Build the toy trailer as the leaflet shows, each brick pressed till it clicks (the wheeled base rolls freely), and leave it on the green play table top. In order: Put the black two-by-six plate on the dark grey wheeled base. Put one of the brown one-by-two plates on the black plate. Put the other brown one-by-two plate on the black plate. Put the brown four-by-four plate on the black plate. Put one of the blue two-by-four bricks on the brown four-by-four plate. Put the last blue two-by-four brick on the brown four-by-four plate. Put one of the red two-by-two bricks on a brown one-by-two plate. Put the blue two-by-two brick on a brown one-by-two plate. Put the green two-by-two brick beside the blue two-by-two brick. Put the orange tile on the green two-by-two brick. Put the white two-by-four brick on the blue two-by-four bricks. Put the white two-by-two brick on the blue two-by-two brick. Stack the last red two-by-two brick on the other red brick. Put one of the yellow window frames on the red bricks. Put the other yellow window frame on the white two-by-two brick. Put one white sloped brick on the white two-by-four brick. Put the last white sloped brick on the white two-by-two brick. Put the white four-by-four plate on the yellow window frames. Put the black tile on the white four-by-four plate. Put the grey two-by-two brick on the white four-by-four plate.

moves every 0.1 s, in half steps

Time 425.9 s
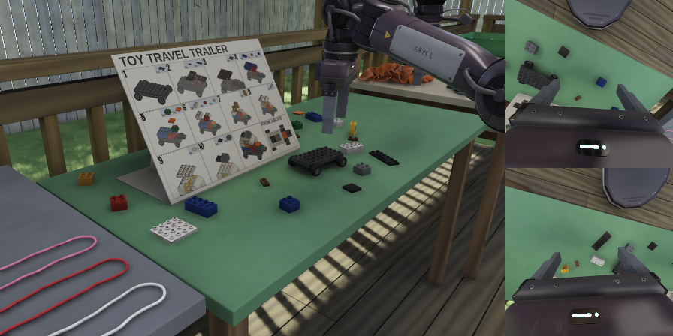C523 R609559524500600500460500408110e669447528 L541567451500600500460500408110e584534375

R502498496 L500498497
hold
R502500499500496500500
R503504500500492500500
R503508500500486503500e506516501
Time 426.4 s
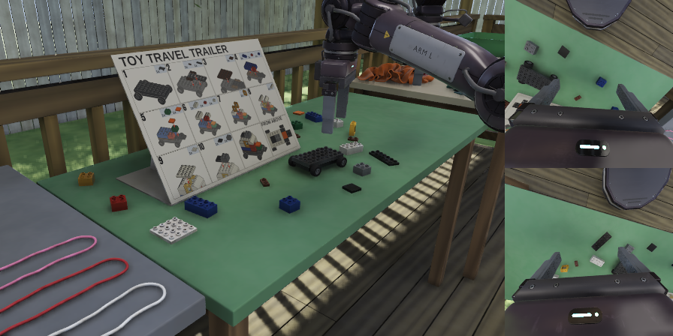C523 R609559525500600500463500407110e669447528 L541567451500600500460500408110e584534375

R503512500500480503500e511524501
R502516499500476503500e507528502
R503520498497470502500e507532502
R500524497498464504500e511536501
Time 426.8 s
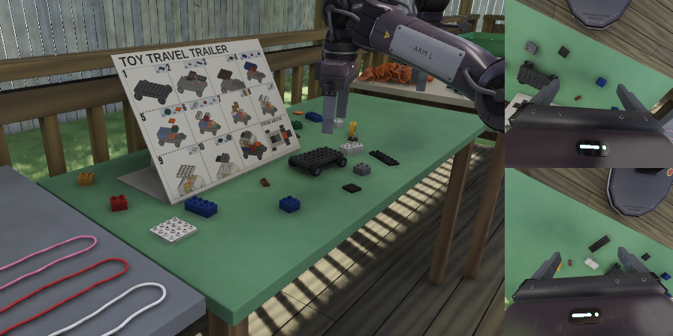C523 R609563525499600498481498402110e671452528 L541567451500600500460500408110e584534375

R498528494498458504500e507540502
R497532492498454504500e502542503
R496534488498450504500e498540504
R490536485499444506500e492542506
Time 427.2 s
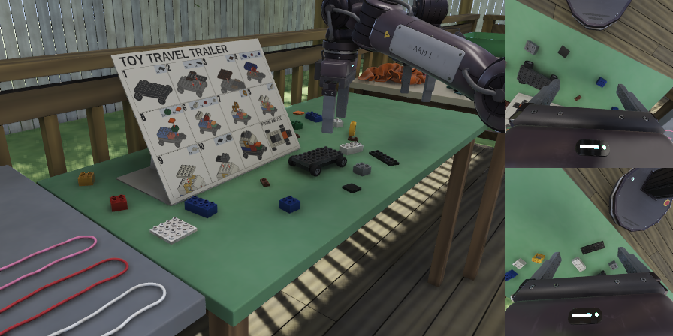C523 R608571524496600495517496401110e672460528 L541567451500600500460500408110e584534375

R488540481501440504500e490548503
R487540480501436504500e487548506
R484538480501434504500e481542505
R478536479501432504500e474540505
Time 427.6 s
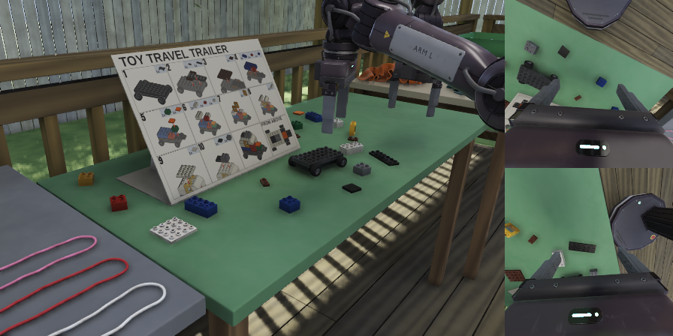C523 R605580520496600493561497421110e669470529 L541567451500600500460500408110e584534375

R480534478502430503500e471536505
R480532480505430503500e470534503
R479528483505432503500e465526504
R480524485504436502500e465522504
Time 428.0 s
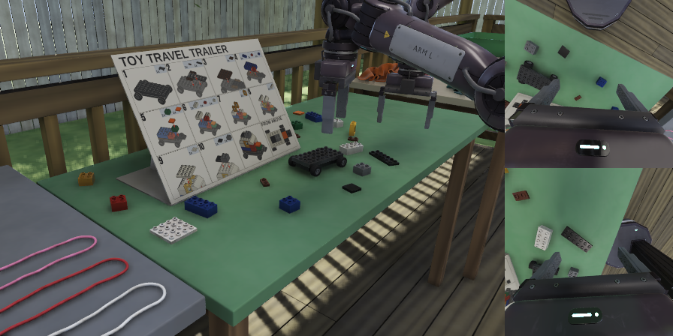C523 R600588516497600493593500463110e662477530 L541567451500600500460500408110e584534375

R479520489504440502500e467520503
R483520491506442501500e467516503
R483514495506448501500e467510503
R485510497506456501500e471508502
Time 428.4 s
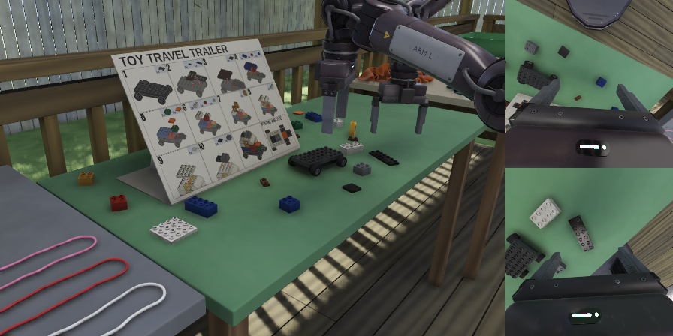C523 R595592515499600496600501507110e655480531 L541567451500600500460500408110e584534375

R489508499506462501500e477508500
R492506499504470499500e480506500
R494504499504478499500
R496500498503486500500
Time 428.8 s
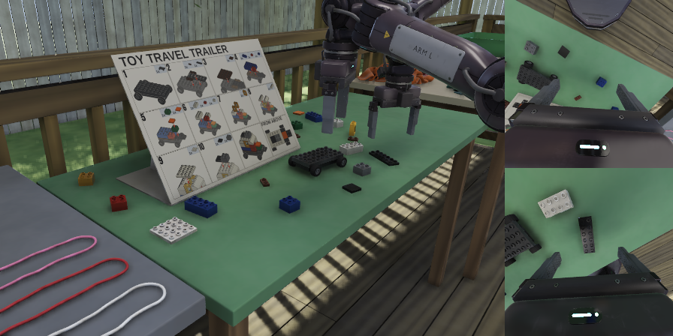C523 R593594515500600499595500531110e651481531 L541567451500600500460500408110e584534375

hold
hold
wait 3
R502498496
hold
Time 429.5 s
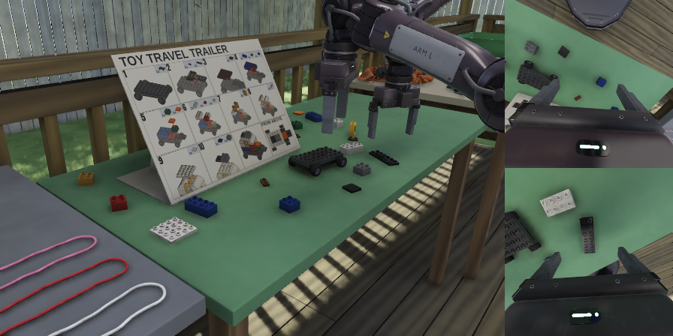C523 R593594515500600500594500533110e651481531 L541567451500600500460500408110e584534375

hold
R502510496502500499460
R502524496502500499460
R500530497500500500460
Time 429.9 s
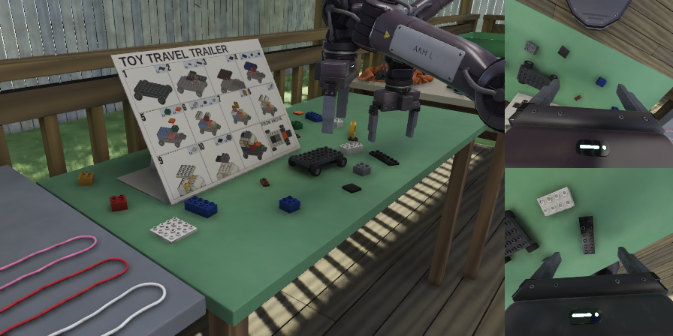C523 R593597514501600500594499533110e650483531 L541567451500600500460500408110e584534375

R499532496
R500542497
R500550497501500502460
R500538497501500502469
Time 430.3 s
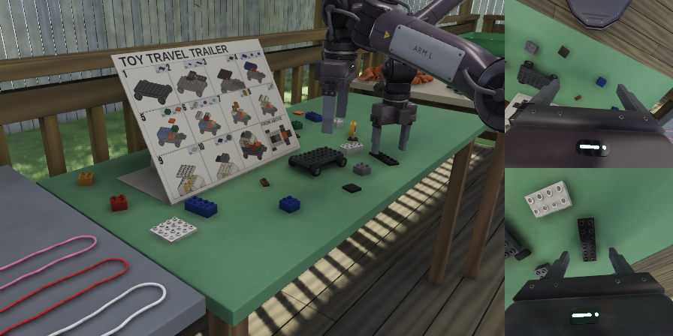C523 R593607514500600500594500533070e647487529 L541567451500600500460500408110e584534375

R502518499
R502506499
R503504498
R500502497
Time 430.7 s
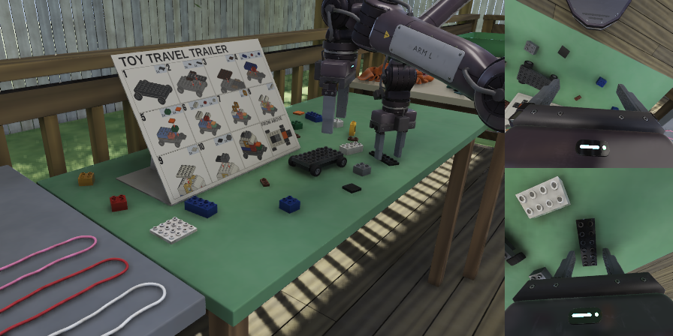C523 R593610514500600500594500533052e646489529 L541567451500600500460500408110e584534375

hold
hold
hold
R500500497
R500500497500500500460
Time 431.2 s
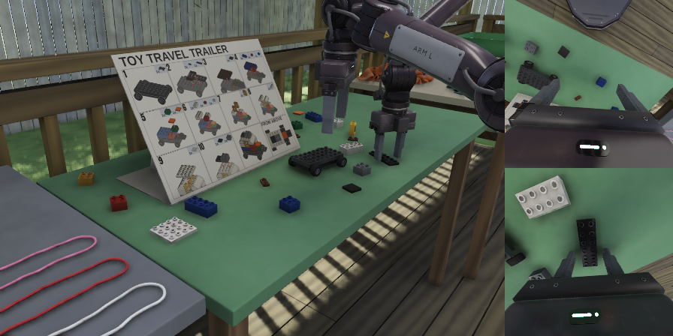C523 R592610514500600500594500533052e646489529 L541567451500600500460500408110e584534375

R500500497500500500460
R502498499500500500460
hold
R502498499502500499460
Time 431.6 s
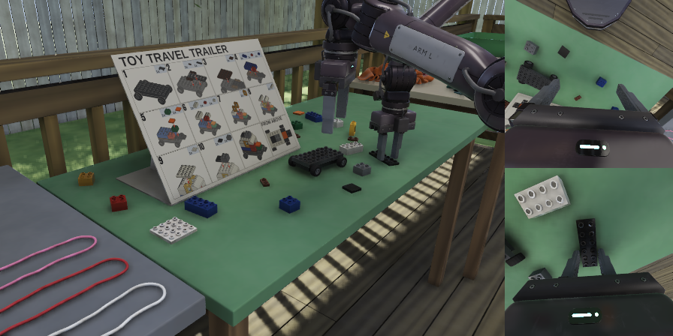C523 R593610514500600500594500533034e646489529 L541567451500600500460500408110e584534375

R500498497502500499466
hold
hold
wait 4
R500476497
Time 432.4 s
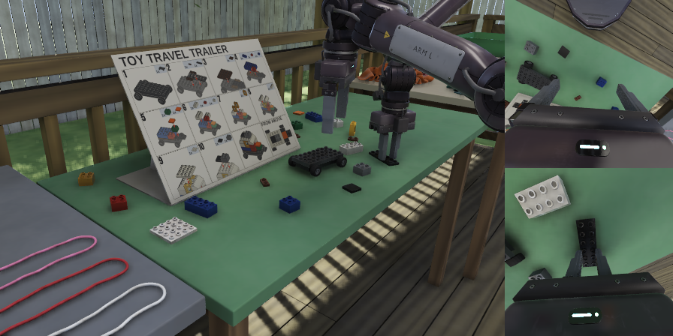C523 R592610514501600500594499533025e645489529 L541567451500600500460500408110e584534375

R499452496500504500500
R483444495500520500500e499476508 L503498498500492500500
R464448493500536500500 L503498498500484500500
R441460490499552498500 L500500497500482500500
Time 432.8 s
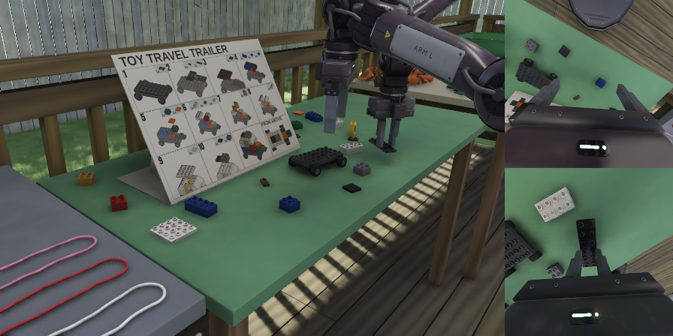C523 R588600514500600500598500519025e646485530 L541567451500600500466500406110e584534375

R425474488500562500500 L498500497500482500500
R416486487500566500500 L499500498501480502500
R415492488500566500500 L500498497501480502500
R416496487500566500500 L502498496500482500500
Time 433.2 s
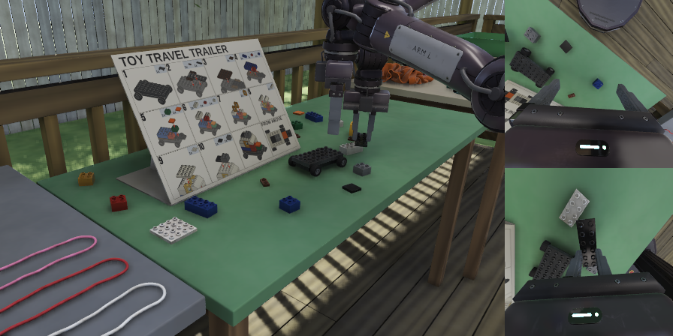C523 R570596511501600499595499470025e633491527 L541567451500600500481500402110e583534374

R418498486501564502500 L503498498500482500500
R423500487501560502500 L503498498500482500500
R435502488500552500500 L500498497500482500500
R455508492500542500500 L500498497500482500500
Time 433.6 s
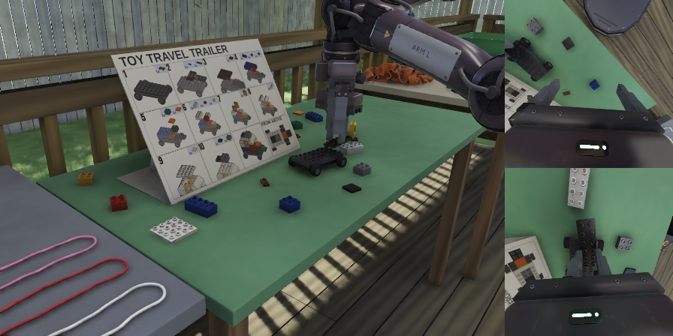C523 R553597509500600499572499431025e619496520 L541567451500600500495500400110e582533374

R473514495502530499500 L503498498500482500500
R489510496501516502500
hold
hold
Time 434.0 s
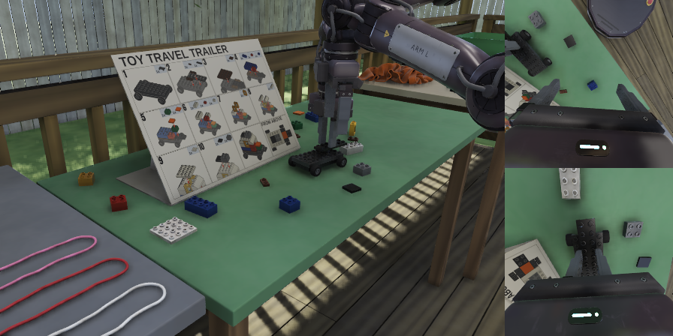C523 R549599508500600500561500421025e616498518 L541567451500600499503499400110e582533374

R502498499500500500500
hold
hold
hold
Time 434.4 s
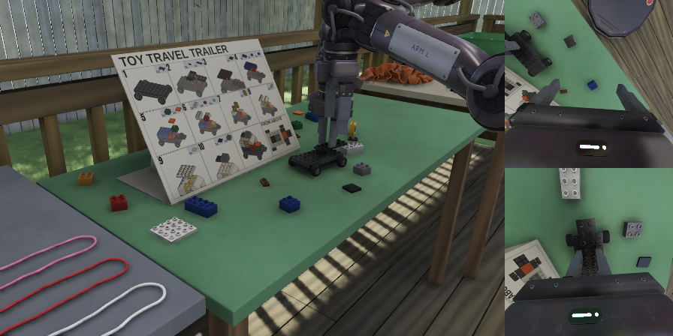C523 R549599509500600500561500421025e616498518 L541567451500600499502499400110e582533374

hold
L502498496
L503498495
hold
hold
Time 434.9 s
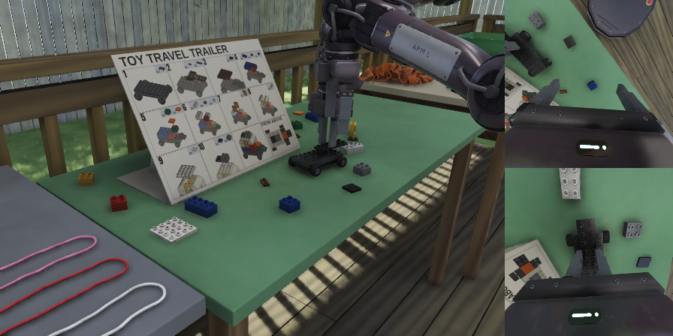C523 R549599509500600500561500421025e616498518 L541567451500600499502499400110e582533374

L500498497
hold
R503502498
R503508498
R503510498
R503504498
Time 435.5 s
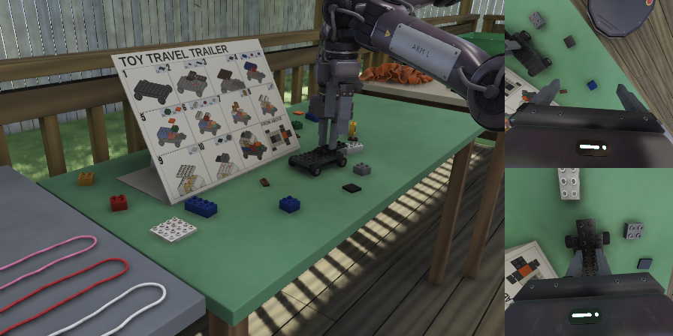C523 R550601509500600500561500421025e616499517 L541567451500600499502499400110e582533374

hold
hold
hold
R500498500
R500502500
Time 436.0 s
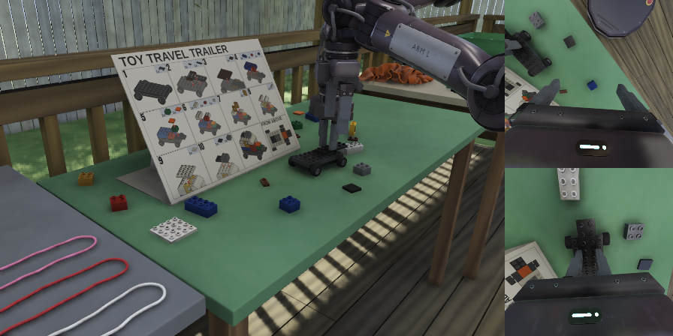C523 R550601509500600500561500421025e616499517 L541567451500600499502499400110e582533374

R500504497
R502502499
R500500500
R498500501
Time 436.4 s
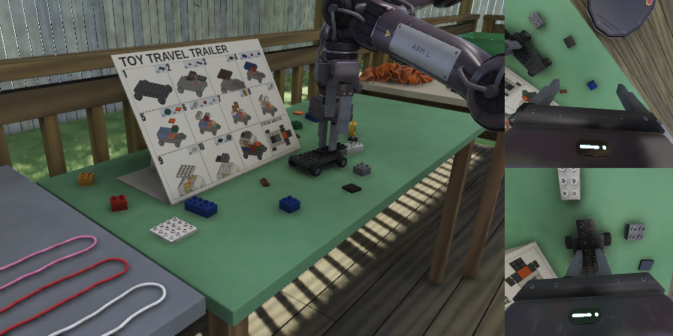C523 R550602509500600499561499421025e616499517 L541567451500600500502500400110e582533374

hold
R498500501
hold
R502504499
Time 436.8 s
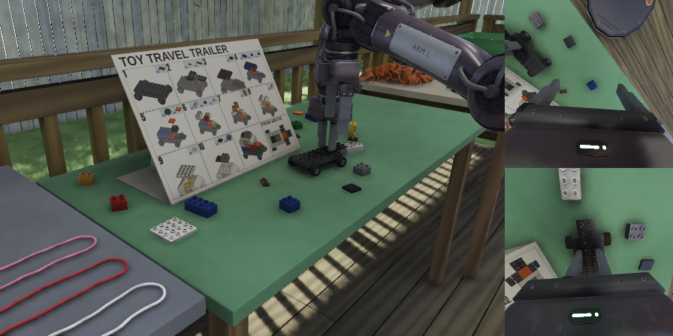C523 R549602509500600499561499421025e615499517 L541567451500600499502499400110e582533374

R504508499
R506512498
R507516499
R507520499
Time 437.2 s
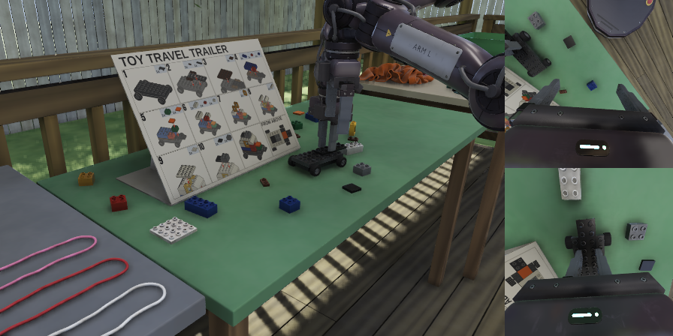C523 R549602509499600500561500421025e616500517 L541567451500600500502500400110e582533374

R510524500
hold
hold
hold
R503508498
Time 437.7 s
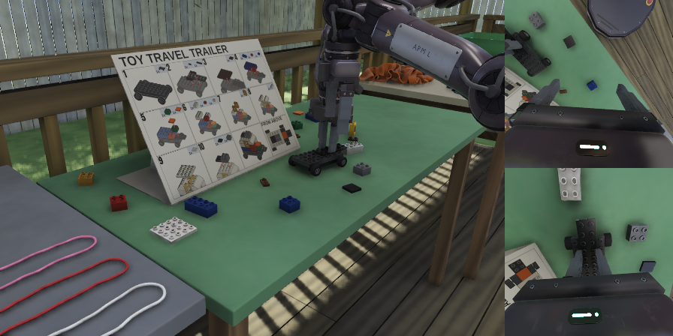C523 R550603509499600500561500421025e616500517 L541567451500600500502500400110e582533374

R502500496500500497510
R500498497
hold
hold
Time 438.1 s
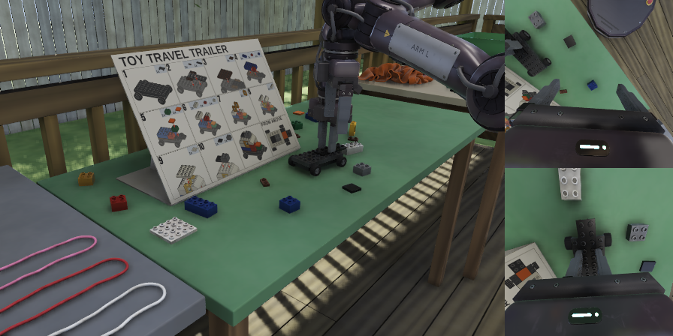C523 R549603509500600499561499421027e615500517 L541567451500600499502499400110e582533374

hold
hold
R502498496
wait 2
R508474501500496500500 L502500496
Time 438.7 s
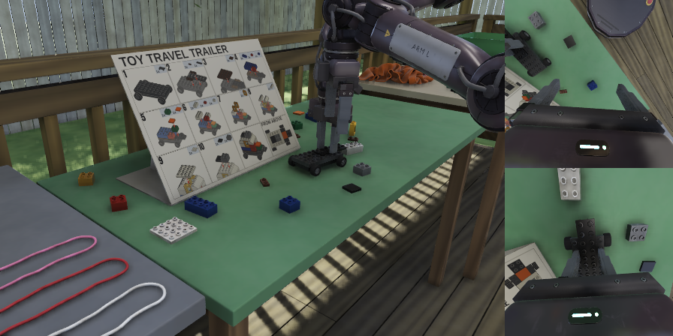C523 R550603509501600500561499421035e615500517 L541567451500600499502499400110e582533374

R521450507500492500500e520472525 L503498495500498500500
R550442522500486500500 L505498496500490500500
R580446534500478500500 L505498496500482500500
R596446541500472500500 L503498498500478500500
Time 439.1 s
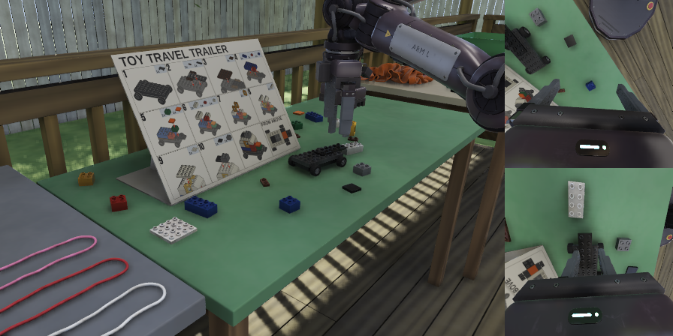C523 R560591514500600500570500428035e627492525 L542567451500600499510499400110e581533374

R602442542500470500500 L500498497501478502500
R600442543500470500500 L499500496501478502500
R596444541500472500500 L499498496500478500500
R586450534499476498500 L500498497500478500500
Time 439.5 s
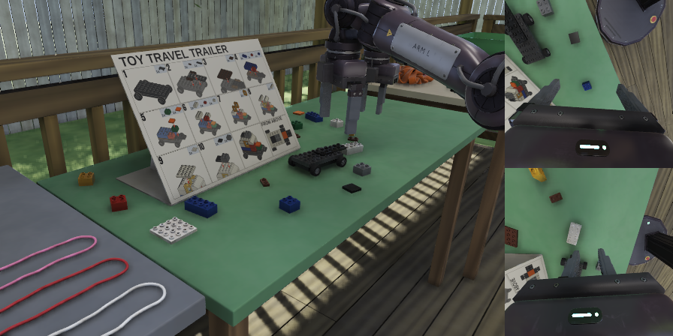C523 R582579524500600500584500446035e649480531 L542567451500600499527500404110e580533373

R572460530499478498500 L500500497500478500500
R554478524500482500500 L500500497500478500500
R537494514500488500500 L500498497500480500500
R518500506502494499500 L500498497500486500500
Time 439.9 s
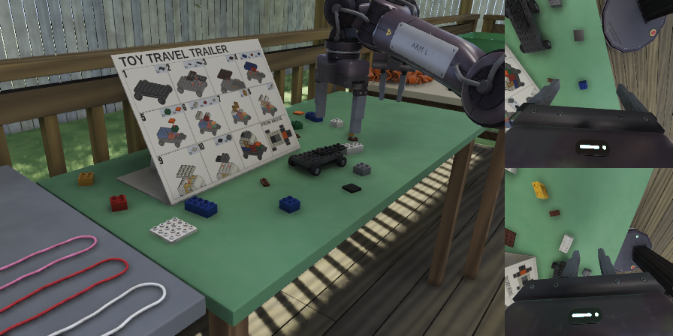C523 R595574530500600500591500458035e661473531 L542567451500600499543499410110e579533373

R506500501
hold
R502498496500500500500
B501500500
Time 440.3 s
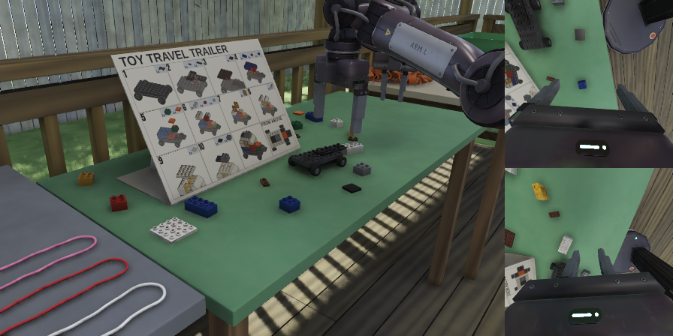C523 R595574530501600500591499459035e661472531 L541567451500600499545499411110e579533373

B507500501
B518500503
B530500505
B537500507
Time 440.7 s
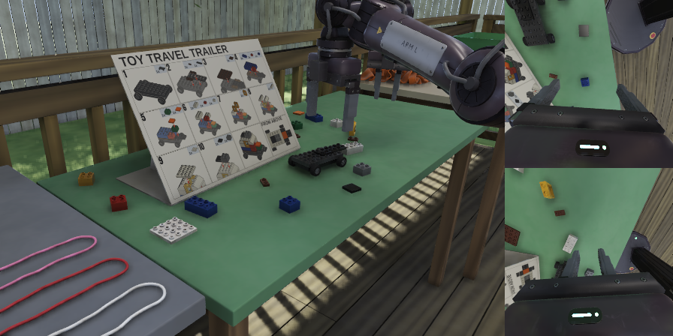C523 R589573532500600500591500459035e653473534 L536566452499600499545500411110e572532376

R491502502 B539500507
B536500506
B528500505
B516500503
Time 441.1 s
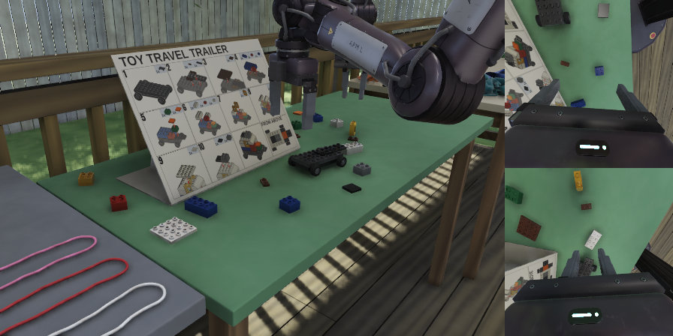C523 R569574538501600500592499461035e636472541 L518568457501600499547499412110e558533381

hold
L509496495
hold
hold
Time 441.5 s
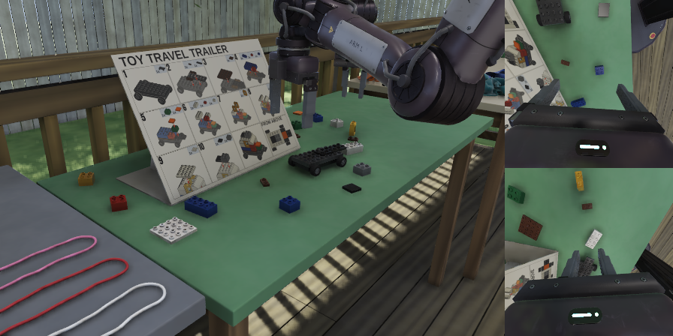C523 R570573538500600500592500461035e636472541 L519567457500600499547500412110e558533381

hold
hold
hold
hold
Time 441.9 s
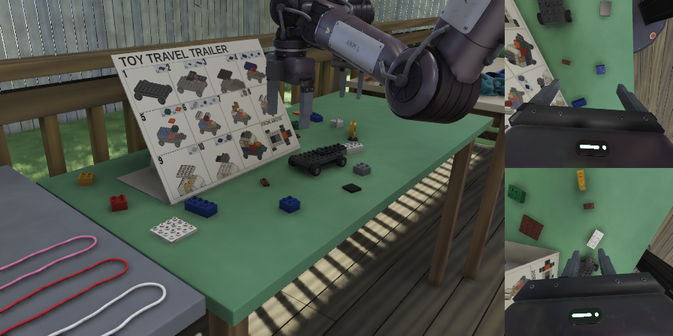C523 R569574538501600500592499461035e635472541 L517567457500600499547499412110e557533381

hold
hold
R500502497 L500502497
R499514498e496518501 L499514498e499514506
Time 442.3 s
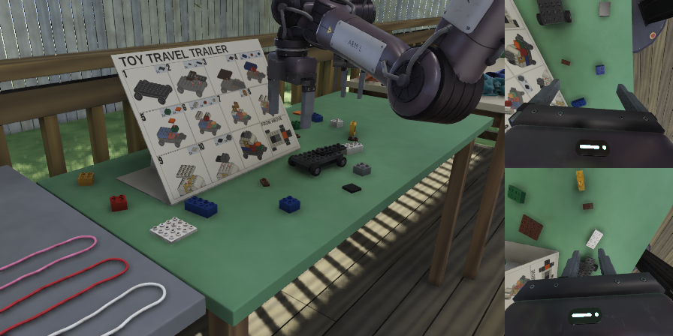C523 R569574538500600500592500461035e635472541 L518567457500600499547499412110e557533381

R500528497e497534500 L500530497e499532506
R500540497e497544500 L503542498e501540504
R502548499e494546499 L502548499e504540505
R503546498e496544501 L500546497e501540504
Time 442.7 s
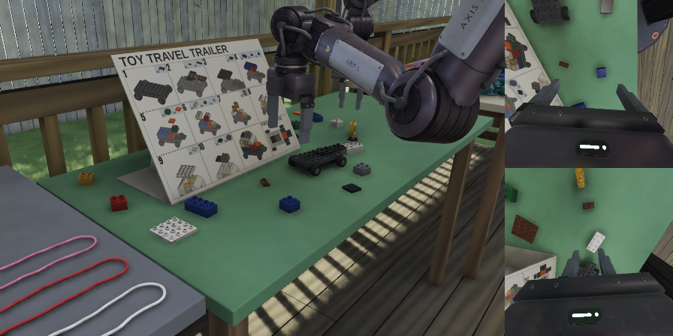C523 R569583538501600500592499461035e635481541 L518576457500600499547499412110e558541381

R502540499e497544500 L500542497e498540504
R500538497e497544500 L500538497e498540504
R500534497e498542501 L502534496e498540504
R500522497e500534500 L502522496e495534504
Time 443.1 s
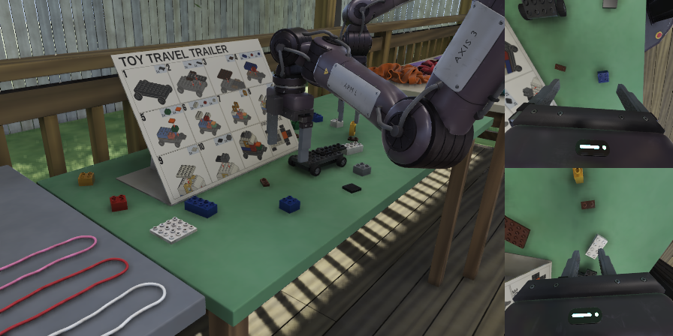C523 R569592538501600500592499461035e635490541 L518586457500600499547499412110e558550381

hold
hold
L502498499
hold
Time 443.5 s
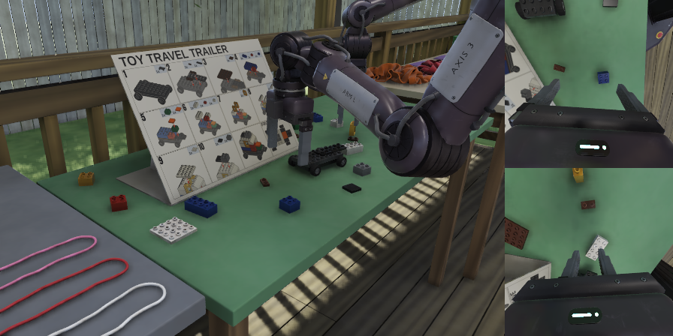C523 R569593538501600500592500461035e635492541 L518587457500600499547499412110e557552381

hold
R512496521500500500517
R525496544
R535508564
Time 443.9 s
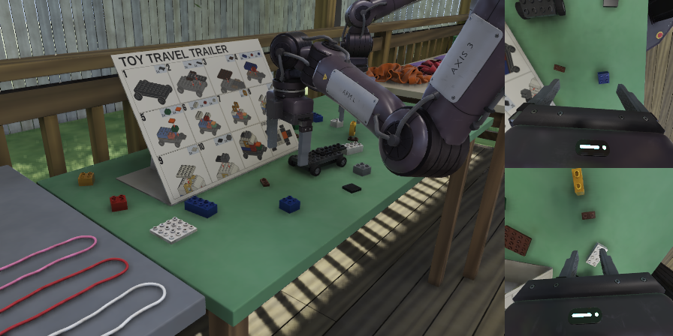C523 R572593545501600500592499461047e637491541 L518587457500600499547499412110e557552381

R542522576
R536532566501498502500
R524538547
R513538523
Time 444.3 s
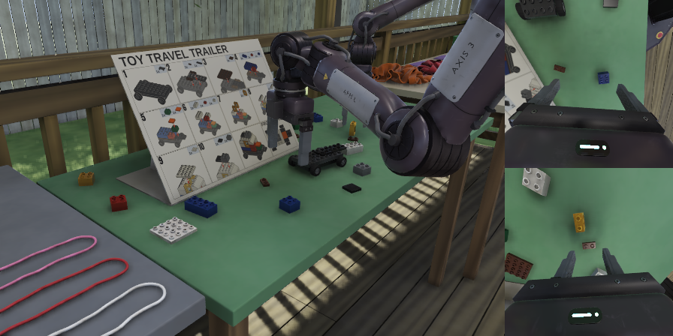C523 R579601558500600500593500462052e639490540 L518587457500600499547499412110e557552381

R504530505500500500500
R500516497
hold
hold
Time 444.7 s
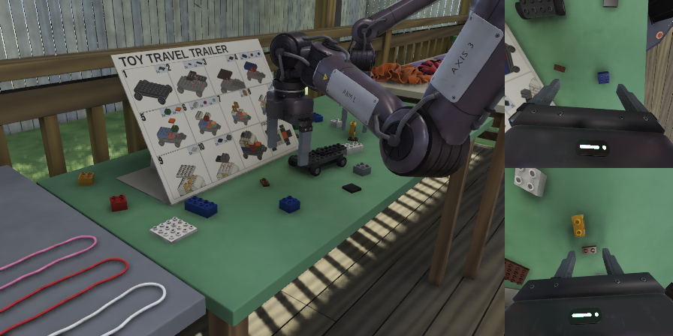C523 R579605558500600500593500462052e637492541 L518587457500600499547499412110e557552381

hold
R502512499
R500526497
R502524496
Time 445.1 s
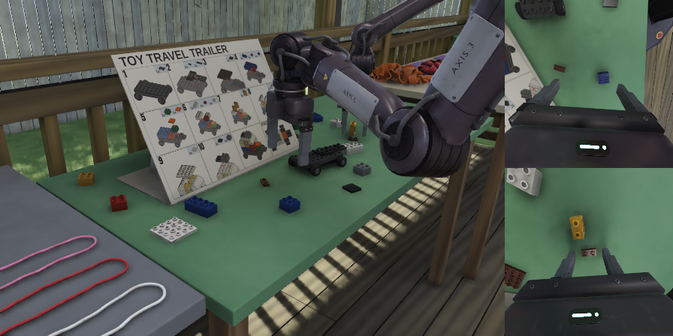C523 R579609558500600500593500462052e636494541 L518587457500600499547499412110e557552381

R500512497
R500506497
R500504497
hold
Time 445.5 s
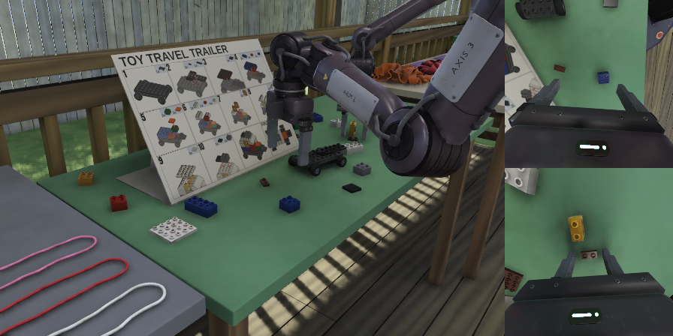C523 R579610558500600500593500462052e635495541 L518587457500600499547499412110e557552381

hold
R502498499500500500460
R502498499500500500460
R502498496500500500460
R502498496500500500460
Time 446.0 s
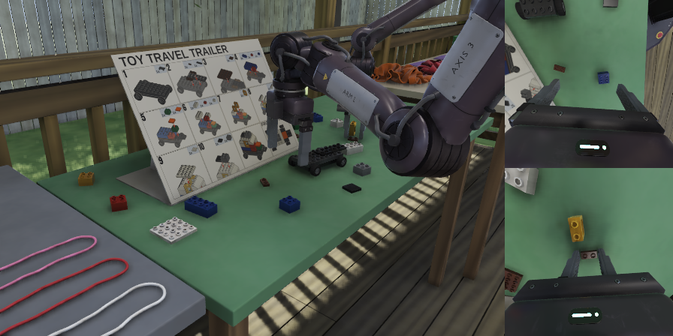C523 R579611558500600500593500462028e635495541 L518587457500600499547499412110e557552381

R502498499500500500465
hold
R500498497
hold
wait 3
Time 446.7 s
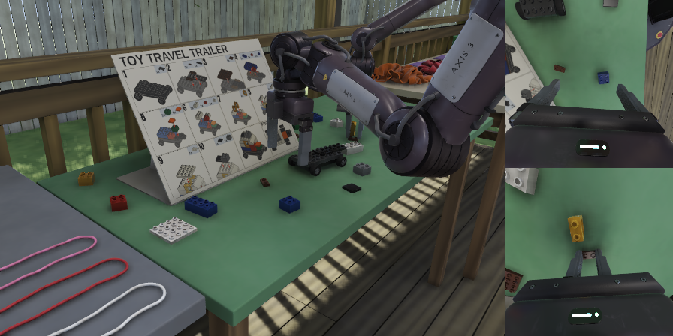C523 R579611558500600499593500462024e635495541 L518587457500600499547499412110e557552381

R495478491500492500500
R488456481500482500500
R472444464502470499500
R454444442500460500500
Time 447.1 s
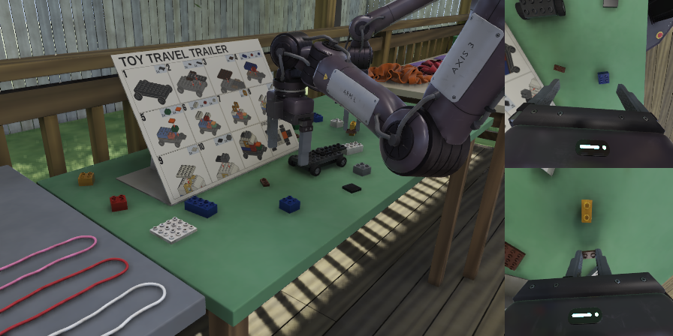C523 R574601553501600500598499479024e636493541 L518587457500600499547499412110e557552381

R441458425500452500500
R432474414500448500500
R427484410500448500500
R428490409500448500500e429528500
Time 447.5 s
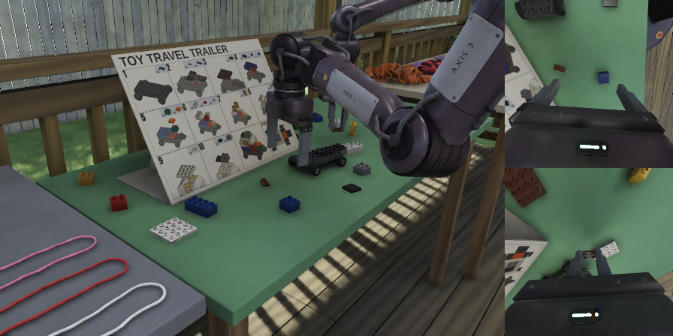C523 R559596534500600500598500519024e628497541 L518587457500600499547499412110e557552381

R432494411500450500500
R436494418500452500500
R446496428500458500500
R455498439500466500500
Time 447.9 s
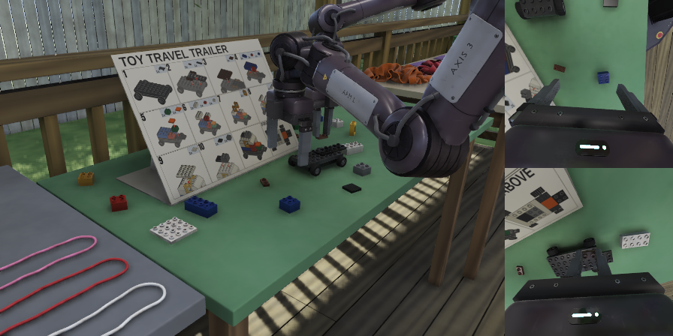C523 R545595517501600500586499551024e612503540 L518587457500600499547499412110e557552381

R467506458500474500500
R480514475501482502500
R493510488501490502500
R501502494
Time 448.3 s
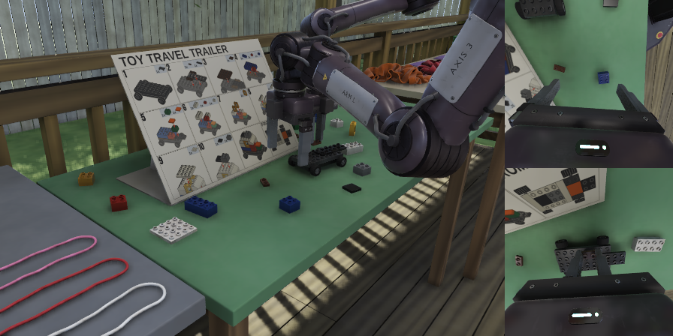C523 R541598512500600501579499561024e606506538 L518587457500600499547499412110e557552381

hold
hold
R500504500
R500508500500502500500
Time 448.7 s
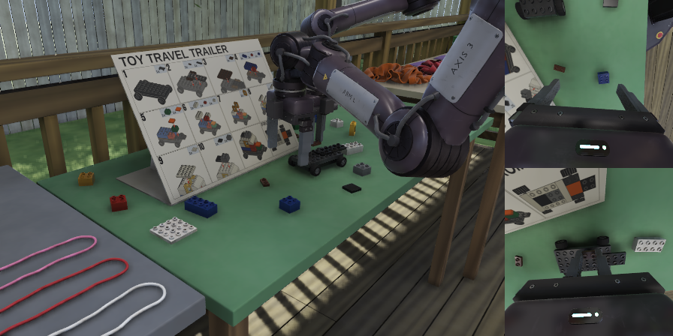C523 R541598513500600501579499561024e606506538 L518587457500600499547499412110e557552381

R502512499
R503514498
R503510498
hold
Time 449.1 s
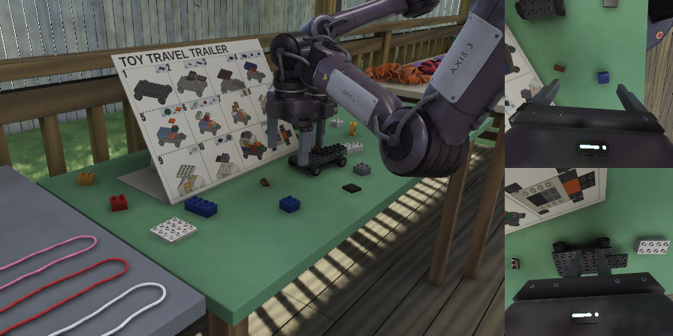C523 R542601513500600501580499561024e606507537 L518587457500600499547499412110e557552381

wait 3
R502500496
R502502496
R502504496
hold
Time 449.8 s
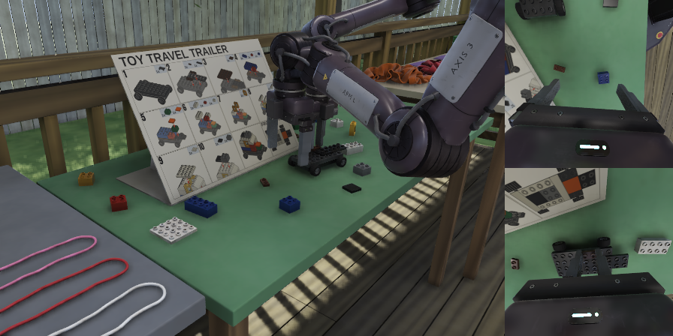C523 R542602512500600501580500560024e606507537 L518587457500600499547499412110e557552381

R505502496
R506502495
hold
R503500495
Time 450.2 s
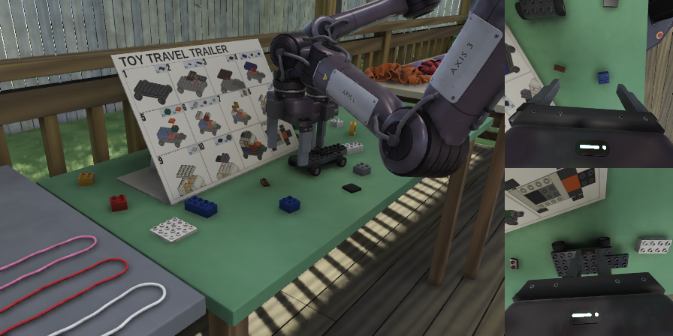C523 R542602512500600501580499560024e606507537 L518587457500600499547499412110e557552381

R503502495
R503504498
R502506499
R503508500
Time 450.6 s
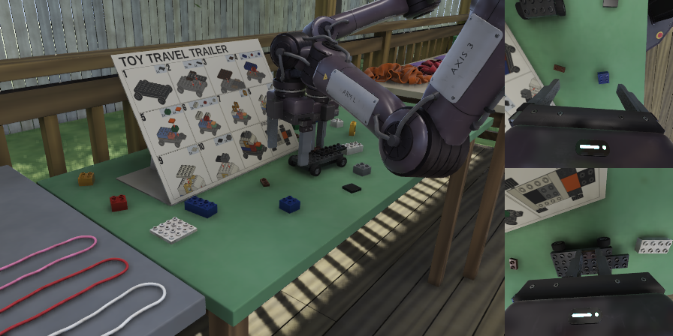C523 R542602512500600501580499560024e606507537 L518587457500600499547499412110e557552381

R504508499
hold
hold
R500504497
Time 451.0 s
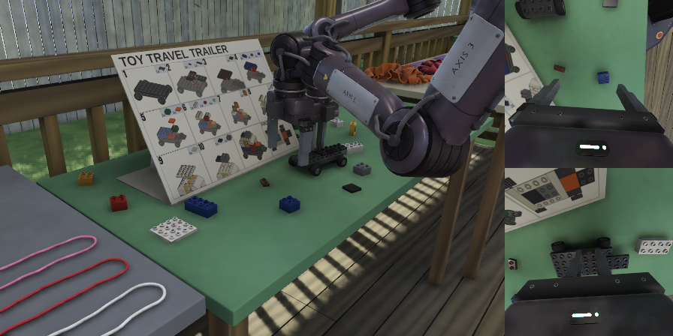C523 R542603512500600501580499561024e606507537 L518587457500600499547499412110e557552381

R500500497500500500510
R500498497
hold
hold
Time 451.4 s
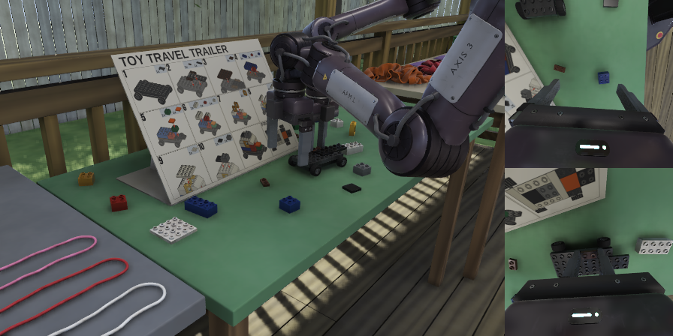C523 R542603512500600500580499561034e606507537 L518587457500600499547499412110e557552381

hold
hold
L499498498
L490496500501504507500
L474488503501510517500
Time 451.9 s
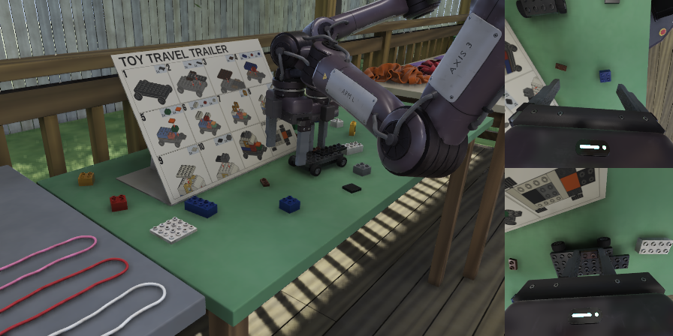C523 R542603512500600500580500561034e606507537 L516586458496600499545501411110e557552381

L457478506501518524500
L440468514502526534500
L430458522502534544500e461488482
L427446530502542552500e456484476
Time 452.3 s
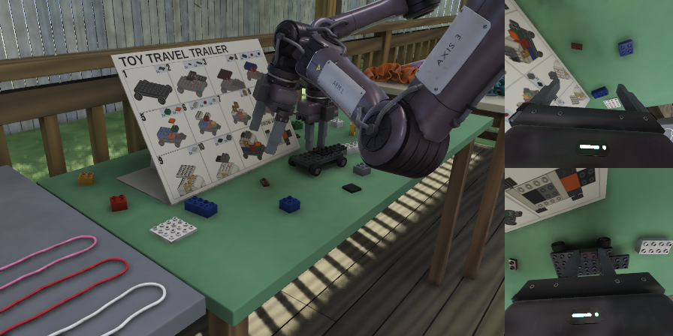C523 R542603512500600500580500561034e606507537 L502578462468595504522512403110e549550378

L433436540503550556500
L442430549503558559500
L458432553500564556500
L484440554497572551500e436458461
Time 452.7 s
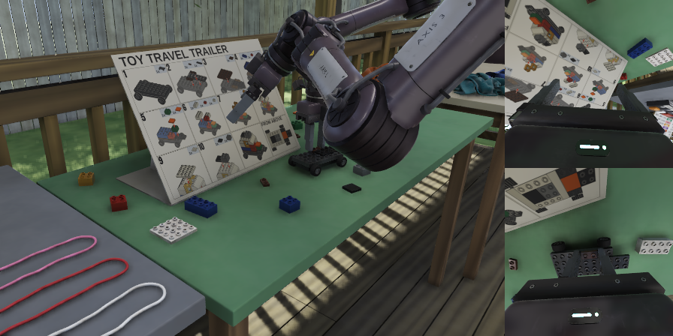C523 R542603512500600500580500561034e606507537 L491564474438573528470511405110e536543371

L509456547493576546500e433450454
L528480529485580540500e438444450
L544508504477580529500e445440449
L554534475470576516500e452436449
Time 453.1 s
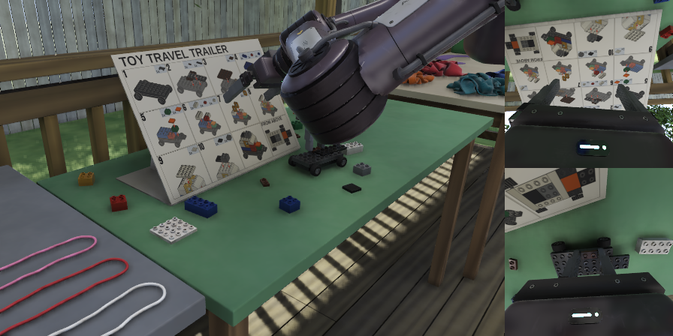C523 R542603512500600500580500561034e606507537 L498562478446563555422485440110e521530360

L555556441462570507500e459434448
L551570406456562499500e465432446
L546574377451552493500e472434448
L540568354449544487500e480436449
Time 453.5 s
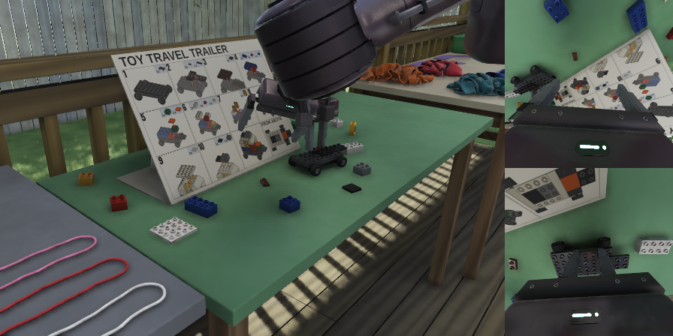C523 R542603512500600500580499561034e606507537 L508577456472582550404474488110e514515348

L533556342448534482500e487440454
L527542337450522481500e492446458
L524528343452514481500e496454465
L521516359458510482500e499462470
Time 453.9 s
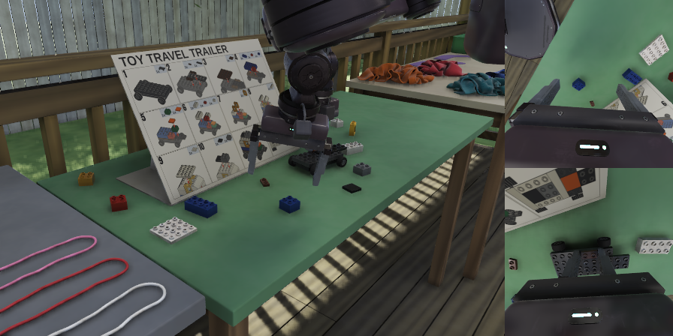C523 R542603512500600501580499561034e606507537 L514585425488597523401486510110e512503337

L519504378465506484500e501468476
L516498404472502487500e502478483
L512496432480500490500e501484492
L509496463488500494500
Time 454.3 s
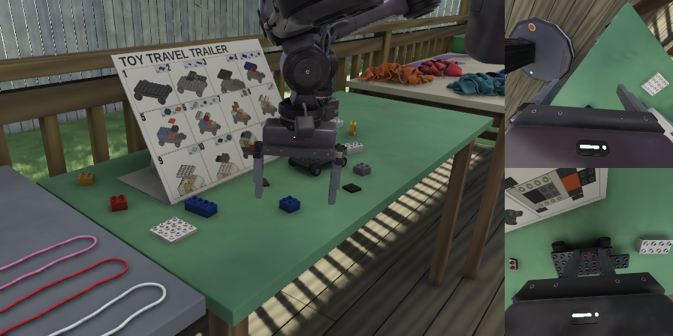C523 R542602512500600501580499560034e606507537 L517585403499600501401499514110e513498331

L503498485
hold
hold
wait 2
L501500502
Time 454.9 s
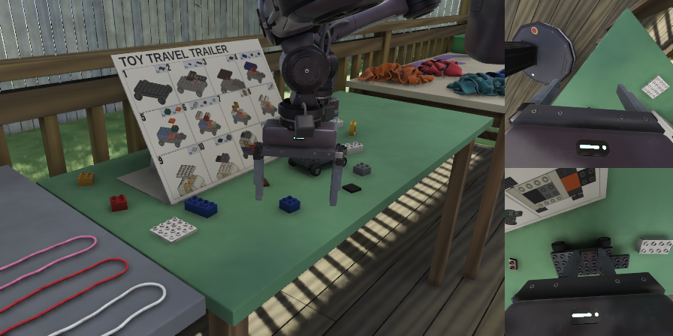C523 R542603512500600501580499561034e606507537 L517585402500600500401500514110e513497331

hold
hold
hold
R495480491500490500518
R484464480499476498500
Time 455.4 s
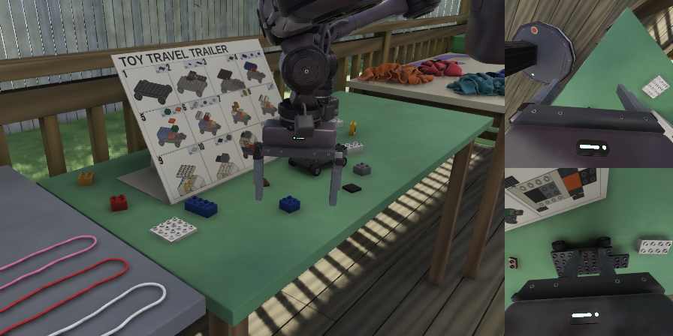C523 R542601511500600500578500563034e606507537 L517585402500600500401500514110e513497332

R460474455499456498500e445490488
R440492433500440500500e410482476
R428500422500432500500e395482463
R424502420500430500500
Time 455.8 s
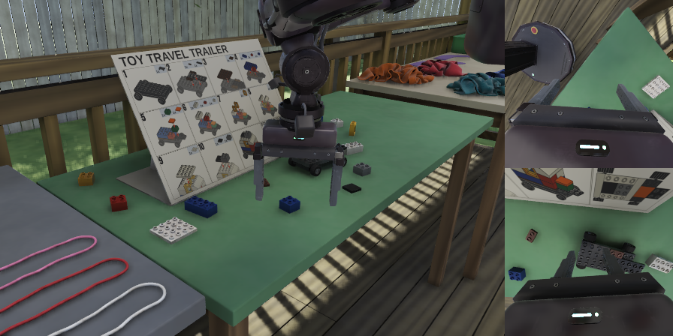C523 R529598498501600500545500589052e589504532 L517586402500600500401500514110e513498332

R427504420501432502500
R432510424501434502500 L503498500
R441514435500442500500
R452516446500450500500
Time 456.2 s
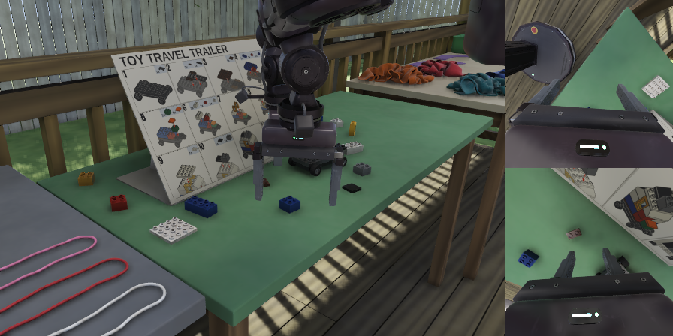C523 R514601482501600501497499600052e571505519 L517585402500600500401500514110e513497332

R468520462498462501500
R483522478498474501500
R494514492500486503500
hold
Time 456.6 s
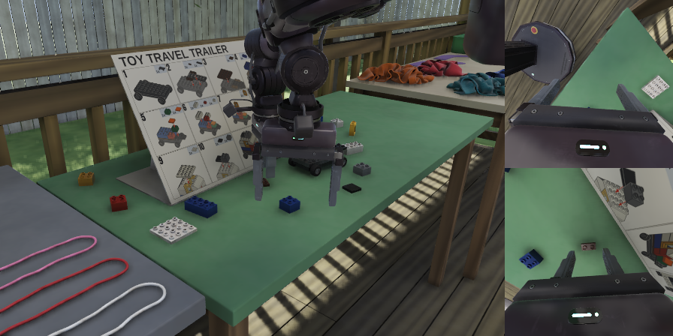C523 R508605476500600500475500597052e565506512 L517585402500600500401500514110e513497332

R503498500500500500500
hold
hold
hold
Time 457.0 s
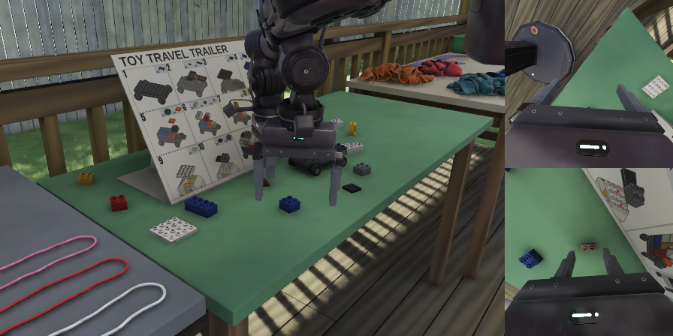C523 R508605476501600501475500597052e565506512 L517585402500600500401500514110e513497332

hold
R504500502
R505500503
hold
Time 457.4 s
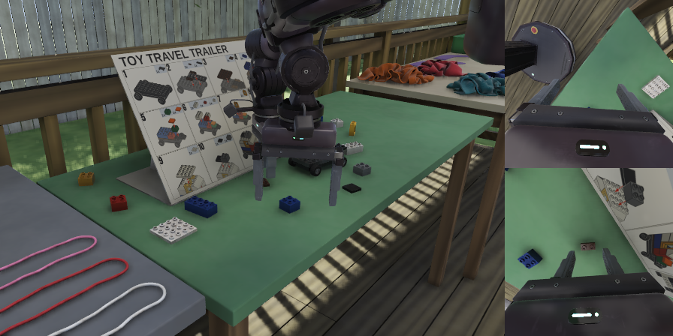C523 R509605477500600500475500597052e565506512 L517585402500600500401500514110e513497332

hold
hold
R502512499
R502526499
R502524499
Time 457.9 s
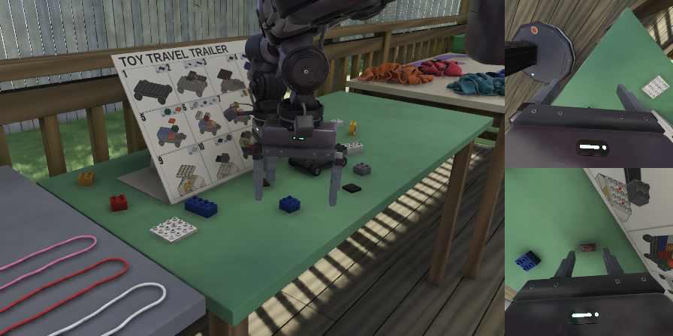C523 R509608476501600500475500597052e565507511 L517585402500600500401500514110e513498332

R500512500
R501506502
R503504500
R503502500
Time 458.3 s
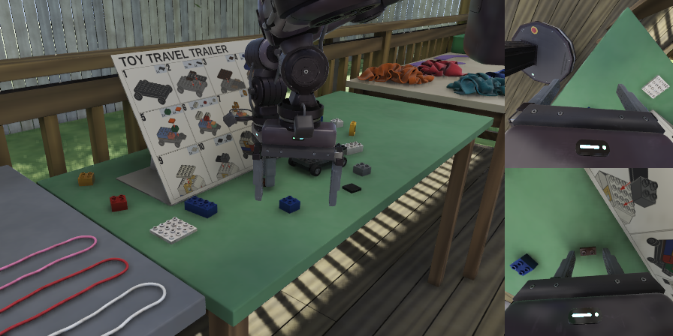C523 R508610476501600500475500597052e565509510 L517585402500600500401500514110e513497332

R503500500
hold
R503498500500500500460
R503498500500500500460
R503498500500500500460
hold
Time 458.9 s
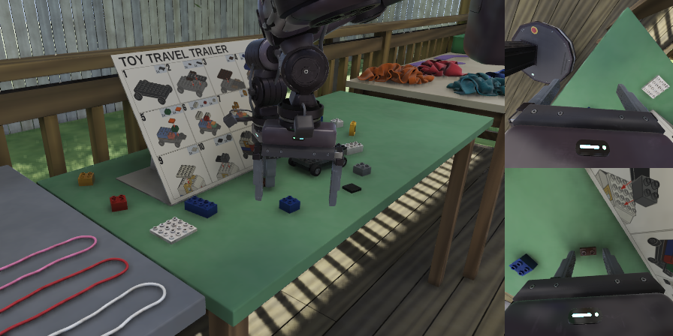C523 R508611476501600500475500597046e565509510 L517585402500600500401500514110e513497332

R503498500500500500460
R503498500500500500469
hold
hold
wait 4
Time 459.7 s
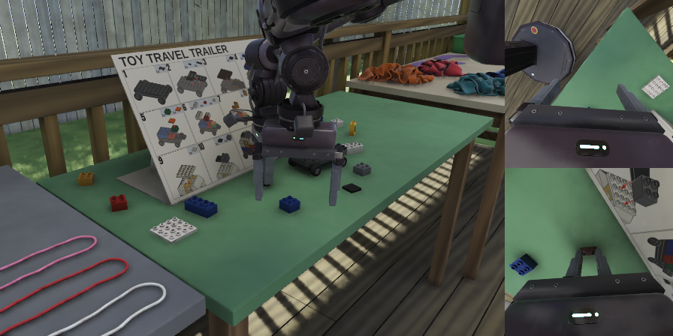C523 R508611476501600501475500597024e565509510 L517585402500600500401500514110e513497332

R511478507498512501500
R524456514498524501500
R547444527500540500500
R571444538500556500500e552472563
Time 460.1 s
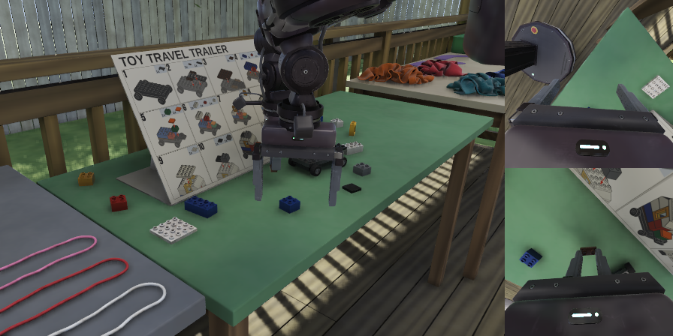C523 R516601481500600500499500600024e570506518 L517585402500600500401500514110e513497332

R588458550500566500500e566468568
R599474555499570498500e581482564
R602488555499570498500e590494556
R598494553500566500500
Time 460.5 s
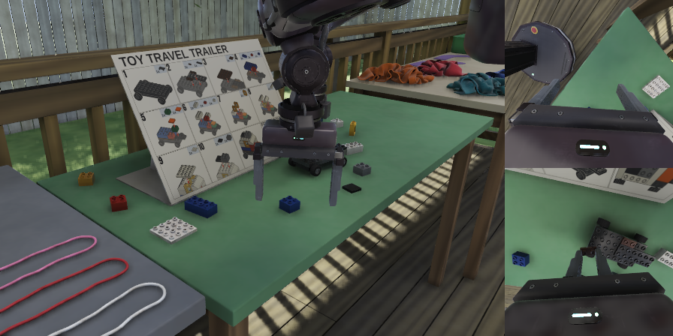C523 R534596491500600500544500590024e589501533 L517585402500600500401500514110e513497332

R584496546500558500500
R571498538500550497500
R551506526500540497500
R530514515500528500500
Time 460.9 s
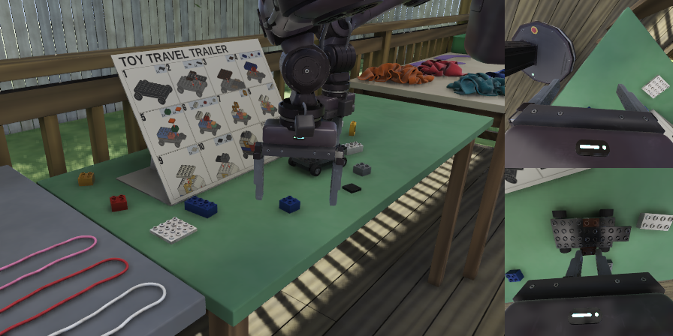C523 R551597500501600500577500564024e605500539 L517585402500600500401500514110e513497332

R513510507500514500500
R506502501
hold
hold
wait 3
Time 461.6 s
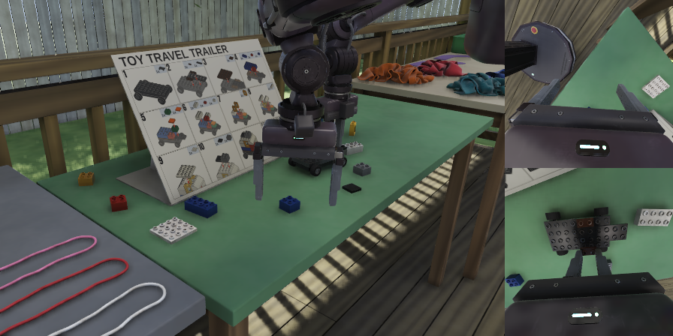C523 R552598501501600500579500561024e607500539 L517585402500600500401500514110e513497332

R500500497
hold
hold
hold
R500506500
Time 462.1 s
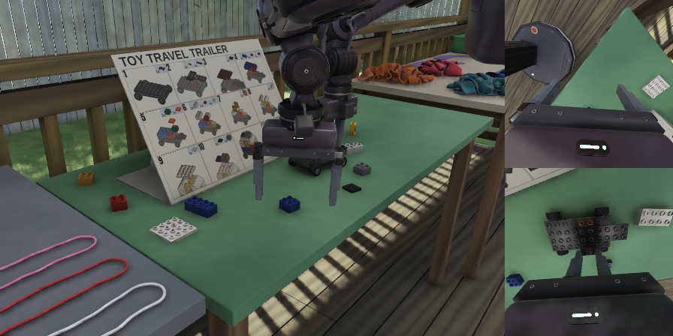C523 R551598501501600500579500561024e607500539 L517585402500600500401500514110e513497332

R498514501
R500514500
R500508500
hold
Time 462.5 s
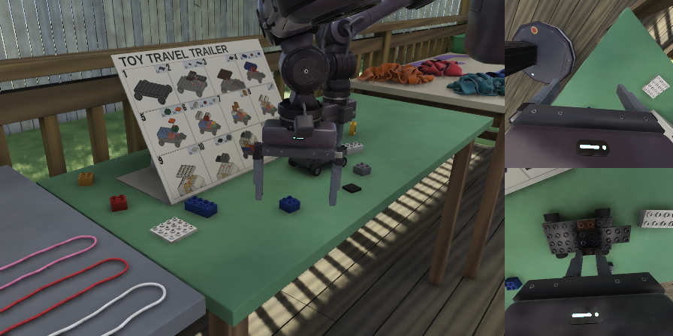C523 R551601501501600500579500561024e606502539 L517585402500600500401500514110e513497332

hold
hold
R502502496
R502504496
R502504499
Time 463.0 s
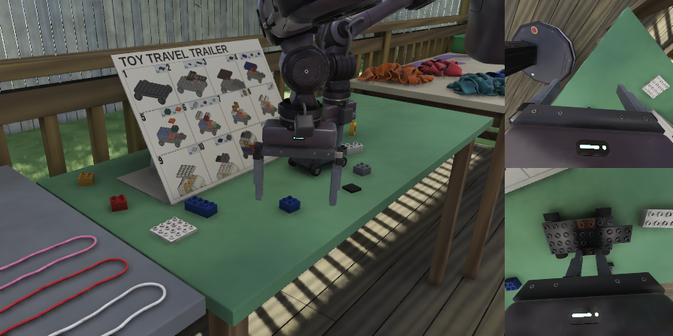C523 R551601501501600500579500561024e606502539 L517585402500600500401500514110e513497332

R500504500
R501504502
R500504503500502500500
hold
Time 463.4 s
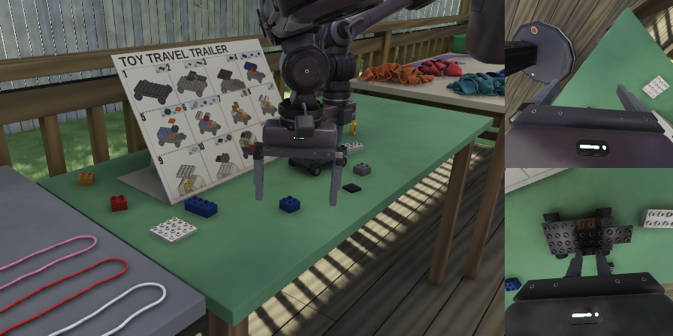C523 R551602501501600500579500561024e606502539 L517585402500600500401500514110e513497332

R498504504
hold
R502506503
R504504499
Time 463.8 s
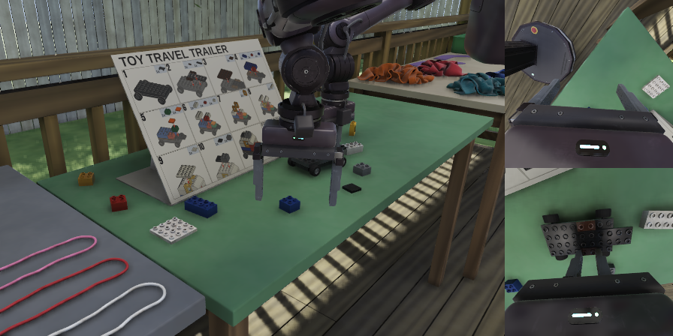C523 R550602501501600499579500561024e606502539 L517585402500600500401500514110e513497332

R504506499
R504508499
R504510499
hold
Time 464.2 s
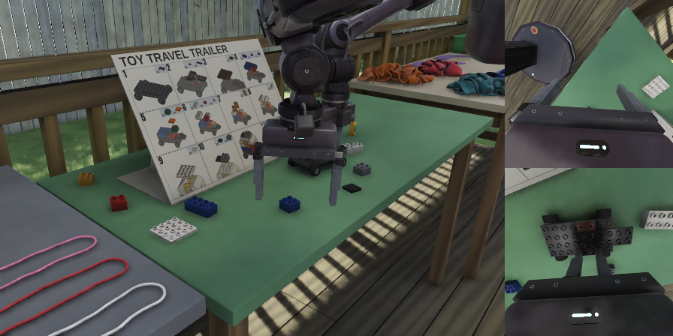C523 R550603501500600500579500561024e606502539 L517585402500600500401500514110e513497332

R507508499500500500500
hold
hold
R504504499
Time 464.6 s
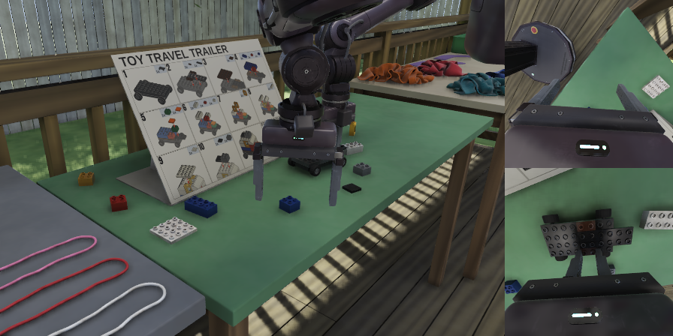C523 R550603501500600500579500561024e606502539 L517585402500600500401500514110e513497332

R503502498499500498510
R503500498
hold
hold
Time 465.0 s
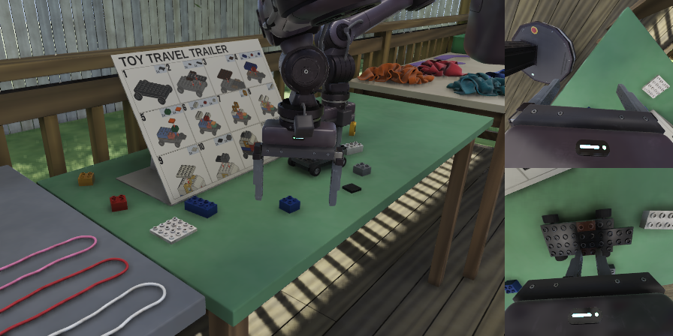C523 R550603501500600500579500561026e606502539 L517585402500600500401500514110e513497332

hold
hold
hold
hold
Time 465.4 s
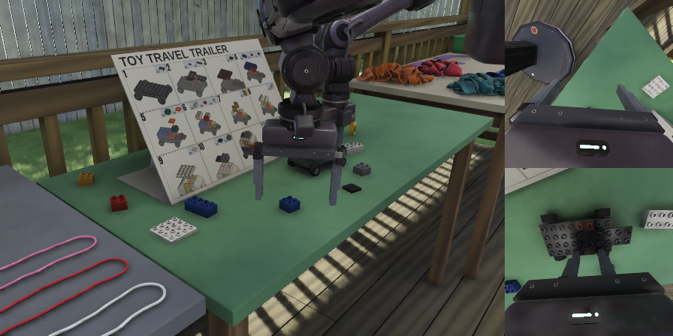C523 R551603501501600500579500561034e606502539 L517585402500600500401500514110e513497332

R502484499500510500500 L502494499500524500500e492476509
R500468500500524500500 L502490499500550500500e486450514
R500470500500544500500 L502490499500564500500e486448518
R503478500500560500500 L502494499500570500500e491464515
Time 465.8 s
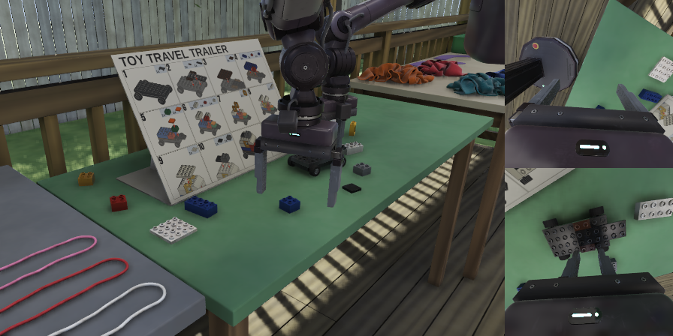C523 R551598501501600499589500545034e607501539 L517584402500600500411500545110e511489334

R503482500500568500500 L502498499500570500500
R502484499500568500500 L502498499500572500500
R500484497500568500500 L503500498500572500500
R502484499502568499500 L502500499500572500500e496490508
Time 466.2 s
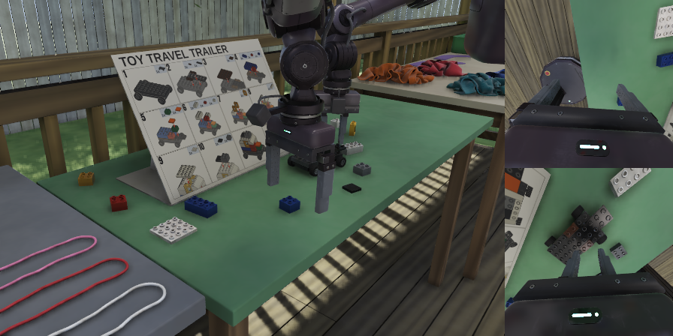C523 R551594501500600499600500494034e609501540 L517584402500600500448500585110e510487335

R502488499500568500500e494496499 L502500499500572500500
R502494499500568500500 L502502499500570500500
R500500500500564500500 L502504499501566502500
R502504499500556500500 L502506499500558500500
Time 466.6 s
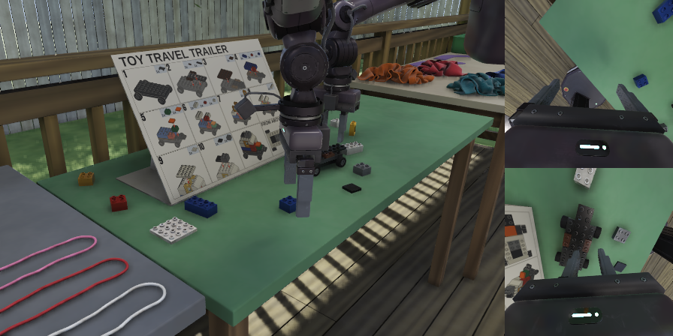C523 R551593501500600499584500446034e609501540 L517585402500600500499500600110e510484336

R502502499500534500500 L502504499500534500500
R502500499500512500500
hold
hold
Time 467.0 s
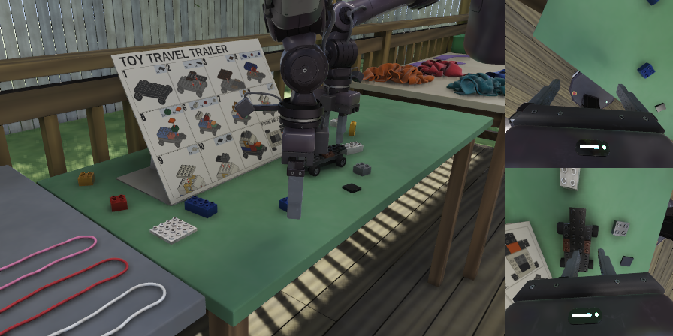C523 R550594501500600499574500433034e609502540 L517585402500600500514500599110e510484336

B503499497
B510496489
B519491478
B528485467
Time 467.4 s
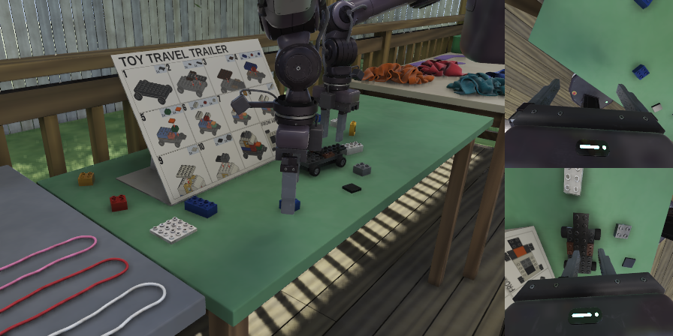C523 R551593506500600500572500431034e610502543 L514585408500600500517500599110e504485343

L498500507 B536481457
B542478451
B544477448
B544477448
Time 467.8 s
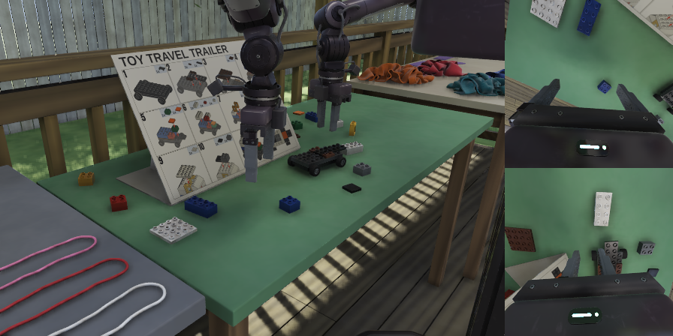C523 R552594531500600499561499421034e617502558 L502585440500600500531500595110e483485376

B541478450
B537480455
B531484462
B523489472
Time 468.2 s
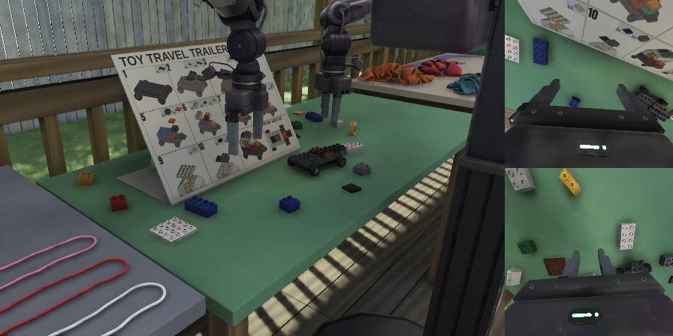C523 R559594554500600499550499413034e627502571 L496585471500600500544501590110e468484410

B514493483
hold
hold
hold
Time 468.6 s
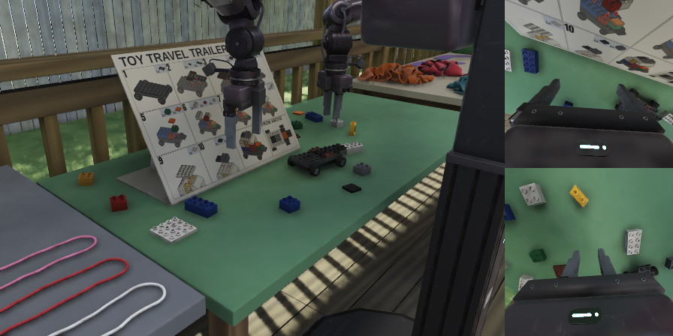C523 R560594558500600499547500412034e629502574 L495585476500600500547500588110e465484417

hold
hold
hold
hold
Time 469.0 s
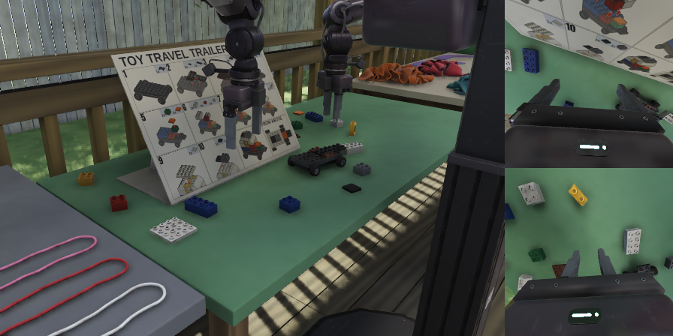C523 R560594558500600499547499412034e628502574 L495585477500600500547500588110e465484417

hold
R502498496
hold
R496498501500500500540
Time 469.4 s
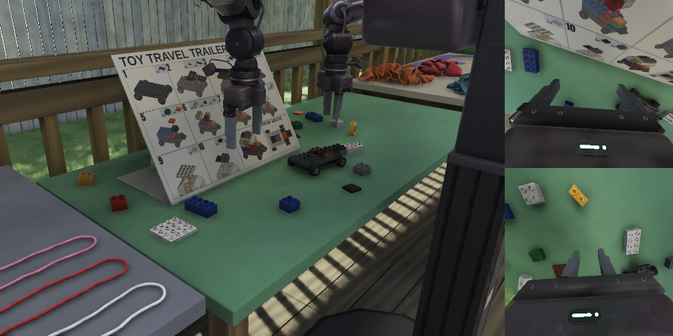C523 R560594558500600499547500412034e629502574 L495585476500600500547500588110e465484417

R477496506500500500540
R455498510502500499540e448498508
R434510516502500499540e427500507
R419522520500500500540e416512500
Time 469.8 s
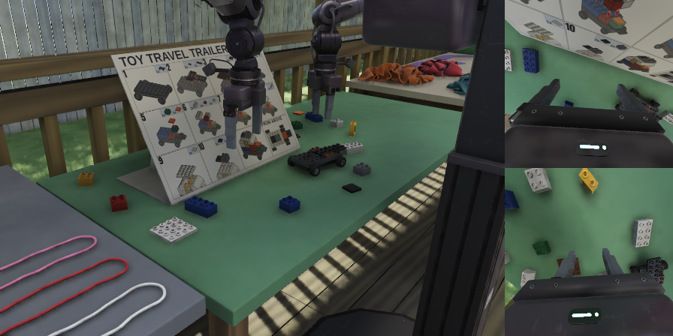C523 R551594561500600500547500412058e619502575 L495585477500600500547500588110e465484417

R418528519500500500500e415518493
R422526521
R434522516
R449520512
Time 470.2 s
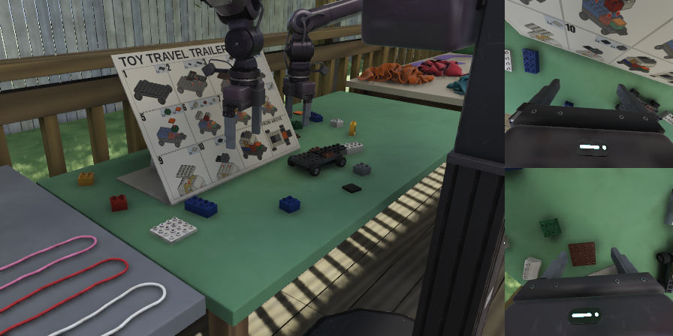C523 R533601565501600499547499412084e602506573 L495585476500600500547500588110e465484417

R468520508
R484520502
R496512501
hold
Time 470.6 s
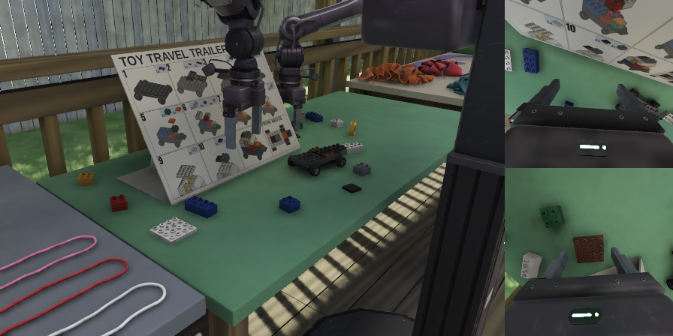C523 R528605566501600500547499412084e596508571 L495585476500600500547500588110e465484417

hold
R502498499
R500502497
R498514494
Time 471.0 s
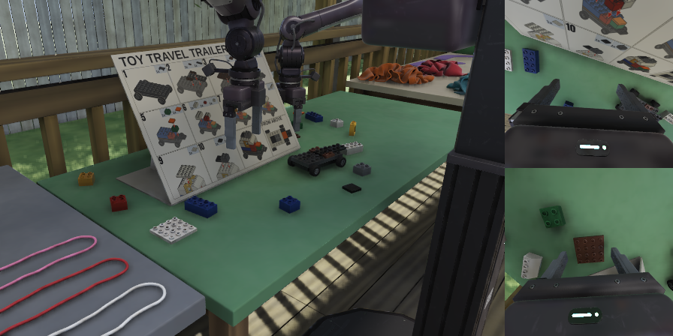C523 R528605566500600500547500412084e596508571 L495585476500600500547500588110e465484417

R495524491
R496520495
R499512498
R502508499
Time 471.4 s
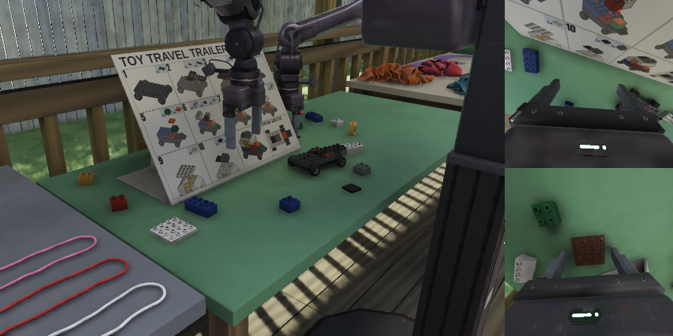C523 R527610566500600500547500412084e595510569 L495585476500600500547500588110e465484417

R503504498
R502500499
hold
R502500499500500500460
R502500499500500500460
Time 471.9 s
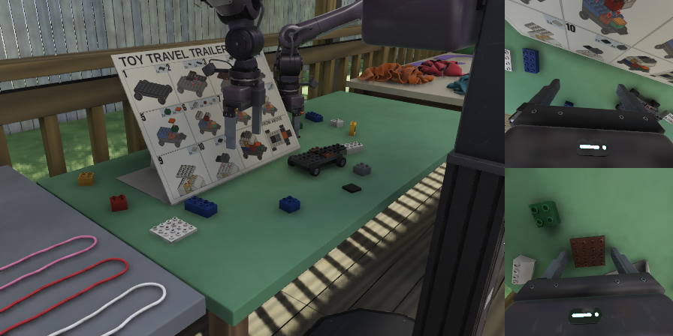C523 R527611566500600500547500412084e594510569 L495585476500600500547500588110e465484417

R502498499500500500460
hold
R502498499501500502460
R502498499501500502460
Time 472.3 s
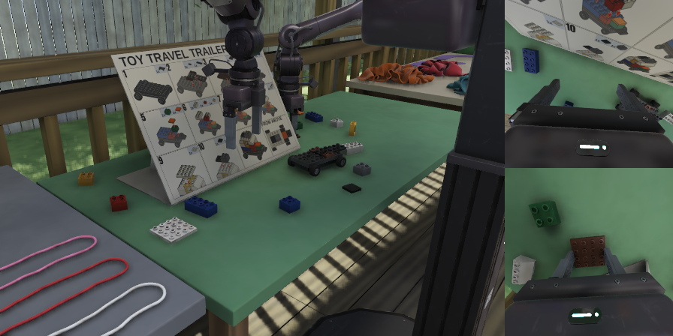C523 R527611566500600500547500412057e595510569 L495585476500600500547500588110e465484417

R502498499500500500490
R502498499500500500490
R502498499500500500490
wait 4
R512476499
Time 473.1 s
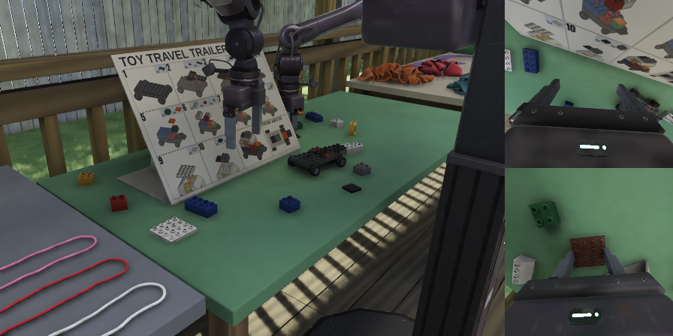C523 R527610566500600500547500412057e595510569 L495585476500600500547500588110e465484417

R525454496500498500500
R552444495500496500500
R579444487500496500500
R592458465500496500500e576476516
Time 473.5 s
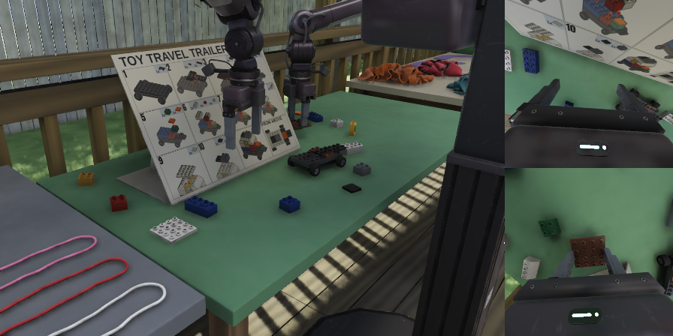C523 R538599564500600500549500413057e607505573 L495585476500600500547500588110e465484417

R591476441499494498500e567484508
R569490413499494498500e538500500
R543496390499494498500e500502500
R521496381500494500500e460494501
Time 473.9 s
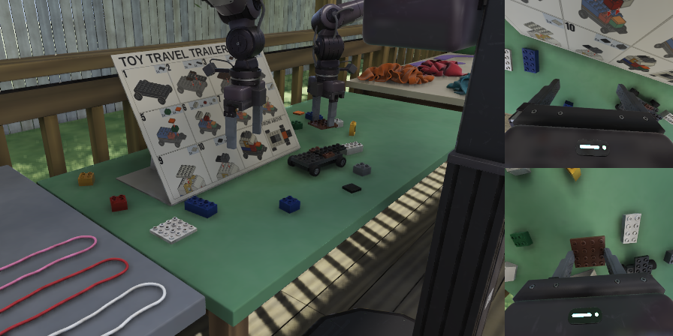C523 R554596546500600500553500415057e617503574 L495585476500600500547500588110e465484417

R503496381500494500500e428494498
R480496384499494498500e391488491
R458496388499494498500e365482477
R448498396500494500500e361478462
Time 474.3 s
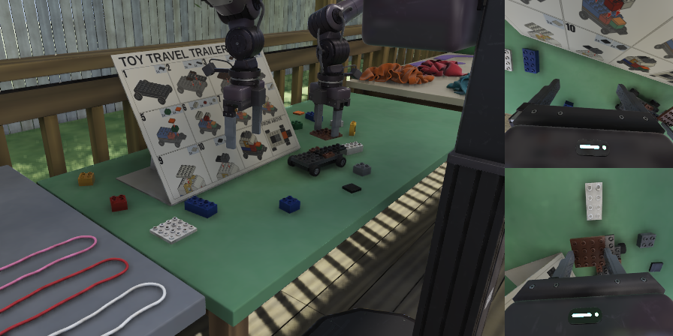C523 R549595520500600500557500418057e594501572 L495585476500600500547500588110e465484417

R447498404500494500500e380492452
R453496415500494500500e401494448
R462498428e420492451
R473506453498496501500e450500463
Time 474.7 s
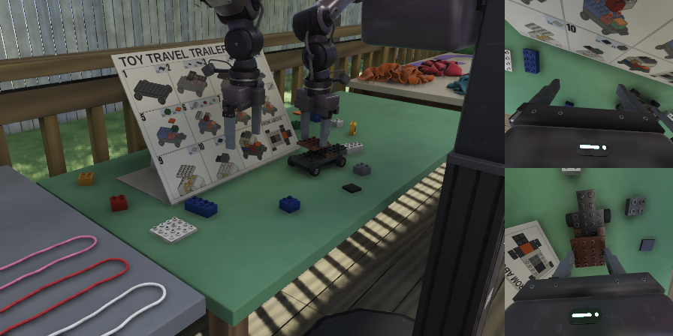C523 R538595502501600501560500420057e571498561 L495585476500600500547500588110e465484417

R485514471
R494512487
hold
hold
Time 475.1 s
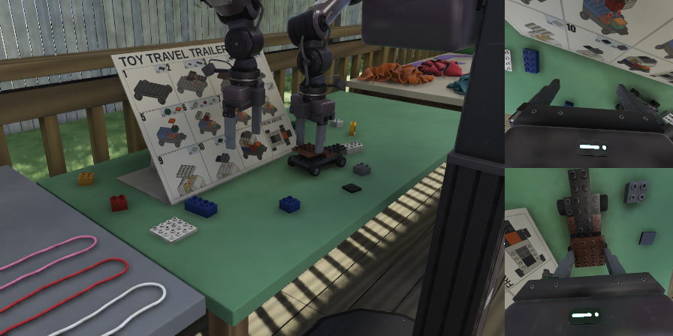C523 R536598498501600500561500421057e567500558 L495585476500600500547500588110e465484417

hold
hold
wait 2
R504498502
hold
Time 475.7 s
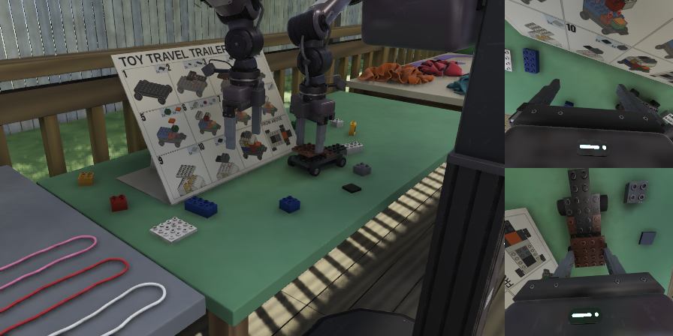C523 R536597498500600500561500421057e567500558 L495585476500600500547500588110e465484417

hold
R503500500
hold
R503504500
R502512503
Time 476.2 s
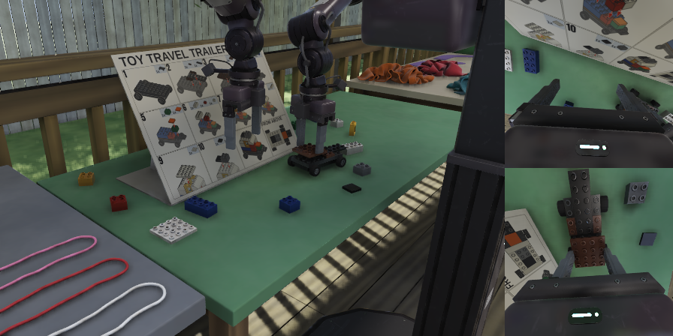C523 R536598498500600500561500421057e568500558 L495585476500600500547500588110e465484417

R502516503
R501512502
R503506500
R503502500
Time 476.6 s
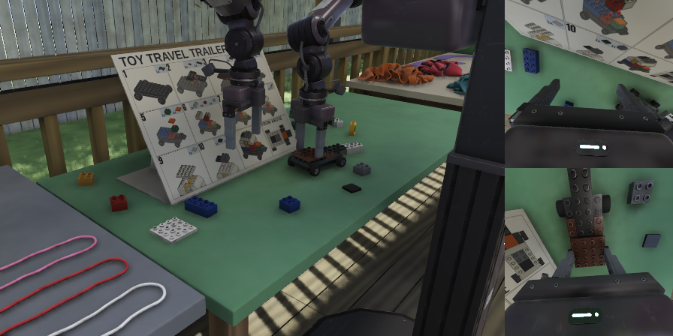C523 R536601498500600500561500421057e568502558 L495585476500600500547500588110e465484417

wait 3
R502500503
R502504503
R502506503
hold
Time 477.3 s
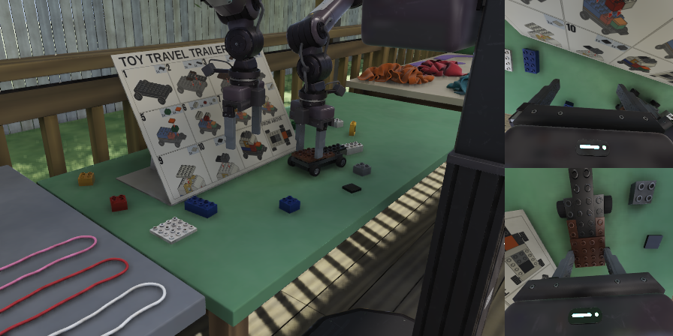C523 R536602499500600500561500421057e568502558 L495585476500600500547500588110e465484417

R501502502
R500502503
R499502506
hold
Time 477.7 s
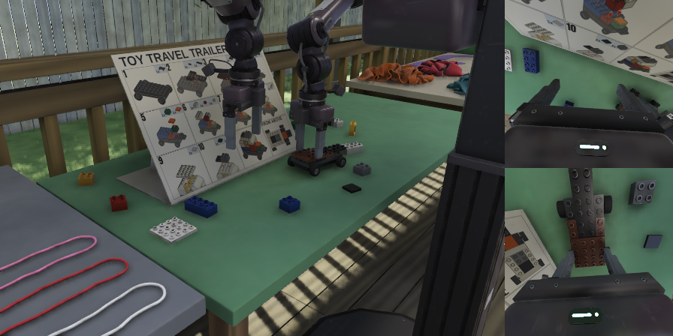C523 R536602499501600500561499421057e568502558 L495585476500600500547500588110e465484417

hold
R502508503
R504512502
R505516503
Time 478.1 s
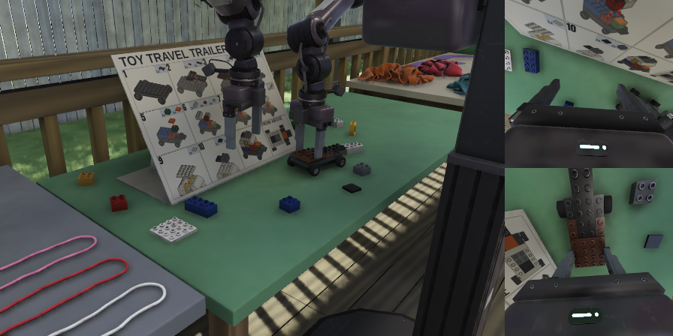C523 R536602499500600500561500421057e569502558 L495585476500600500547500588110e465484417

R505522503
R507526505
R508530507
R507534509
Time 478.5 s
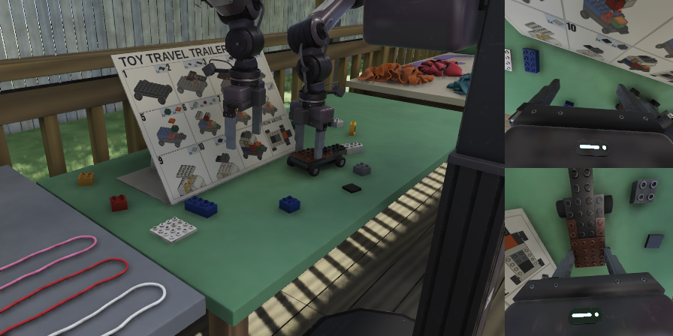C523 R536602499500600499561500421057e569502558 L495585476500600500547500588110e465484417

R507538509
hold
R507534509
hold
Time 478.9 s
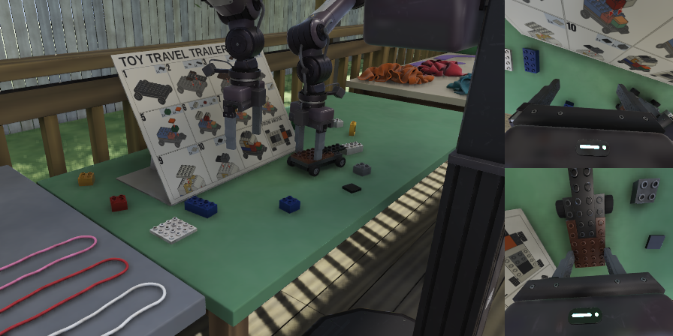C523 R536603499500600499561500421057e569503558 L495585476500600500547500588110e465485417

hold
R507518505
R504504502502500499510
R503500500
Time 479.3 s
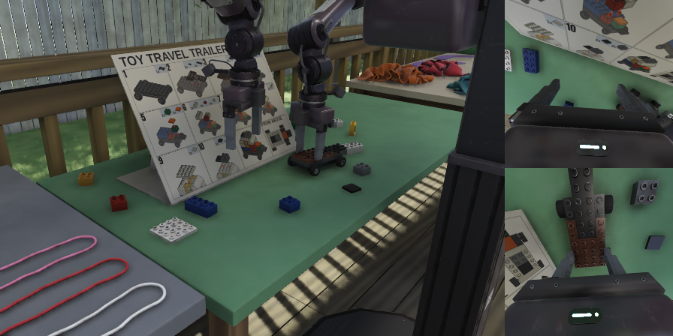C523 R536603499500600500561500421057e569503558 L495585476500600500547500588110e465485417

hold
hold
hold
hold
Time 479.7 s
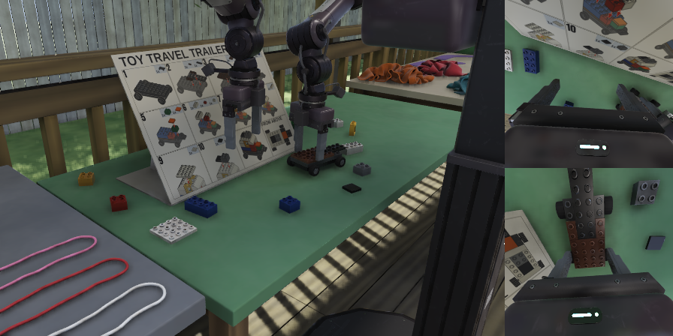C523 R536603499500600500561500421067e569503558 L495585476500600500547500588110e465484417

hold
hold
R507480509500500500517
R517462522500502500500e519472524
R534472552500504500500e546470543
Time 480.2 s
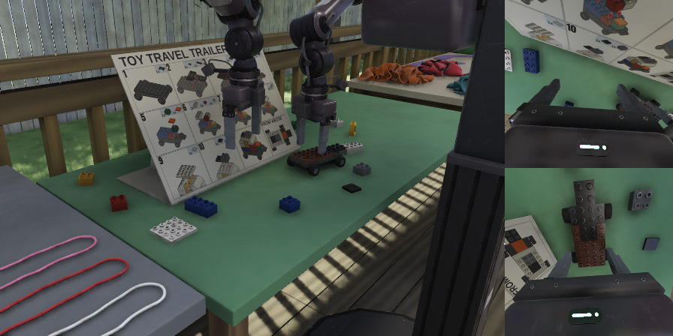C523 R538598503500600500560500420068e571500560 L495585476500600500547500588110e465484417

R551492582500504500500e577476556
R561500597500504500500e596476557
R563500603500504500500e606472551
R560498605500504500500e616472544
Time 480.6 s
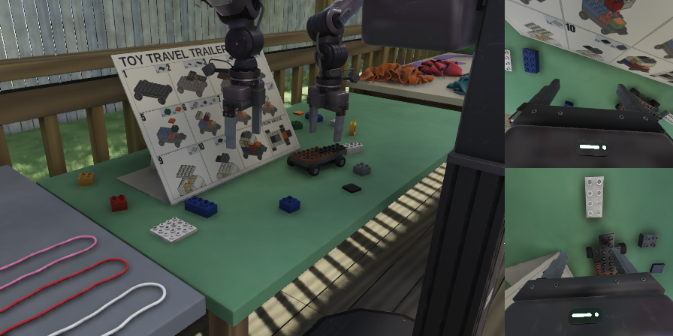C523 R551598525500600500558500418084e591494573 L495585476500600500547500588110e465484417

R556498606500504500500e613472531
R541500610500504500500e598474517
R523502617500504500500e575478507
R507502619500504500500
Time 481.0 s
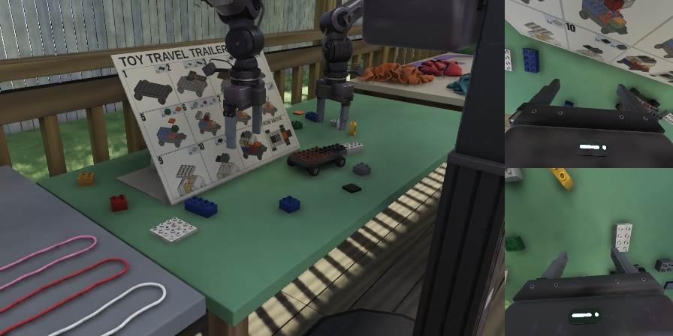C523 R559598551500600499555499416084e613488577 L495585476500600500547500588110e465484417

R500502620502504499500
R497500619502504499500
R497500619500504500500
R496500618501504502500
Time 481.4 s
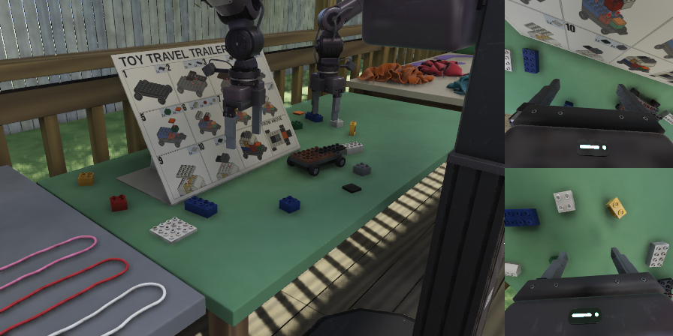C523 R558598578501600499552499415084e619487577 L495585476500600500547500588110e465484417

R496500618503504500500e480496500
R495500613502504499500e464498500
R496500608500504500500e459502499
R495500593501504502500
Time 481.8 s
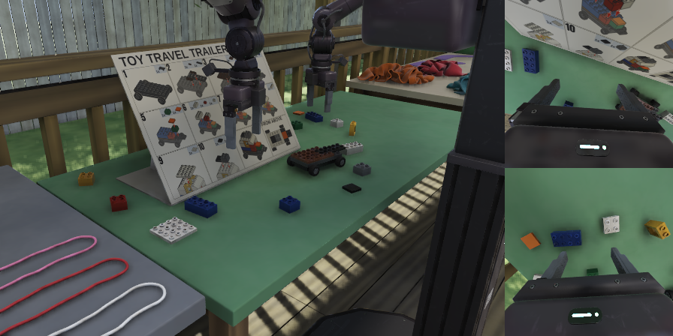C523 R557599603500600499550499413084e613486577 L495585477500600500547500588110e465484417

R498502578
R501510553502502499500
R501516530
R499510511
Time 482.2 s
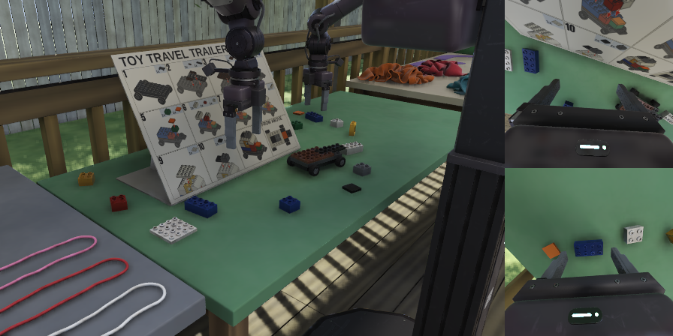C523 R557602614501600499549499413084e606489577 L495585477500600500547500588110e465485417

R501502502501502502500
R502498499
hold
hold
hold
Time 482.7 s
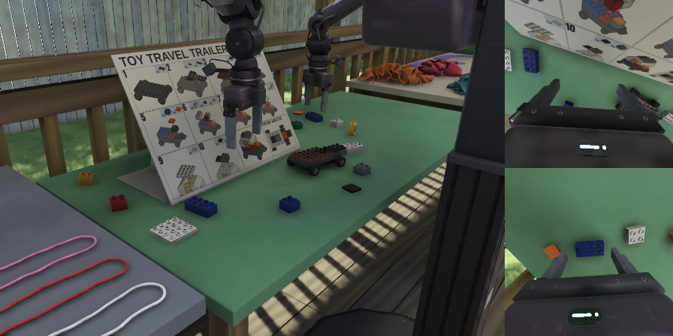C523 R557602614500600500548500412084e606490577 L495585476500600500547500588110e465485417

R499498496
hold
R499496496
hold
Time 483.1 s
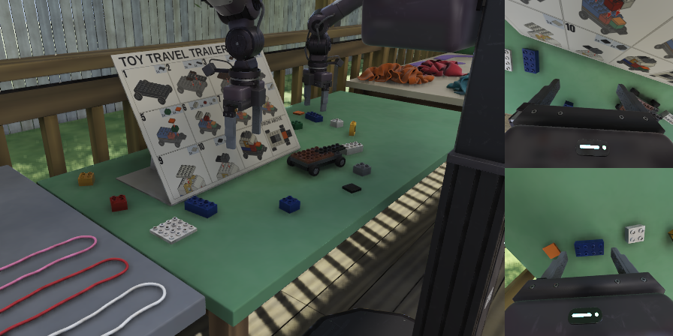C523 R556602614500600500548500412084e606490577 L495585476500600500547500588110e465485417

R500498497
hold
R500506497
R501518494500502500500
R499524493
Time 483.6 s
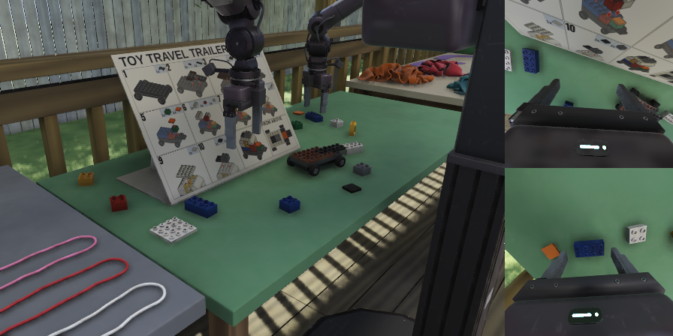C523 R556604613500600500548500412084e606491576 L495585476500600500547500588110e465485417

R501518494
R500508497
R502506499
hold
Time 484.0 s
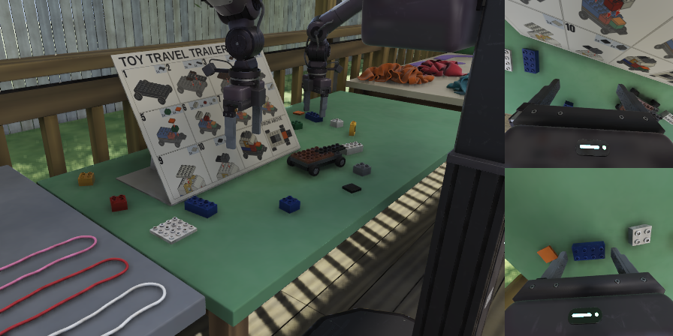C523 R556607613500600500547500412084e604493576 L495585477500600500547500588110e465485417

hold
R500498497502500499460
R500498497502500499460
R500498497500500500460
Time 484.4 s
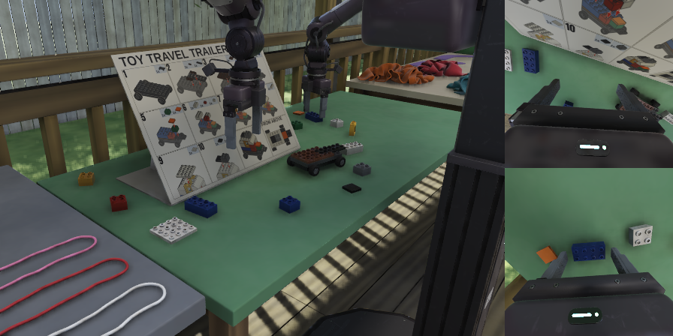C523 R556607613501600500547500412084e604493576 L495585477500600500547500588110e465485417

hold
R503498498500500500460
R503498498500500500460
R500498497500500500490
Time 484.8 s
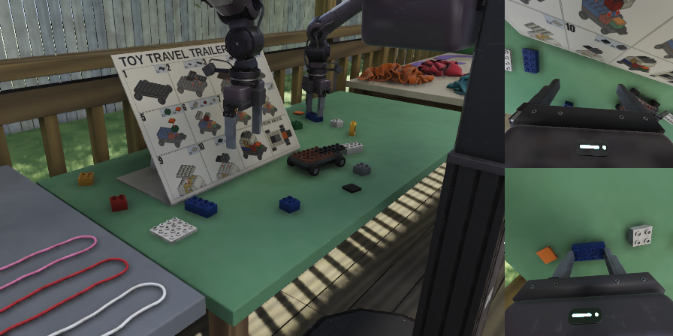C523 R556607613501600500547499412057e604493576 L495585476500600500547500588110e465485417

R500498497500500500490
R500498497500500500490
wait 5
R502476486500494500500
R501452472500484500500
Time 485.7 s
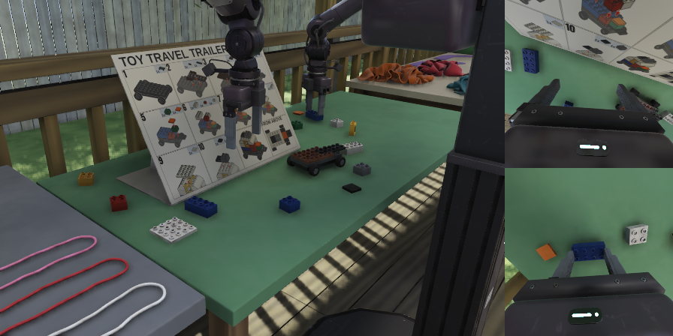C523 R556604611501600500551500414057e605492576 L495585477500600500547500588110e465485417

R501440446500472500500
R504444418500462500500
R505460397500454500500e532464502 Le500502503
R503478384500452500500
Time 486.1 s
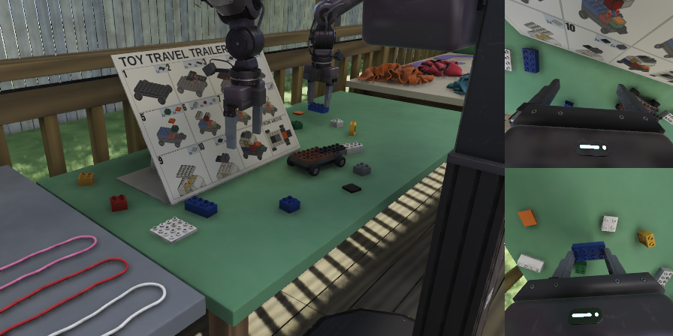C523 R556594593500600501574500433057e615483577 L495585476500600500547500588110e465485417

R502490376499452498500e514500502
R504496375499450498500e507512499
R504498375500450500500e493506501
R502496376500452500500
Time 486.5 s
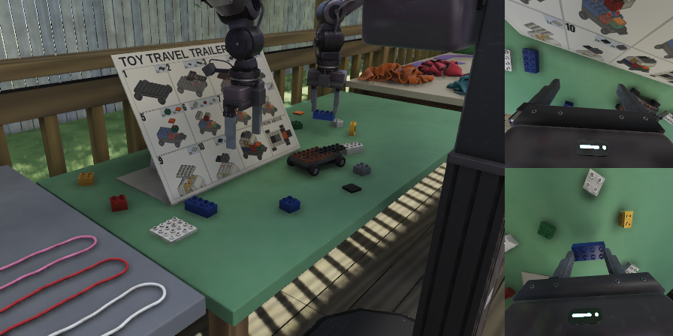C523 R557593565500600501594500466057e618483577 L495585477500600500547500588110e465485417

R502496376499452498500
R502498376497452500500
R498498377498452501500
R490498378500452500500e413508490
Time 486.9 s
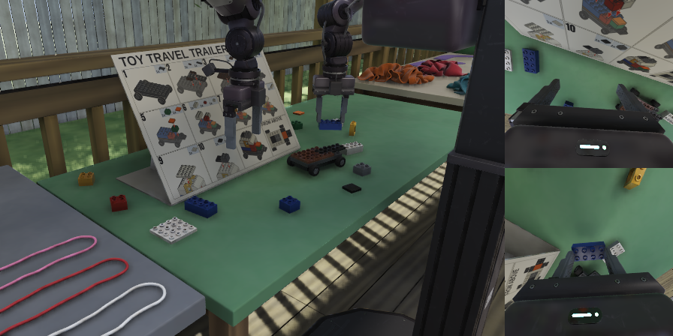C523 R556593538500600500600500503057e608484577 L495585476500600500547500588110e465485417

R476498379500452500500e390508480
R461498386500452500500
R447496397500452500500
R435496408500456500500
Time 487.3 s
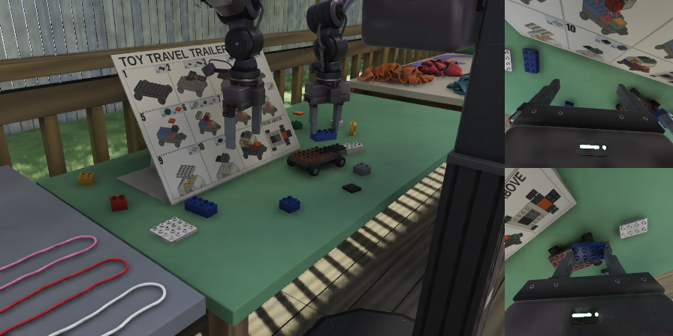C523 R548592516500600501594499535057e583487570 L495585476500600500547500588110e465485417

R436498425500462500500
R443500443498466501500e433500454
R459506464498474501500
R475514479500482500500
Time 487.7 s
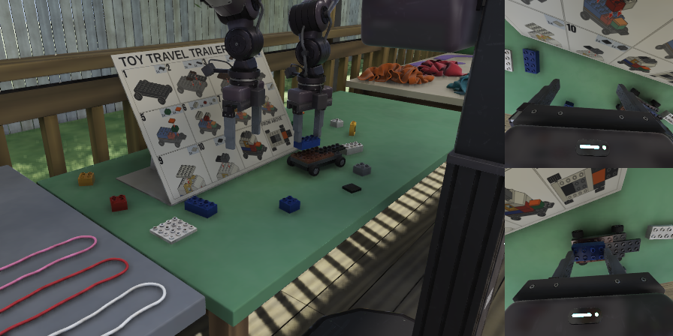C523 R535593503501600501580499559057e566488559 L495585476500600500547500588110e465485417

R490512490500490500500
R499502498
hold
hold
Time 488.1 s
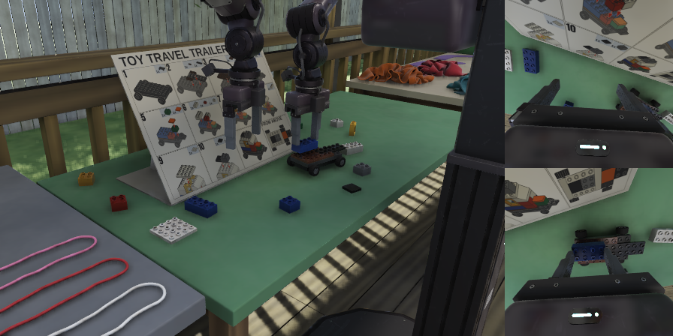C523 R534594502500600501579499562057e565489557 L495585476500600500547500588110e465485417

hold
hold
R504500502
R505500503
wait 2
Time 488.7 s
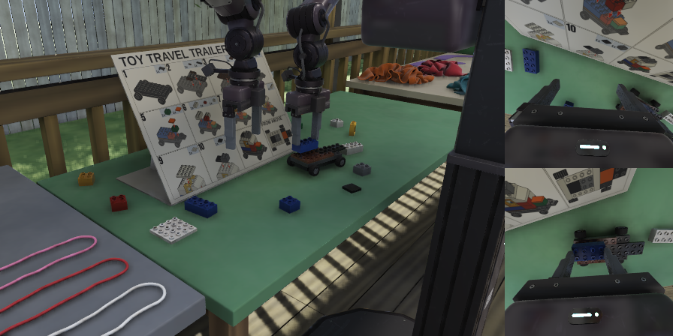C523 R534595502500600501579499562057e565489558 L495585476500600500547500588110e465485417

hold
R502506499
R502512499
hold
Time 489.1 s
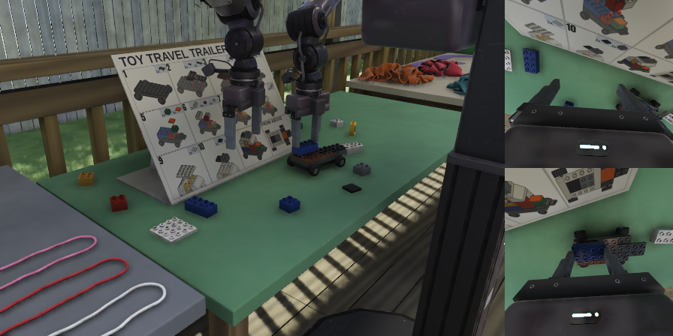C523 R534596502501600501579499562057e565490557 L495585476500600500547500588110e465485417

hold
hold
R501500502500502500500
R498502501
R500504500
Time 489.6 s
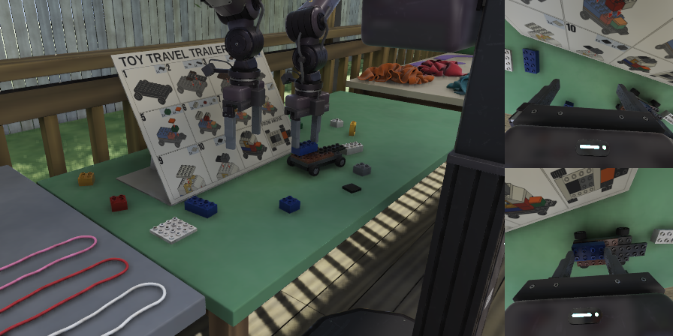C523 R533597502501600501579499561057e565491557 L495585476500600500547500588110e465485417

R503506500
R501504502
hold
R501502504
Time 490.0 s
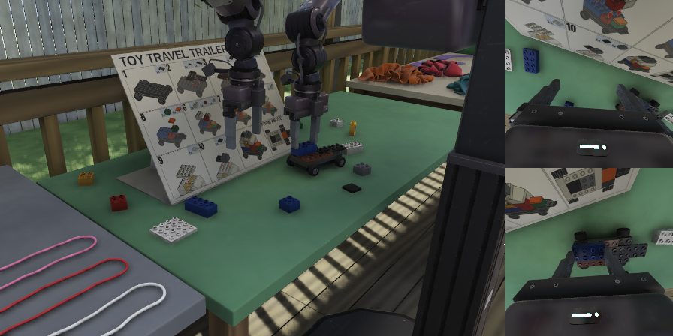C523 R533597502501600500579499561057e565491557 L495585476500600500547500588110e465485417

hold
R499504506501502502500
hold
R501508504
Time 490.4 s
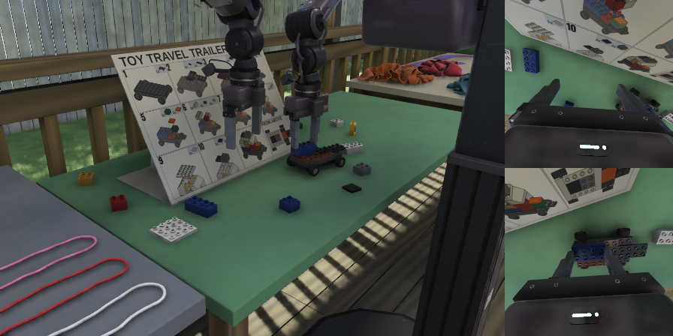C523 R533597502501600500580499561057e565491557 L495585476500600500547500588110e465485417

R502512503
R504516505
R505520506
R507524505
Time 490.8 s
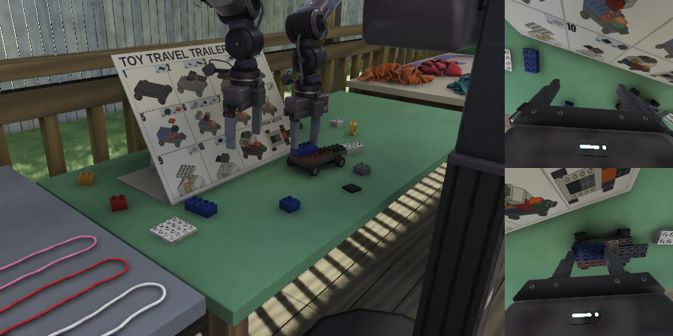C523 R533598502500600500580500561057e565491557 L495585476500600500547500588110e465485417

R504524505
hold
hold
hold
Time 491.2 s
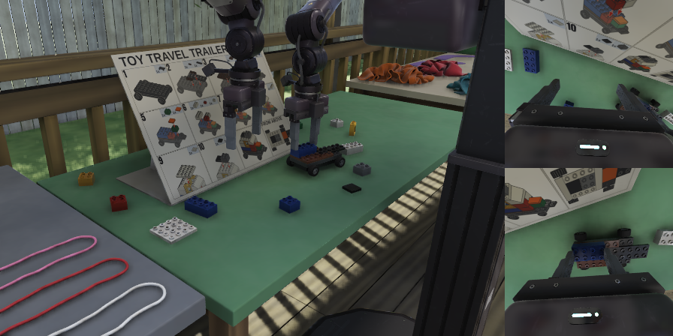C523 R533598502500600500580500561057e565492557 L495585476500600500547500588110e465485417

R504512505
R504502505500500500510
R502500503
hold
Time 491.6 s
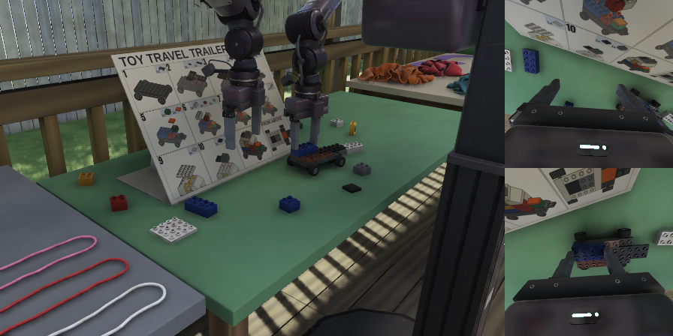C523 R533598503500600500579500561057e565492558 L495585476500600500547500588110e465485417

hold
hold
hold
R506478508 L490500477500502500460
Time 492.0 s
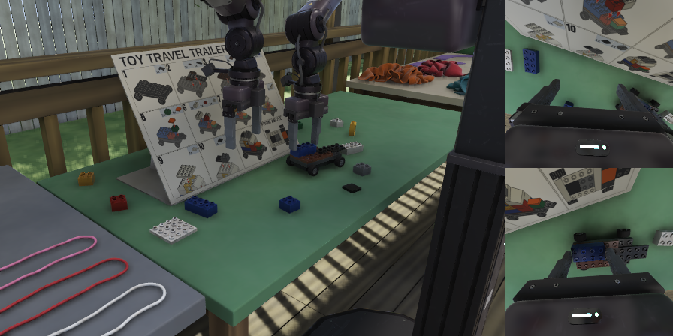C523 R533598503500600500580500561067e565492558 L495585476500600500547500588110e465485417

R509460521 L473504453500506500460
R514464553 L459518428500508500460
R523476581 L451534412500508500500e516500404
R528480600 L447540407500508500460
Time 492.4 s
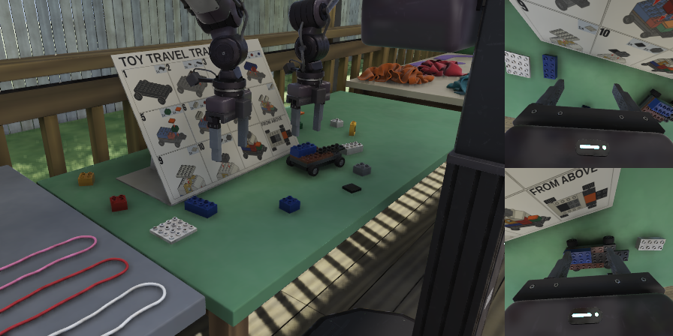C523 R536591514500600500580500561067e574485565 L486589461500600500551500586086e468485399

R529482612e584466546 L447540410500510500466
R531482613e581466535 L453536420501508502500
R529480612 L461530434501506502500e529510447
R527482606 L475528456498506501500e515512468
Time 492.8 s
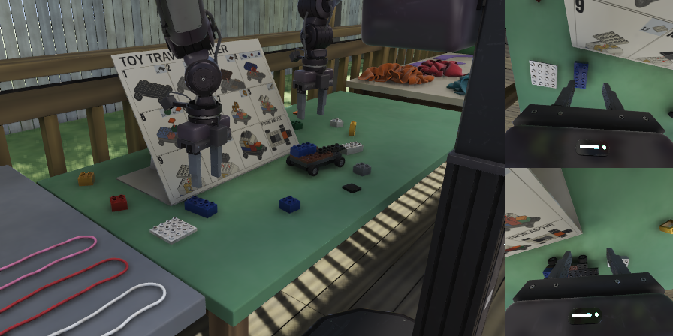C523 R542587538500600500580500561067e594478574 L475598444500600501556499583052e475486382

R526484601 L487526474498504501500
R525486590e559502510 L494516489
R521490575e549512507
R515500552
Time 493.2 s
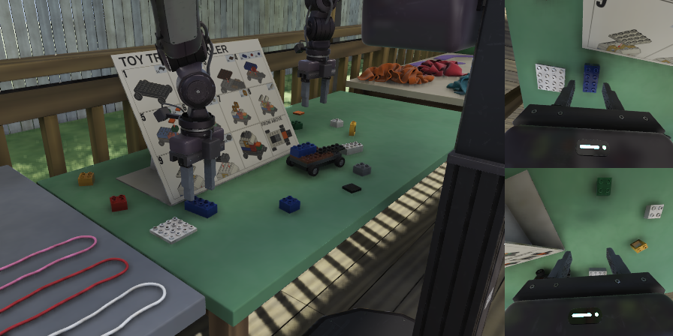C523 R547584558500600500580500561067e608477577 L473602440500600500558500582052e476488380

R509510531
R506508513
R502502503
hold
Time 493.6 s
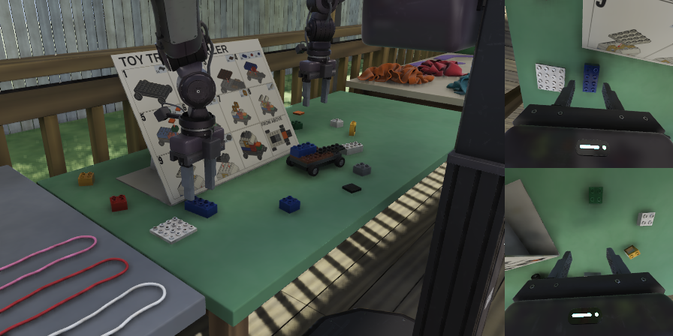C523 R548585563500600500580500561067e610478577 L473601440500600500558500582052e476488380

hold
hold
hold
L502514503
L503526508500502500500
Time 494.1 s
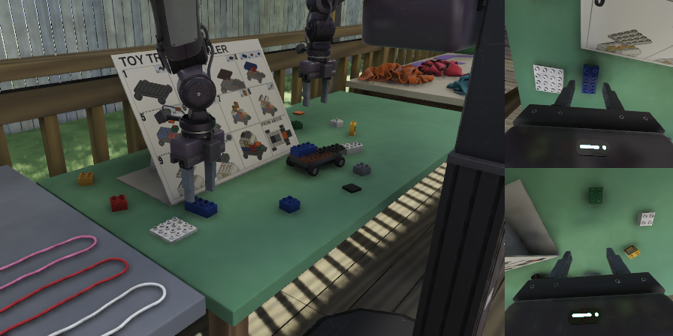C523 R548585563500600500580500561067e610478577 L473604441500600500558500581052e475488381

L502522503
L501512502
L502506499
L503504498
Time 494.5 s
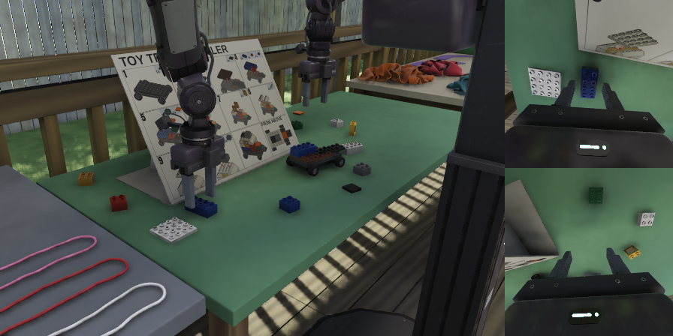C523 R548585563500600500580500561067e610478577 L473607441500600500558500581052e474490383

hold
L503500500
L501500502500500500460
L502500499500500500460
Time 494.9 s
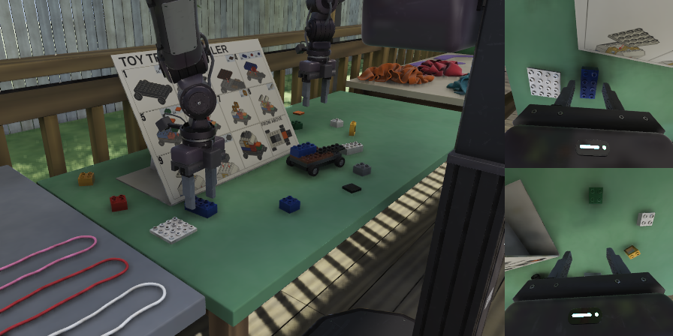C523 R548585563500600500580500561067e610478577 L473607441500600500559500581052e474490384

L502498499500500500460
hold
L503498500500500500460
L503498500500500500467
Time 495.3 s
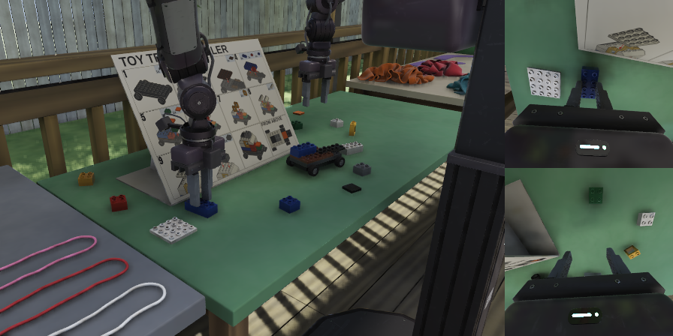C523 R548585563500600500580500561067e610478577 L473607441500600500559500581025e474490384

hold
hold
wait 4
L509478505500494500500
L521456514500484500500
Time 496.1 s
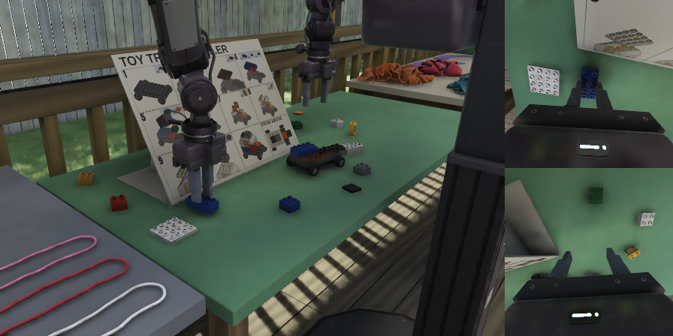C523 R548585563500600500580500561067e610478577 L474604442500600500555500583025e474489383

L541446529500474500500
L559446545500464500500
L574458559500458500500e473496559
L586470567500456500500e466504583
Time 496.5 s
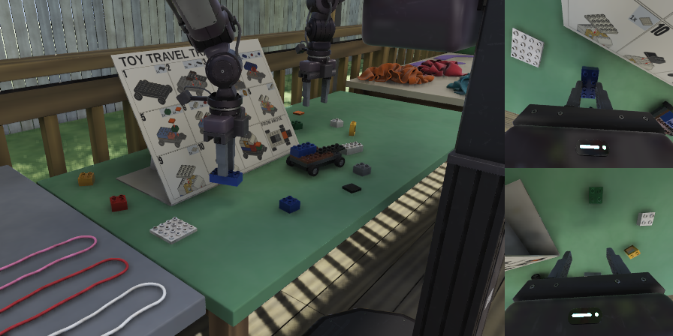C523 R548585563500600500580500561067e610478577 L488594453500600500530500595025e471488388

L588478570500454500500e470514600
L591484571499452498500
L592486572500452500500
L594488571500452500500
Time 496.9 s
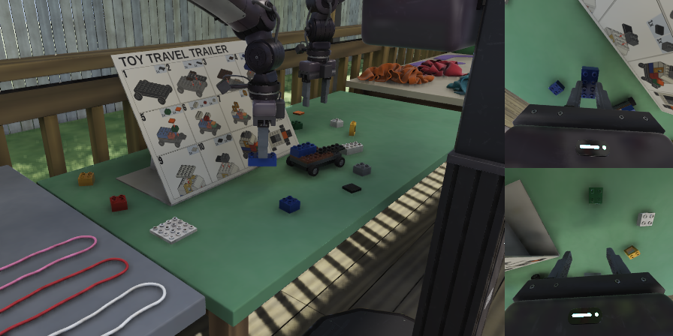C523 R548585563500600500580500561067e610477577 L508590470500600500495500600025e466492413

L592486572500452500500e506508640
L591486571500452500500e521486649
L587488569500454500500e532480638
L583490564502458499500e542476622
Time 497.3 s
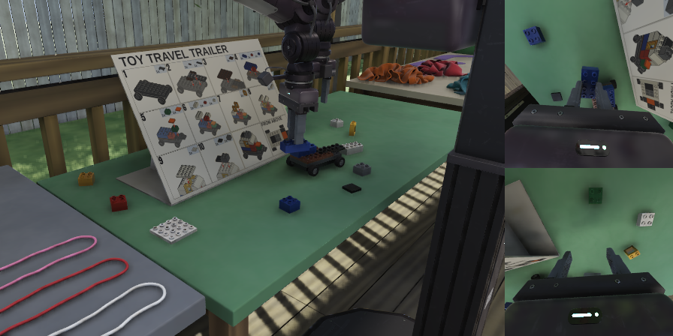C523 R548585563500600500580500561067e610477577 L527588486500600500461500592025e470492444

L573492554502462499500e545480599
L559496543500468500500e543486578
L541504529502476499500e534496550
L525512519502482499500
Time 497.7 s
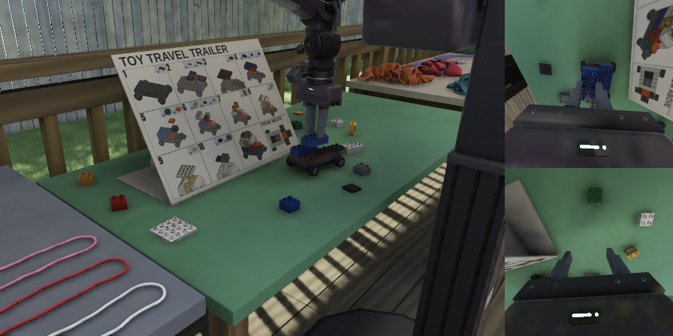C523 R548585563500600500580500561067e610478577 L539588495500600500441500581025e480489462

L511510507
L503504500500496500500
L500500497
hold
hold
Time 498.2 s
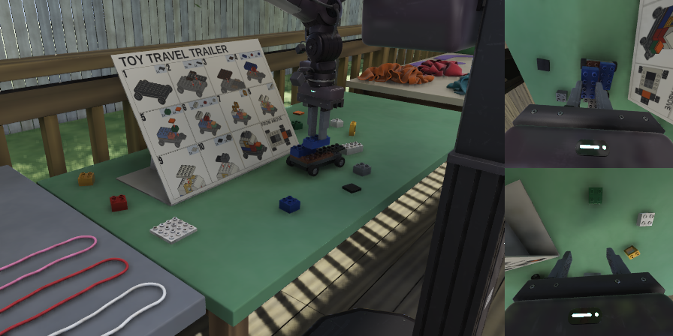C523 R548585563500600500580500561067e610478577 L540589495500600500439500579025e481490464

hold
hold
L499498496
hold
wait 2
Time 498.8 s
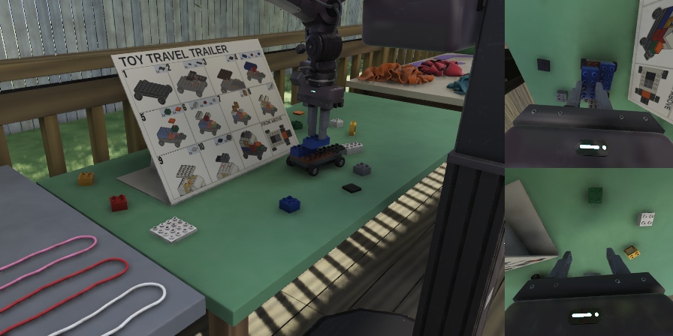C523 R548585563500600500580500561067e610478577 L540589495500600500439500579025e481490464

L494504499500502500500
L490512500
L492522499
L497528500
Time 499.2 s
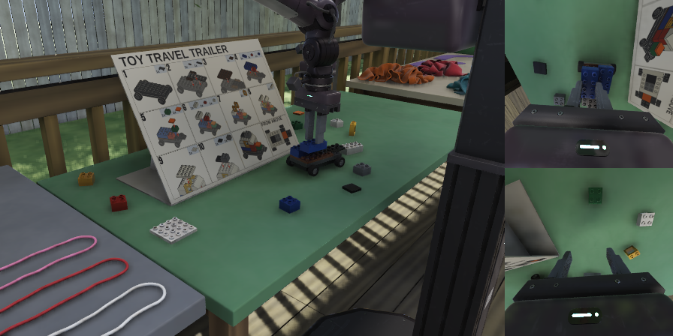C523 R548585563500600500580500561067e610478577 L538593496500600500439500580025e480491463

L502524499
L500516497
L499508498
L500502497
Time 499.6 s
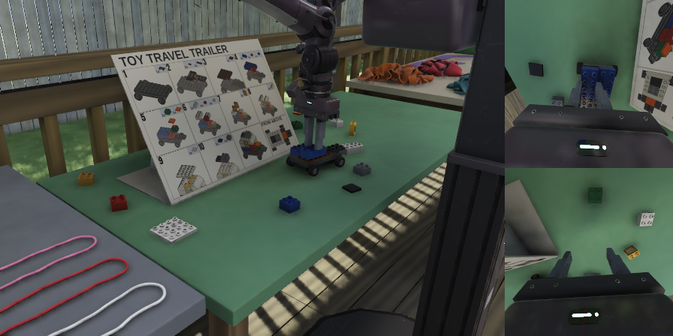C523 R548585563500600500580500561067e610478577 L538596496500600500440500580025e481494463

hold
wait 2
L500498497500502500500
L500502497
L500504497
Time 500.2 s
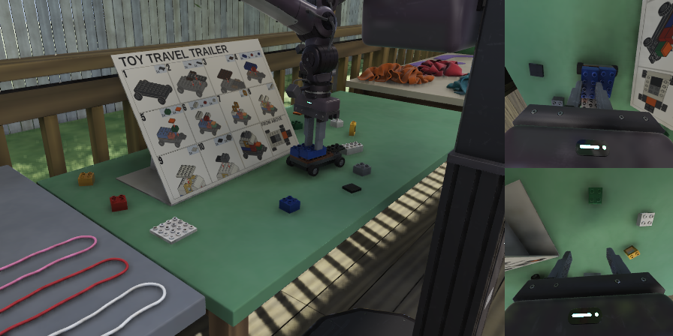C523 R548585563500600500580500561067e610478577 L538596496500600500440500580025e481494463

L499504498
L497502500
L496502501
hold
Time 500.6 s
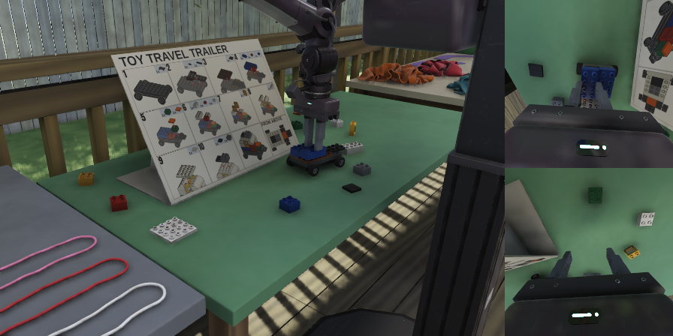C523 R548585563500600500580500561067e610478577 L538596496500600500440500580025e481494463

hold
hold
hold
L500502497
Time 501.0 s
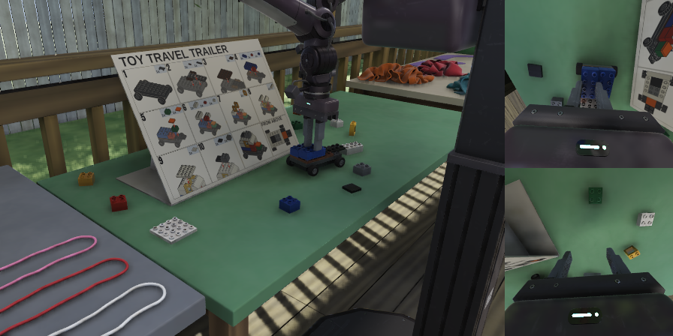C523 R548585563500600500580500561067e610478577 L538597496500600500440500580025e481494463

hold
hold
hold
L500500497500500500510
L500498497500500500507
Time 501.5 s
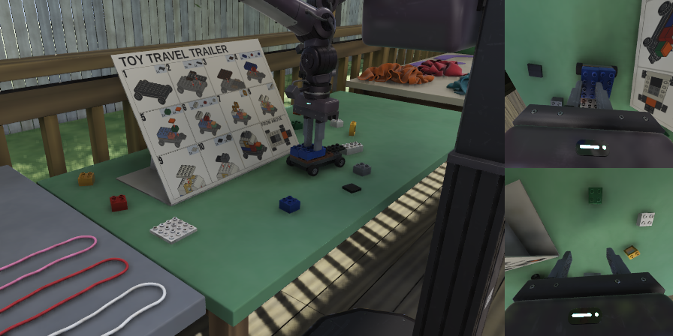C523 R548585563500600500580500561067e610478577 L538597496500600500440500580025e481494463

L500490497
L500482497
L500484497
L500492497
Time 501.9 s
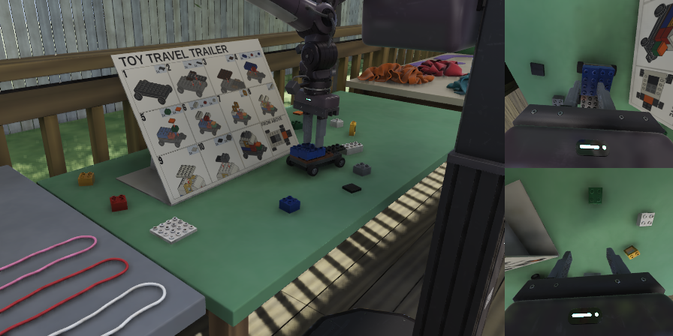C523 R548585563500600500580500561067e610478577 L538594496500600500440500580032e481493463

hold
hold
L500498497500500500480
hold
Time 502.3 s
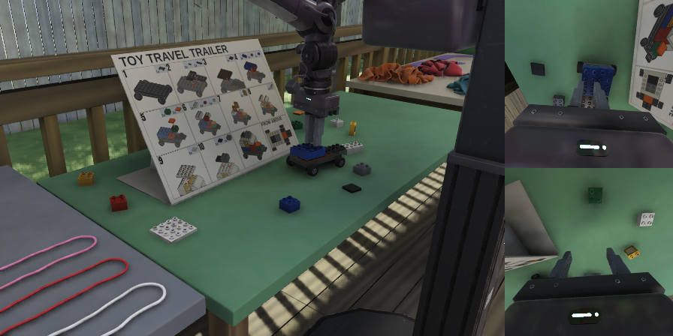C523 R548585563500600500580500561067e610478577 L538594496500600499440501580012e481493463

hold
hold
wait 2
L499508498
L498516497
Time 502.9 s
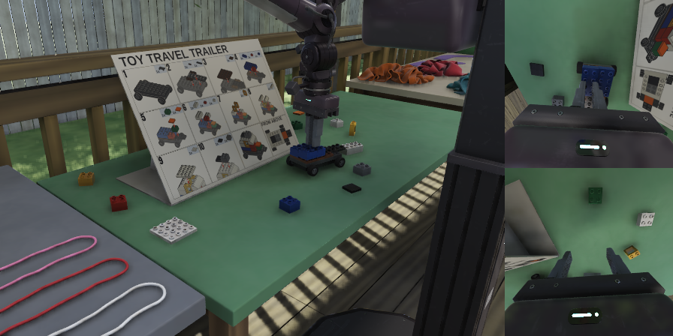C523 R548585563500600500580500561067e610478577 L538595496500600499440501580012e481493463

L499516496
L500514497
L499516496
L496520495
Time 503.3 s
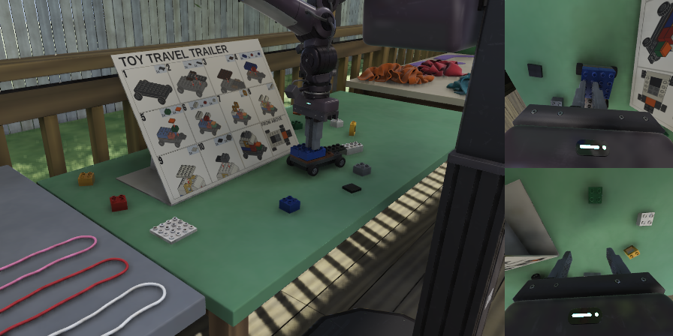C523 R548585563500600500580500561067e610478577 L538597496500600500440500580012e481494463

L496524495500500500500
L496526495
L495526494
Le503510500
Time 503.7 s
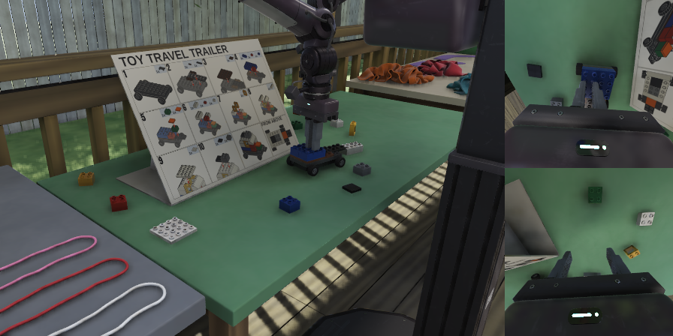C523 R548585563500600500580500561067e610478577 L538597496500600500440500580012e481495463

hold
hold
L498512497
L500498497
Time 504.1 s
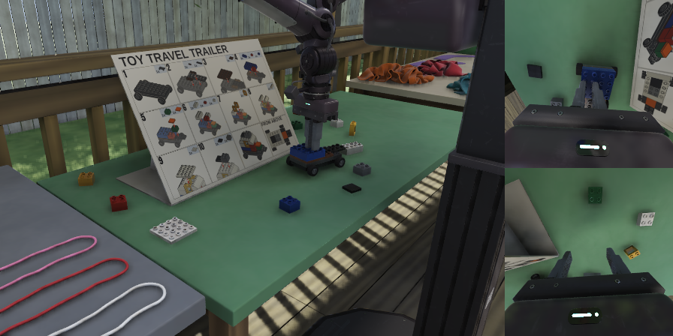C523 R548586563500600500580500561067e610478577 L537597496500600500440500580011e481494463

L500496497
hold
hold
hold
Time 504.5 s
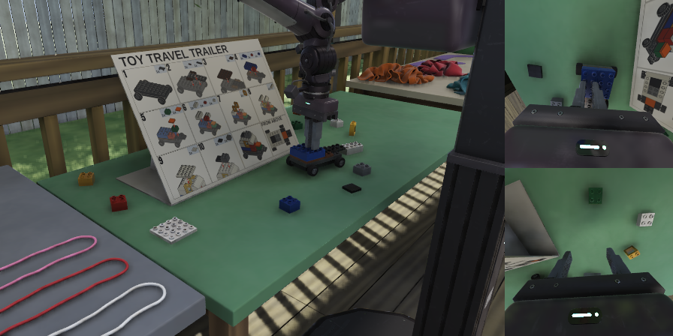C523 R548585563500600500580500561067e610478577 L537596496500600500440500580012e481494463

hold
L502498499
L496492488500500500540
L487480470500502500500
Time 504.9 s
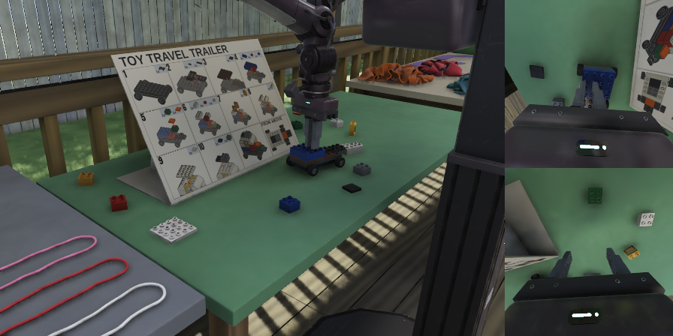C523 R548585563500600500580500561067e610478577 L537596495500600500440500580012e480494462

L471478447499504498500
L451488419500506500500e453474427
L433498405500506500500e448474401
L420502405500506500500e450476379
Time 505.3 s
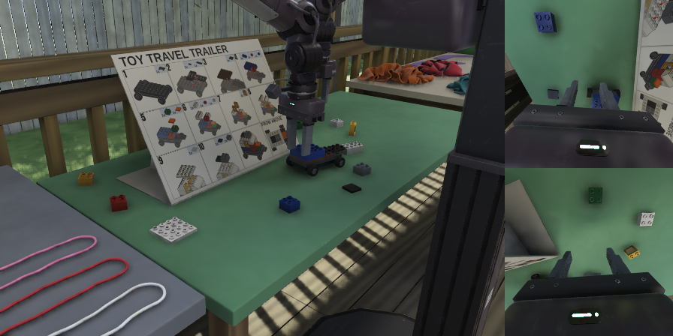C523 R548585563500600500580500561067e610478577 L524593477500600499444501583048e471489446

L411506410500506500500e463474366
L406506413500508500500e475472355
L406506416500508500500e494480347
L406506419500506500500e512506330
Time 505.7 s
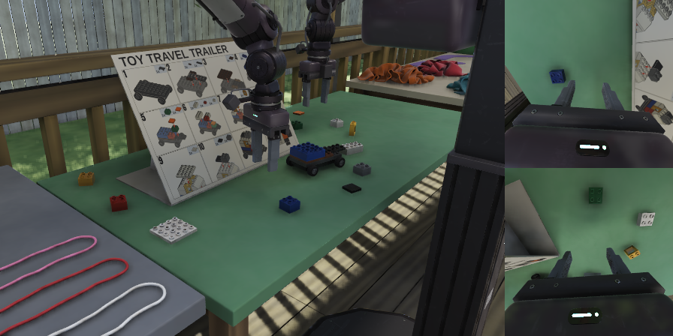C523 R548585563500600500580500561067e610478577 L504594458501600500449501586052e465483414

L404506417500506500500e538524328
L402506414498506501500e552524347
L402506414498506501500
L402506417498508501500
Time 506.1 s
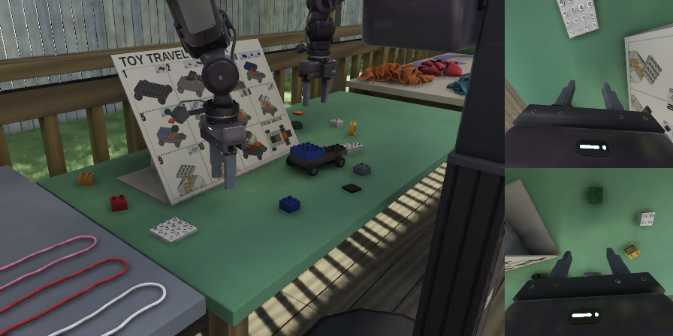C523 R548585563500600500580500561067e610478577 L482596440501600499453501588052e476487380

L399504427501508502500
L394504436501506502500
L387506454498506501500
L380506477498508501500
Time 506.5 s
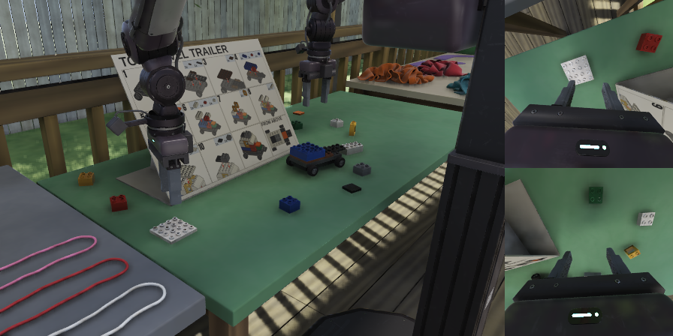C523 R548585563500600500580500561067e610478577 L457597427501600499457501590052e482486371

L382504509500508500500
L390504538500506500500e447498582
L409502556498506501500
L433500563500504503500
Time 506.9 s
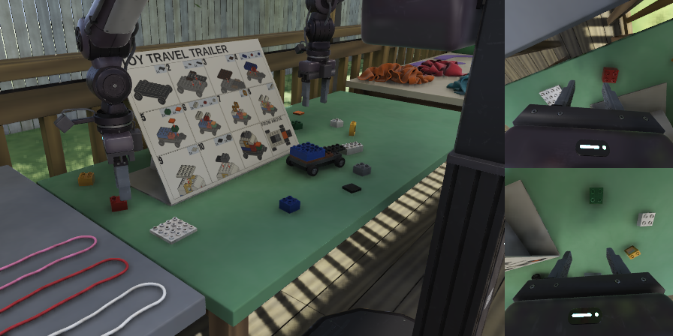C523 R548585563500600500580500561067e610477577 L434599436501600499462501593052e472486386

L459506555500502503500
L477514539500502503500
L489514519
L497506505
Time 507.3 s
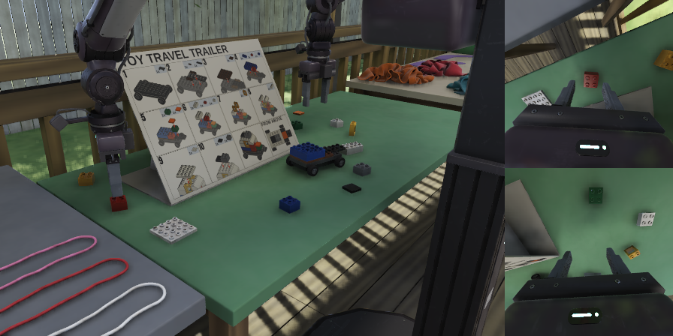C523 R548585563500600500580500561067e610477577 L429601443500600499463501593052e468488397

hold
L503498500500502500500
hold
hold
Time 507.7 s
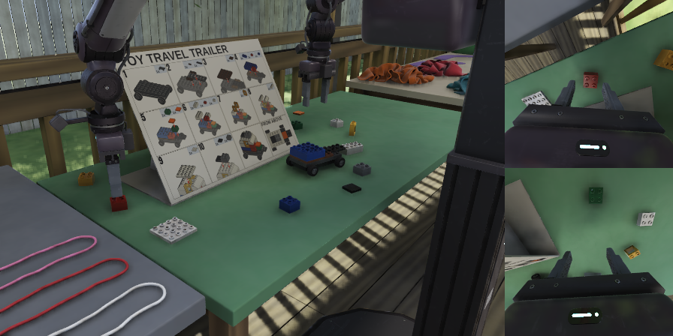C523 R548585563500600500580500561067e610477577 L429601444501600499464501593052e468489398

L502514503500498500500
L504528505500496500500
L505536503
L502536503
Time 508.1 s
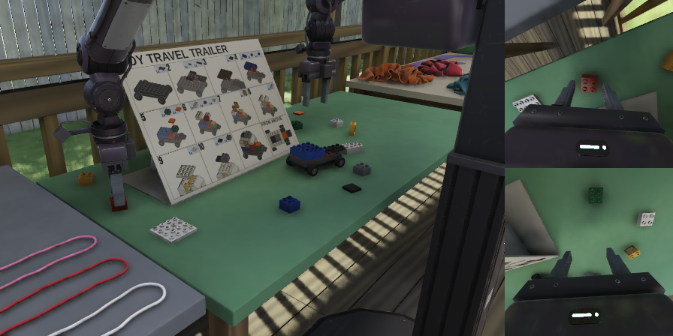C523 R548585563500600500580500561067e610477577 L429608444501600499462501593052e468491400

L502524499
L503510500
hold
L502498499
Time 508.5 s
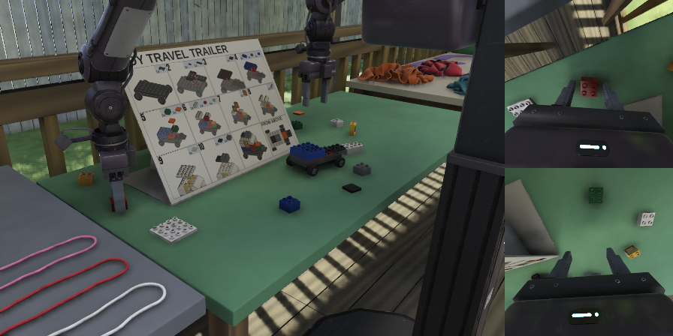C523 R548585563500600500580500561067e610477577 L429611444501600499462501593052e468493402

L502498499501500502460
L502498499501498502460
L503498500500500500460
L503498500500500500460
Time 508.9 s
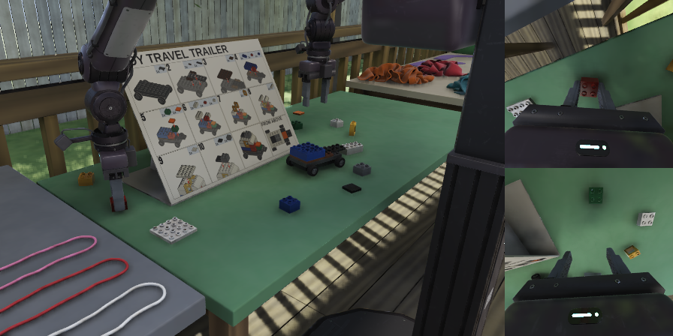C523 R548585563500600500580500561067e610477577 L429611444500600499462501593032e468493402

L503498500500500500468
hold
hold
L502498499
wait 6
L506496501
hold
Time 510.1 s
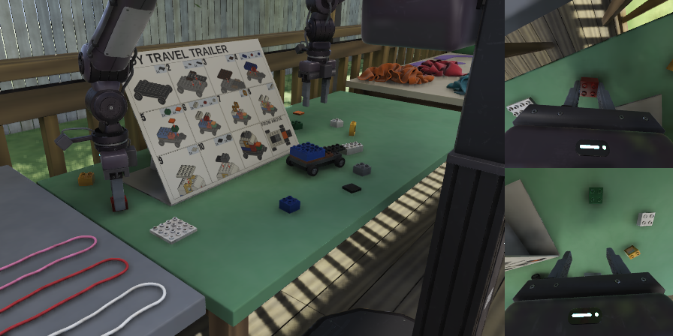C523 R548585563500600500580500561067e610477577 L429611445500600499462501593031e468493402

hold
hold
L503474500500506500500
L506448501500514500500
L504430499500524500500e501464482
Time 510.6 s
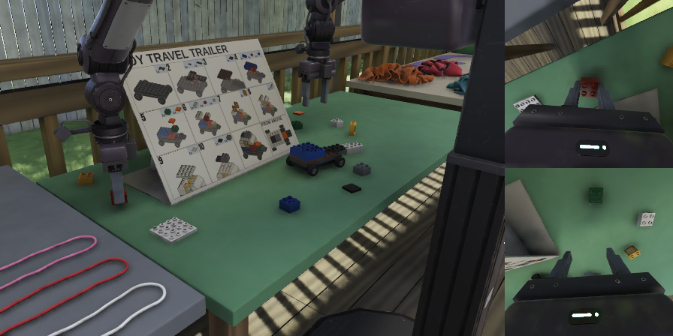C523 R548585563500600500580500561067e610477577 L429605445500600500467500594031e468490399

L503424498500530500500e499460486
L503438498499530498500e503472490
L503462500499528498500e500484500
L503484500500516500500
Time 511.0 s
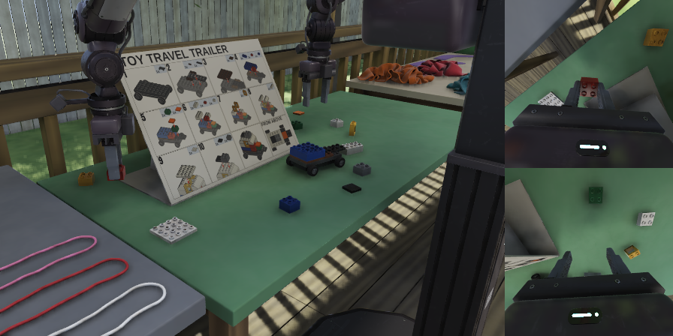C523 R548585563500600500580500561067e610478577 L430593444501600499489501599031e469484395

hold
hold
L502498499
B500499501
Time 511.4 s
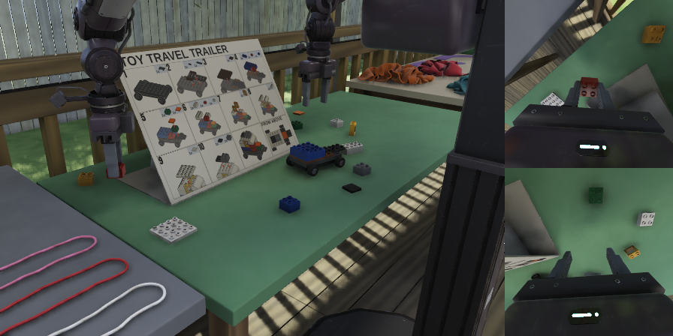C523 R548585563500600500580500561067e611478577 L430592444501600499491501600031e469483395

B497494508
B493484520
B489472535
B486462547
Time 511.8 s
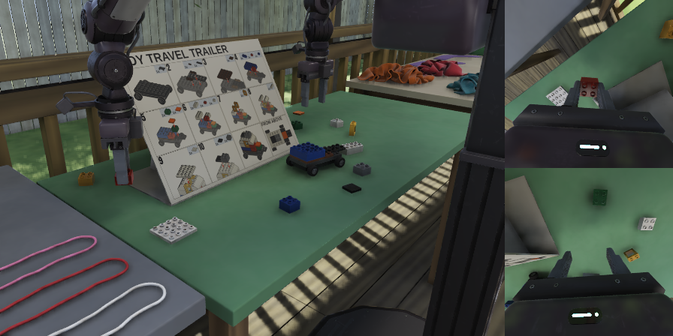C523 R547585563500600500575500567067e610478581 L438592436501600500483501598031e479483390

B482454557
B480448564
B480444569
B480443571
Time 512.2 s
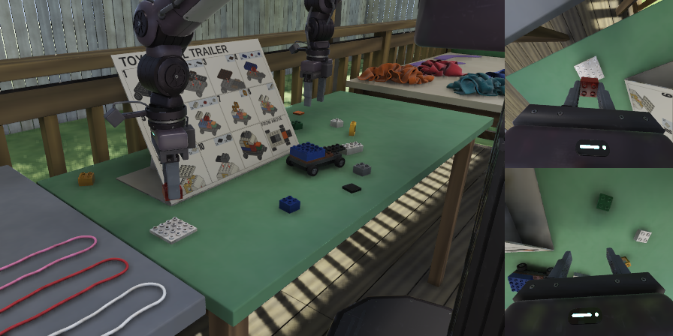C523 R547585565500600500559500580067e604478594 L467592418500600500463500593031e513483382

B480445569
B482450564
B484456556
B487464545
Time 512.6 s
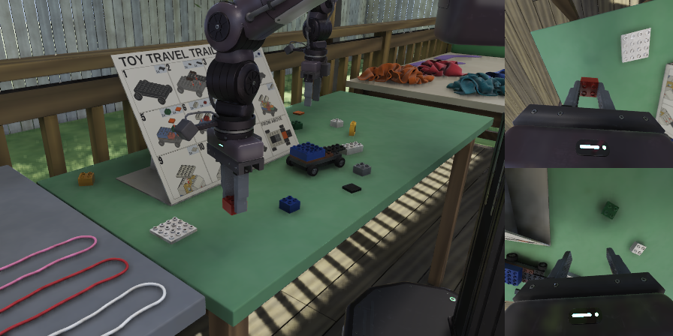C523 R546585566500600500543500590067e595478606 L494592407500600500446501584031e548484380

B490474532
B494486519
hold
hold
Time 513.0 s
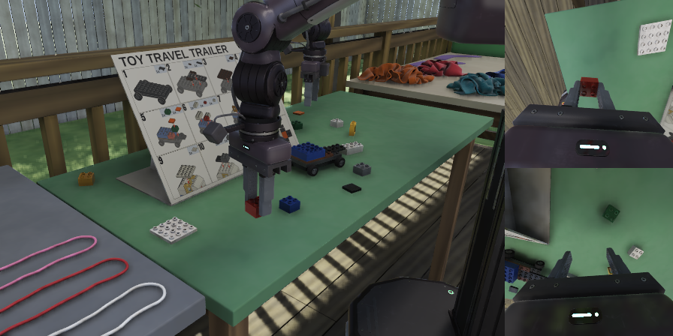C523 R545585567500600500539500592067e592478610 L501592405500600500442501582031e560484381

hold
hold
hold
hold
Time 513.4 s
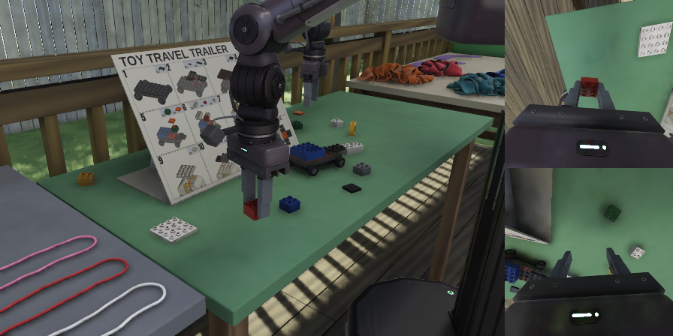C523 R545585566500600500539500592067e592478610 L501592405501600500442501582031e560483381

hold
hold
hold
L510488520
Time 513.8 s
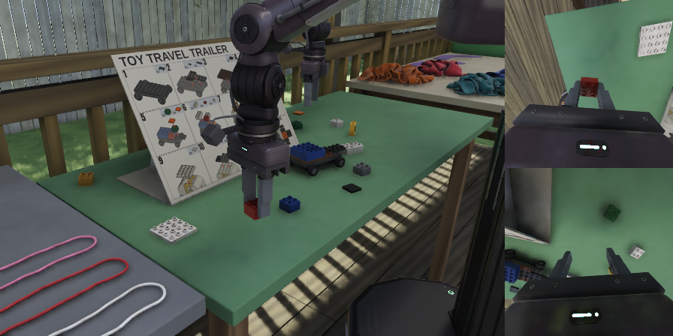C523 R545585566500600500539500592067e592478610 L501592405501600500442501582031e560483381

L522480544
L537484570
L546494588
L549500601
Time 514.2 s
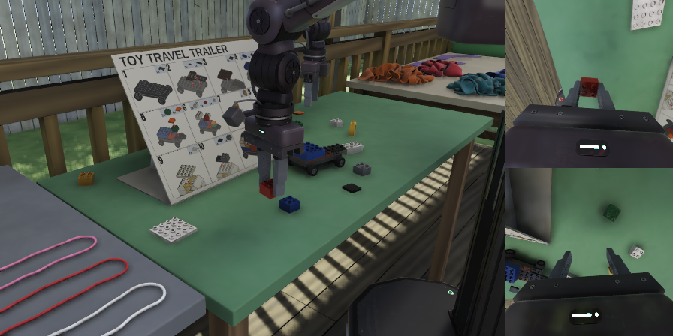C523 R545585566500600500539500592067e592478610 L509590422500600499442501582031e560483381

L551500607e471502531
L554500608e464500536
L553500606501498502500e462504542
L553500606e457506549
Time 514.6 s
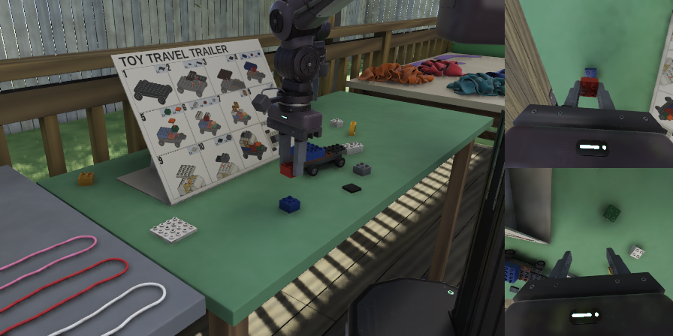C523 R545585566500600500539500592067e592478610 L521590446500600500442500581031e553484388

L553500606e454508561
L553500606
L554500608
L551498607
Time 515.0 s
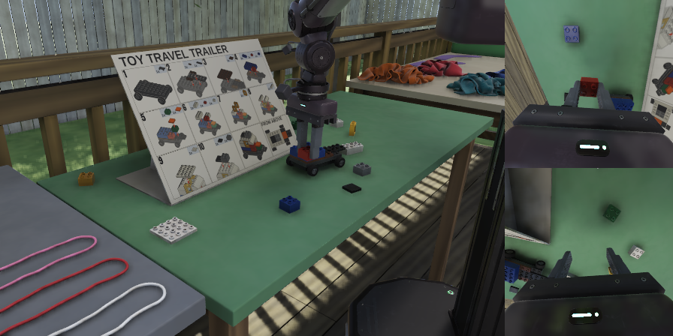C523 R545585566500600500539500592067e592478610 L532590470500600500442500581031e543486403

L553498606
L552500602e470516598
L549500594e477512597
L540500583e486512585
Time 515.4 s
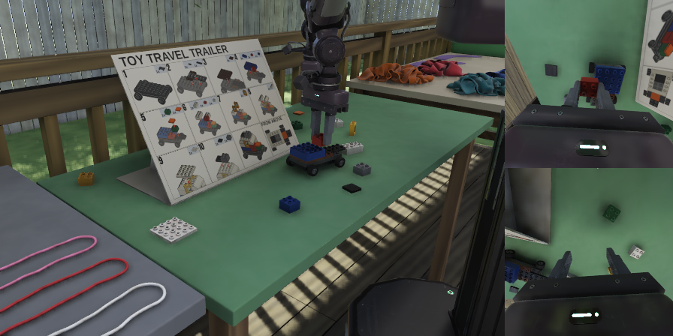C523 R545586567500600500539500592067e592478610 L543590492500600500442500581031e537490424

L535502567
L523508545
L514516527
L509512511
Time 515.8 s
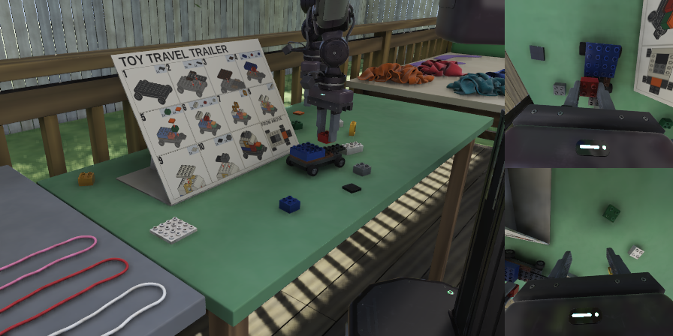C523 R545585567500600500539500592067e592478610 L547593502500600500442500581031e536493436

hold
hold
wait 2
L499498496
hold
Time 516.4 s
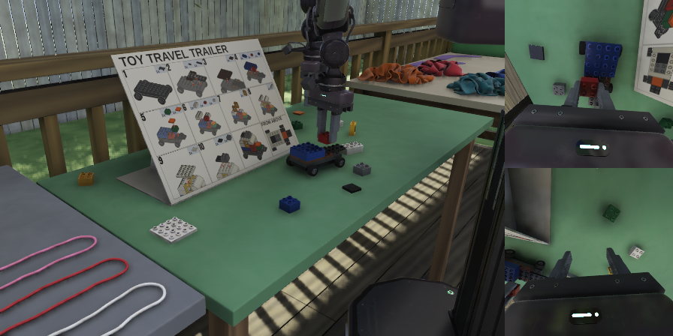C523 R545585567500600500539500592067e592478610 L547593502500600500442500581031e536493436

hold
hold
L504504502
L508510507
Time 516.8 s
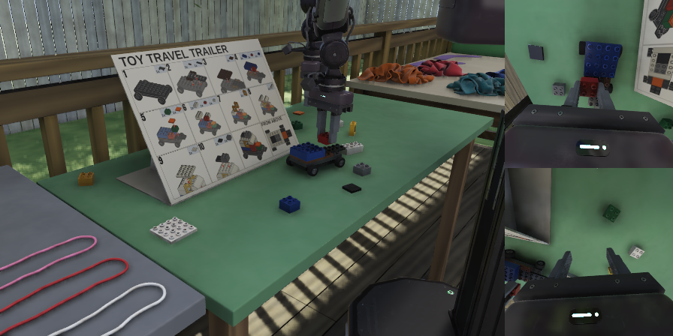C523 R545585567500600500539500592067e592478610 L547594502500600500442500581031e536493436

L507520505
L503528500
L500524497
L500516497
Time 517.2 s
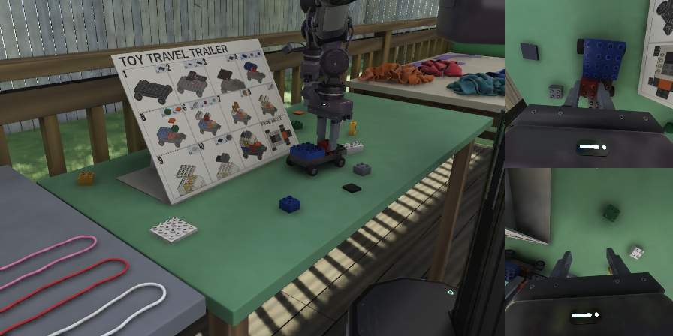C523 R545585567500600500539500592067e592478610 L548599503500600500442500581031e536497438

hold
hold
hold
L500500497
L499502498
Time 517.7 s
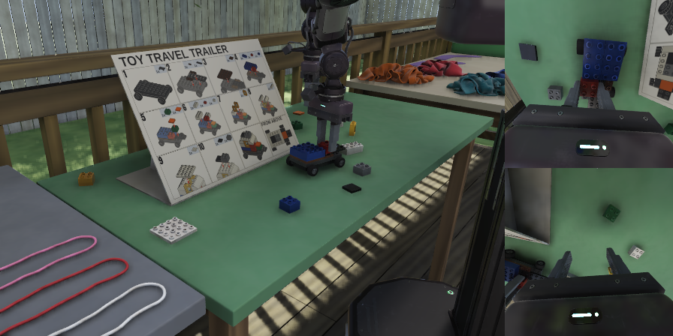C523 R545585567500600500539500592067e592478610 L548600503500600500442500581031e536497438

L499504498
L502504499
L500502500
hold
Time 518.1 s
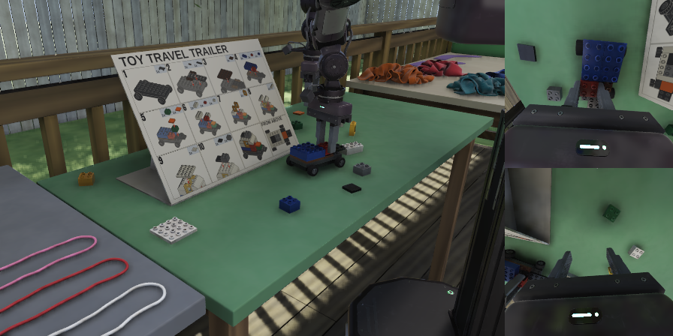C523 R545585567500600500539500592067e592478610 L547600503500600500442500581031e536498438

L498502501
L498500501
L498500501
hold
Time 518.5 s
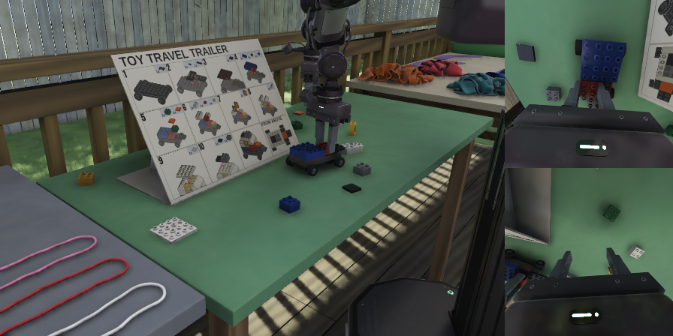C523 R545585567500600500539500592067e592478610 L547601503500600500442500581031e536498439

L502504499
L502508496
L502512493
L502516493
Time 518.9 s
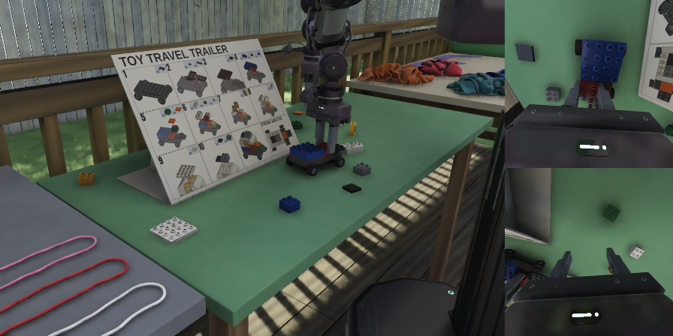C523 R545585567500600500539500592067e592478610 L547601503500600500442499581031e536498438

hold
hold
L502506496
L502502496500500500510
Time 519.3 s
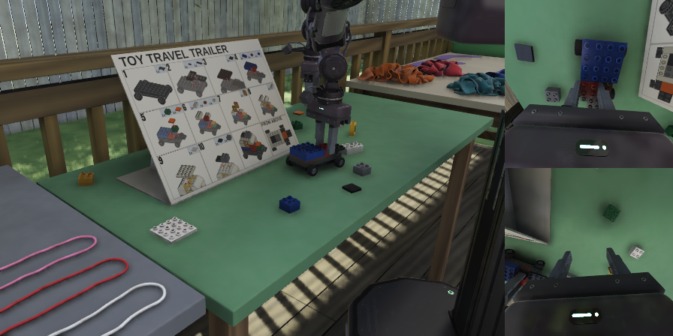C523 R545585567500600500539500592067e592478610 L547601503500600500442500581031e537498438

L502500496
hold
hold
hold
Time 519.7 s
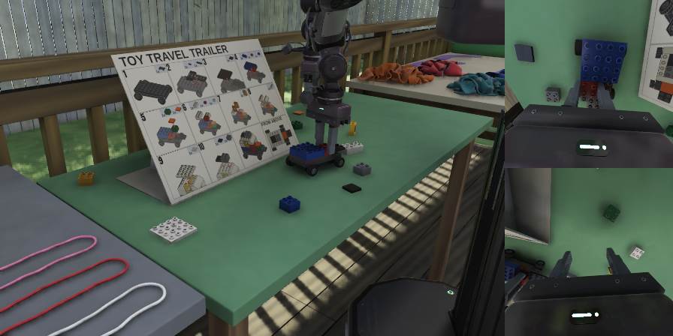C523 R545585567500600500539500592067e592478610 L547601503500600500442500581037e536498438

hold
hold
hold
L500472497
L497450490499500498511
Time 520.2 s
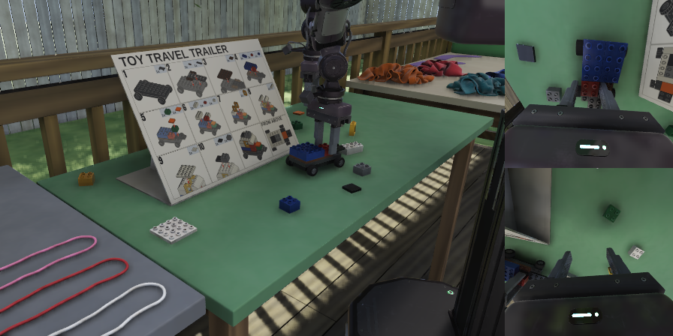C523 R545585567500600500539500592067e592478610 L547599503500600500442500581041e536497437

L483456455499498498500e497466457
L463476417500496500500e502470422
L453490395500496500500e511476400
L448498386500496500500e521484397
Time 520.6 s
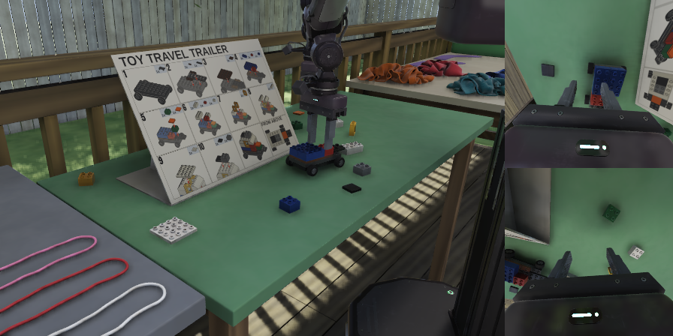C523 R545585567500600500539500592067e592478610 L540593488500600500440501580052e537491422

L447506384500494500500e529488401
L449514387500494500500e532486414
L450518392500496500500
L452518397500496500500
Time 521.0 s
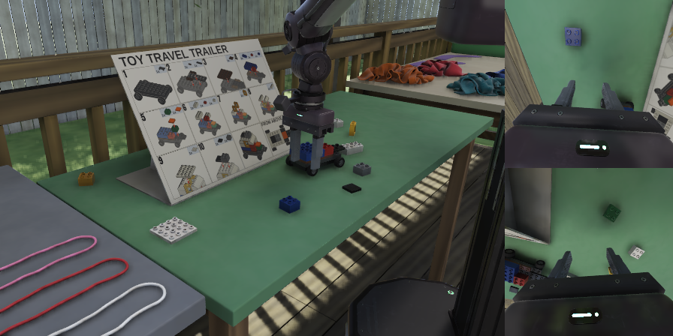C523 R545585566500600500539500592067e593478610 L528596462501600500437500577052e544488401

L460516410500496500500
L466516425
L478518449498498501500
L488520471
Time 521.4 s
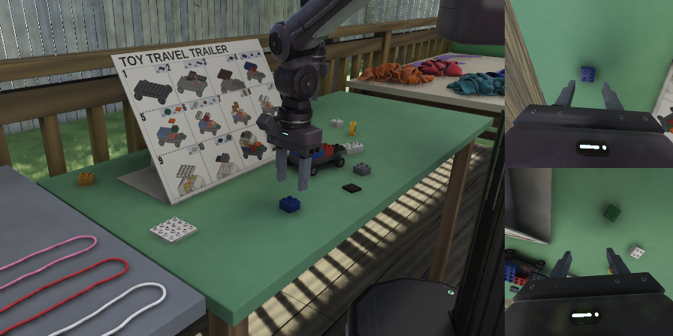C523 R545585566500600500539500592067e593478610 L520600446501600500435500576052e550488392

L496514488
hold
hold
hold
L502498499
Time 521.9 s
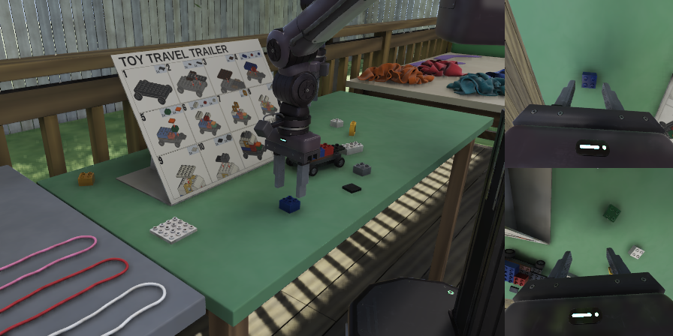C523 R545585566500600500539500592067e592478610 L519602444500600500435501576052e550489392

L502500499
L503512500
L504524502
L504522502
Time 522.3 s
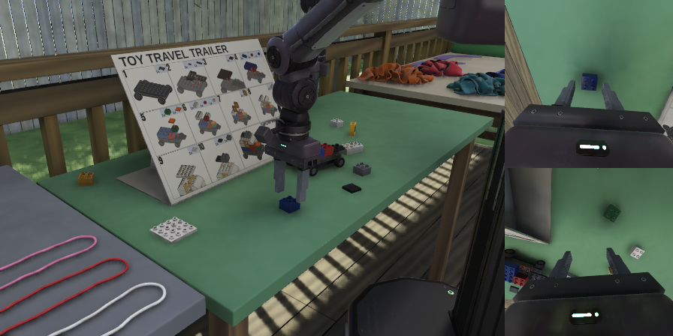C523 R545585566500600500539500592067e592478610 L519605444500600499435501576052e550491393

L503512500
L503506500
L501506502
hold
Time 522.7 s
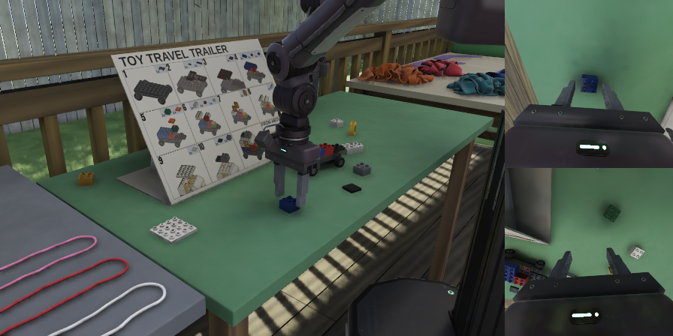C523 R545585566500600500539500592067e592478610 L519607445500600499435501576052e549492394

hold
L502498499500500500460
L502498499500500500460
L502498499501500502460
hold
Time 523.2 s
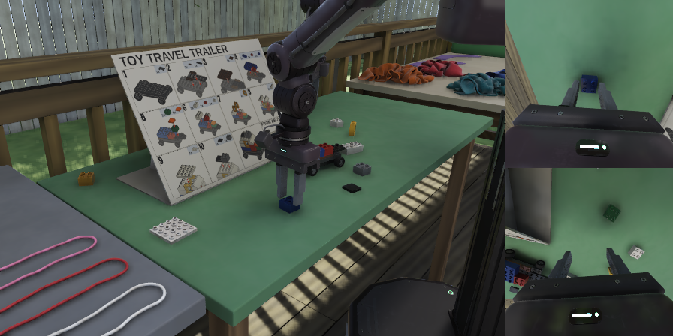C523 R545585566500600500539500592067e593478610 L519607444500600500435500576029e549492394

L502498499500500500464
hold
hold
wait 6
L504498502
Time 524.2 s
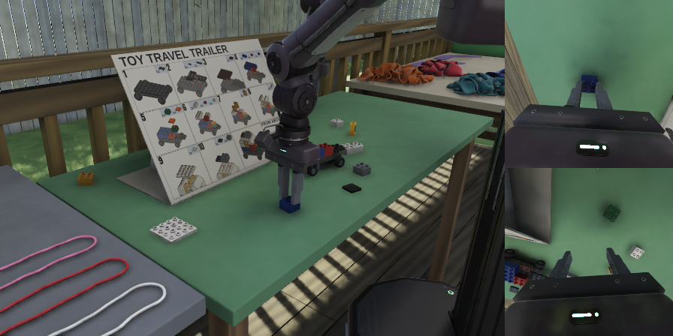C523 R545585566500600500539500592067e592478610 L519607444500600500435500576025e549492394

hold
hold
hold
L503478508e493486508
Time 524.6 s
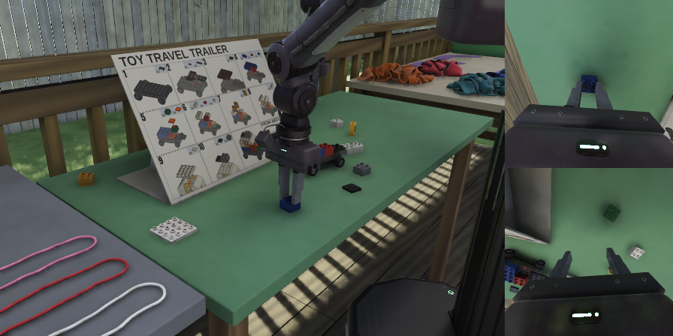C523 R545585566500600500539500592067e592478610 L520607445500600500435500576025e549492394

L508458519500502500500
L518448542
L526446566500502500500
L531450585500504500500
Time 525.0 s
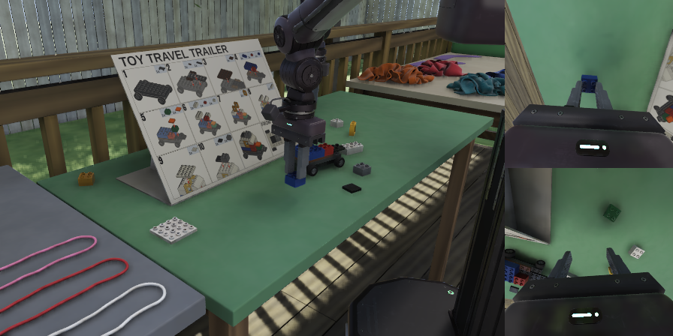C523 R545585566500600500539500592067e592478610 L523595456500600500436500577025e548487396

L535460597499504498500
L538466603499504498500e461494577
L539472604500504500500e464498584
L540480606500504500500e468500592
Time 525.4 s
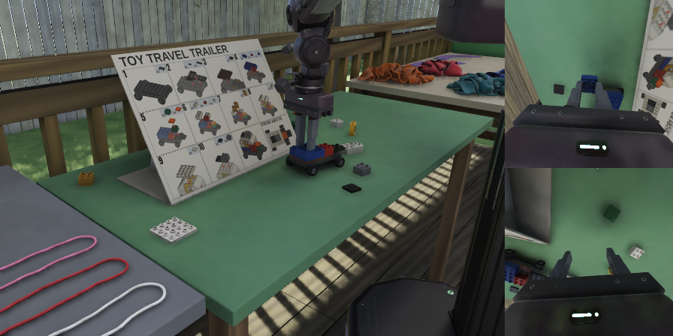C523 R545585567500600500539500592067e592478610 L531588479500600500439501579025e540486411

L539488604500504500500
L538492600500504500500
L534494595503504500500
L530498581
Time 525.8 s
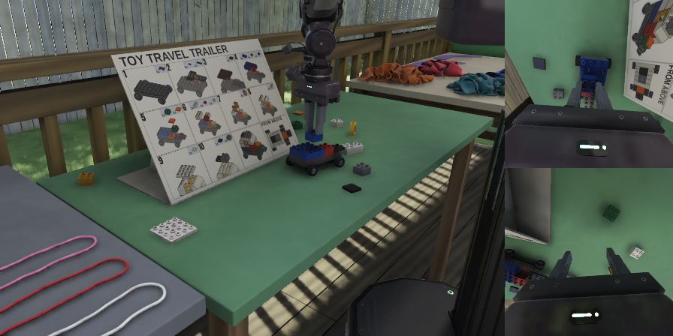C523 R545585567500600500539500592067e593478610 L539587502500600500441500581025e535488432

L526500566500502500500
L517506545500502500500
L511514527
hold
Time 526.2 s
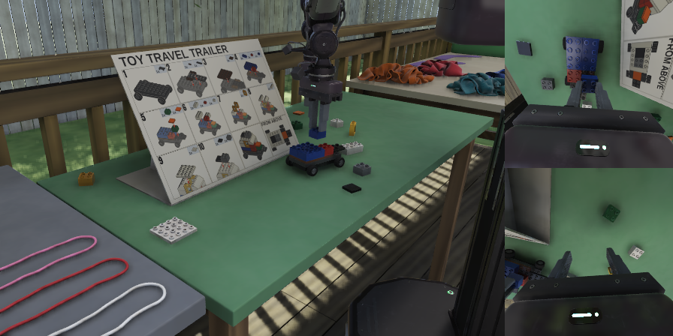C523 R545585567500600500539500592067e593478610 L543589511500600499442501581025e536491443

L503502500
hold
hold
hold
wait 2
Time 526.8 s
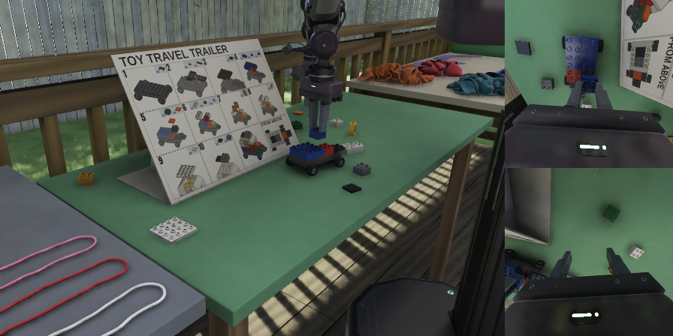C523 R545585567500600500539500592067e593479610 L543589511500600500442500581025e536491444

L501498494
hold
hold
hold
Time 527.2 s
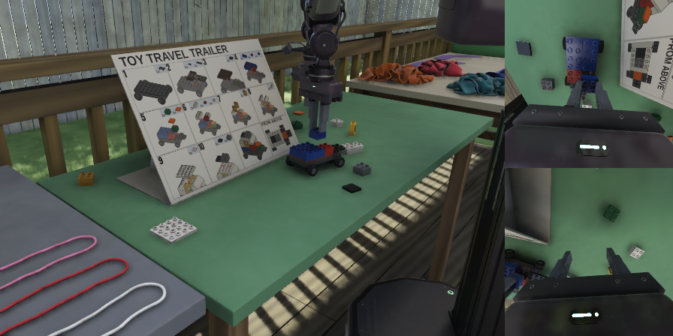C523 R545585567500600500539500592067e593479610 L542589511500600500442500581025e536491443

L500518497
L499534496500502500500
L499530496
L499520496
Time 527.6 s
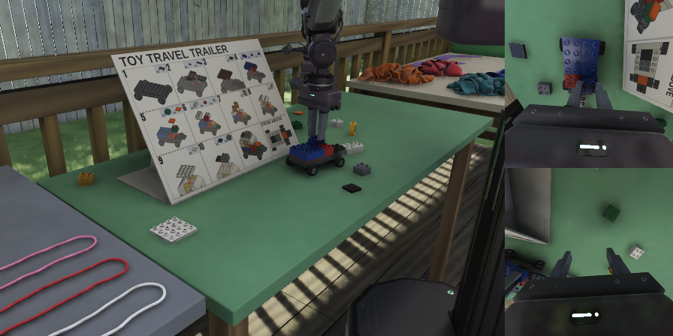C523 R545585567500600500539500592067e593479610 L542595510500600499442501582025e536494444

L502508496
hold
hold
hold
L500500497500498500500
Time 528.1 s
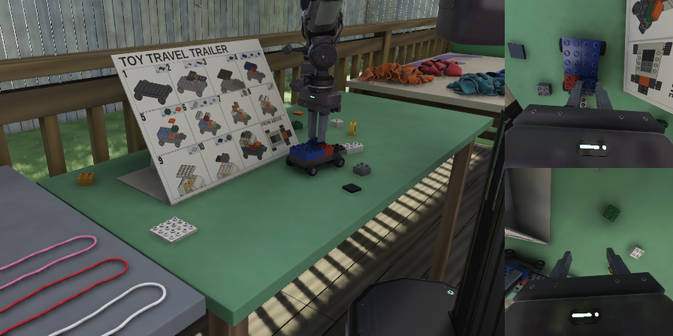C523 R545585567500600500539500592067e593479610 L542596510500600500442501582025e536495444

L499502496
L499504496500498500500
L500504497
L502502496
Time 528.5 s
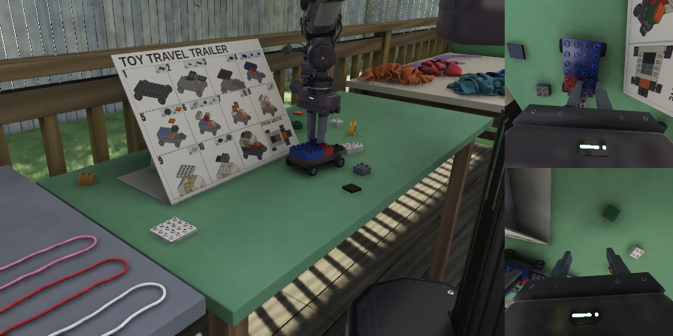C523 R545585567500600500539500592067e593478610 L542597510500600499441501581025e536495444

L503502495
hold
L505502493
hold
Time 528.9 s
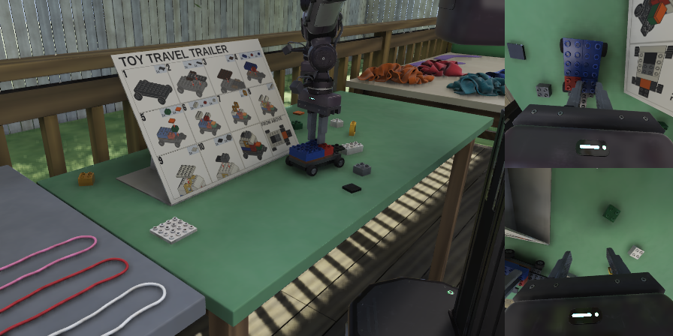C523 R545585567500600500539500592067e593479610 L542597509500600500441500581025e536495443

hold
L503502498
L502502499
hold
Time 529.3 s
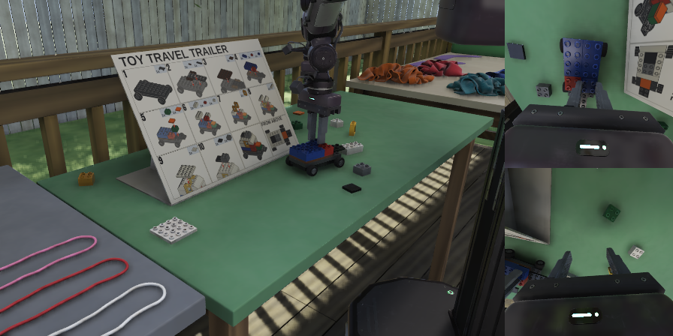C523 R545585567500600500539500592067e593479610 L542597509500600500441501581025e536495443

hold
hold
L502498499
hold
hold
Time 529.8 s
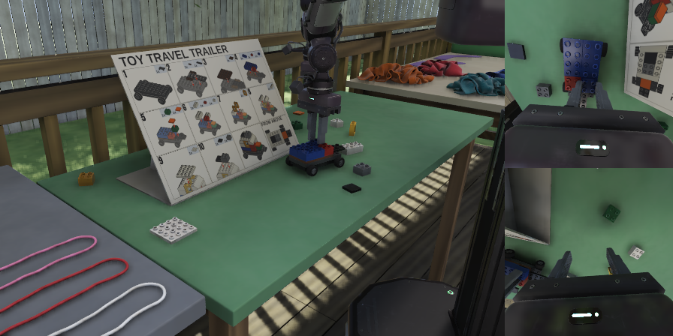C523 R545585567500600500539500592067e593479610 L542597509501600499441501581025e536495444

hold
L500500497500500500510
L500500497500500500507
L502500499
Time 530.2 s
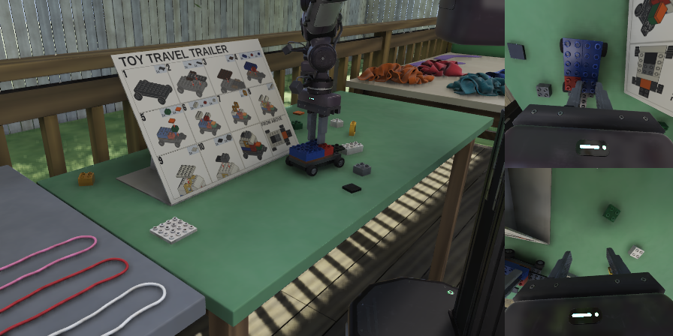C523 R545585567500600500539500592067e593478610 L542597509501600499441501581025e536495444

L502500499501500502500
hold
hold
L500496497
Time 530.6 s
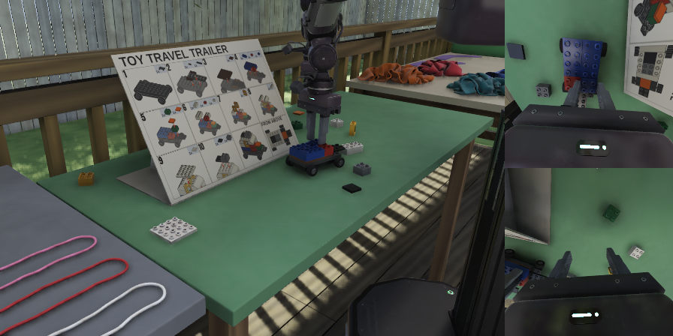C523 R545585567500600500539500592067e593479610 L542597509500600500441500581032e536496443

L500486497
L502480499
L503486498
L503494498
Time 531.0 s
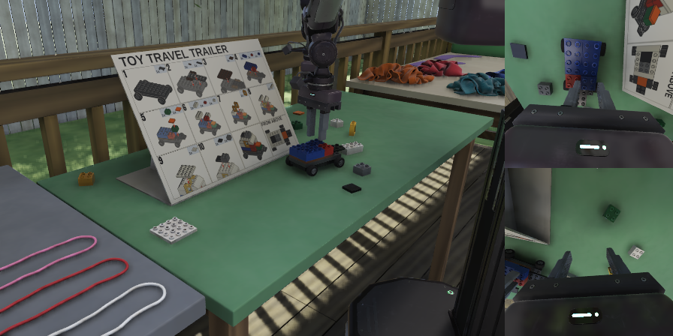C523 R545585567500600500539500592067e593479610 L542594509500600500441500581032e536494443

hold
L502498499500500500480
hold
hold
hold
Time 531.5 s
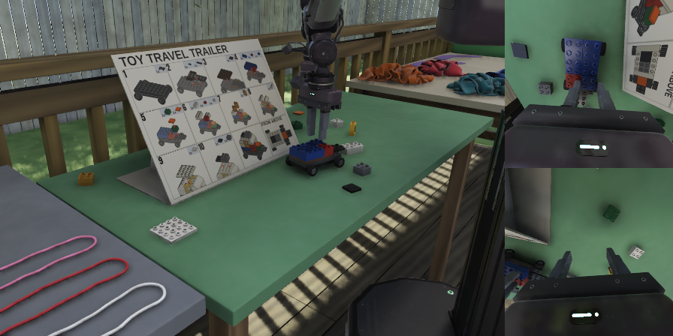C523 R545585567500600500539500592067e593479610 L542594510500600500441500581027e536494443

hold
hold
hold
hold
L503506498
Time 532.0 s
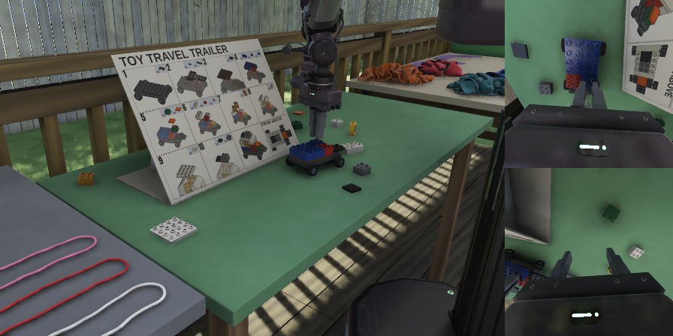C523 R545585567500600500539500592067e593479610 L542594510500600500441500581012e536494443

L503514498
L502516496
L502514496
L502514496
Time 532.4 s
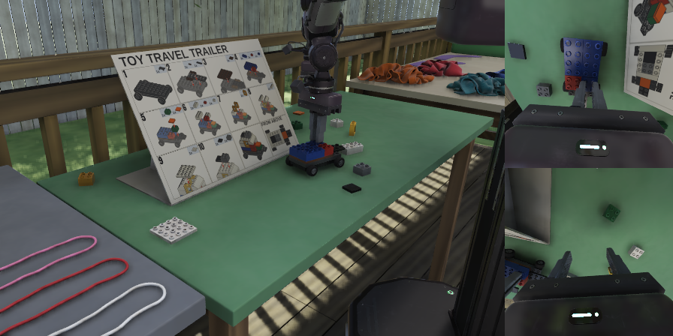C523 R545585567500600500539500592067e593478610 L542597509500600500441500581012e536495443

L502518496
L501516494
hold
hold
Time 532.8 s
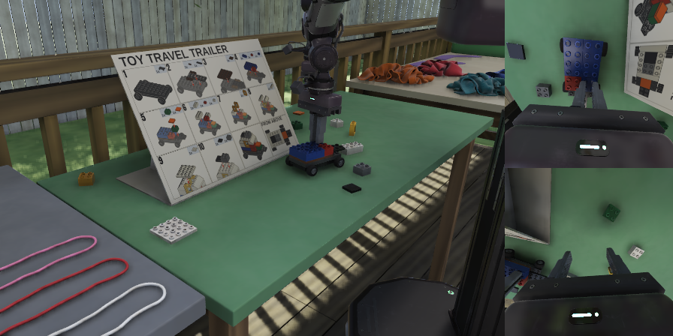C523 R545585567500600500539500592067e592479610 L542597509500600500441500581012e536496443

hold
L502506496
L502496499
hold
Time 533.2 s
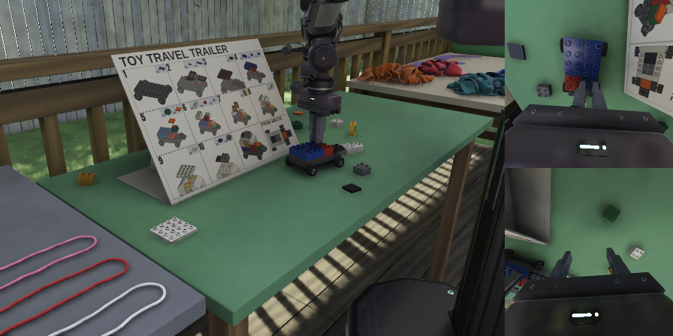C523 R545586567500600500539500592067e592479610 L542597509500600500441500581012e536496443

hold
L505496496
L503496498
hold
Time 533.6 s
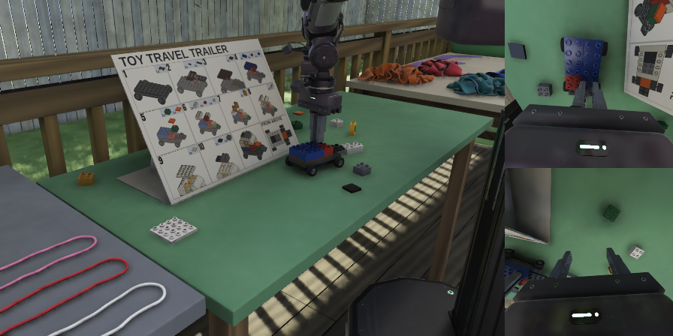C523 R545585567500600500539500592067e593478610 L542596509500600500441500581012e536496443

hold
R495506519500518500485 L492484486
R485514542500538500500 L479470470
R480532559500550500500 L462474448
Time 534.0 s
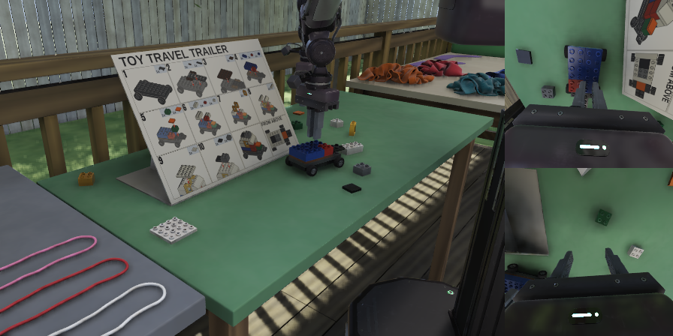C523 R543588573500600500556500583055e594480611 L539592505500600500441500581012e536493440

R476546567500552500500 L446482428
R478548563500548500500 L435486414e503474429
R480542552500540500500 L430486410
R489536534501530502500 L430484410
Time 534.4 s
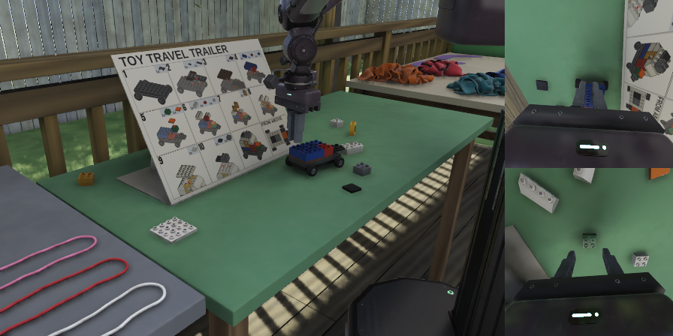C523 R538599586500600500581500559052e594486611 L524589487500600500441500581012e536488424

R496528518501520502500 L430484410
R499514506500510500500 L432484414
R500502500500504500500 L437486420
L444488429
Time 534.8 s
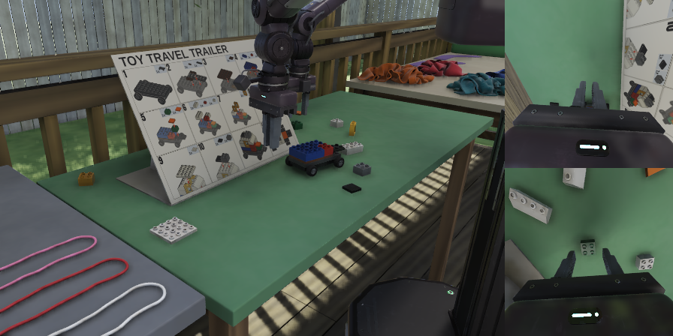C523 R537602588500600500585500553052e594488611 L508586468500600500441500581012e540485411

L456492441e508488484
L469502458
L481510476
L493510488
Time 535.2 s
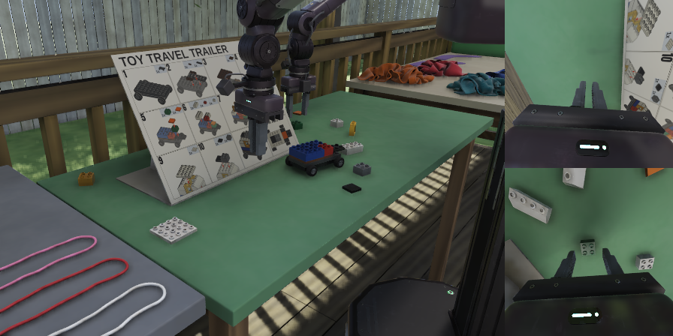C523 R537602588500600500585500553052e594488611 L502587460500600500441500581012e541483407

hold
hold
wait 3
R500498497
R502498496
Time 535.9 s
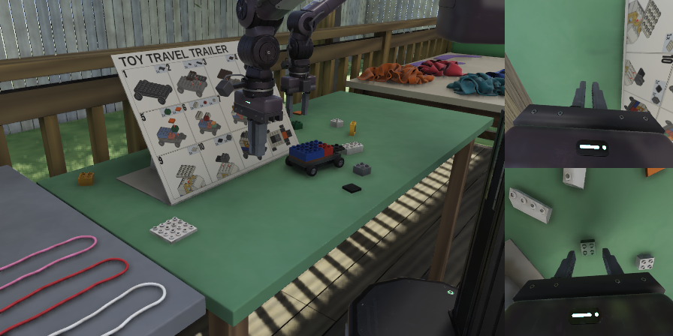C523 R537602588500600500585500553052e594488611 L502587460500600500441500581012e541484407

hold
hold
hold
R500512497
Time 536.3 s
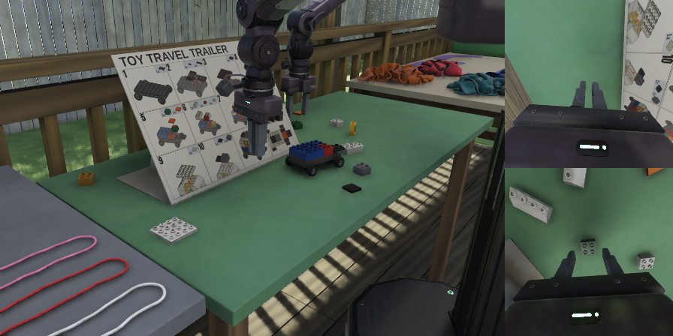C523 R537602588500600500585500553052e594488611 L502587460500600500441500581012e541484407

R500528497
R499536498
R502536499
R502524499
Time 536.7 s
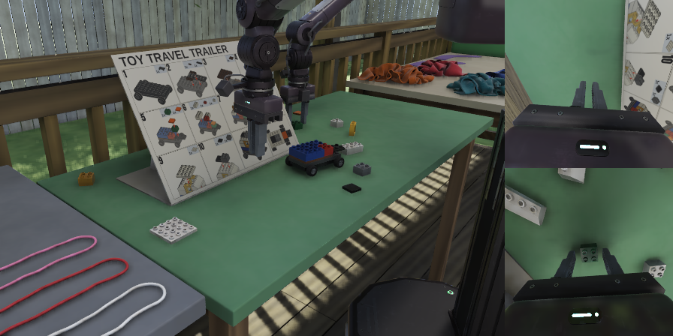C523 R537610587501600500585500553052e591492609 L502587460500600500441500581012e541484407

R502510499
R502502499
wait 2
R502498499500500500460
R502498499500500500460
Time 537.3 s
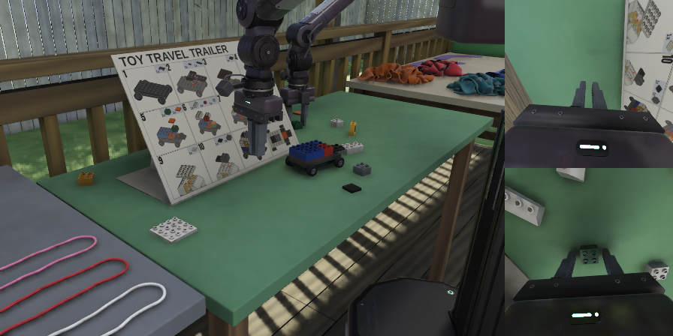C523 R537611587500600500585500553052e591493608 L502587460500600500441500581012e541484407

R502498499500500500460
hold
R503498500500500500461
hold
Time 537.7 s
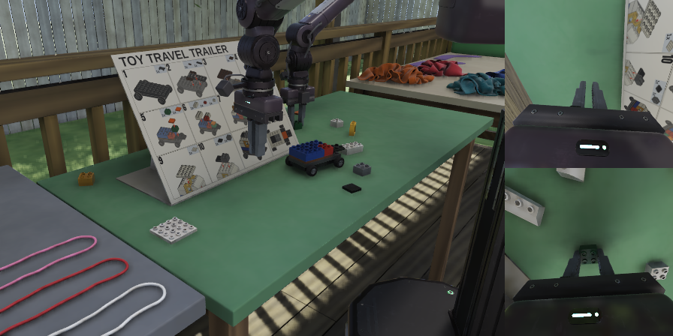C523 R537611587500600500585500553031e591493608 L502587460500600500441500581012e541484407

hold
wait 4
R503476488500490500500
R506454472500478500500
R510442449501462502500
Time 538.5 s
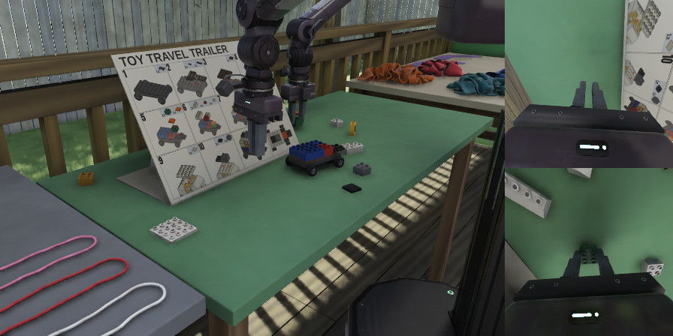C523 R537606585500600500580500560031e591490609 L502587461500600500441500581012e541484407

R518442422500446500500e480464490
R520456400502438499500
R522470389502434499500
R523480383500432500500
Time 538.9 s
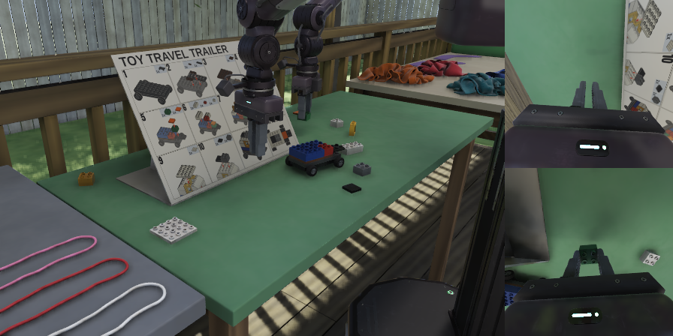C523 R541596564500600501545499589031e586484605 L502587460500600500441500581012e541484407

R524486382500432500500
R526488381500432500500e438492434 L503500500
R526486381499432498500e440488430
R524486385499434498500e444494422
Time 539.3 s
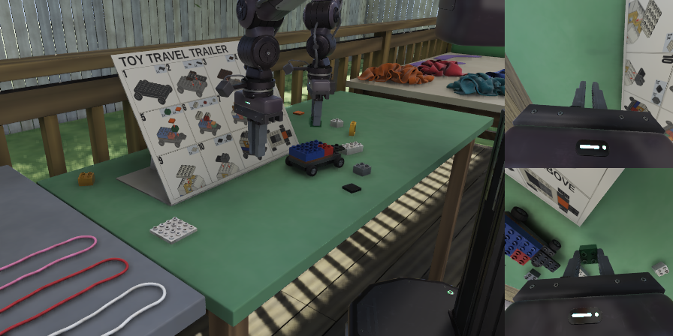C523 R546593538500600501493499600031e573482592 L502587460500600500441500581012e541484407

R523488390498438501500e451496422
R523490406500446500500
R515490422500454500500
R512502445497464500500
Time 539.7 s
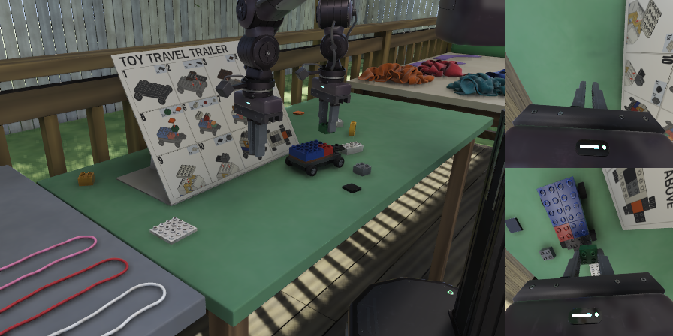C523 R550591516500600501452499588031e564481576 L502587460500600500441500581012e541484407

R510512467497474500500
R504510486500486500500
hold
hold
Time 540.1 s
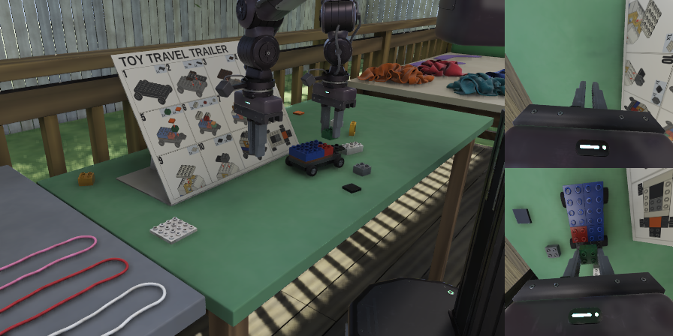C523 R551593511500600501441500581031e562482571 L502587460500600500441500581012e541484407

hold
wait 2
R502500503
R504500505
hold
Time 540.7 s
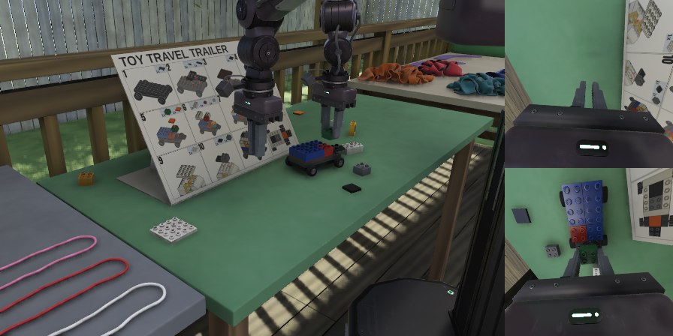C523 R551593512500600500442500581031e563482572 L502587460500600500441500581012e541484407

hold
hold
R500516500500498500500
R500532500
R501530502
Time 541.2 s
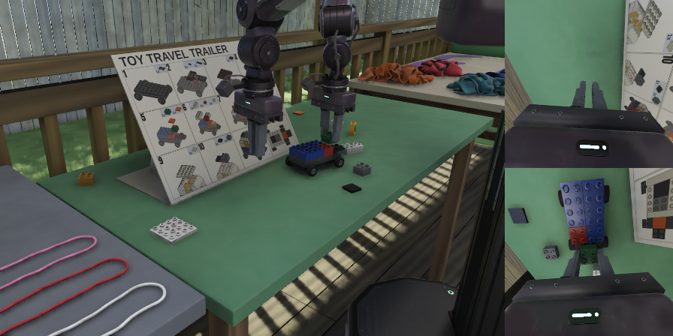C523 R551597511501600501441500581031e562484571 L502587460500600500441500581012e541484407

R500518503
R501508502
hold
hold
R502500499
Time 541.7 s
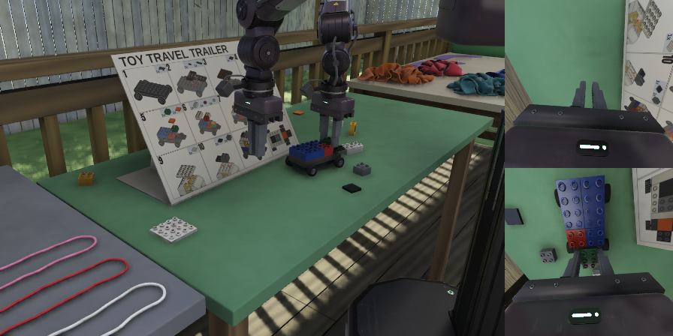C523 R551599512500600501441500581031e562486570 L502587460500600500441500581012e541484407

R500502497
R502504499
R503504500
hold
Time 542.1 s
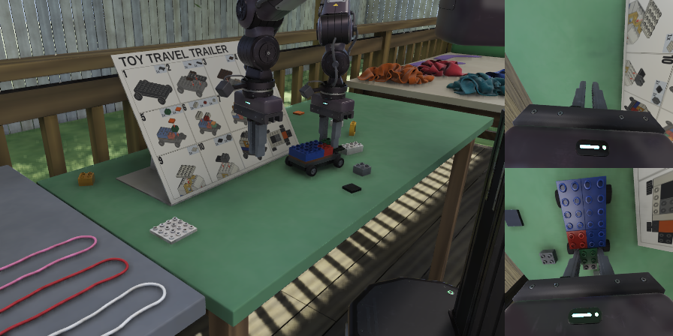C523 R551600511500600500441500581031e562487569 L502587460500600500441500581012e541484407

R504502499
R506502498
R506502498
R506502498
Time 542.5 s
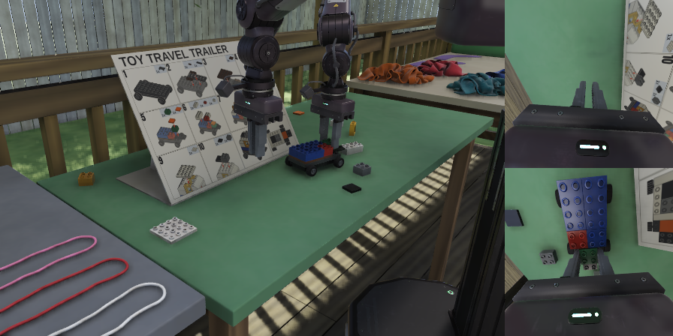C523 R551600511500600501441499581031e562487569 L502587460500600500441500581012e541484407

hold
R506506501
R504510502
R505512503
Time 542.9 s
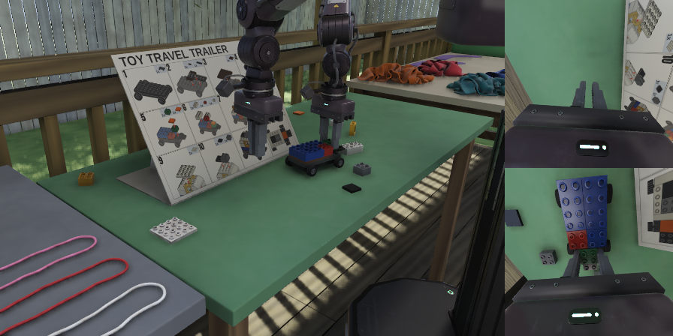C523 R551601511500600501441499581031e562487569 L502587460500600500441500581012e541484407

R505514503
hold
hold
R504506502
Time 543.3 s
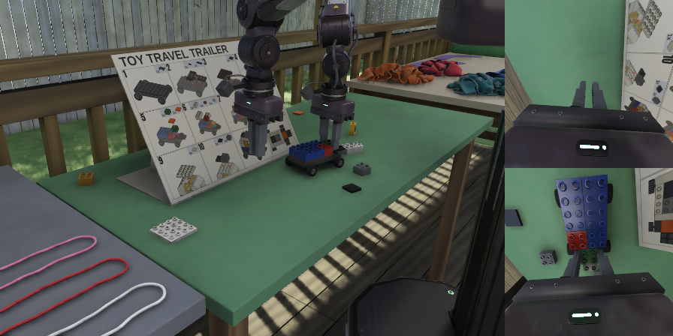C523 R551601511500600501441500581031e562488569 L502587460500600500441500581012e541484407

R504500502500500500510
hold
R503500500
hold
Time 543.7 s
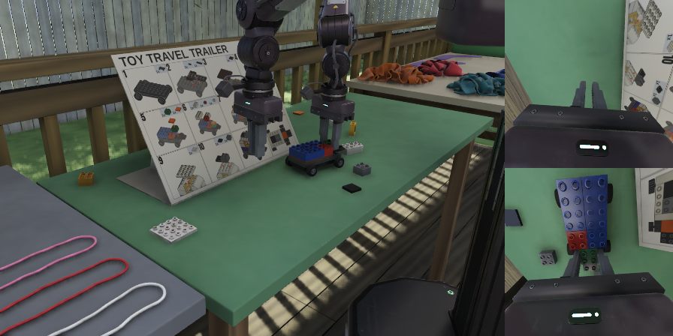C523 R551601511500600501441500581031e562487569 L502588460500600500441500581012e541484407

hold
hold
hold
hold
R501472502498500501511
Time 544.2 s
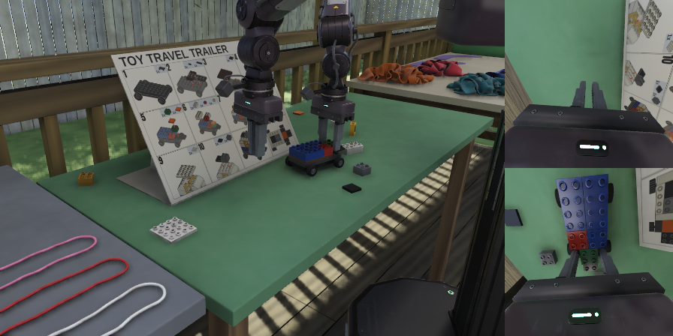C523 R551601511500600501441500581047e562488569 L502587460500600500441500581012e541484407

R502450509498504501500
R499458547500516500500
R498478591500530500500e531474572
R496492615500536500500
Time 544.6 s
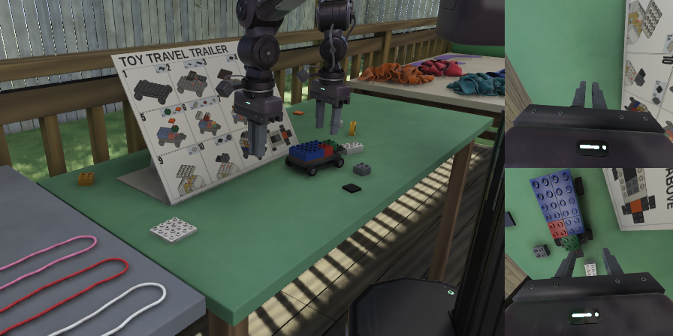C523 R550593524500600500455500589052e566481580 L502587460500600500441500581012e541484407

R496500625500538500500 L502498503
R495506626500538500500e567516595
R495508626500538500500e574522587
R498508626500538500500e579522578
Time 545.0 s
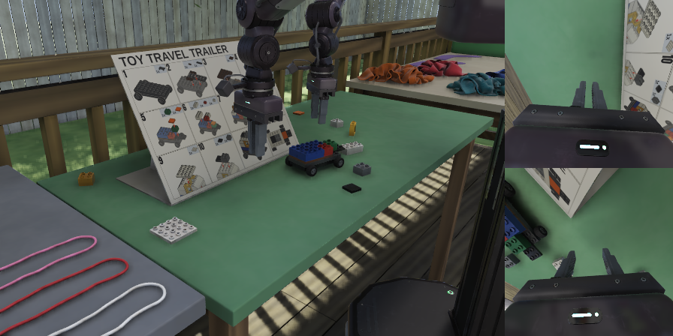C523 R549595552500600500483500598052e581482601 L502588460500600500441500581012e541484407

R498506626500538500500e580518567
R495506626500538500500
R494508625500538500500
R494508625502538499500
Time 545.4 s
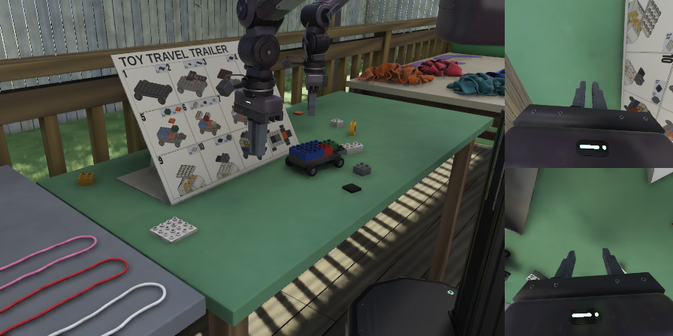C523 R547596581500600499512501599052e598485613 L502587461500600500441500581012e541484407

R494506625503538500500
R494506622501538502500e538516516
R495506623500538500500
R497510619500536500500
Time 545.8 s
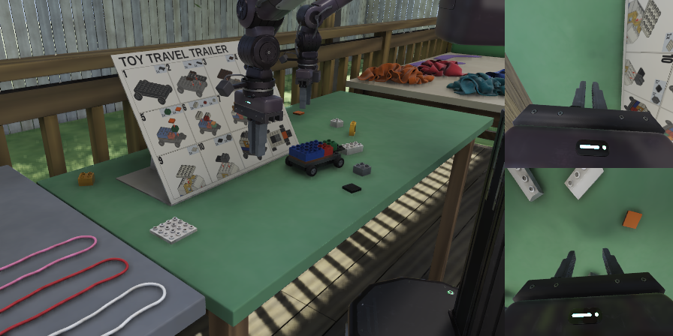C523 R546598609500600499541500591052e607487617 L502587461500600500441500581012e541484407

R495512611501534502500
R495514598503530500500
R498516578502526499500
R497520551500520500500
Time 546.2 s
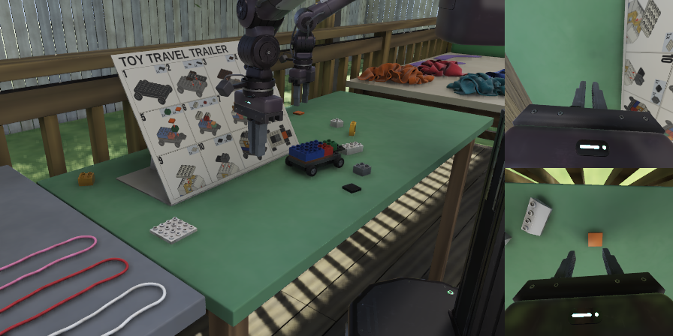C523 R545602629501600499560500580052e606490617 L502587461500600500441500581012e541484407

R499522528501514502500
R501512512
hold
hold
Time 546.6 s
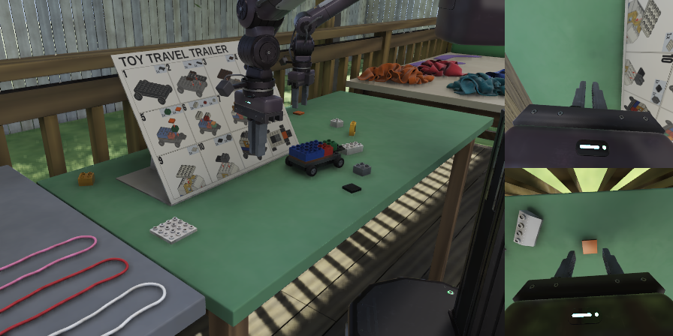C523 R545605632500600500563500577052e605492616 L502587461500600500441500581012e541484407

hold
hold
R502498496
R501498494
hold
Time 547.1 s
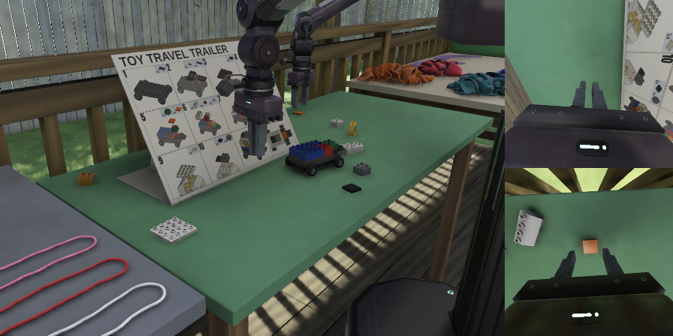C523 R545605631500600500563500577052e605492616 L502587461500600500441500581012e541484407

hold
hold
R500504503500502500500
R501510507
R501514504
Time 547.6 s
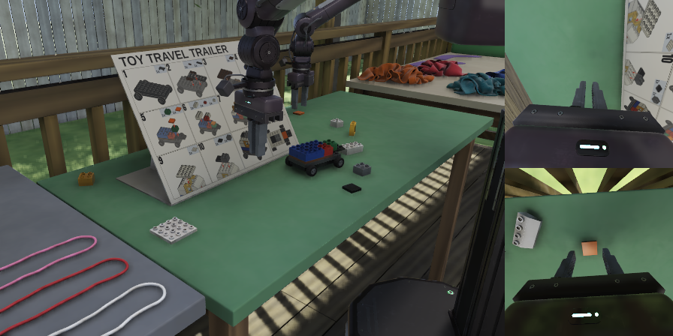C523 R544606632500600500564500577052e604493616 L502587461500600500441500581012e541484407

R500514500
R502518499
R503520498
R503514498
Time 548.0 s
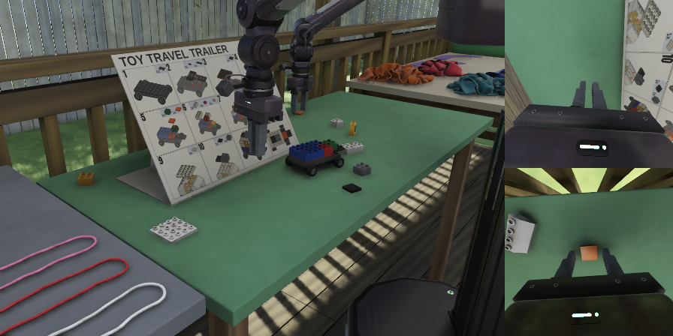C523 R544611633500600500564500577052e602496614 L502587461500600500441500581012e541484407

R500506497
R500500497
hold
hold
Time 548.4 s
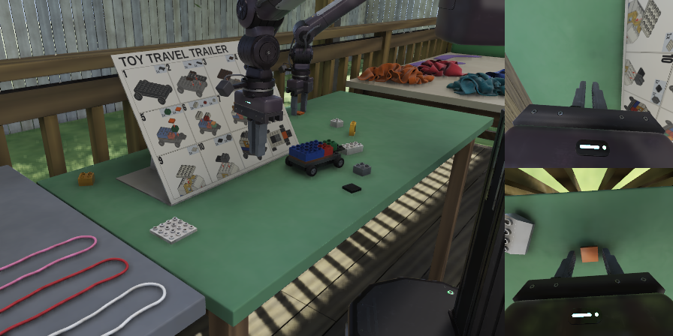C523 R544612632500600500564500577052e602496614 L502587461500600500441500581012e541484407

R502498499500500500460
R502498499500500500460
R502498499500500500460
hold
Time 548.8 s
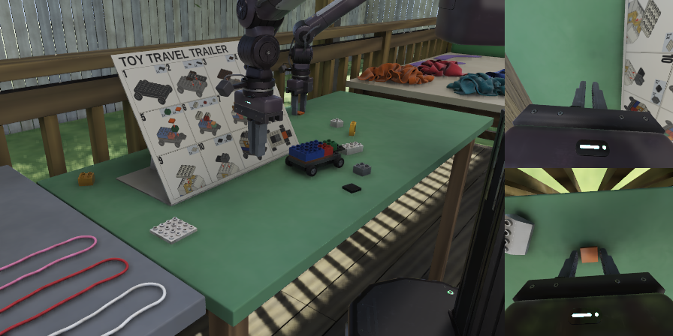C523 R544612633500600500564500577035e601496614 L502587461500600500441500581012e541484407

R503496498500500500460
R503496498500500500469
hold
hold
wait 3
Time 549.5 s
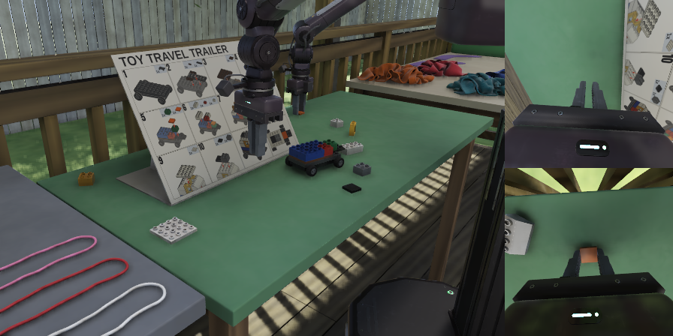C523 R544612633500600499564500577031e601496614 L502587461500600500441500581012e541484407

R502476486500494500500
R502452470500488500500
R505440442502480499500e516458510
R507440415502470499500e515460509
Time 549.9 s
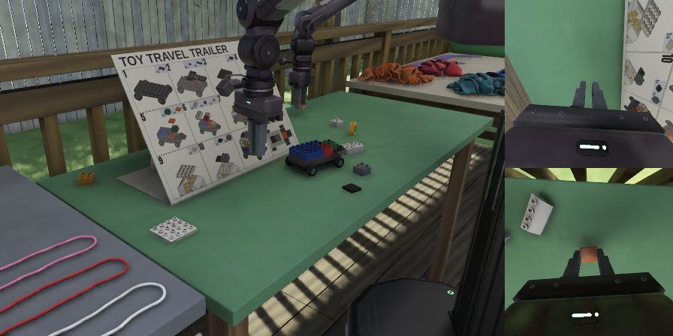C523 R545602623500600500554500584031e605490616 L502587461500600500441500581012e541484407

R508456394500466500500
R508474381500464500500
R508486377500464500500
R507492373499464498500
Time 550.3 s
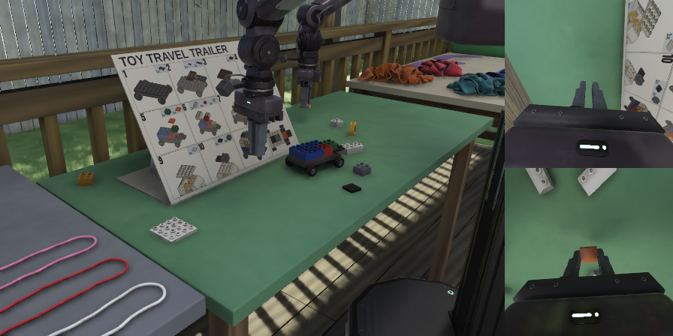C523 R546597597500600501529499596031e606487617 L502587461500600500441500581012e541484407

R508492371499462498500
R508490374500462500500e447496475
R508492374500464500500e440496469
R508492374500464500500e435500462
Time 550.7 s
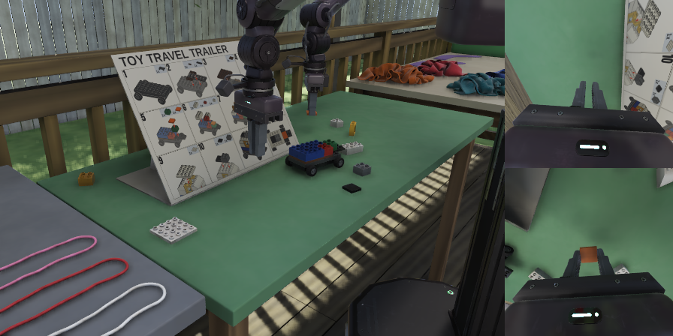C523 R547595569500600501500499600031e596486612 L502587461500600500441500581012e541484407

R508492374497464500500
R509490376499464498500
R509490376500462500500
R509492376498462501500
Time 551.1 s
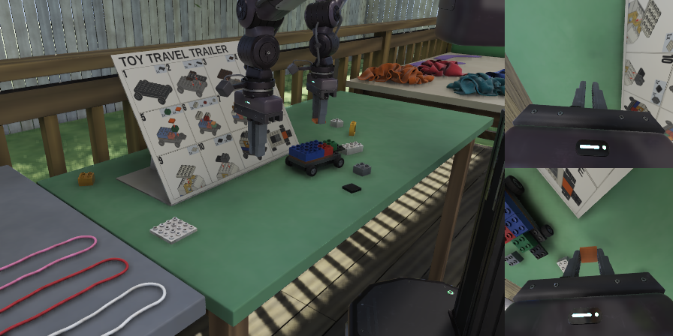C523 R549593541500600500471500596031e581488600 L502587460500600500441500581012e541484407

R510492380500464500500
R507492385500466500500e438502414
R506492398500470500500
R506496417498476501500
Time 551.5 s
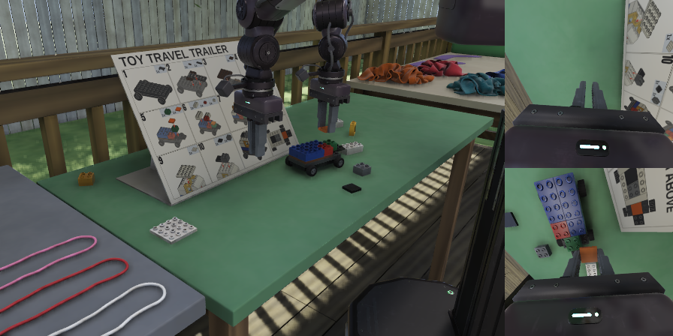C523 R550592517500600501449500586031e567489582 L502587460500600500441500581012e541484407

R507506441498482501500
R503512465500486500500
R503510485500492500500
hold
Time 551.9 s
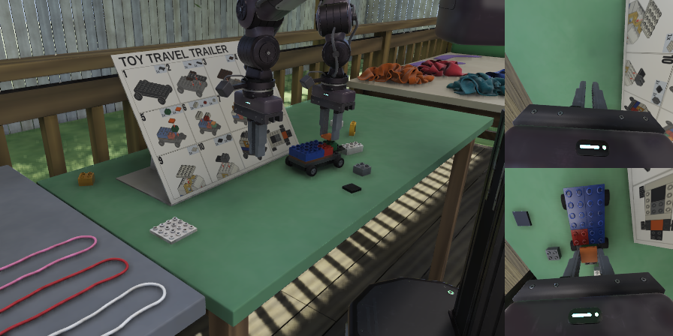C523 R551594510500600501441500581031e564491574 L502587460500600500441500581012e541484407

hold
hold
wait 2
R502500503
R501500504
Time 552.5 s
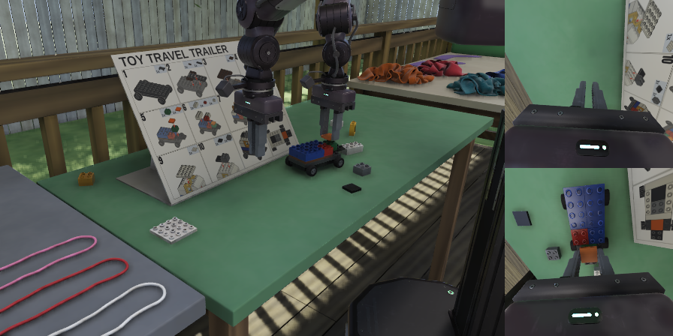C523 R551594510500600501441500581031e564491574 L502587460500600500441500581012e541484407

hold
hold
hold
R502504503
R504510505
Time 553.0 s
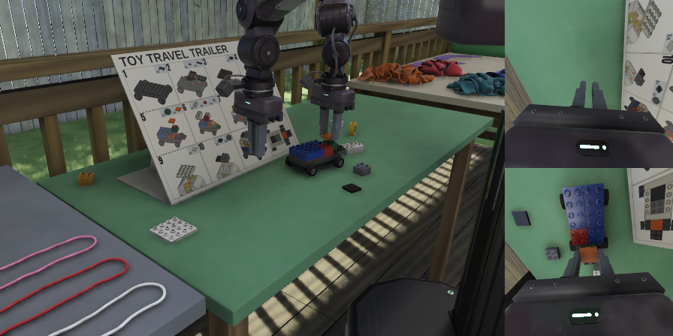C523 R550595511500600501441500581031e564491574 L502587460500600500441500581012e541484407

R502508503
hold
R501498502
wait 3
R501500502
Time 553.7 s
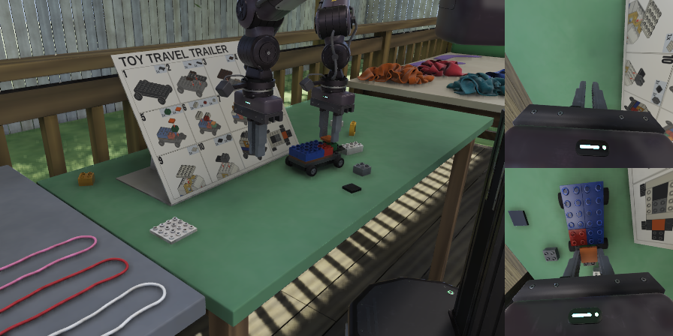C523 R550596511500600501441500581031e564492574 L502587460500600500441500581012e541484407

R503504500
R503506500
R503504500
R504502499
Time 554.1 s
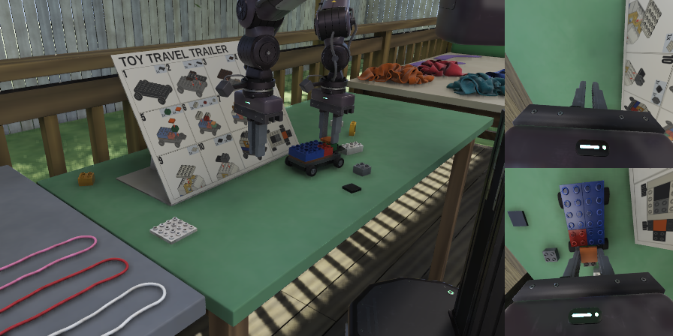C523 R550597511500600501441500581031e564492574 L502587460500600500441500581012e541484407

hold
R506500498
R504500499
hold
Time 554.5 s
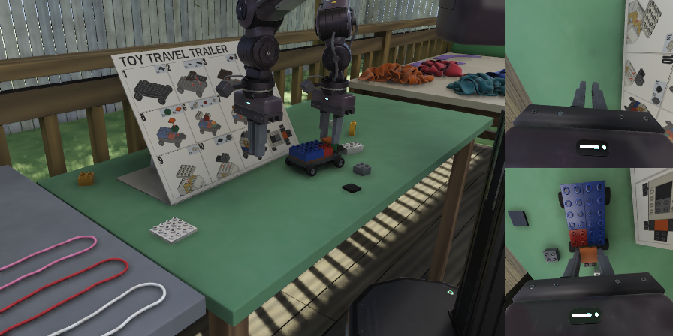C523 R551597510500600501442500581031e564493574 L502587460500600500441500581012e541484407

R502504503
R501508504
R502512506
R502514506
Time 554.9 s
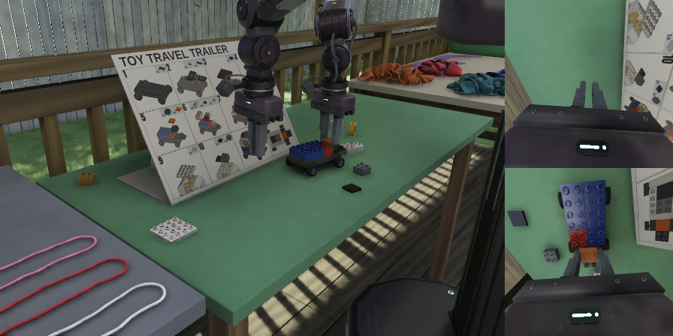C523 R551598510500600500441500581031e564493574 L502587460500600500441500581012e541484407

R502512506500498500500
hold
hold
hold
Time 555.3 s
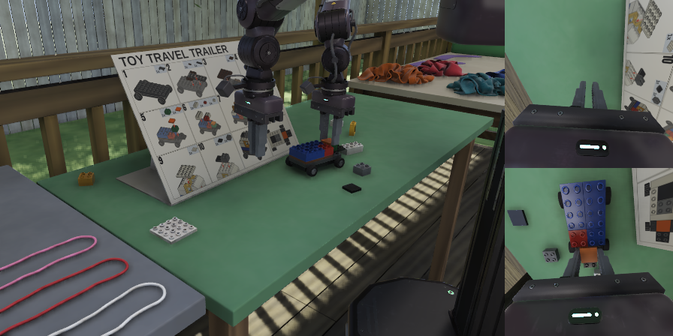C523 R551598510500600500441500581031e564493574 L502587460500600500441500581012e541484407

R501504504
R502500503500500500510
hold
R501498502
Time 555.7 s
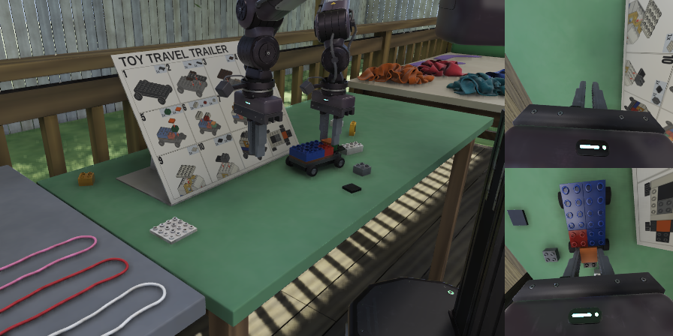C523 R551598511501600500441501581031e564493574 L502587460500600500441500581012e541484407

R501498502501500502500
hold
hold
hold
hold
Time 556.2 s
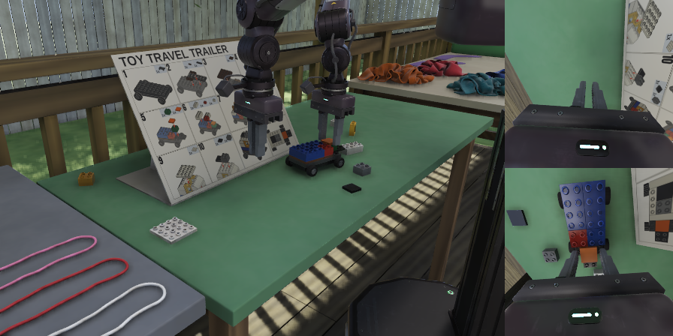C523 R551598511500600500441500581041e564493574 L502587460500600500441500581012e541484407

R505476503500502500511
R511458511
R534466534500504500500
R560488560
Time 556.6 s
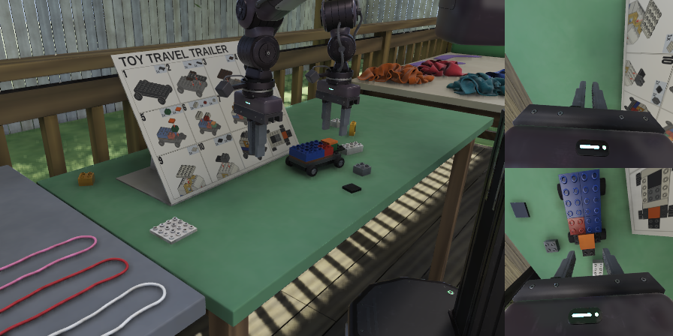C523 R556591515500600500443500582052e566490579 L502587460500600500441500581012e541484407

R567508569500506500500
R565522566500506500500e537504563
R555530554500504500500e533510548
R542532541500504500500e527514535
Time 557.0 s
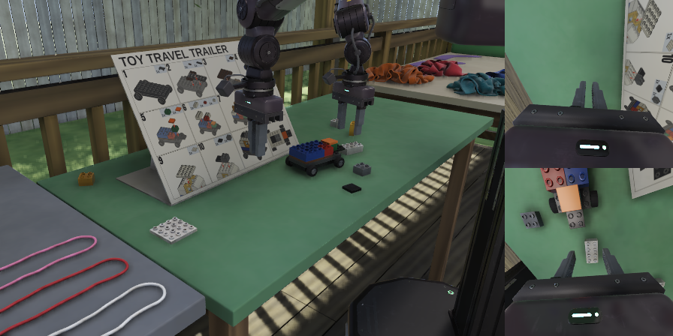C523 R569596529500600500446500584052e574491592 L502587461500600500441500581012e541484407

R528532526
R516528513500502500500
R507516505
R502506503
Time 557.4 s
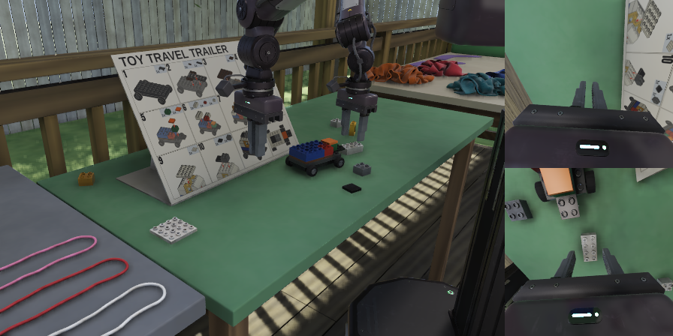C523 R571601532500600500447500585052e576494595 L502587460500600500441500581012e541484407

R501500502
hold
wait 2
R503514500
R502526503
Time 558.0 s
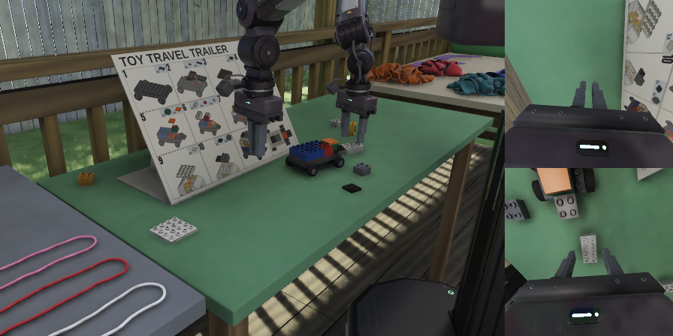C523 R572604532500600500447500585052e576495595 L502587460500600500441500581012e541484407

R502522503
R502514499
R502508499
R503506500
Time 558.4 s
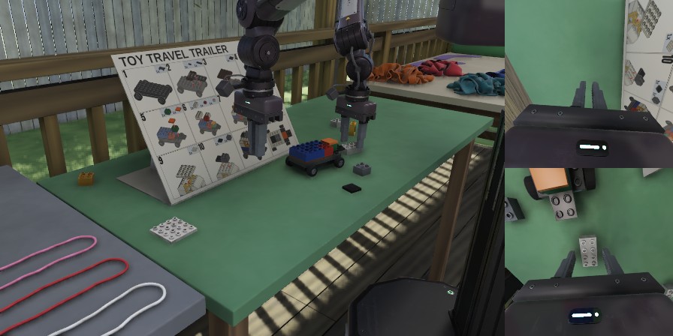C523 R571607532500600500447500585052e576497594 L502587460500600500441500581012e541484407

hold
hold
R500498500500502500460
R500498500500502500460
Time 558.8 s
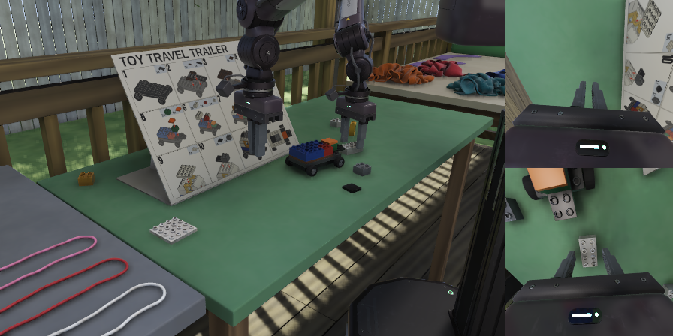C523 R571607532500600500448500585052e576497594 L502587460500600500441500581012e541484407

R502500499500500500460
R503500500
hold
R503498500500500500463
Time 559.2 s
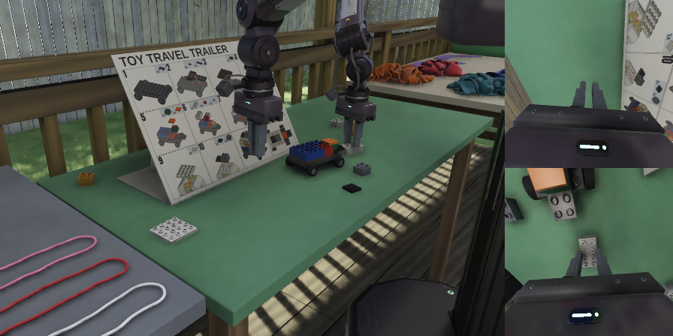C523 R572607532500600500447500585025e576497594 L502587460500600500441500581012e541484407

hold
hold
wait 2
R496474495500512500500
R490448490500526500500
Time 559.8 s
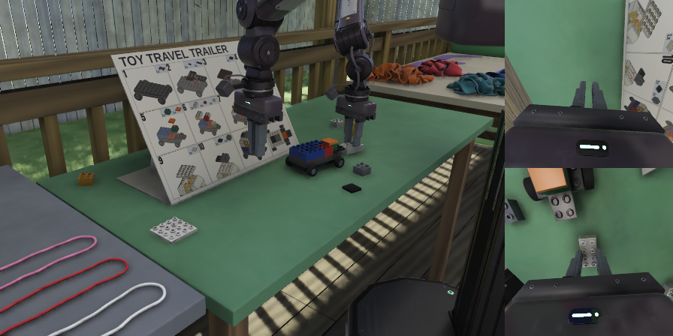C523 R572607532501600500448500586025e576496594 L502587460500600500441500581012e541484407

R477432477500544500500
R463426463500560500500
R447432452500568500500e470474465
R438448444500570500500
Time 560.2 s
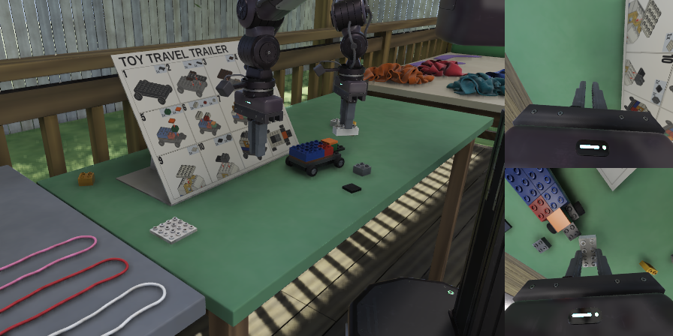C523 R563590524500600500491501600025e573491591 L502587460500600500441500581012e541484407

R429470436500572500500e459490435
R424490433500572500500e458492424
R422498429500572500500e463500420
R424498433498570501500e471512424
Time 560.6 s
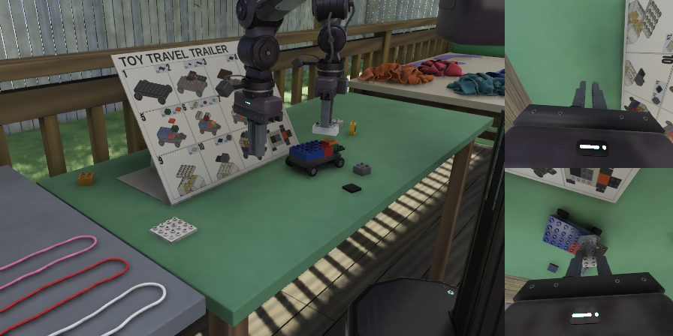C523 R546586509501600500545500590025e564490575 L502588460500600500441500581012e541484407

R435502439498562501500e475504423
R445506449500554503500e482500432
R460512465500542503500e490510452
R478518482500530500500
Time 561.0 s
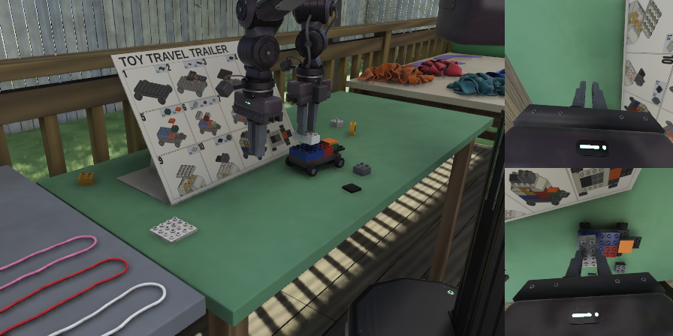C523 R533588497500600500577500564025e560491561 L502588460500600500441500581012e541484407

R492512493500516500500
R500502500
hold
hold
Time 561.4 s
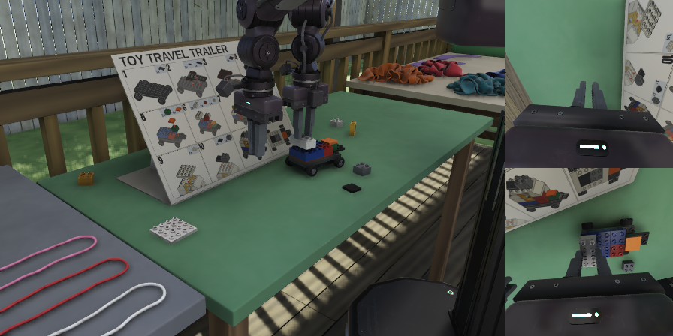C523 R531590496500600500581500558025e560492559 L502587460500600500441500581012e541484407

R503504500500498500500
R504510499500496500500
R506508501
hold
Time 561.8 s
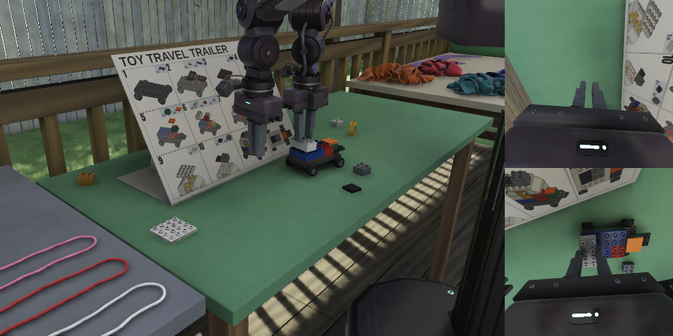C523 R532591496500600500580500559025e560493558 L502587460500600500441500581012e541484407

hold
hold
R501500502
R501502502
R502504503
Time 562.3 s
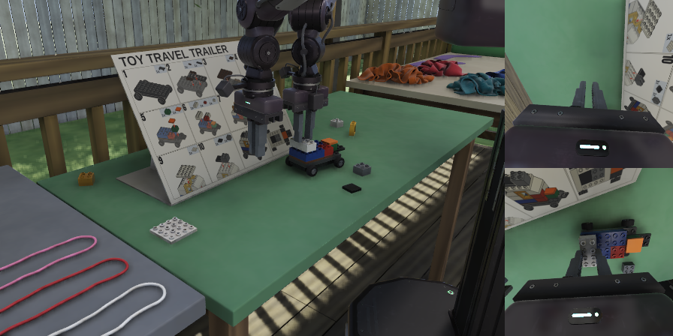C523 R532592496500600500580500559025e560493558 L502587460500600500441500581012e541484407

R502504503
hold
R501502504
R499502506
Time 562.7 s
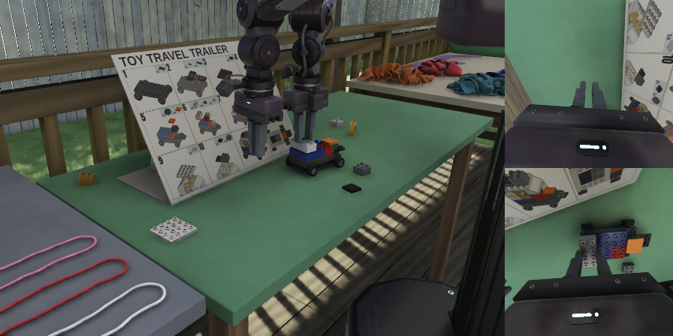C523 R532592496500600500580500560025e560494558 L502587460500600500441500581012e541484407

hold
hold
R501502504
R501506504
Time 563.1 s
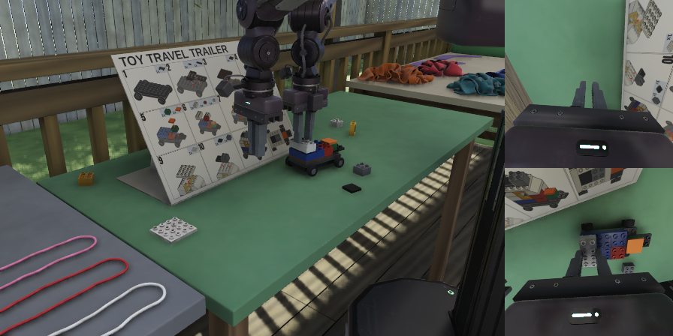C523 R531592497500600499580500560025e560494559 L502587460500600500441500581012e541484407

R502510503
R504514505
R504518505
R505522506
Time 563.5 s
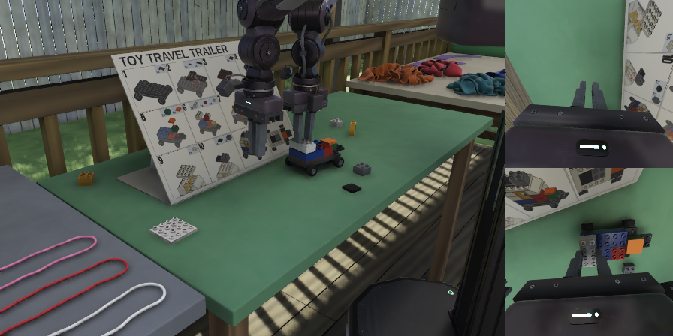C523 R531593497500600499580501560025e560494558 L502587460500600500441500581012e541484407

R505524506
R505520506
hold
hold
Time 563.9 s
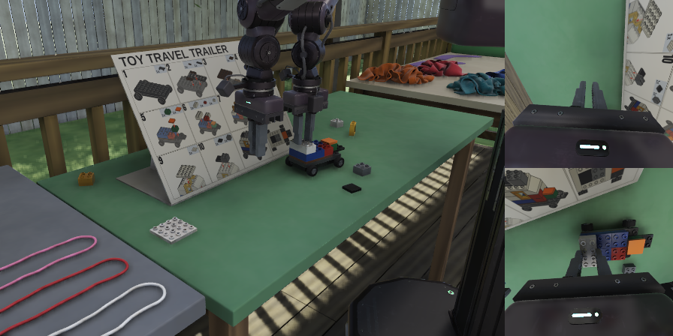C523 R531593497500600499580501560025e560494558 L502587460500600500441500581012e541484407

R504510505
R502502503500500500510
R501500502
hold
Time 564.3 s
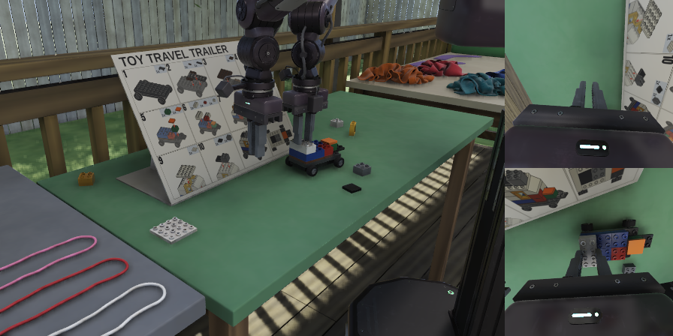C523 R531593497500600499580500560025e560494559 L502588460500600500441500581012e541485407

hold
hold
hold
hold
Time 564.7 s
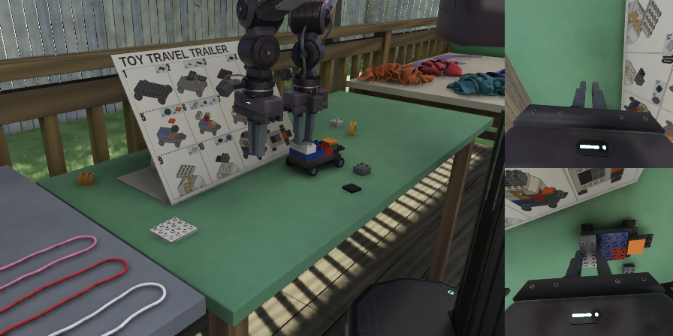C523 R532593497500600499580500560025e560494559 L502587460500600500441500581012e541484407

hold
hold
hold
R506480511500500500517
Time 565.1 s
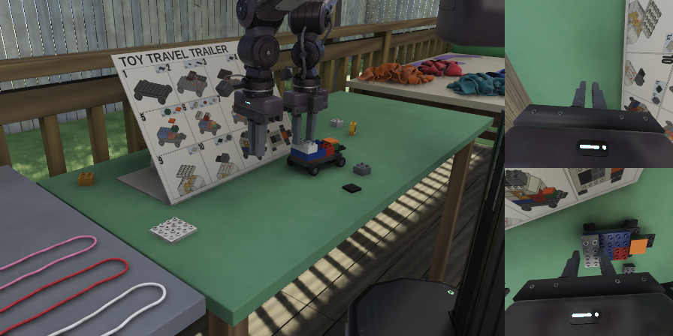C523 R532593497500600499580500560035e560494559 L502587460500600500441500581012e541484407

R513462526
R526470559500502500500
R540490590
R547504605e534492595
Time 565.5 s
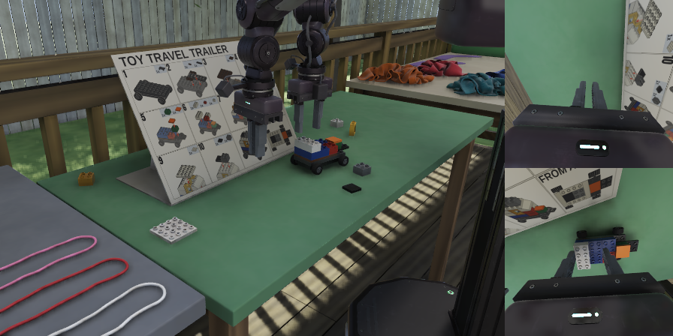C523 R536588509500600500581500559052e563491572 L502587460500600500441500581012e541484407

R549510611e545488599
R551512613
R549514611
R548514610500502500500
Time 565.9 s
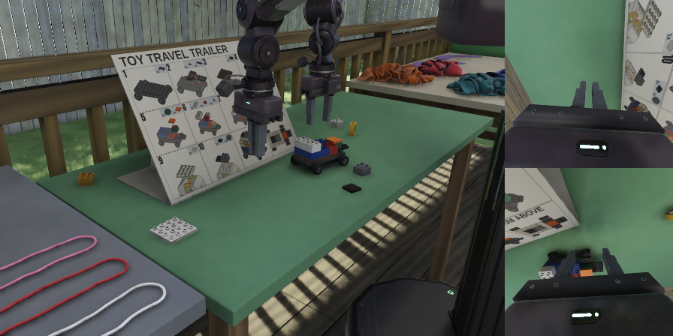C523 R547591534500600499581500559052e575489594 L502587460500600500441500581012e541484407

R549516611
R548514613e584492571
R548514613e588488563
R548514610
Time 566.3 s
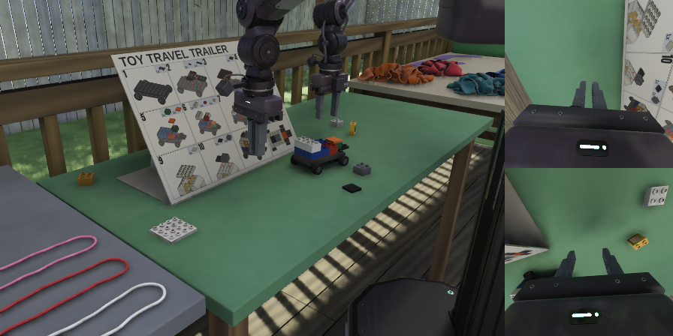C523 R557594559500600499581500558052e595488612 L502587461500600500441500581012e541484407

R548514610
R546514607
R545514602500502500500
R540512586
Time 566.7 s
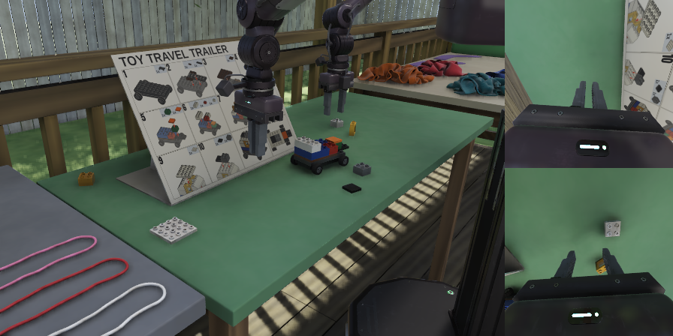C523 R568597583500600499582501558052e618487621 L502587461500600500441500581012e541484407

R533510571
R523514548
R512518529
R506512513
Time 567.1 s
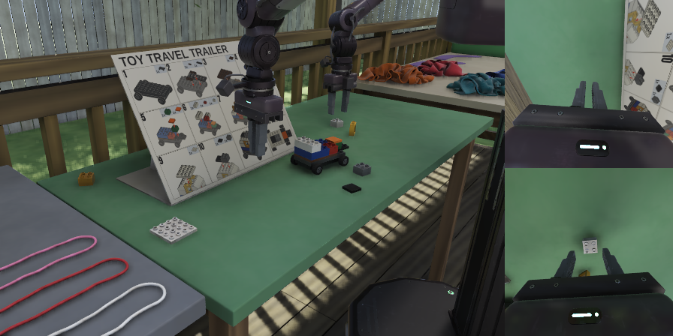C523 R573601595500600499582501558052e627488622 L502587461500600500441500581012e541484407

hold
hold
hold
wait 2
R501498494
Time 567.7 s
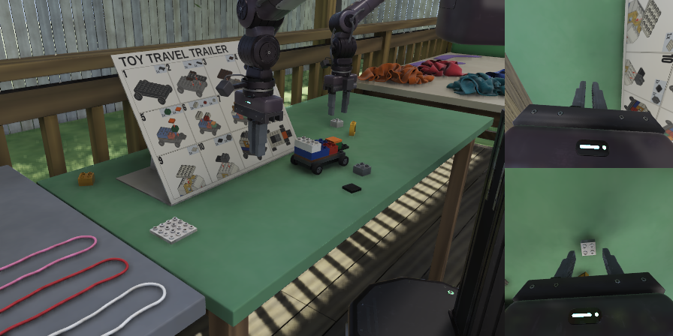C523 R573601595500600499582500558052e627488622 L502587461500600500441500581012e541484407

hold
hold
hold
R502512499
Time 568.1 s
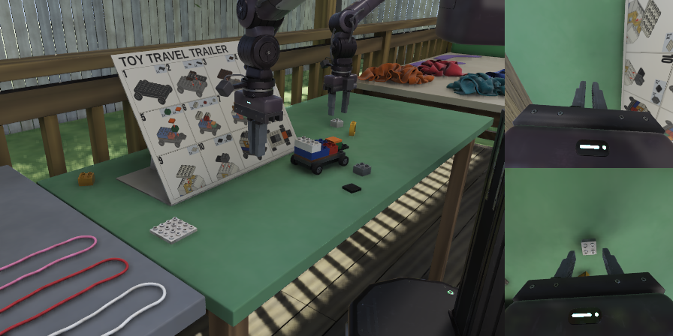C523 R573601595500600499582500558052e627488622 L502587461500600500441500581012e541484407

R500526497
R500524497502498499500
R502514499
R502506499501500502500
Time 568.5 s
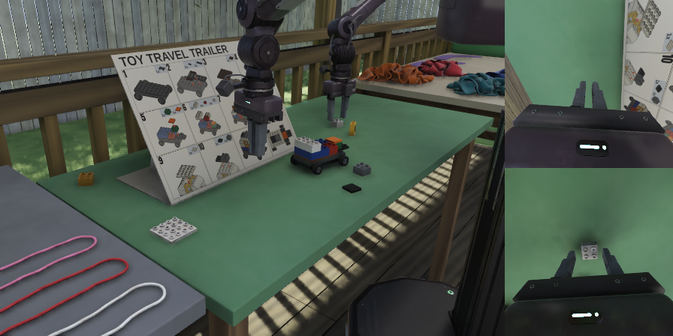C523 R573606595501600500581500558052e624489621 L502587461500600500441500581012e541484407

R503504498
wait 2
R502498499500500500460
R502498499500500500460
R502498499500500500460
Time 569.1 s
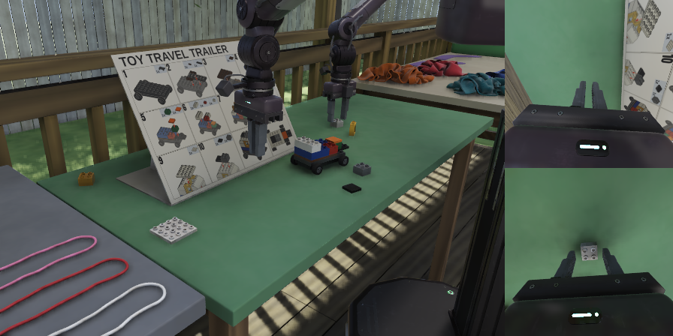C523 R573607594500600500581500558052e624490621 L502587461500600500441500581012e541484407

hold
R502498499500500500460
R502498499500500500465
hold
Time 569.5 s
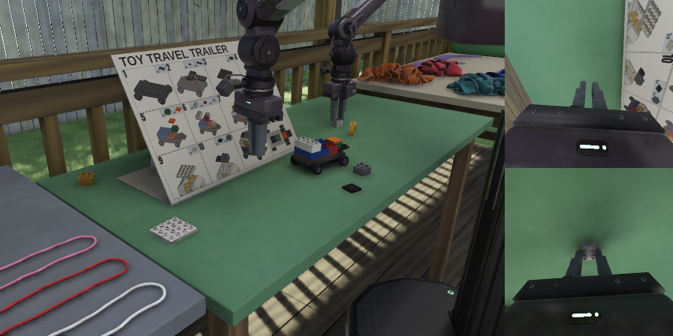C523 R573607595500600500581500558025e624490621 L502587461500600500441500581012e541484407

hold
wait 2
R497476487
R492452473
R483442450
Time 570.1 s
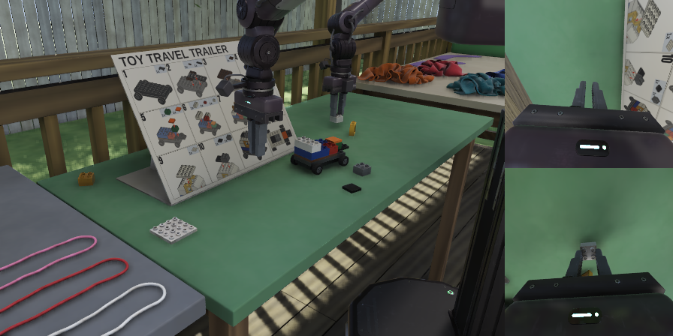C523 R571600591500600500582500558025e625489622 L502587461500600500441500581012e541484407

R473444424
R466456405
R462470390
R460478384
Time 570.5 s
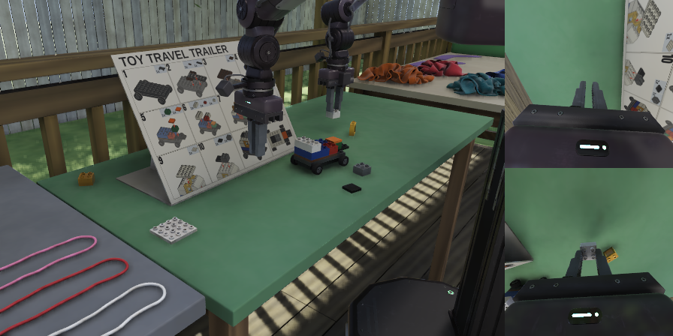C523 R563592569500600500581500558025e610488618 L502587461500600500441500581012e541484407

R460482384e386500449
R461484386
R461484386
R463486384
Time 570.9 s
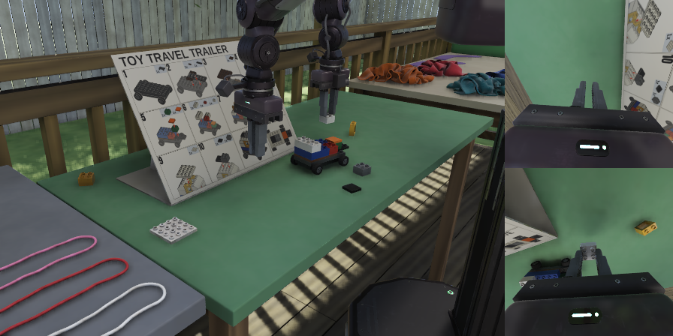C523 R554589543500600500581500558025e586489605 L502587460500600500441500581012e541484407

R461486386
R462486387e423502408
R463486394e433496405
R468490408e448484414
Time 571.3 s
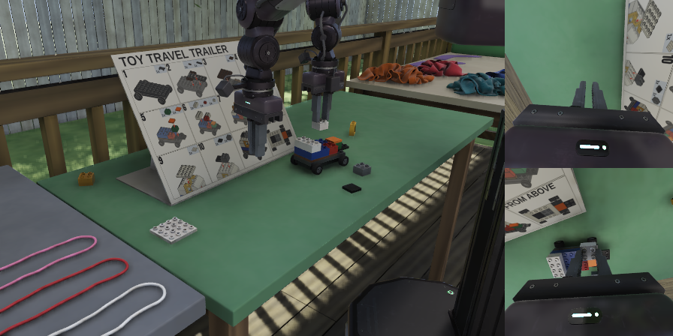C523 R545586519501600500581499558025e569490585 L502588460500600500441500581012e541484407

R475494423e462488426
R482504448498498501500e476498447
R491514469
R496510488
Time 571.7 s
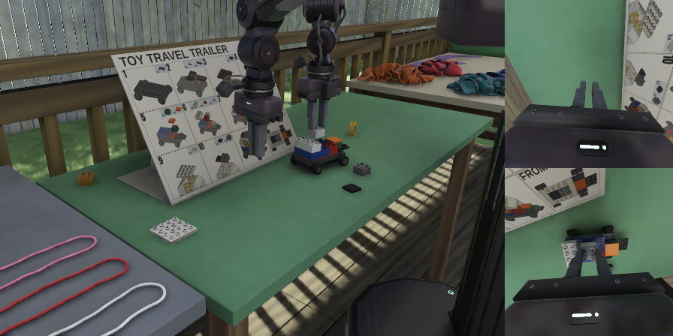C523 R541588508501600500581500559025e563489573 L502587460500600500441500581012e541484407

R500502497
hold
hold
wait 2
R504500505
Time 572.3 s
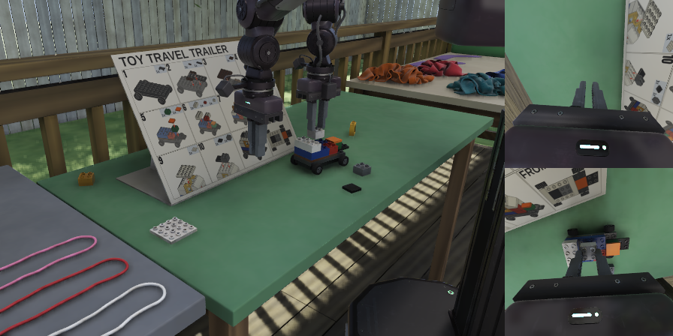C523 R541588508500600500581500559025e563489572 L502587460500600500441500581012e541484407

hold
hold
hold
R518504514500498500500
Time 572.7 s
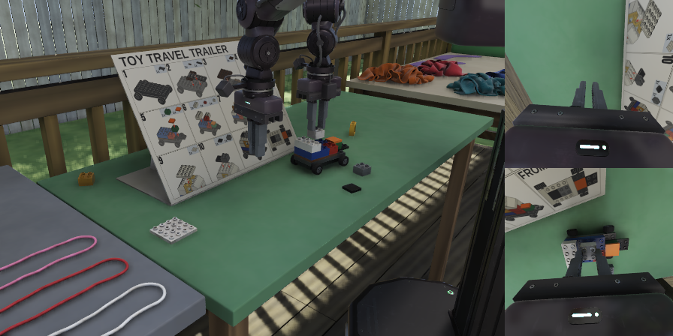C523 R541588508500600499581500559025e563489573 L502587460500600500441500581012e541484407

R531508524
R525512519500498500500
R512516509
hold
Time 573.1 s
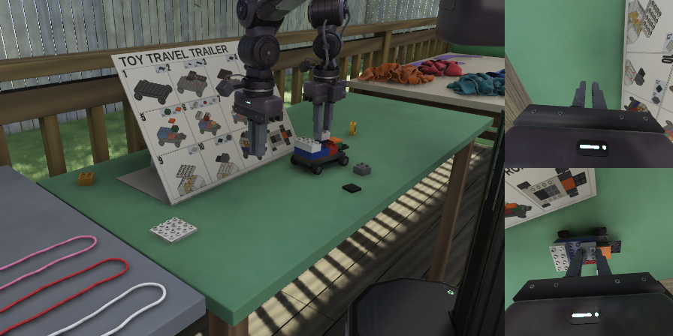C523 R546591512501600500580500560025e564491576 L502587460500600500441500581012e541484407

hold
hold
hold
R502500503
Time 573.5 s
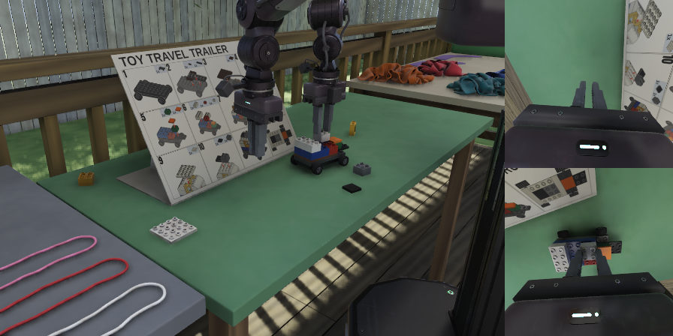C523 R546591512501600500580500560025e564491576 L502587460500600500441500581012e541484407

R505502503
R504506502
R501506502
hold
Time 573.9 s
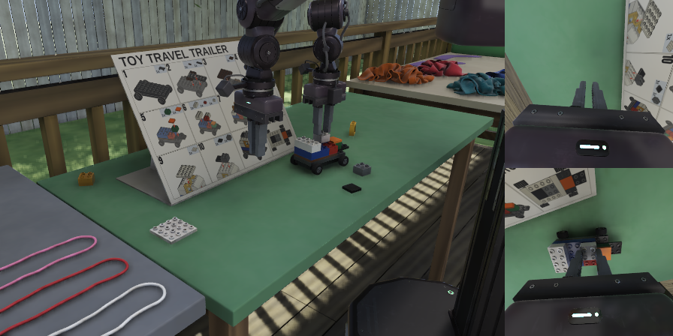C523 R546592512500600500580500560025e564491576 L502587460500600500441500581012e541484407

R501504504
R501504507
hold
R499504506
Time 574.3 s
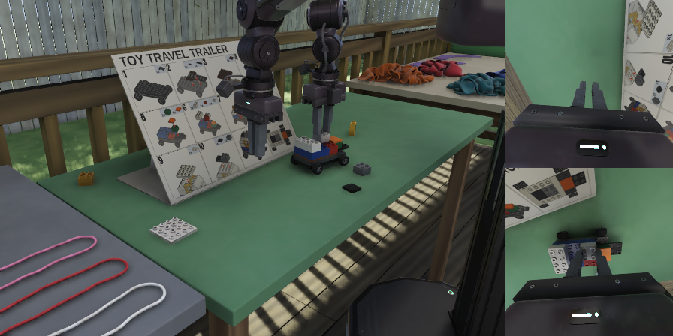C523 R546592512501600499580500560025e565491576 L502587460500600500441500581012e541484407

R501504504
R502508503
R502512503
R505514503
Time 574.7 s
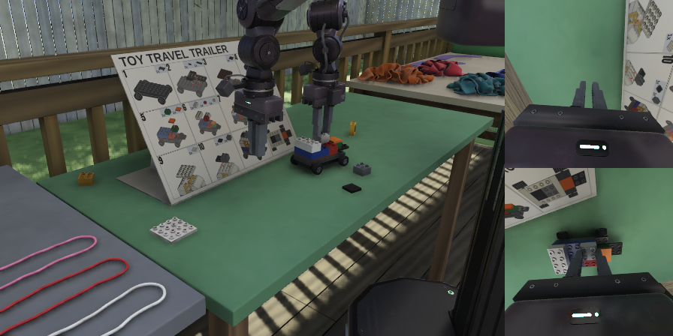C523 R546593512500600499580500560025e565492576 L502587460500600500441500581012e541484407

R504516505
hold
hold
hold
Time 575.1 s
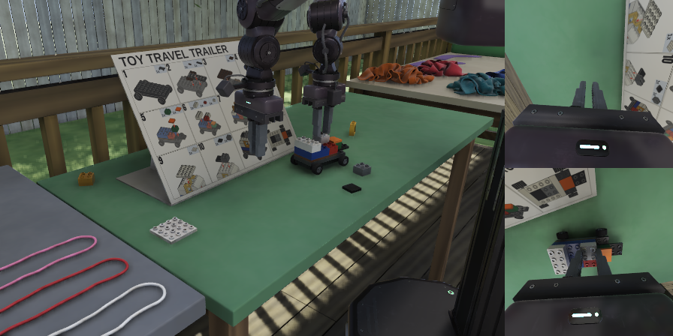C523 R545593512500600499580500560025e565492576 L502587460500600500441500581012e541484407

R504506505
R502502503500500500510
R501500502
hold
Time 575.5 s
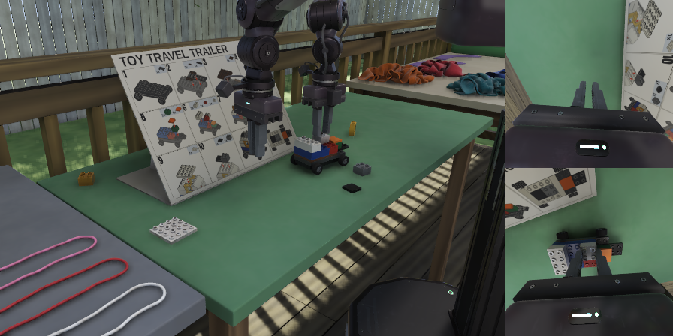C523 R545593512500600499580500560026e565492576 L502588460500600500441500581012e541484407

hold
hold
hold
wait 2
R509480511500506500500 L515498480500496500540
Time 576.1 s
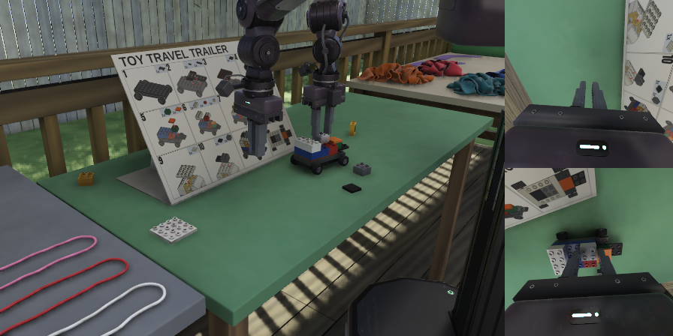C523 R546593512500600499580500560035e565492576 L502587460500600500441500581012e541484407

R515464526500516500500 L528496458499490498500
R529470553500528500500 L542496437500484500500
R544486582502538499500 L552496424500480500500
R552492599500544500500e562490591 L559494413498476501500e555492424
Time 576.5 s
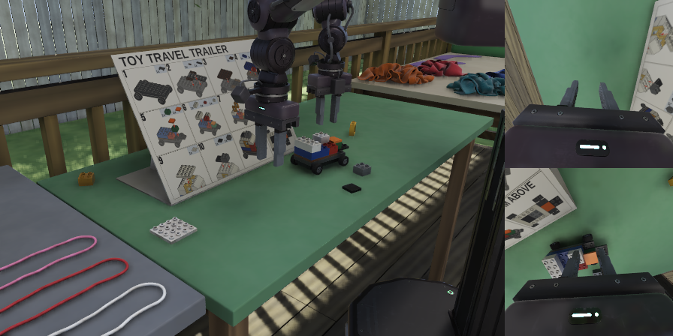C523 R551587523500600500590500543035e571490589 L510587447501600500432501574047e549484394

R557492608500546500500 L561494406498474501500e566492422
R557492608500546500500 L563496402500474500500
R556494606500546500500 L563496402499476498500
R556494606500546500500 L565496401499476498500
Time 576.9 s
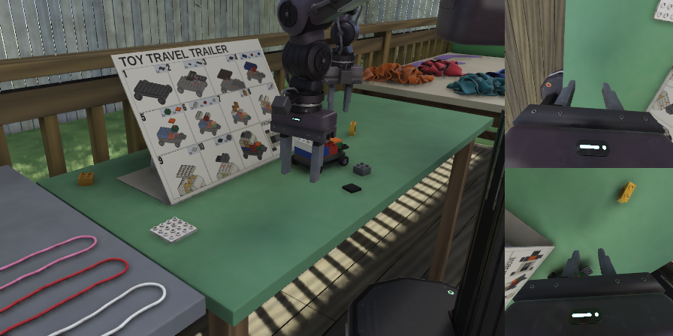C523 R563586547500600499600500508035e591488609 L524586425500600499419501559052e567484376

R557494608500548500500 L565496401500474500500
R557494608502548499500 L563494402500474500500
R557494608502546499500 L562494401500474500500
R555494609500546500500 L563496399500474500500
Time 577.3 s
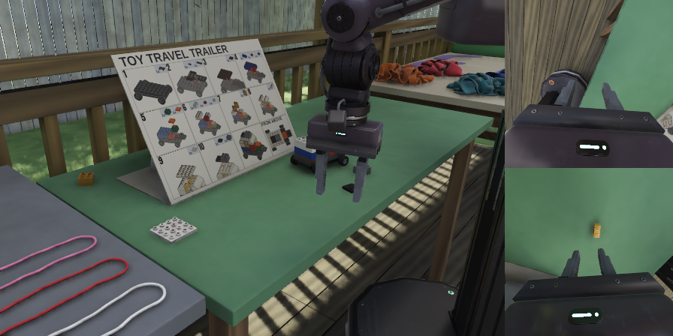C523 R576584571500600499596500472035e622487621 L537585403500600500409500542052e593487364

R554494608500548500500 L563496402499474498500
R553494603500546500500 L561496406499476498500
R551494597500542500500 L558498411500478500500
R544494585502536499500e584506480 L548498422500480500500e568490505
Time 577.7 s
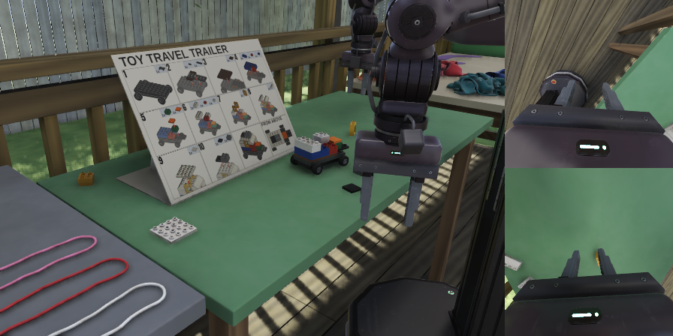C523 R587583594499600499580500441035e651486620 L551584382501600500403500524052e616488362

R537498570502532499500 L539498436499482498500e544486504
R524508550500524500500 L528506455499486498500e525490503
R518516532500518500500 L516516472498490501500e512498503
R510510515502510499500 L509512488
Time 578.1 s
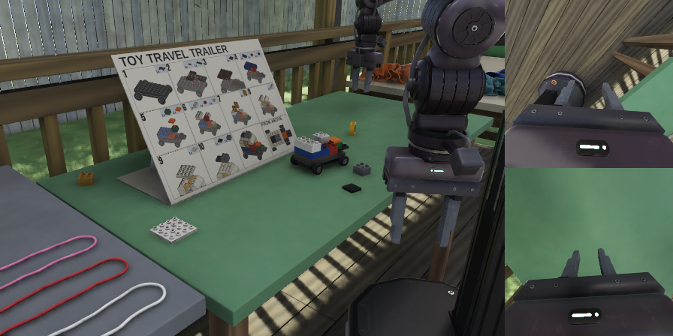C523 R593584606499600499567500426035e661488617 L557586371501600500401501513052e623486363

L505502496
R500498500500500500500 L502498499500500500500
R502500499
hold
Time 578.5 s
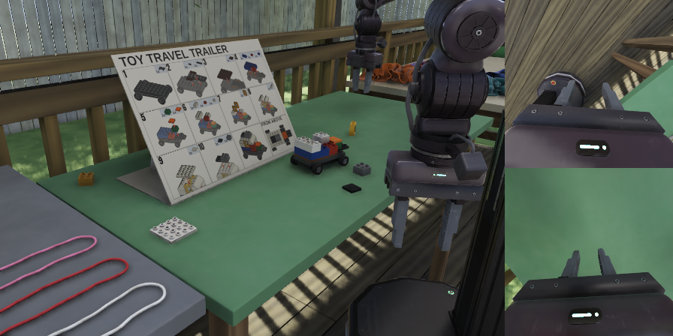C523 R593585606500600499566500425035e661488617 L557586371501600500401501512052e623486363

L503500500 B504505500
B511513500
L499502498 B518522500
B524530500
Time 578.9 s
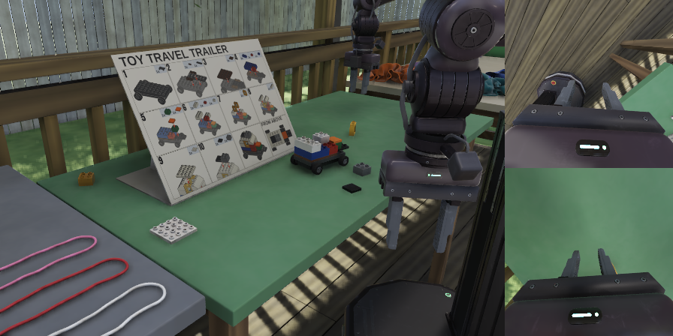C523 R589585603499600499566500425035e655488613 L553586367500600499401500512052e618486359

B530537501
B535542501
B538546500
B540548500
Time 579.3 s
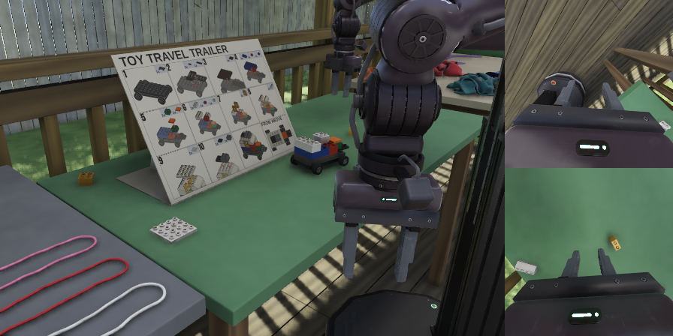C523 R570585587500600499566500425035e636488598 L534586352501600500401501512052e600486344

B540549501
B539548501
B537545500
B534541500
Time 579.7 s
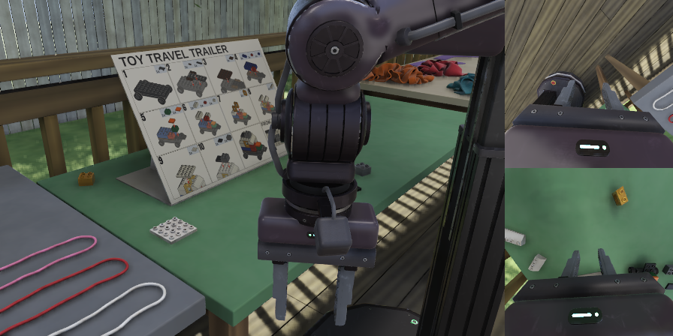C523 R547585569500600500566500425035e615488581 L512587334501600500401501512052e578486327

B529535500
B523528500
B516519500
B509511500
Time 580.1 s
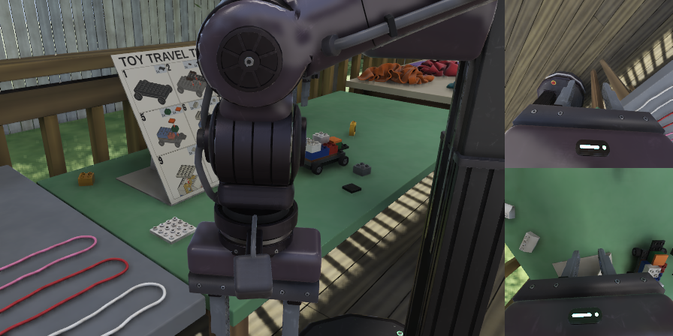C523 R534585558500600500566500425035e602488570 L499587323501600500401501512052e566486316

hold
hold
hold
hold
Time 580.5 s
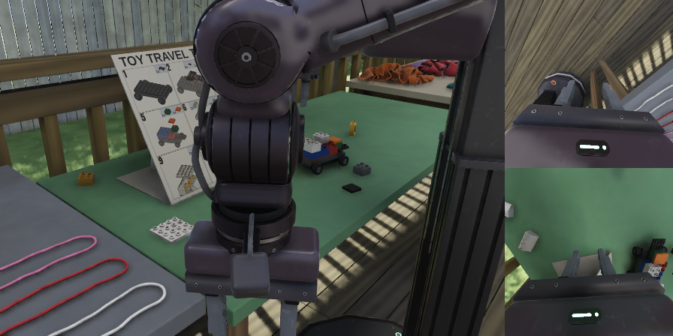C523 R534585559500600499566500425035e601488570 L499586323500600500401501512052e565486316

hold
hold
hold
hold
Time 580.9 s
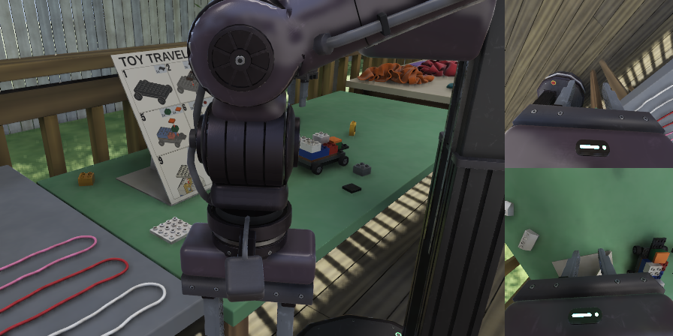C523 R534585558500600499566500425035e601488570 L498587323501600500401501512052e564486315

R513494523500500500517
R517490548
R511500575
R495512593
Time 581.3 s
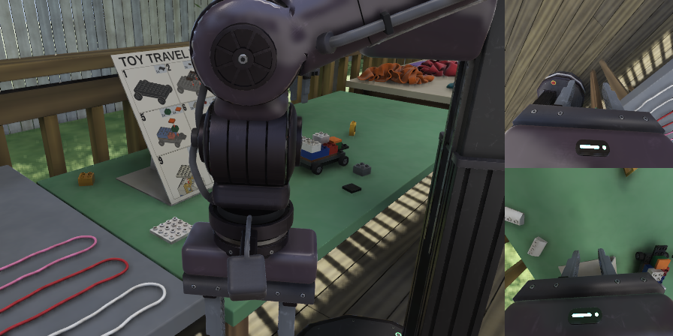C523 R536584568500600499566499425038e604487569 L499586323501600500401501512052e564486315

R463518595
R431518587
R410518573503498500500
R401518555503494500500
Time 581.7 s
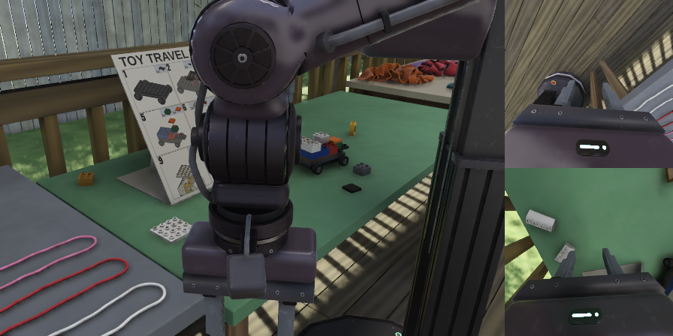C523 R525588586500600499567499425052e587487574 L499586323501600500401501512052e564486315

R395516524501476502500
R394514494501456502500e388498499
R406514467501442502500e398498494
R415512450501434502500e413500487
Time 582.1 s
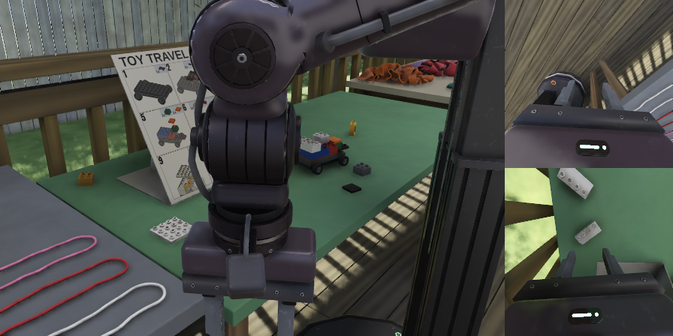C523 R499592588500600499586500449052e562487574 L498586323501600500401501512052e565486315

R425516434500432500500e423504479
R428514424501438502500e424500478
R431516419501458502500e426506474
R433516421500480500500e427514468
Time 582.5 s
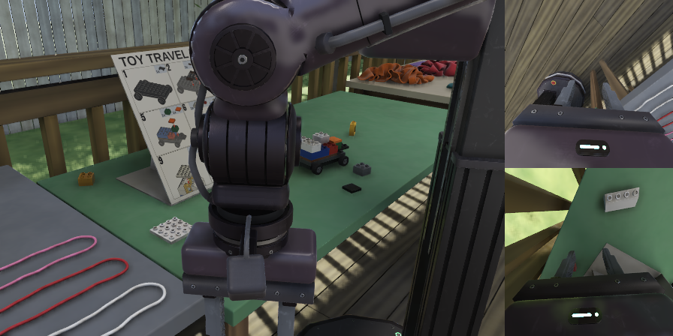C523 R482596572500600500600500491052e545487569 L498586323501600500401501512052e565486315

R442516429500492500500e436512467
R453512443500496500500
R468516462
R481520476501498502500
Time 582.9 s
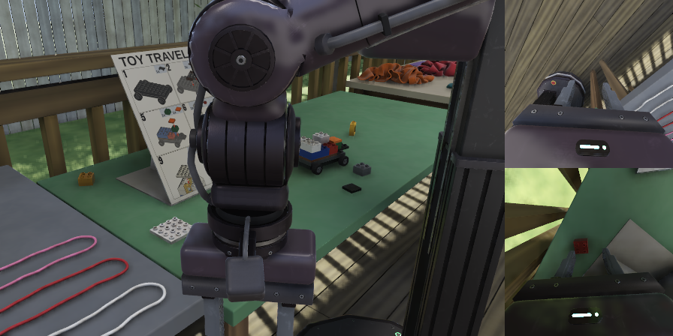C523 R471600559501600500600499495052e533490562 L498587323501600500401501512052e565486316

R494514492
hold
R503498500498500501500
hold
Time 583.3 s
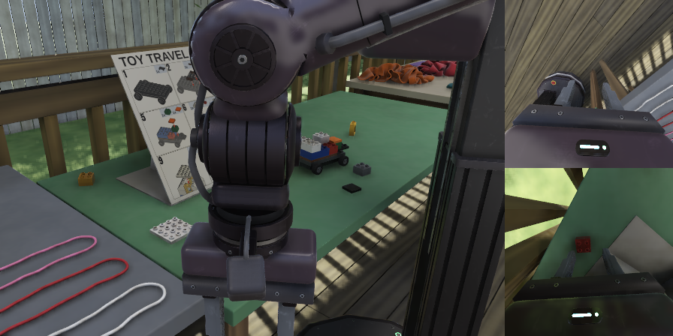C523 R470602558500600500600500496052e532491562 L498586323501600500401501512052e565486316

R500500503
R492504509500504500500
R486510514500508500500
R489514511500506500500
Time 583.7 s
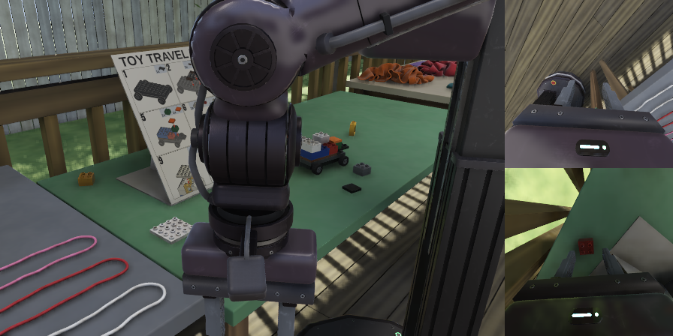C523 R468603559500600500600500493052e530493560 L498587323501600500401501512052e565486316

R499516506
R501514502
R503512500
R503508500
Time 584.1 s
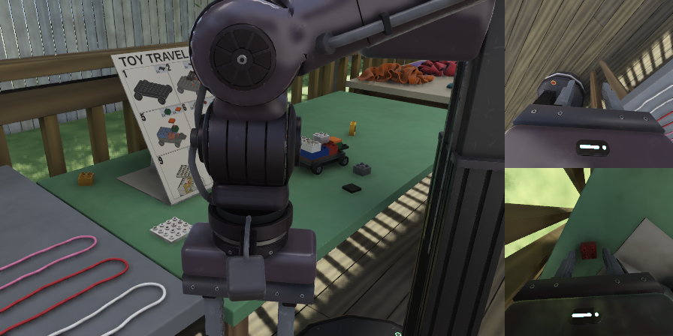C523 R467606560500600500600500492052e529495559 L498586323501600500401501512052e565486316

R501506502
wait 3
R503498500500500500460
R503498500500500500460
R503498500500500500460
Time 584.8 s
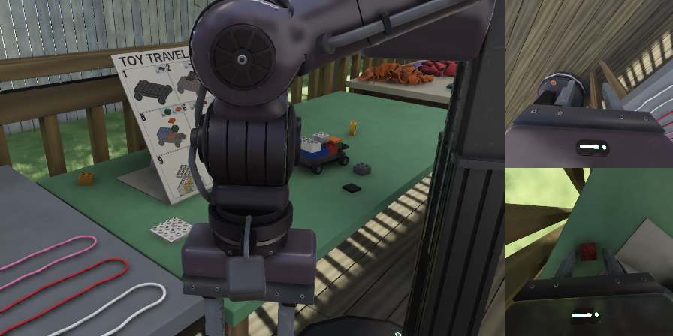C523 R467607560500600500600500492052e529495559 L498587323501600500401501512052e565486316

hold
R503500500500500500460
R503500500500500500468
hold
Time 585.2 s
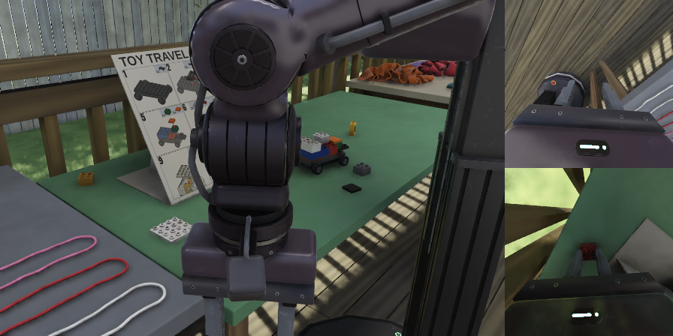C523 R467607560500600500600500492025e529495559 L498587323501600500401501512052e565486316

hold
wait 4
R504484502500518500500
R507472505500540500500
R510472510498558501500
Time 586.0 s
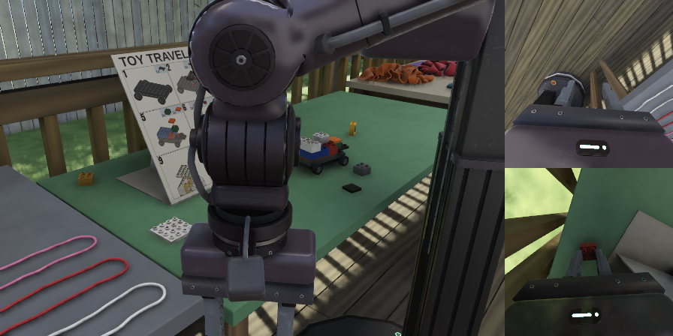C523 R468603560500600500596500472025e530494560 L498587323501600500401501512052e565486316

R513478513498566501500
R520476522500562500500
R529470533499552498500
R550462554499530498500e545478528
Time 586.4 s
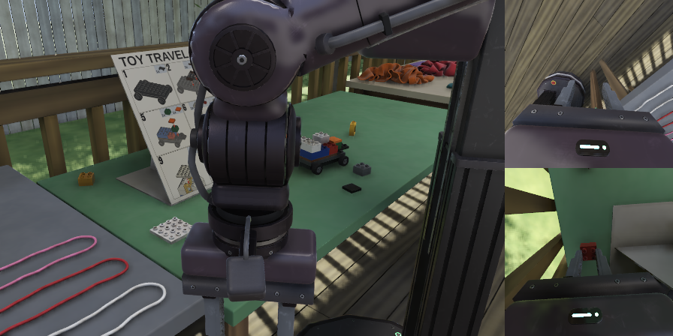C523 R473598567500600499575499434025e537494564 L498587323501600500401501512052e565486316

R571458577500510500500e568472535
R585468586e580476534
R594480587
R601486576
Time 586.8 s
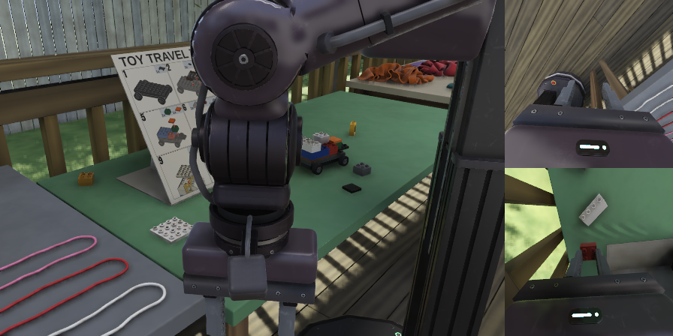C523 R492591585500600499574500433025e555488572 L499586323501600500401501512052e565486316

R609486557
R615486517
R618486478500496500500
R610486446500478500500
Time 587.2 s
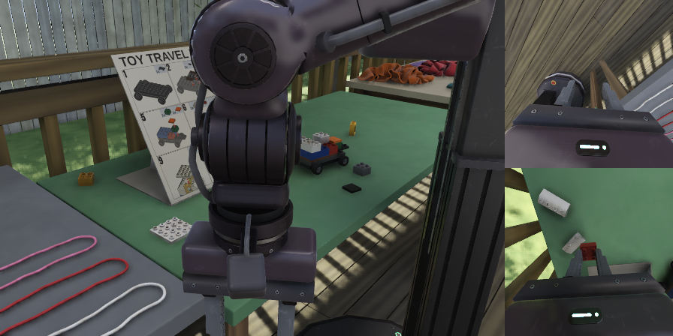C523 R517588586500600500577500436025e580487574 L499586323501600500401501512052e565486316

R600486424500458500500
R585486408499440498500
R571486396499430498500
R555486388500426500500e554498481
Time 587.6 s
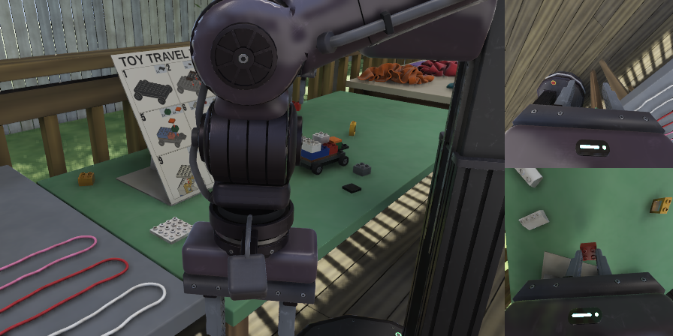C523 R535585565500600500598500478025e600486570 L499586323501600500401501512052e564486315

R540488382500424500500e533502487
R520488377499424498500e494502505
R501486375499426498500e453500521
R491488375499426498500
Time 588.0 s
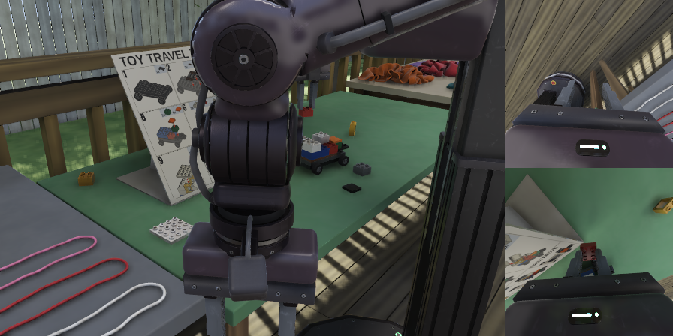C523 R538582538501600500593499536025e599486570 L499586323501600500401501512052e564486315

R482488377499426498500
R473486381498426501500
R467486386498428501500
R461488388500430500500e309506480
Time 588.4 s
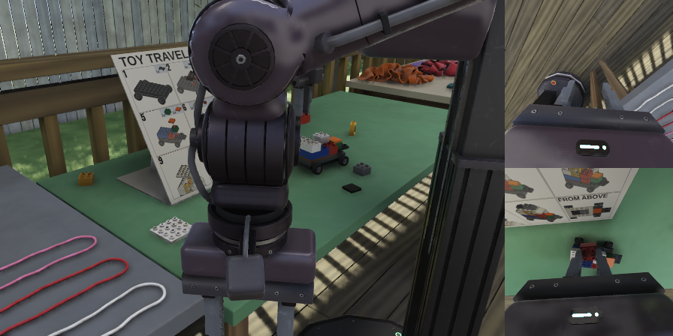C523 R531580512501600500559499581025e568489574 L498586323501600500401501512052e564486315

R457488391500430500500e308498450
R461488401499436498500e336480433
R466490415497444500500e368462429
R476500440498456501500e413472441
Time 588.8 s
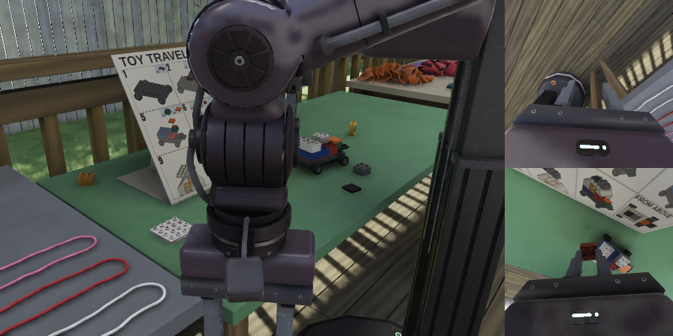C523 R522578491501600501517499599025e531484561 L498587323501600500401501512052e564486315

R487510464498468501500e449494461
R496510482498482501500e475506481
hold
hold
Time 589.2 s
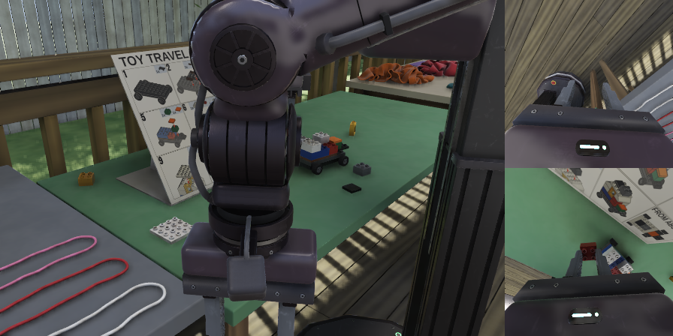C523 R521579488500600500505500600025e524484556 L498586323501600500401501512052e565486315

hold
hold
B500500495
B500500486
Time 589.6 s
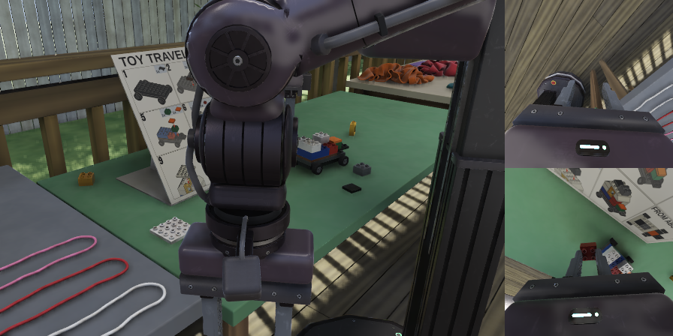C523 R521579488500600500506500600025e524484556 L498587323501600500401501513052e564486316

B501500475
B502499465
B502499456
B502499448
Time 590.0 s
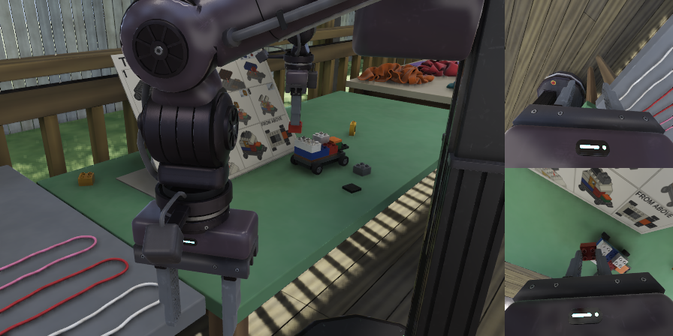C523 R527579495500600500518500598025e536484561 L483587335501600500403501525052e551486318

B502500441
B502500434
B502499429
B503499425
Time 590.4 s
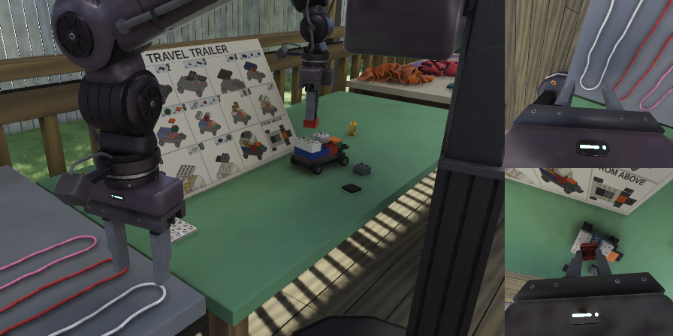C523 R539579505500600500538500592025e560484568 L462587358501600500410501544052e526486327

B503499424
B503499423
B502499424
B502499426
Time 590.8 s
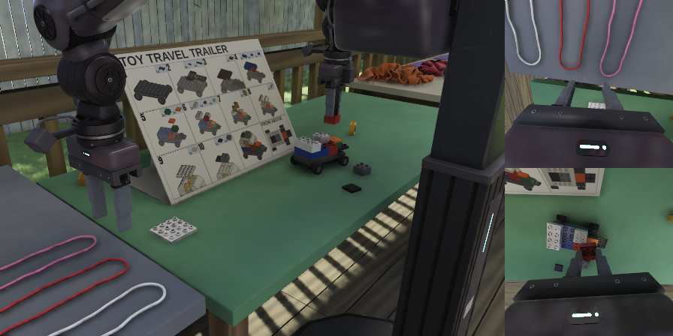C523 R554579514500600500559500581025e590484570 L445587389501600499424501565052e499486344

B502499429
B503499434
B502500441
B502500449
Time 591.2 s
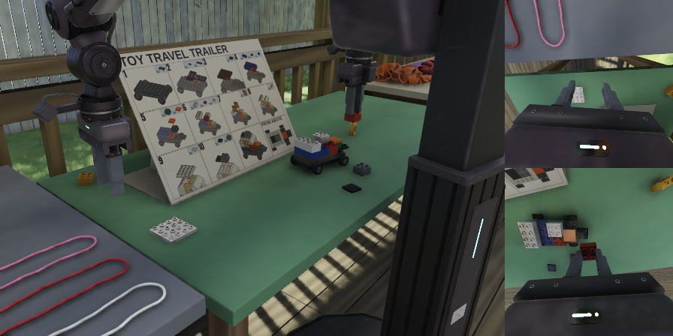C523 R568579518500600500574500567025e615484565 L436587417500600499438501578052e480486363

B502500457
B501499466
B500499476
B500500487
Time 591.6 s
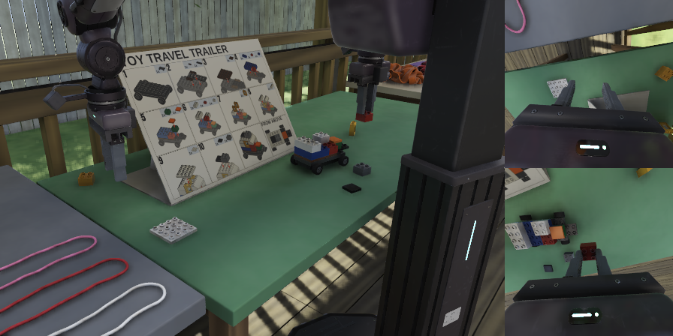C523 R575579519500600500580500560025e628484561 L434586431500600499445501584052e472486375

hold
hold
hold
R503500500
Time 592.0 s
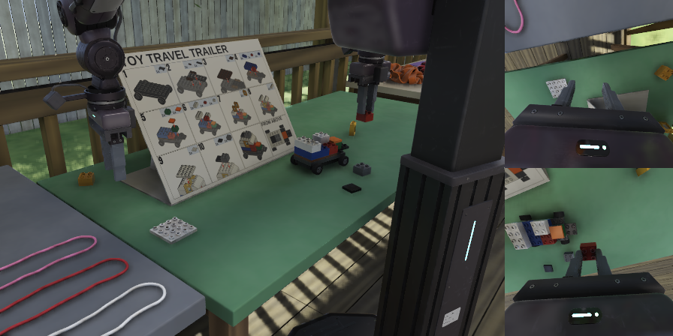C523 R575579519501600500580500560025e629484561 L434587431500600499446501584052e471486375

hold
hold
hold
hold
R482494486
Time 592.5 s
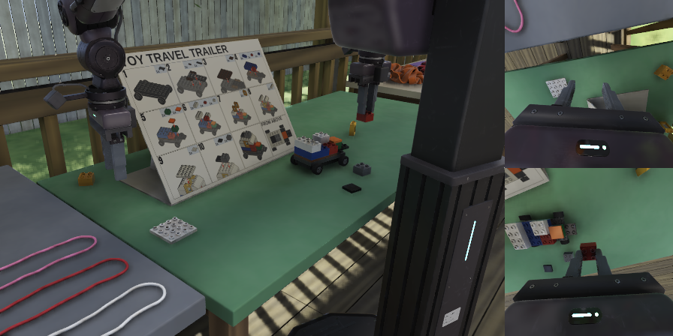C523 R575579519500600500580500560025e629484561 L434587431500600499446501584052e471486375

R461490473501502502500e428486506
R442500462e394482502
R429512454500502500500e384504495
R429516454e396520488
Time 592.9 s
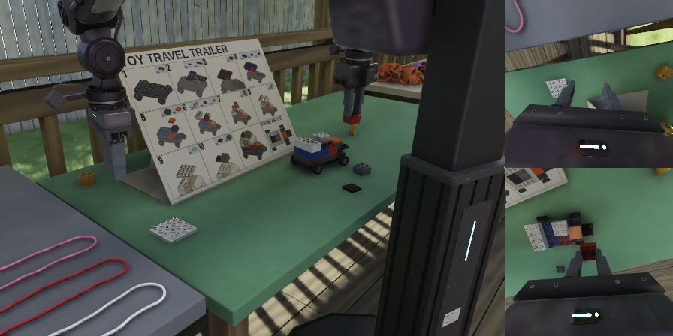C523 R565579513500600501581499559025e608483561 L434587431500600499446501584052e471486376

R442516459498502501500e419518485
R462518471
R480520485
R492514493
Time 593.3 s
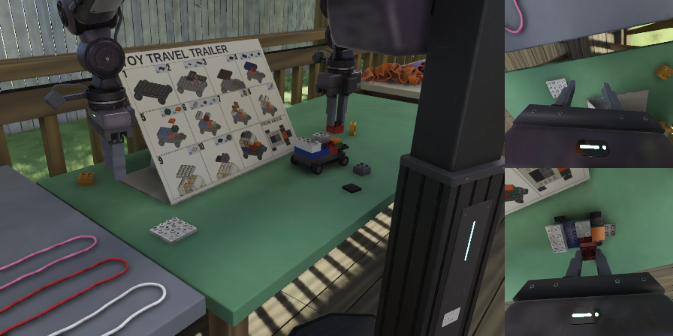C523 R552584505500600500581500558025e595487558 L434587431500600499446501584052e471486375

hold
hold
hold
R496504501
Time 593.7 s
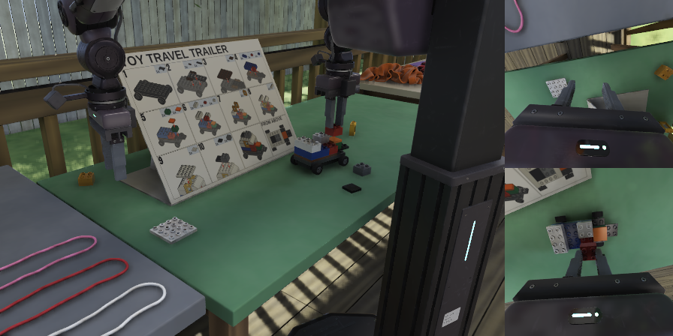C523 R552585505500600500581500558025e595487558 L434587431500600499446501584052e471486375

R490510500500496500500
R493520501
R498526501
R503524500
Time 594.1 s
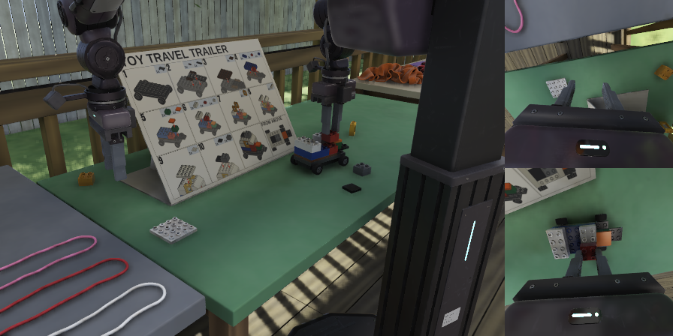C523 R550590505500600500580500559025e593490557 L434587431500600499446501584052e471486375

R504516499
hold
hold
hold
R503500500
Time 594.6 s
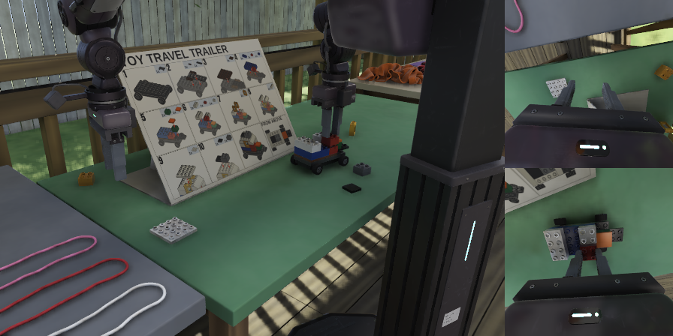C523 R550591505500600500580500559025e593491557 L434587431500600499446501584052e471486375

R504502502
R504504502
R504504502
R501504502
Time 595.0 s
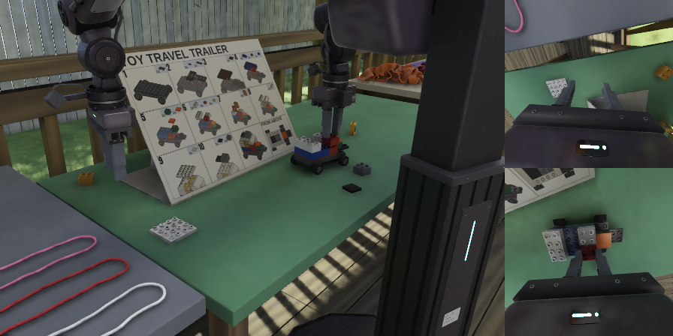C523 R551592506500600500580500559025e593491557 L434587431500600499446501584052e471486375

R500504503
hold
R499504506
hold
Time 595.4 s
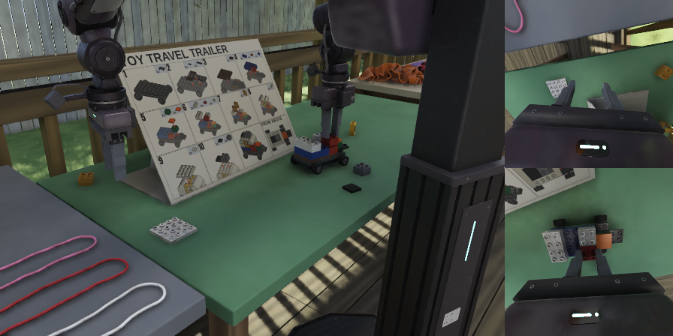C523 R550592506500600499580500560025e593491557 L434587431500600499446501584052e471486376

R501504502
R503506500
R503510500
R504514499
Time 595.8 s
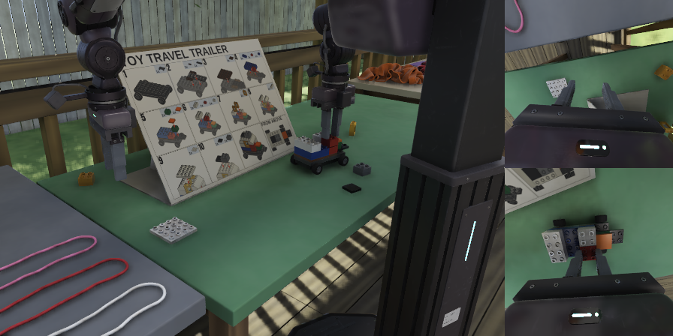C523 R550593506500600500580500559025e594492557 L434587431500600499446501584052e471486375

R506516501
hold
hold
hold
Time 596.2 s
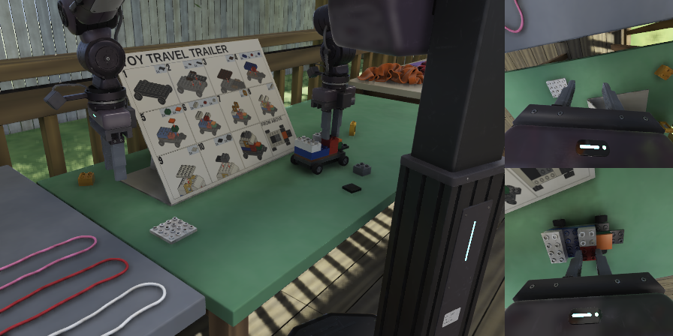C523 R550593506500600500580500559025e594492557 L434587431500600499446501584052e471486376

R503506500
R502502499500500500510
R502500499
hold
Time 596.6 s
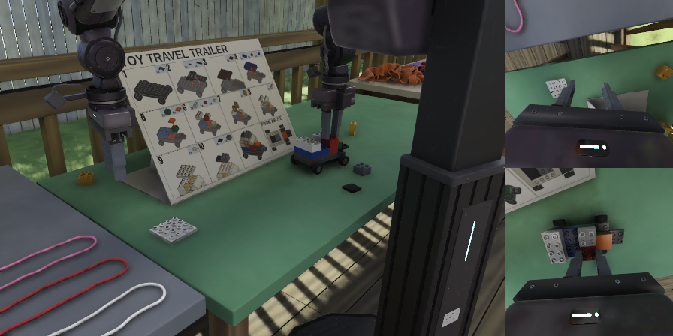C523 R550593506500600500580500559025e594492557 L434587431500600499446501584052e471486376

hold
hold
hold
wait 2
R506480508500496500517
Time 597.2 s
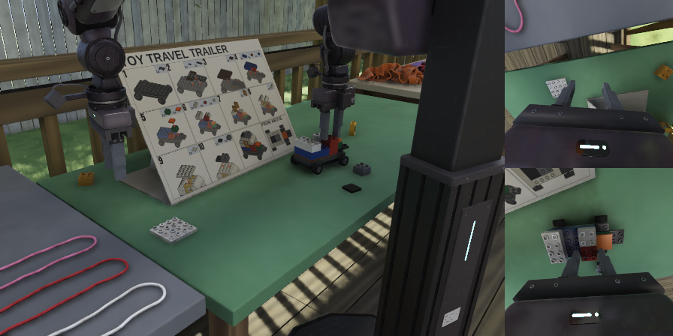C523 R550593506500600500580500559035e593492557 L434587431500600499446501584052e471486375

R513464523500492500500
R527474550500486500500
R541492577500478500500
R550502596500474500500
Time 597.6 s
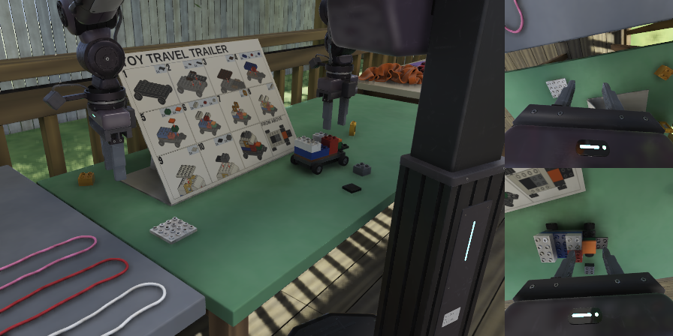C523 R555588517500600500573500568052e605486560 L434587431500600499446501584052e471486375

R552508602500474500500e589474509
R552510602500472500500e585476502
R552510602500472500500e579480497
R552512602500472500500e578502492
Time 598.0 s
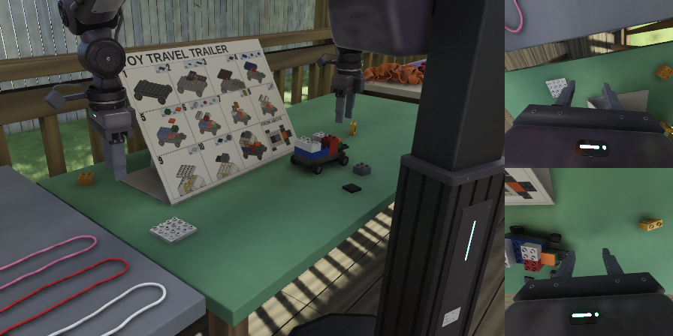C523 R565590537500600499560500580052e625481561 L434587431500600499446501584052e471486375

R552512602501472502500e568508490
R553512596500472500500e560514489
R546510591502474499500e545516490
R541510577502478499500e529508492
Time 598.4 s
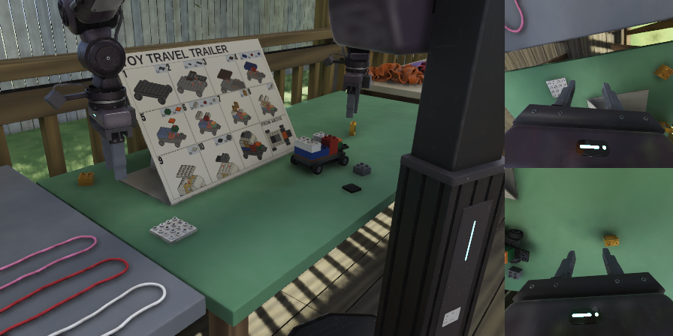C523 R577593562500600499540500592052e639483558 L434586431500600499446501584052e471486376

R532508564501482502500e516500495
R523514543501486502500
R514518524500490500500
R507514509500494500500e496514501
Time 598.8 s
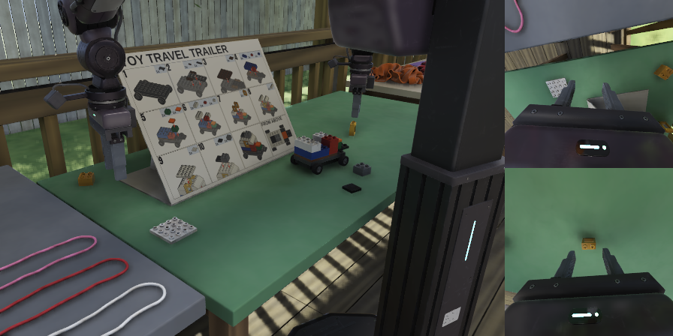C523 R582596572500600499529501596052e641484558 L434586431500600499446501584052e471486375

Re500510500
hold
hold
hold
hold
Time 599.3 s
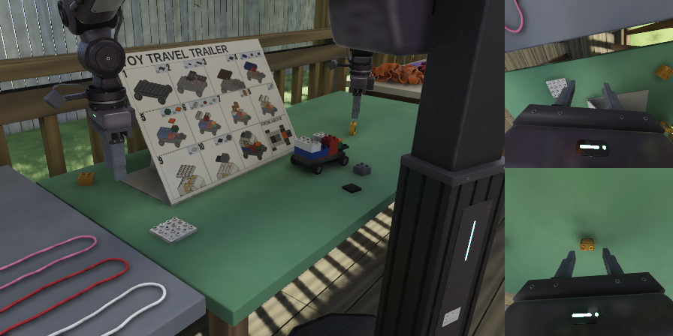C523 R582597572500600500528500596052e642485558 L434587431500600499446501584052e471486375

R498512497500510500500
R493528495500518500500
R495536497500512500500
R499536498
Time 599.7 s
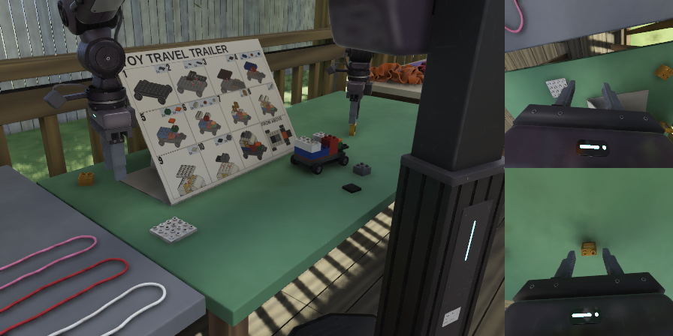C523 R581602572500600500536500593052e639488558 L434587431500600499446501584052e471486375

R503526500
R503512500
R502502499
hold
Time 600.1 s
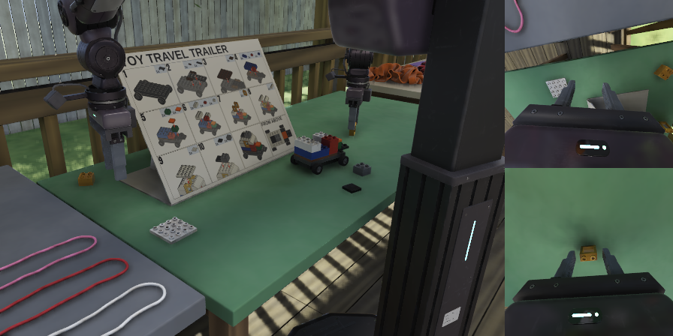C523 R581606572500600500536500593052e638490559 L434587431500600499446501584052e471486375

R503500498500500500460
R502500499500500500460
R502500499500500500460
hold
hold
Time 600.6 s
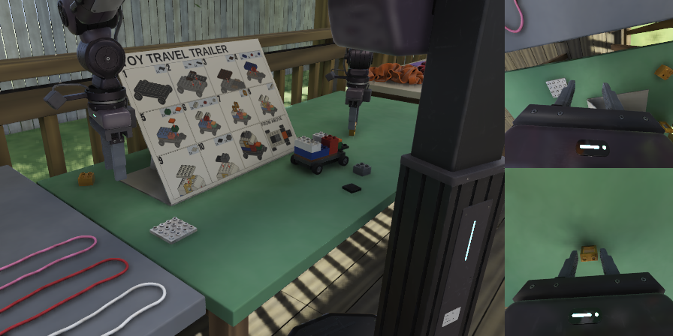C523 R581606572500600500536500593035e638490559 L434587431500600499446501584052e471486375

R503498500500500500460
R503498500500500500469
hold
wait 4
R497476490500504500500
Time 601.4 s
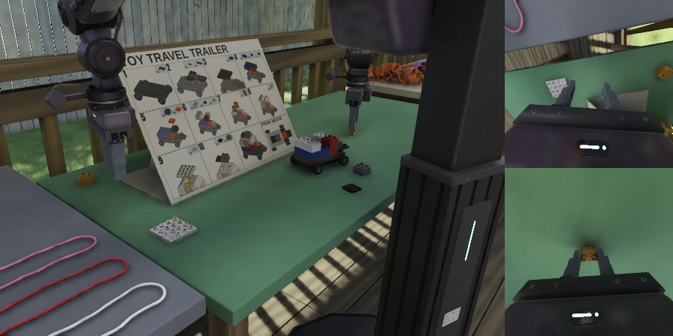C523 R581606572501600500536500593031e638490559 L434587431500600499446501584052e471486375

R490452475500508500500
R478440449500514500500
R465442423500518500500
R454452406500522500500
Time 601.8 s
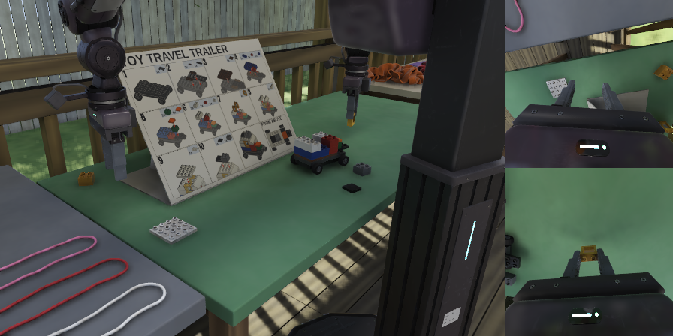C523 R576594561500600500545500589031e639487558 L434586431500600499446501584052e471486375

R449462393500524500500e451494513
R448470388500522500500
R446472390500522500500
R445472388498524501500
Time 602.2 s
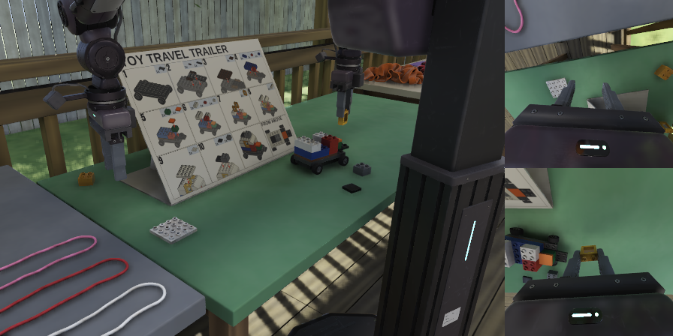C523 R564587537500600500560499580031e626487561 L434587431500600499446501584052e471486375

R447472387498524501500e394492502
R449476390500524500500e380484493
R450482394499522498500e376476481 Le496498501
R456490405497520500500e389486473
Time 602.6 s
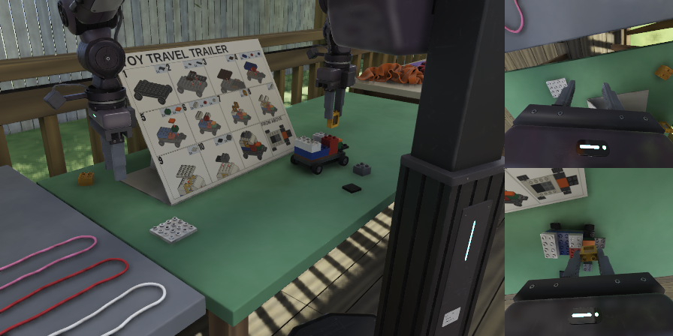C523 R551582513501600500573500568031e600484559 L434587431500600499446501584052e471486376

R465496423500518500500e410492469
R477508445498514501500e432490472
R487516467498510501500e456496479
R495510484e480504490
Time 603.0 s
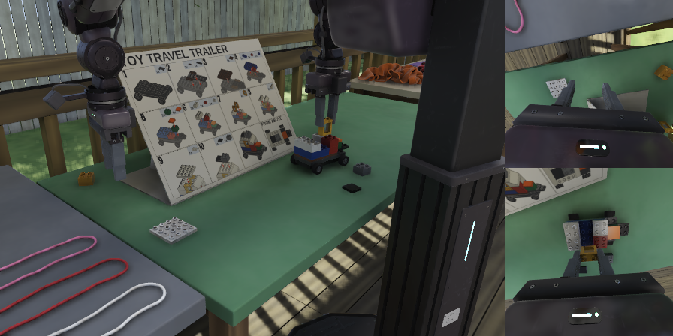C523 R545583500501600500580500560031e585482553 L434587431500600499446501584052e471485376

Re492506496
Le498504501
hold
hold
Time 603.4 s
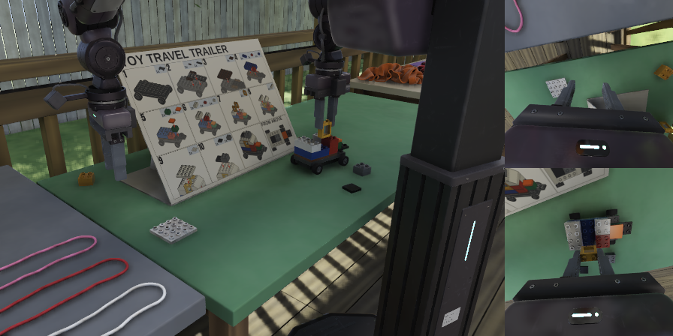C523 R545584499501600499580500560031e584483553 L434587431500600499446501584052e471486375

hold
R503504500
R504510502
R504512499
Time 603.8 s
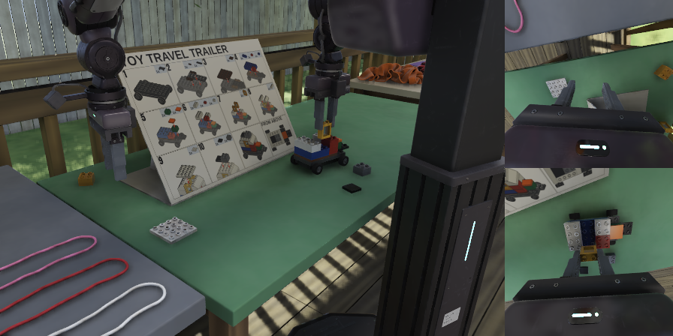C523 R545585499501600499580500560031e584484553 L434587431500600499446501584052e471486375

R504510499
R502510499
R502510499
R503510500
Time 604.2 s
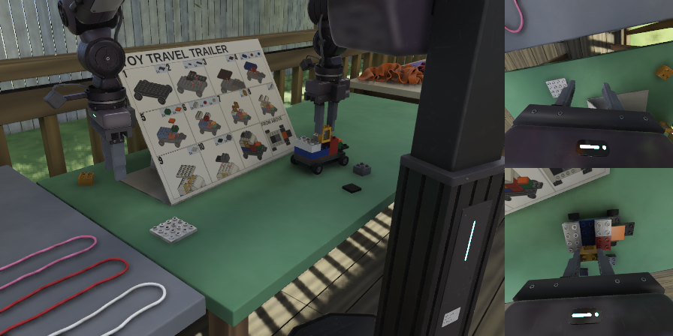C523 R545587499501600499580500560031e584485553 L434587431500600499446501584052e471486375

R503510500
R502510499
R502510499
hold
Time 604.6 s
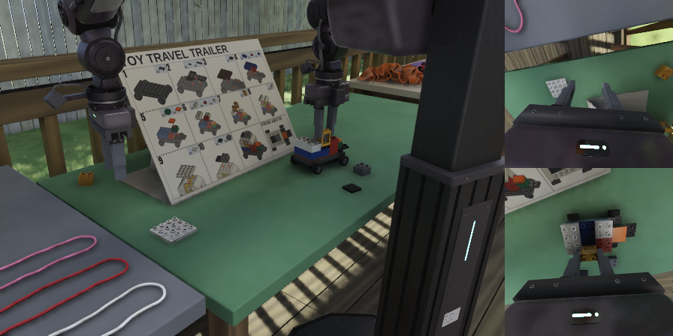C523 R545590499501600499580500560031e584487553 L434587431500600499446501584052e471486375

hold
hold
R504500499
R504502499
R502504499
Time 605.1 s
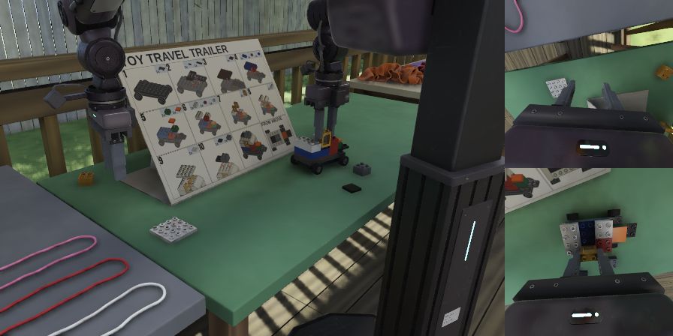C523 R545590499501600499580500560031e584487553 L434587431500600499446501584052e471486375

R500506500
R501504502
hold
R501502504
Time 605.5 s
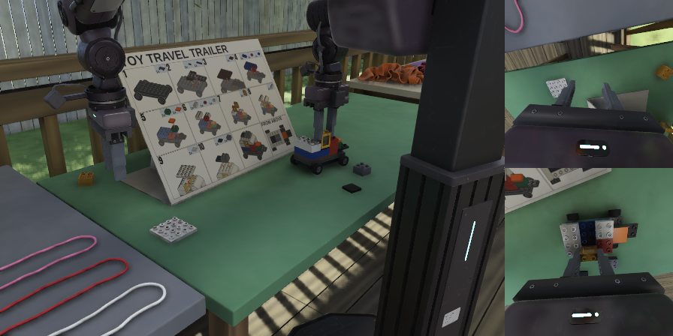C523 R545590499501600499580500560031e584488553 L434587431500600499446501584052e471486375

R499502506
hold
R501502502
R503504500
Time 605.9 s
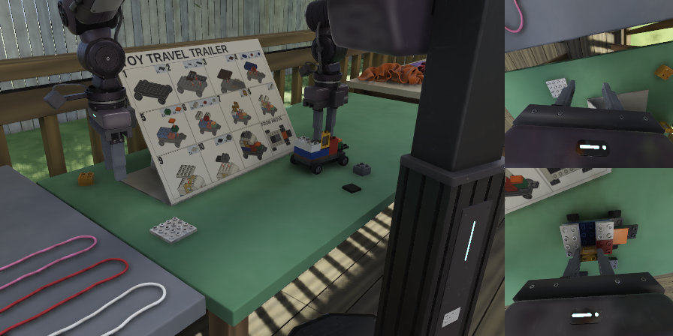C523 R545591500501600499580500560031e584488553 L434587431500600499446501584052e471486376

R504508499
R504508499
R504508499
hold
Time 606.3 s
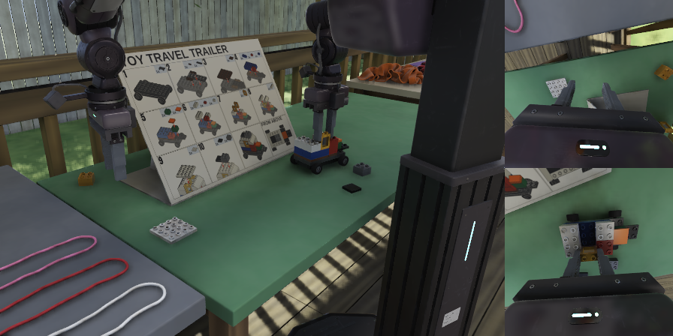C523 R545592500500600499580500560031e584488553 L434587431500600499446501584052e471486376

hold
R504504499
R504500499500500500510
hold
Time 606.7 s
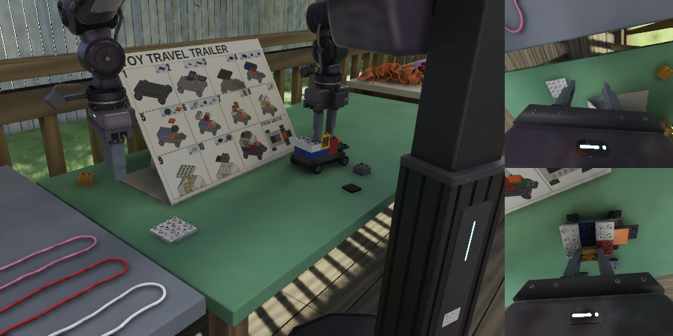C523 R545592500500600499580500560031e584488553 L434587431500600499446501584052e471486376

hold
hold
hold
hold
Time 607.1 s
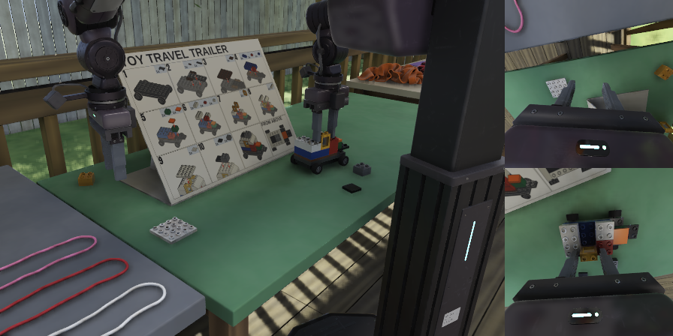C523 R545592500501600499580500560041e584488553 L434587431500600499446501584052e471486375

hold
hold
R503474500 L478490505
R508450507 L451484513
R528456536 L427492527
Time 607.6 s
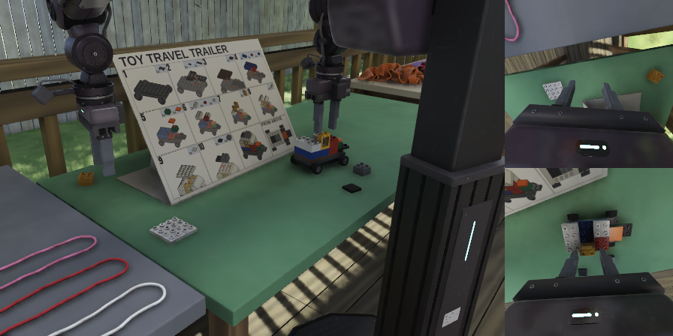C523 R546585501500600499580500560041e585485554 L427585433500600499446501584052e468486378

R553476568 L409504543
R569490588e606470531 L408506567501500502500
R577500595e618472524 L414506585
R578502596 L423506593
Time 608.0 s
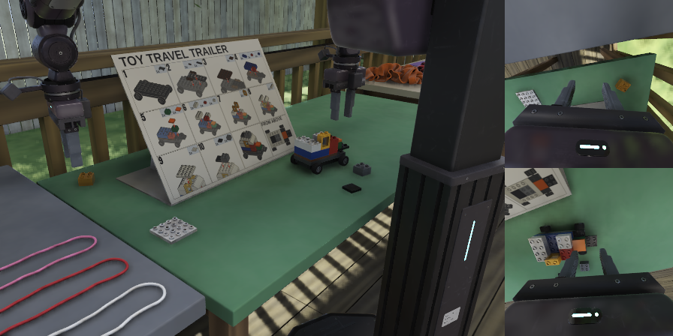C523 R561583521500600499580500560041e609478560 L406587449500600500446500584052e454486396

R578504596 L433506599
R576504593 L453506608
R572502588e610510482 L478508614e473506621
R563502577e595522479 L512508615
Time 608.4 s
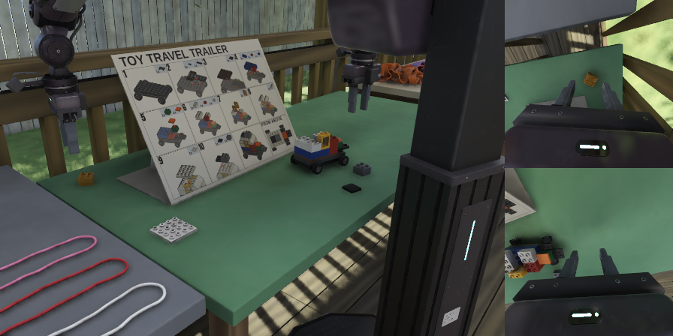C523 R577584542500600499580500560041e636477559 L397589474500600500446500584052e445488422

R555504564e572520479 L542504612
R540510545e542520485 L568508599
R524516527e518514494 L580508592
R510512513 L586508587
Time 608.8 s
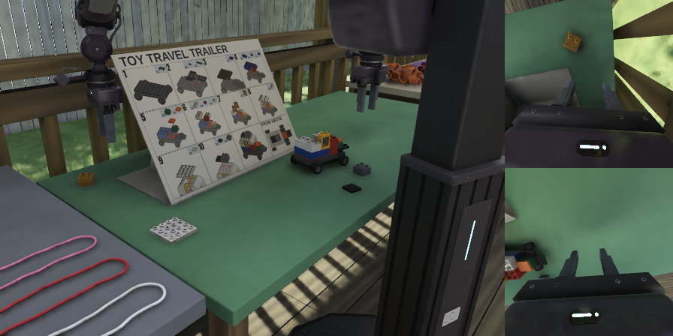C523 R584587551500600499580500560041e648481555 L413591496500600500446500584052e444489436

L588508589
L580508589
L570508590
L556506584
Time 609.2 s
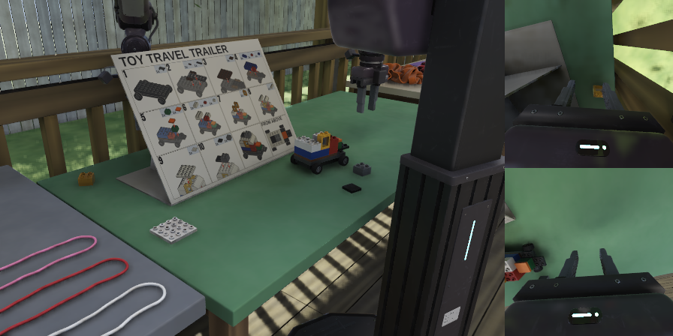C523 R584587551500600499580500560041e648481555 L429593517500600500446500584052e446492450

L540506570
L524512550
L513516530
L507512512
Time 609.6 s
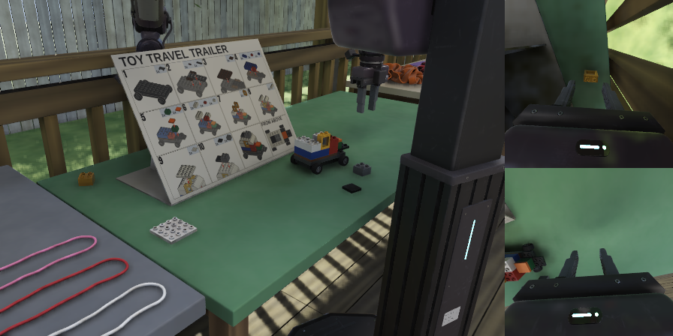C523 R584587551500600499580500560041e648481555 L434596527500600500446500584052e450495461

L503504500500498500500
L500498497
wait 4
R500500497
hold
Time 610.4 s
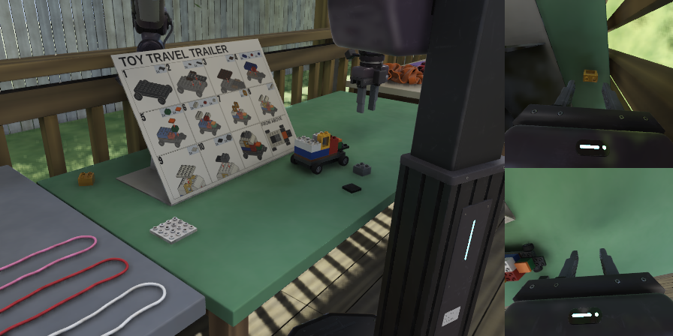C523 R584587551500600499580500560041e648481555 L434597527500600500445500583052e450495462

hold
hold
L499512498500498500500
L497528502500496500500e513514523
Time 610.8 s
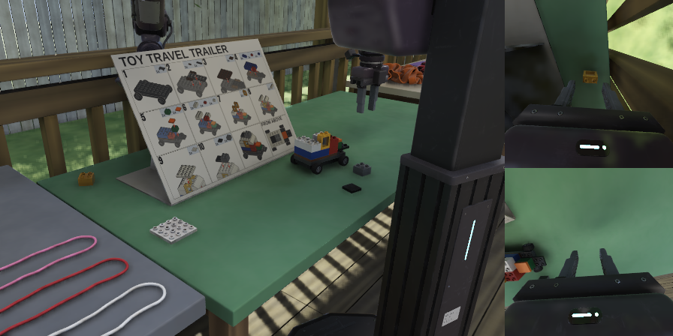C523 R584587551500600499580500560041e648481555 L433599527500600499444500583052e451496463

L498536501e514516524
L500536500
L502526499
L503510498
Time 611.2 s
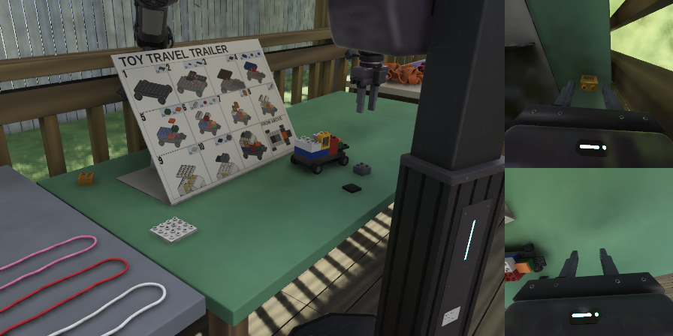C523 R584587551500600499580500560041e648481555 L433606528500600499443501582052e453499466

hold
hold
hold
L502498499500500500460
L502500499500500500460
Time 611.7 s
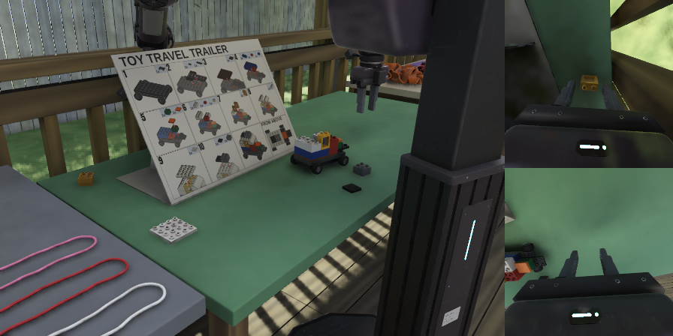C523 R584587551500600499580500560041e648481555 L433606528500600500443500582052e453499466

L500500497500500500460
L500498497
L502496499500498500462
hold
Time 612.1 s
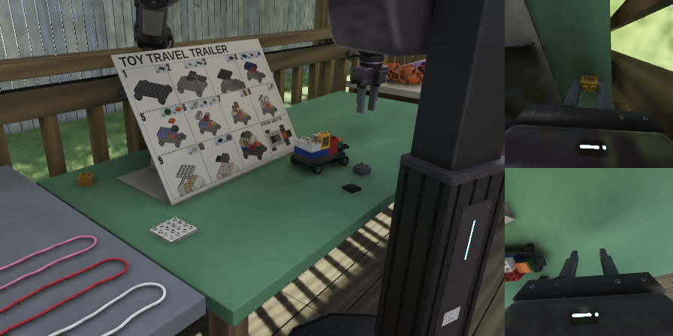C523 R584587551500600499580500560041e648481555 L433606528500600499443501582031e453500466

hold
hold
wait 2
L497476487500484500500
L492452473500470500500
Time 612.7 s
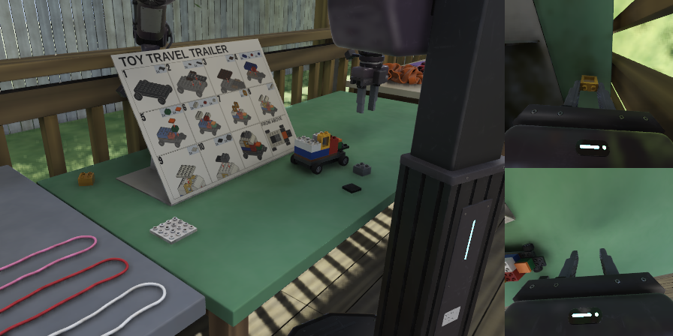C523 R584587551500600499580500560041e648481555 L432602526500600499436500577031e452499464

L478440449500470500500
L465442426500478500500
L447458410502488499500
L432476404
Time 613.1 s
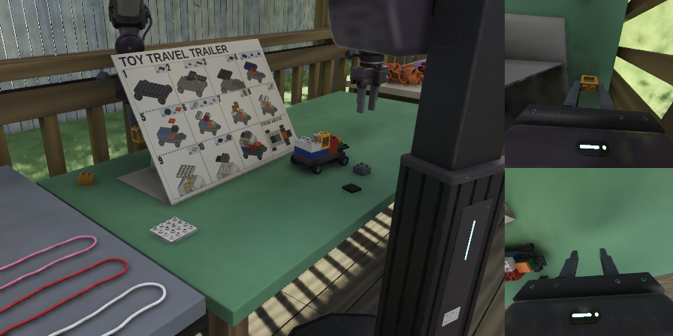C523 R584587551500600499580500560041e648481555 L423592509500600500426500567031e446493448

L425488401
L422492404e496484450
L425492401
L434492397
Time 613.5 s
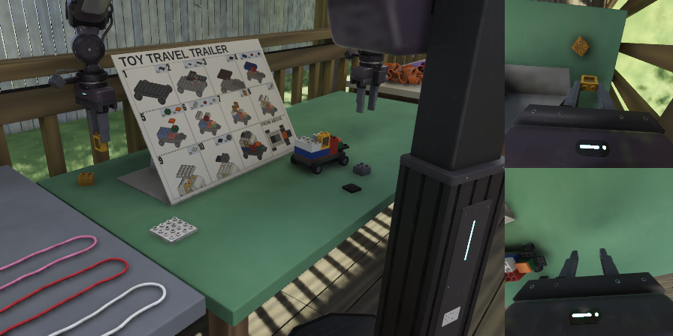C523 R584587551501600499580500560041e648481555 L405590488501600500426500567031e444490434

L454492386498508501500
L477492380498520501500
L513492380500528500500
L544492384500532500500
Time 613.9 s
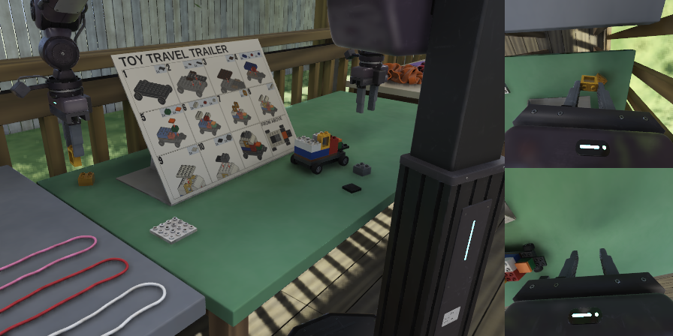C523 R584587551501600499580500560041e648481555 L403589461500600500438500578031e446488414

L568490396500532500500
L585490408500532500500
L599492422500534500500e558492406
L607492436500534500500e563496415
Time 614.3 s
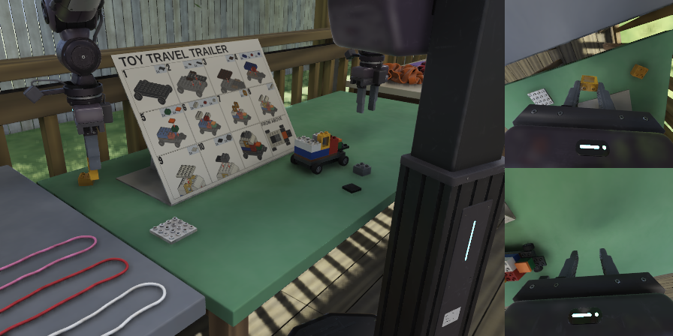C523 R584587551500600499580500560041e648481555 L422588442500600500460500592031e458485390

L615494453499534498500e558496429
L622494468499534498500
L625492488500532500500
L624492512500532500500
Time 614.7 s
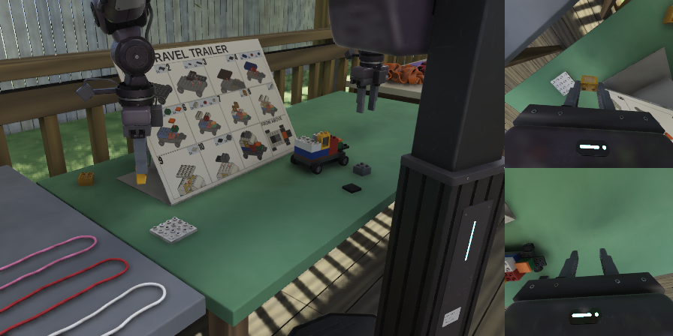C523 R584587551500600499580500560041e648481555 L449586437499600500485500599031e471483376

L617492538499534498500e491502507
L610494559500534497500e461512531
L597494579502534499500e434514565
L589494588500532500500
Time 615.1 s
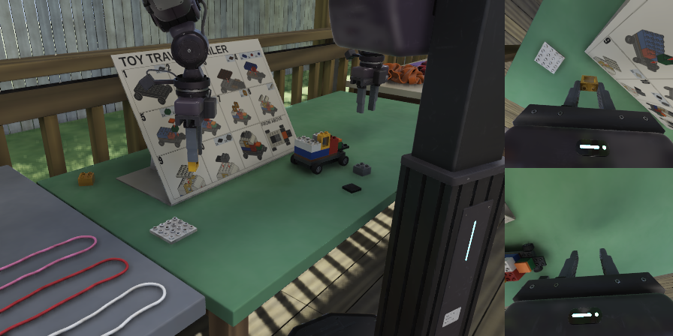C523 R584587551501600499580500560041e648482555 L472585451500600500511500599031e463484383

L587492592500532500500
L587492592500534500500
L592492588499534498500e435520676
L594492584502534499500e462512685
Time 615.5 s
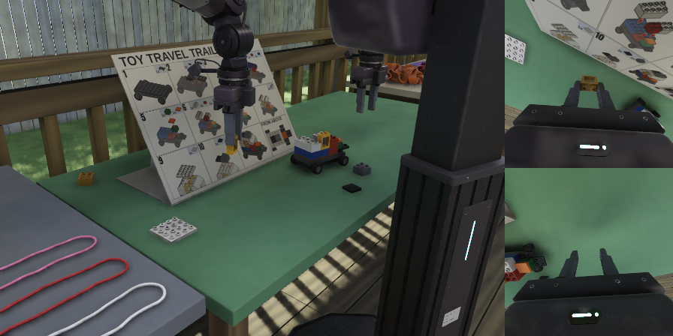C523 R584587551501600499580500560041e648481555 L492583472500600499536501593031e446489416

L599492580502534499500e490510691
L603492576500534500500e514514690
L605492575500532500500e543490690
L603494576502532499500e566462677
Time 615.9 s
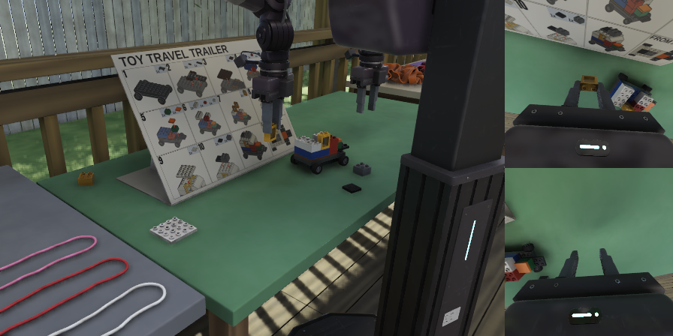C523 R584587551501600499580500560041e648481555 L514582489499600500558501581031e449490459

L598492573502534499500e579454652
L594492568502534499500e585470621
L584494558500528500500
L570496550500522500500
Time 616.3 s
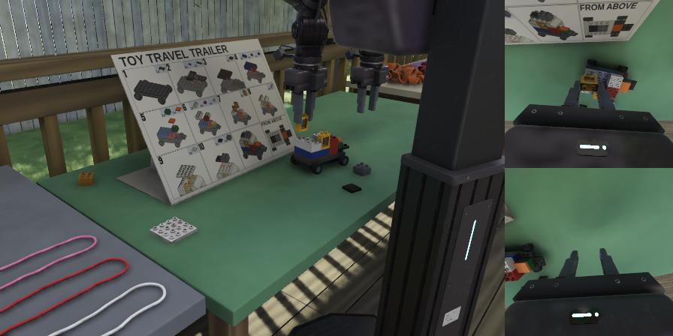C523 R585587551500600499580500560041e648481555 L534581504499600499575501566031e467483487

L547506534500518497500
L528514519500514497500
L513510507502508499500
hold
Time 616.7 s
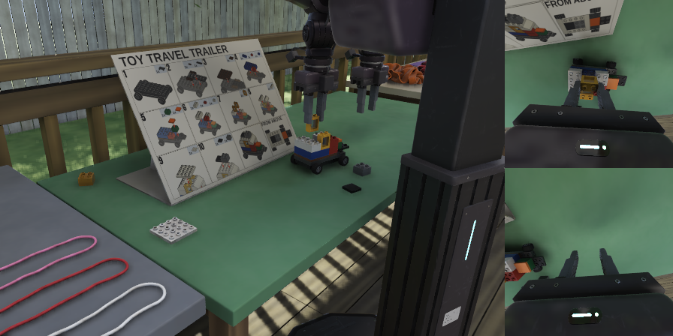C523 R584587551500600499580500560041e648481555 L539583509500600500581500559031e474485493

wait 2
L499500498
hold
L498504497
L495508497
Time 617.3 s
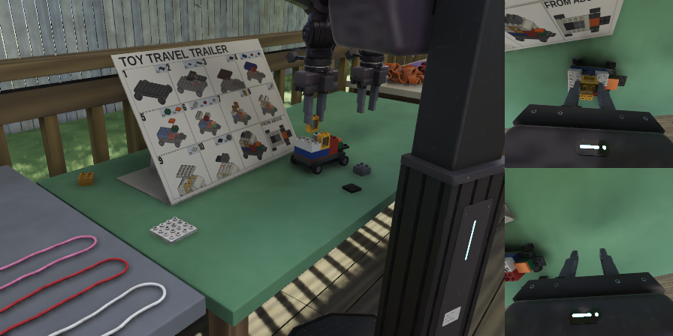C523 R584587551500600499580500560041e648481555 L539584509500600500581500559031e474485493

L495508497500498500500
L498510497
L500510497
L500510497
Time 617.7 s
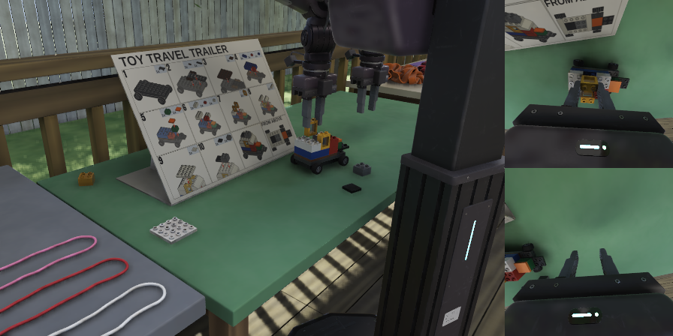C523 R584587551500600499580500560041e648481555 L538586508500600500580500560031e474487493

L499510498
L499510498
L500510497
L500510497
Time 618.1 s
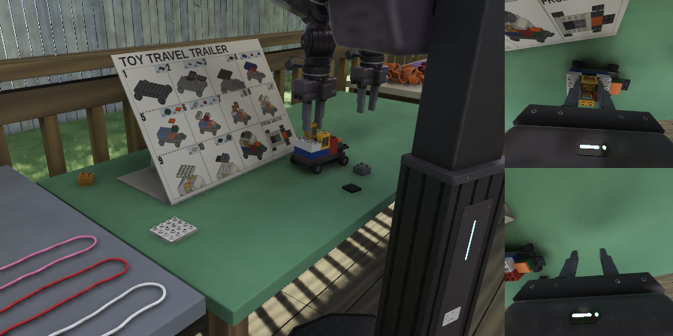C523 R584587551500600499580500560041e648481555 L538588508500600500580500560031e474488493

L499510498
L499506498
hold
hold
L500500497
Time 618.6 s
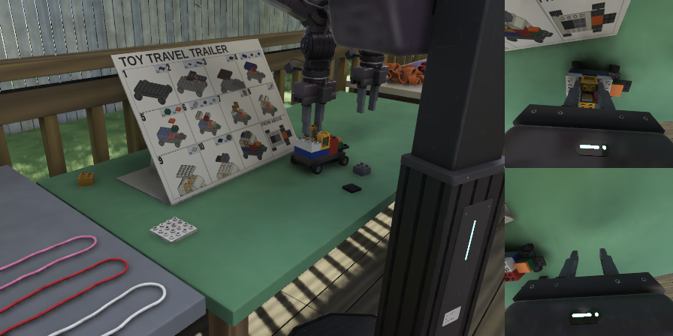C523 R584587551500600499580500560041e648481555 L538590509500600500580500560031e474489493

L501502494
L499504496
L499504498
hold
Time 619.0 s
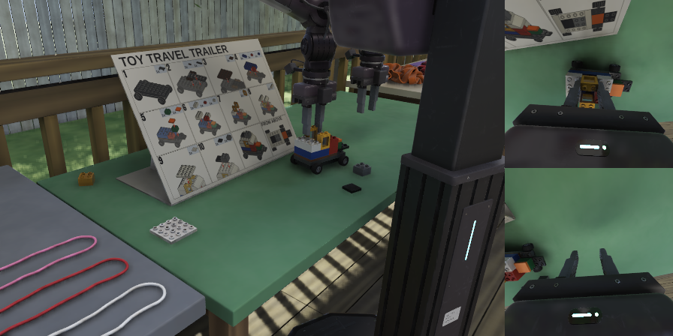C523 R584587551500600499580500560041e648481555 L539591508500600500580500560031e474490493

L497502500
L496502501
L495504504
hold
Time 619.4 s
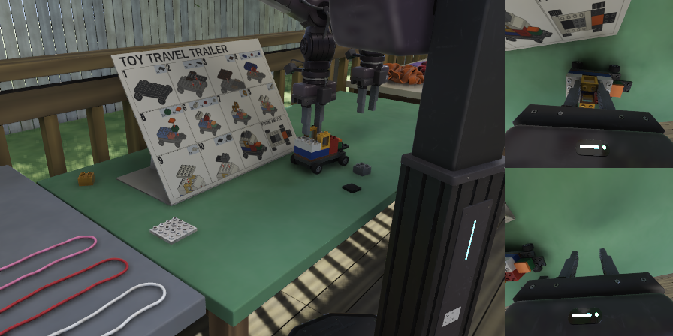C523 R584587551500600499580500560041e648481555 L538591509500600499580500559031e474490493

hold
L498504497
L499506496
L499510496
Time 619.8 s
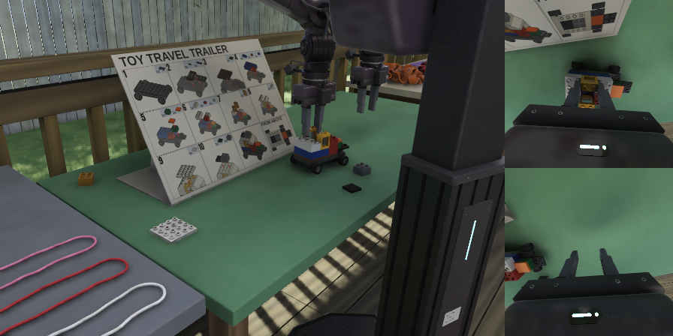C523 R584587551500600499580500560041e648481555 L538591509500600500580500559031e474490493

L499510496
hold
hold
L498504497
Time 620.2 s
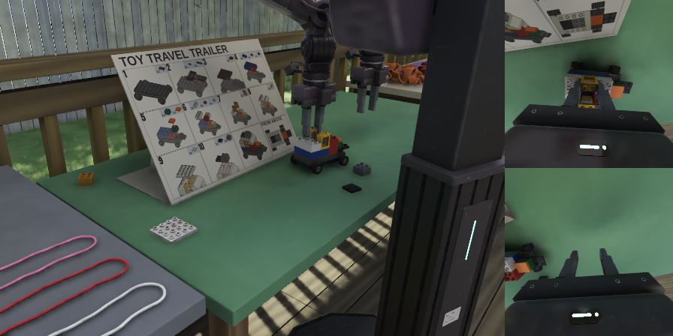C523 R584587551500600499580500560041e648481555 L538592509500600500580500559031e474490493

L499500496500500500510
hold
hold
hold
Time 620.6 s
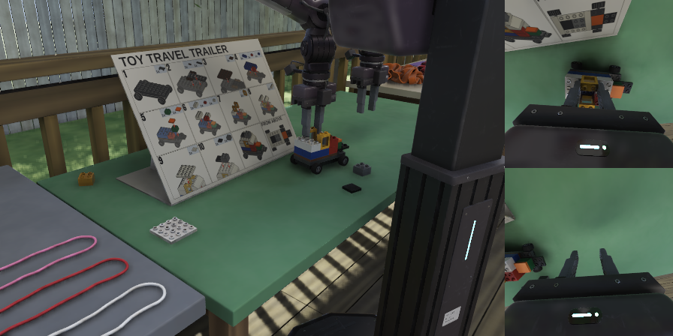C523 R584587551500600499580500560041e648481555 L538592509500600500580500559031e474490493

hold
hold
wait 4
L498498497
hold
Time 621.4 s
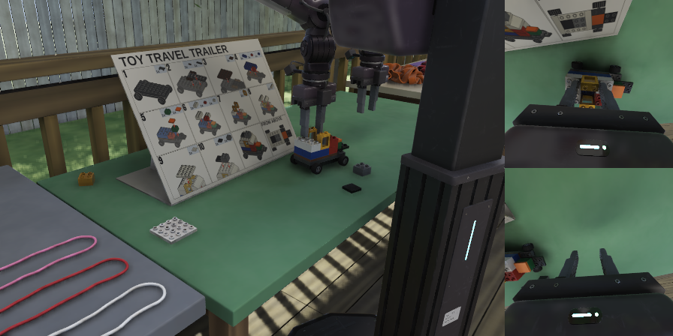C523 R584587551500600499580500560041e648481555 L538592508500600500580500559041e474490493

hold
L499500498
hold
R500496497502504499500 L499496498
R503490498502526499500 L500474497
R506484501500548500500 L493454495499500498500
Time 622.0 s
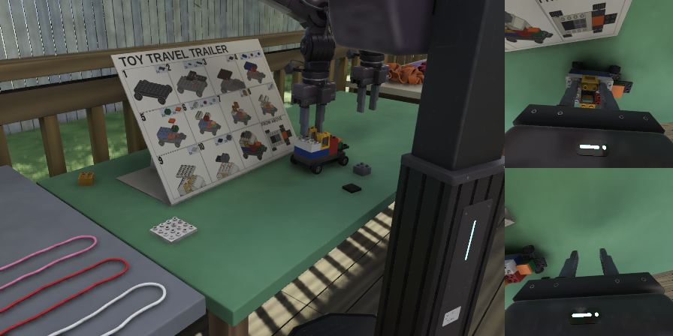C523 R585586551501600500585499553041e649481555 L538589509500600500580500560041e474489493

R510484500500562500500 L461456490e462464471
R514488499500568500500 L424472484e440466446
R517490499500570500500 L401486478e429476426
R517492499500570500500 L396494475e432484416
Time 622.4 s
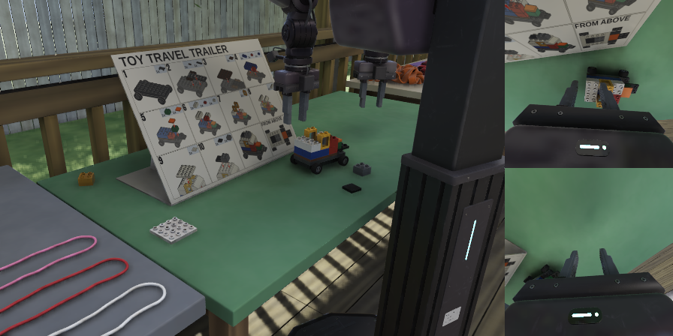C523 R588584552500600499600500504041e654482552 L524583506500600499580500559041e462482482

R518494501500570500500 L407496479e445488421
R520494502500570500500e520500490 L424498484e461490434
R521496501500570500500e514498492 L447508488e475498456
R516500500502570499500 L468516492
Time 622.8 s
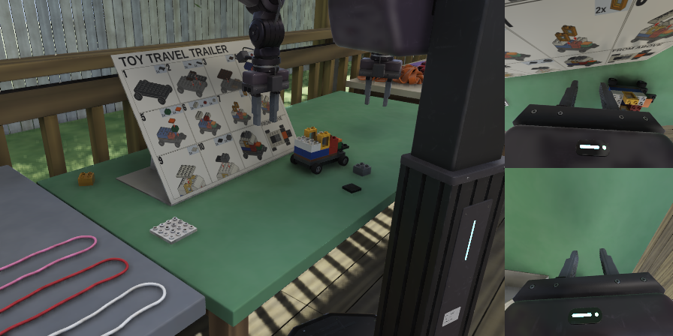C523 R592583552500600499588500452041e659483549 L507583502501600499580500559041e452480467

R513508500500566500500 L485512494
R508510501500556500500
R504506499500532500500
R500500497500510500500
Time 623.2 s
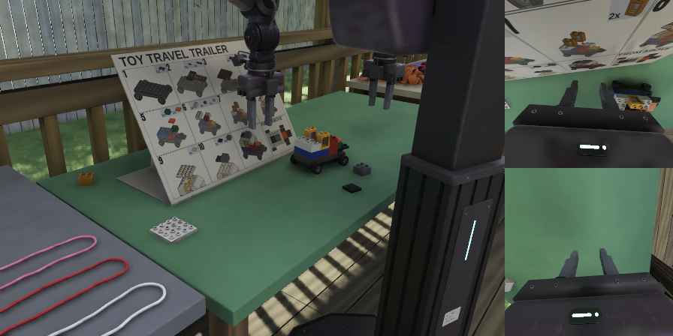C523 R594585553500600499562500422041e661484548 L505585502500600499580500559041e451481465

hold
hold
hold
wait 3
B500499502
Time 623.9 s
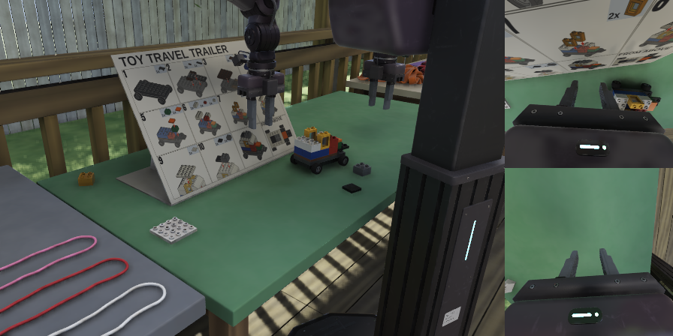C523 R594584552500600499562500421041e661484548 L505585502500600499580500559041e451481465

B499496510
B499492520
B498488531
B498484540
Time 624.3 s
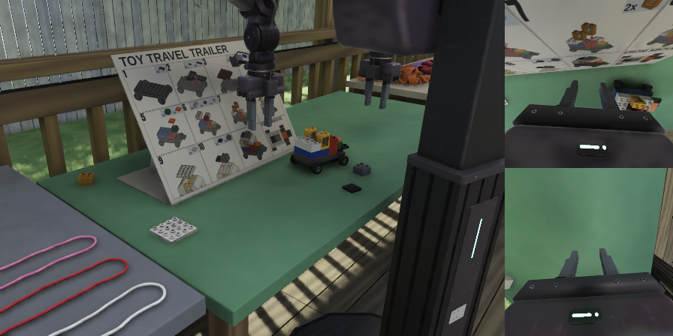C523 R591584554500600499566500425041e658484554 L504585499500600499577500564041e453481459

L502500499 B498480549
B498477557
B497475563
B497473568
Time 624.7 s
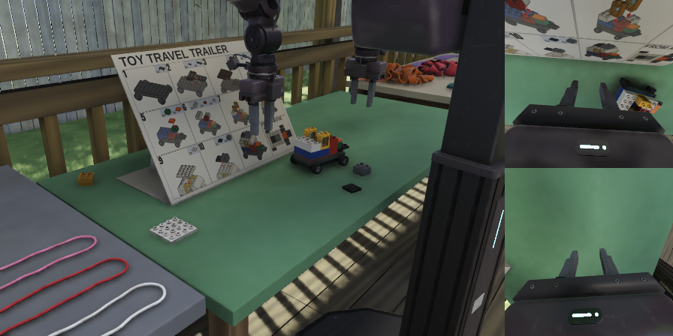C523 R581584559500600499578500438041e647484570 L505585490500600499565500576041e462481442

B497471573
B497470576
B497470577
B497470577
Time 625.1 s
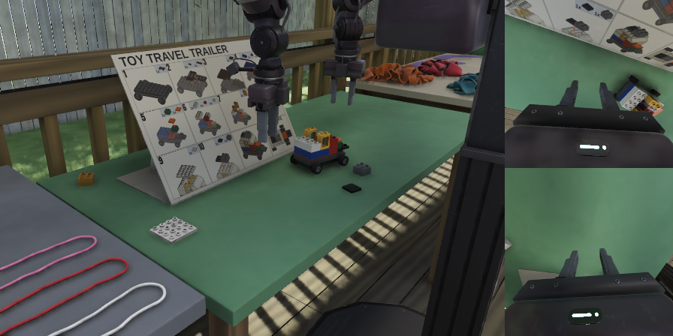C523 R566584562500600499591500458041e628484589 L509585477501600499545500589041e477481421

B497470576
B497471573
B498473568
B498475562
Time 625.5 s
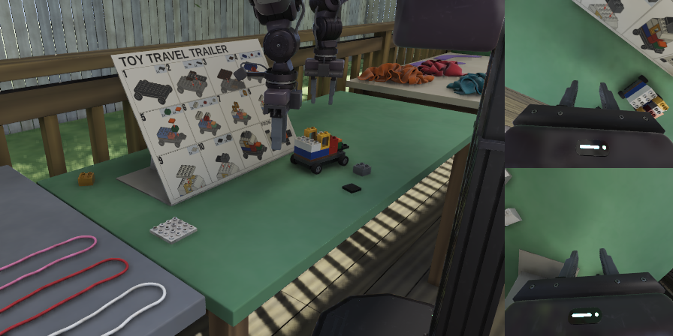C523 R551584562500600499598500479041e605484602 L515585467501600500524500597041e497481404

B498478555
B497482547
B498485538
B498489529
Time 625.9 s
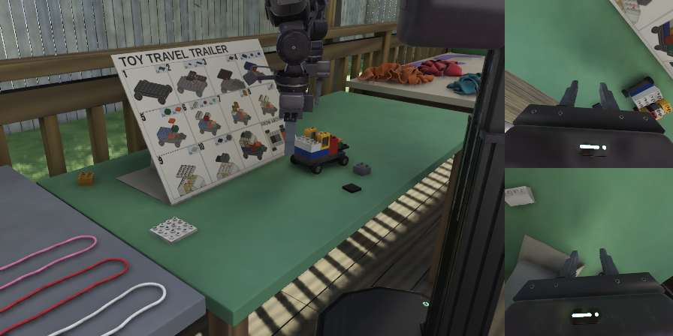C523 R542585561500600499600499494041e589484608 L520585461501600500509500600041e512481396

B499493519
B500497508
hold
hold
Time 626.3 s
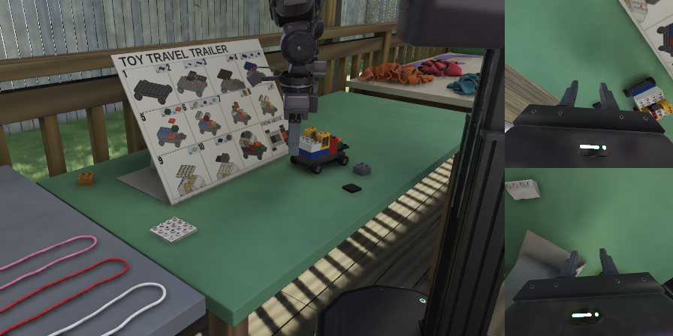C523 R540584560500600499600499498041e585484609 L521585459501600500506500600041e515481394

hold
hold
hold
hold
R483496514500500500540
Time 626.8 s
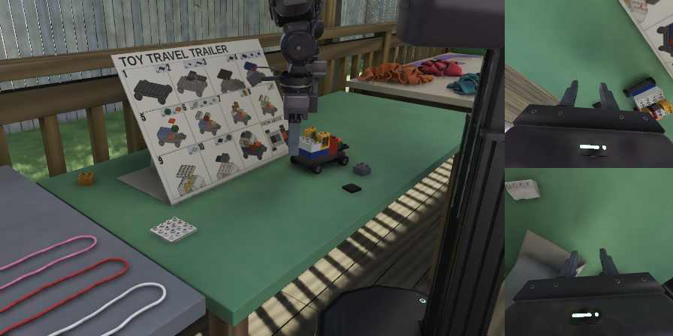C523 R540584560500600499600500497041e586484609 L521585459501600500506500600041e515481395

R462498530501500502540
R445512546501498502540
R430526557500498500540
R421534565500500500540
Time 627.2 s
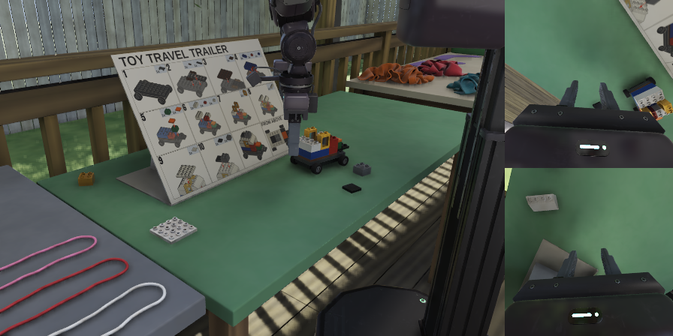C523 R528587570500600499600500498053e582485608 L521585459501600500506500600041e515481395

R418534567501500502531e446506479
R421532565501498502500
R427530560
R438526551
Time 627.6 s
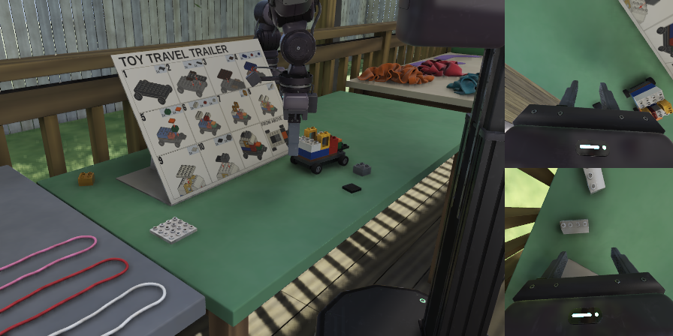C523 R510595585500600499600500499084e571487603 L521585459501600500506500600041e515481395

R449522542
R467522529
R484522515
R494514505
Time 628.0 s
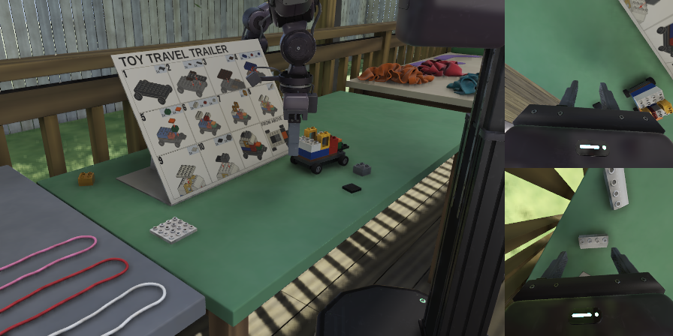C523 R501601592500600499600500499084e564491599 L521585459501600500506500600041e515481395

hold
hold
R503498498500498500500
hold
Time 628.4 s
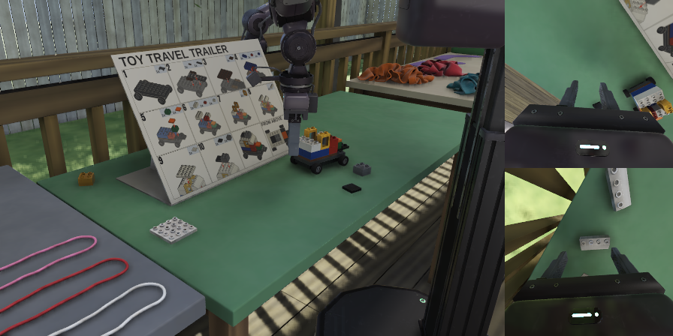C523 R501602592500600500600500500084e564491598 L521585459501600500506500600041e515481395

hold
R515504509502504499500
R526510520502506499500
R522514515500504500500
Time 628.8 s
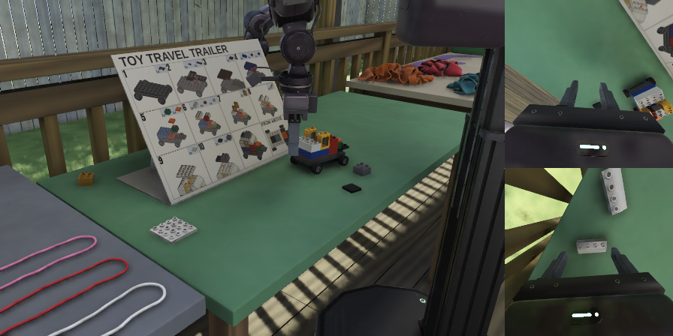C523 R504603594501600500600499497084e565492599 L521585459501600500506500600041e515481395

R508514504
R502512499
R500510497
R500508497
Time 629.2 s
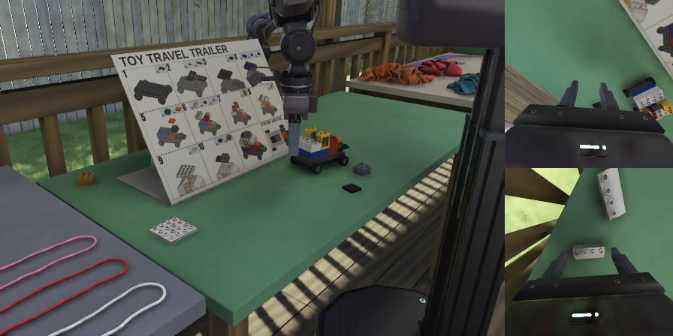C523 R504606595500600500600500497084e565493599 L521585459501600500506500600041e515481395

R503504498
R503502498
hold
hold
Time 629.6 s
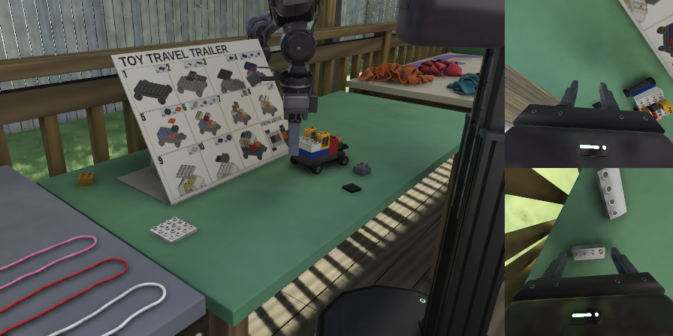C523 R505607595500600500600500497084e565494599 L521585459501600500506500600041e515481395

hold
R500496500
R500494500500500500460
R502496499500500500460
R503498498500500500460
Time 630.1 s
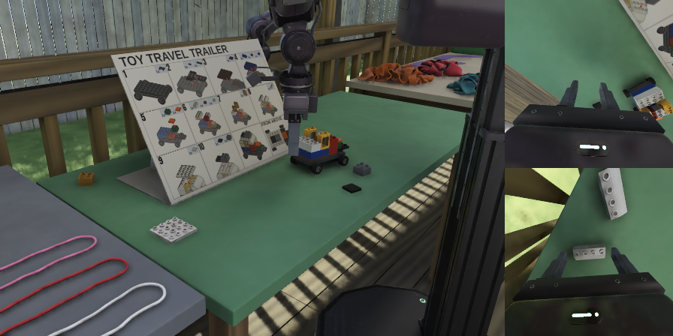C523 R504607595501600500600499497084e565494599 L521585459501600500506500600041e515481395

R503498498
hold
R502498499501500502460
R502498499501500502460
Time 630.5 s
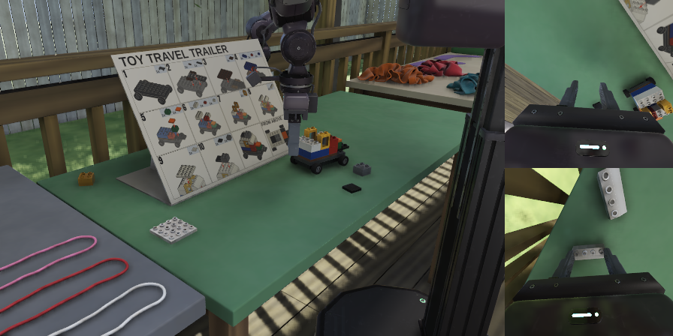C523 R504607595500600500600500497057e565494599 L521585459501600500506500600041e515481395

R502498499500500500490
R502498499500500500490
R502498499500500500490
hold
hold
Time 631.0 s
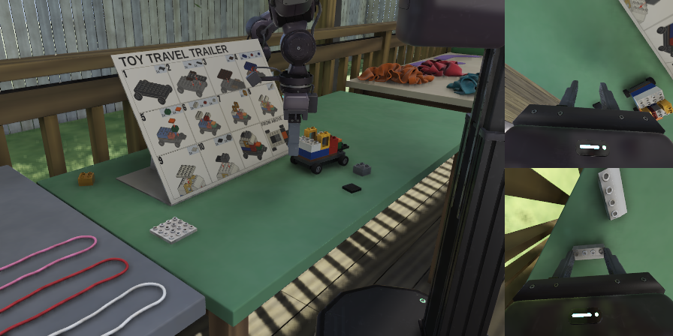C523 R504607595500600500600500497056e565494599 L521585459501600500506500600041e515481395

hold
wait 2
R513474494500504500500
R529452492500508500500e526472520
R557440485500516500500e550464532
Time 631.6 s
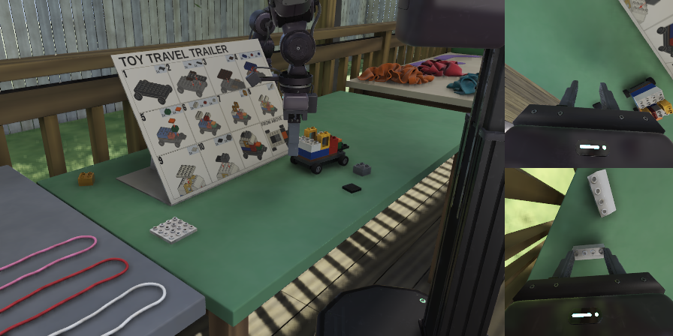C523 R509600594500600500600500492056e569490602 L521585459501600500506500600041e515481395

R584440477499522498500
R601452464499522498500
R607466449500524500500
R597474426500526500500
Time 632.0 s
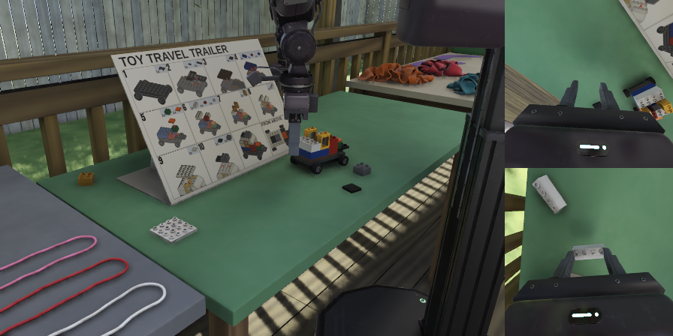C523 R528591587500600500597500476056e589486610 L522585459501600500506500600041e515481395

R584476406499526498500
R572476395499524498500
R567476391500524497500e484496500
R562478388500526497500
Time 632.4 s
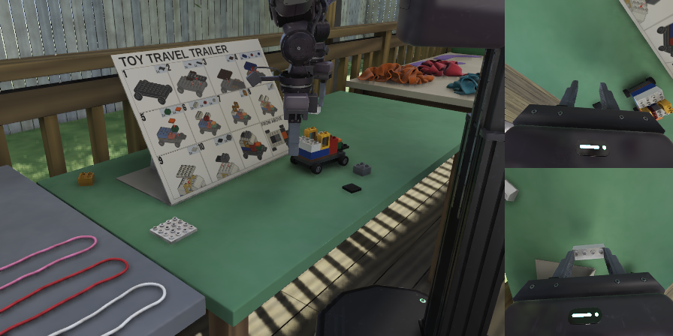C523 R546586562500600500590500456056e593486611 L521585459501600500506500600041e515481395

R552478385500526500500
R536476380500526500500
R518476377499526498500e372502451
R494476375497526500500e355482426
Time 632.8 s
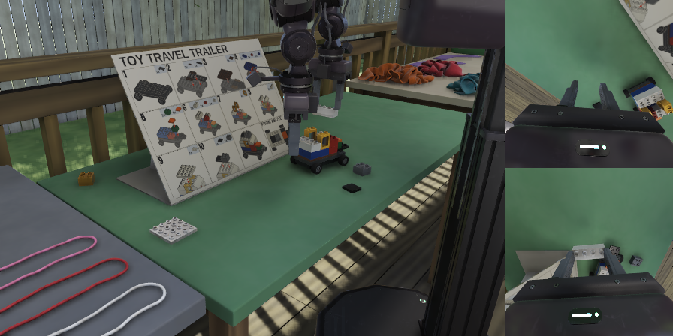C523 R552581535500600500579500439056e573487604 L521585459501600500506500600041e515481395

R473478379500526500500e357464399
R455484385500526500500e377468388
R444490394500524500500e408484399
R450494410497522500500e439498419
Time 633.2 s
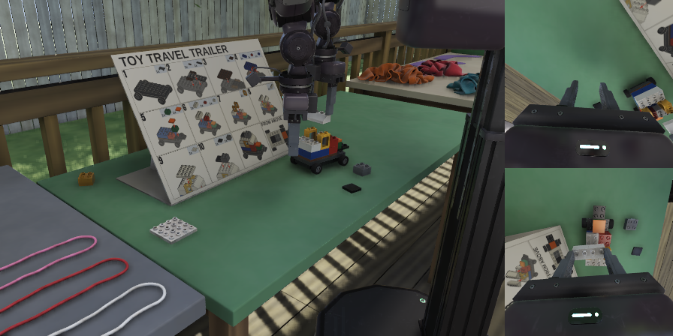C523 R541577511501600500567500425056e545481581 L521585459501600500506500600041e515481394

R457498427497518500500e456494428
R469508448498514501500e469486441
R481514469500510503500
R492510486
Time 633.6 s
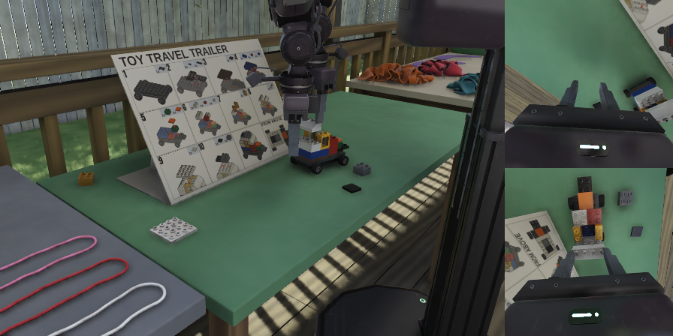C523 R535580500500600500559500419056e538480568 L521585459501600500506500600041e515481395

hold
hold
hold
hold
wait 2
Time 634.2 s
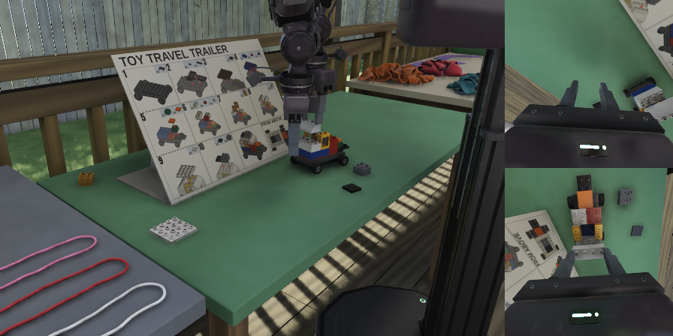C523 R535580500500600500559500419056e537480567 L521585459501600500506500600041e515481395

R502498503
hold
hold
hold
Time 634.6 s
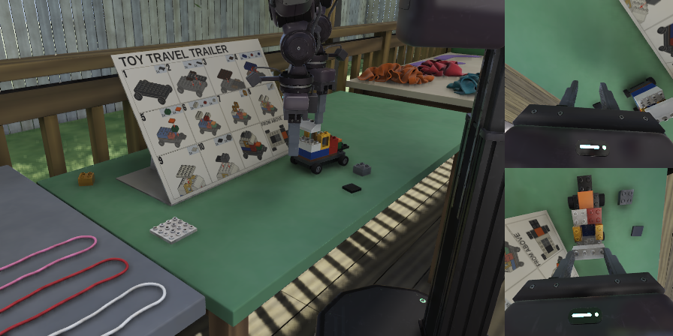C523 R535580501500600500559500419056e538480567 L521585459501600500506500600041e515481395

R504518502500502500500
R505534503
R502530503
R502520503
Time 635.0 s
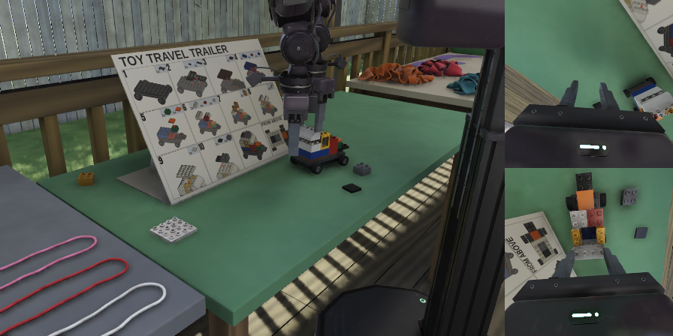C523 R535586501500600500558500419056e537483567 L521585459501600500506500600041e515481395

hold
hold
hold
R504500499
R504500499500500500507
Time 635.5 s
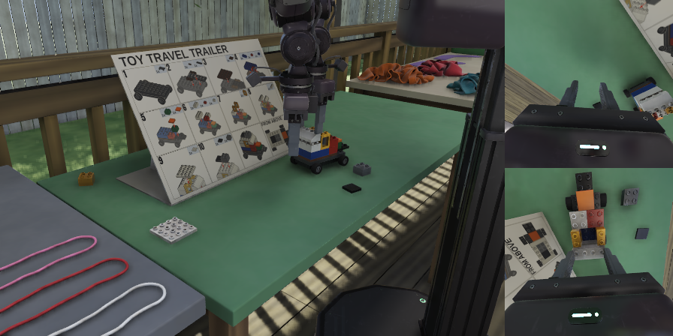C523 R536586501500600500558500419056e537484567 L521585459501600500506500600041e515481395

R506502501
R504504499
R504504499
hold
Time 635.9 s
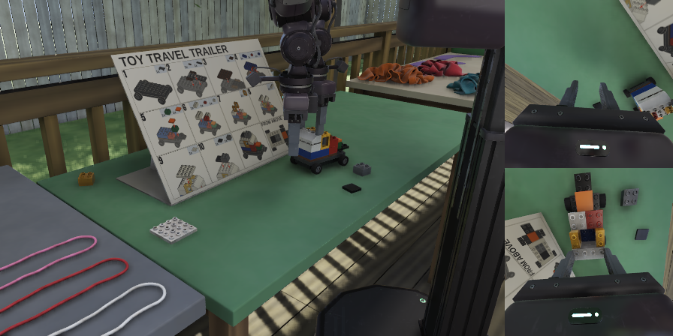C523 R536587501500600500558500419057e537485567 L521585459501600500506500600041e515481395

R505502496
hold
R505502496499500498500
hold
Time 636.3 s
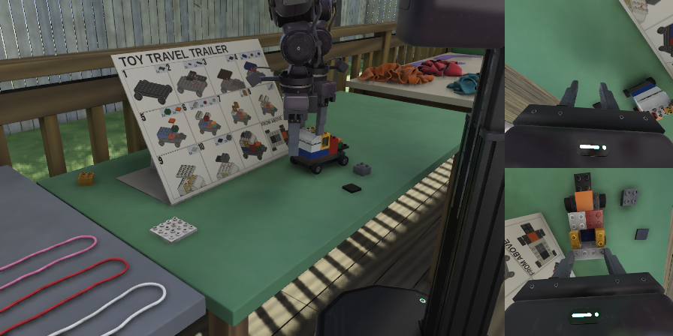C523 R536587501500600500558500419057e537485566 L521585459501600500506500600041e515481395

R504508499
R504512502
R504514502
R505518503
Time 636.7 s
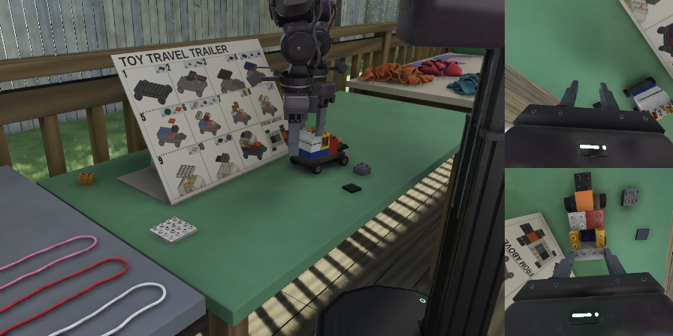C523 R536588501500600500558500419057e537485566 L521585459501600500506500600041e515481395

R505522503
R505526503
R505528503
R507532505
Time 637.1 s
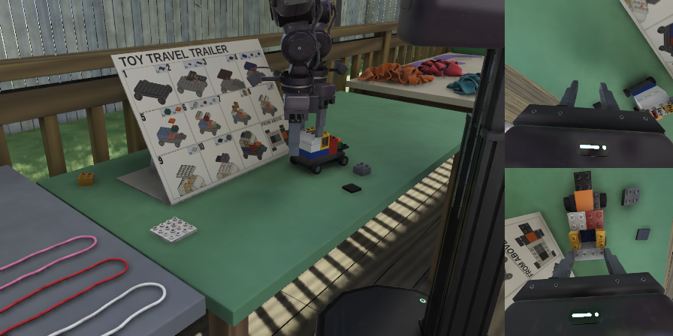C523 R536588501499600499558500419057e537486567 L522585459501600500506500600041e515481395

hold
R508532507
hold
hold
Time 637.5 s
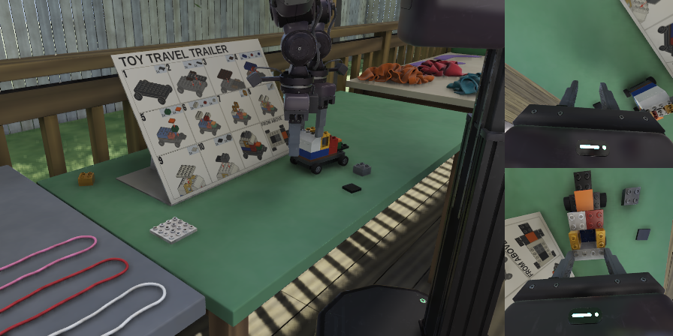C523 R536588501499600499558500419057e537486567 L522585459501600500506500600041e515481395

R505516503
R506504501499500498510e499496498
R504500499
R504500499500500500500
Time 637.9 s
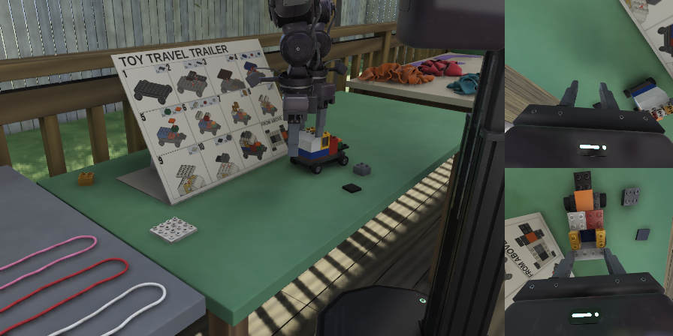C523 R536588501500600500558500419057e537485566 L521585459501600500506500600041e515481394

hold
hold
hold
hold
hold
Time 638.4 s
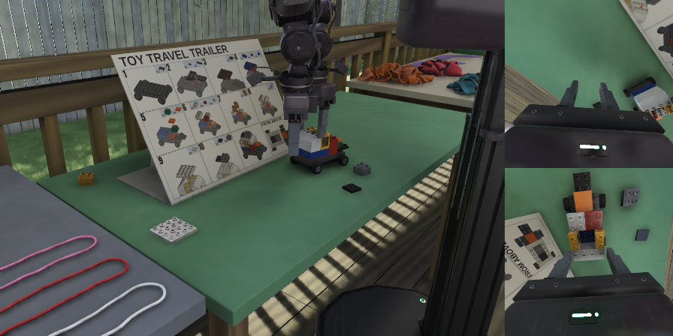C523 R536588501500600500559500419067e537485566 L521585459501600500506500600041e515481394

R507480509500490500517
R516462523500478500500
R535472551500460500500
R552490579500442500500
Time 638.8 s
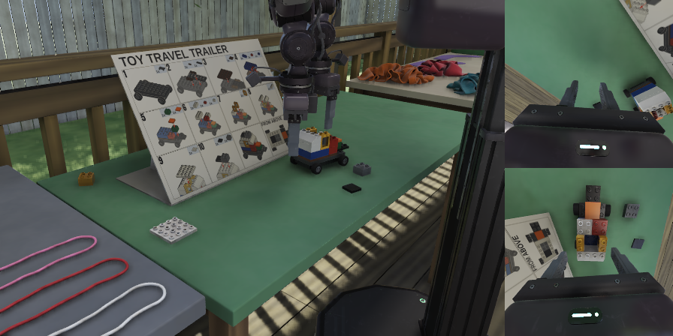C523 R540583506500600500572500430084e540481572 L521585459501600500506500600041e515481394

R557498595500434500500e555476579
R553502603500432500500e570476585
R539506604500430500500e594502599
R526512607500428500500e621530606
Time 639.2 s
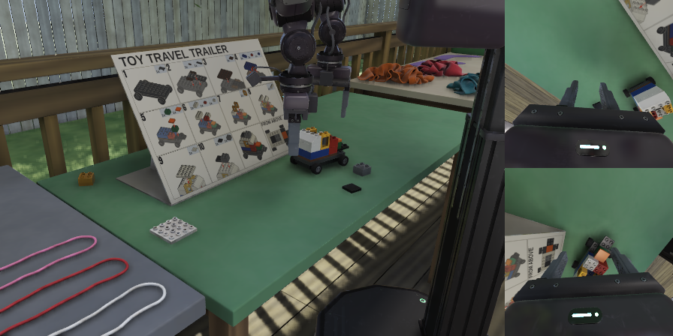C523 R550584529500600499597500476084e556478593 L521585459501600500506500600041e515481395

R515516613502428499500e628524588
R503518614502428499500
R485518611501428502500e607514546
R474518607501428502500e597528533
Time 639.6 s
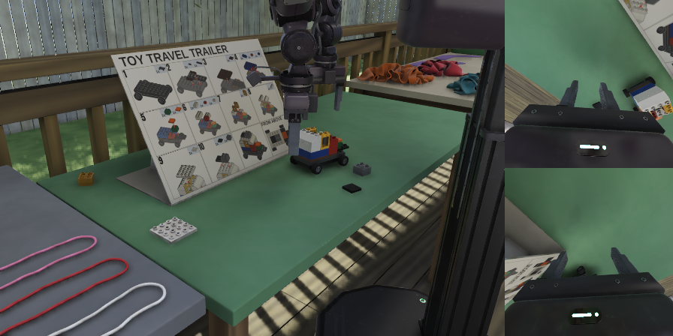C523 R551588554500600500595500530084e584482608 L521585459501600500506500600041e515481394

R467518607503428500500e575530517 Le498500501
R462518607502428499500
R458518605500428500500
R456516603501428502500
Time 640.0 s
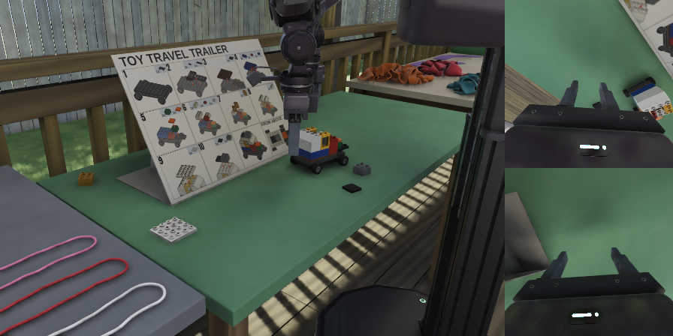C523 R543591575501600500571499570084e596486611 L521585459501600500506500600041e515481395

R455516601501428502500
R453516598501428502500
R446516590501430502500
R442514581501434502500
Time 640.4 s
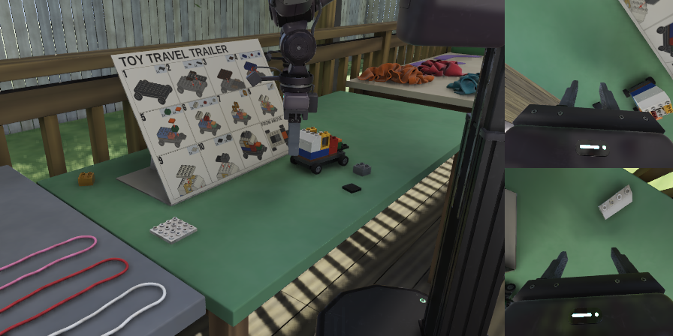C523 R531596600500600500518500598084e592486610 L521585459501600500506500600041e515481395

R445512569501440502500
R452512556501450502500
R466516537501462502500
R480518520503474500500
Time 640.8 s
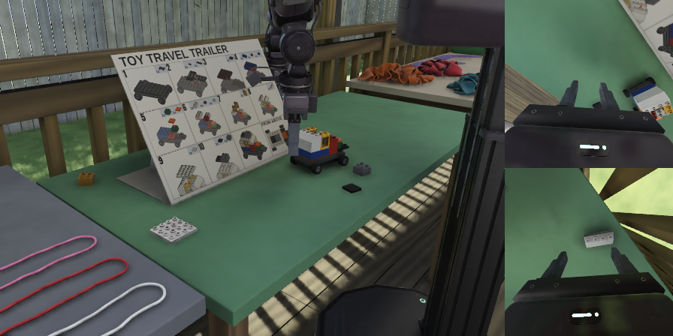C523 R521599612500600500482500598084e582487608 L521585459501600500506500600041e515481394

R493512508502486499500
R500502500500496500500
hold
hold
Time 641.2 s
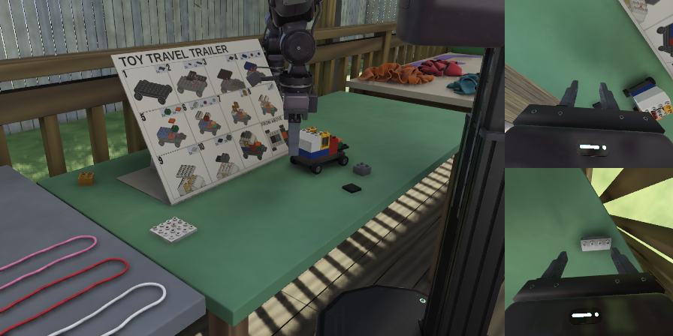C523 R519602614500600500473500596084e579487607 L521585459501600500506500600041e515481394

hold
hold
R502496496
R501496494
hold
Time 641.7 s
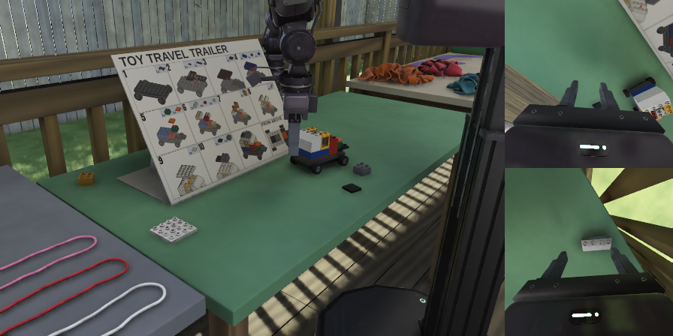C523 R519601614500600500474500596084e580487607 L521585459501600500506500600041e515481394

hold
R503498498
hold
R498500501
R492502509
R486504514
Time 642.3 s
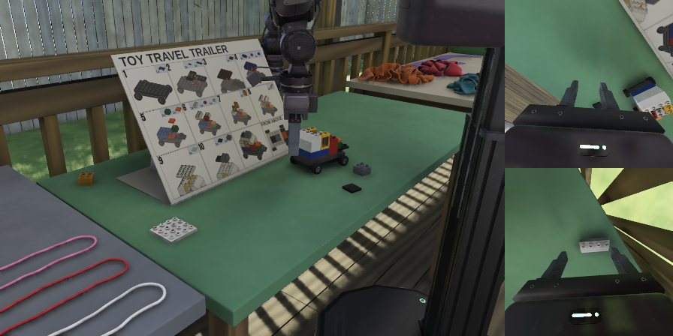C523 R518602615500600500474500596084e578488606 L521585459501600500506500600041e515481394

R484504515
R490508510
R498512504
R502512499
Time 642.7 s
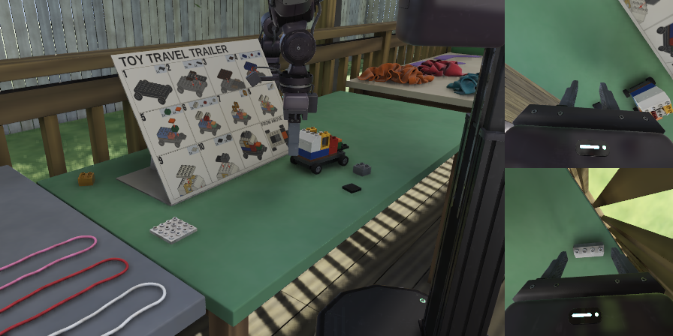C523 R516605618500600500474500596084e575490605 L521585459501600500506500600041e515481394

R503510498
R502508499
R502506499
R500504497
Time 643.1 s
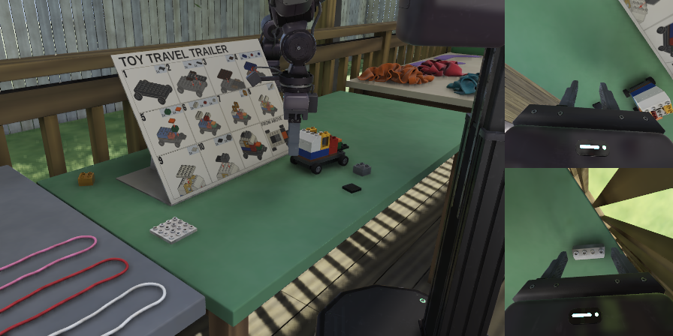C523 R516607618500600500474500596084e574491604 L521585459501600500506500600041e515481394

hold
hold
hold
R503496498500502500460
R503496498500502500460
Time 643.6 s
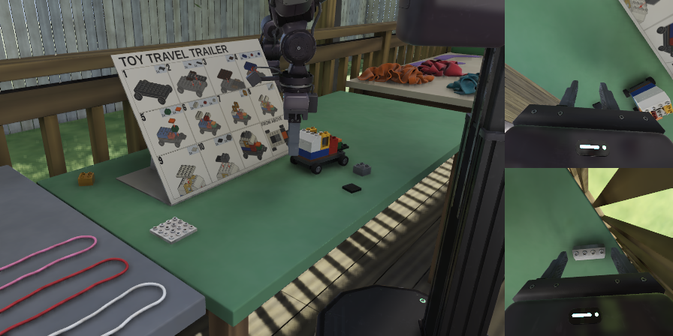C523 R516607617500600500474500597084e574491604 L521585459501600500506500600041e515481394

R502498499500500500460
hold
hold
R503498498500500500460
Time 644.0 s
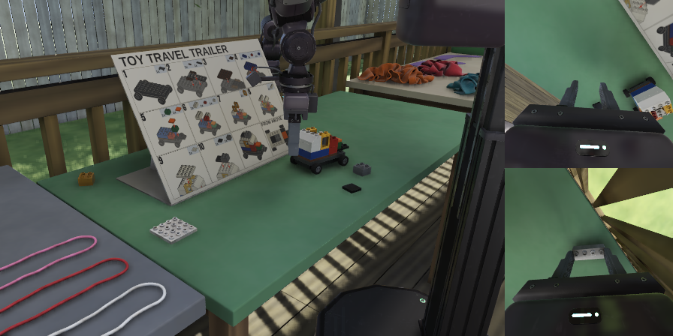C523 R516607618500600500474500597057e574491604 L521585459501600500506500600041e515481394

R503498498500500500460
R503498498500500500490
R502498499501500502490
R500498497501500502490
R500498497500500500500
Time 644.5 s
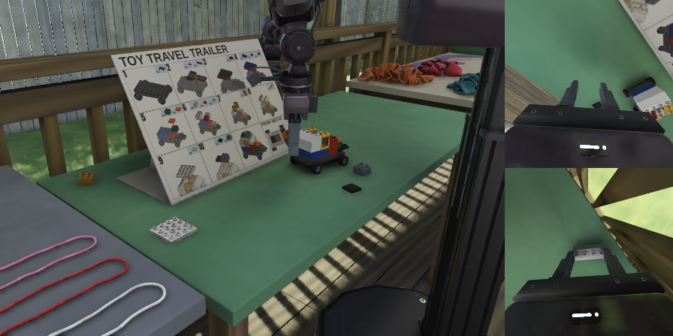C523 R516607617499600500474499597056e574491604 L521585459501600500506500600041e515481394

hold
hold
hold
hold
R510476490500498500500
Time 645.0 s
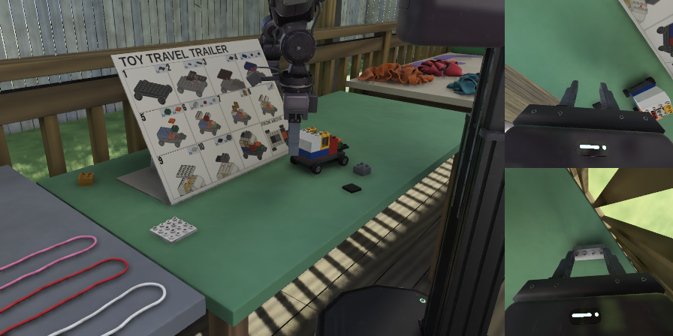C523 R516607617500600500474500597056e574491604 L521585459501600500506500600041e515481395

R520452480
R536440459500496500500
R553440438500492500500
R561452416500490500500
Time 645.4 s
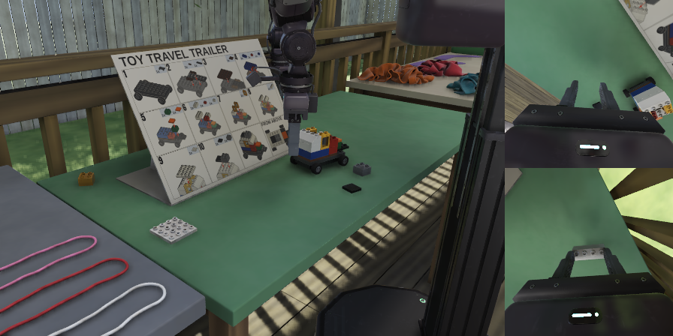C523 R525594607499600501470499595056e586485609 L521585459501600500506500600041e515481394

R563466402499490498500e553502512
R558474393500490497500
R556478390500490497500
R553480390500490500500
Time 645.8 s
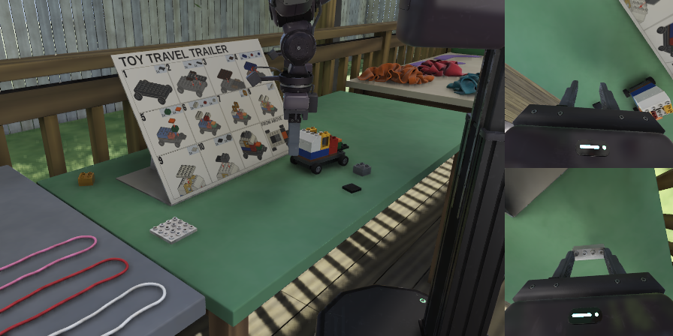C523 R537589583500600501462499593056e596485611 L521585459501600500506500600041e515481394

R555480388498490501500
R555478388499490498500
R552480388499490498500
R548480386500490500500e436494489
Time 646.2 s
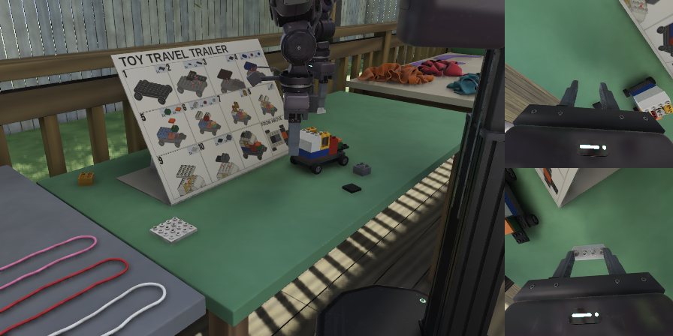C523 R549585559500600501455499589056e593486611 L521585459501600500506500600041e515481394

R542480385500490500500
R523478383499490498500e381490459
R504480379499490498500e358492436
R488480382500492500500e360494416
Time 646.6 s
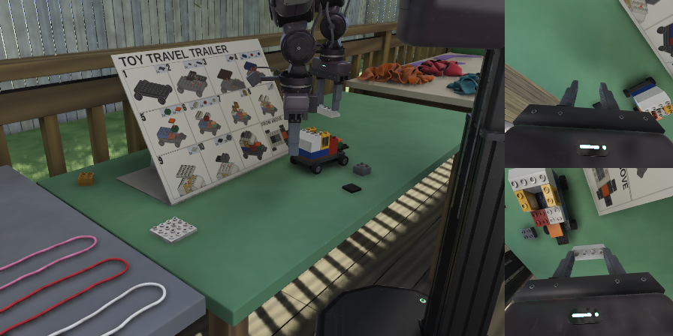C523 R552581536500600501449499586056e568484601 L521585459501600500506500600041e515481395

R483480388500492500500e377488406 Le500498503
R483486401500492500500e403486406
R486492417498492501500e430484418
R491502441497494500500e454480435
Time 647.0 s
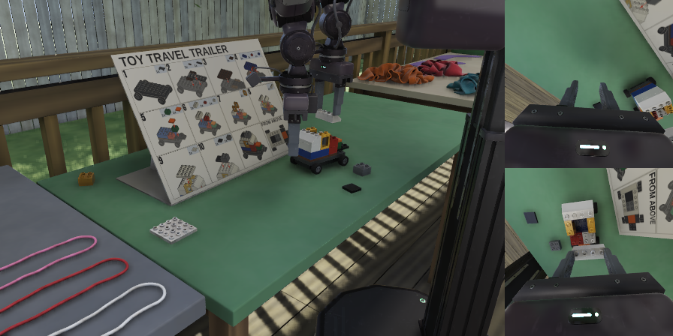C523 R548578512500600501443499582056e545481581 L521585459501600500506500600041e515481394

R496512465e473492455
R499512486500498500500
R500504497
hold
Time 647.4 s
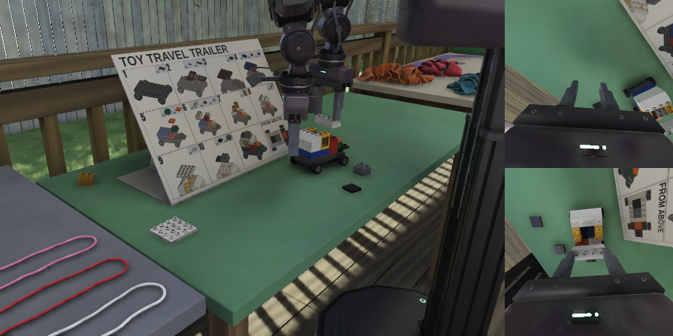C523 R547580509500600501442500582056e541480574 L521585459501600500506500600041e515481395

hold
hold
hold
R502500503
hold
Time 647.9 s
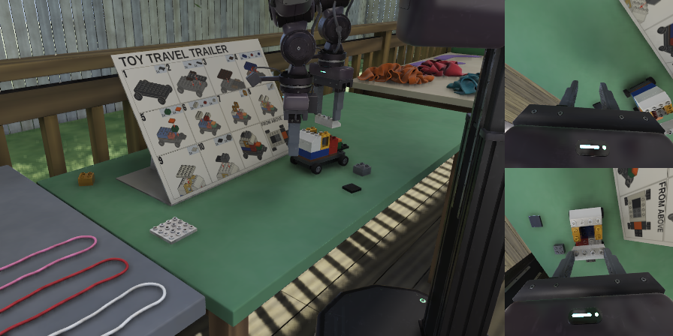C523 R548580509500600501442500582056e541480575 L521585459501600500506500600041e515481395

R502500503
hold
hold
hold
R499516498
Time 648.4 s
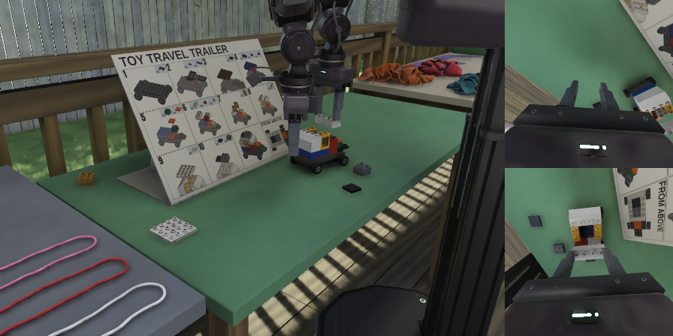C523 R548580510500600501442500582056e542480575 L521585459501600500506500600041e515481395

R498532497500498500500
R499530498
R499518498
R500508500
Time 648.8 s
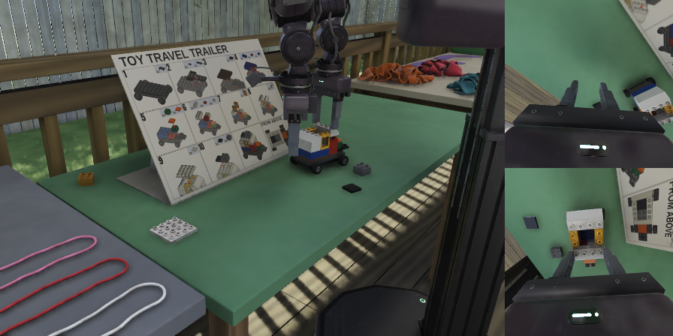C523 R547586509500600501442500581056e541484574 L521585459501600500506500600041e515481395

R503502500
hold
hold
R502500499
R500502497500500500507
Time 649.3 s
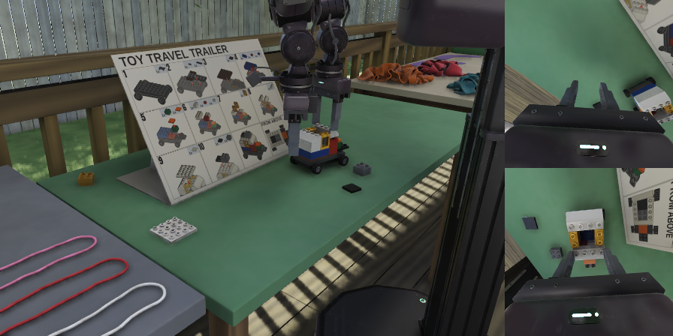C523 R547587509500600501442500581056e541484574 L521585459501600500506500600041e515481395

R500504497
R503504498
hold
R506504498
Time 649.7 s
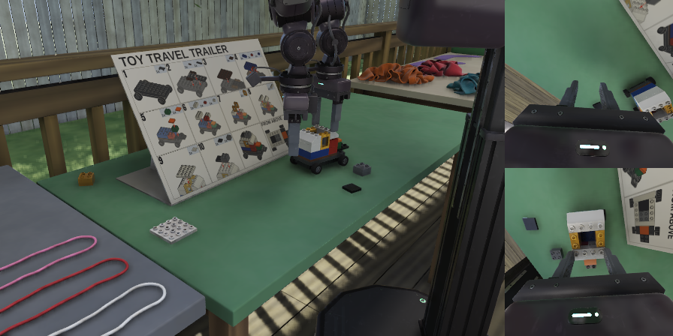C523 R547587509500600501442499581057e540485573 L521585459501600500506500600041e515481395

R505502496
hold
R505502496
hold
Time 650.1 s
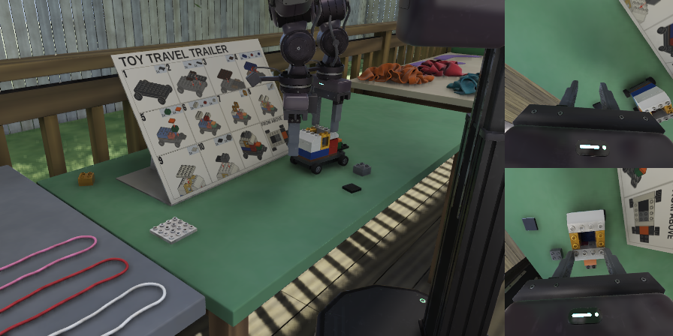C523 R547587508500600501442499581057e540485572 L521585459501600500506500600041e515481395

R504508499
R503512500
R503514500
R504520502
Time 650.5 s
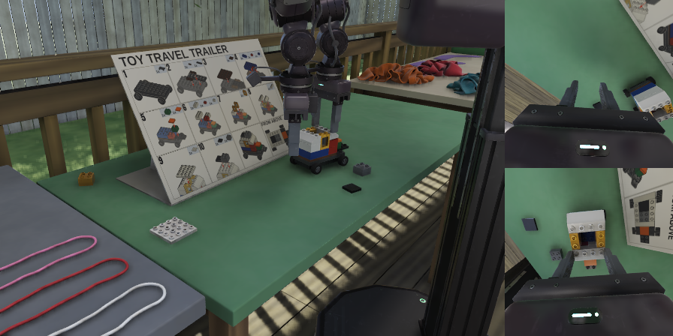C523 R547588508500600501441499581057e540485573 L521585459501600500506500600041e515480395

R504524502
R505524503
R505530503500500500500
R507532505
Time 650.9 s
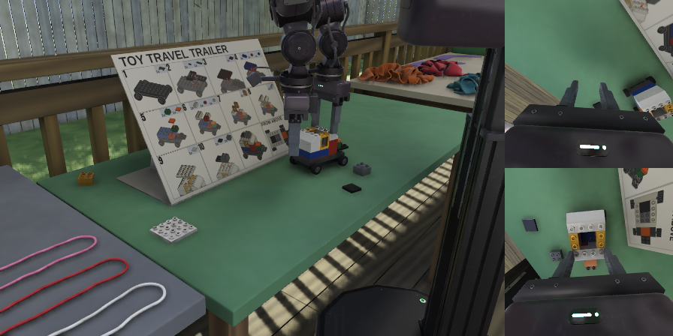C523 R546588508499600500441500581057e541486574 L522585459501600500506500600041e515481395

R507534505
hold
hold
hold
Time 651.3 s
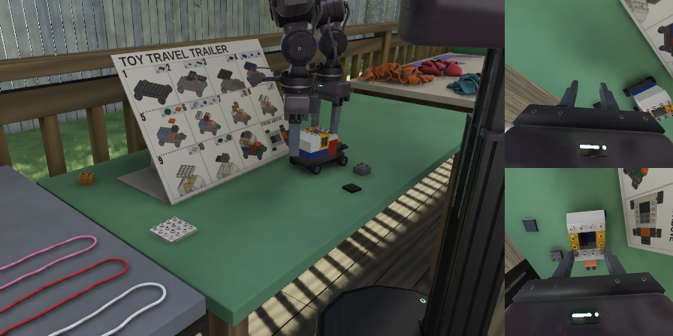C523 R546588508499600500441500581057e541486574 L522585459501600500506500600041e515481395

R507518505
R507504502502500499510
R504500499
hold
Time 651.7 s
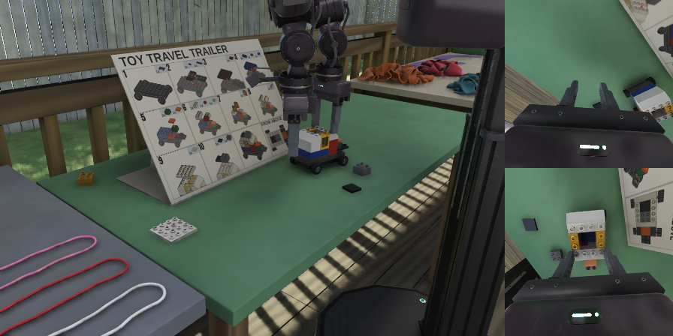C523 R546588508500600500441500581057e541486574 L521585459501600500506500600041e515481395

hold
hold
hold
hold
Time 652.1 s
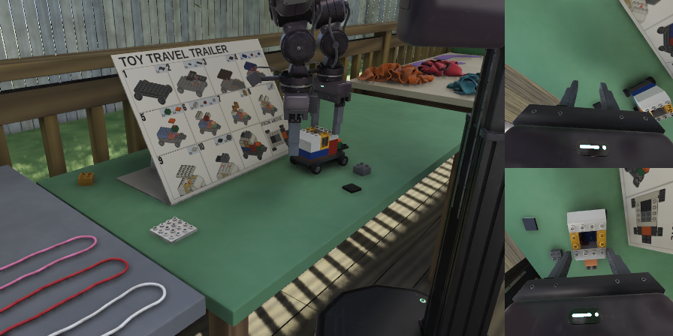C523 R547588508500600500441500581067e540486573 L521585459501600500506500600041e515480395

hold
R503480508 L482498486500488500540
R506462521 L455498469501476502540
R508472552 L430510453500468503540
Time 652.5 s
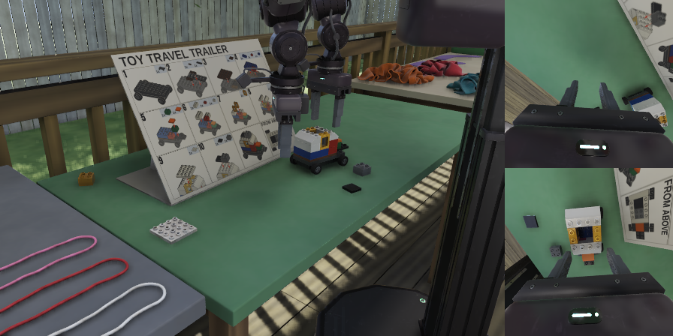C523 R547583512499600500441500581067e542483576 L514585454500600500493500600046e517480391

R513490584 L414524443498462501540
R514498606e587484597 L405532437500458500531
R515502613e601484593 L402534434500456500500
R517502612e622506590 L401532433500456500500
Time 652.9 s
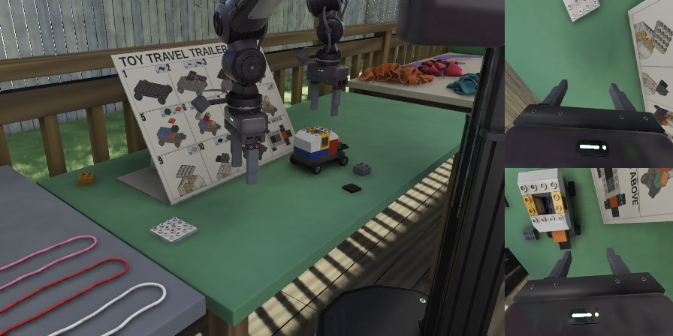C523 R550583535500600500441500581067e560479596 L492592440501600500462500592081e521483384

R515502610e636516579 L402532434500456500500
R517504606e639520561 L404532436500458503500
R515502600e626520541 L408530438500460503500
R512502587 L420526446500464500500
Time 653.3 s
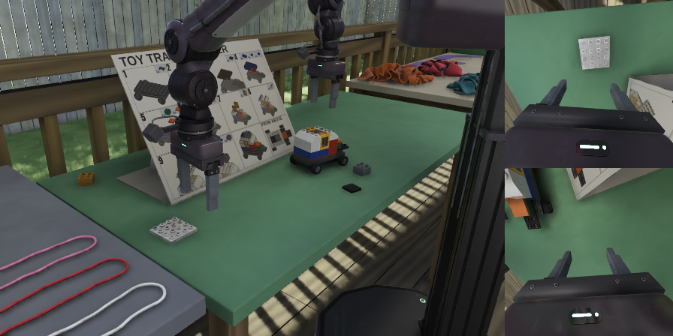C523 R553584558500600500441500581067e591483610 L471599426501600500434500575084e520488386

R510504571 L434522455500470500500
R506512549 L455524469500478503500
R505516529 L475524481500484503500
R504510512 L490516490
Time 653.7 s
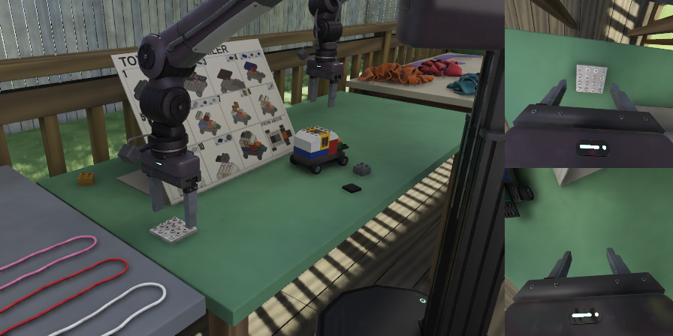C523 R554586567500600500441500581067e604485612 L462605420500600500423500564084e518493391

R502504503 L499504498
hold
hold
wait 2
R500498497
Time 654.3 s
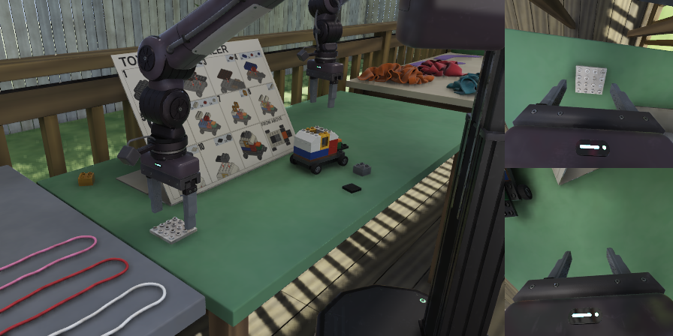C523 R554587568500600500441500581067e604486612 L462605420500600500423500564084e517493391

L501498502
hold
hold
hold
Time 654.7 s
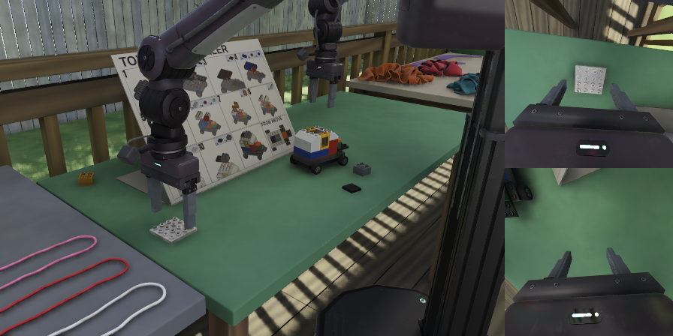C523 R554587567500600500441500581067e604486612 L462605420500600500423500564084e517493391

L501512502
L501526504499502498500
R502500499 L501524504
L501514502
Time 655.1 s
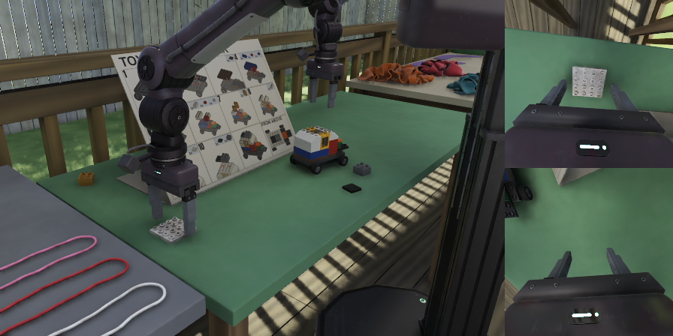C523 R554587567500600500441500581067e604486612 L462609421501600500424501565084e516496394

L502508499e497500512
hold
L502502499
hold
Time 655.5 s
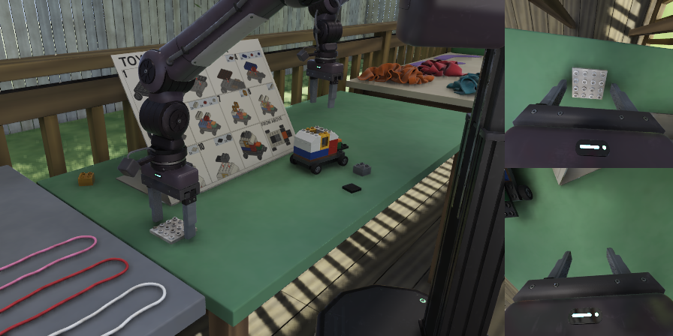C523 R554587567500600500441500581067e603485612 L462611421501600500424501565084e516496395

hold
L502498499501500502460
L503498498501500502460
L504498499500500500460
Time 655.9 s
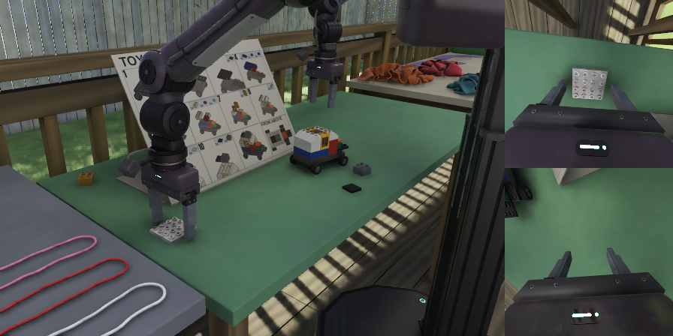C523 R554587567500600500441500581067e603485612 L462611421500600500424500565084e516496395

L503498500
hold
L502498499500500500460
L502498499500500500460
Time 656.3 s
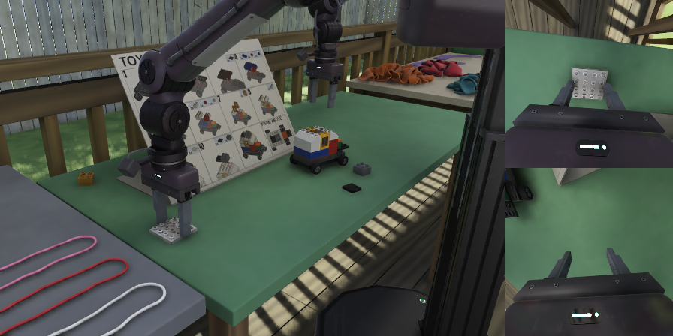C523 R554587567500600500441500581067e603485612 L462610421501600500424501565057e516496395

L502498499500500500490
L503498500500500500490
L503498500500500500490
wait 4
L506480508500514500500
L511460517500532500500
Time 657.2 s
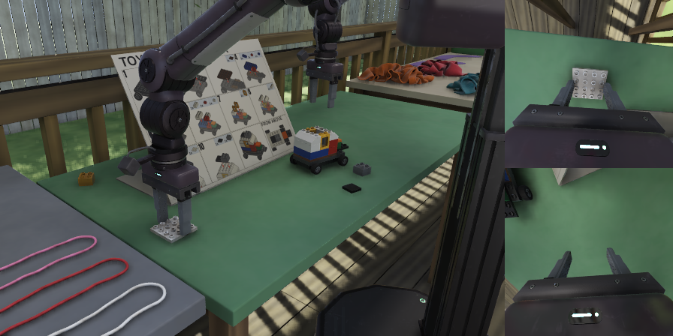C523 R554587567500600500441500581067e603485612 L462609422501600500427501568057e516495395

L518454529500550500500
L525460541500562500500
L526462546500566500500
L527464547500566500500
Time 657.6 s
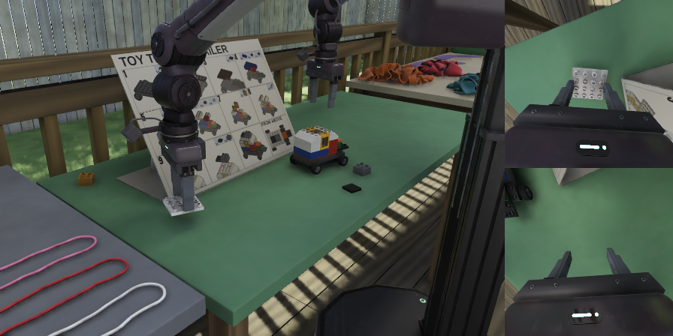C523 R554587567500600500441500581067e603485612 L467600430500600499464501593057e516487394

L528470549500566500500e493484511
L531476552500568500500
L532478554500568500500
L531478552500566500500
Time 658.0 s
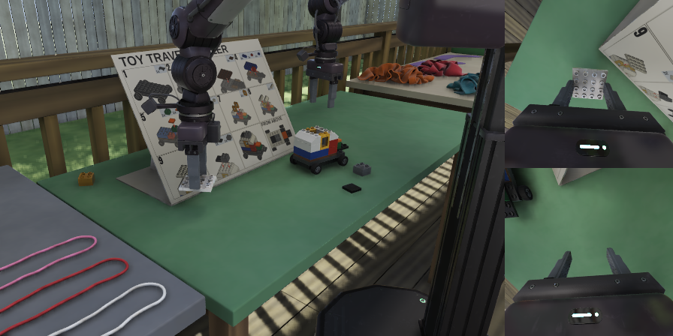C523 R554587567500600500441500581067e603485612 L473594442500600499515501599057e514482396

L531480552502566499500
L530482551502564499500
L524494540500558500500
L517504528500546500500e494510518
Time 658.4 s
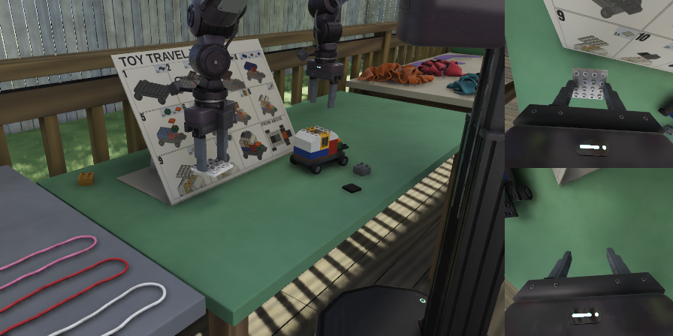C523 R554587567500600500441500581067e603485612 L479591453500600499560501580057e513479402

L510506513500526500500e496516508
L504502502
hold
hold
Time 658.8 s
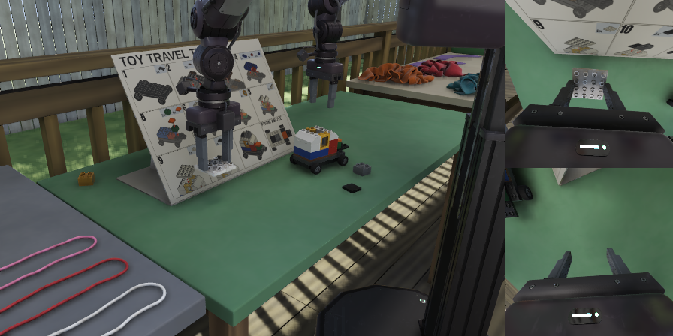C523 R554587567500600500441500581067e603485612 L480592455500600499569501573057e512480402

hold
hold
B496500497
B484500487
B469500475
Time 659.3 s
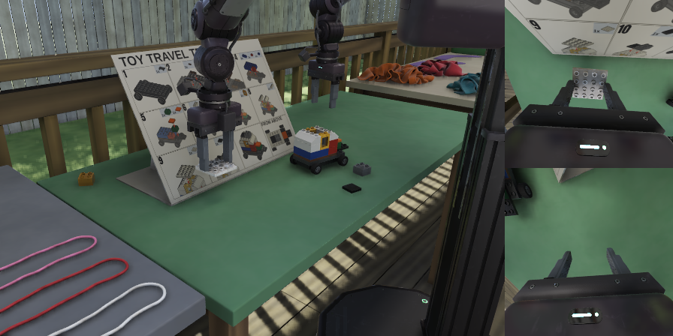C523 R557587568500600500443500582067e608485611 L481593456500600499570500572057e514480403

B456500465
B448500459
R507498499500500500500 B448500459
B455501465
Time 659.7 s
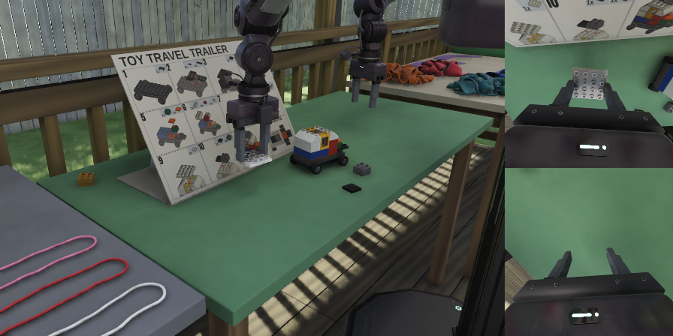C523 R591587568500600500453500588067e645485606 L503591467499600499578501563057e527480410

B468501474
B484500486
hold
R496500501
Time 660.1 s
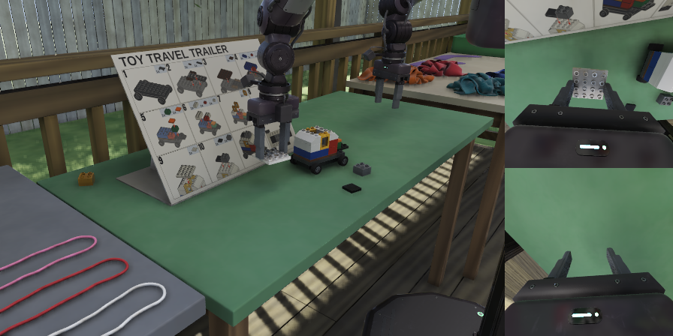C523 R604587567500600500457500590067e659485602 L510592470499600499581501559057e532481414

hold
hold
hold
hold
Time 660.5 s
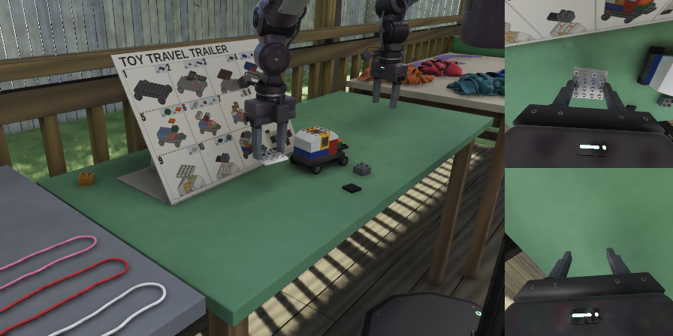C523 R603587568500600500457500590067e660485602 L509592471500600499581501559057e532480413

hold
hold
hold
L503496500
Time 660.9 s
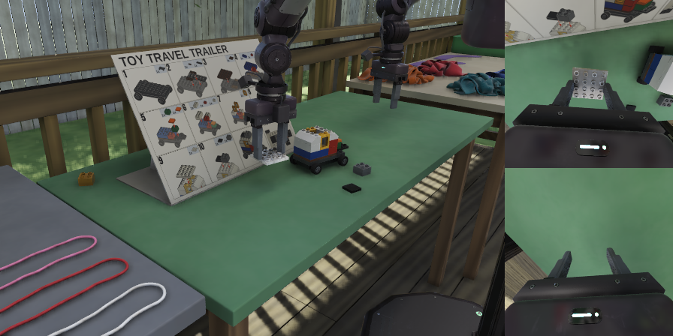C523 R603587568500600500457500590067e660485602 L509592471500600499581501559057e532480413

L515482509
L526468523502500499500
L542464541
L557468557
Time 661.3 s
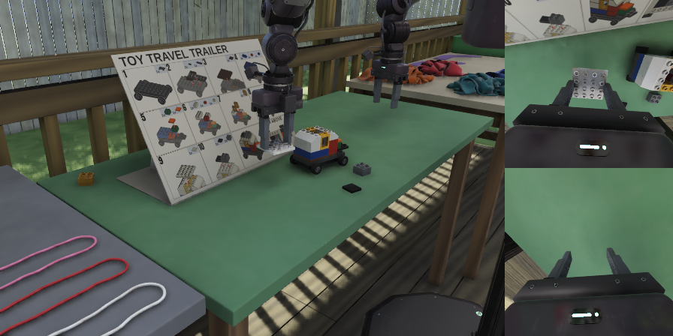C523 R603587568500600500457500590067e660485602 L515586476500600500581500559057e532478415

L567470569
L571474574
L572482573
L569492568e503502569
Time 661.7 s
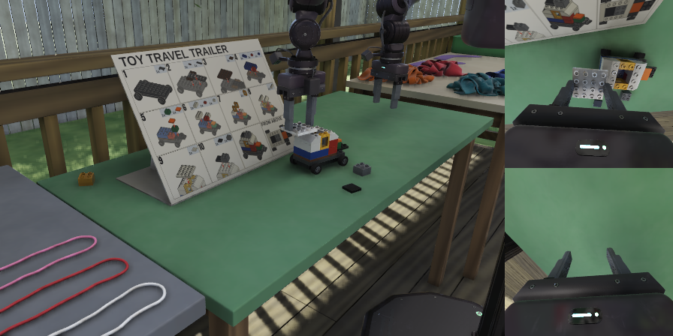C523 R603587568500600500457500590067e660485602 L530581492500600500581500559057e531478427

L559496558500502500500
L548498548
L535508531
L521514517
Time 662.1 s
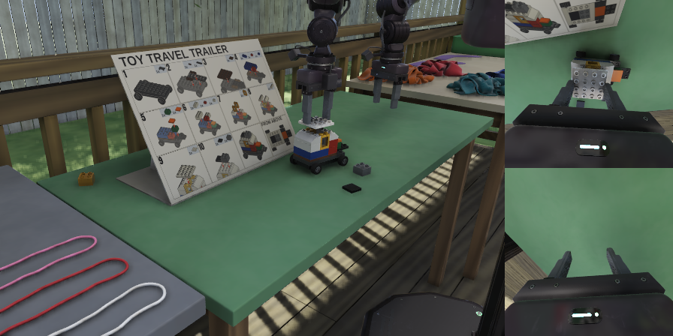C523 R603587568500600500457500590067e659485602 L541582504500600499581500558057e533479438

L511510507503500500500
hold
hold
hold
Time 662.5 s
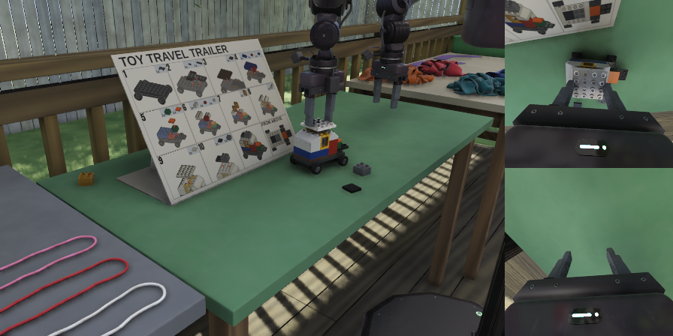C523 R603587568500600500457500590067e659485602 L542583505500600500581500558057e533480439

hold
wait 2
L499500496
hold
hold
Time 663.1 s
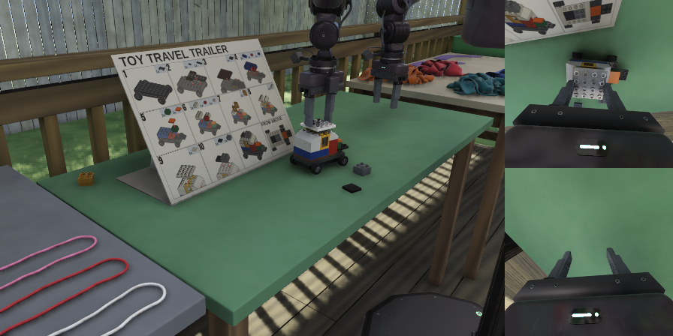C523 R603587568500600500457500590067e659485602 L542583505500600500581500558057e533480439

hold
L500504497
L499510496
L499508496
hold
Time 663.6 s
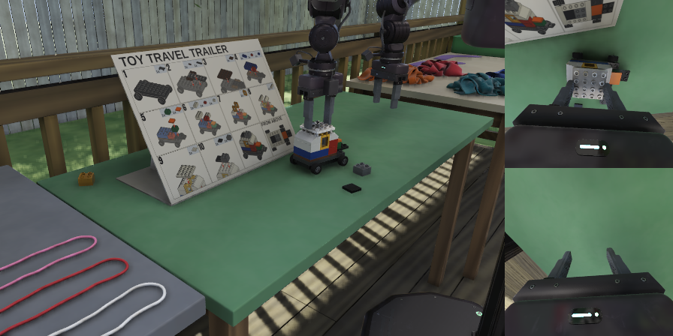C523 R603587568500600500457500590067e659485602 L541585504500600500581500558057e533481439

hold
hold
L500500497
L499502496
L499504496
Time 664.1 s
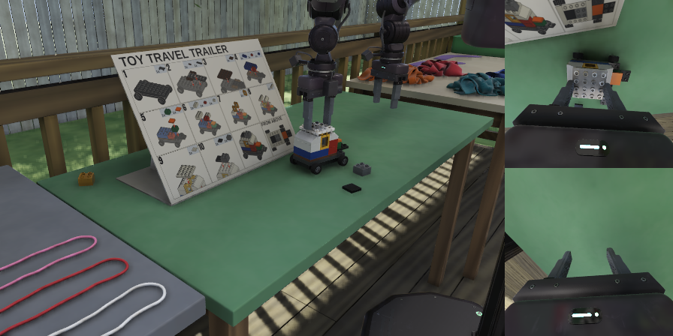C523 R603587568500600500457500590067e659485602 L541585504500600500581500558057e533481439

L500504497
hold
L502500499500500500500
L500500500
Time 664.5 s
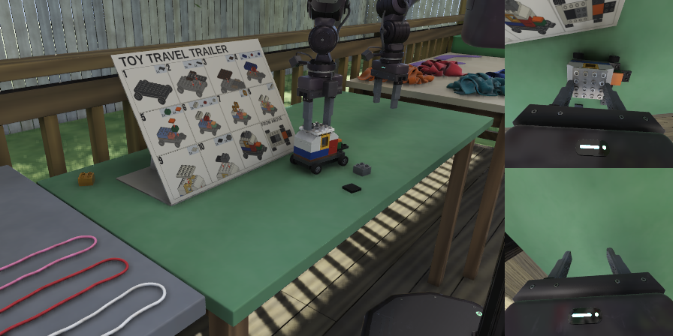C523 R603587568500600500457500590067e659485602 L541586504500600500581500558057e533481439

hold
hold
L502502499
L502506499
L502510496
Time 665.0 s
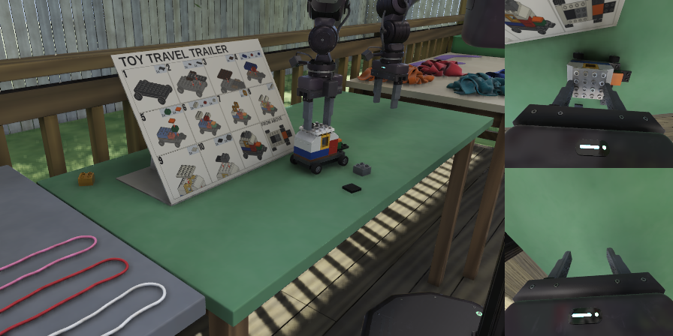C523 R603587568500600500457500590067e659485602 L541586504500600500581500558057e533481440

L501516494
L502520493
L501524492
L501528492
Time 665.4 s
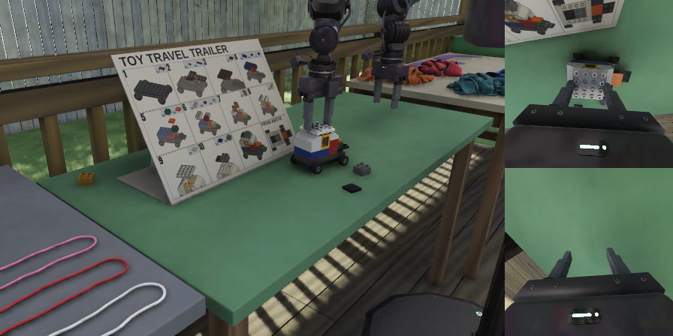C523 R603587568500600500457500590067e659485602 L541586504500600501581500558057e533482439

L503534490
L503536490
L501538489
hold
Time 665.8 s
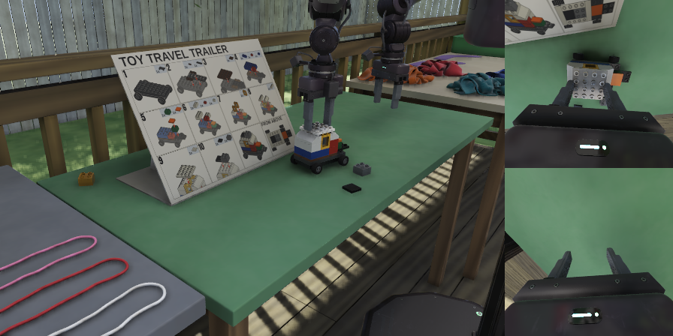C523 R604587568500600500457500590067e659484602 L541586505499600501581500558057e533482439

hold
L499512493
L500492497
L502488499
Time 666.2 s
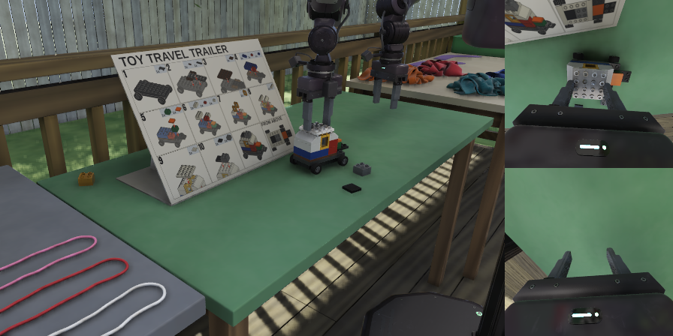C523 R603587568501600500457500590067e659485602 L541585504500600500581500558057e533482439

L504488499
hold
hold
hold
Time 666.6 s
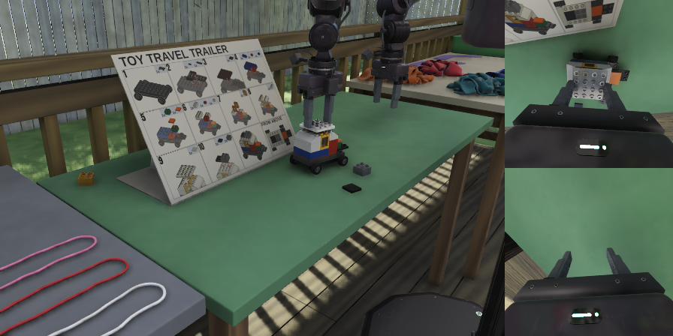C523 R603586568500600500457500590067e660485602 L541584505500600500581500558057e533481439

hold
L500502497
L500502497
L500500497
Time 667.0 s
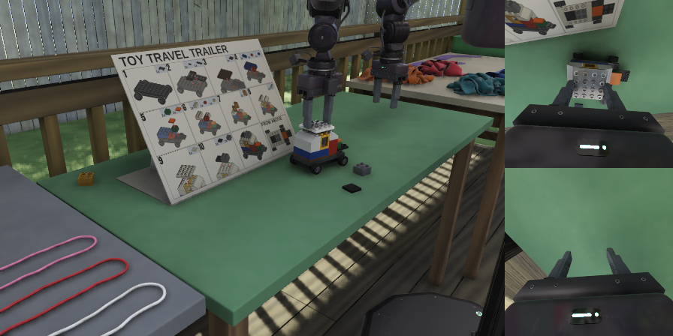C523 R603587568500600500457500590067e659485602 L541584505500600500581500558057e533481439

hold
hold
L500502497501500502500
L499504498502500503500
hold
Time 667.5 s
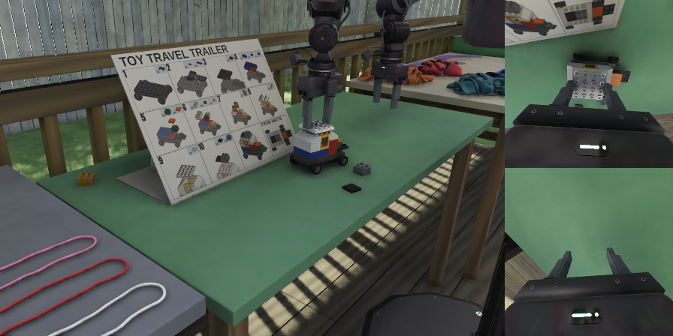C523 R603587568500600500457500590067e659485602 L541585505499600501581500558057e533481439

hold
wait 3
L503498498
hold
hold
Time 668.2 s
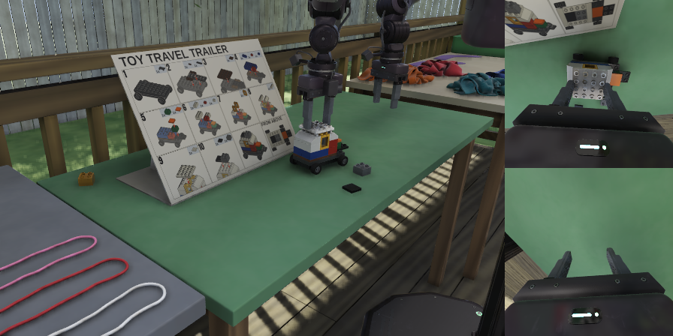C523 R603587568500600500457500590067e659485602 L541585505499600501581500558057e533481439

hold
L502502496
L502504496
L500504497
L500504497
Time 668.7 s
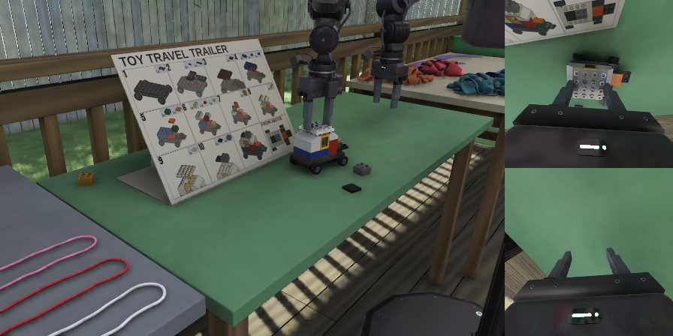C523 R603587568500600500457500590067e659485602 L541586504499600501581500558057e533482439

L502502496
L503502495
L505502493
L505502491
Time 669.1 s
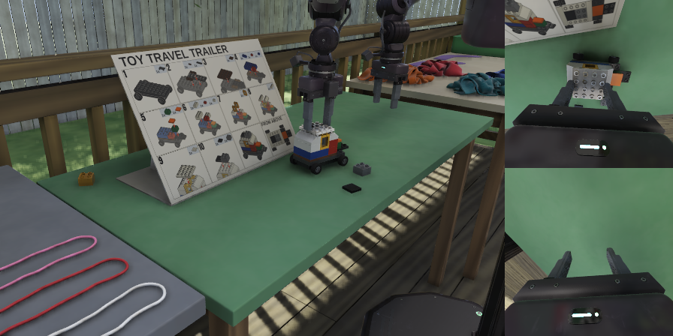C523 R603587568500600500457500590067e659485602 L541586504499600501581500558057e533482438

hold
L503502495
L503508498
L502512499
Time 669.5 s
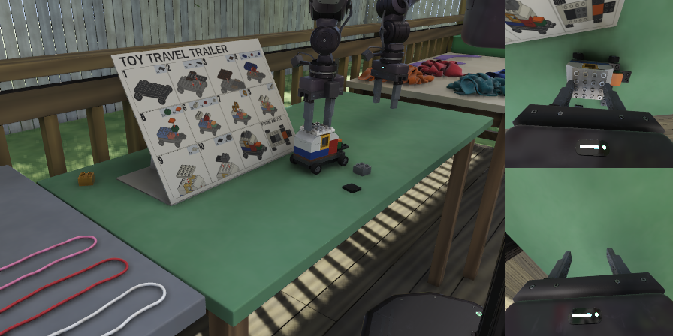C523 R603587568500600500457500590067e659485602 L541586504498600501581500558057e532482438

L501516494
L499520493
L501524492
L503528490
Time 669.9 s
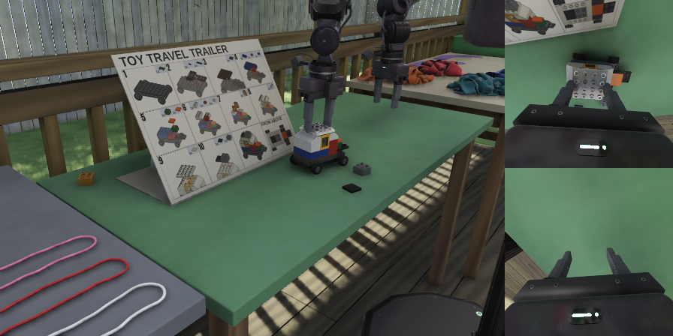C523 R603587568500600500457500590067e659485602 L541586504498600502581500558057e533482438

L503532490
L504534489
L504532489
hold
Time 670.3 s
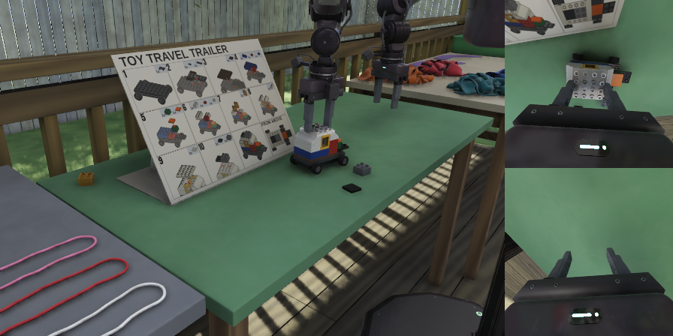C523 R603587568500600500457500590067e659485602 L541587504498600502581500558057e532483438

hold
hold
L503536488
L503538488
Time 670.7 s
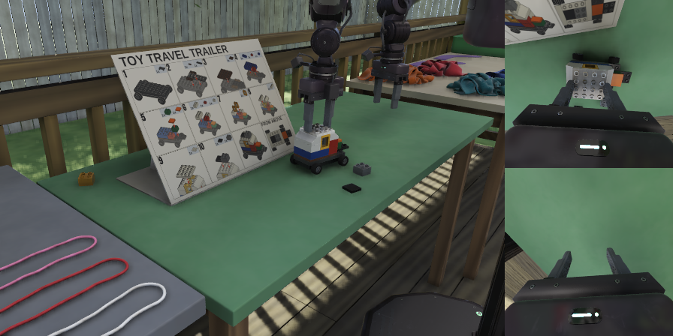C523 R603587568500600500457500590067e659485602 L541587504498600502581500558057e532483438

L504540486
L504542486
hold
hold
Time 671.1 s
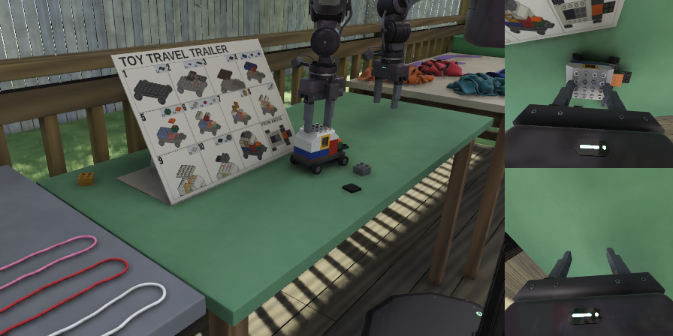C523 R604587568500600500457500590067e659485602 L541587504498600502581500558057e532483438

L504542486497500502500
L504542486495500504500
L503542485498500504500
L502542483501500502500
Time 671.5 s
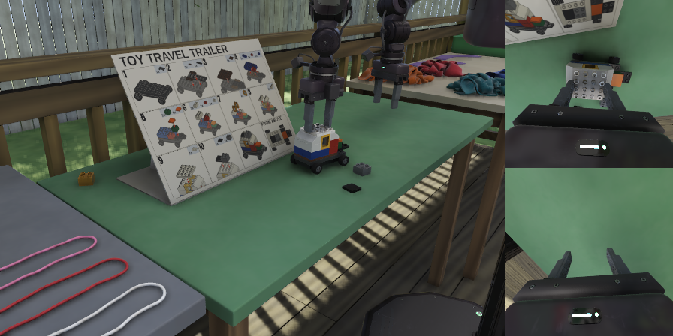C523 R603587568500600500457500590067e659485602 L541587504498600502581500558057e532483438

L503542485502500499500
L504542486499500496500
L504542486496500495500
L506542488495500497500
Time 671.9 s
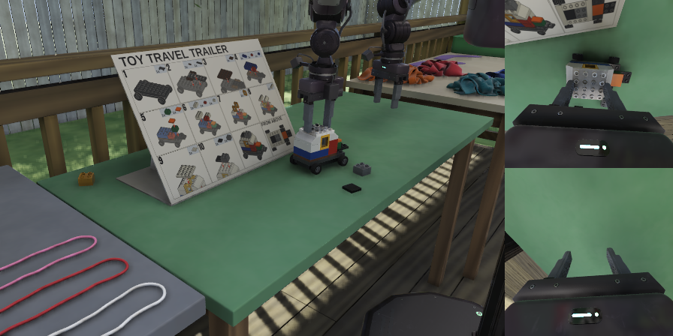C523 R604587568500600500457500590067e659485602 L541587504499600502581500558057e532483438

L506542488496500498500
L504542486498500501500
hold
hold
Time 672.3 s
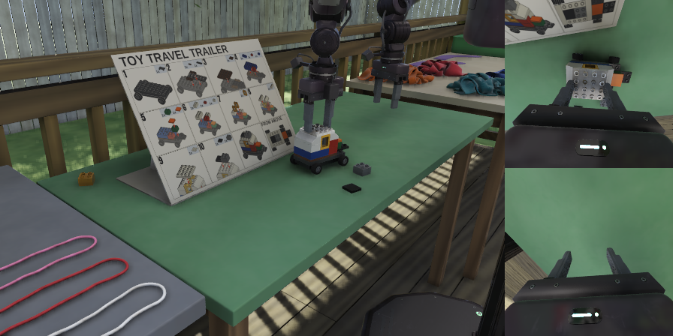C523 R603587568500600500457500590067e659485602 L541587504499600502581500558057e532483438

L503522490e501504507
L501504494498500501510
L502500496
L503498498
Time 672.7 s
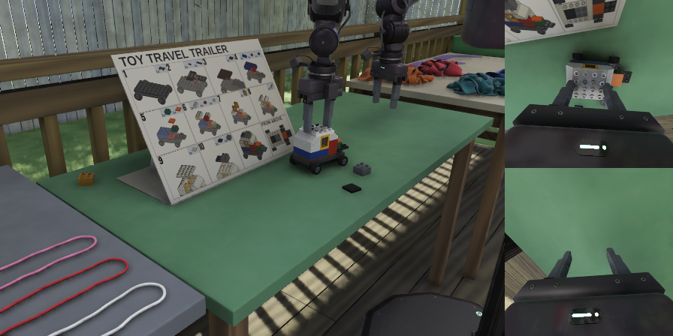C523 R603587568500600500457500590067e659485602 L541587504499600501581500558061e533482439

hold
hold
hold
hold
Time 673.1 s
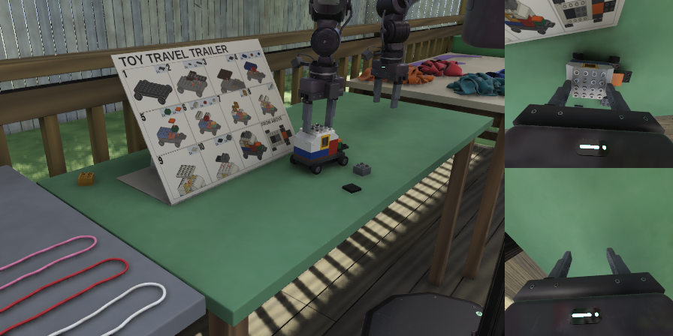C523 R603586568500600500457500590067e660485602 L541586504498600501581501558067e533482439

hold
hold
L506480488499488498485
L513464474496474495500
L524474453498454497500
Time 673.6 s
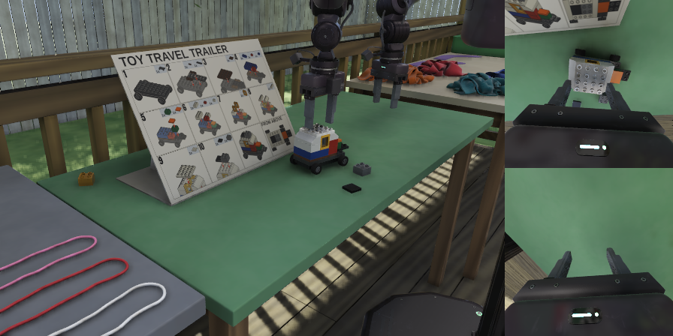C523 R603587568500600500457500590067e660485602 L542583502500600499575500566067e532480436

L532492434500438500500
L536500423500432500500
L536506423500430500500
L531524432500430500500e500522444
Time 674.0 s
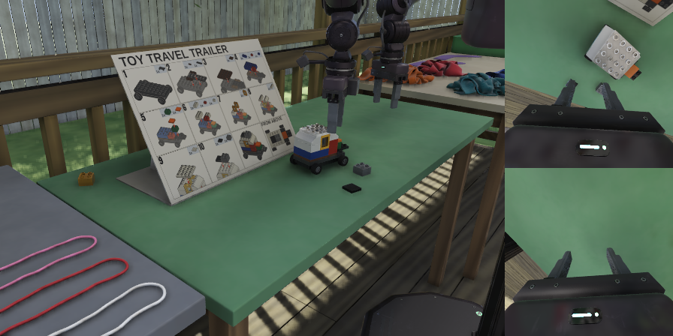C523 R603587568500600500457500590067e660485602 L550582486500600500534500594052e531484422

L528544442499430498500e502532458
L526558449499430498500e504542463
L523564451500432500500e507546464
L521562456500436500500
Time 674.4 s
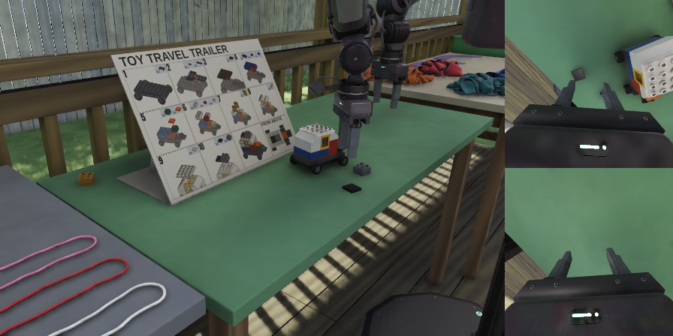C523 R603587568500600500457500590067e660485602 L555594475501600500480500598052e532492413

L518554461500444500500
L512544473501458502500
L507532487501472502500
L505518493500486500500
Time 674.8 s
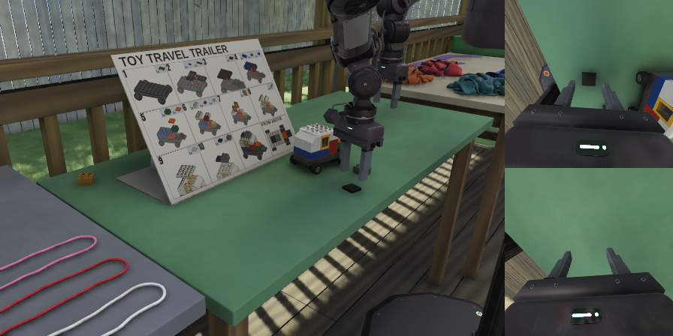C523 R603587568500600500457500590067e660485602 L558604469500600500449500586052e534499408

hold
hold
hold
L502512499500500500500
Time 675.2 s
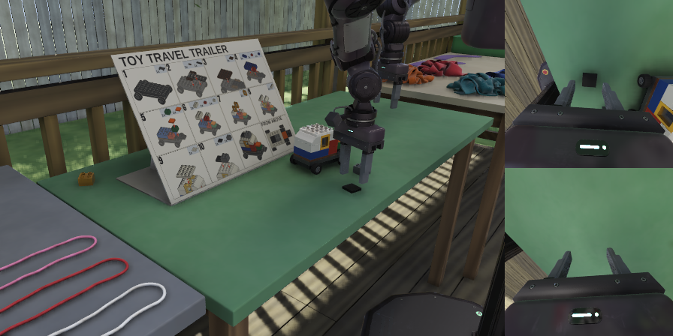C523 R603587568500600500457500590067e660485602 L558605469500600500447500585052e534500408

L502526499
L502530499
L500524500
L502516499
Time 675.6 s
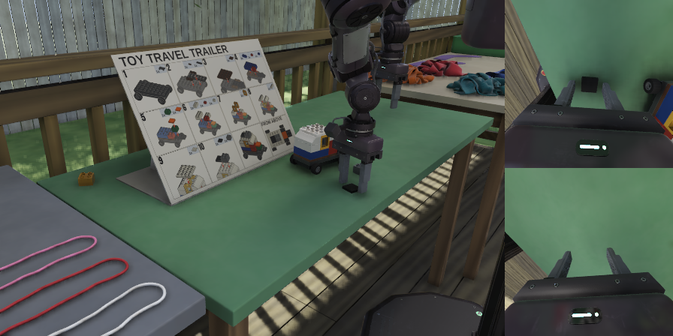C523 R603587568500600500457500590067e660485602 L558611469501600500447501585052e535503409

L500508497
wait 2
L502500499500500500460
L502500499500500500460
L502498499500500500460
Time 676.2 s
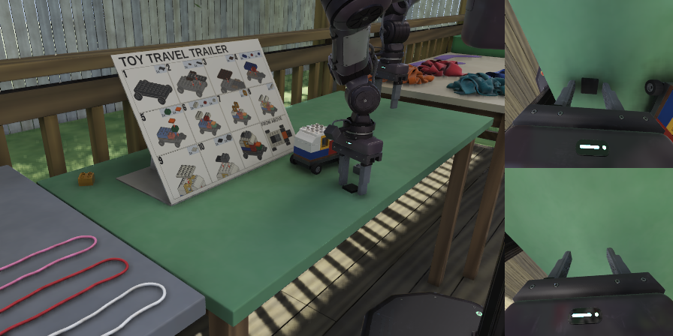C523 R603587568500600500457500590067e660485602 L558612469501600500447500585052e535504409

hold
L502500499500500500460
L502500499500500500469
hold
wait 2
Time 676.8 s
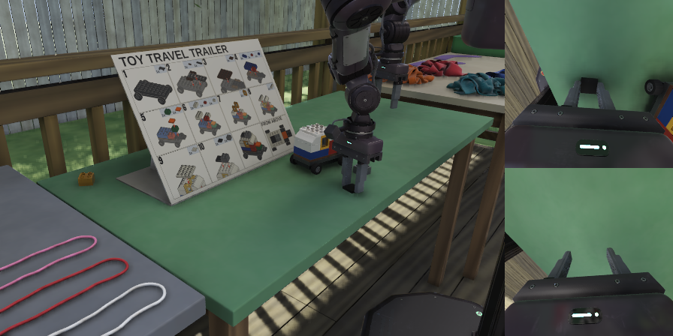C523 R603587568500600500457500590067e660485602 L558612469501600500447501585031e535504409

hold
L497476502
L491452512e492472506
L481436530500498500500e489464521
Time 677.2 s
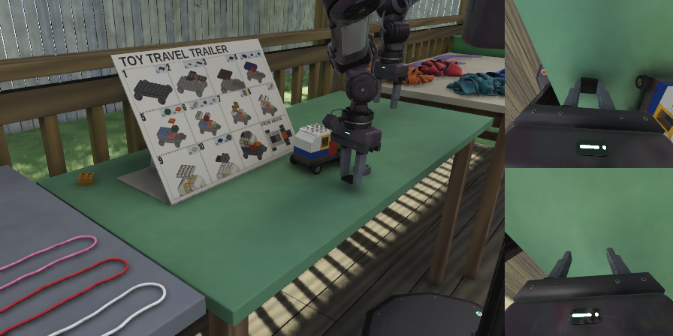C523 R603587568500600500457500590067e660485602 L557605471501600500447500585031e534501409

L473428549500496500500e488464533
L466420560500496500500e488458543
L459416565500496500500e490460546
L458424569500494500500e492452555
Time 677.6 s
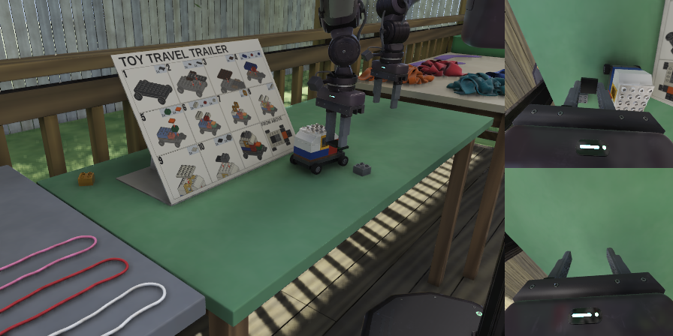C523 R603587568500600500457500590067e659485602 L548587485501600500444500583031e532492418

L459438568500494500500e494444563
L461462567500496500500
L463486560
L471506543500498500500
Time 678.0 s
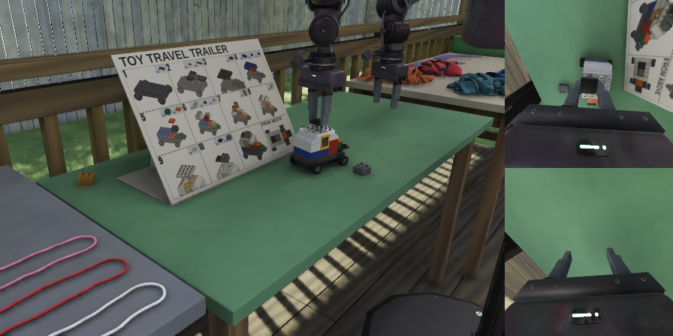C523 R603587568500600500457500590067e660485602 L540581500501600499442501581031e531485431

L484516525
L495512509501498502500
hold
L500498497
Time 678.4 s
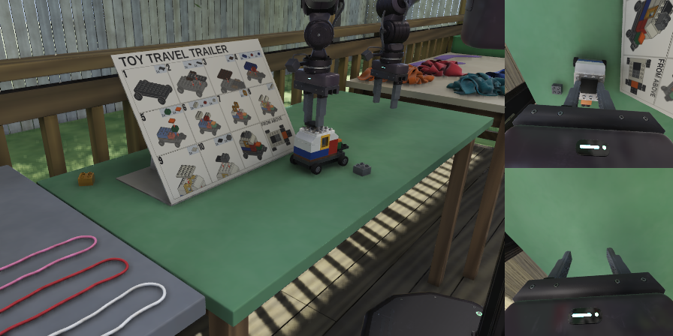C523 R603587568500600500457500590067e660485602 L538583502501600500441501581031e532486434

hold
hold
hold
L500506497
L499512498500502500500
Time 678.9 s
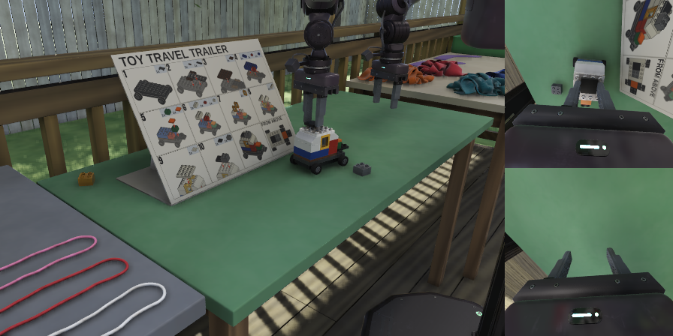C523 R603587568500600500457500590067e660485602 L538583502501600500441501581031e532486435

L499508498
hold
hold
L502498496
L501500494
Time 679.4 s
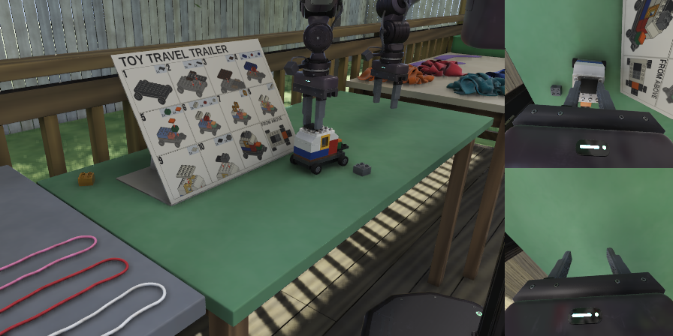C523 R603587568500600500457500590067e660485602 L538584502501600499442501581031e532487435

L501502494
L502504496
L502504496
hold
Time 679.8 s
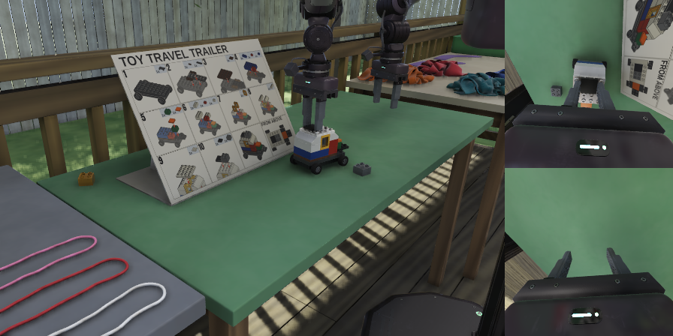C523 R603587568500600500457500590067e660485602 L538585502501600500442501581031e532487434

L503502495
L505502493
hold
hold
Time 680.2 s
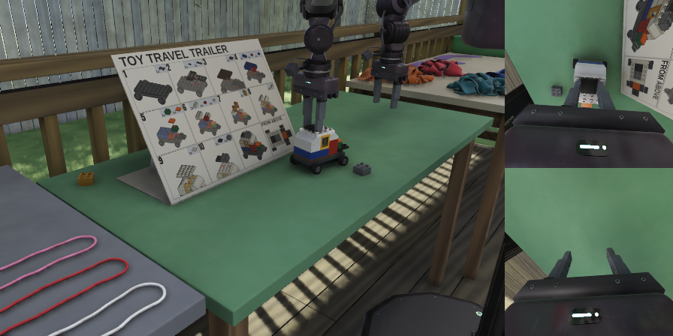C523 R603587568500600500457500590067e660485602 L538585502501600500441500581031e532487434

L502502496
L500502497
hold
hold
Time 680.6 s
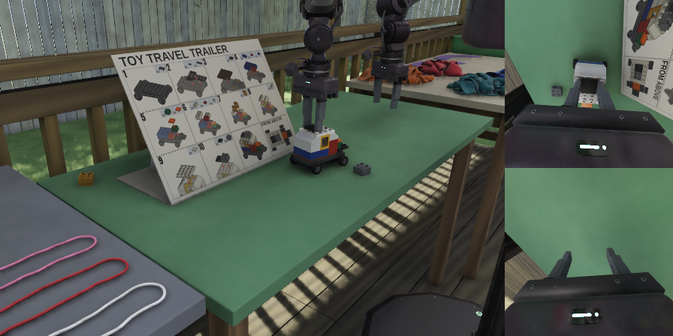C523 R603587568500600500457500590067e660485602 L538585502501600500442501581031e532487434

L502494499
L502488499
hold
hold
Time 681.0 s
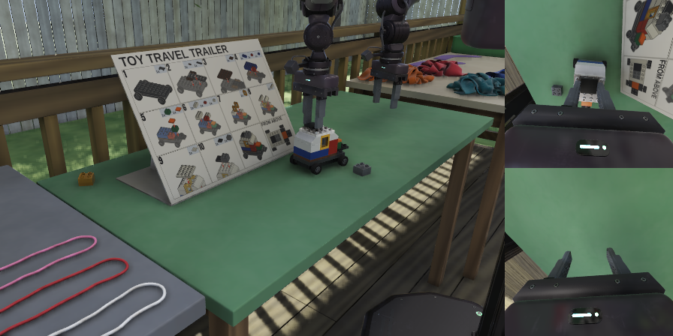C523 R603587568500600500457500590067e660485602 L538584502501600499442501581031e532487434

hold
L502500496505500496500
L503502495506498495500
L503502495505498496500
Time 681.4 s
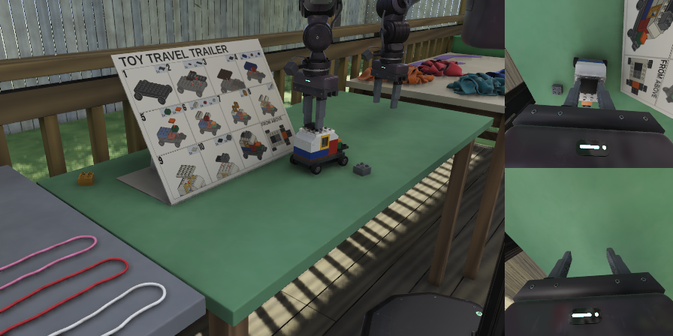C523 R603587568500600500457500590067e660485602 L538584502503600502441500581031e531487432

hold
L502498499
hold
hold
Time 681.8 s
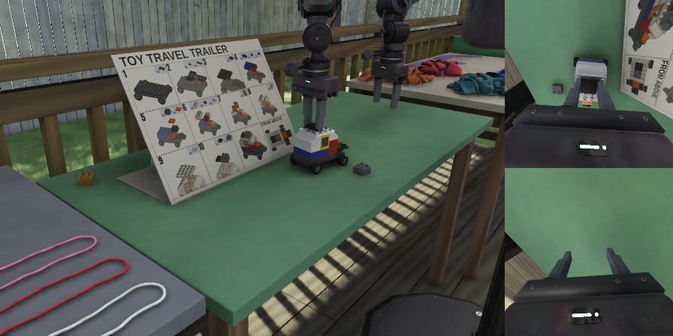C523 R603587568500600500457500590067e660485602 L538584502504600503441500581031e531487431

L502502499500502500500
L500504500
L500504500500502500500
L500504497
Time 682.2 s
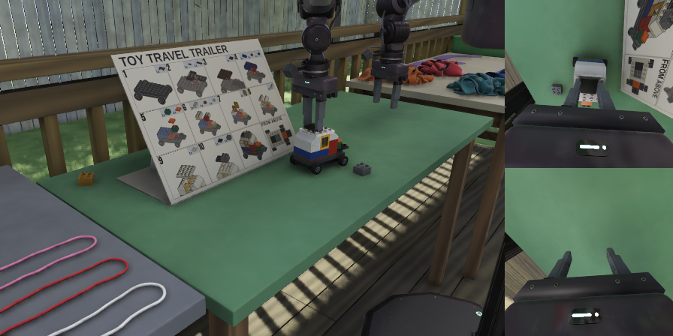C523 R603587568500600500457500590067e660485602 L538585502504600502442500581031e532488432

L500504497
L500502500
L498502501
L497502502
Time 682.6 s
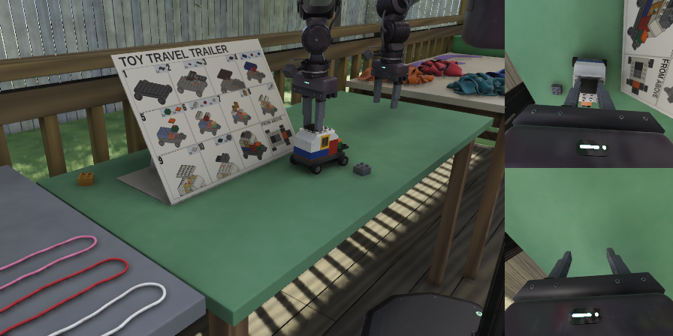C523 R603587568500600500457500590067e660485602 L538585502504600502442500581031e532488433

hold
hold
L502504496
L503504495
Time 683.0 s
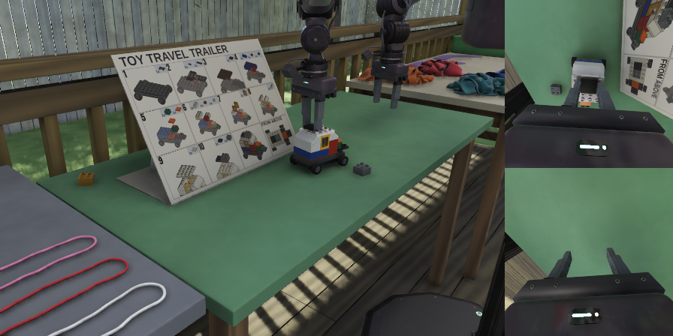C523 R603587568500600500457500590067e660485602 L538585503503600502442500582031e532488433

hold
hold
L502496496
L502488496
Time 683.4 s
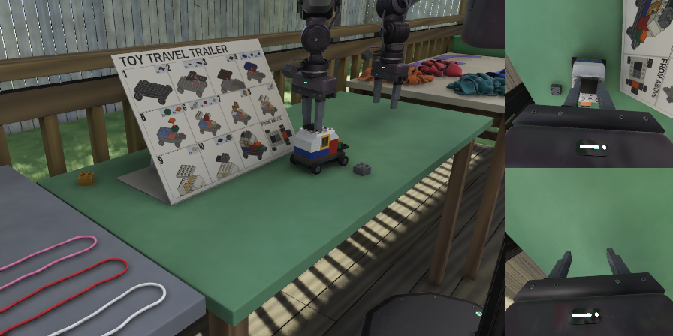C523 R603587568500600500457500590067e660485602 L538585503504600502442500582031e532488433

hold
L502494496
hold
hold
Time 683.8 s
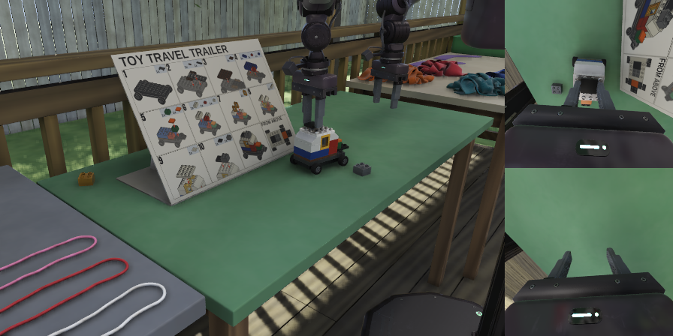C523 R603587568500600500457500590067e660485602 L538583502504600502442500582031e532487432

L500502500
L500504500500498500500
hold
L500500497
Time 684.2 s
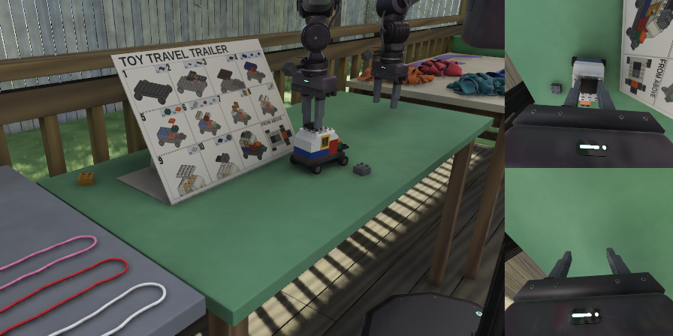C523 R603587568500600500457500590067e660485602 L537584503504600502441500581031e532488432

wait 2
L502500496
L502502496
L502504496
L502506496
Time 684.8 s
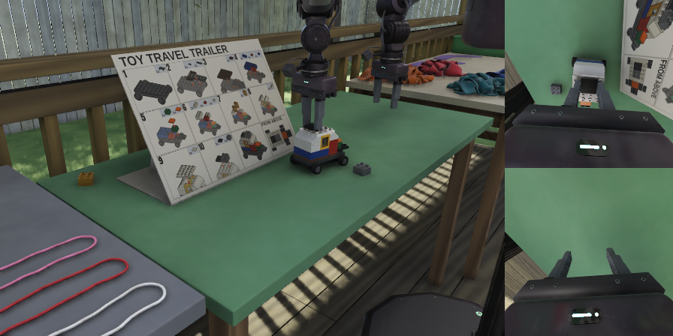C523 R603587568500600500457500590067e660485602 L538585502504600502441500581031e532488432

L502504496
L503502495
L504502492
L505502491
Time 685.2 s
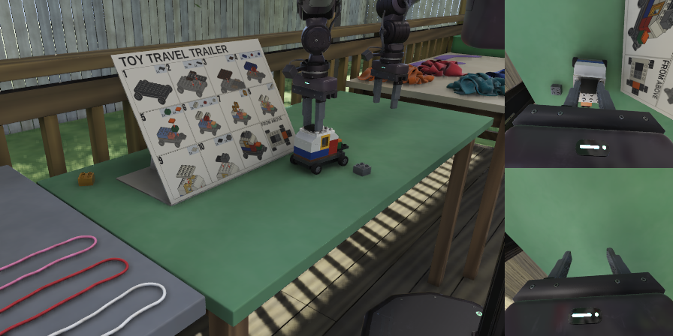C523 R603587568500600500457500590067e660485602 L538585502503600502441500581031e532488432

hold
hold
L500502497
L500502500
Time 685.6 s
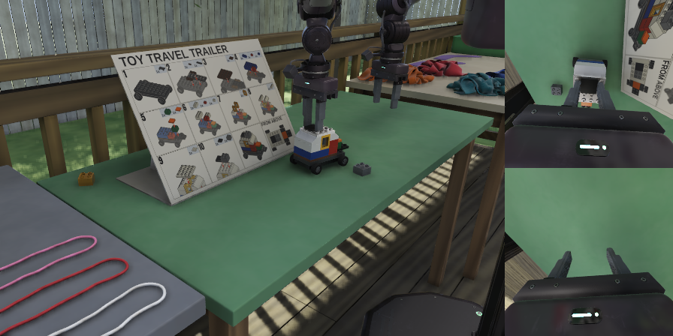C523 R603587568500600500457500590067e660485602 L538585502503600503441500581031e531488431

hold
hold
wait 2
L502500496500500500510
L502500496500500500507
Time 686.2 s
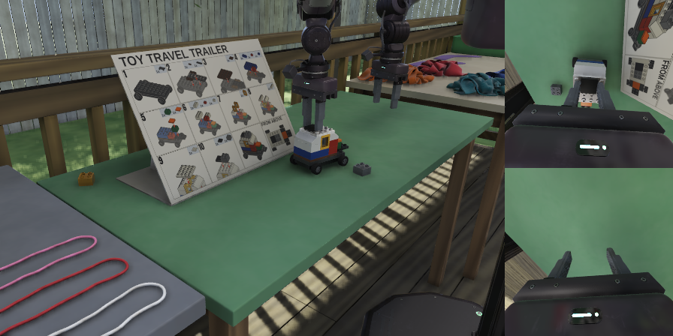C523 R603587568500600500457500590067e660485602 L538585502504600502441500581031e532488432

hold
hold
hold
hold
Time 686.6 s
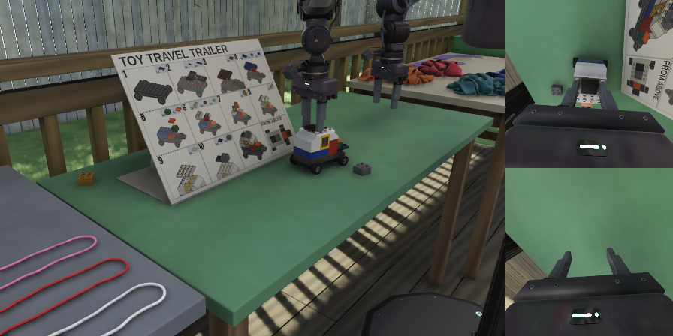C523 R603587568500600500457500590067e660485602 L538585502504600502441500581038e532488432

L502494499
L502482499
L500478497e500482500
L500486497
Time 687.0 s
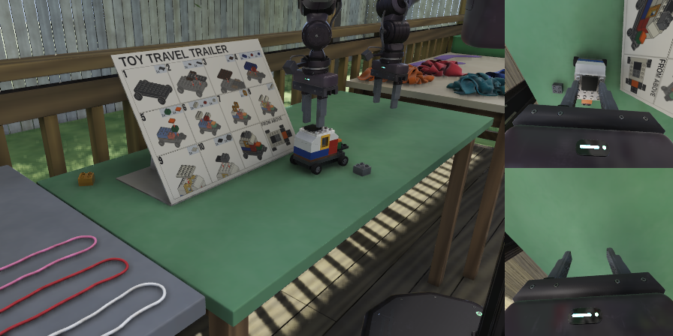C523 R603587568500600500457500590067e660485602 L538582502503600502441500581038e531486432

L500494497
hold
L502498499500500500474
L502498499
hold
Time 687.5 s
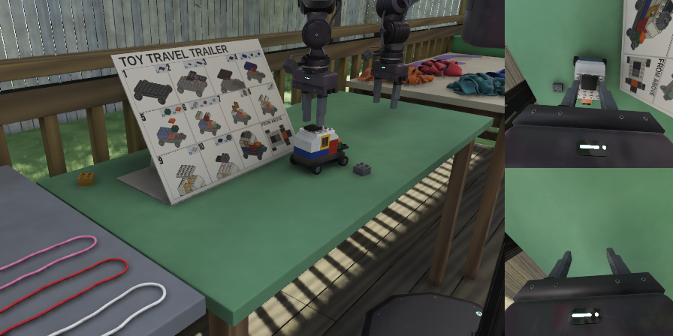C523 R603587568500600500457500590067e659485602 L538582502504600502441500581031e531486432

hold
hold
hold
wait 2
L500506497
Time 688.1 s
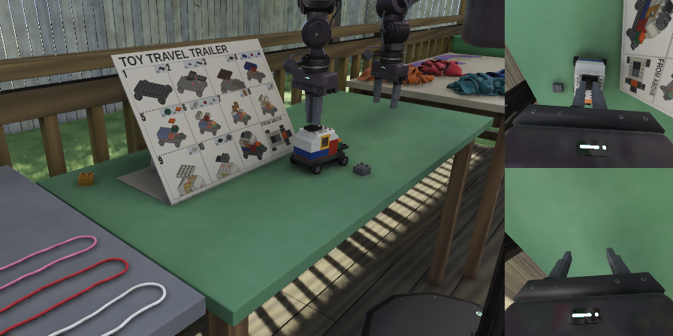C523 R603587568500600500457500590067e659485602 L538582502504600502441500581012e531486432

L502512499
L503514498
L502514496
L502514496
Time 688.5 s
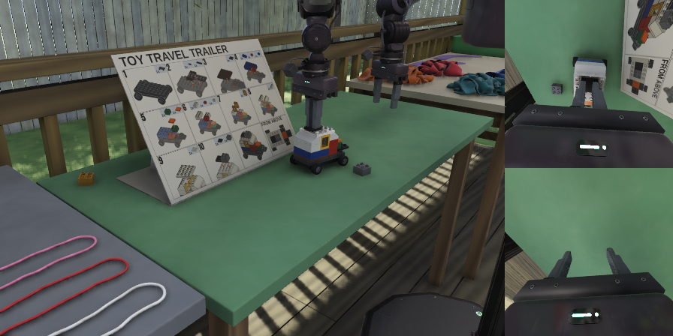C523 R603587568500600500457500590067e659485602 L538584502504600502441500581012e532487432

L501518494
hold
hold
hold
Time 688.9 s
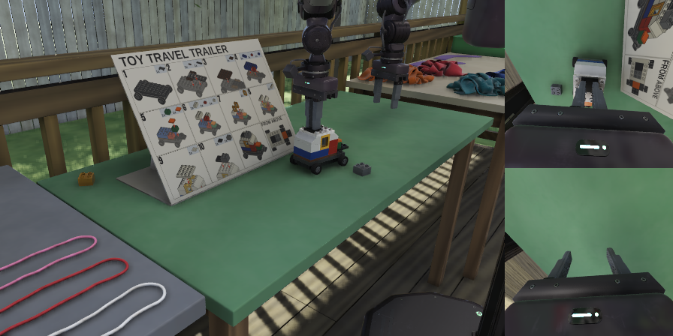C523 R603587568500600500457500590067e659485602 L538585502503600502441500581012e532487432

L502516493
L502520493
L502522493
L502524493
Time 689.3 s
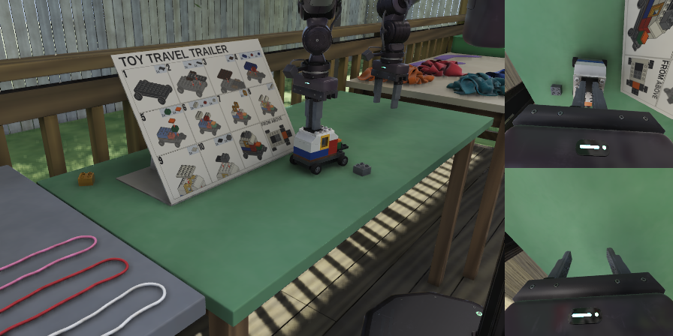C523 R603587568500600500457500590067e659485602 L538585502503600502441500581012e532488432

hold
hold
L502510496
L503498498
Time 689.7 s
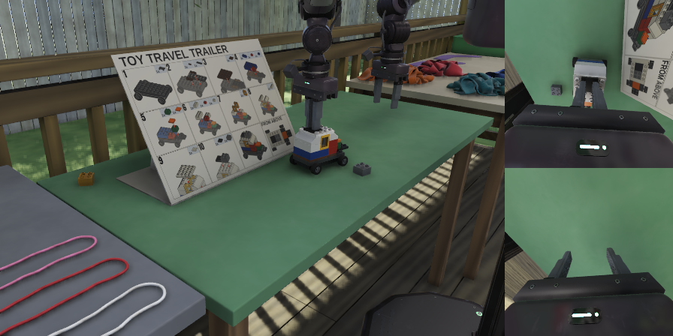C523 R603587568500600500457500590067e659485602 L538585502503600502441500581012e532488433

L502494499
hold
hold
hold
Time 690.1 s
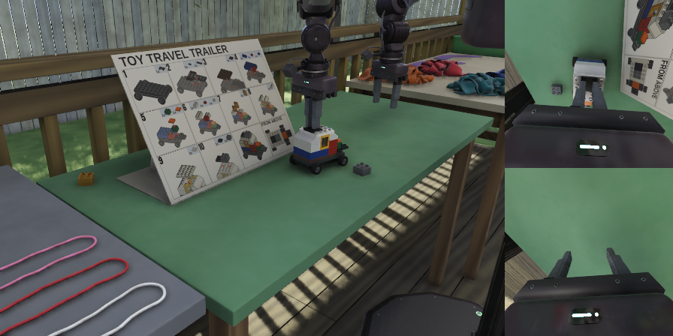C523 R603587568500600500457500590067e660485602 L538584502504600502441501581012e532487432

L511482494497502502540
L524468489494502505500e500466513
L555476482e503462513
L584492474498502501500
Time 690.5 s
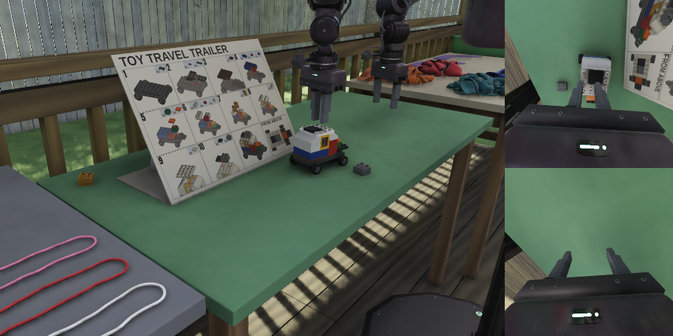C523 R603587568500600500457500590067e660485602 L544580500501600499442501581028e532482434

L601508469
L599522471499502498500
L575548476499504498500
L549570484
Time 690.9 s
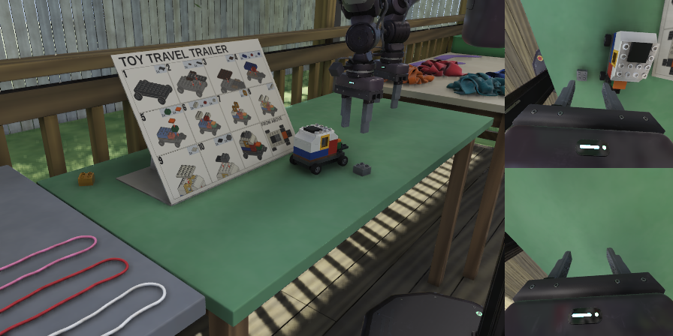C523 R603587568500600500457500590067e659484602 L564586494501600499444502583052e532487436

L533570490e505542516
L522558493502502499500e506542508
L513544494e506538501
L508532494
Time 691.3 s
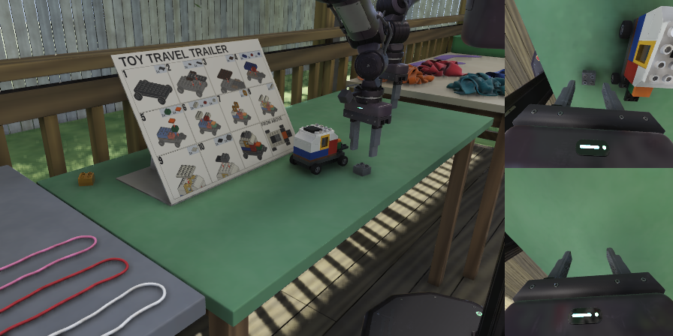C523 R603587568500600500457500590067e659485602 L569599493502600499445502583052e533497438

L505516496
L502504499
hold
hold
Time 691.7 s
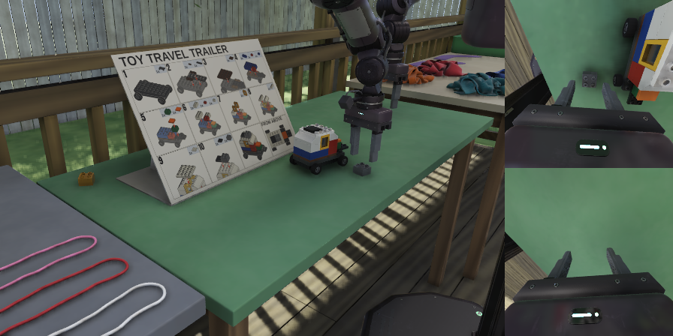C523 R603587568500600500457500590067e659485602 L570601493502600499445502583052e534498438

L502512499501498502500
L502526499501496504500
L502524499
L502514499
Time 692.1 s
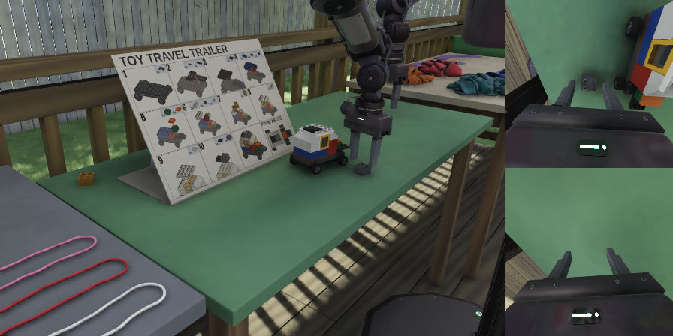C523 R603587568500600500457500590067e659485602 L570606493500600499443501582052e534501439

L500508497
L500506497
hold
hold
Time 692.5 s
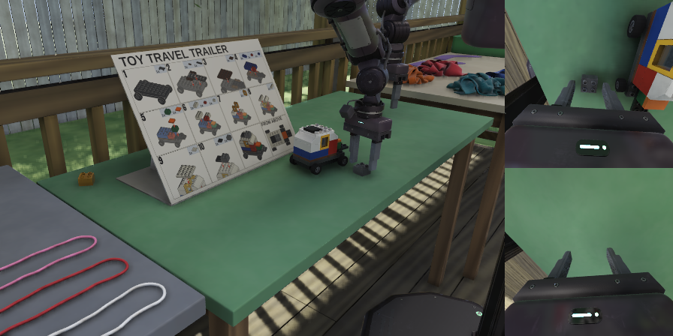C523 R603587568500600500457500590067e659485602 L570607493500600499443501582052e535502439

L502498499500500500460
L502500499500500500460
L500500497501500502460
hold
L500498497502500499460
L502498499502500499466
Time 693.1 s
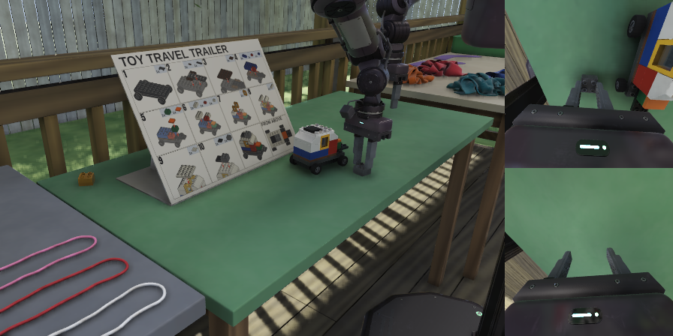C523 R603587568500600500457500590067e659485602 L570607493500600500443500582025e535502439

L502498499500500500500
hold
hold
hold
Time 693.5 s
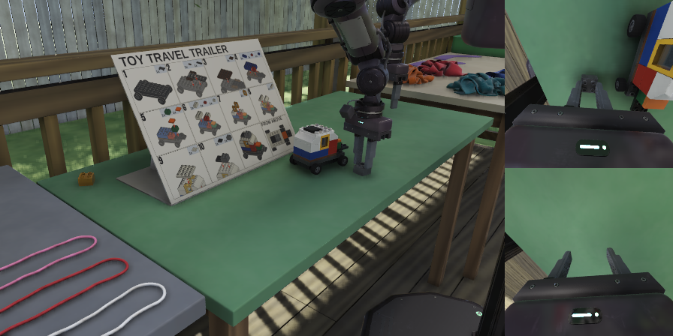C523 R603587568500600500457500590067e659485602 L570607493500600499443501582025e535502439

L499476498500514500500
L493452501500528500500
L485440507500546500500
L477436510500560500500
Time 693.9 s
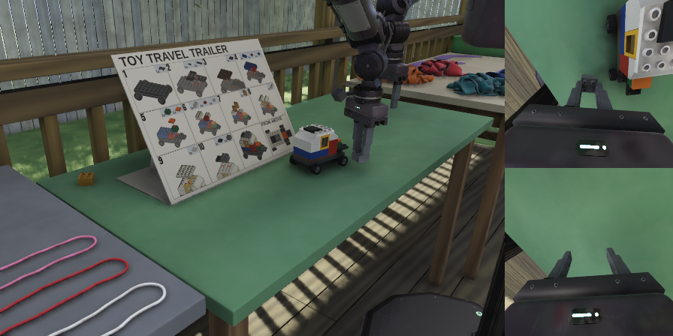C523 R603587568500600500457500590067e659485602 L567597495500600500468500595025e533495439

L474432513500566500500e496432508
L474432513500566500500e498436504
L474432513500566500500e501440502
L473436514500568500500
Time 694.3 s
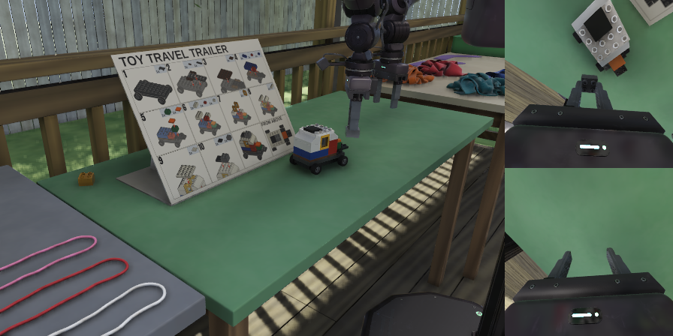C523 R603586568500600500457500590067e659484602 L561581498500600499519501598025e533481439

L462450520500568500500
L453466524500566500500
L447478529500564500500
L445490530500562500500
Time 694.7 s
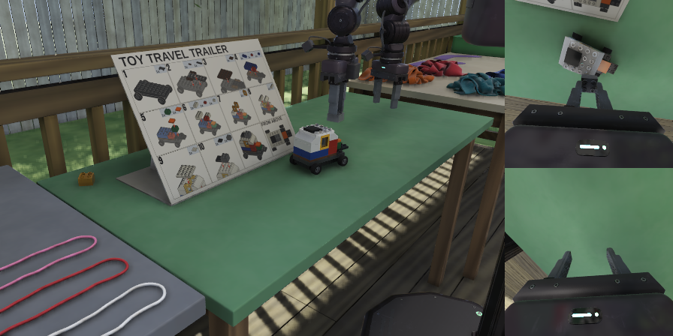C523 R603587568500600500457500590067e659484602 L550575504500600499564501577025e534472441

L457502523501554502500
L474510513501540502500
L488508504502522499500
hold
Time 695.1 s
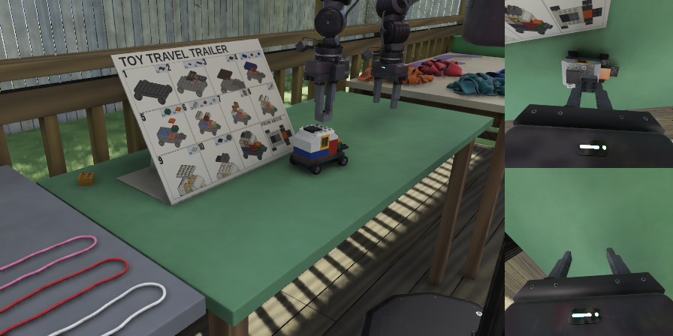C523 R603587568500600500457500590067e659484602 L545577507500600500581500558025e535471443

hold
L503500498501500502500
hold
L502498499
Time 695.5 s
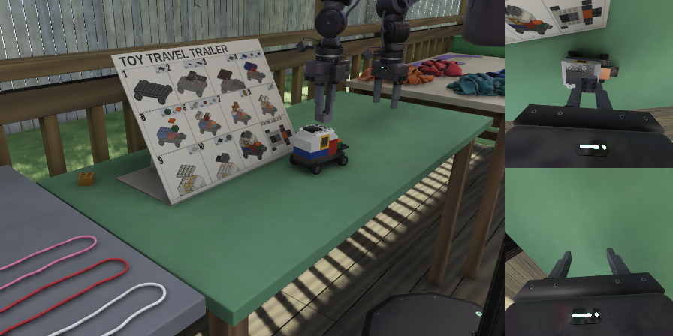C523 R603587568500600500457500590067e659484602 L545577507499600500581500558025e535471443

hold
hold
L499508496
L498516494
L498514494
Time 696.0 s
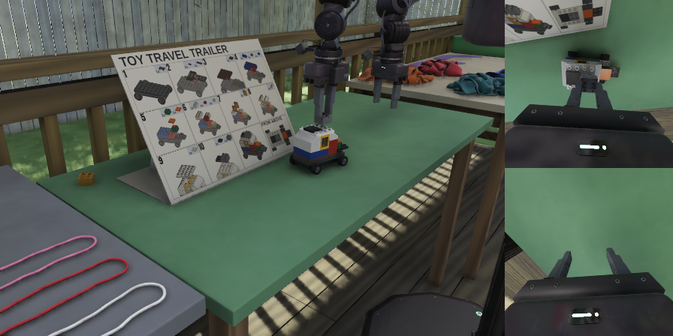C523 R603587568500600500457500590067e659484602 L545578507500600500581500558025e535472443

L499510496
hold
hold
hold
L499498496
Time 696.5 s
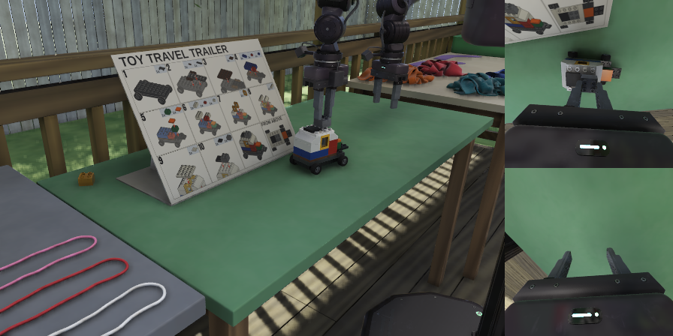C523 R603587568500600500457500590067e659484602 L544580507499600500581500558025e534473443

L498500494
L498504494
L499506496
L500502500500502500500
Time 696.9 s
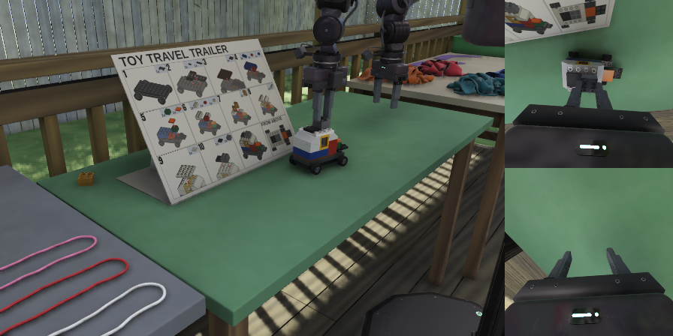C523 R603587568500600500457500590067e659484602 L544581506499600500581500558025e534473443

hold
L500500500
L498500501
hold
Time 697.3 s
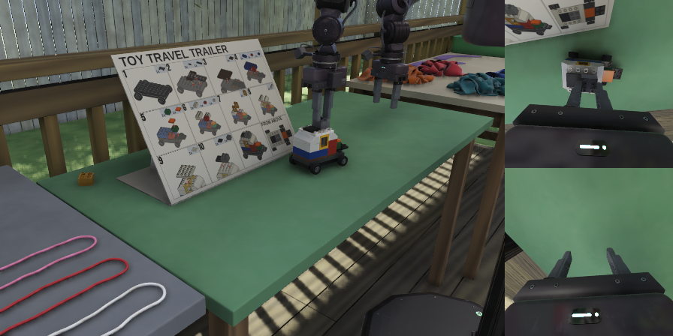C523 R603587568500600500457500590067e659484602 L544581507500600500582500558025e534473444

L500502500
L502506496
L502510493
L501514494
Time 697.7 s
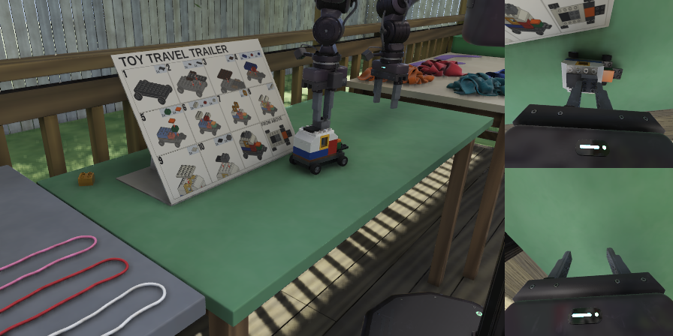C523 R603587568500600500457500590067e659484602 L544581506499600500582500558025e534473443

L502516493
L503514495
hold
hold
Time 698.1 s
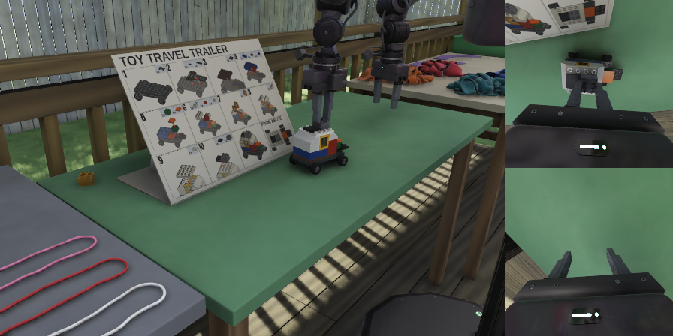C523 R603587568500600500457500590067e659484602 L544582506499600500582501558025e534474443

hold
L502506496e503498508
L500500497499500498510
hold
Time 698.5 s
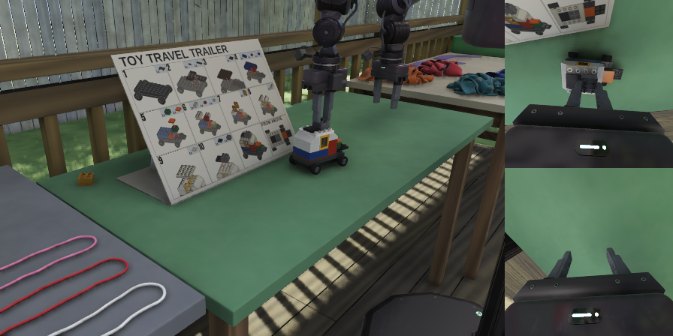C523 R603587568500600500457500590067e659485602 L544582506500600500582500558025e535473444

hold
hold
hold
hold
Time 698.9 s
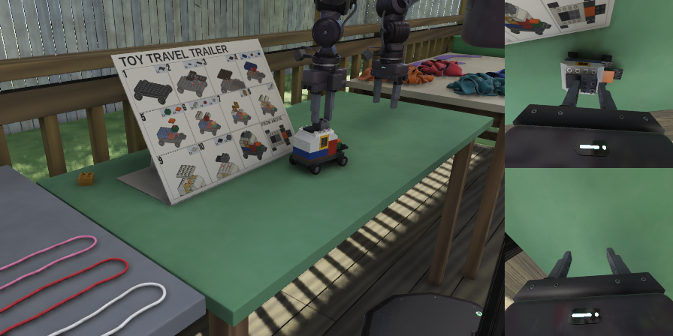C523 R603587568500600500457500590067e659485602 L544582506500600500582500558035e535473444

L500484497
L502470496498502501535
L507454489
L515444480500500500500
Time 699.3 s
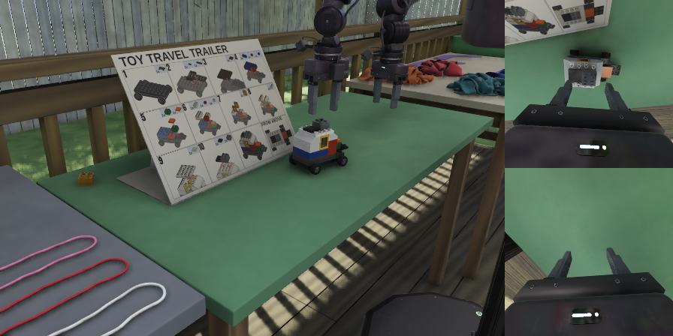C523 R603587568500600500457500590067e659485602 L545574505499600499582501557069e535469443

L529444462
L538452448
L540466443
L537478450
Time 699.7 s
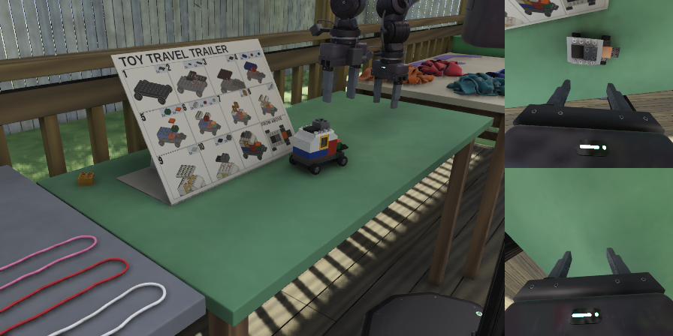C523 R603587568500600500457500590067e659485602 L552565495499600499582501557070e535463432

L523490471
L508498491
hold
L500500497
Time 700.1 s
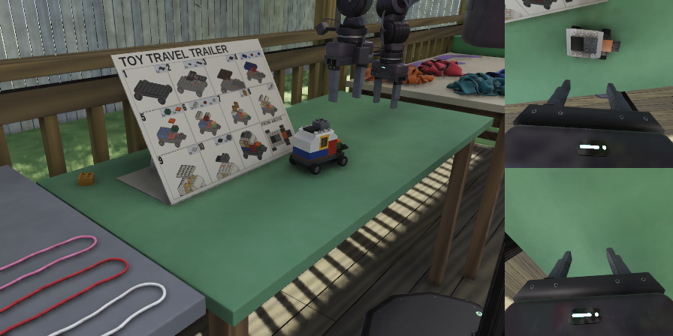C523 R603587568500600500457500590067e659485602 L554564493500600499582501557070e534463430

hold
hold
hold
hold
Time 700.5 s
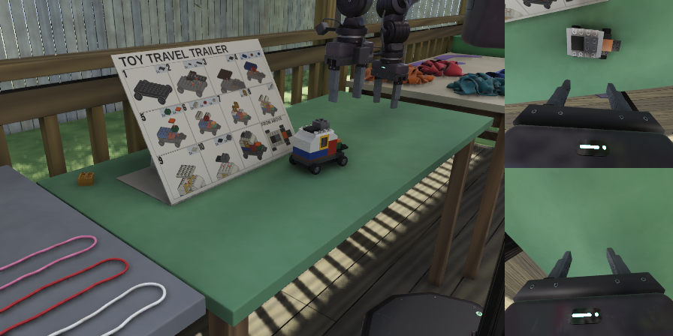C523 R603587568500600500457500590067e659485602 L554564492500600499582501557070e534463430

hold
hold
hold
hold
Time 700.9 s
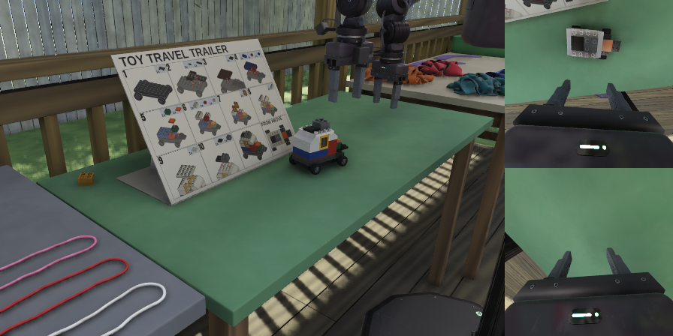C523 R603587568500600500457500590067e659485602 L554564492500600499582501557070e534463430

hold
hold
hold
hold
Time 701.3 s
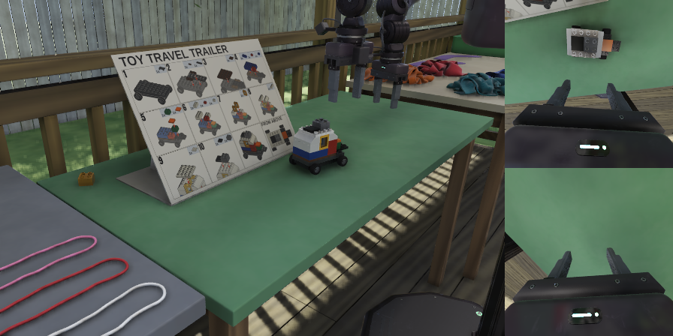C523 R603587568500600500457500590067e659485602 L554564492500600499582501557070e534463430

done
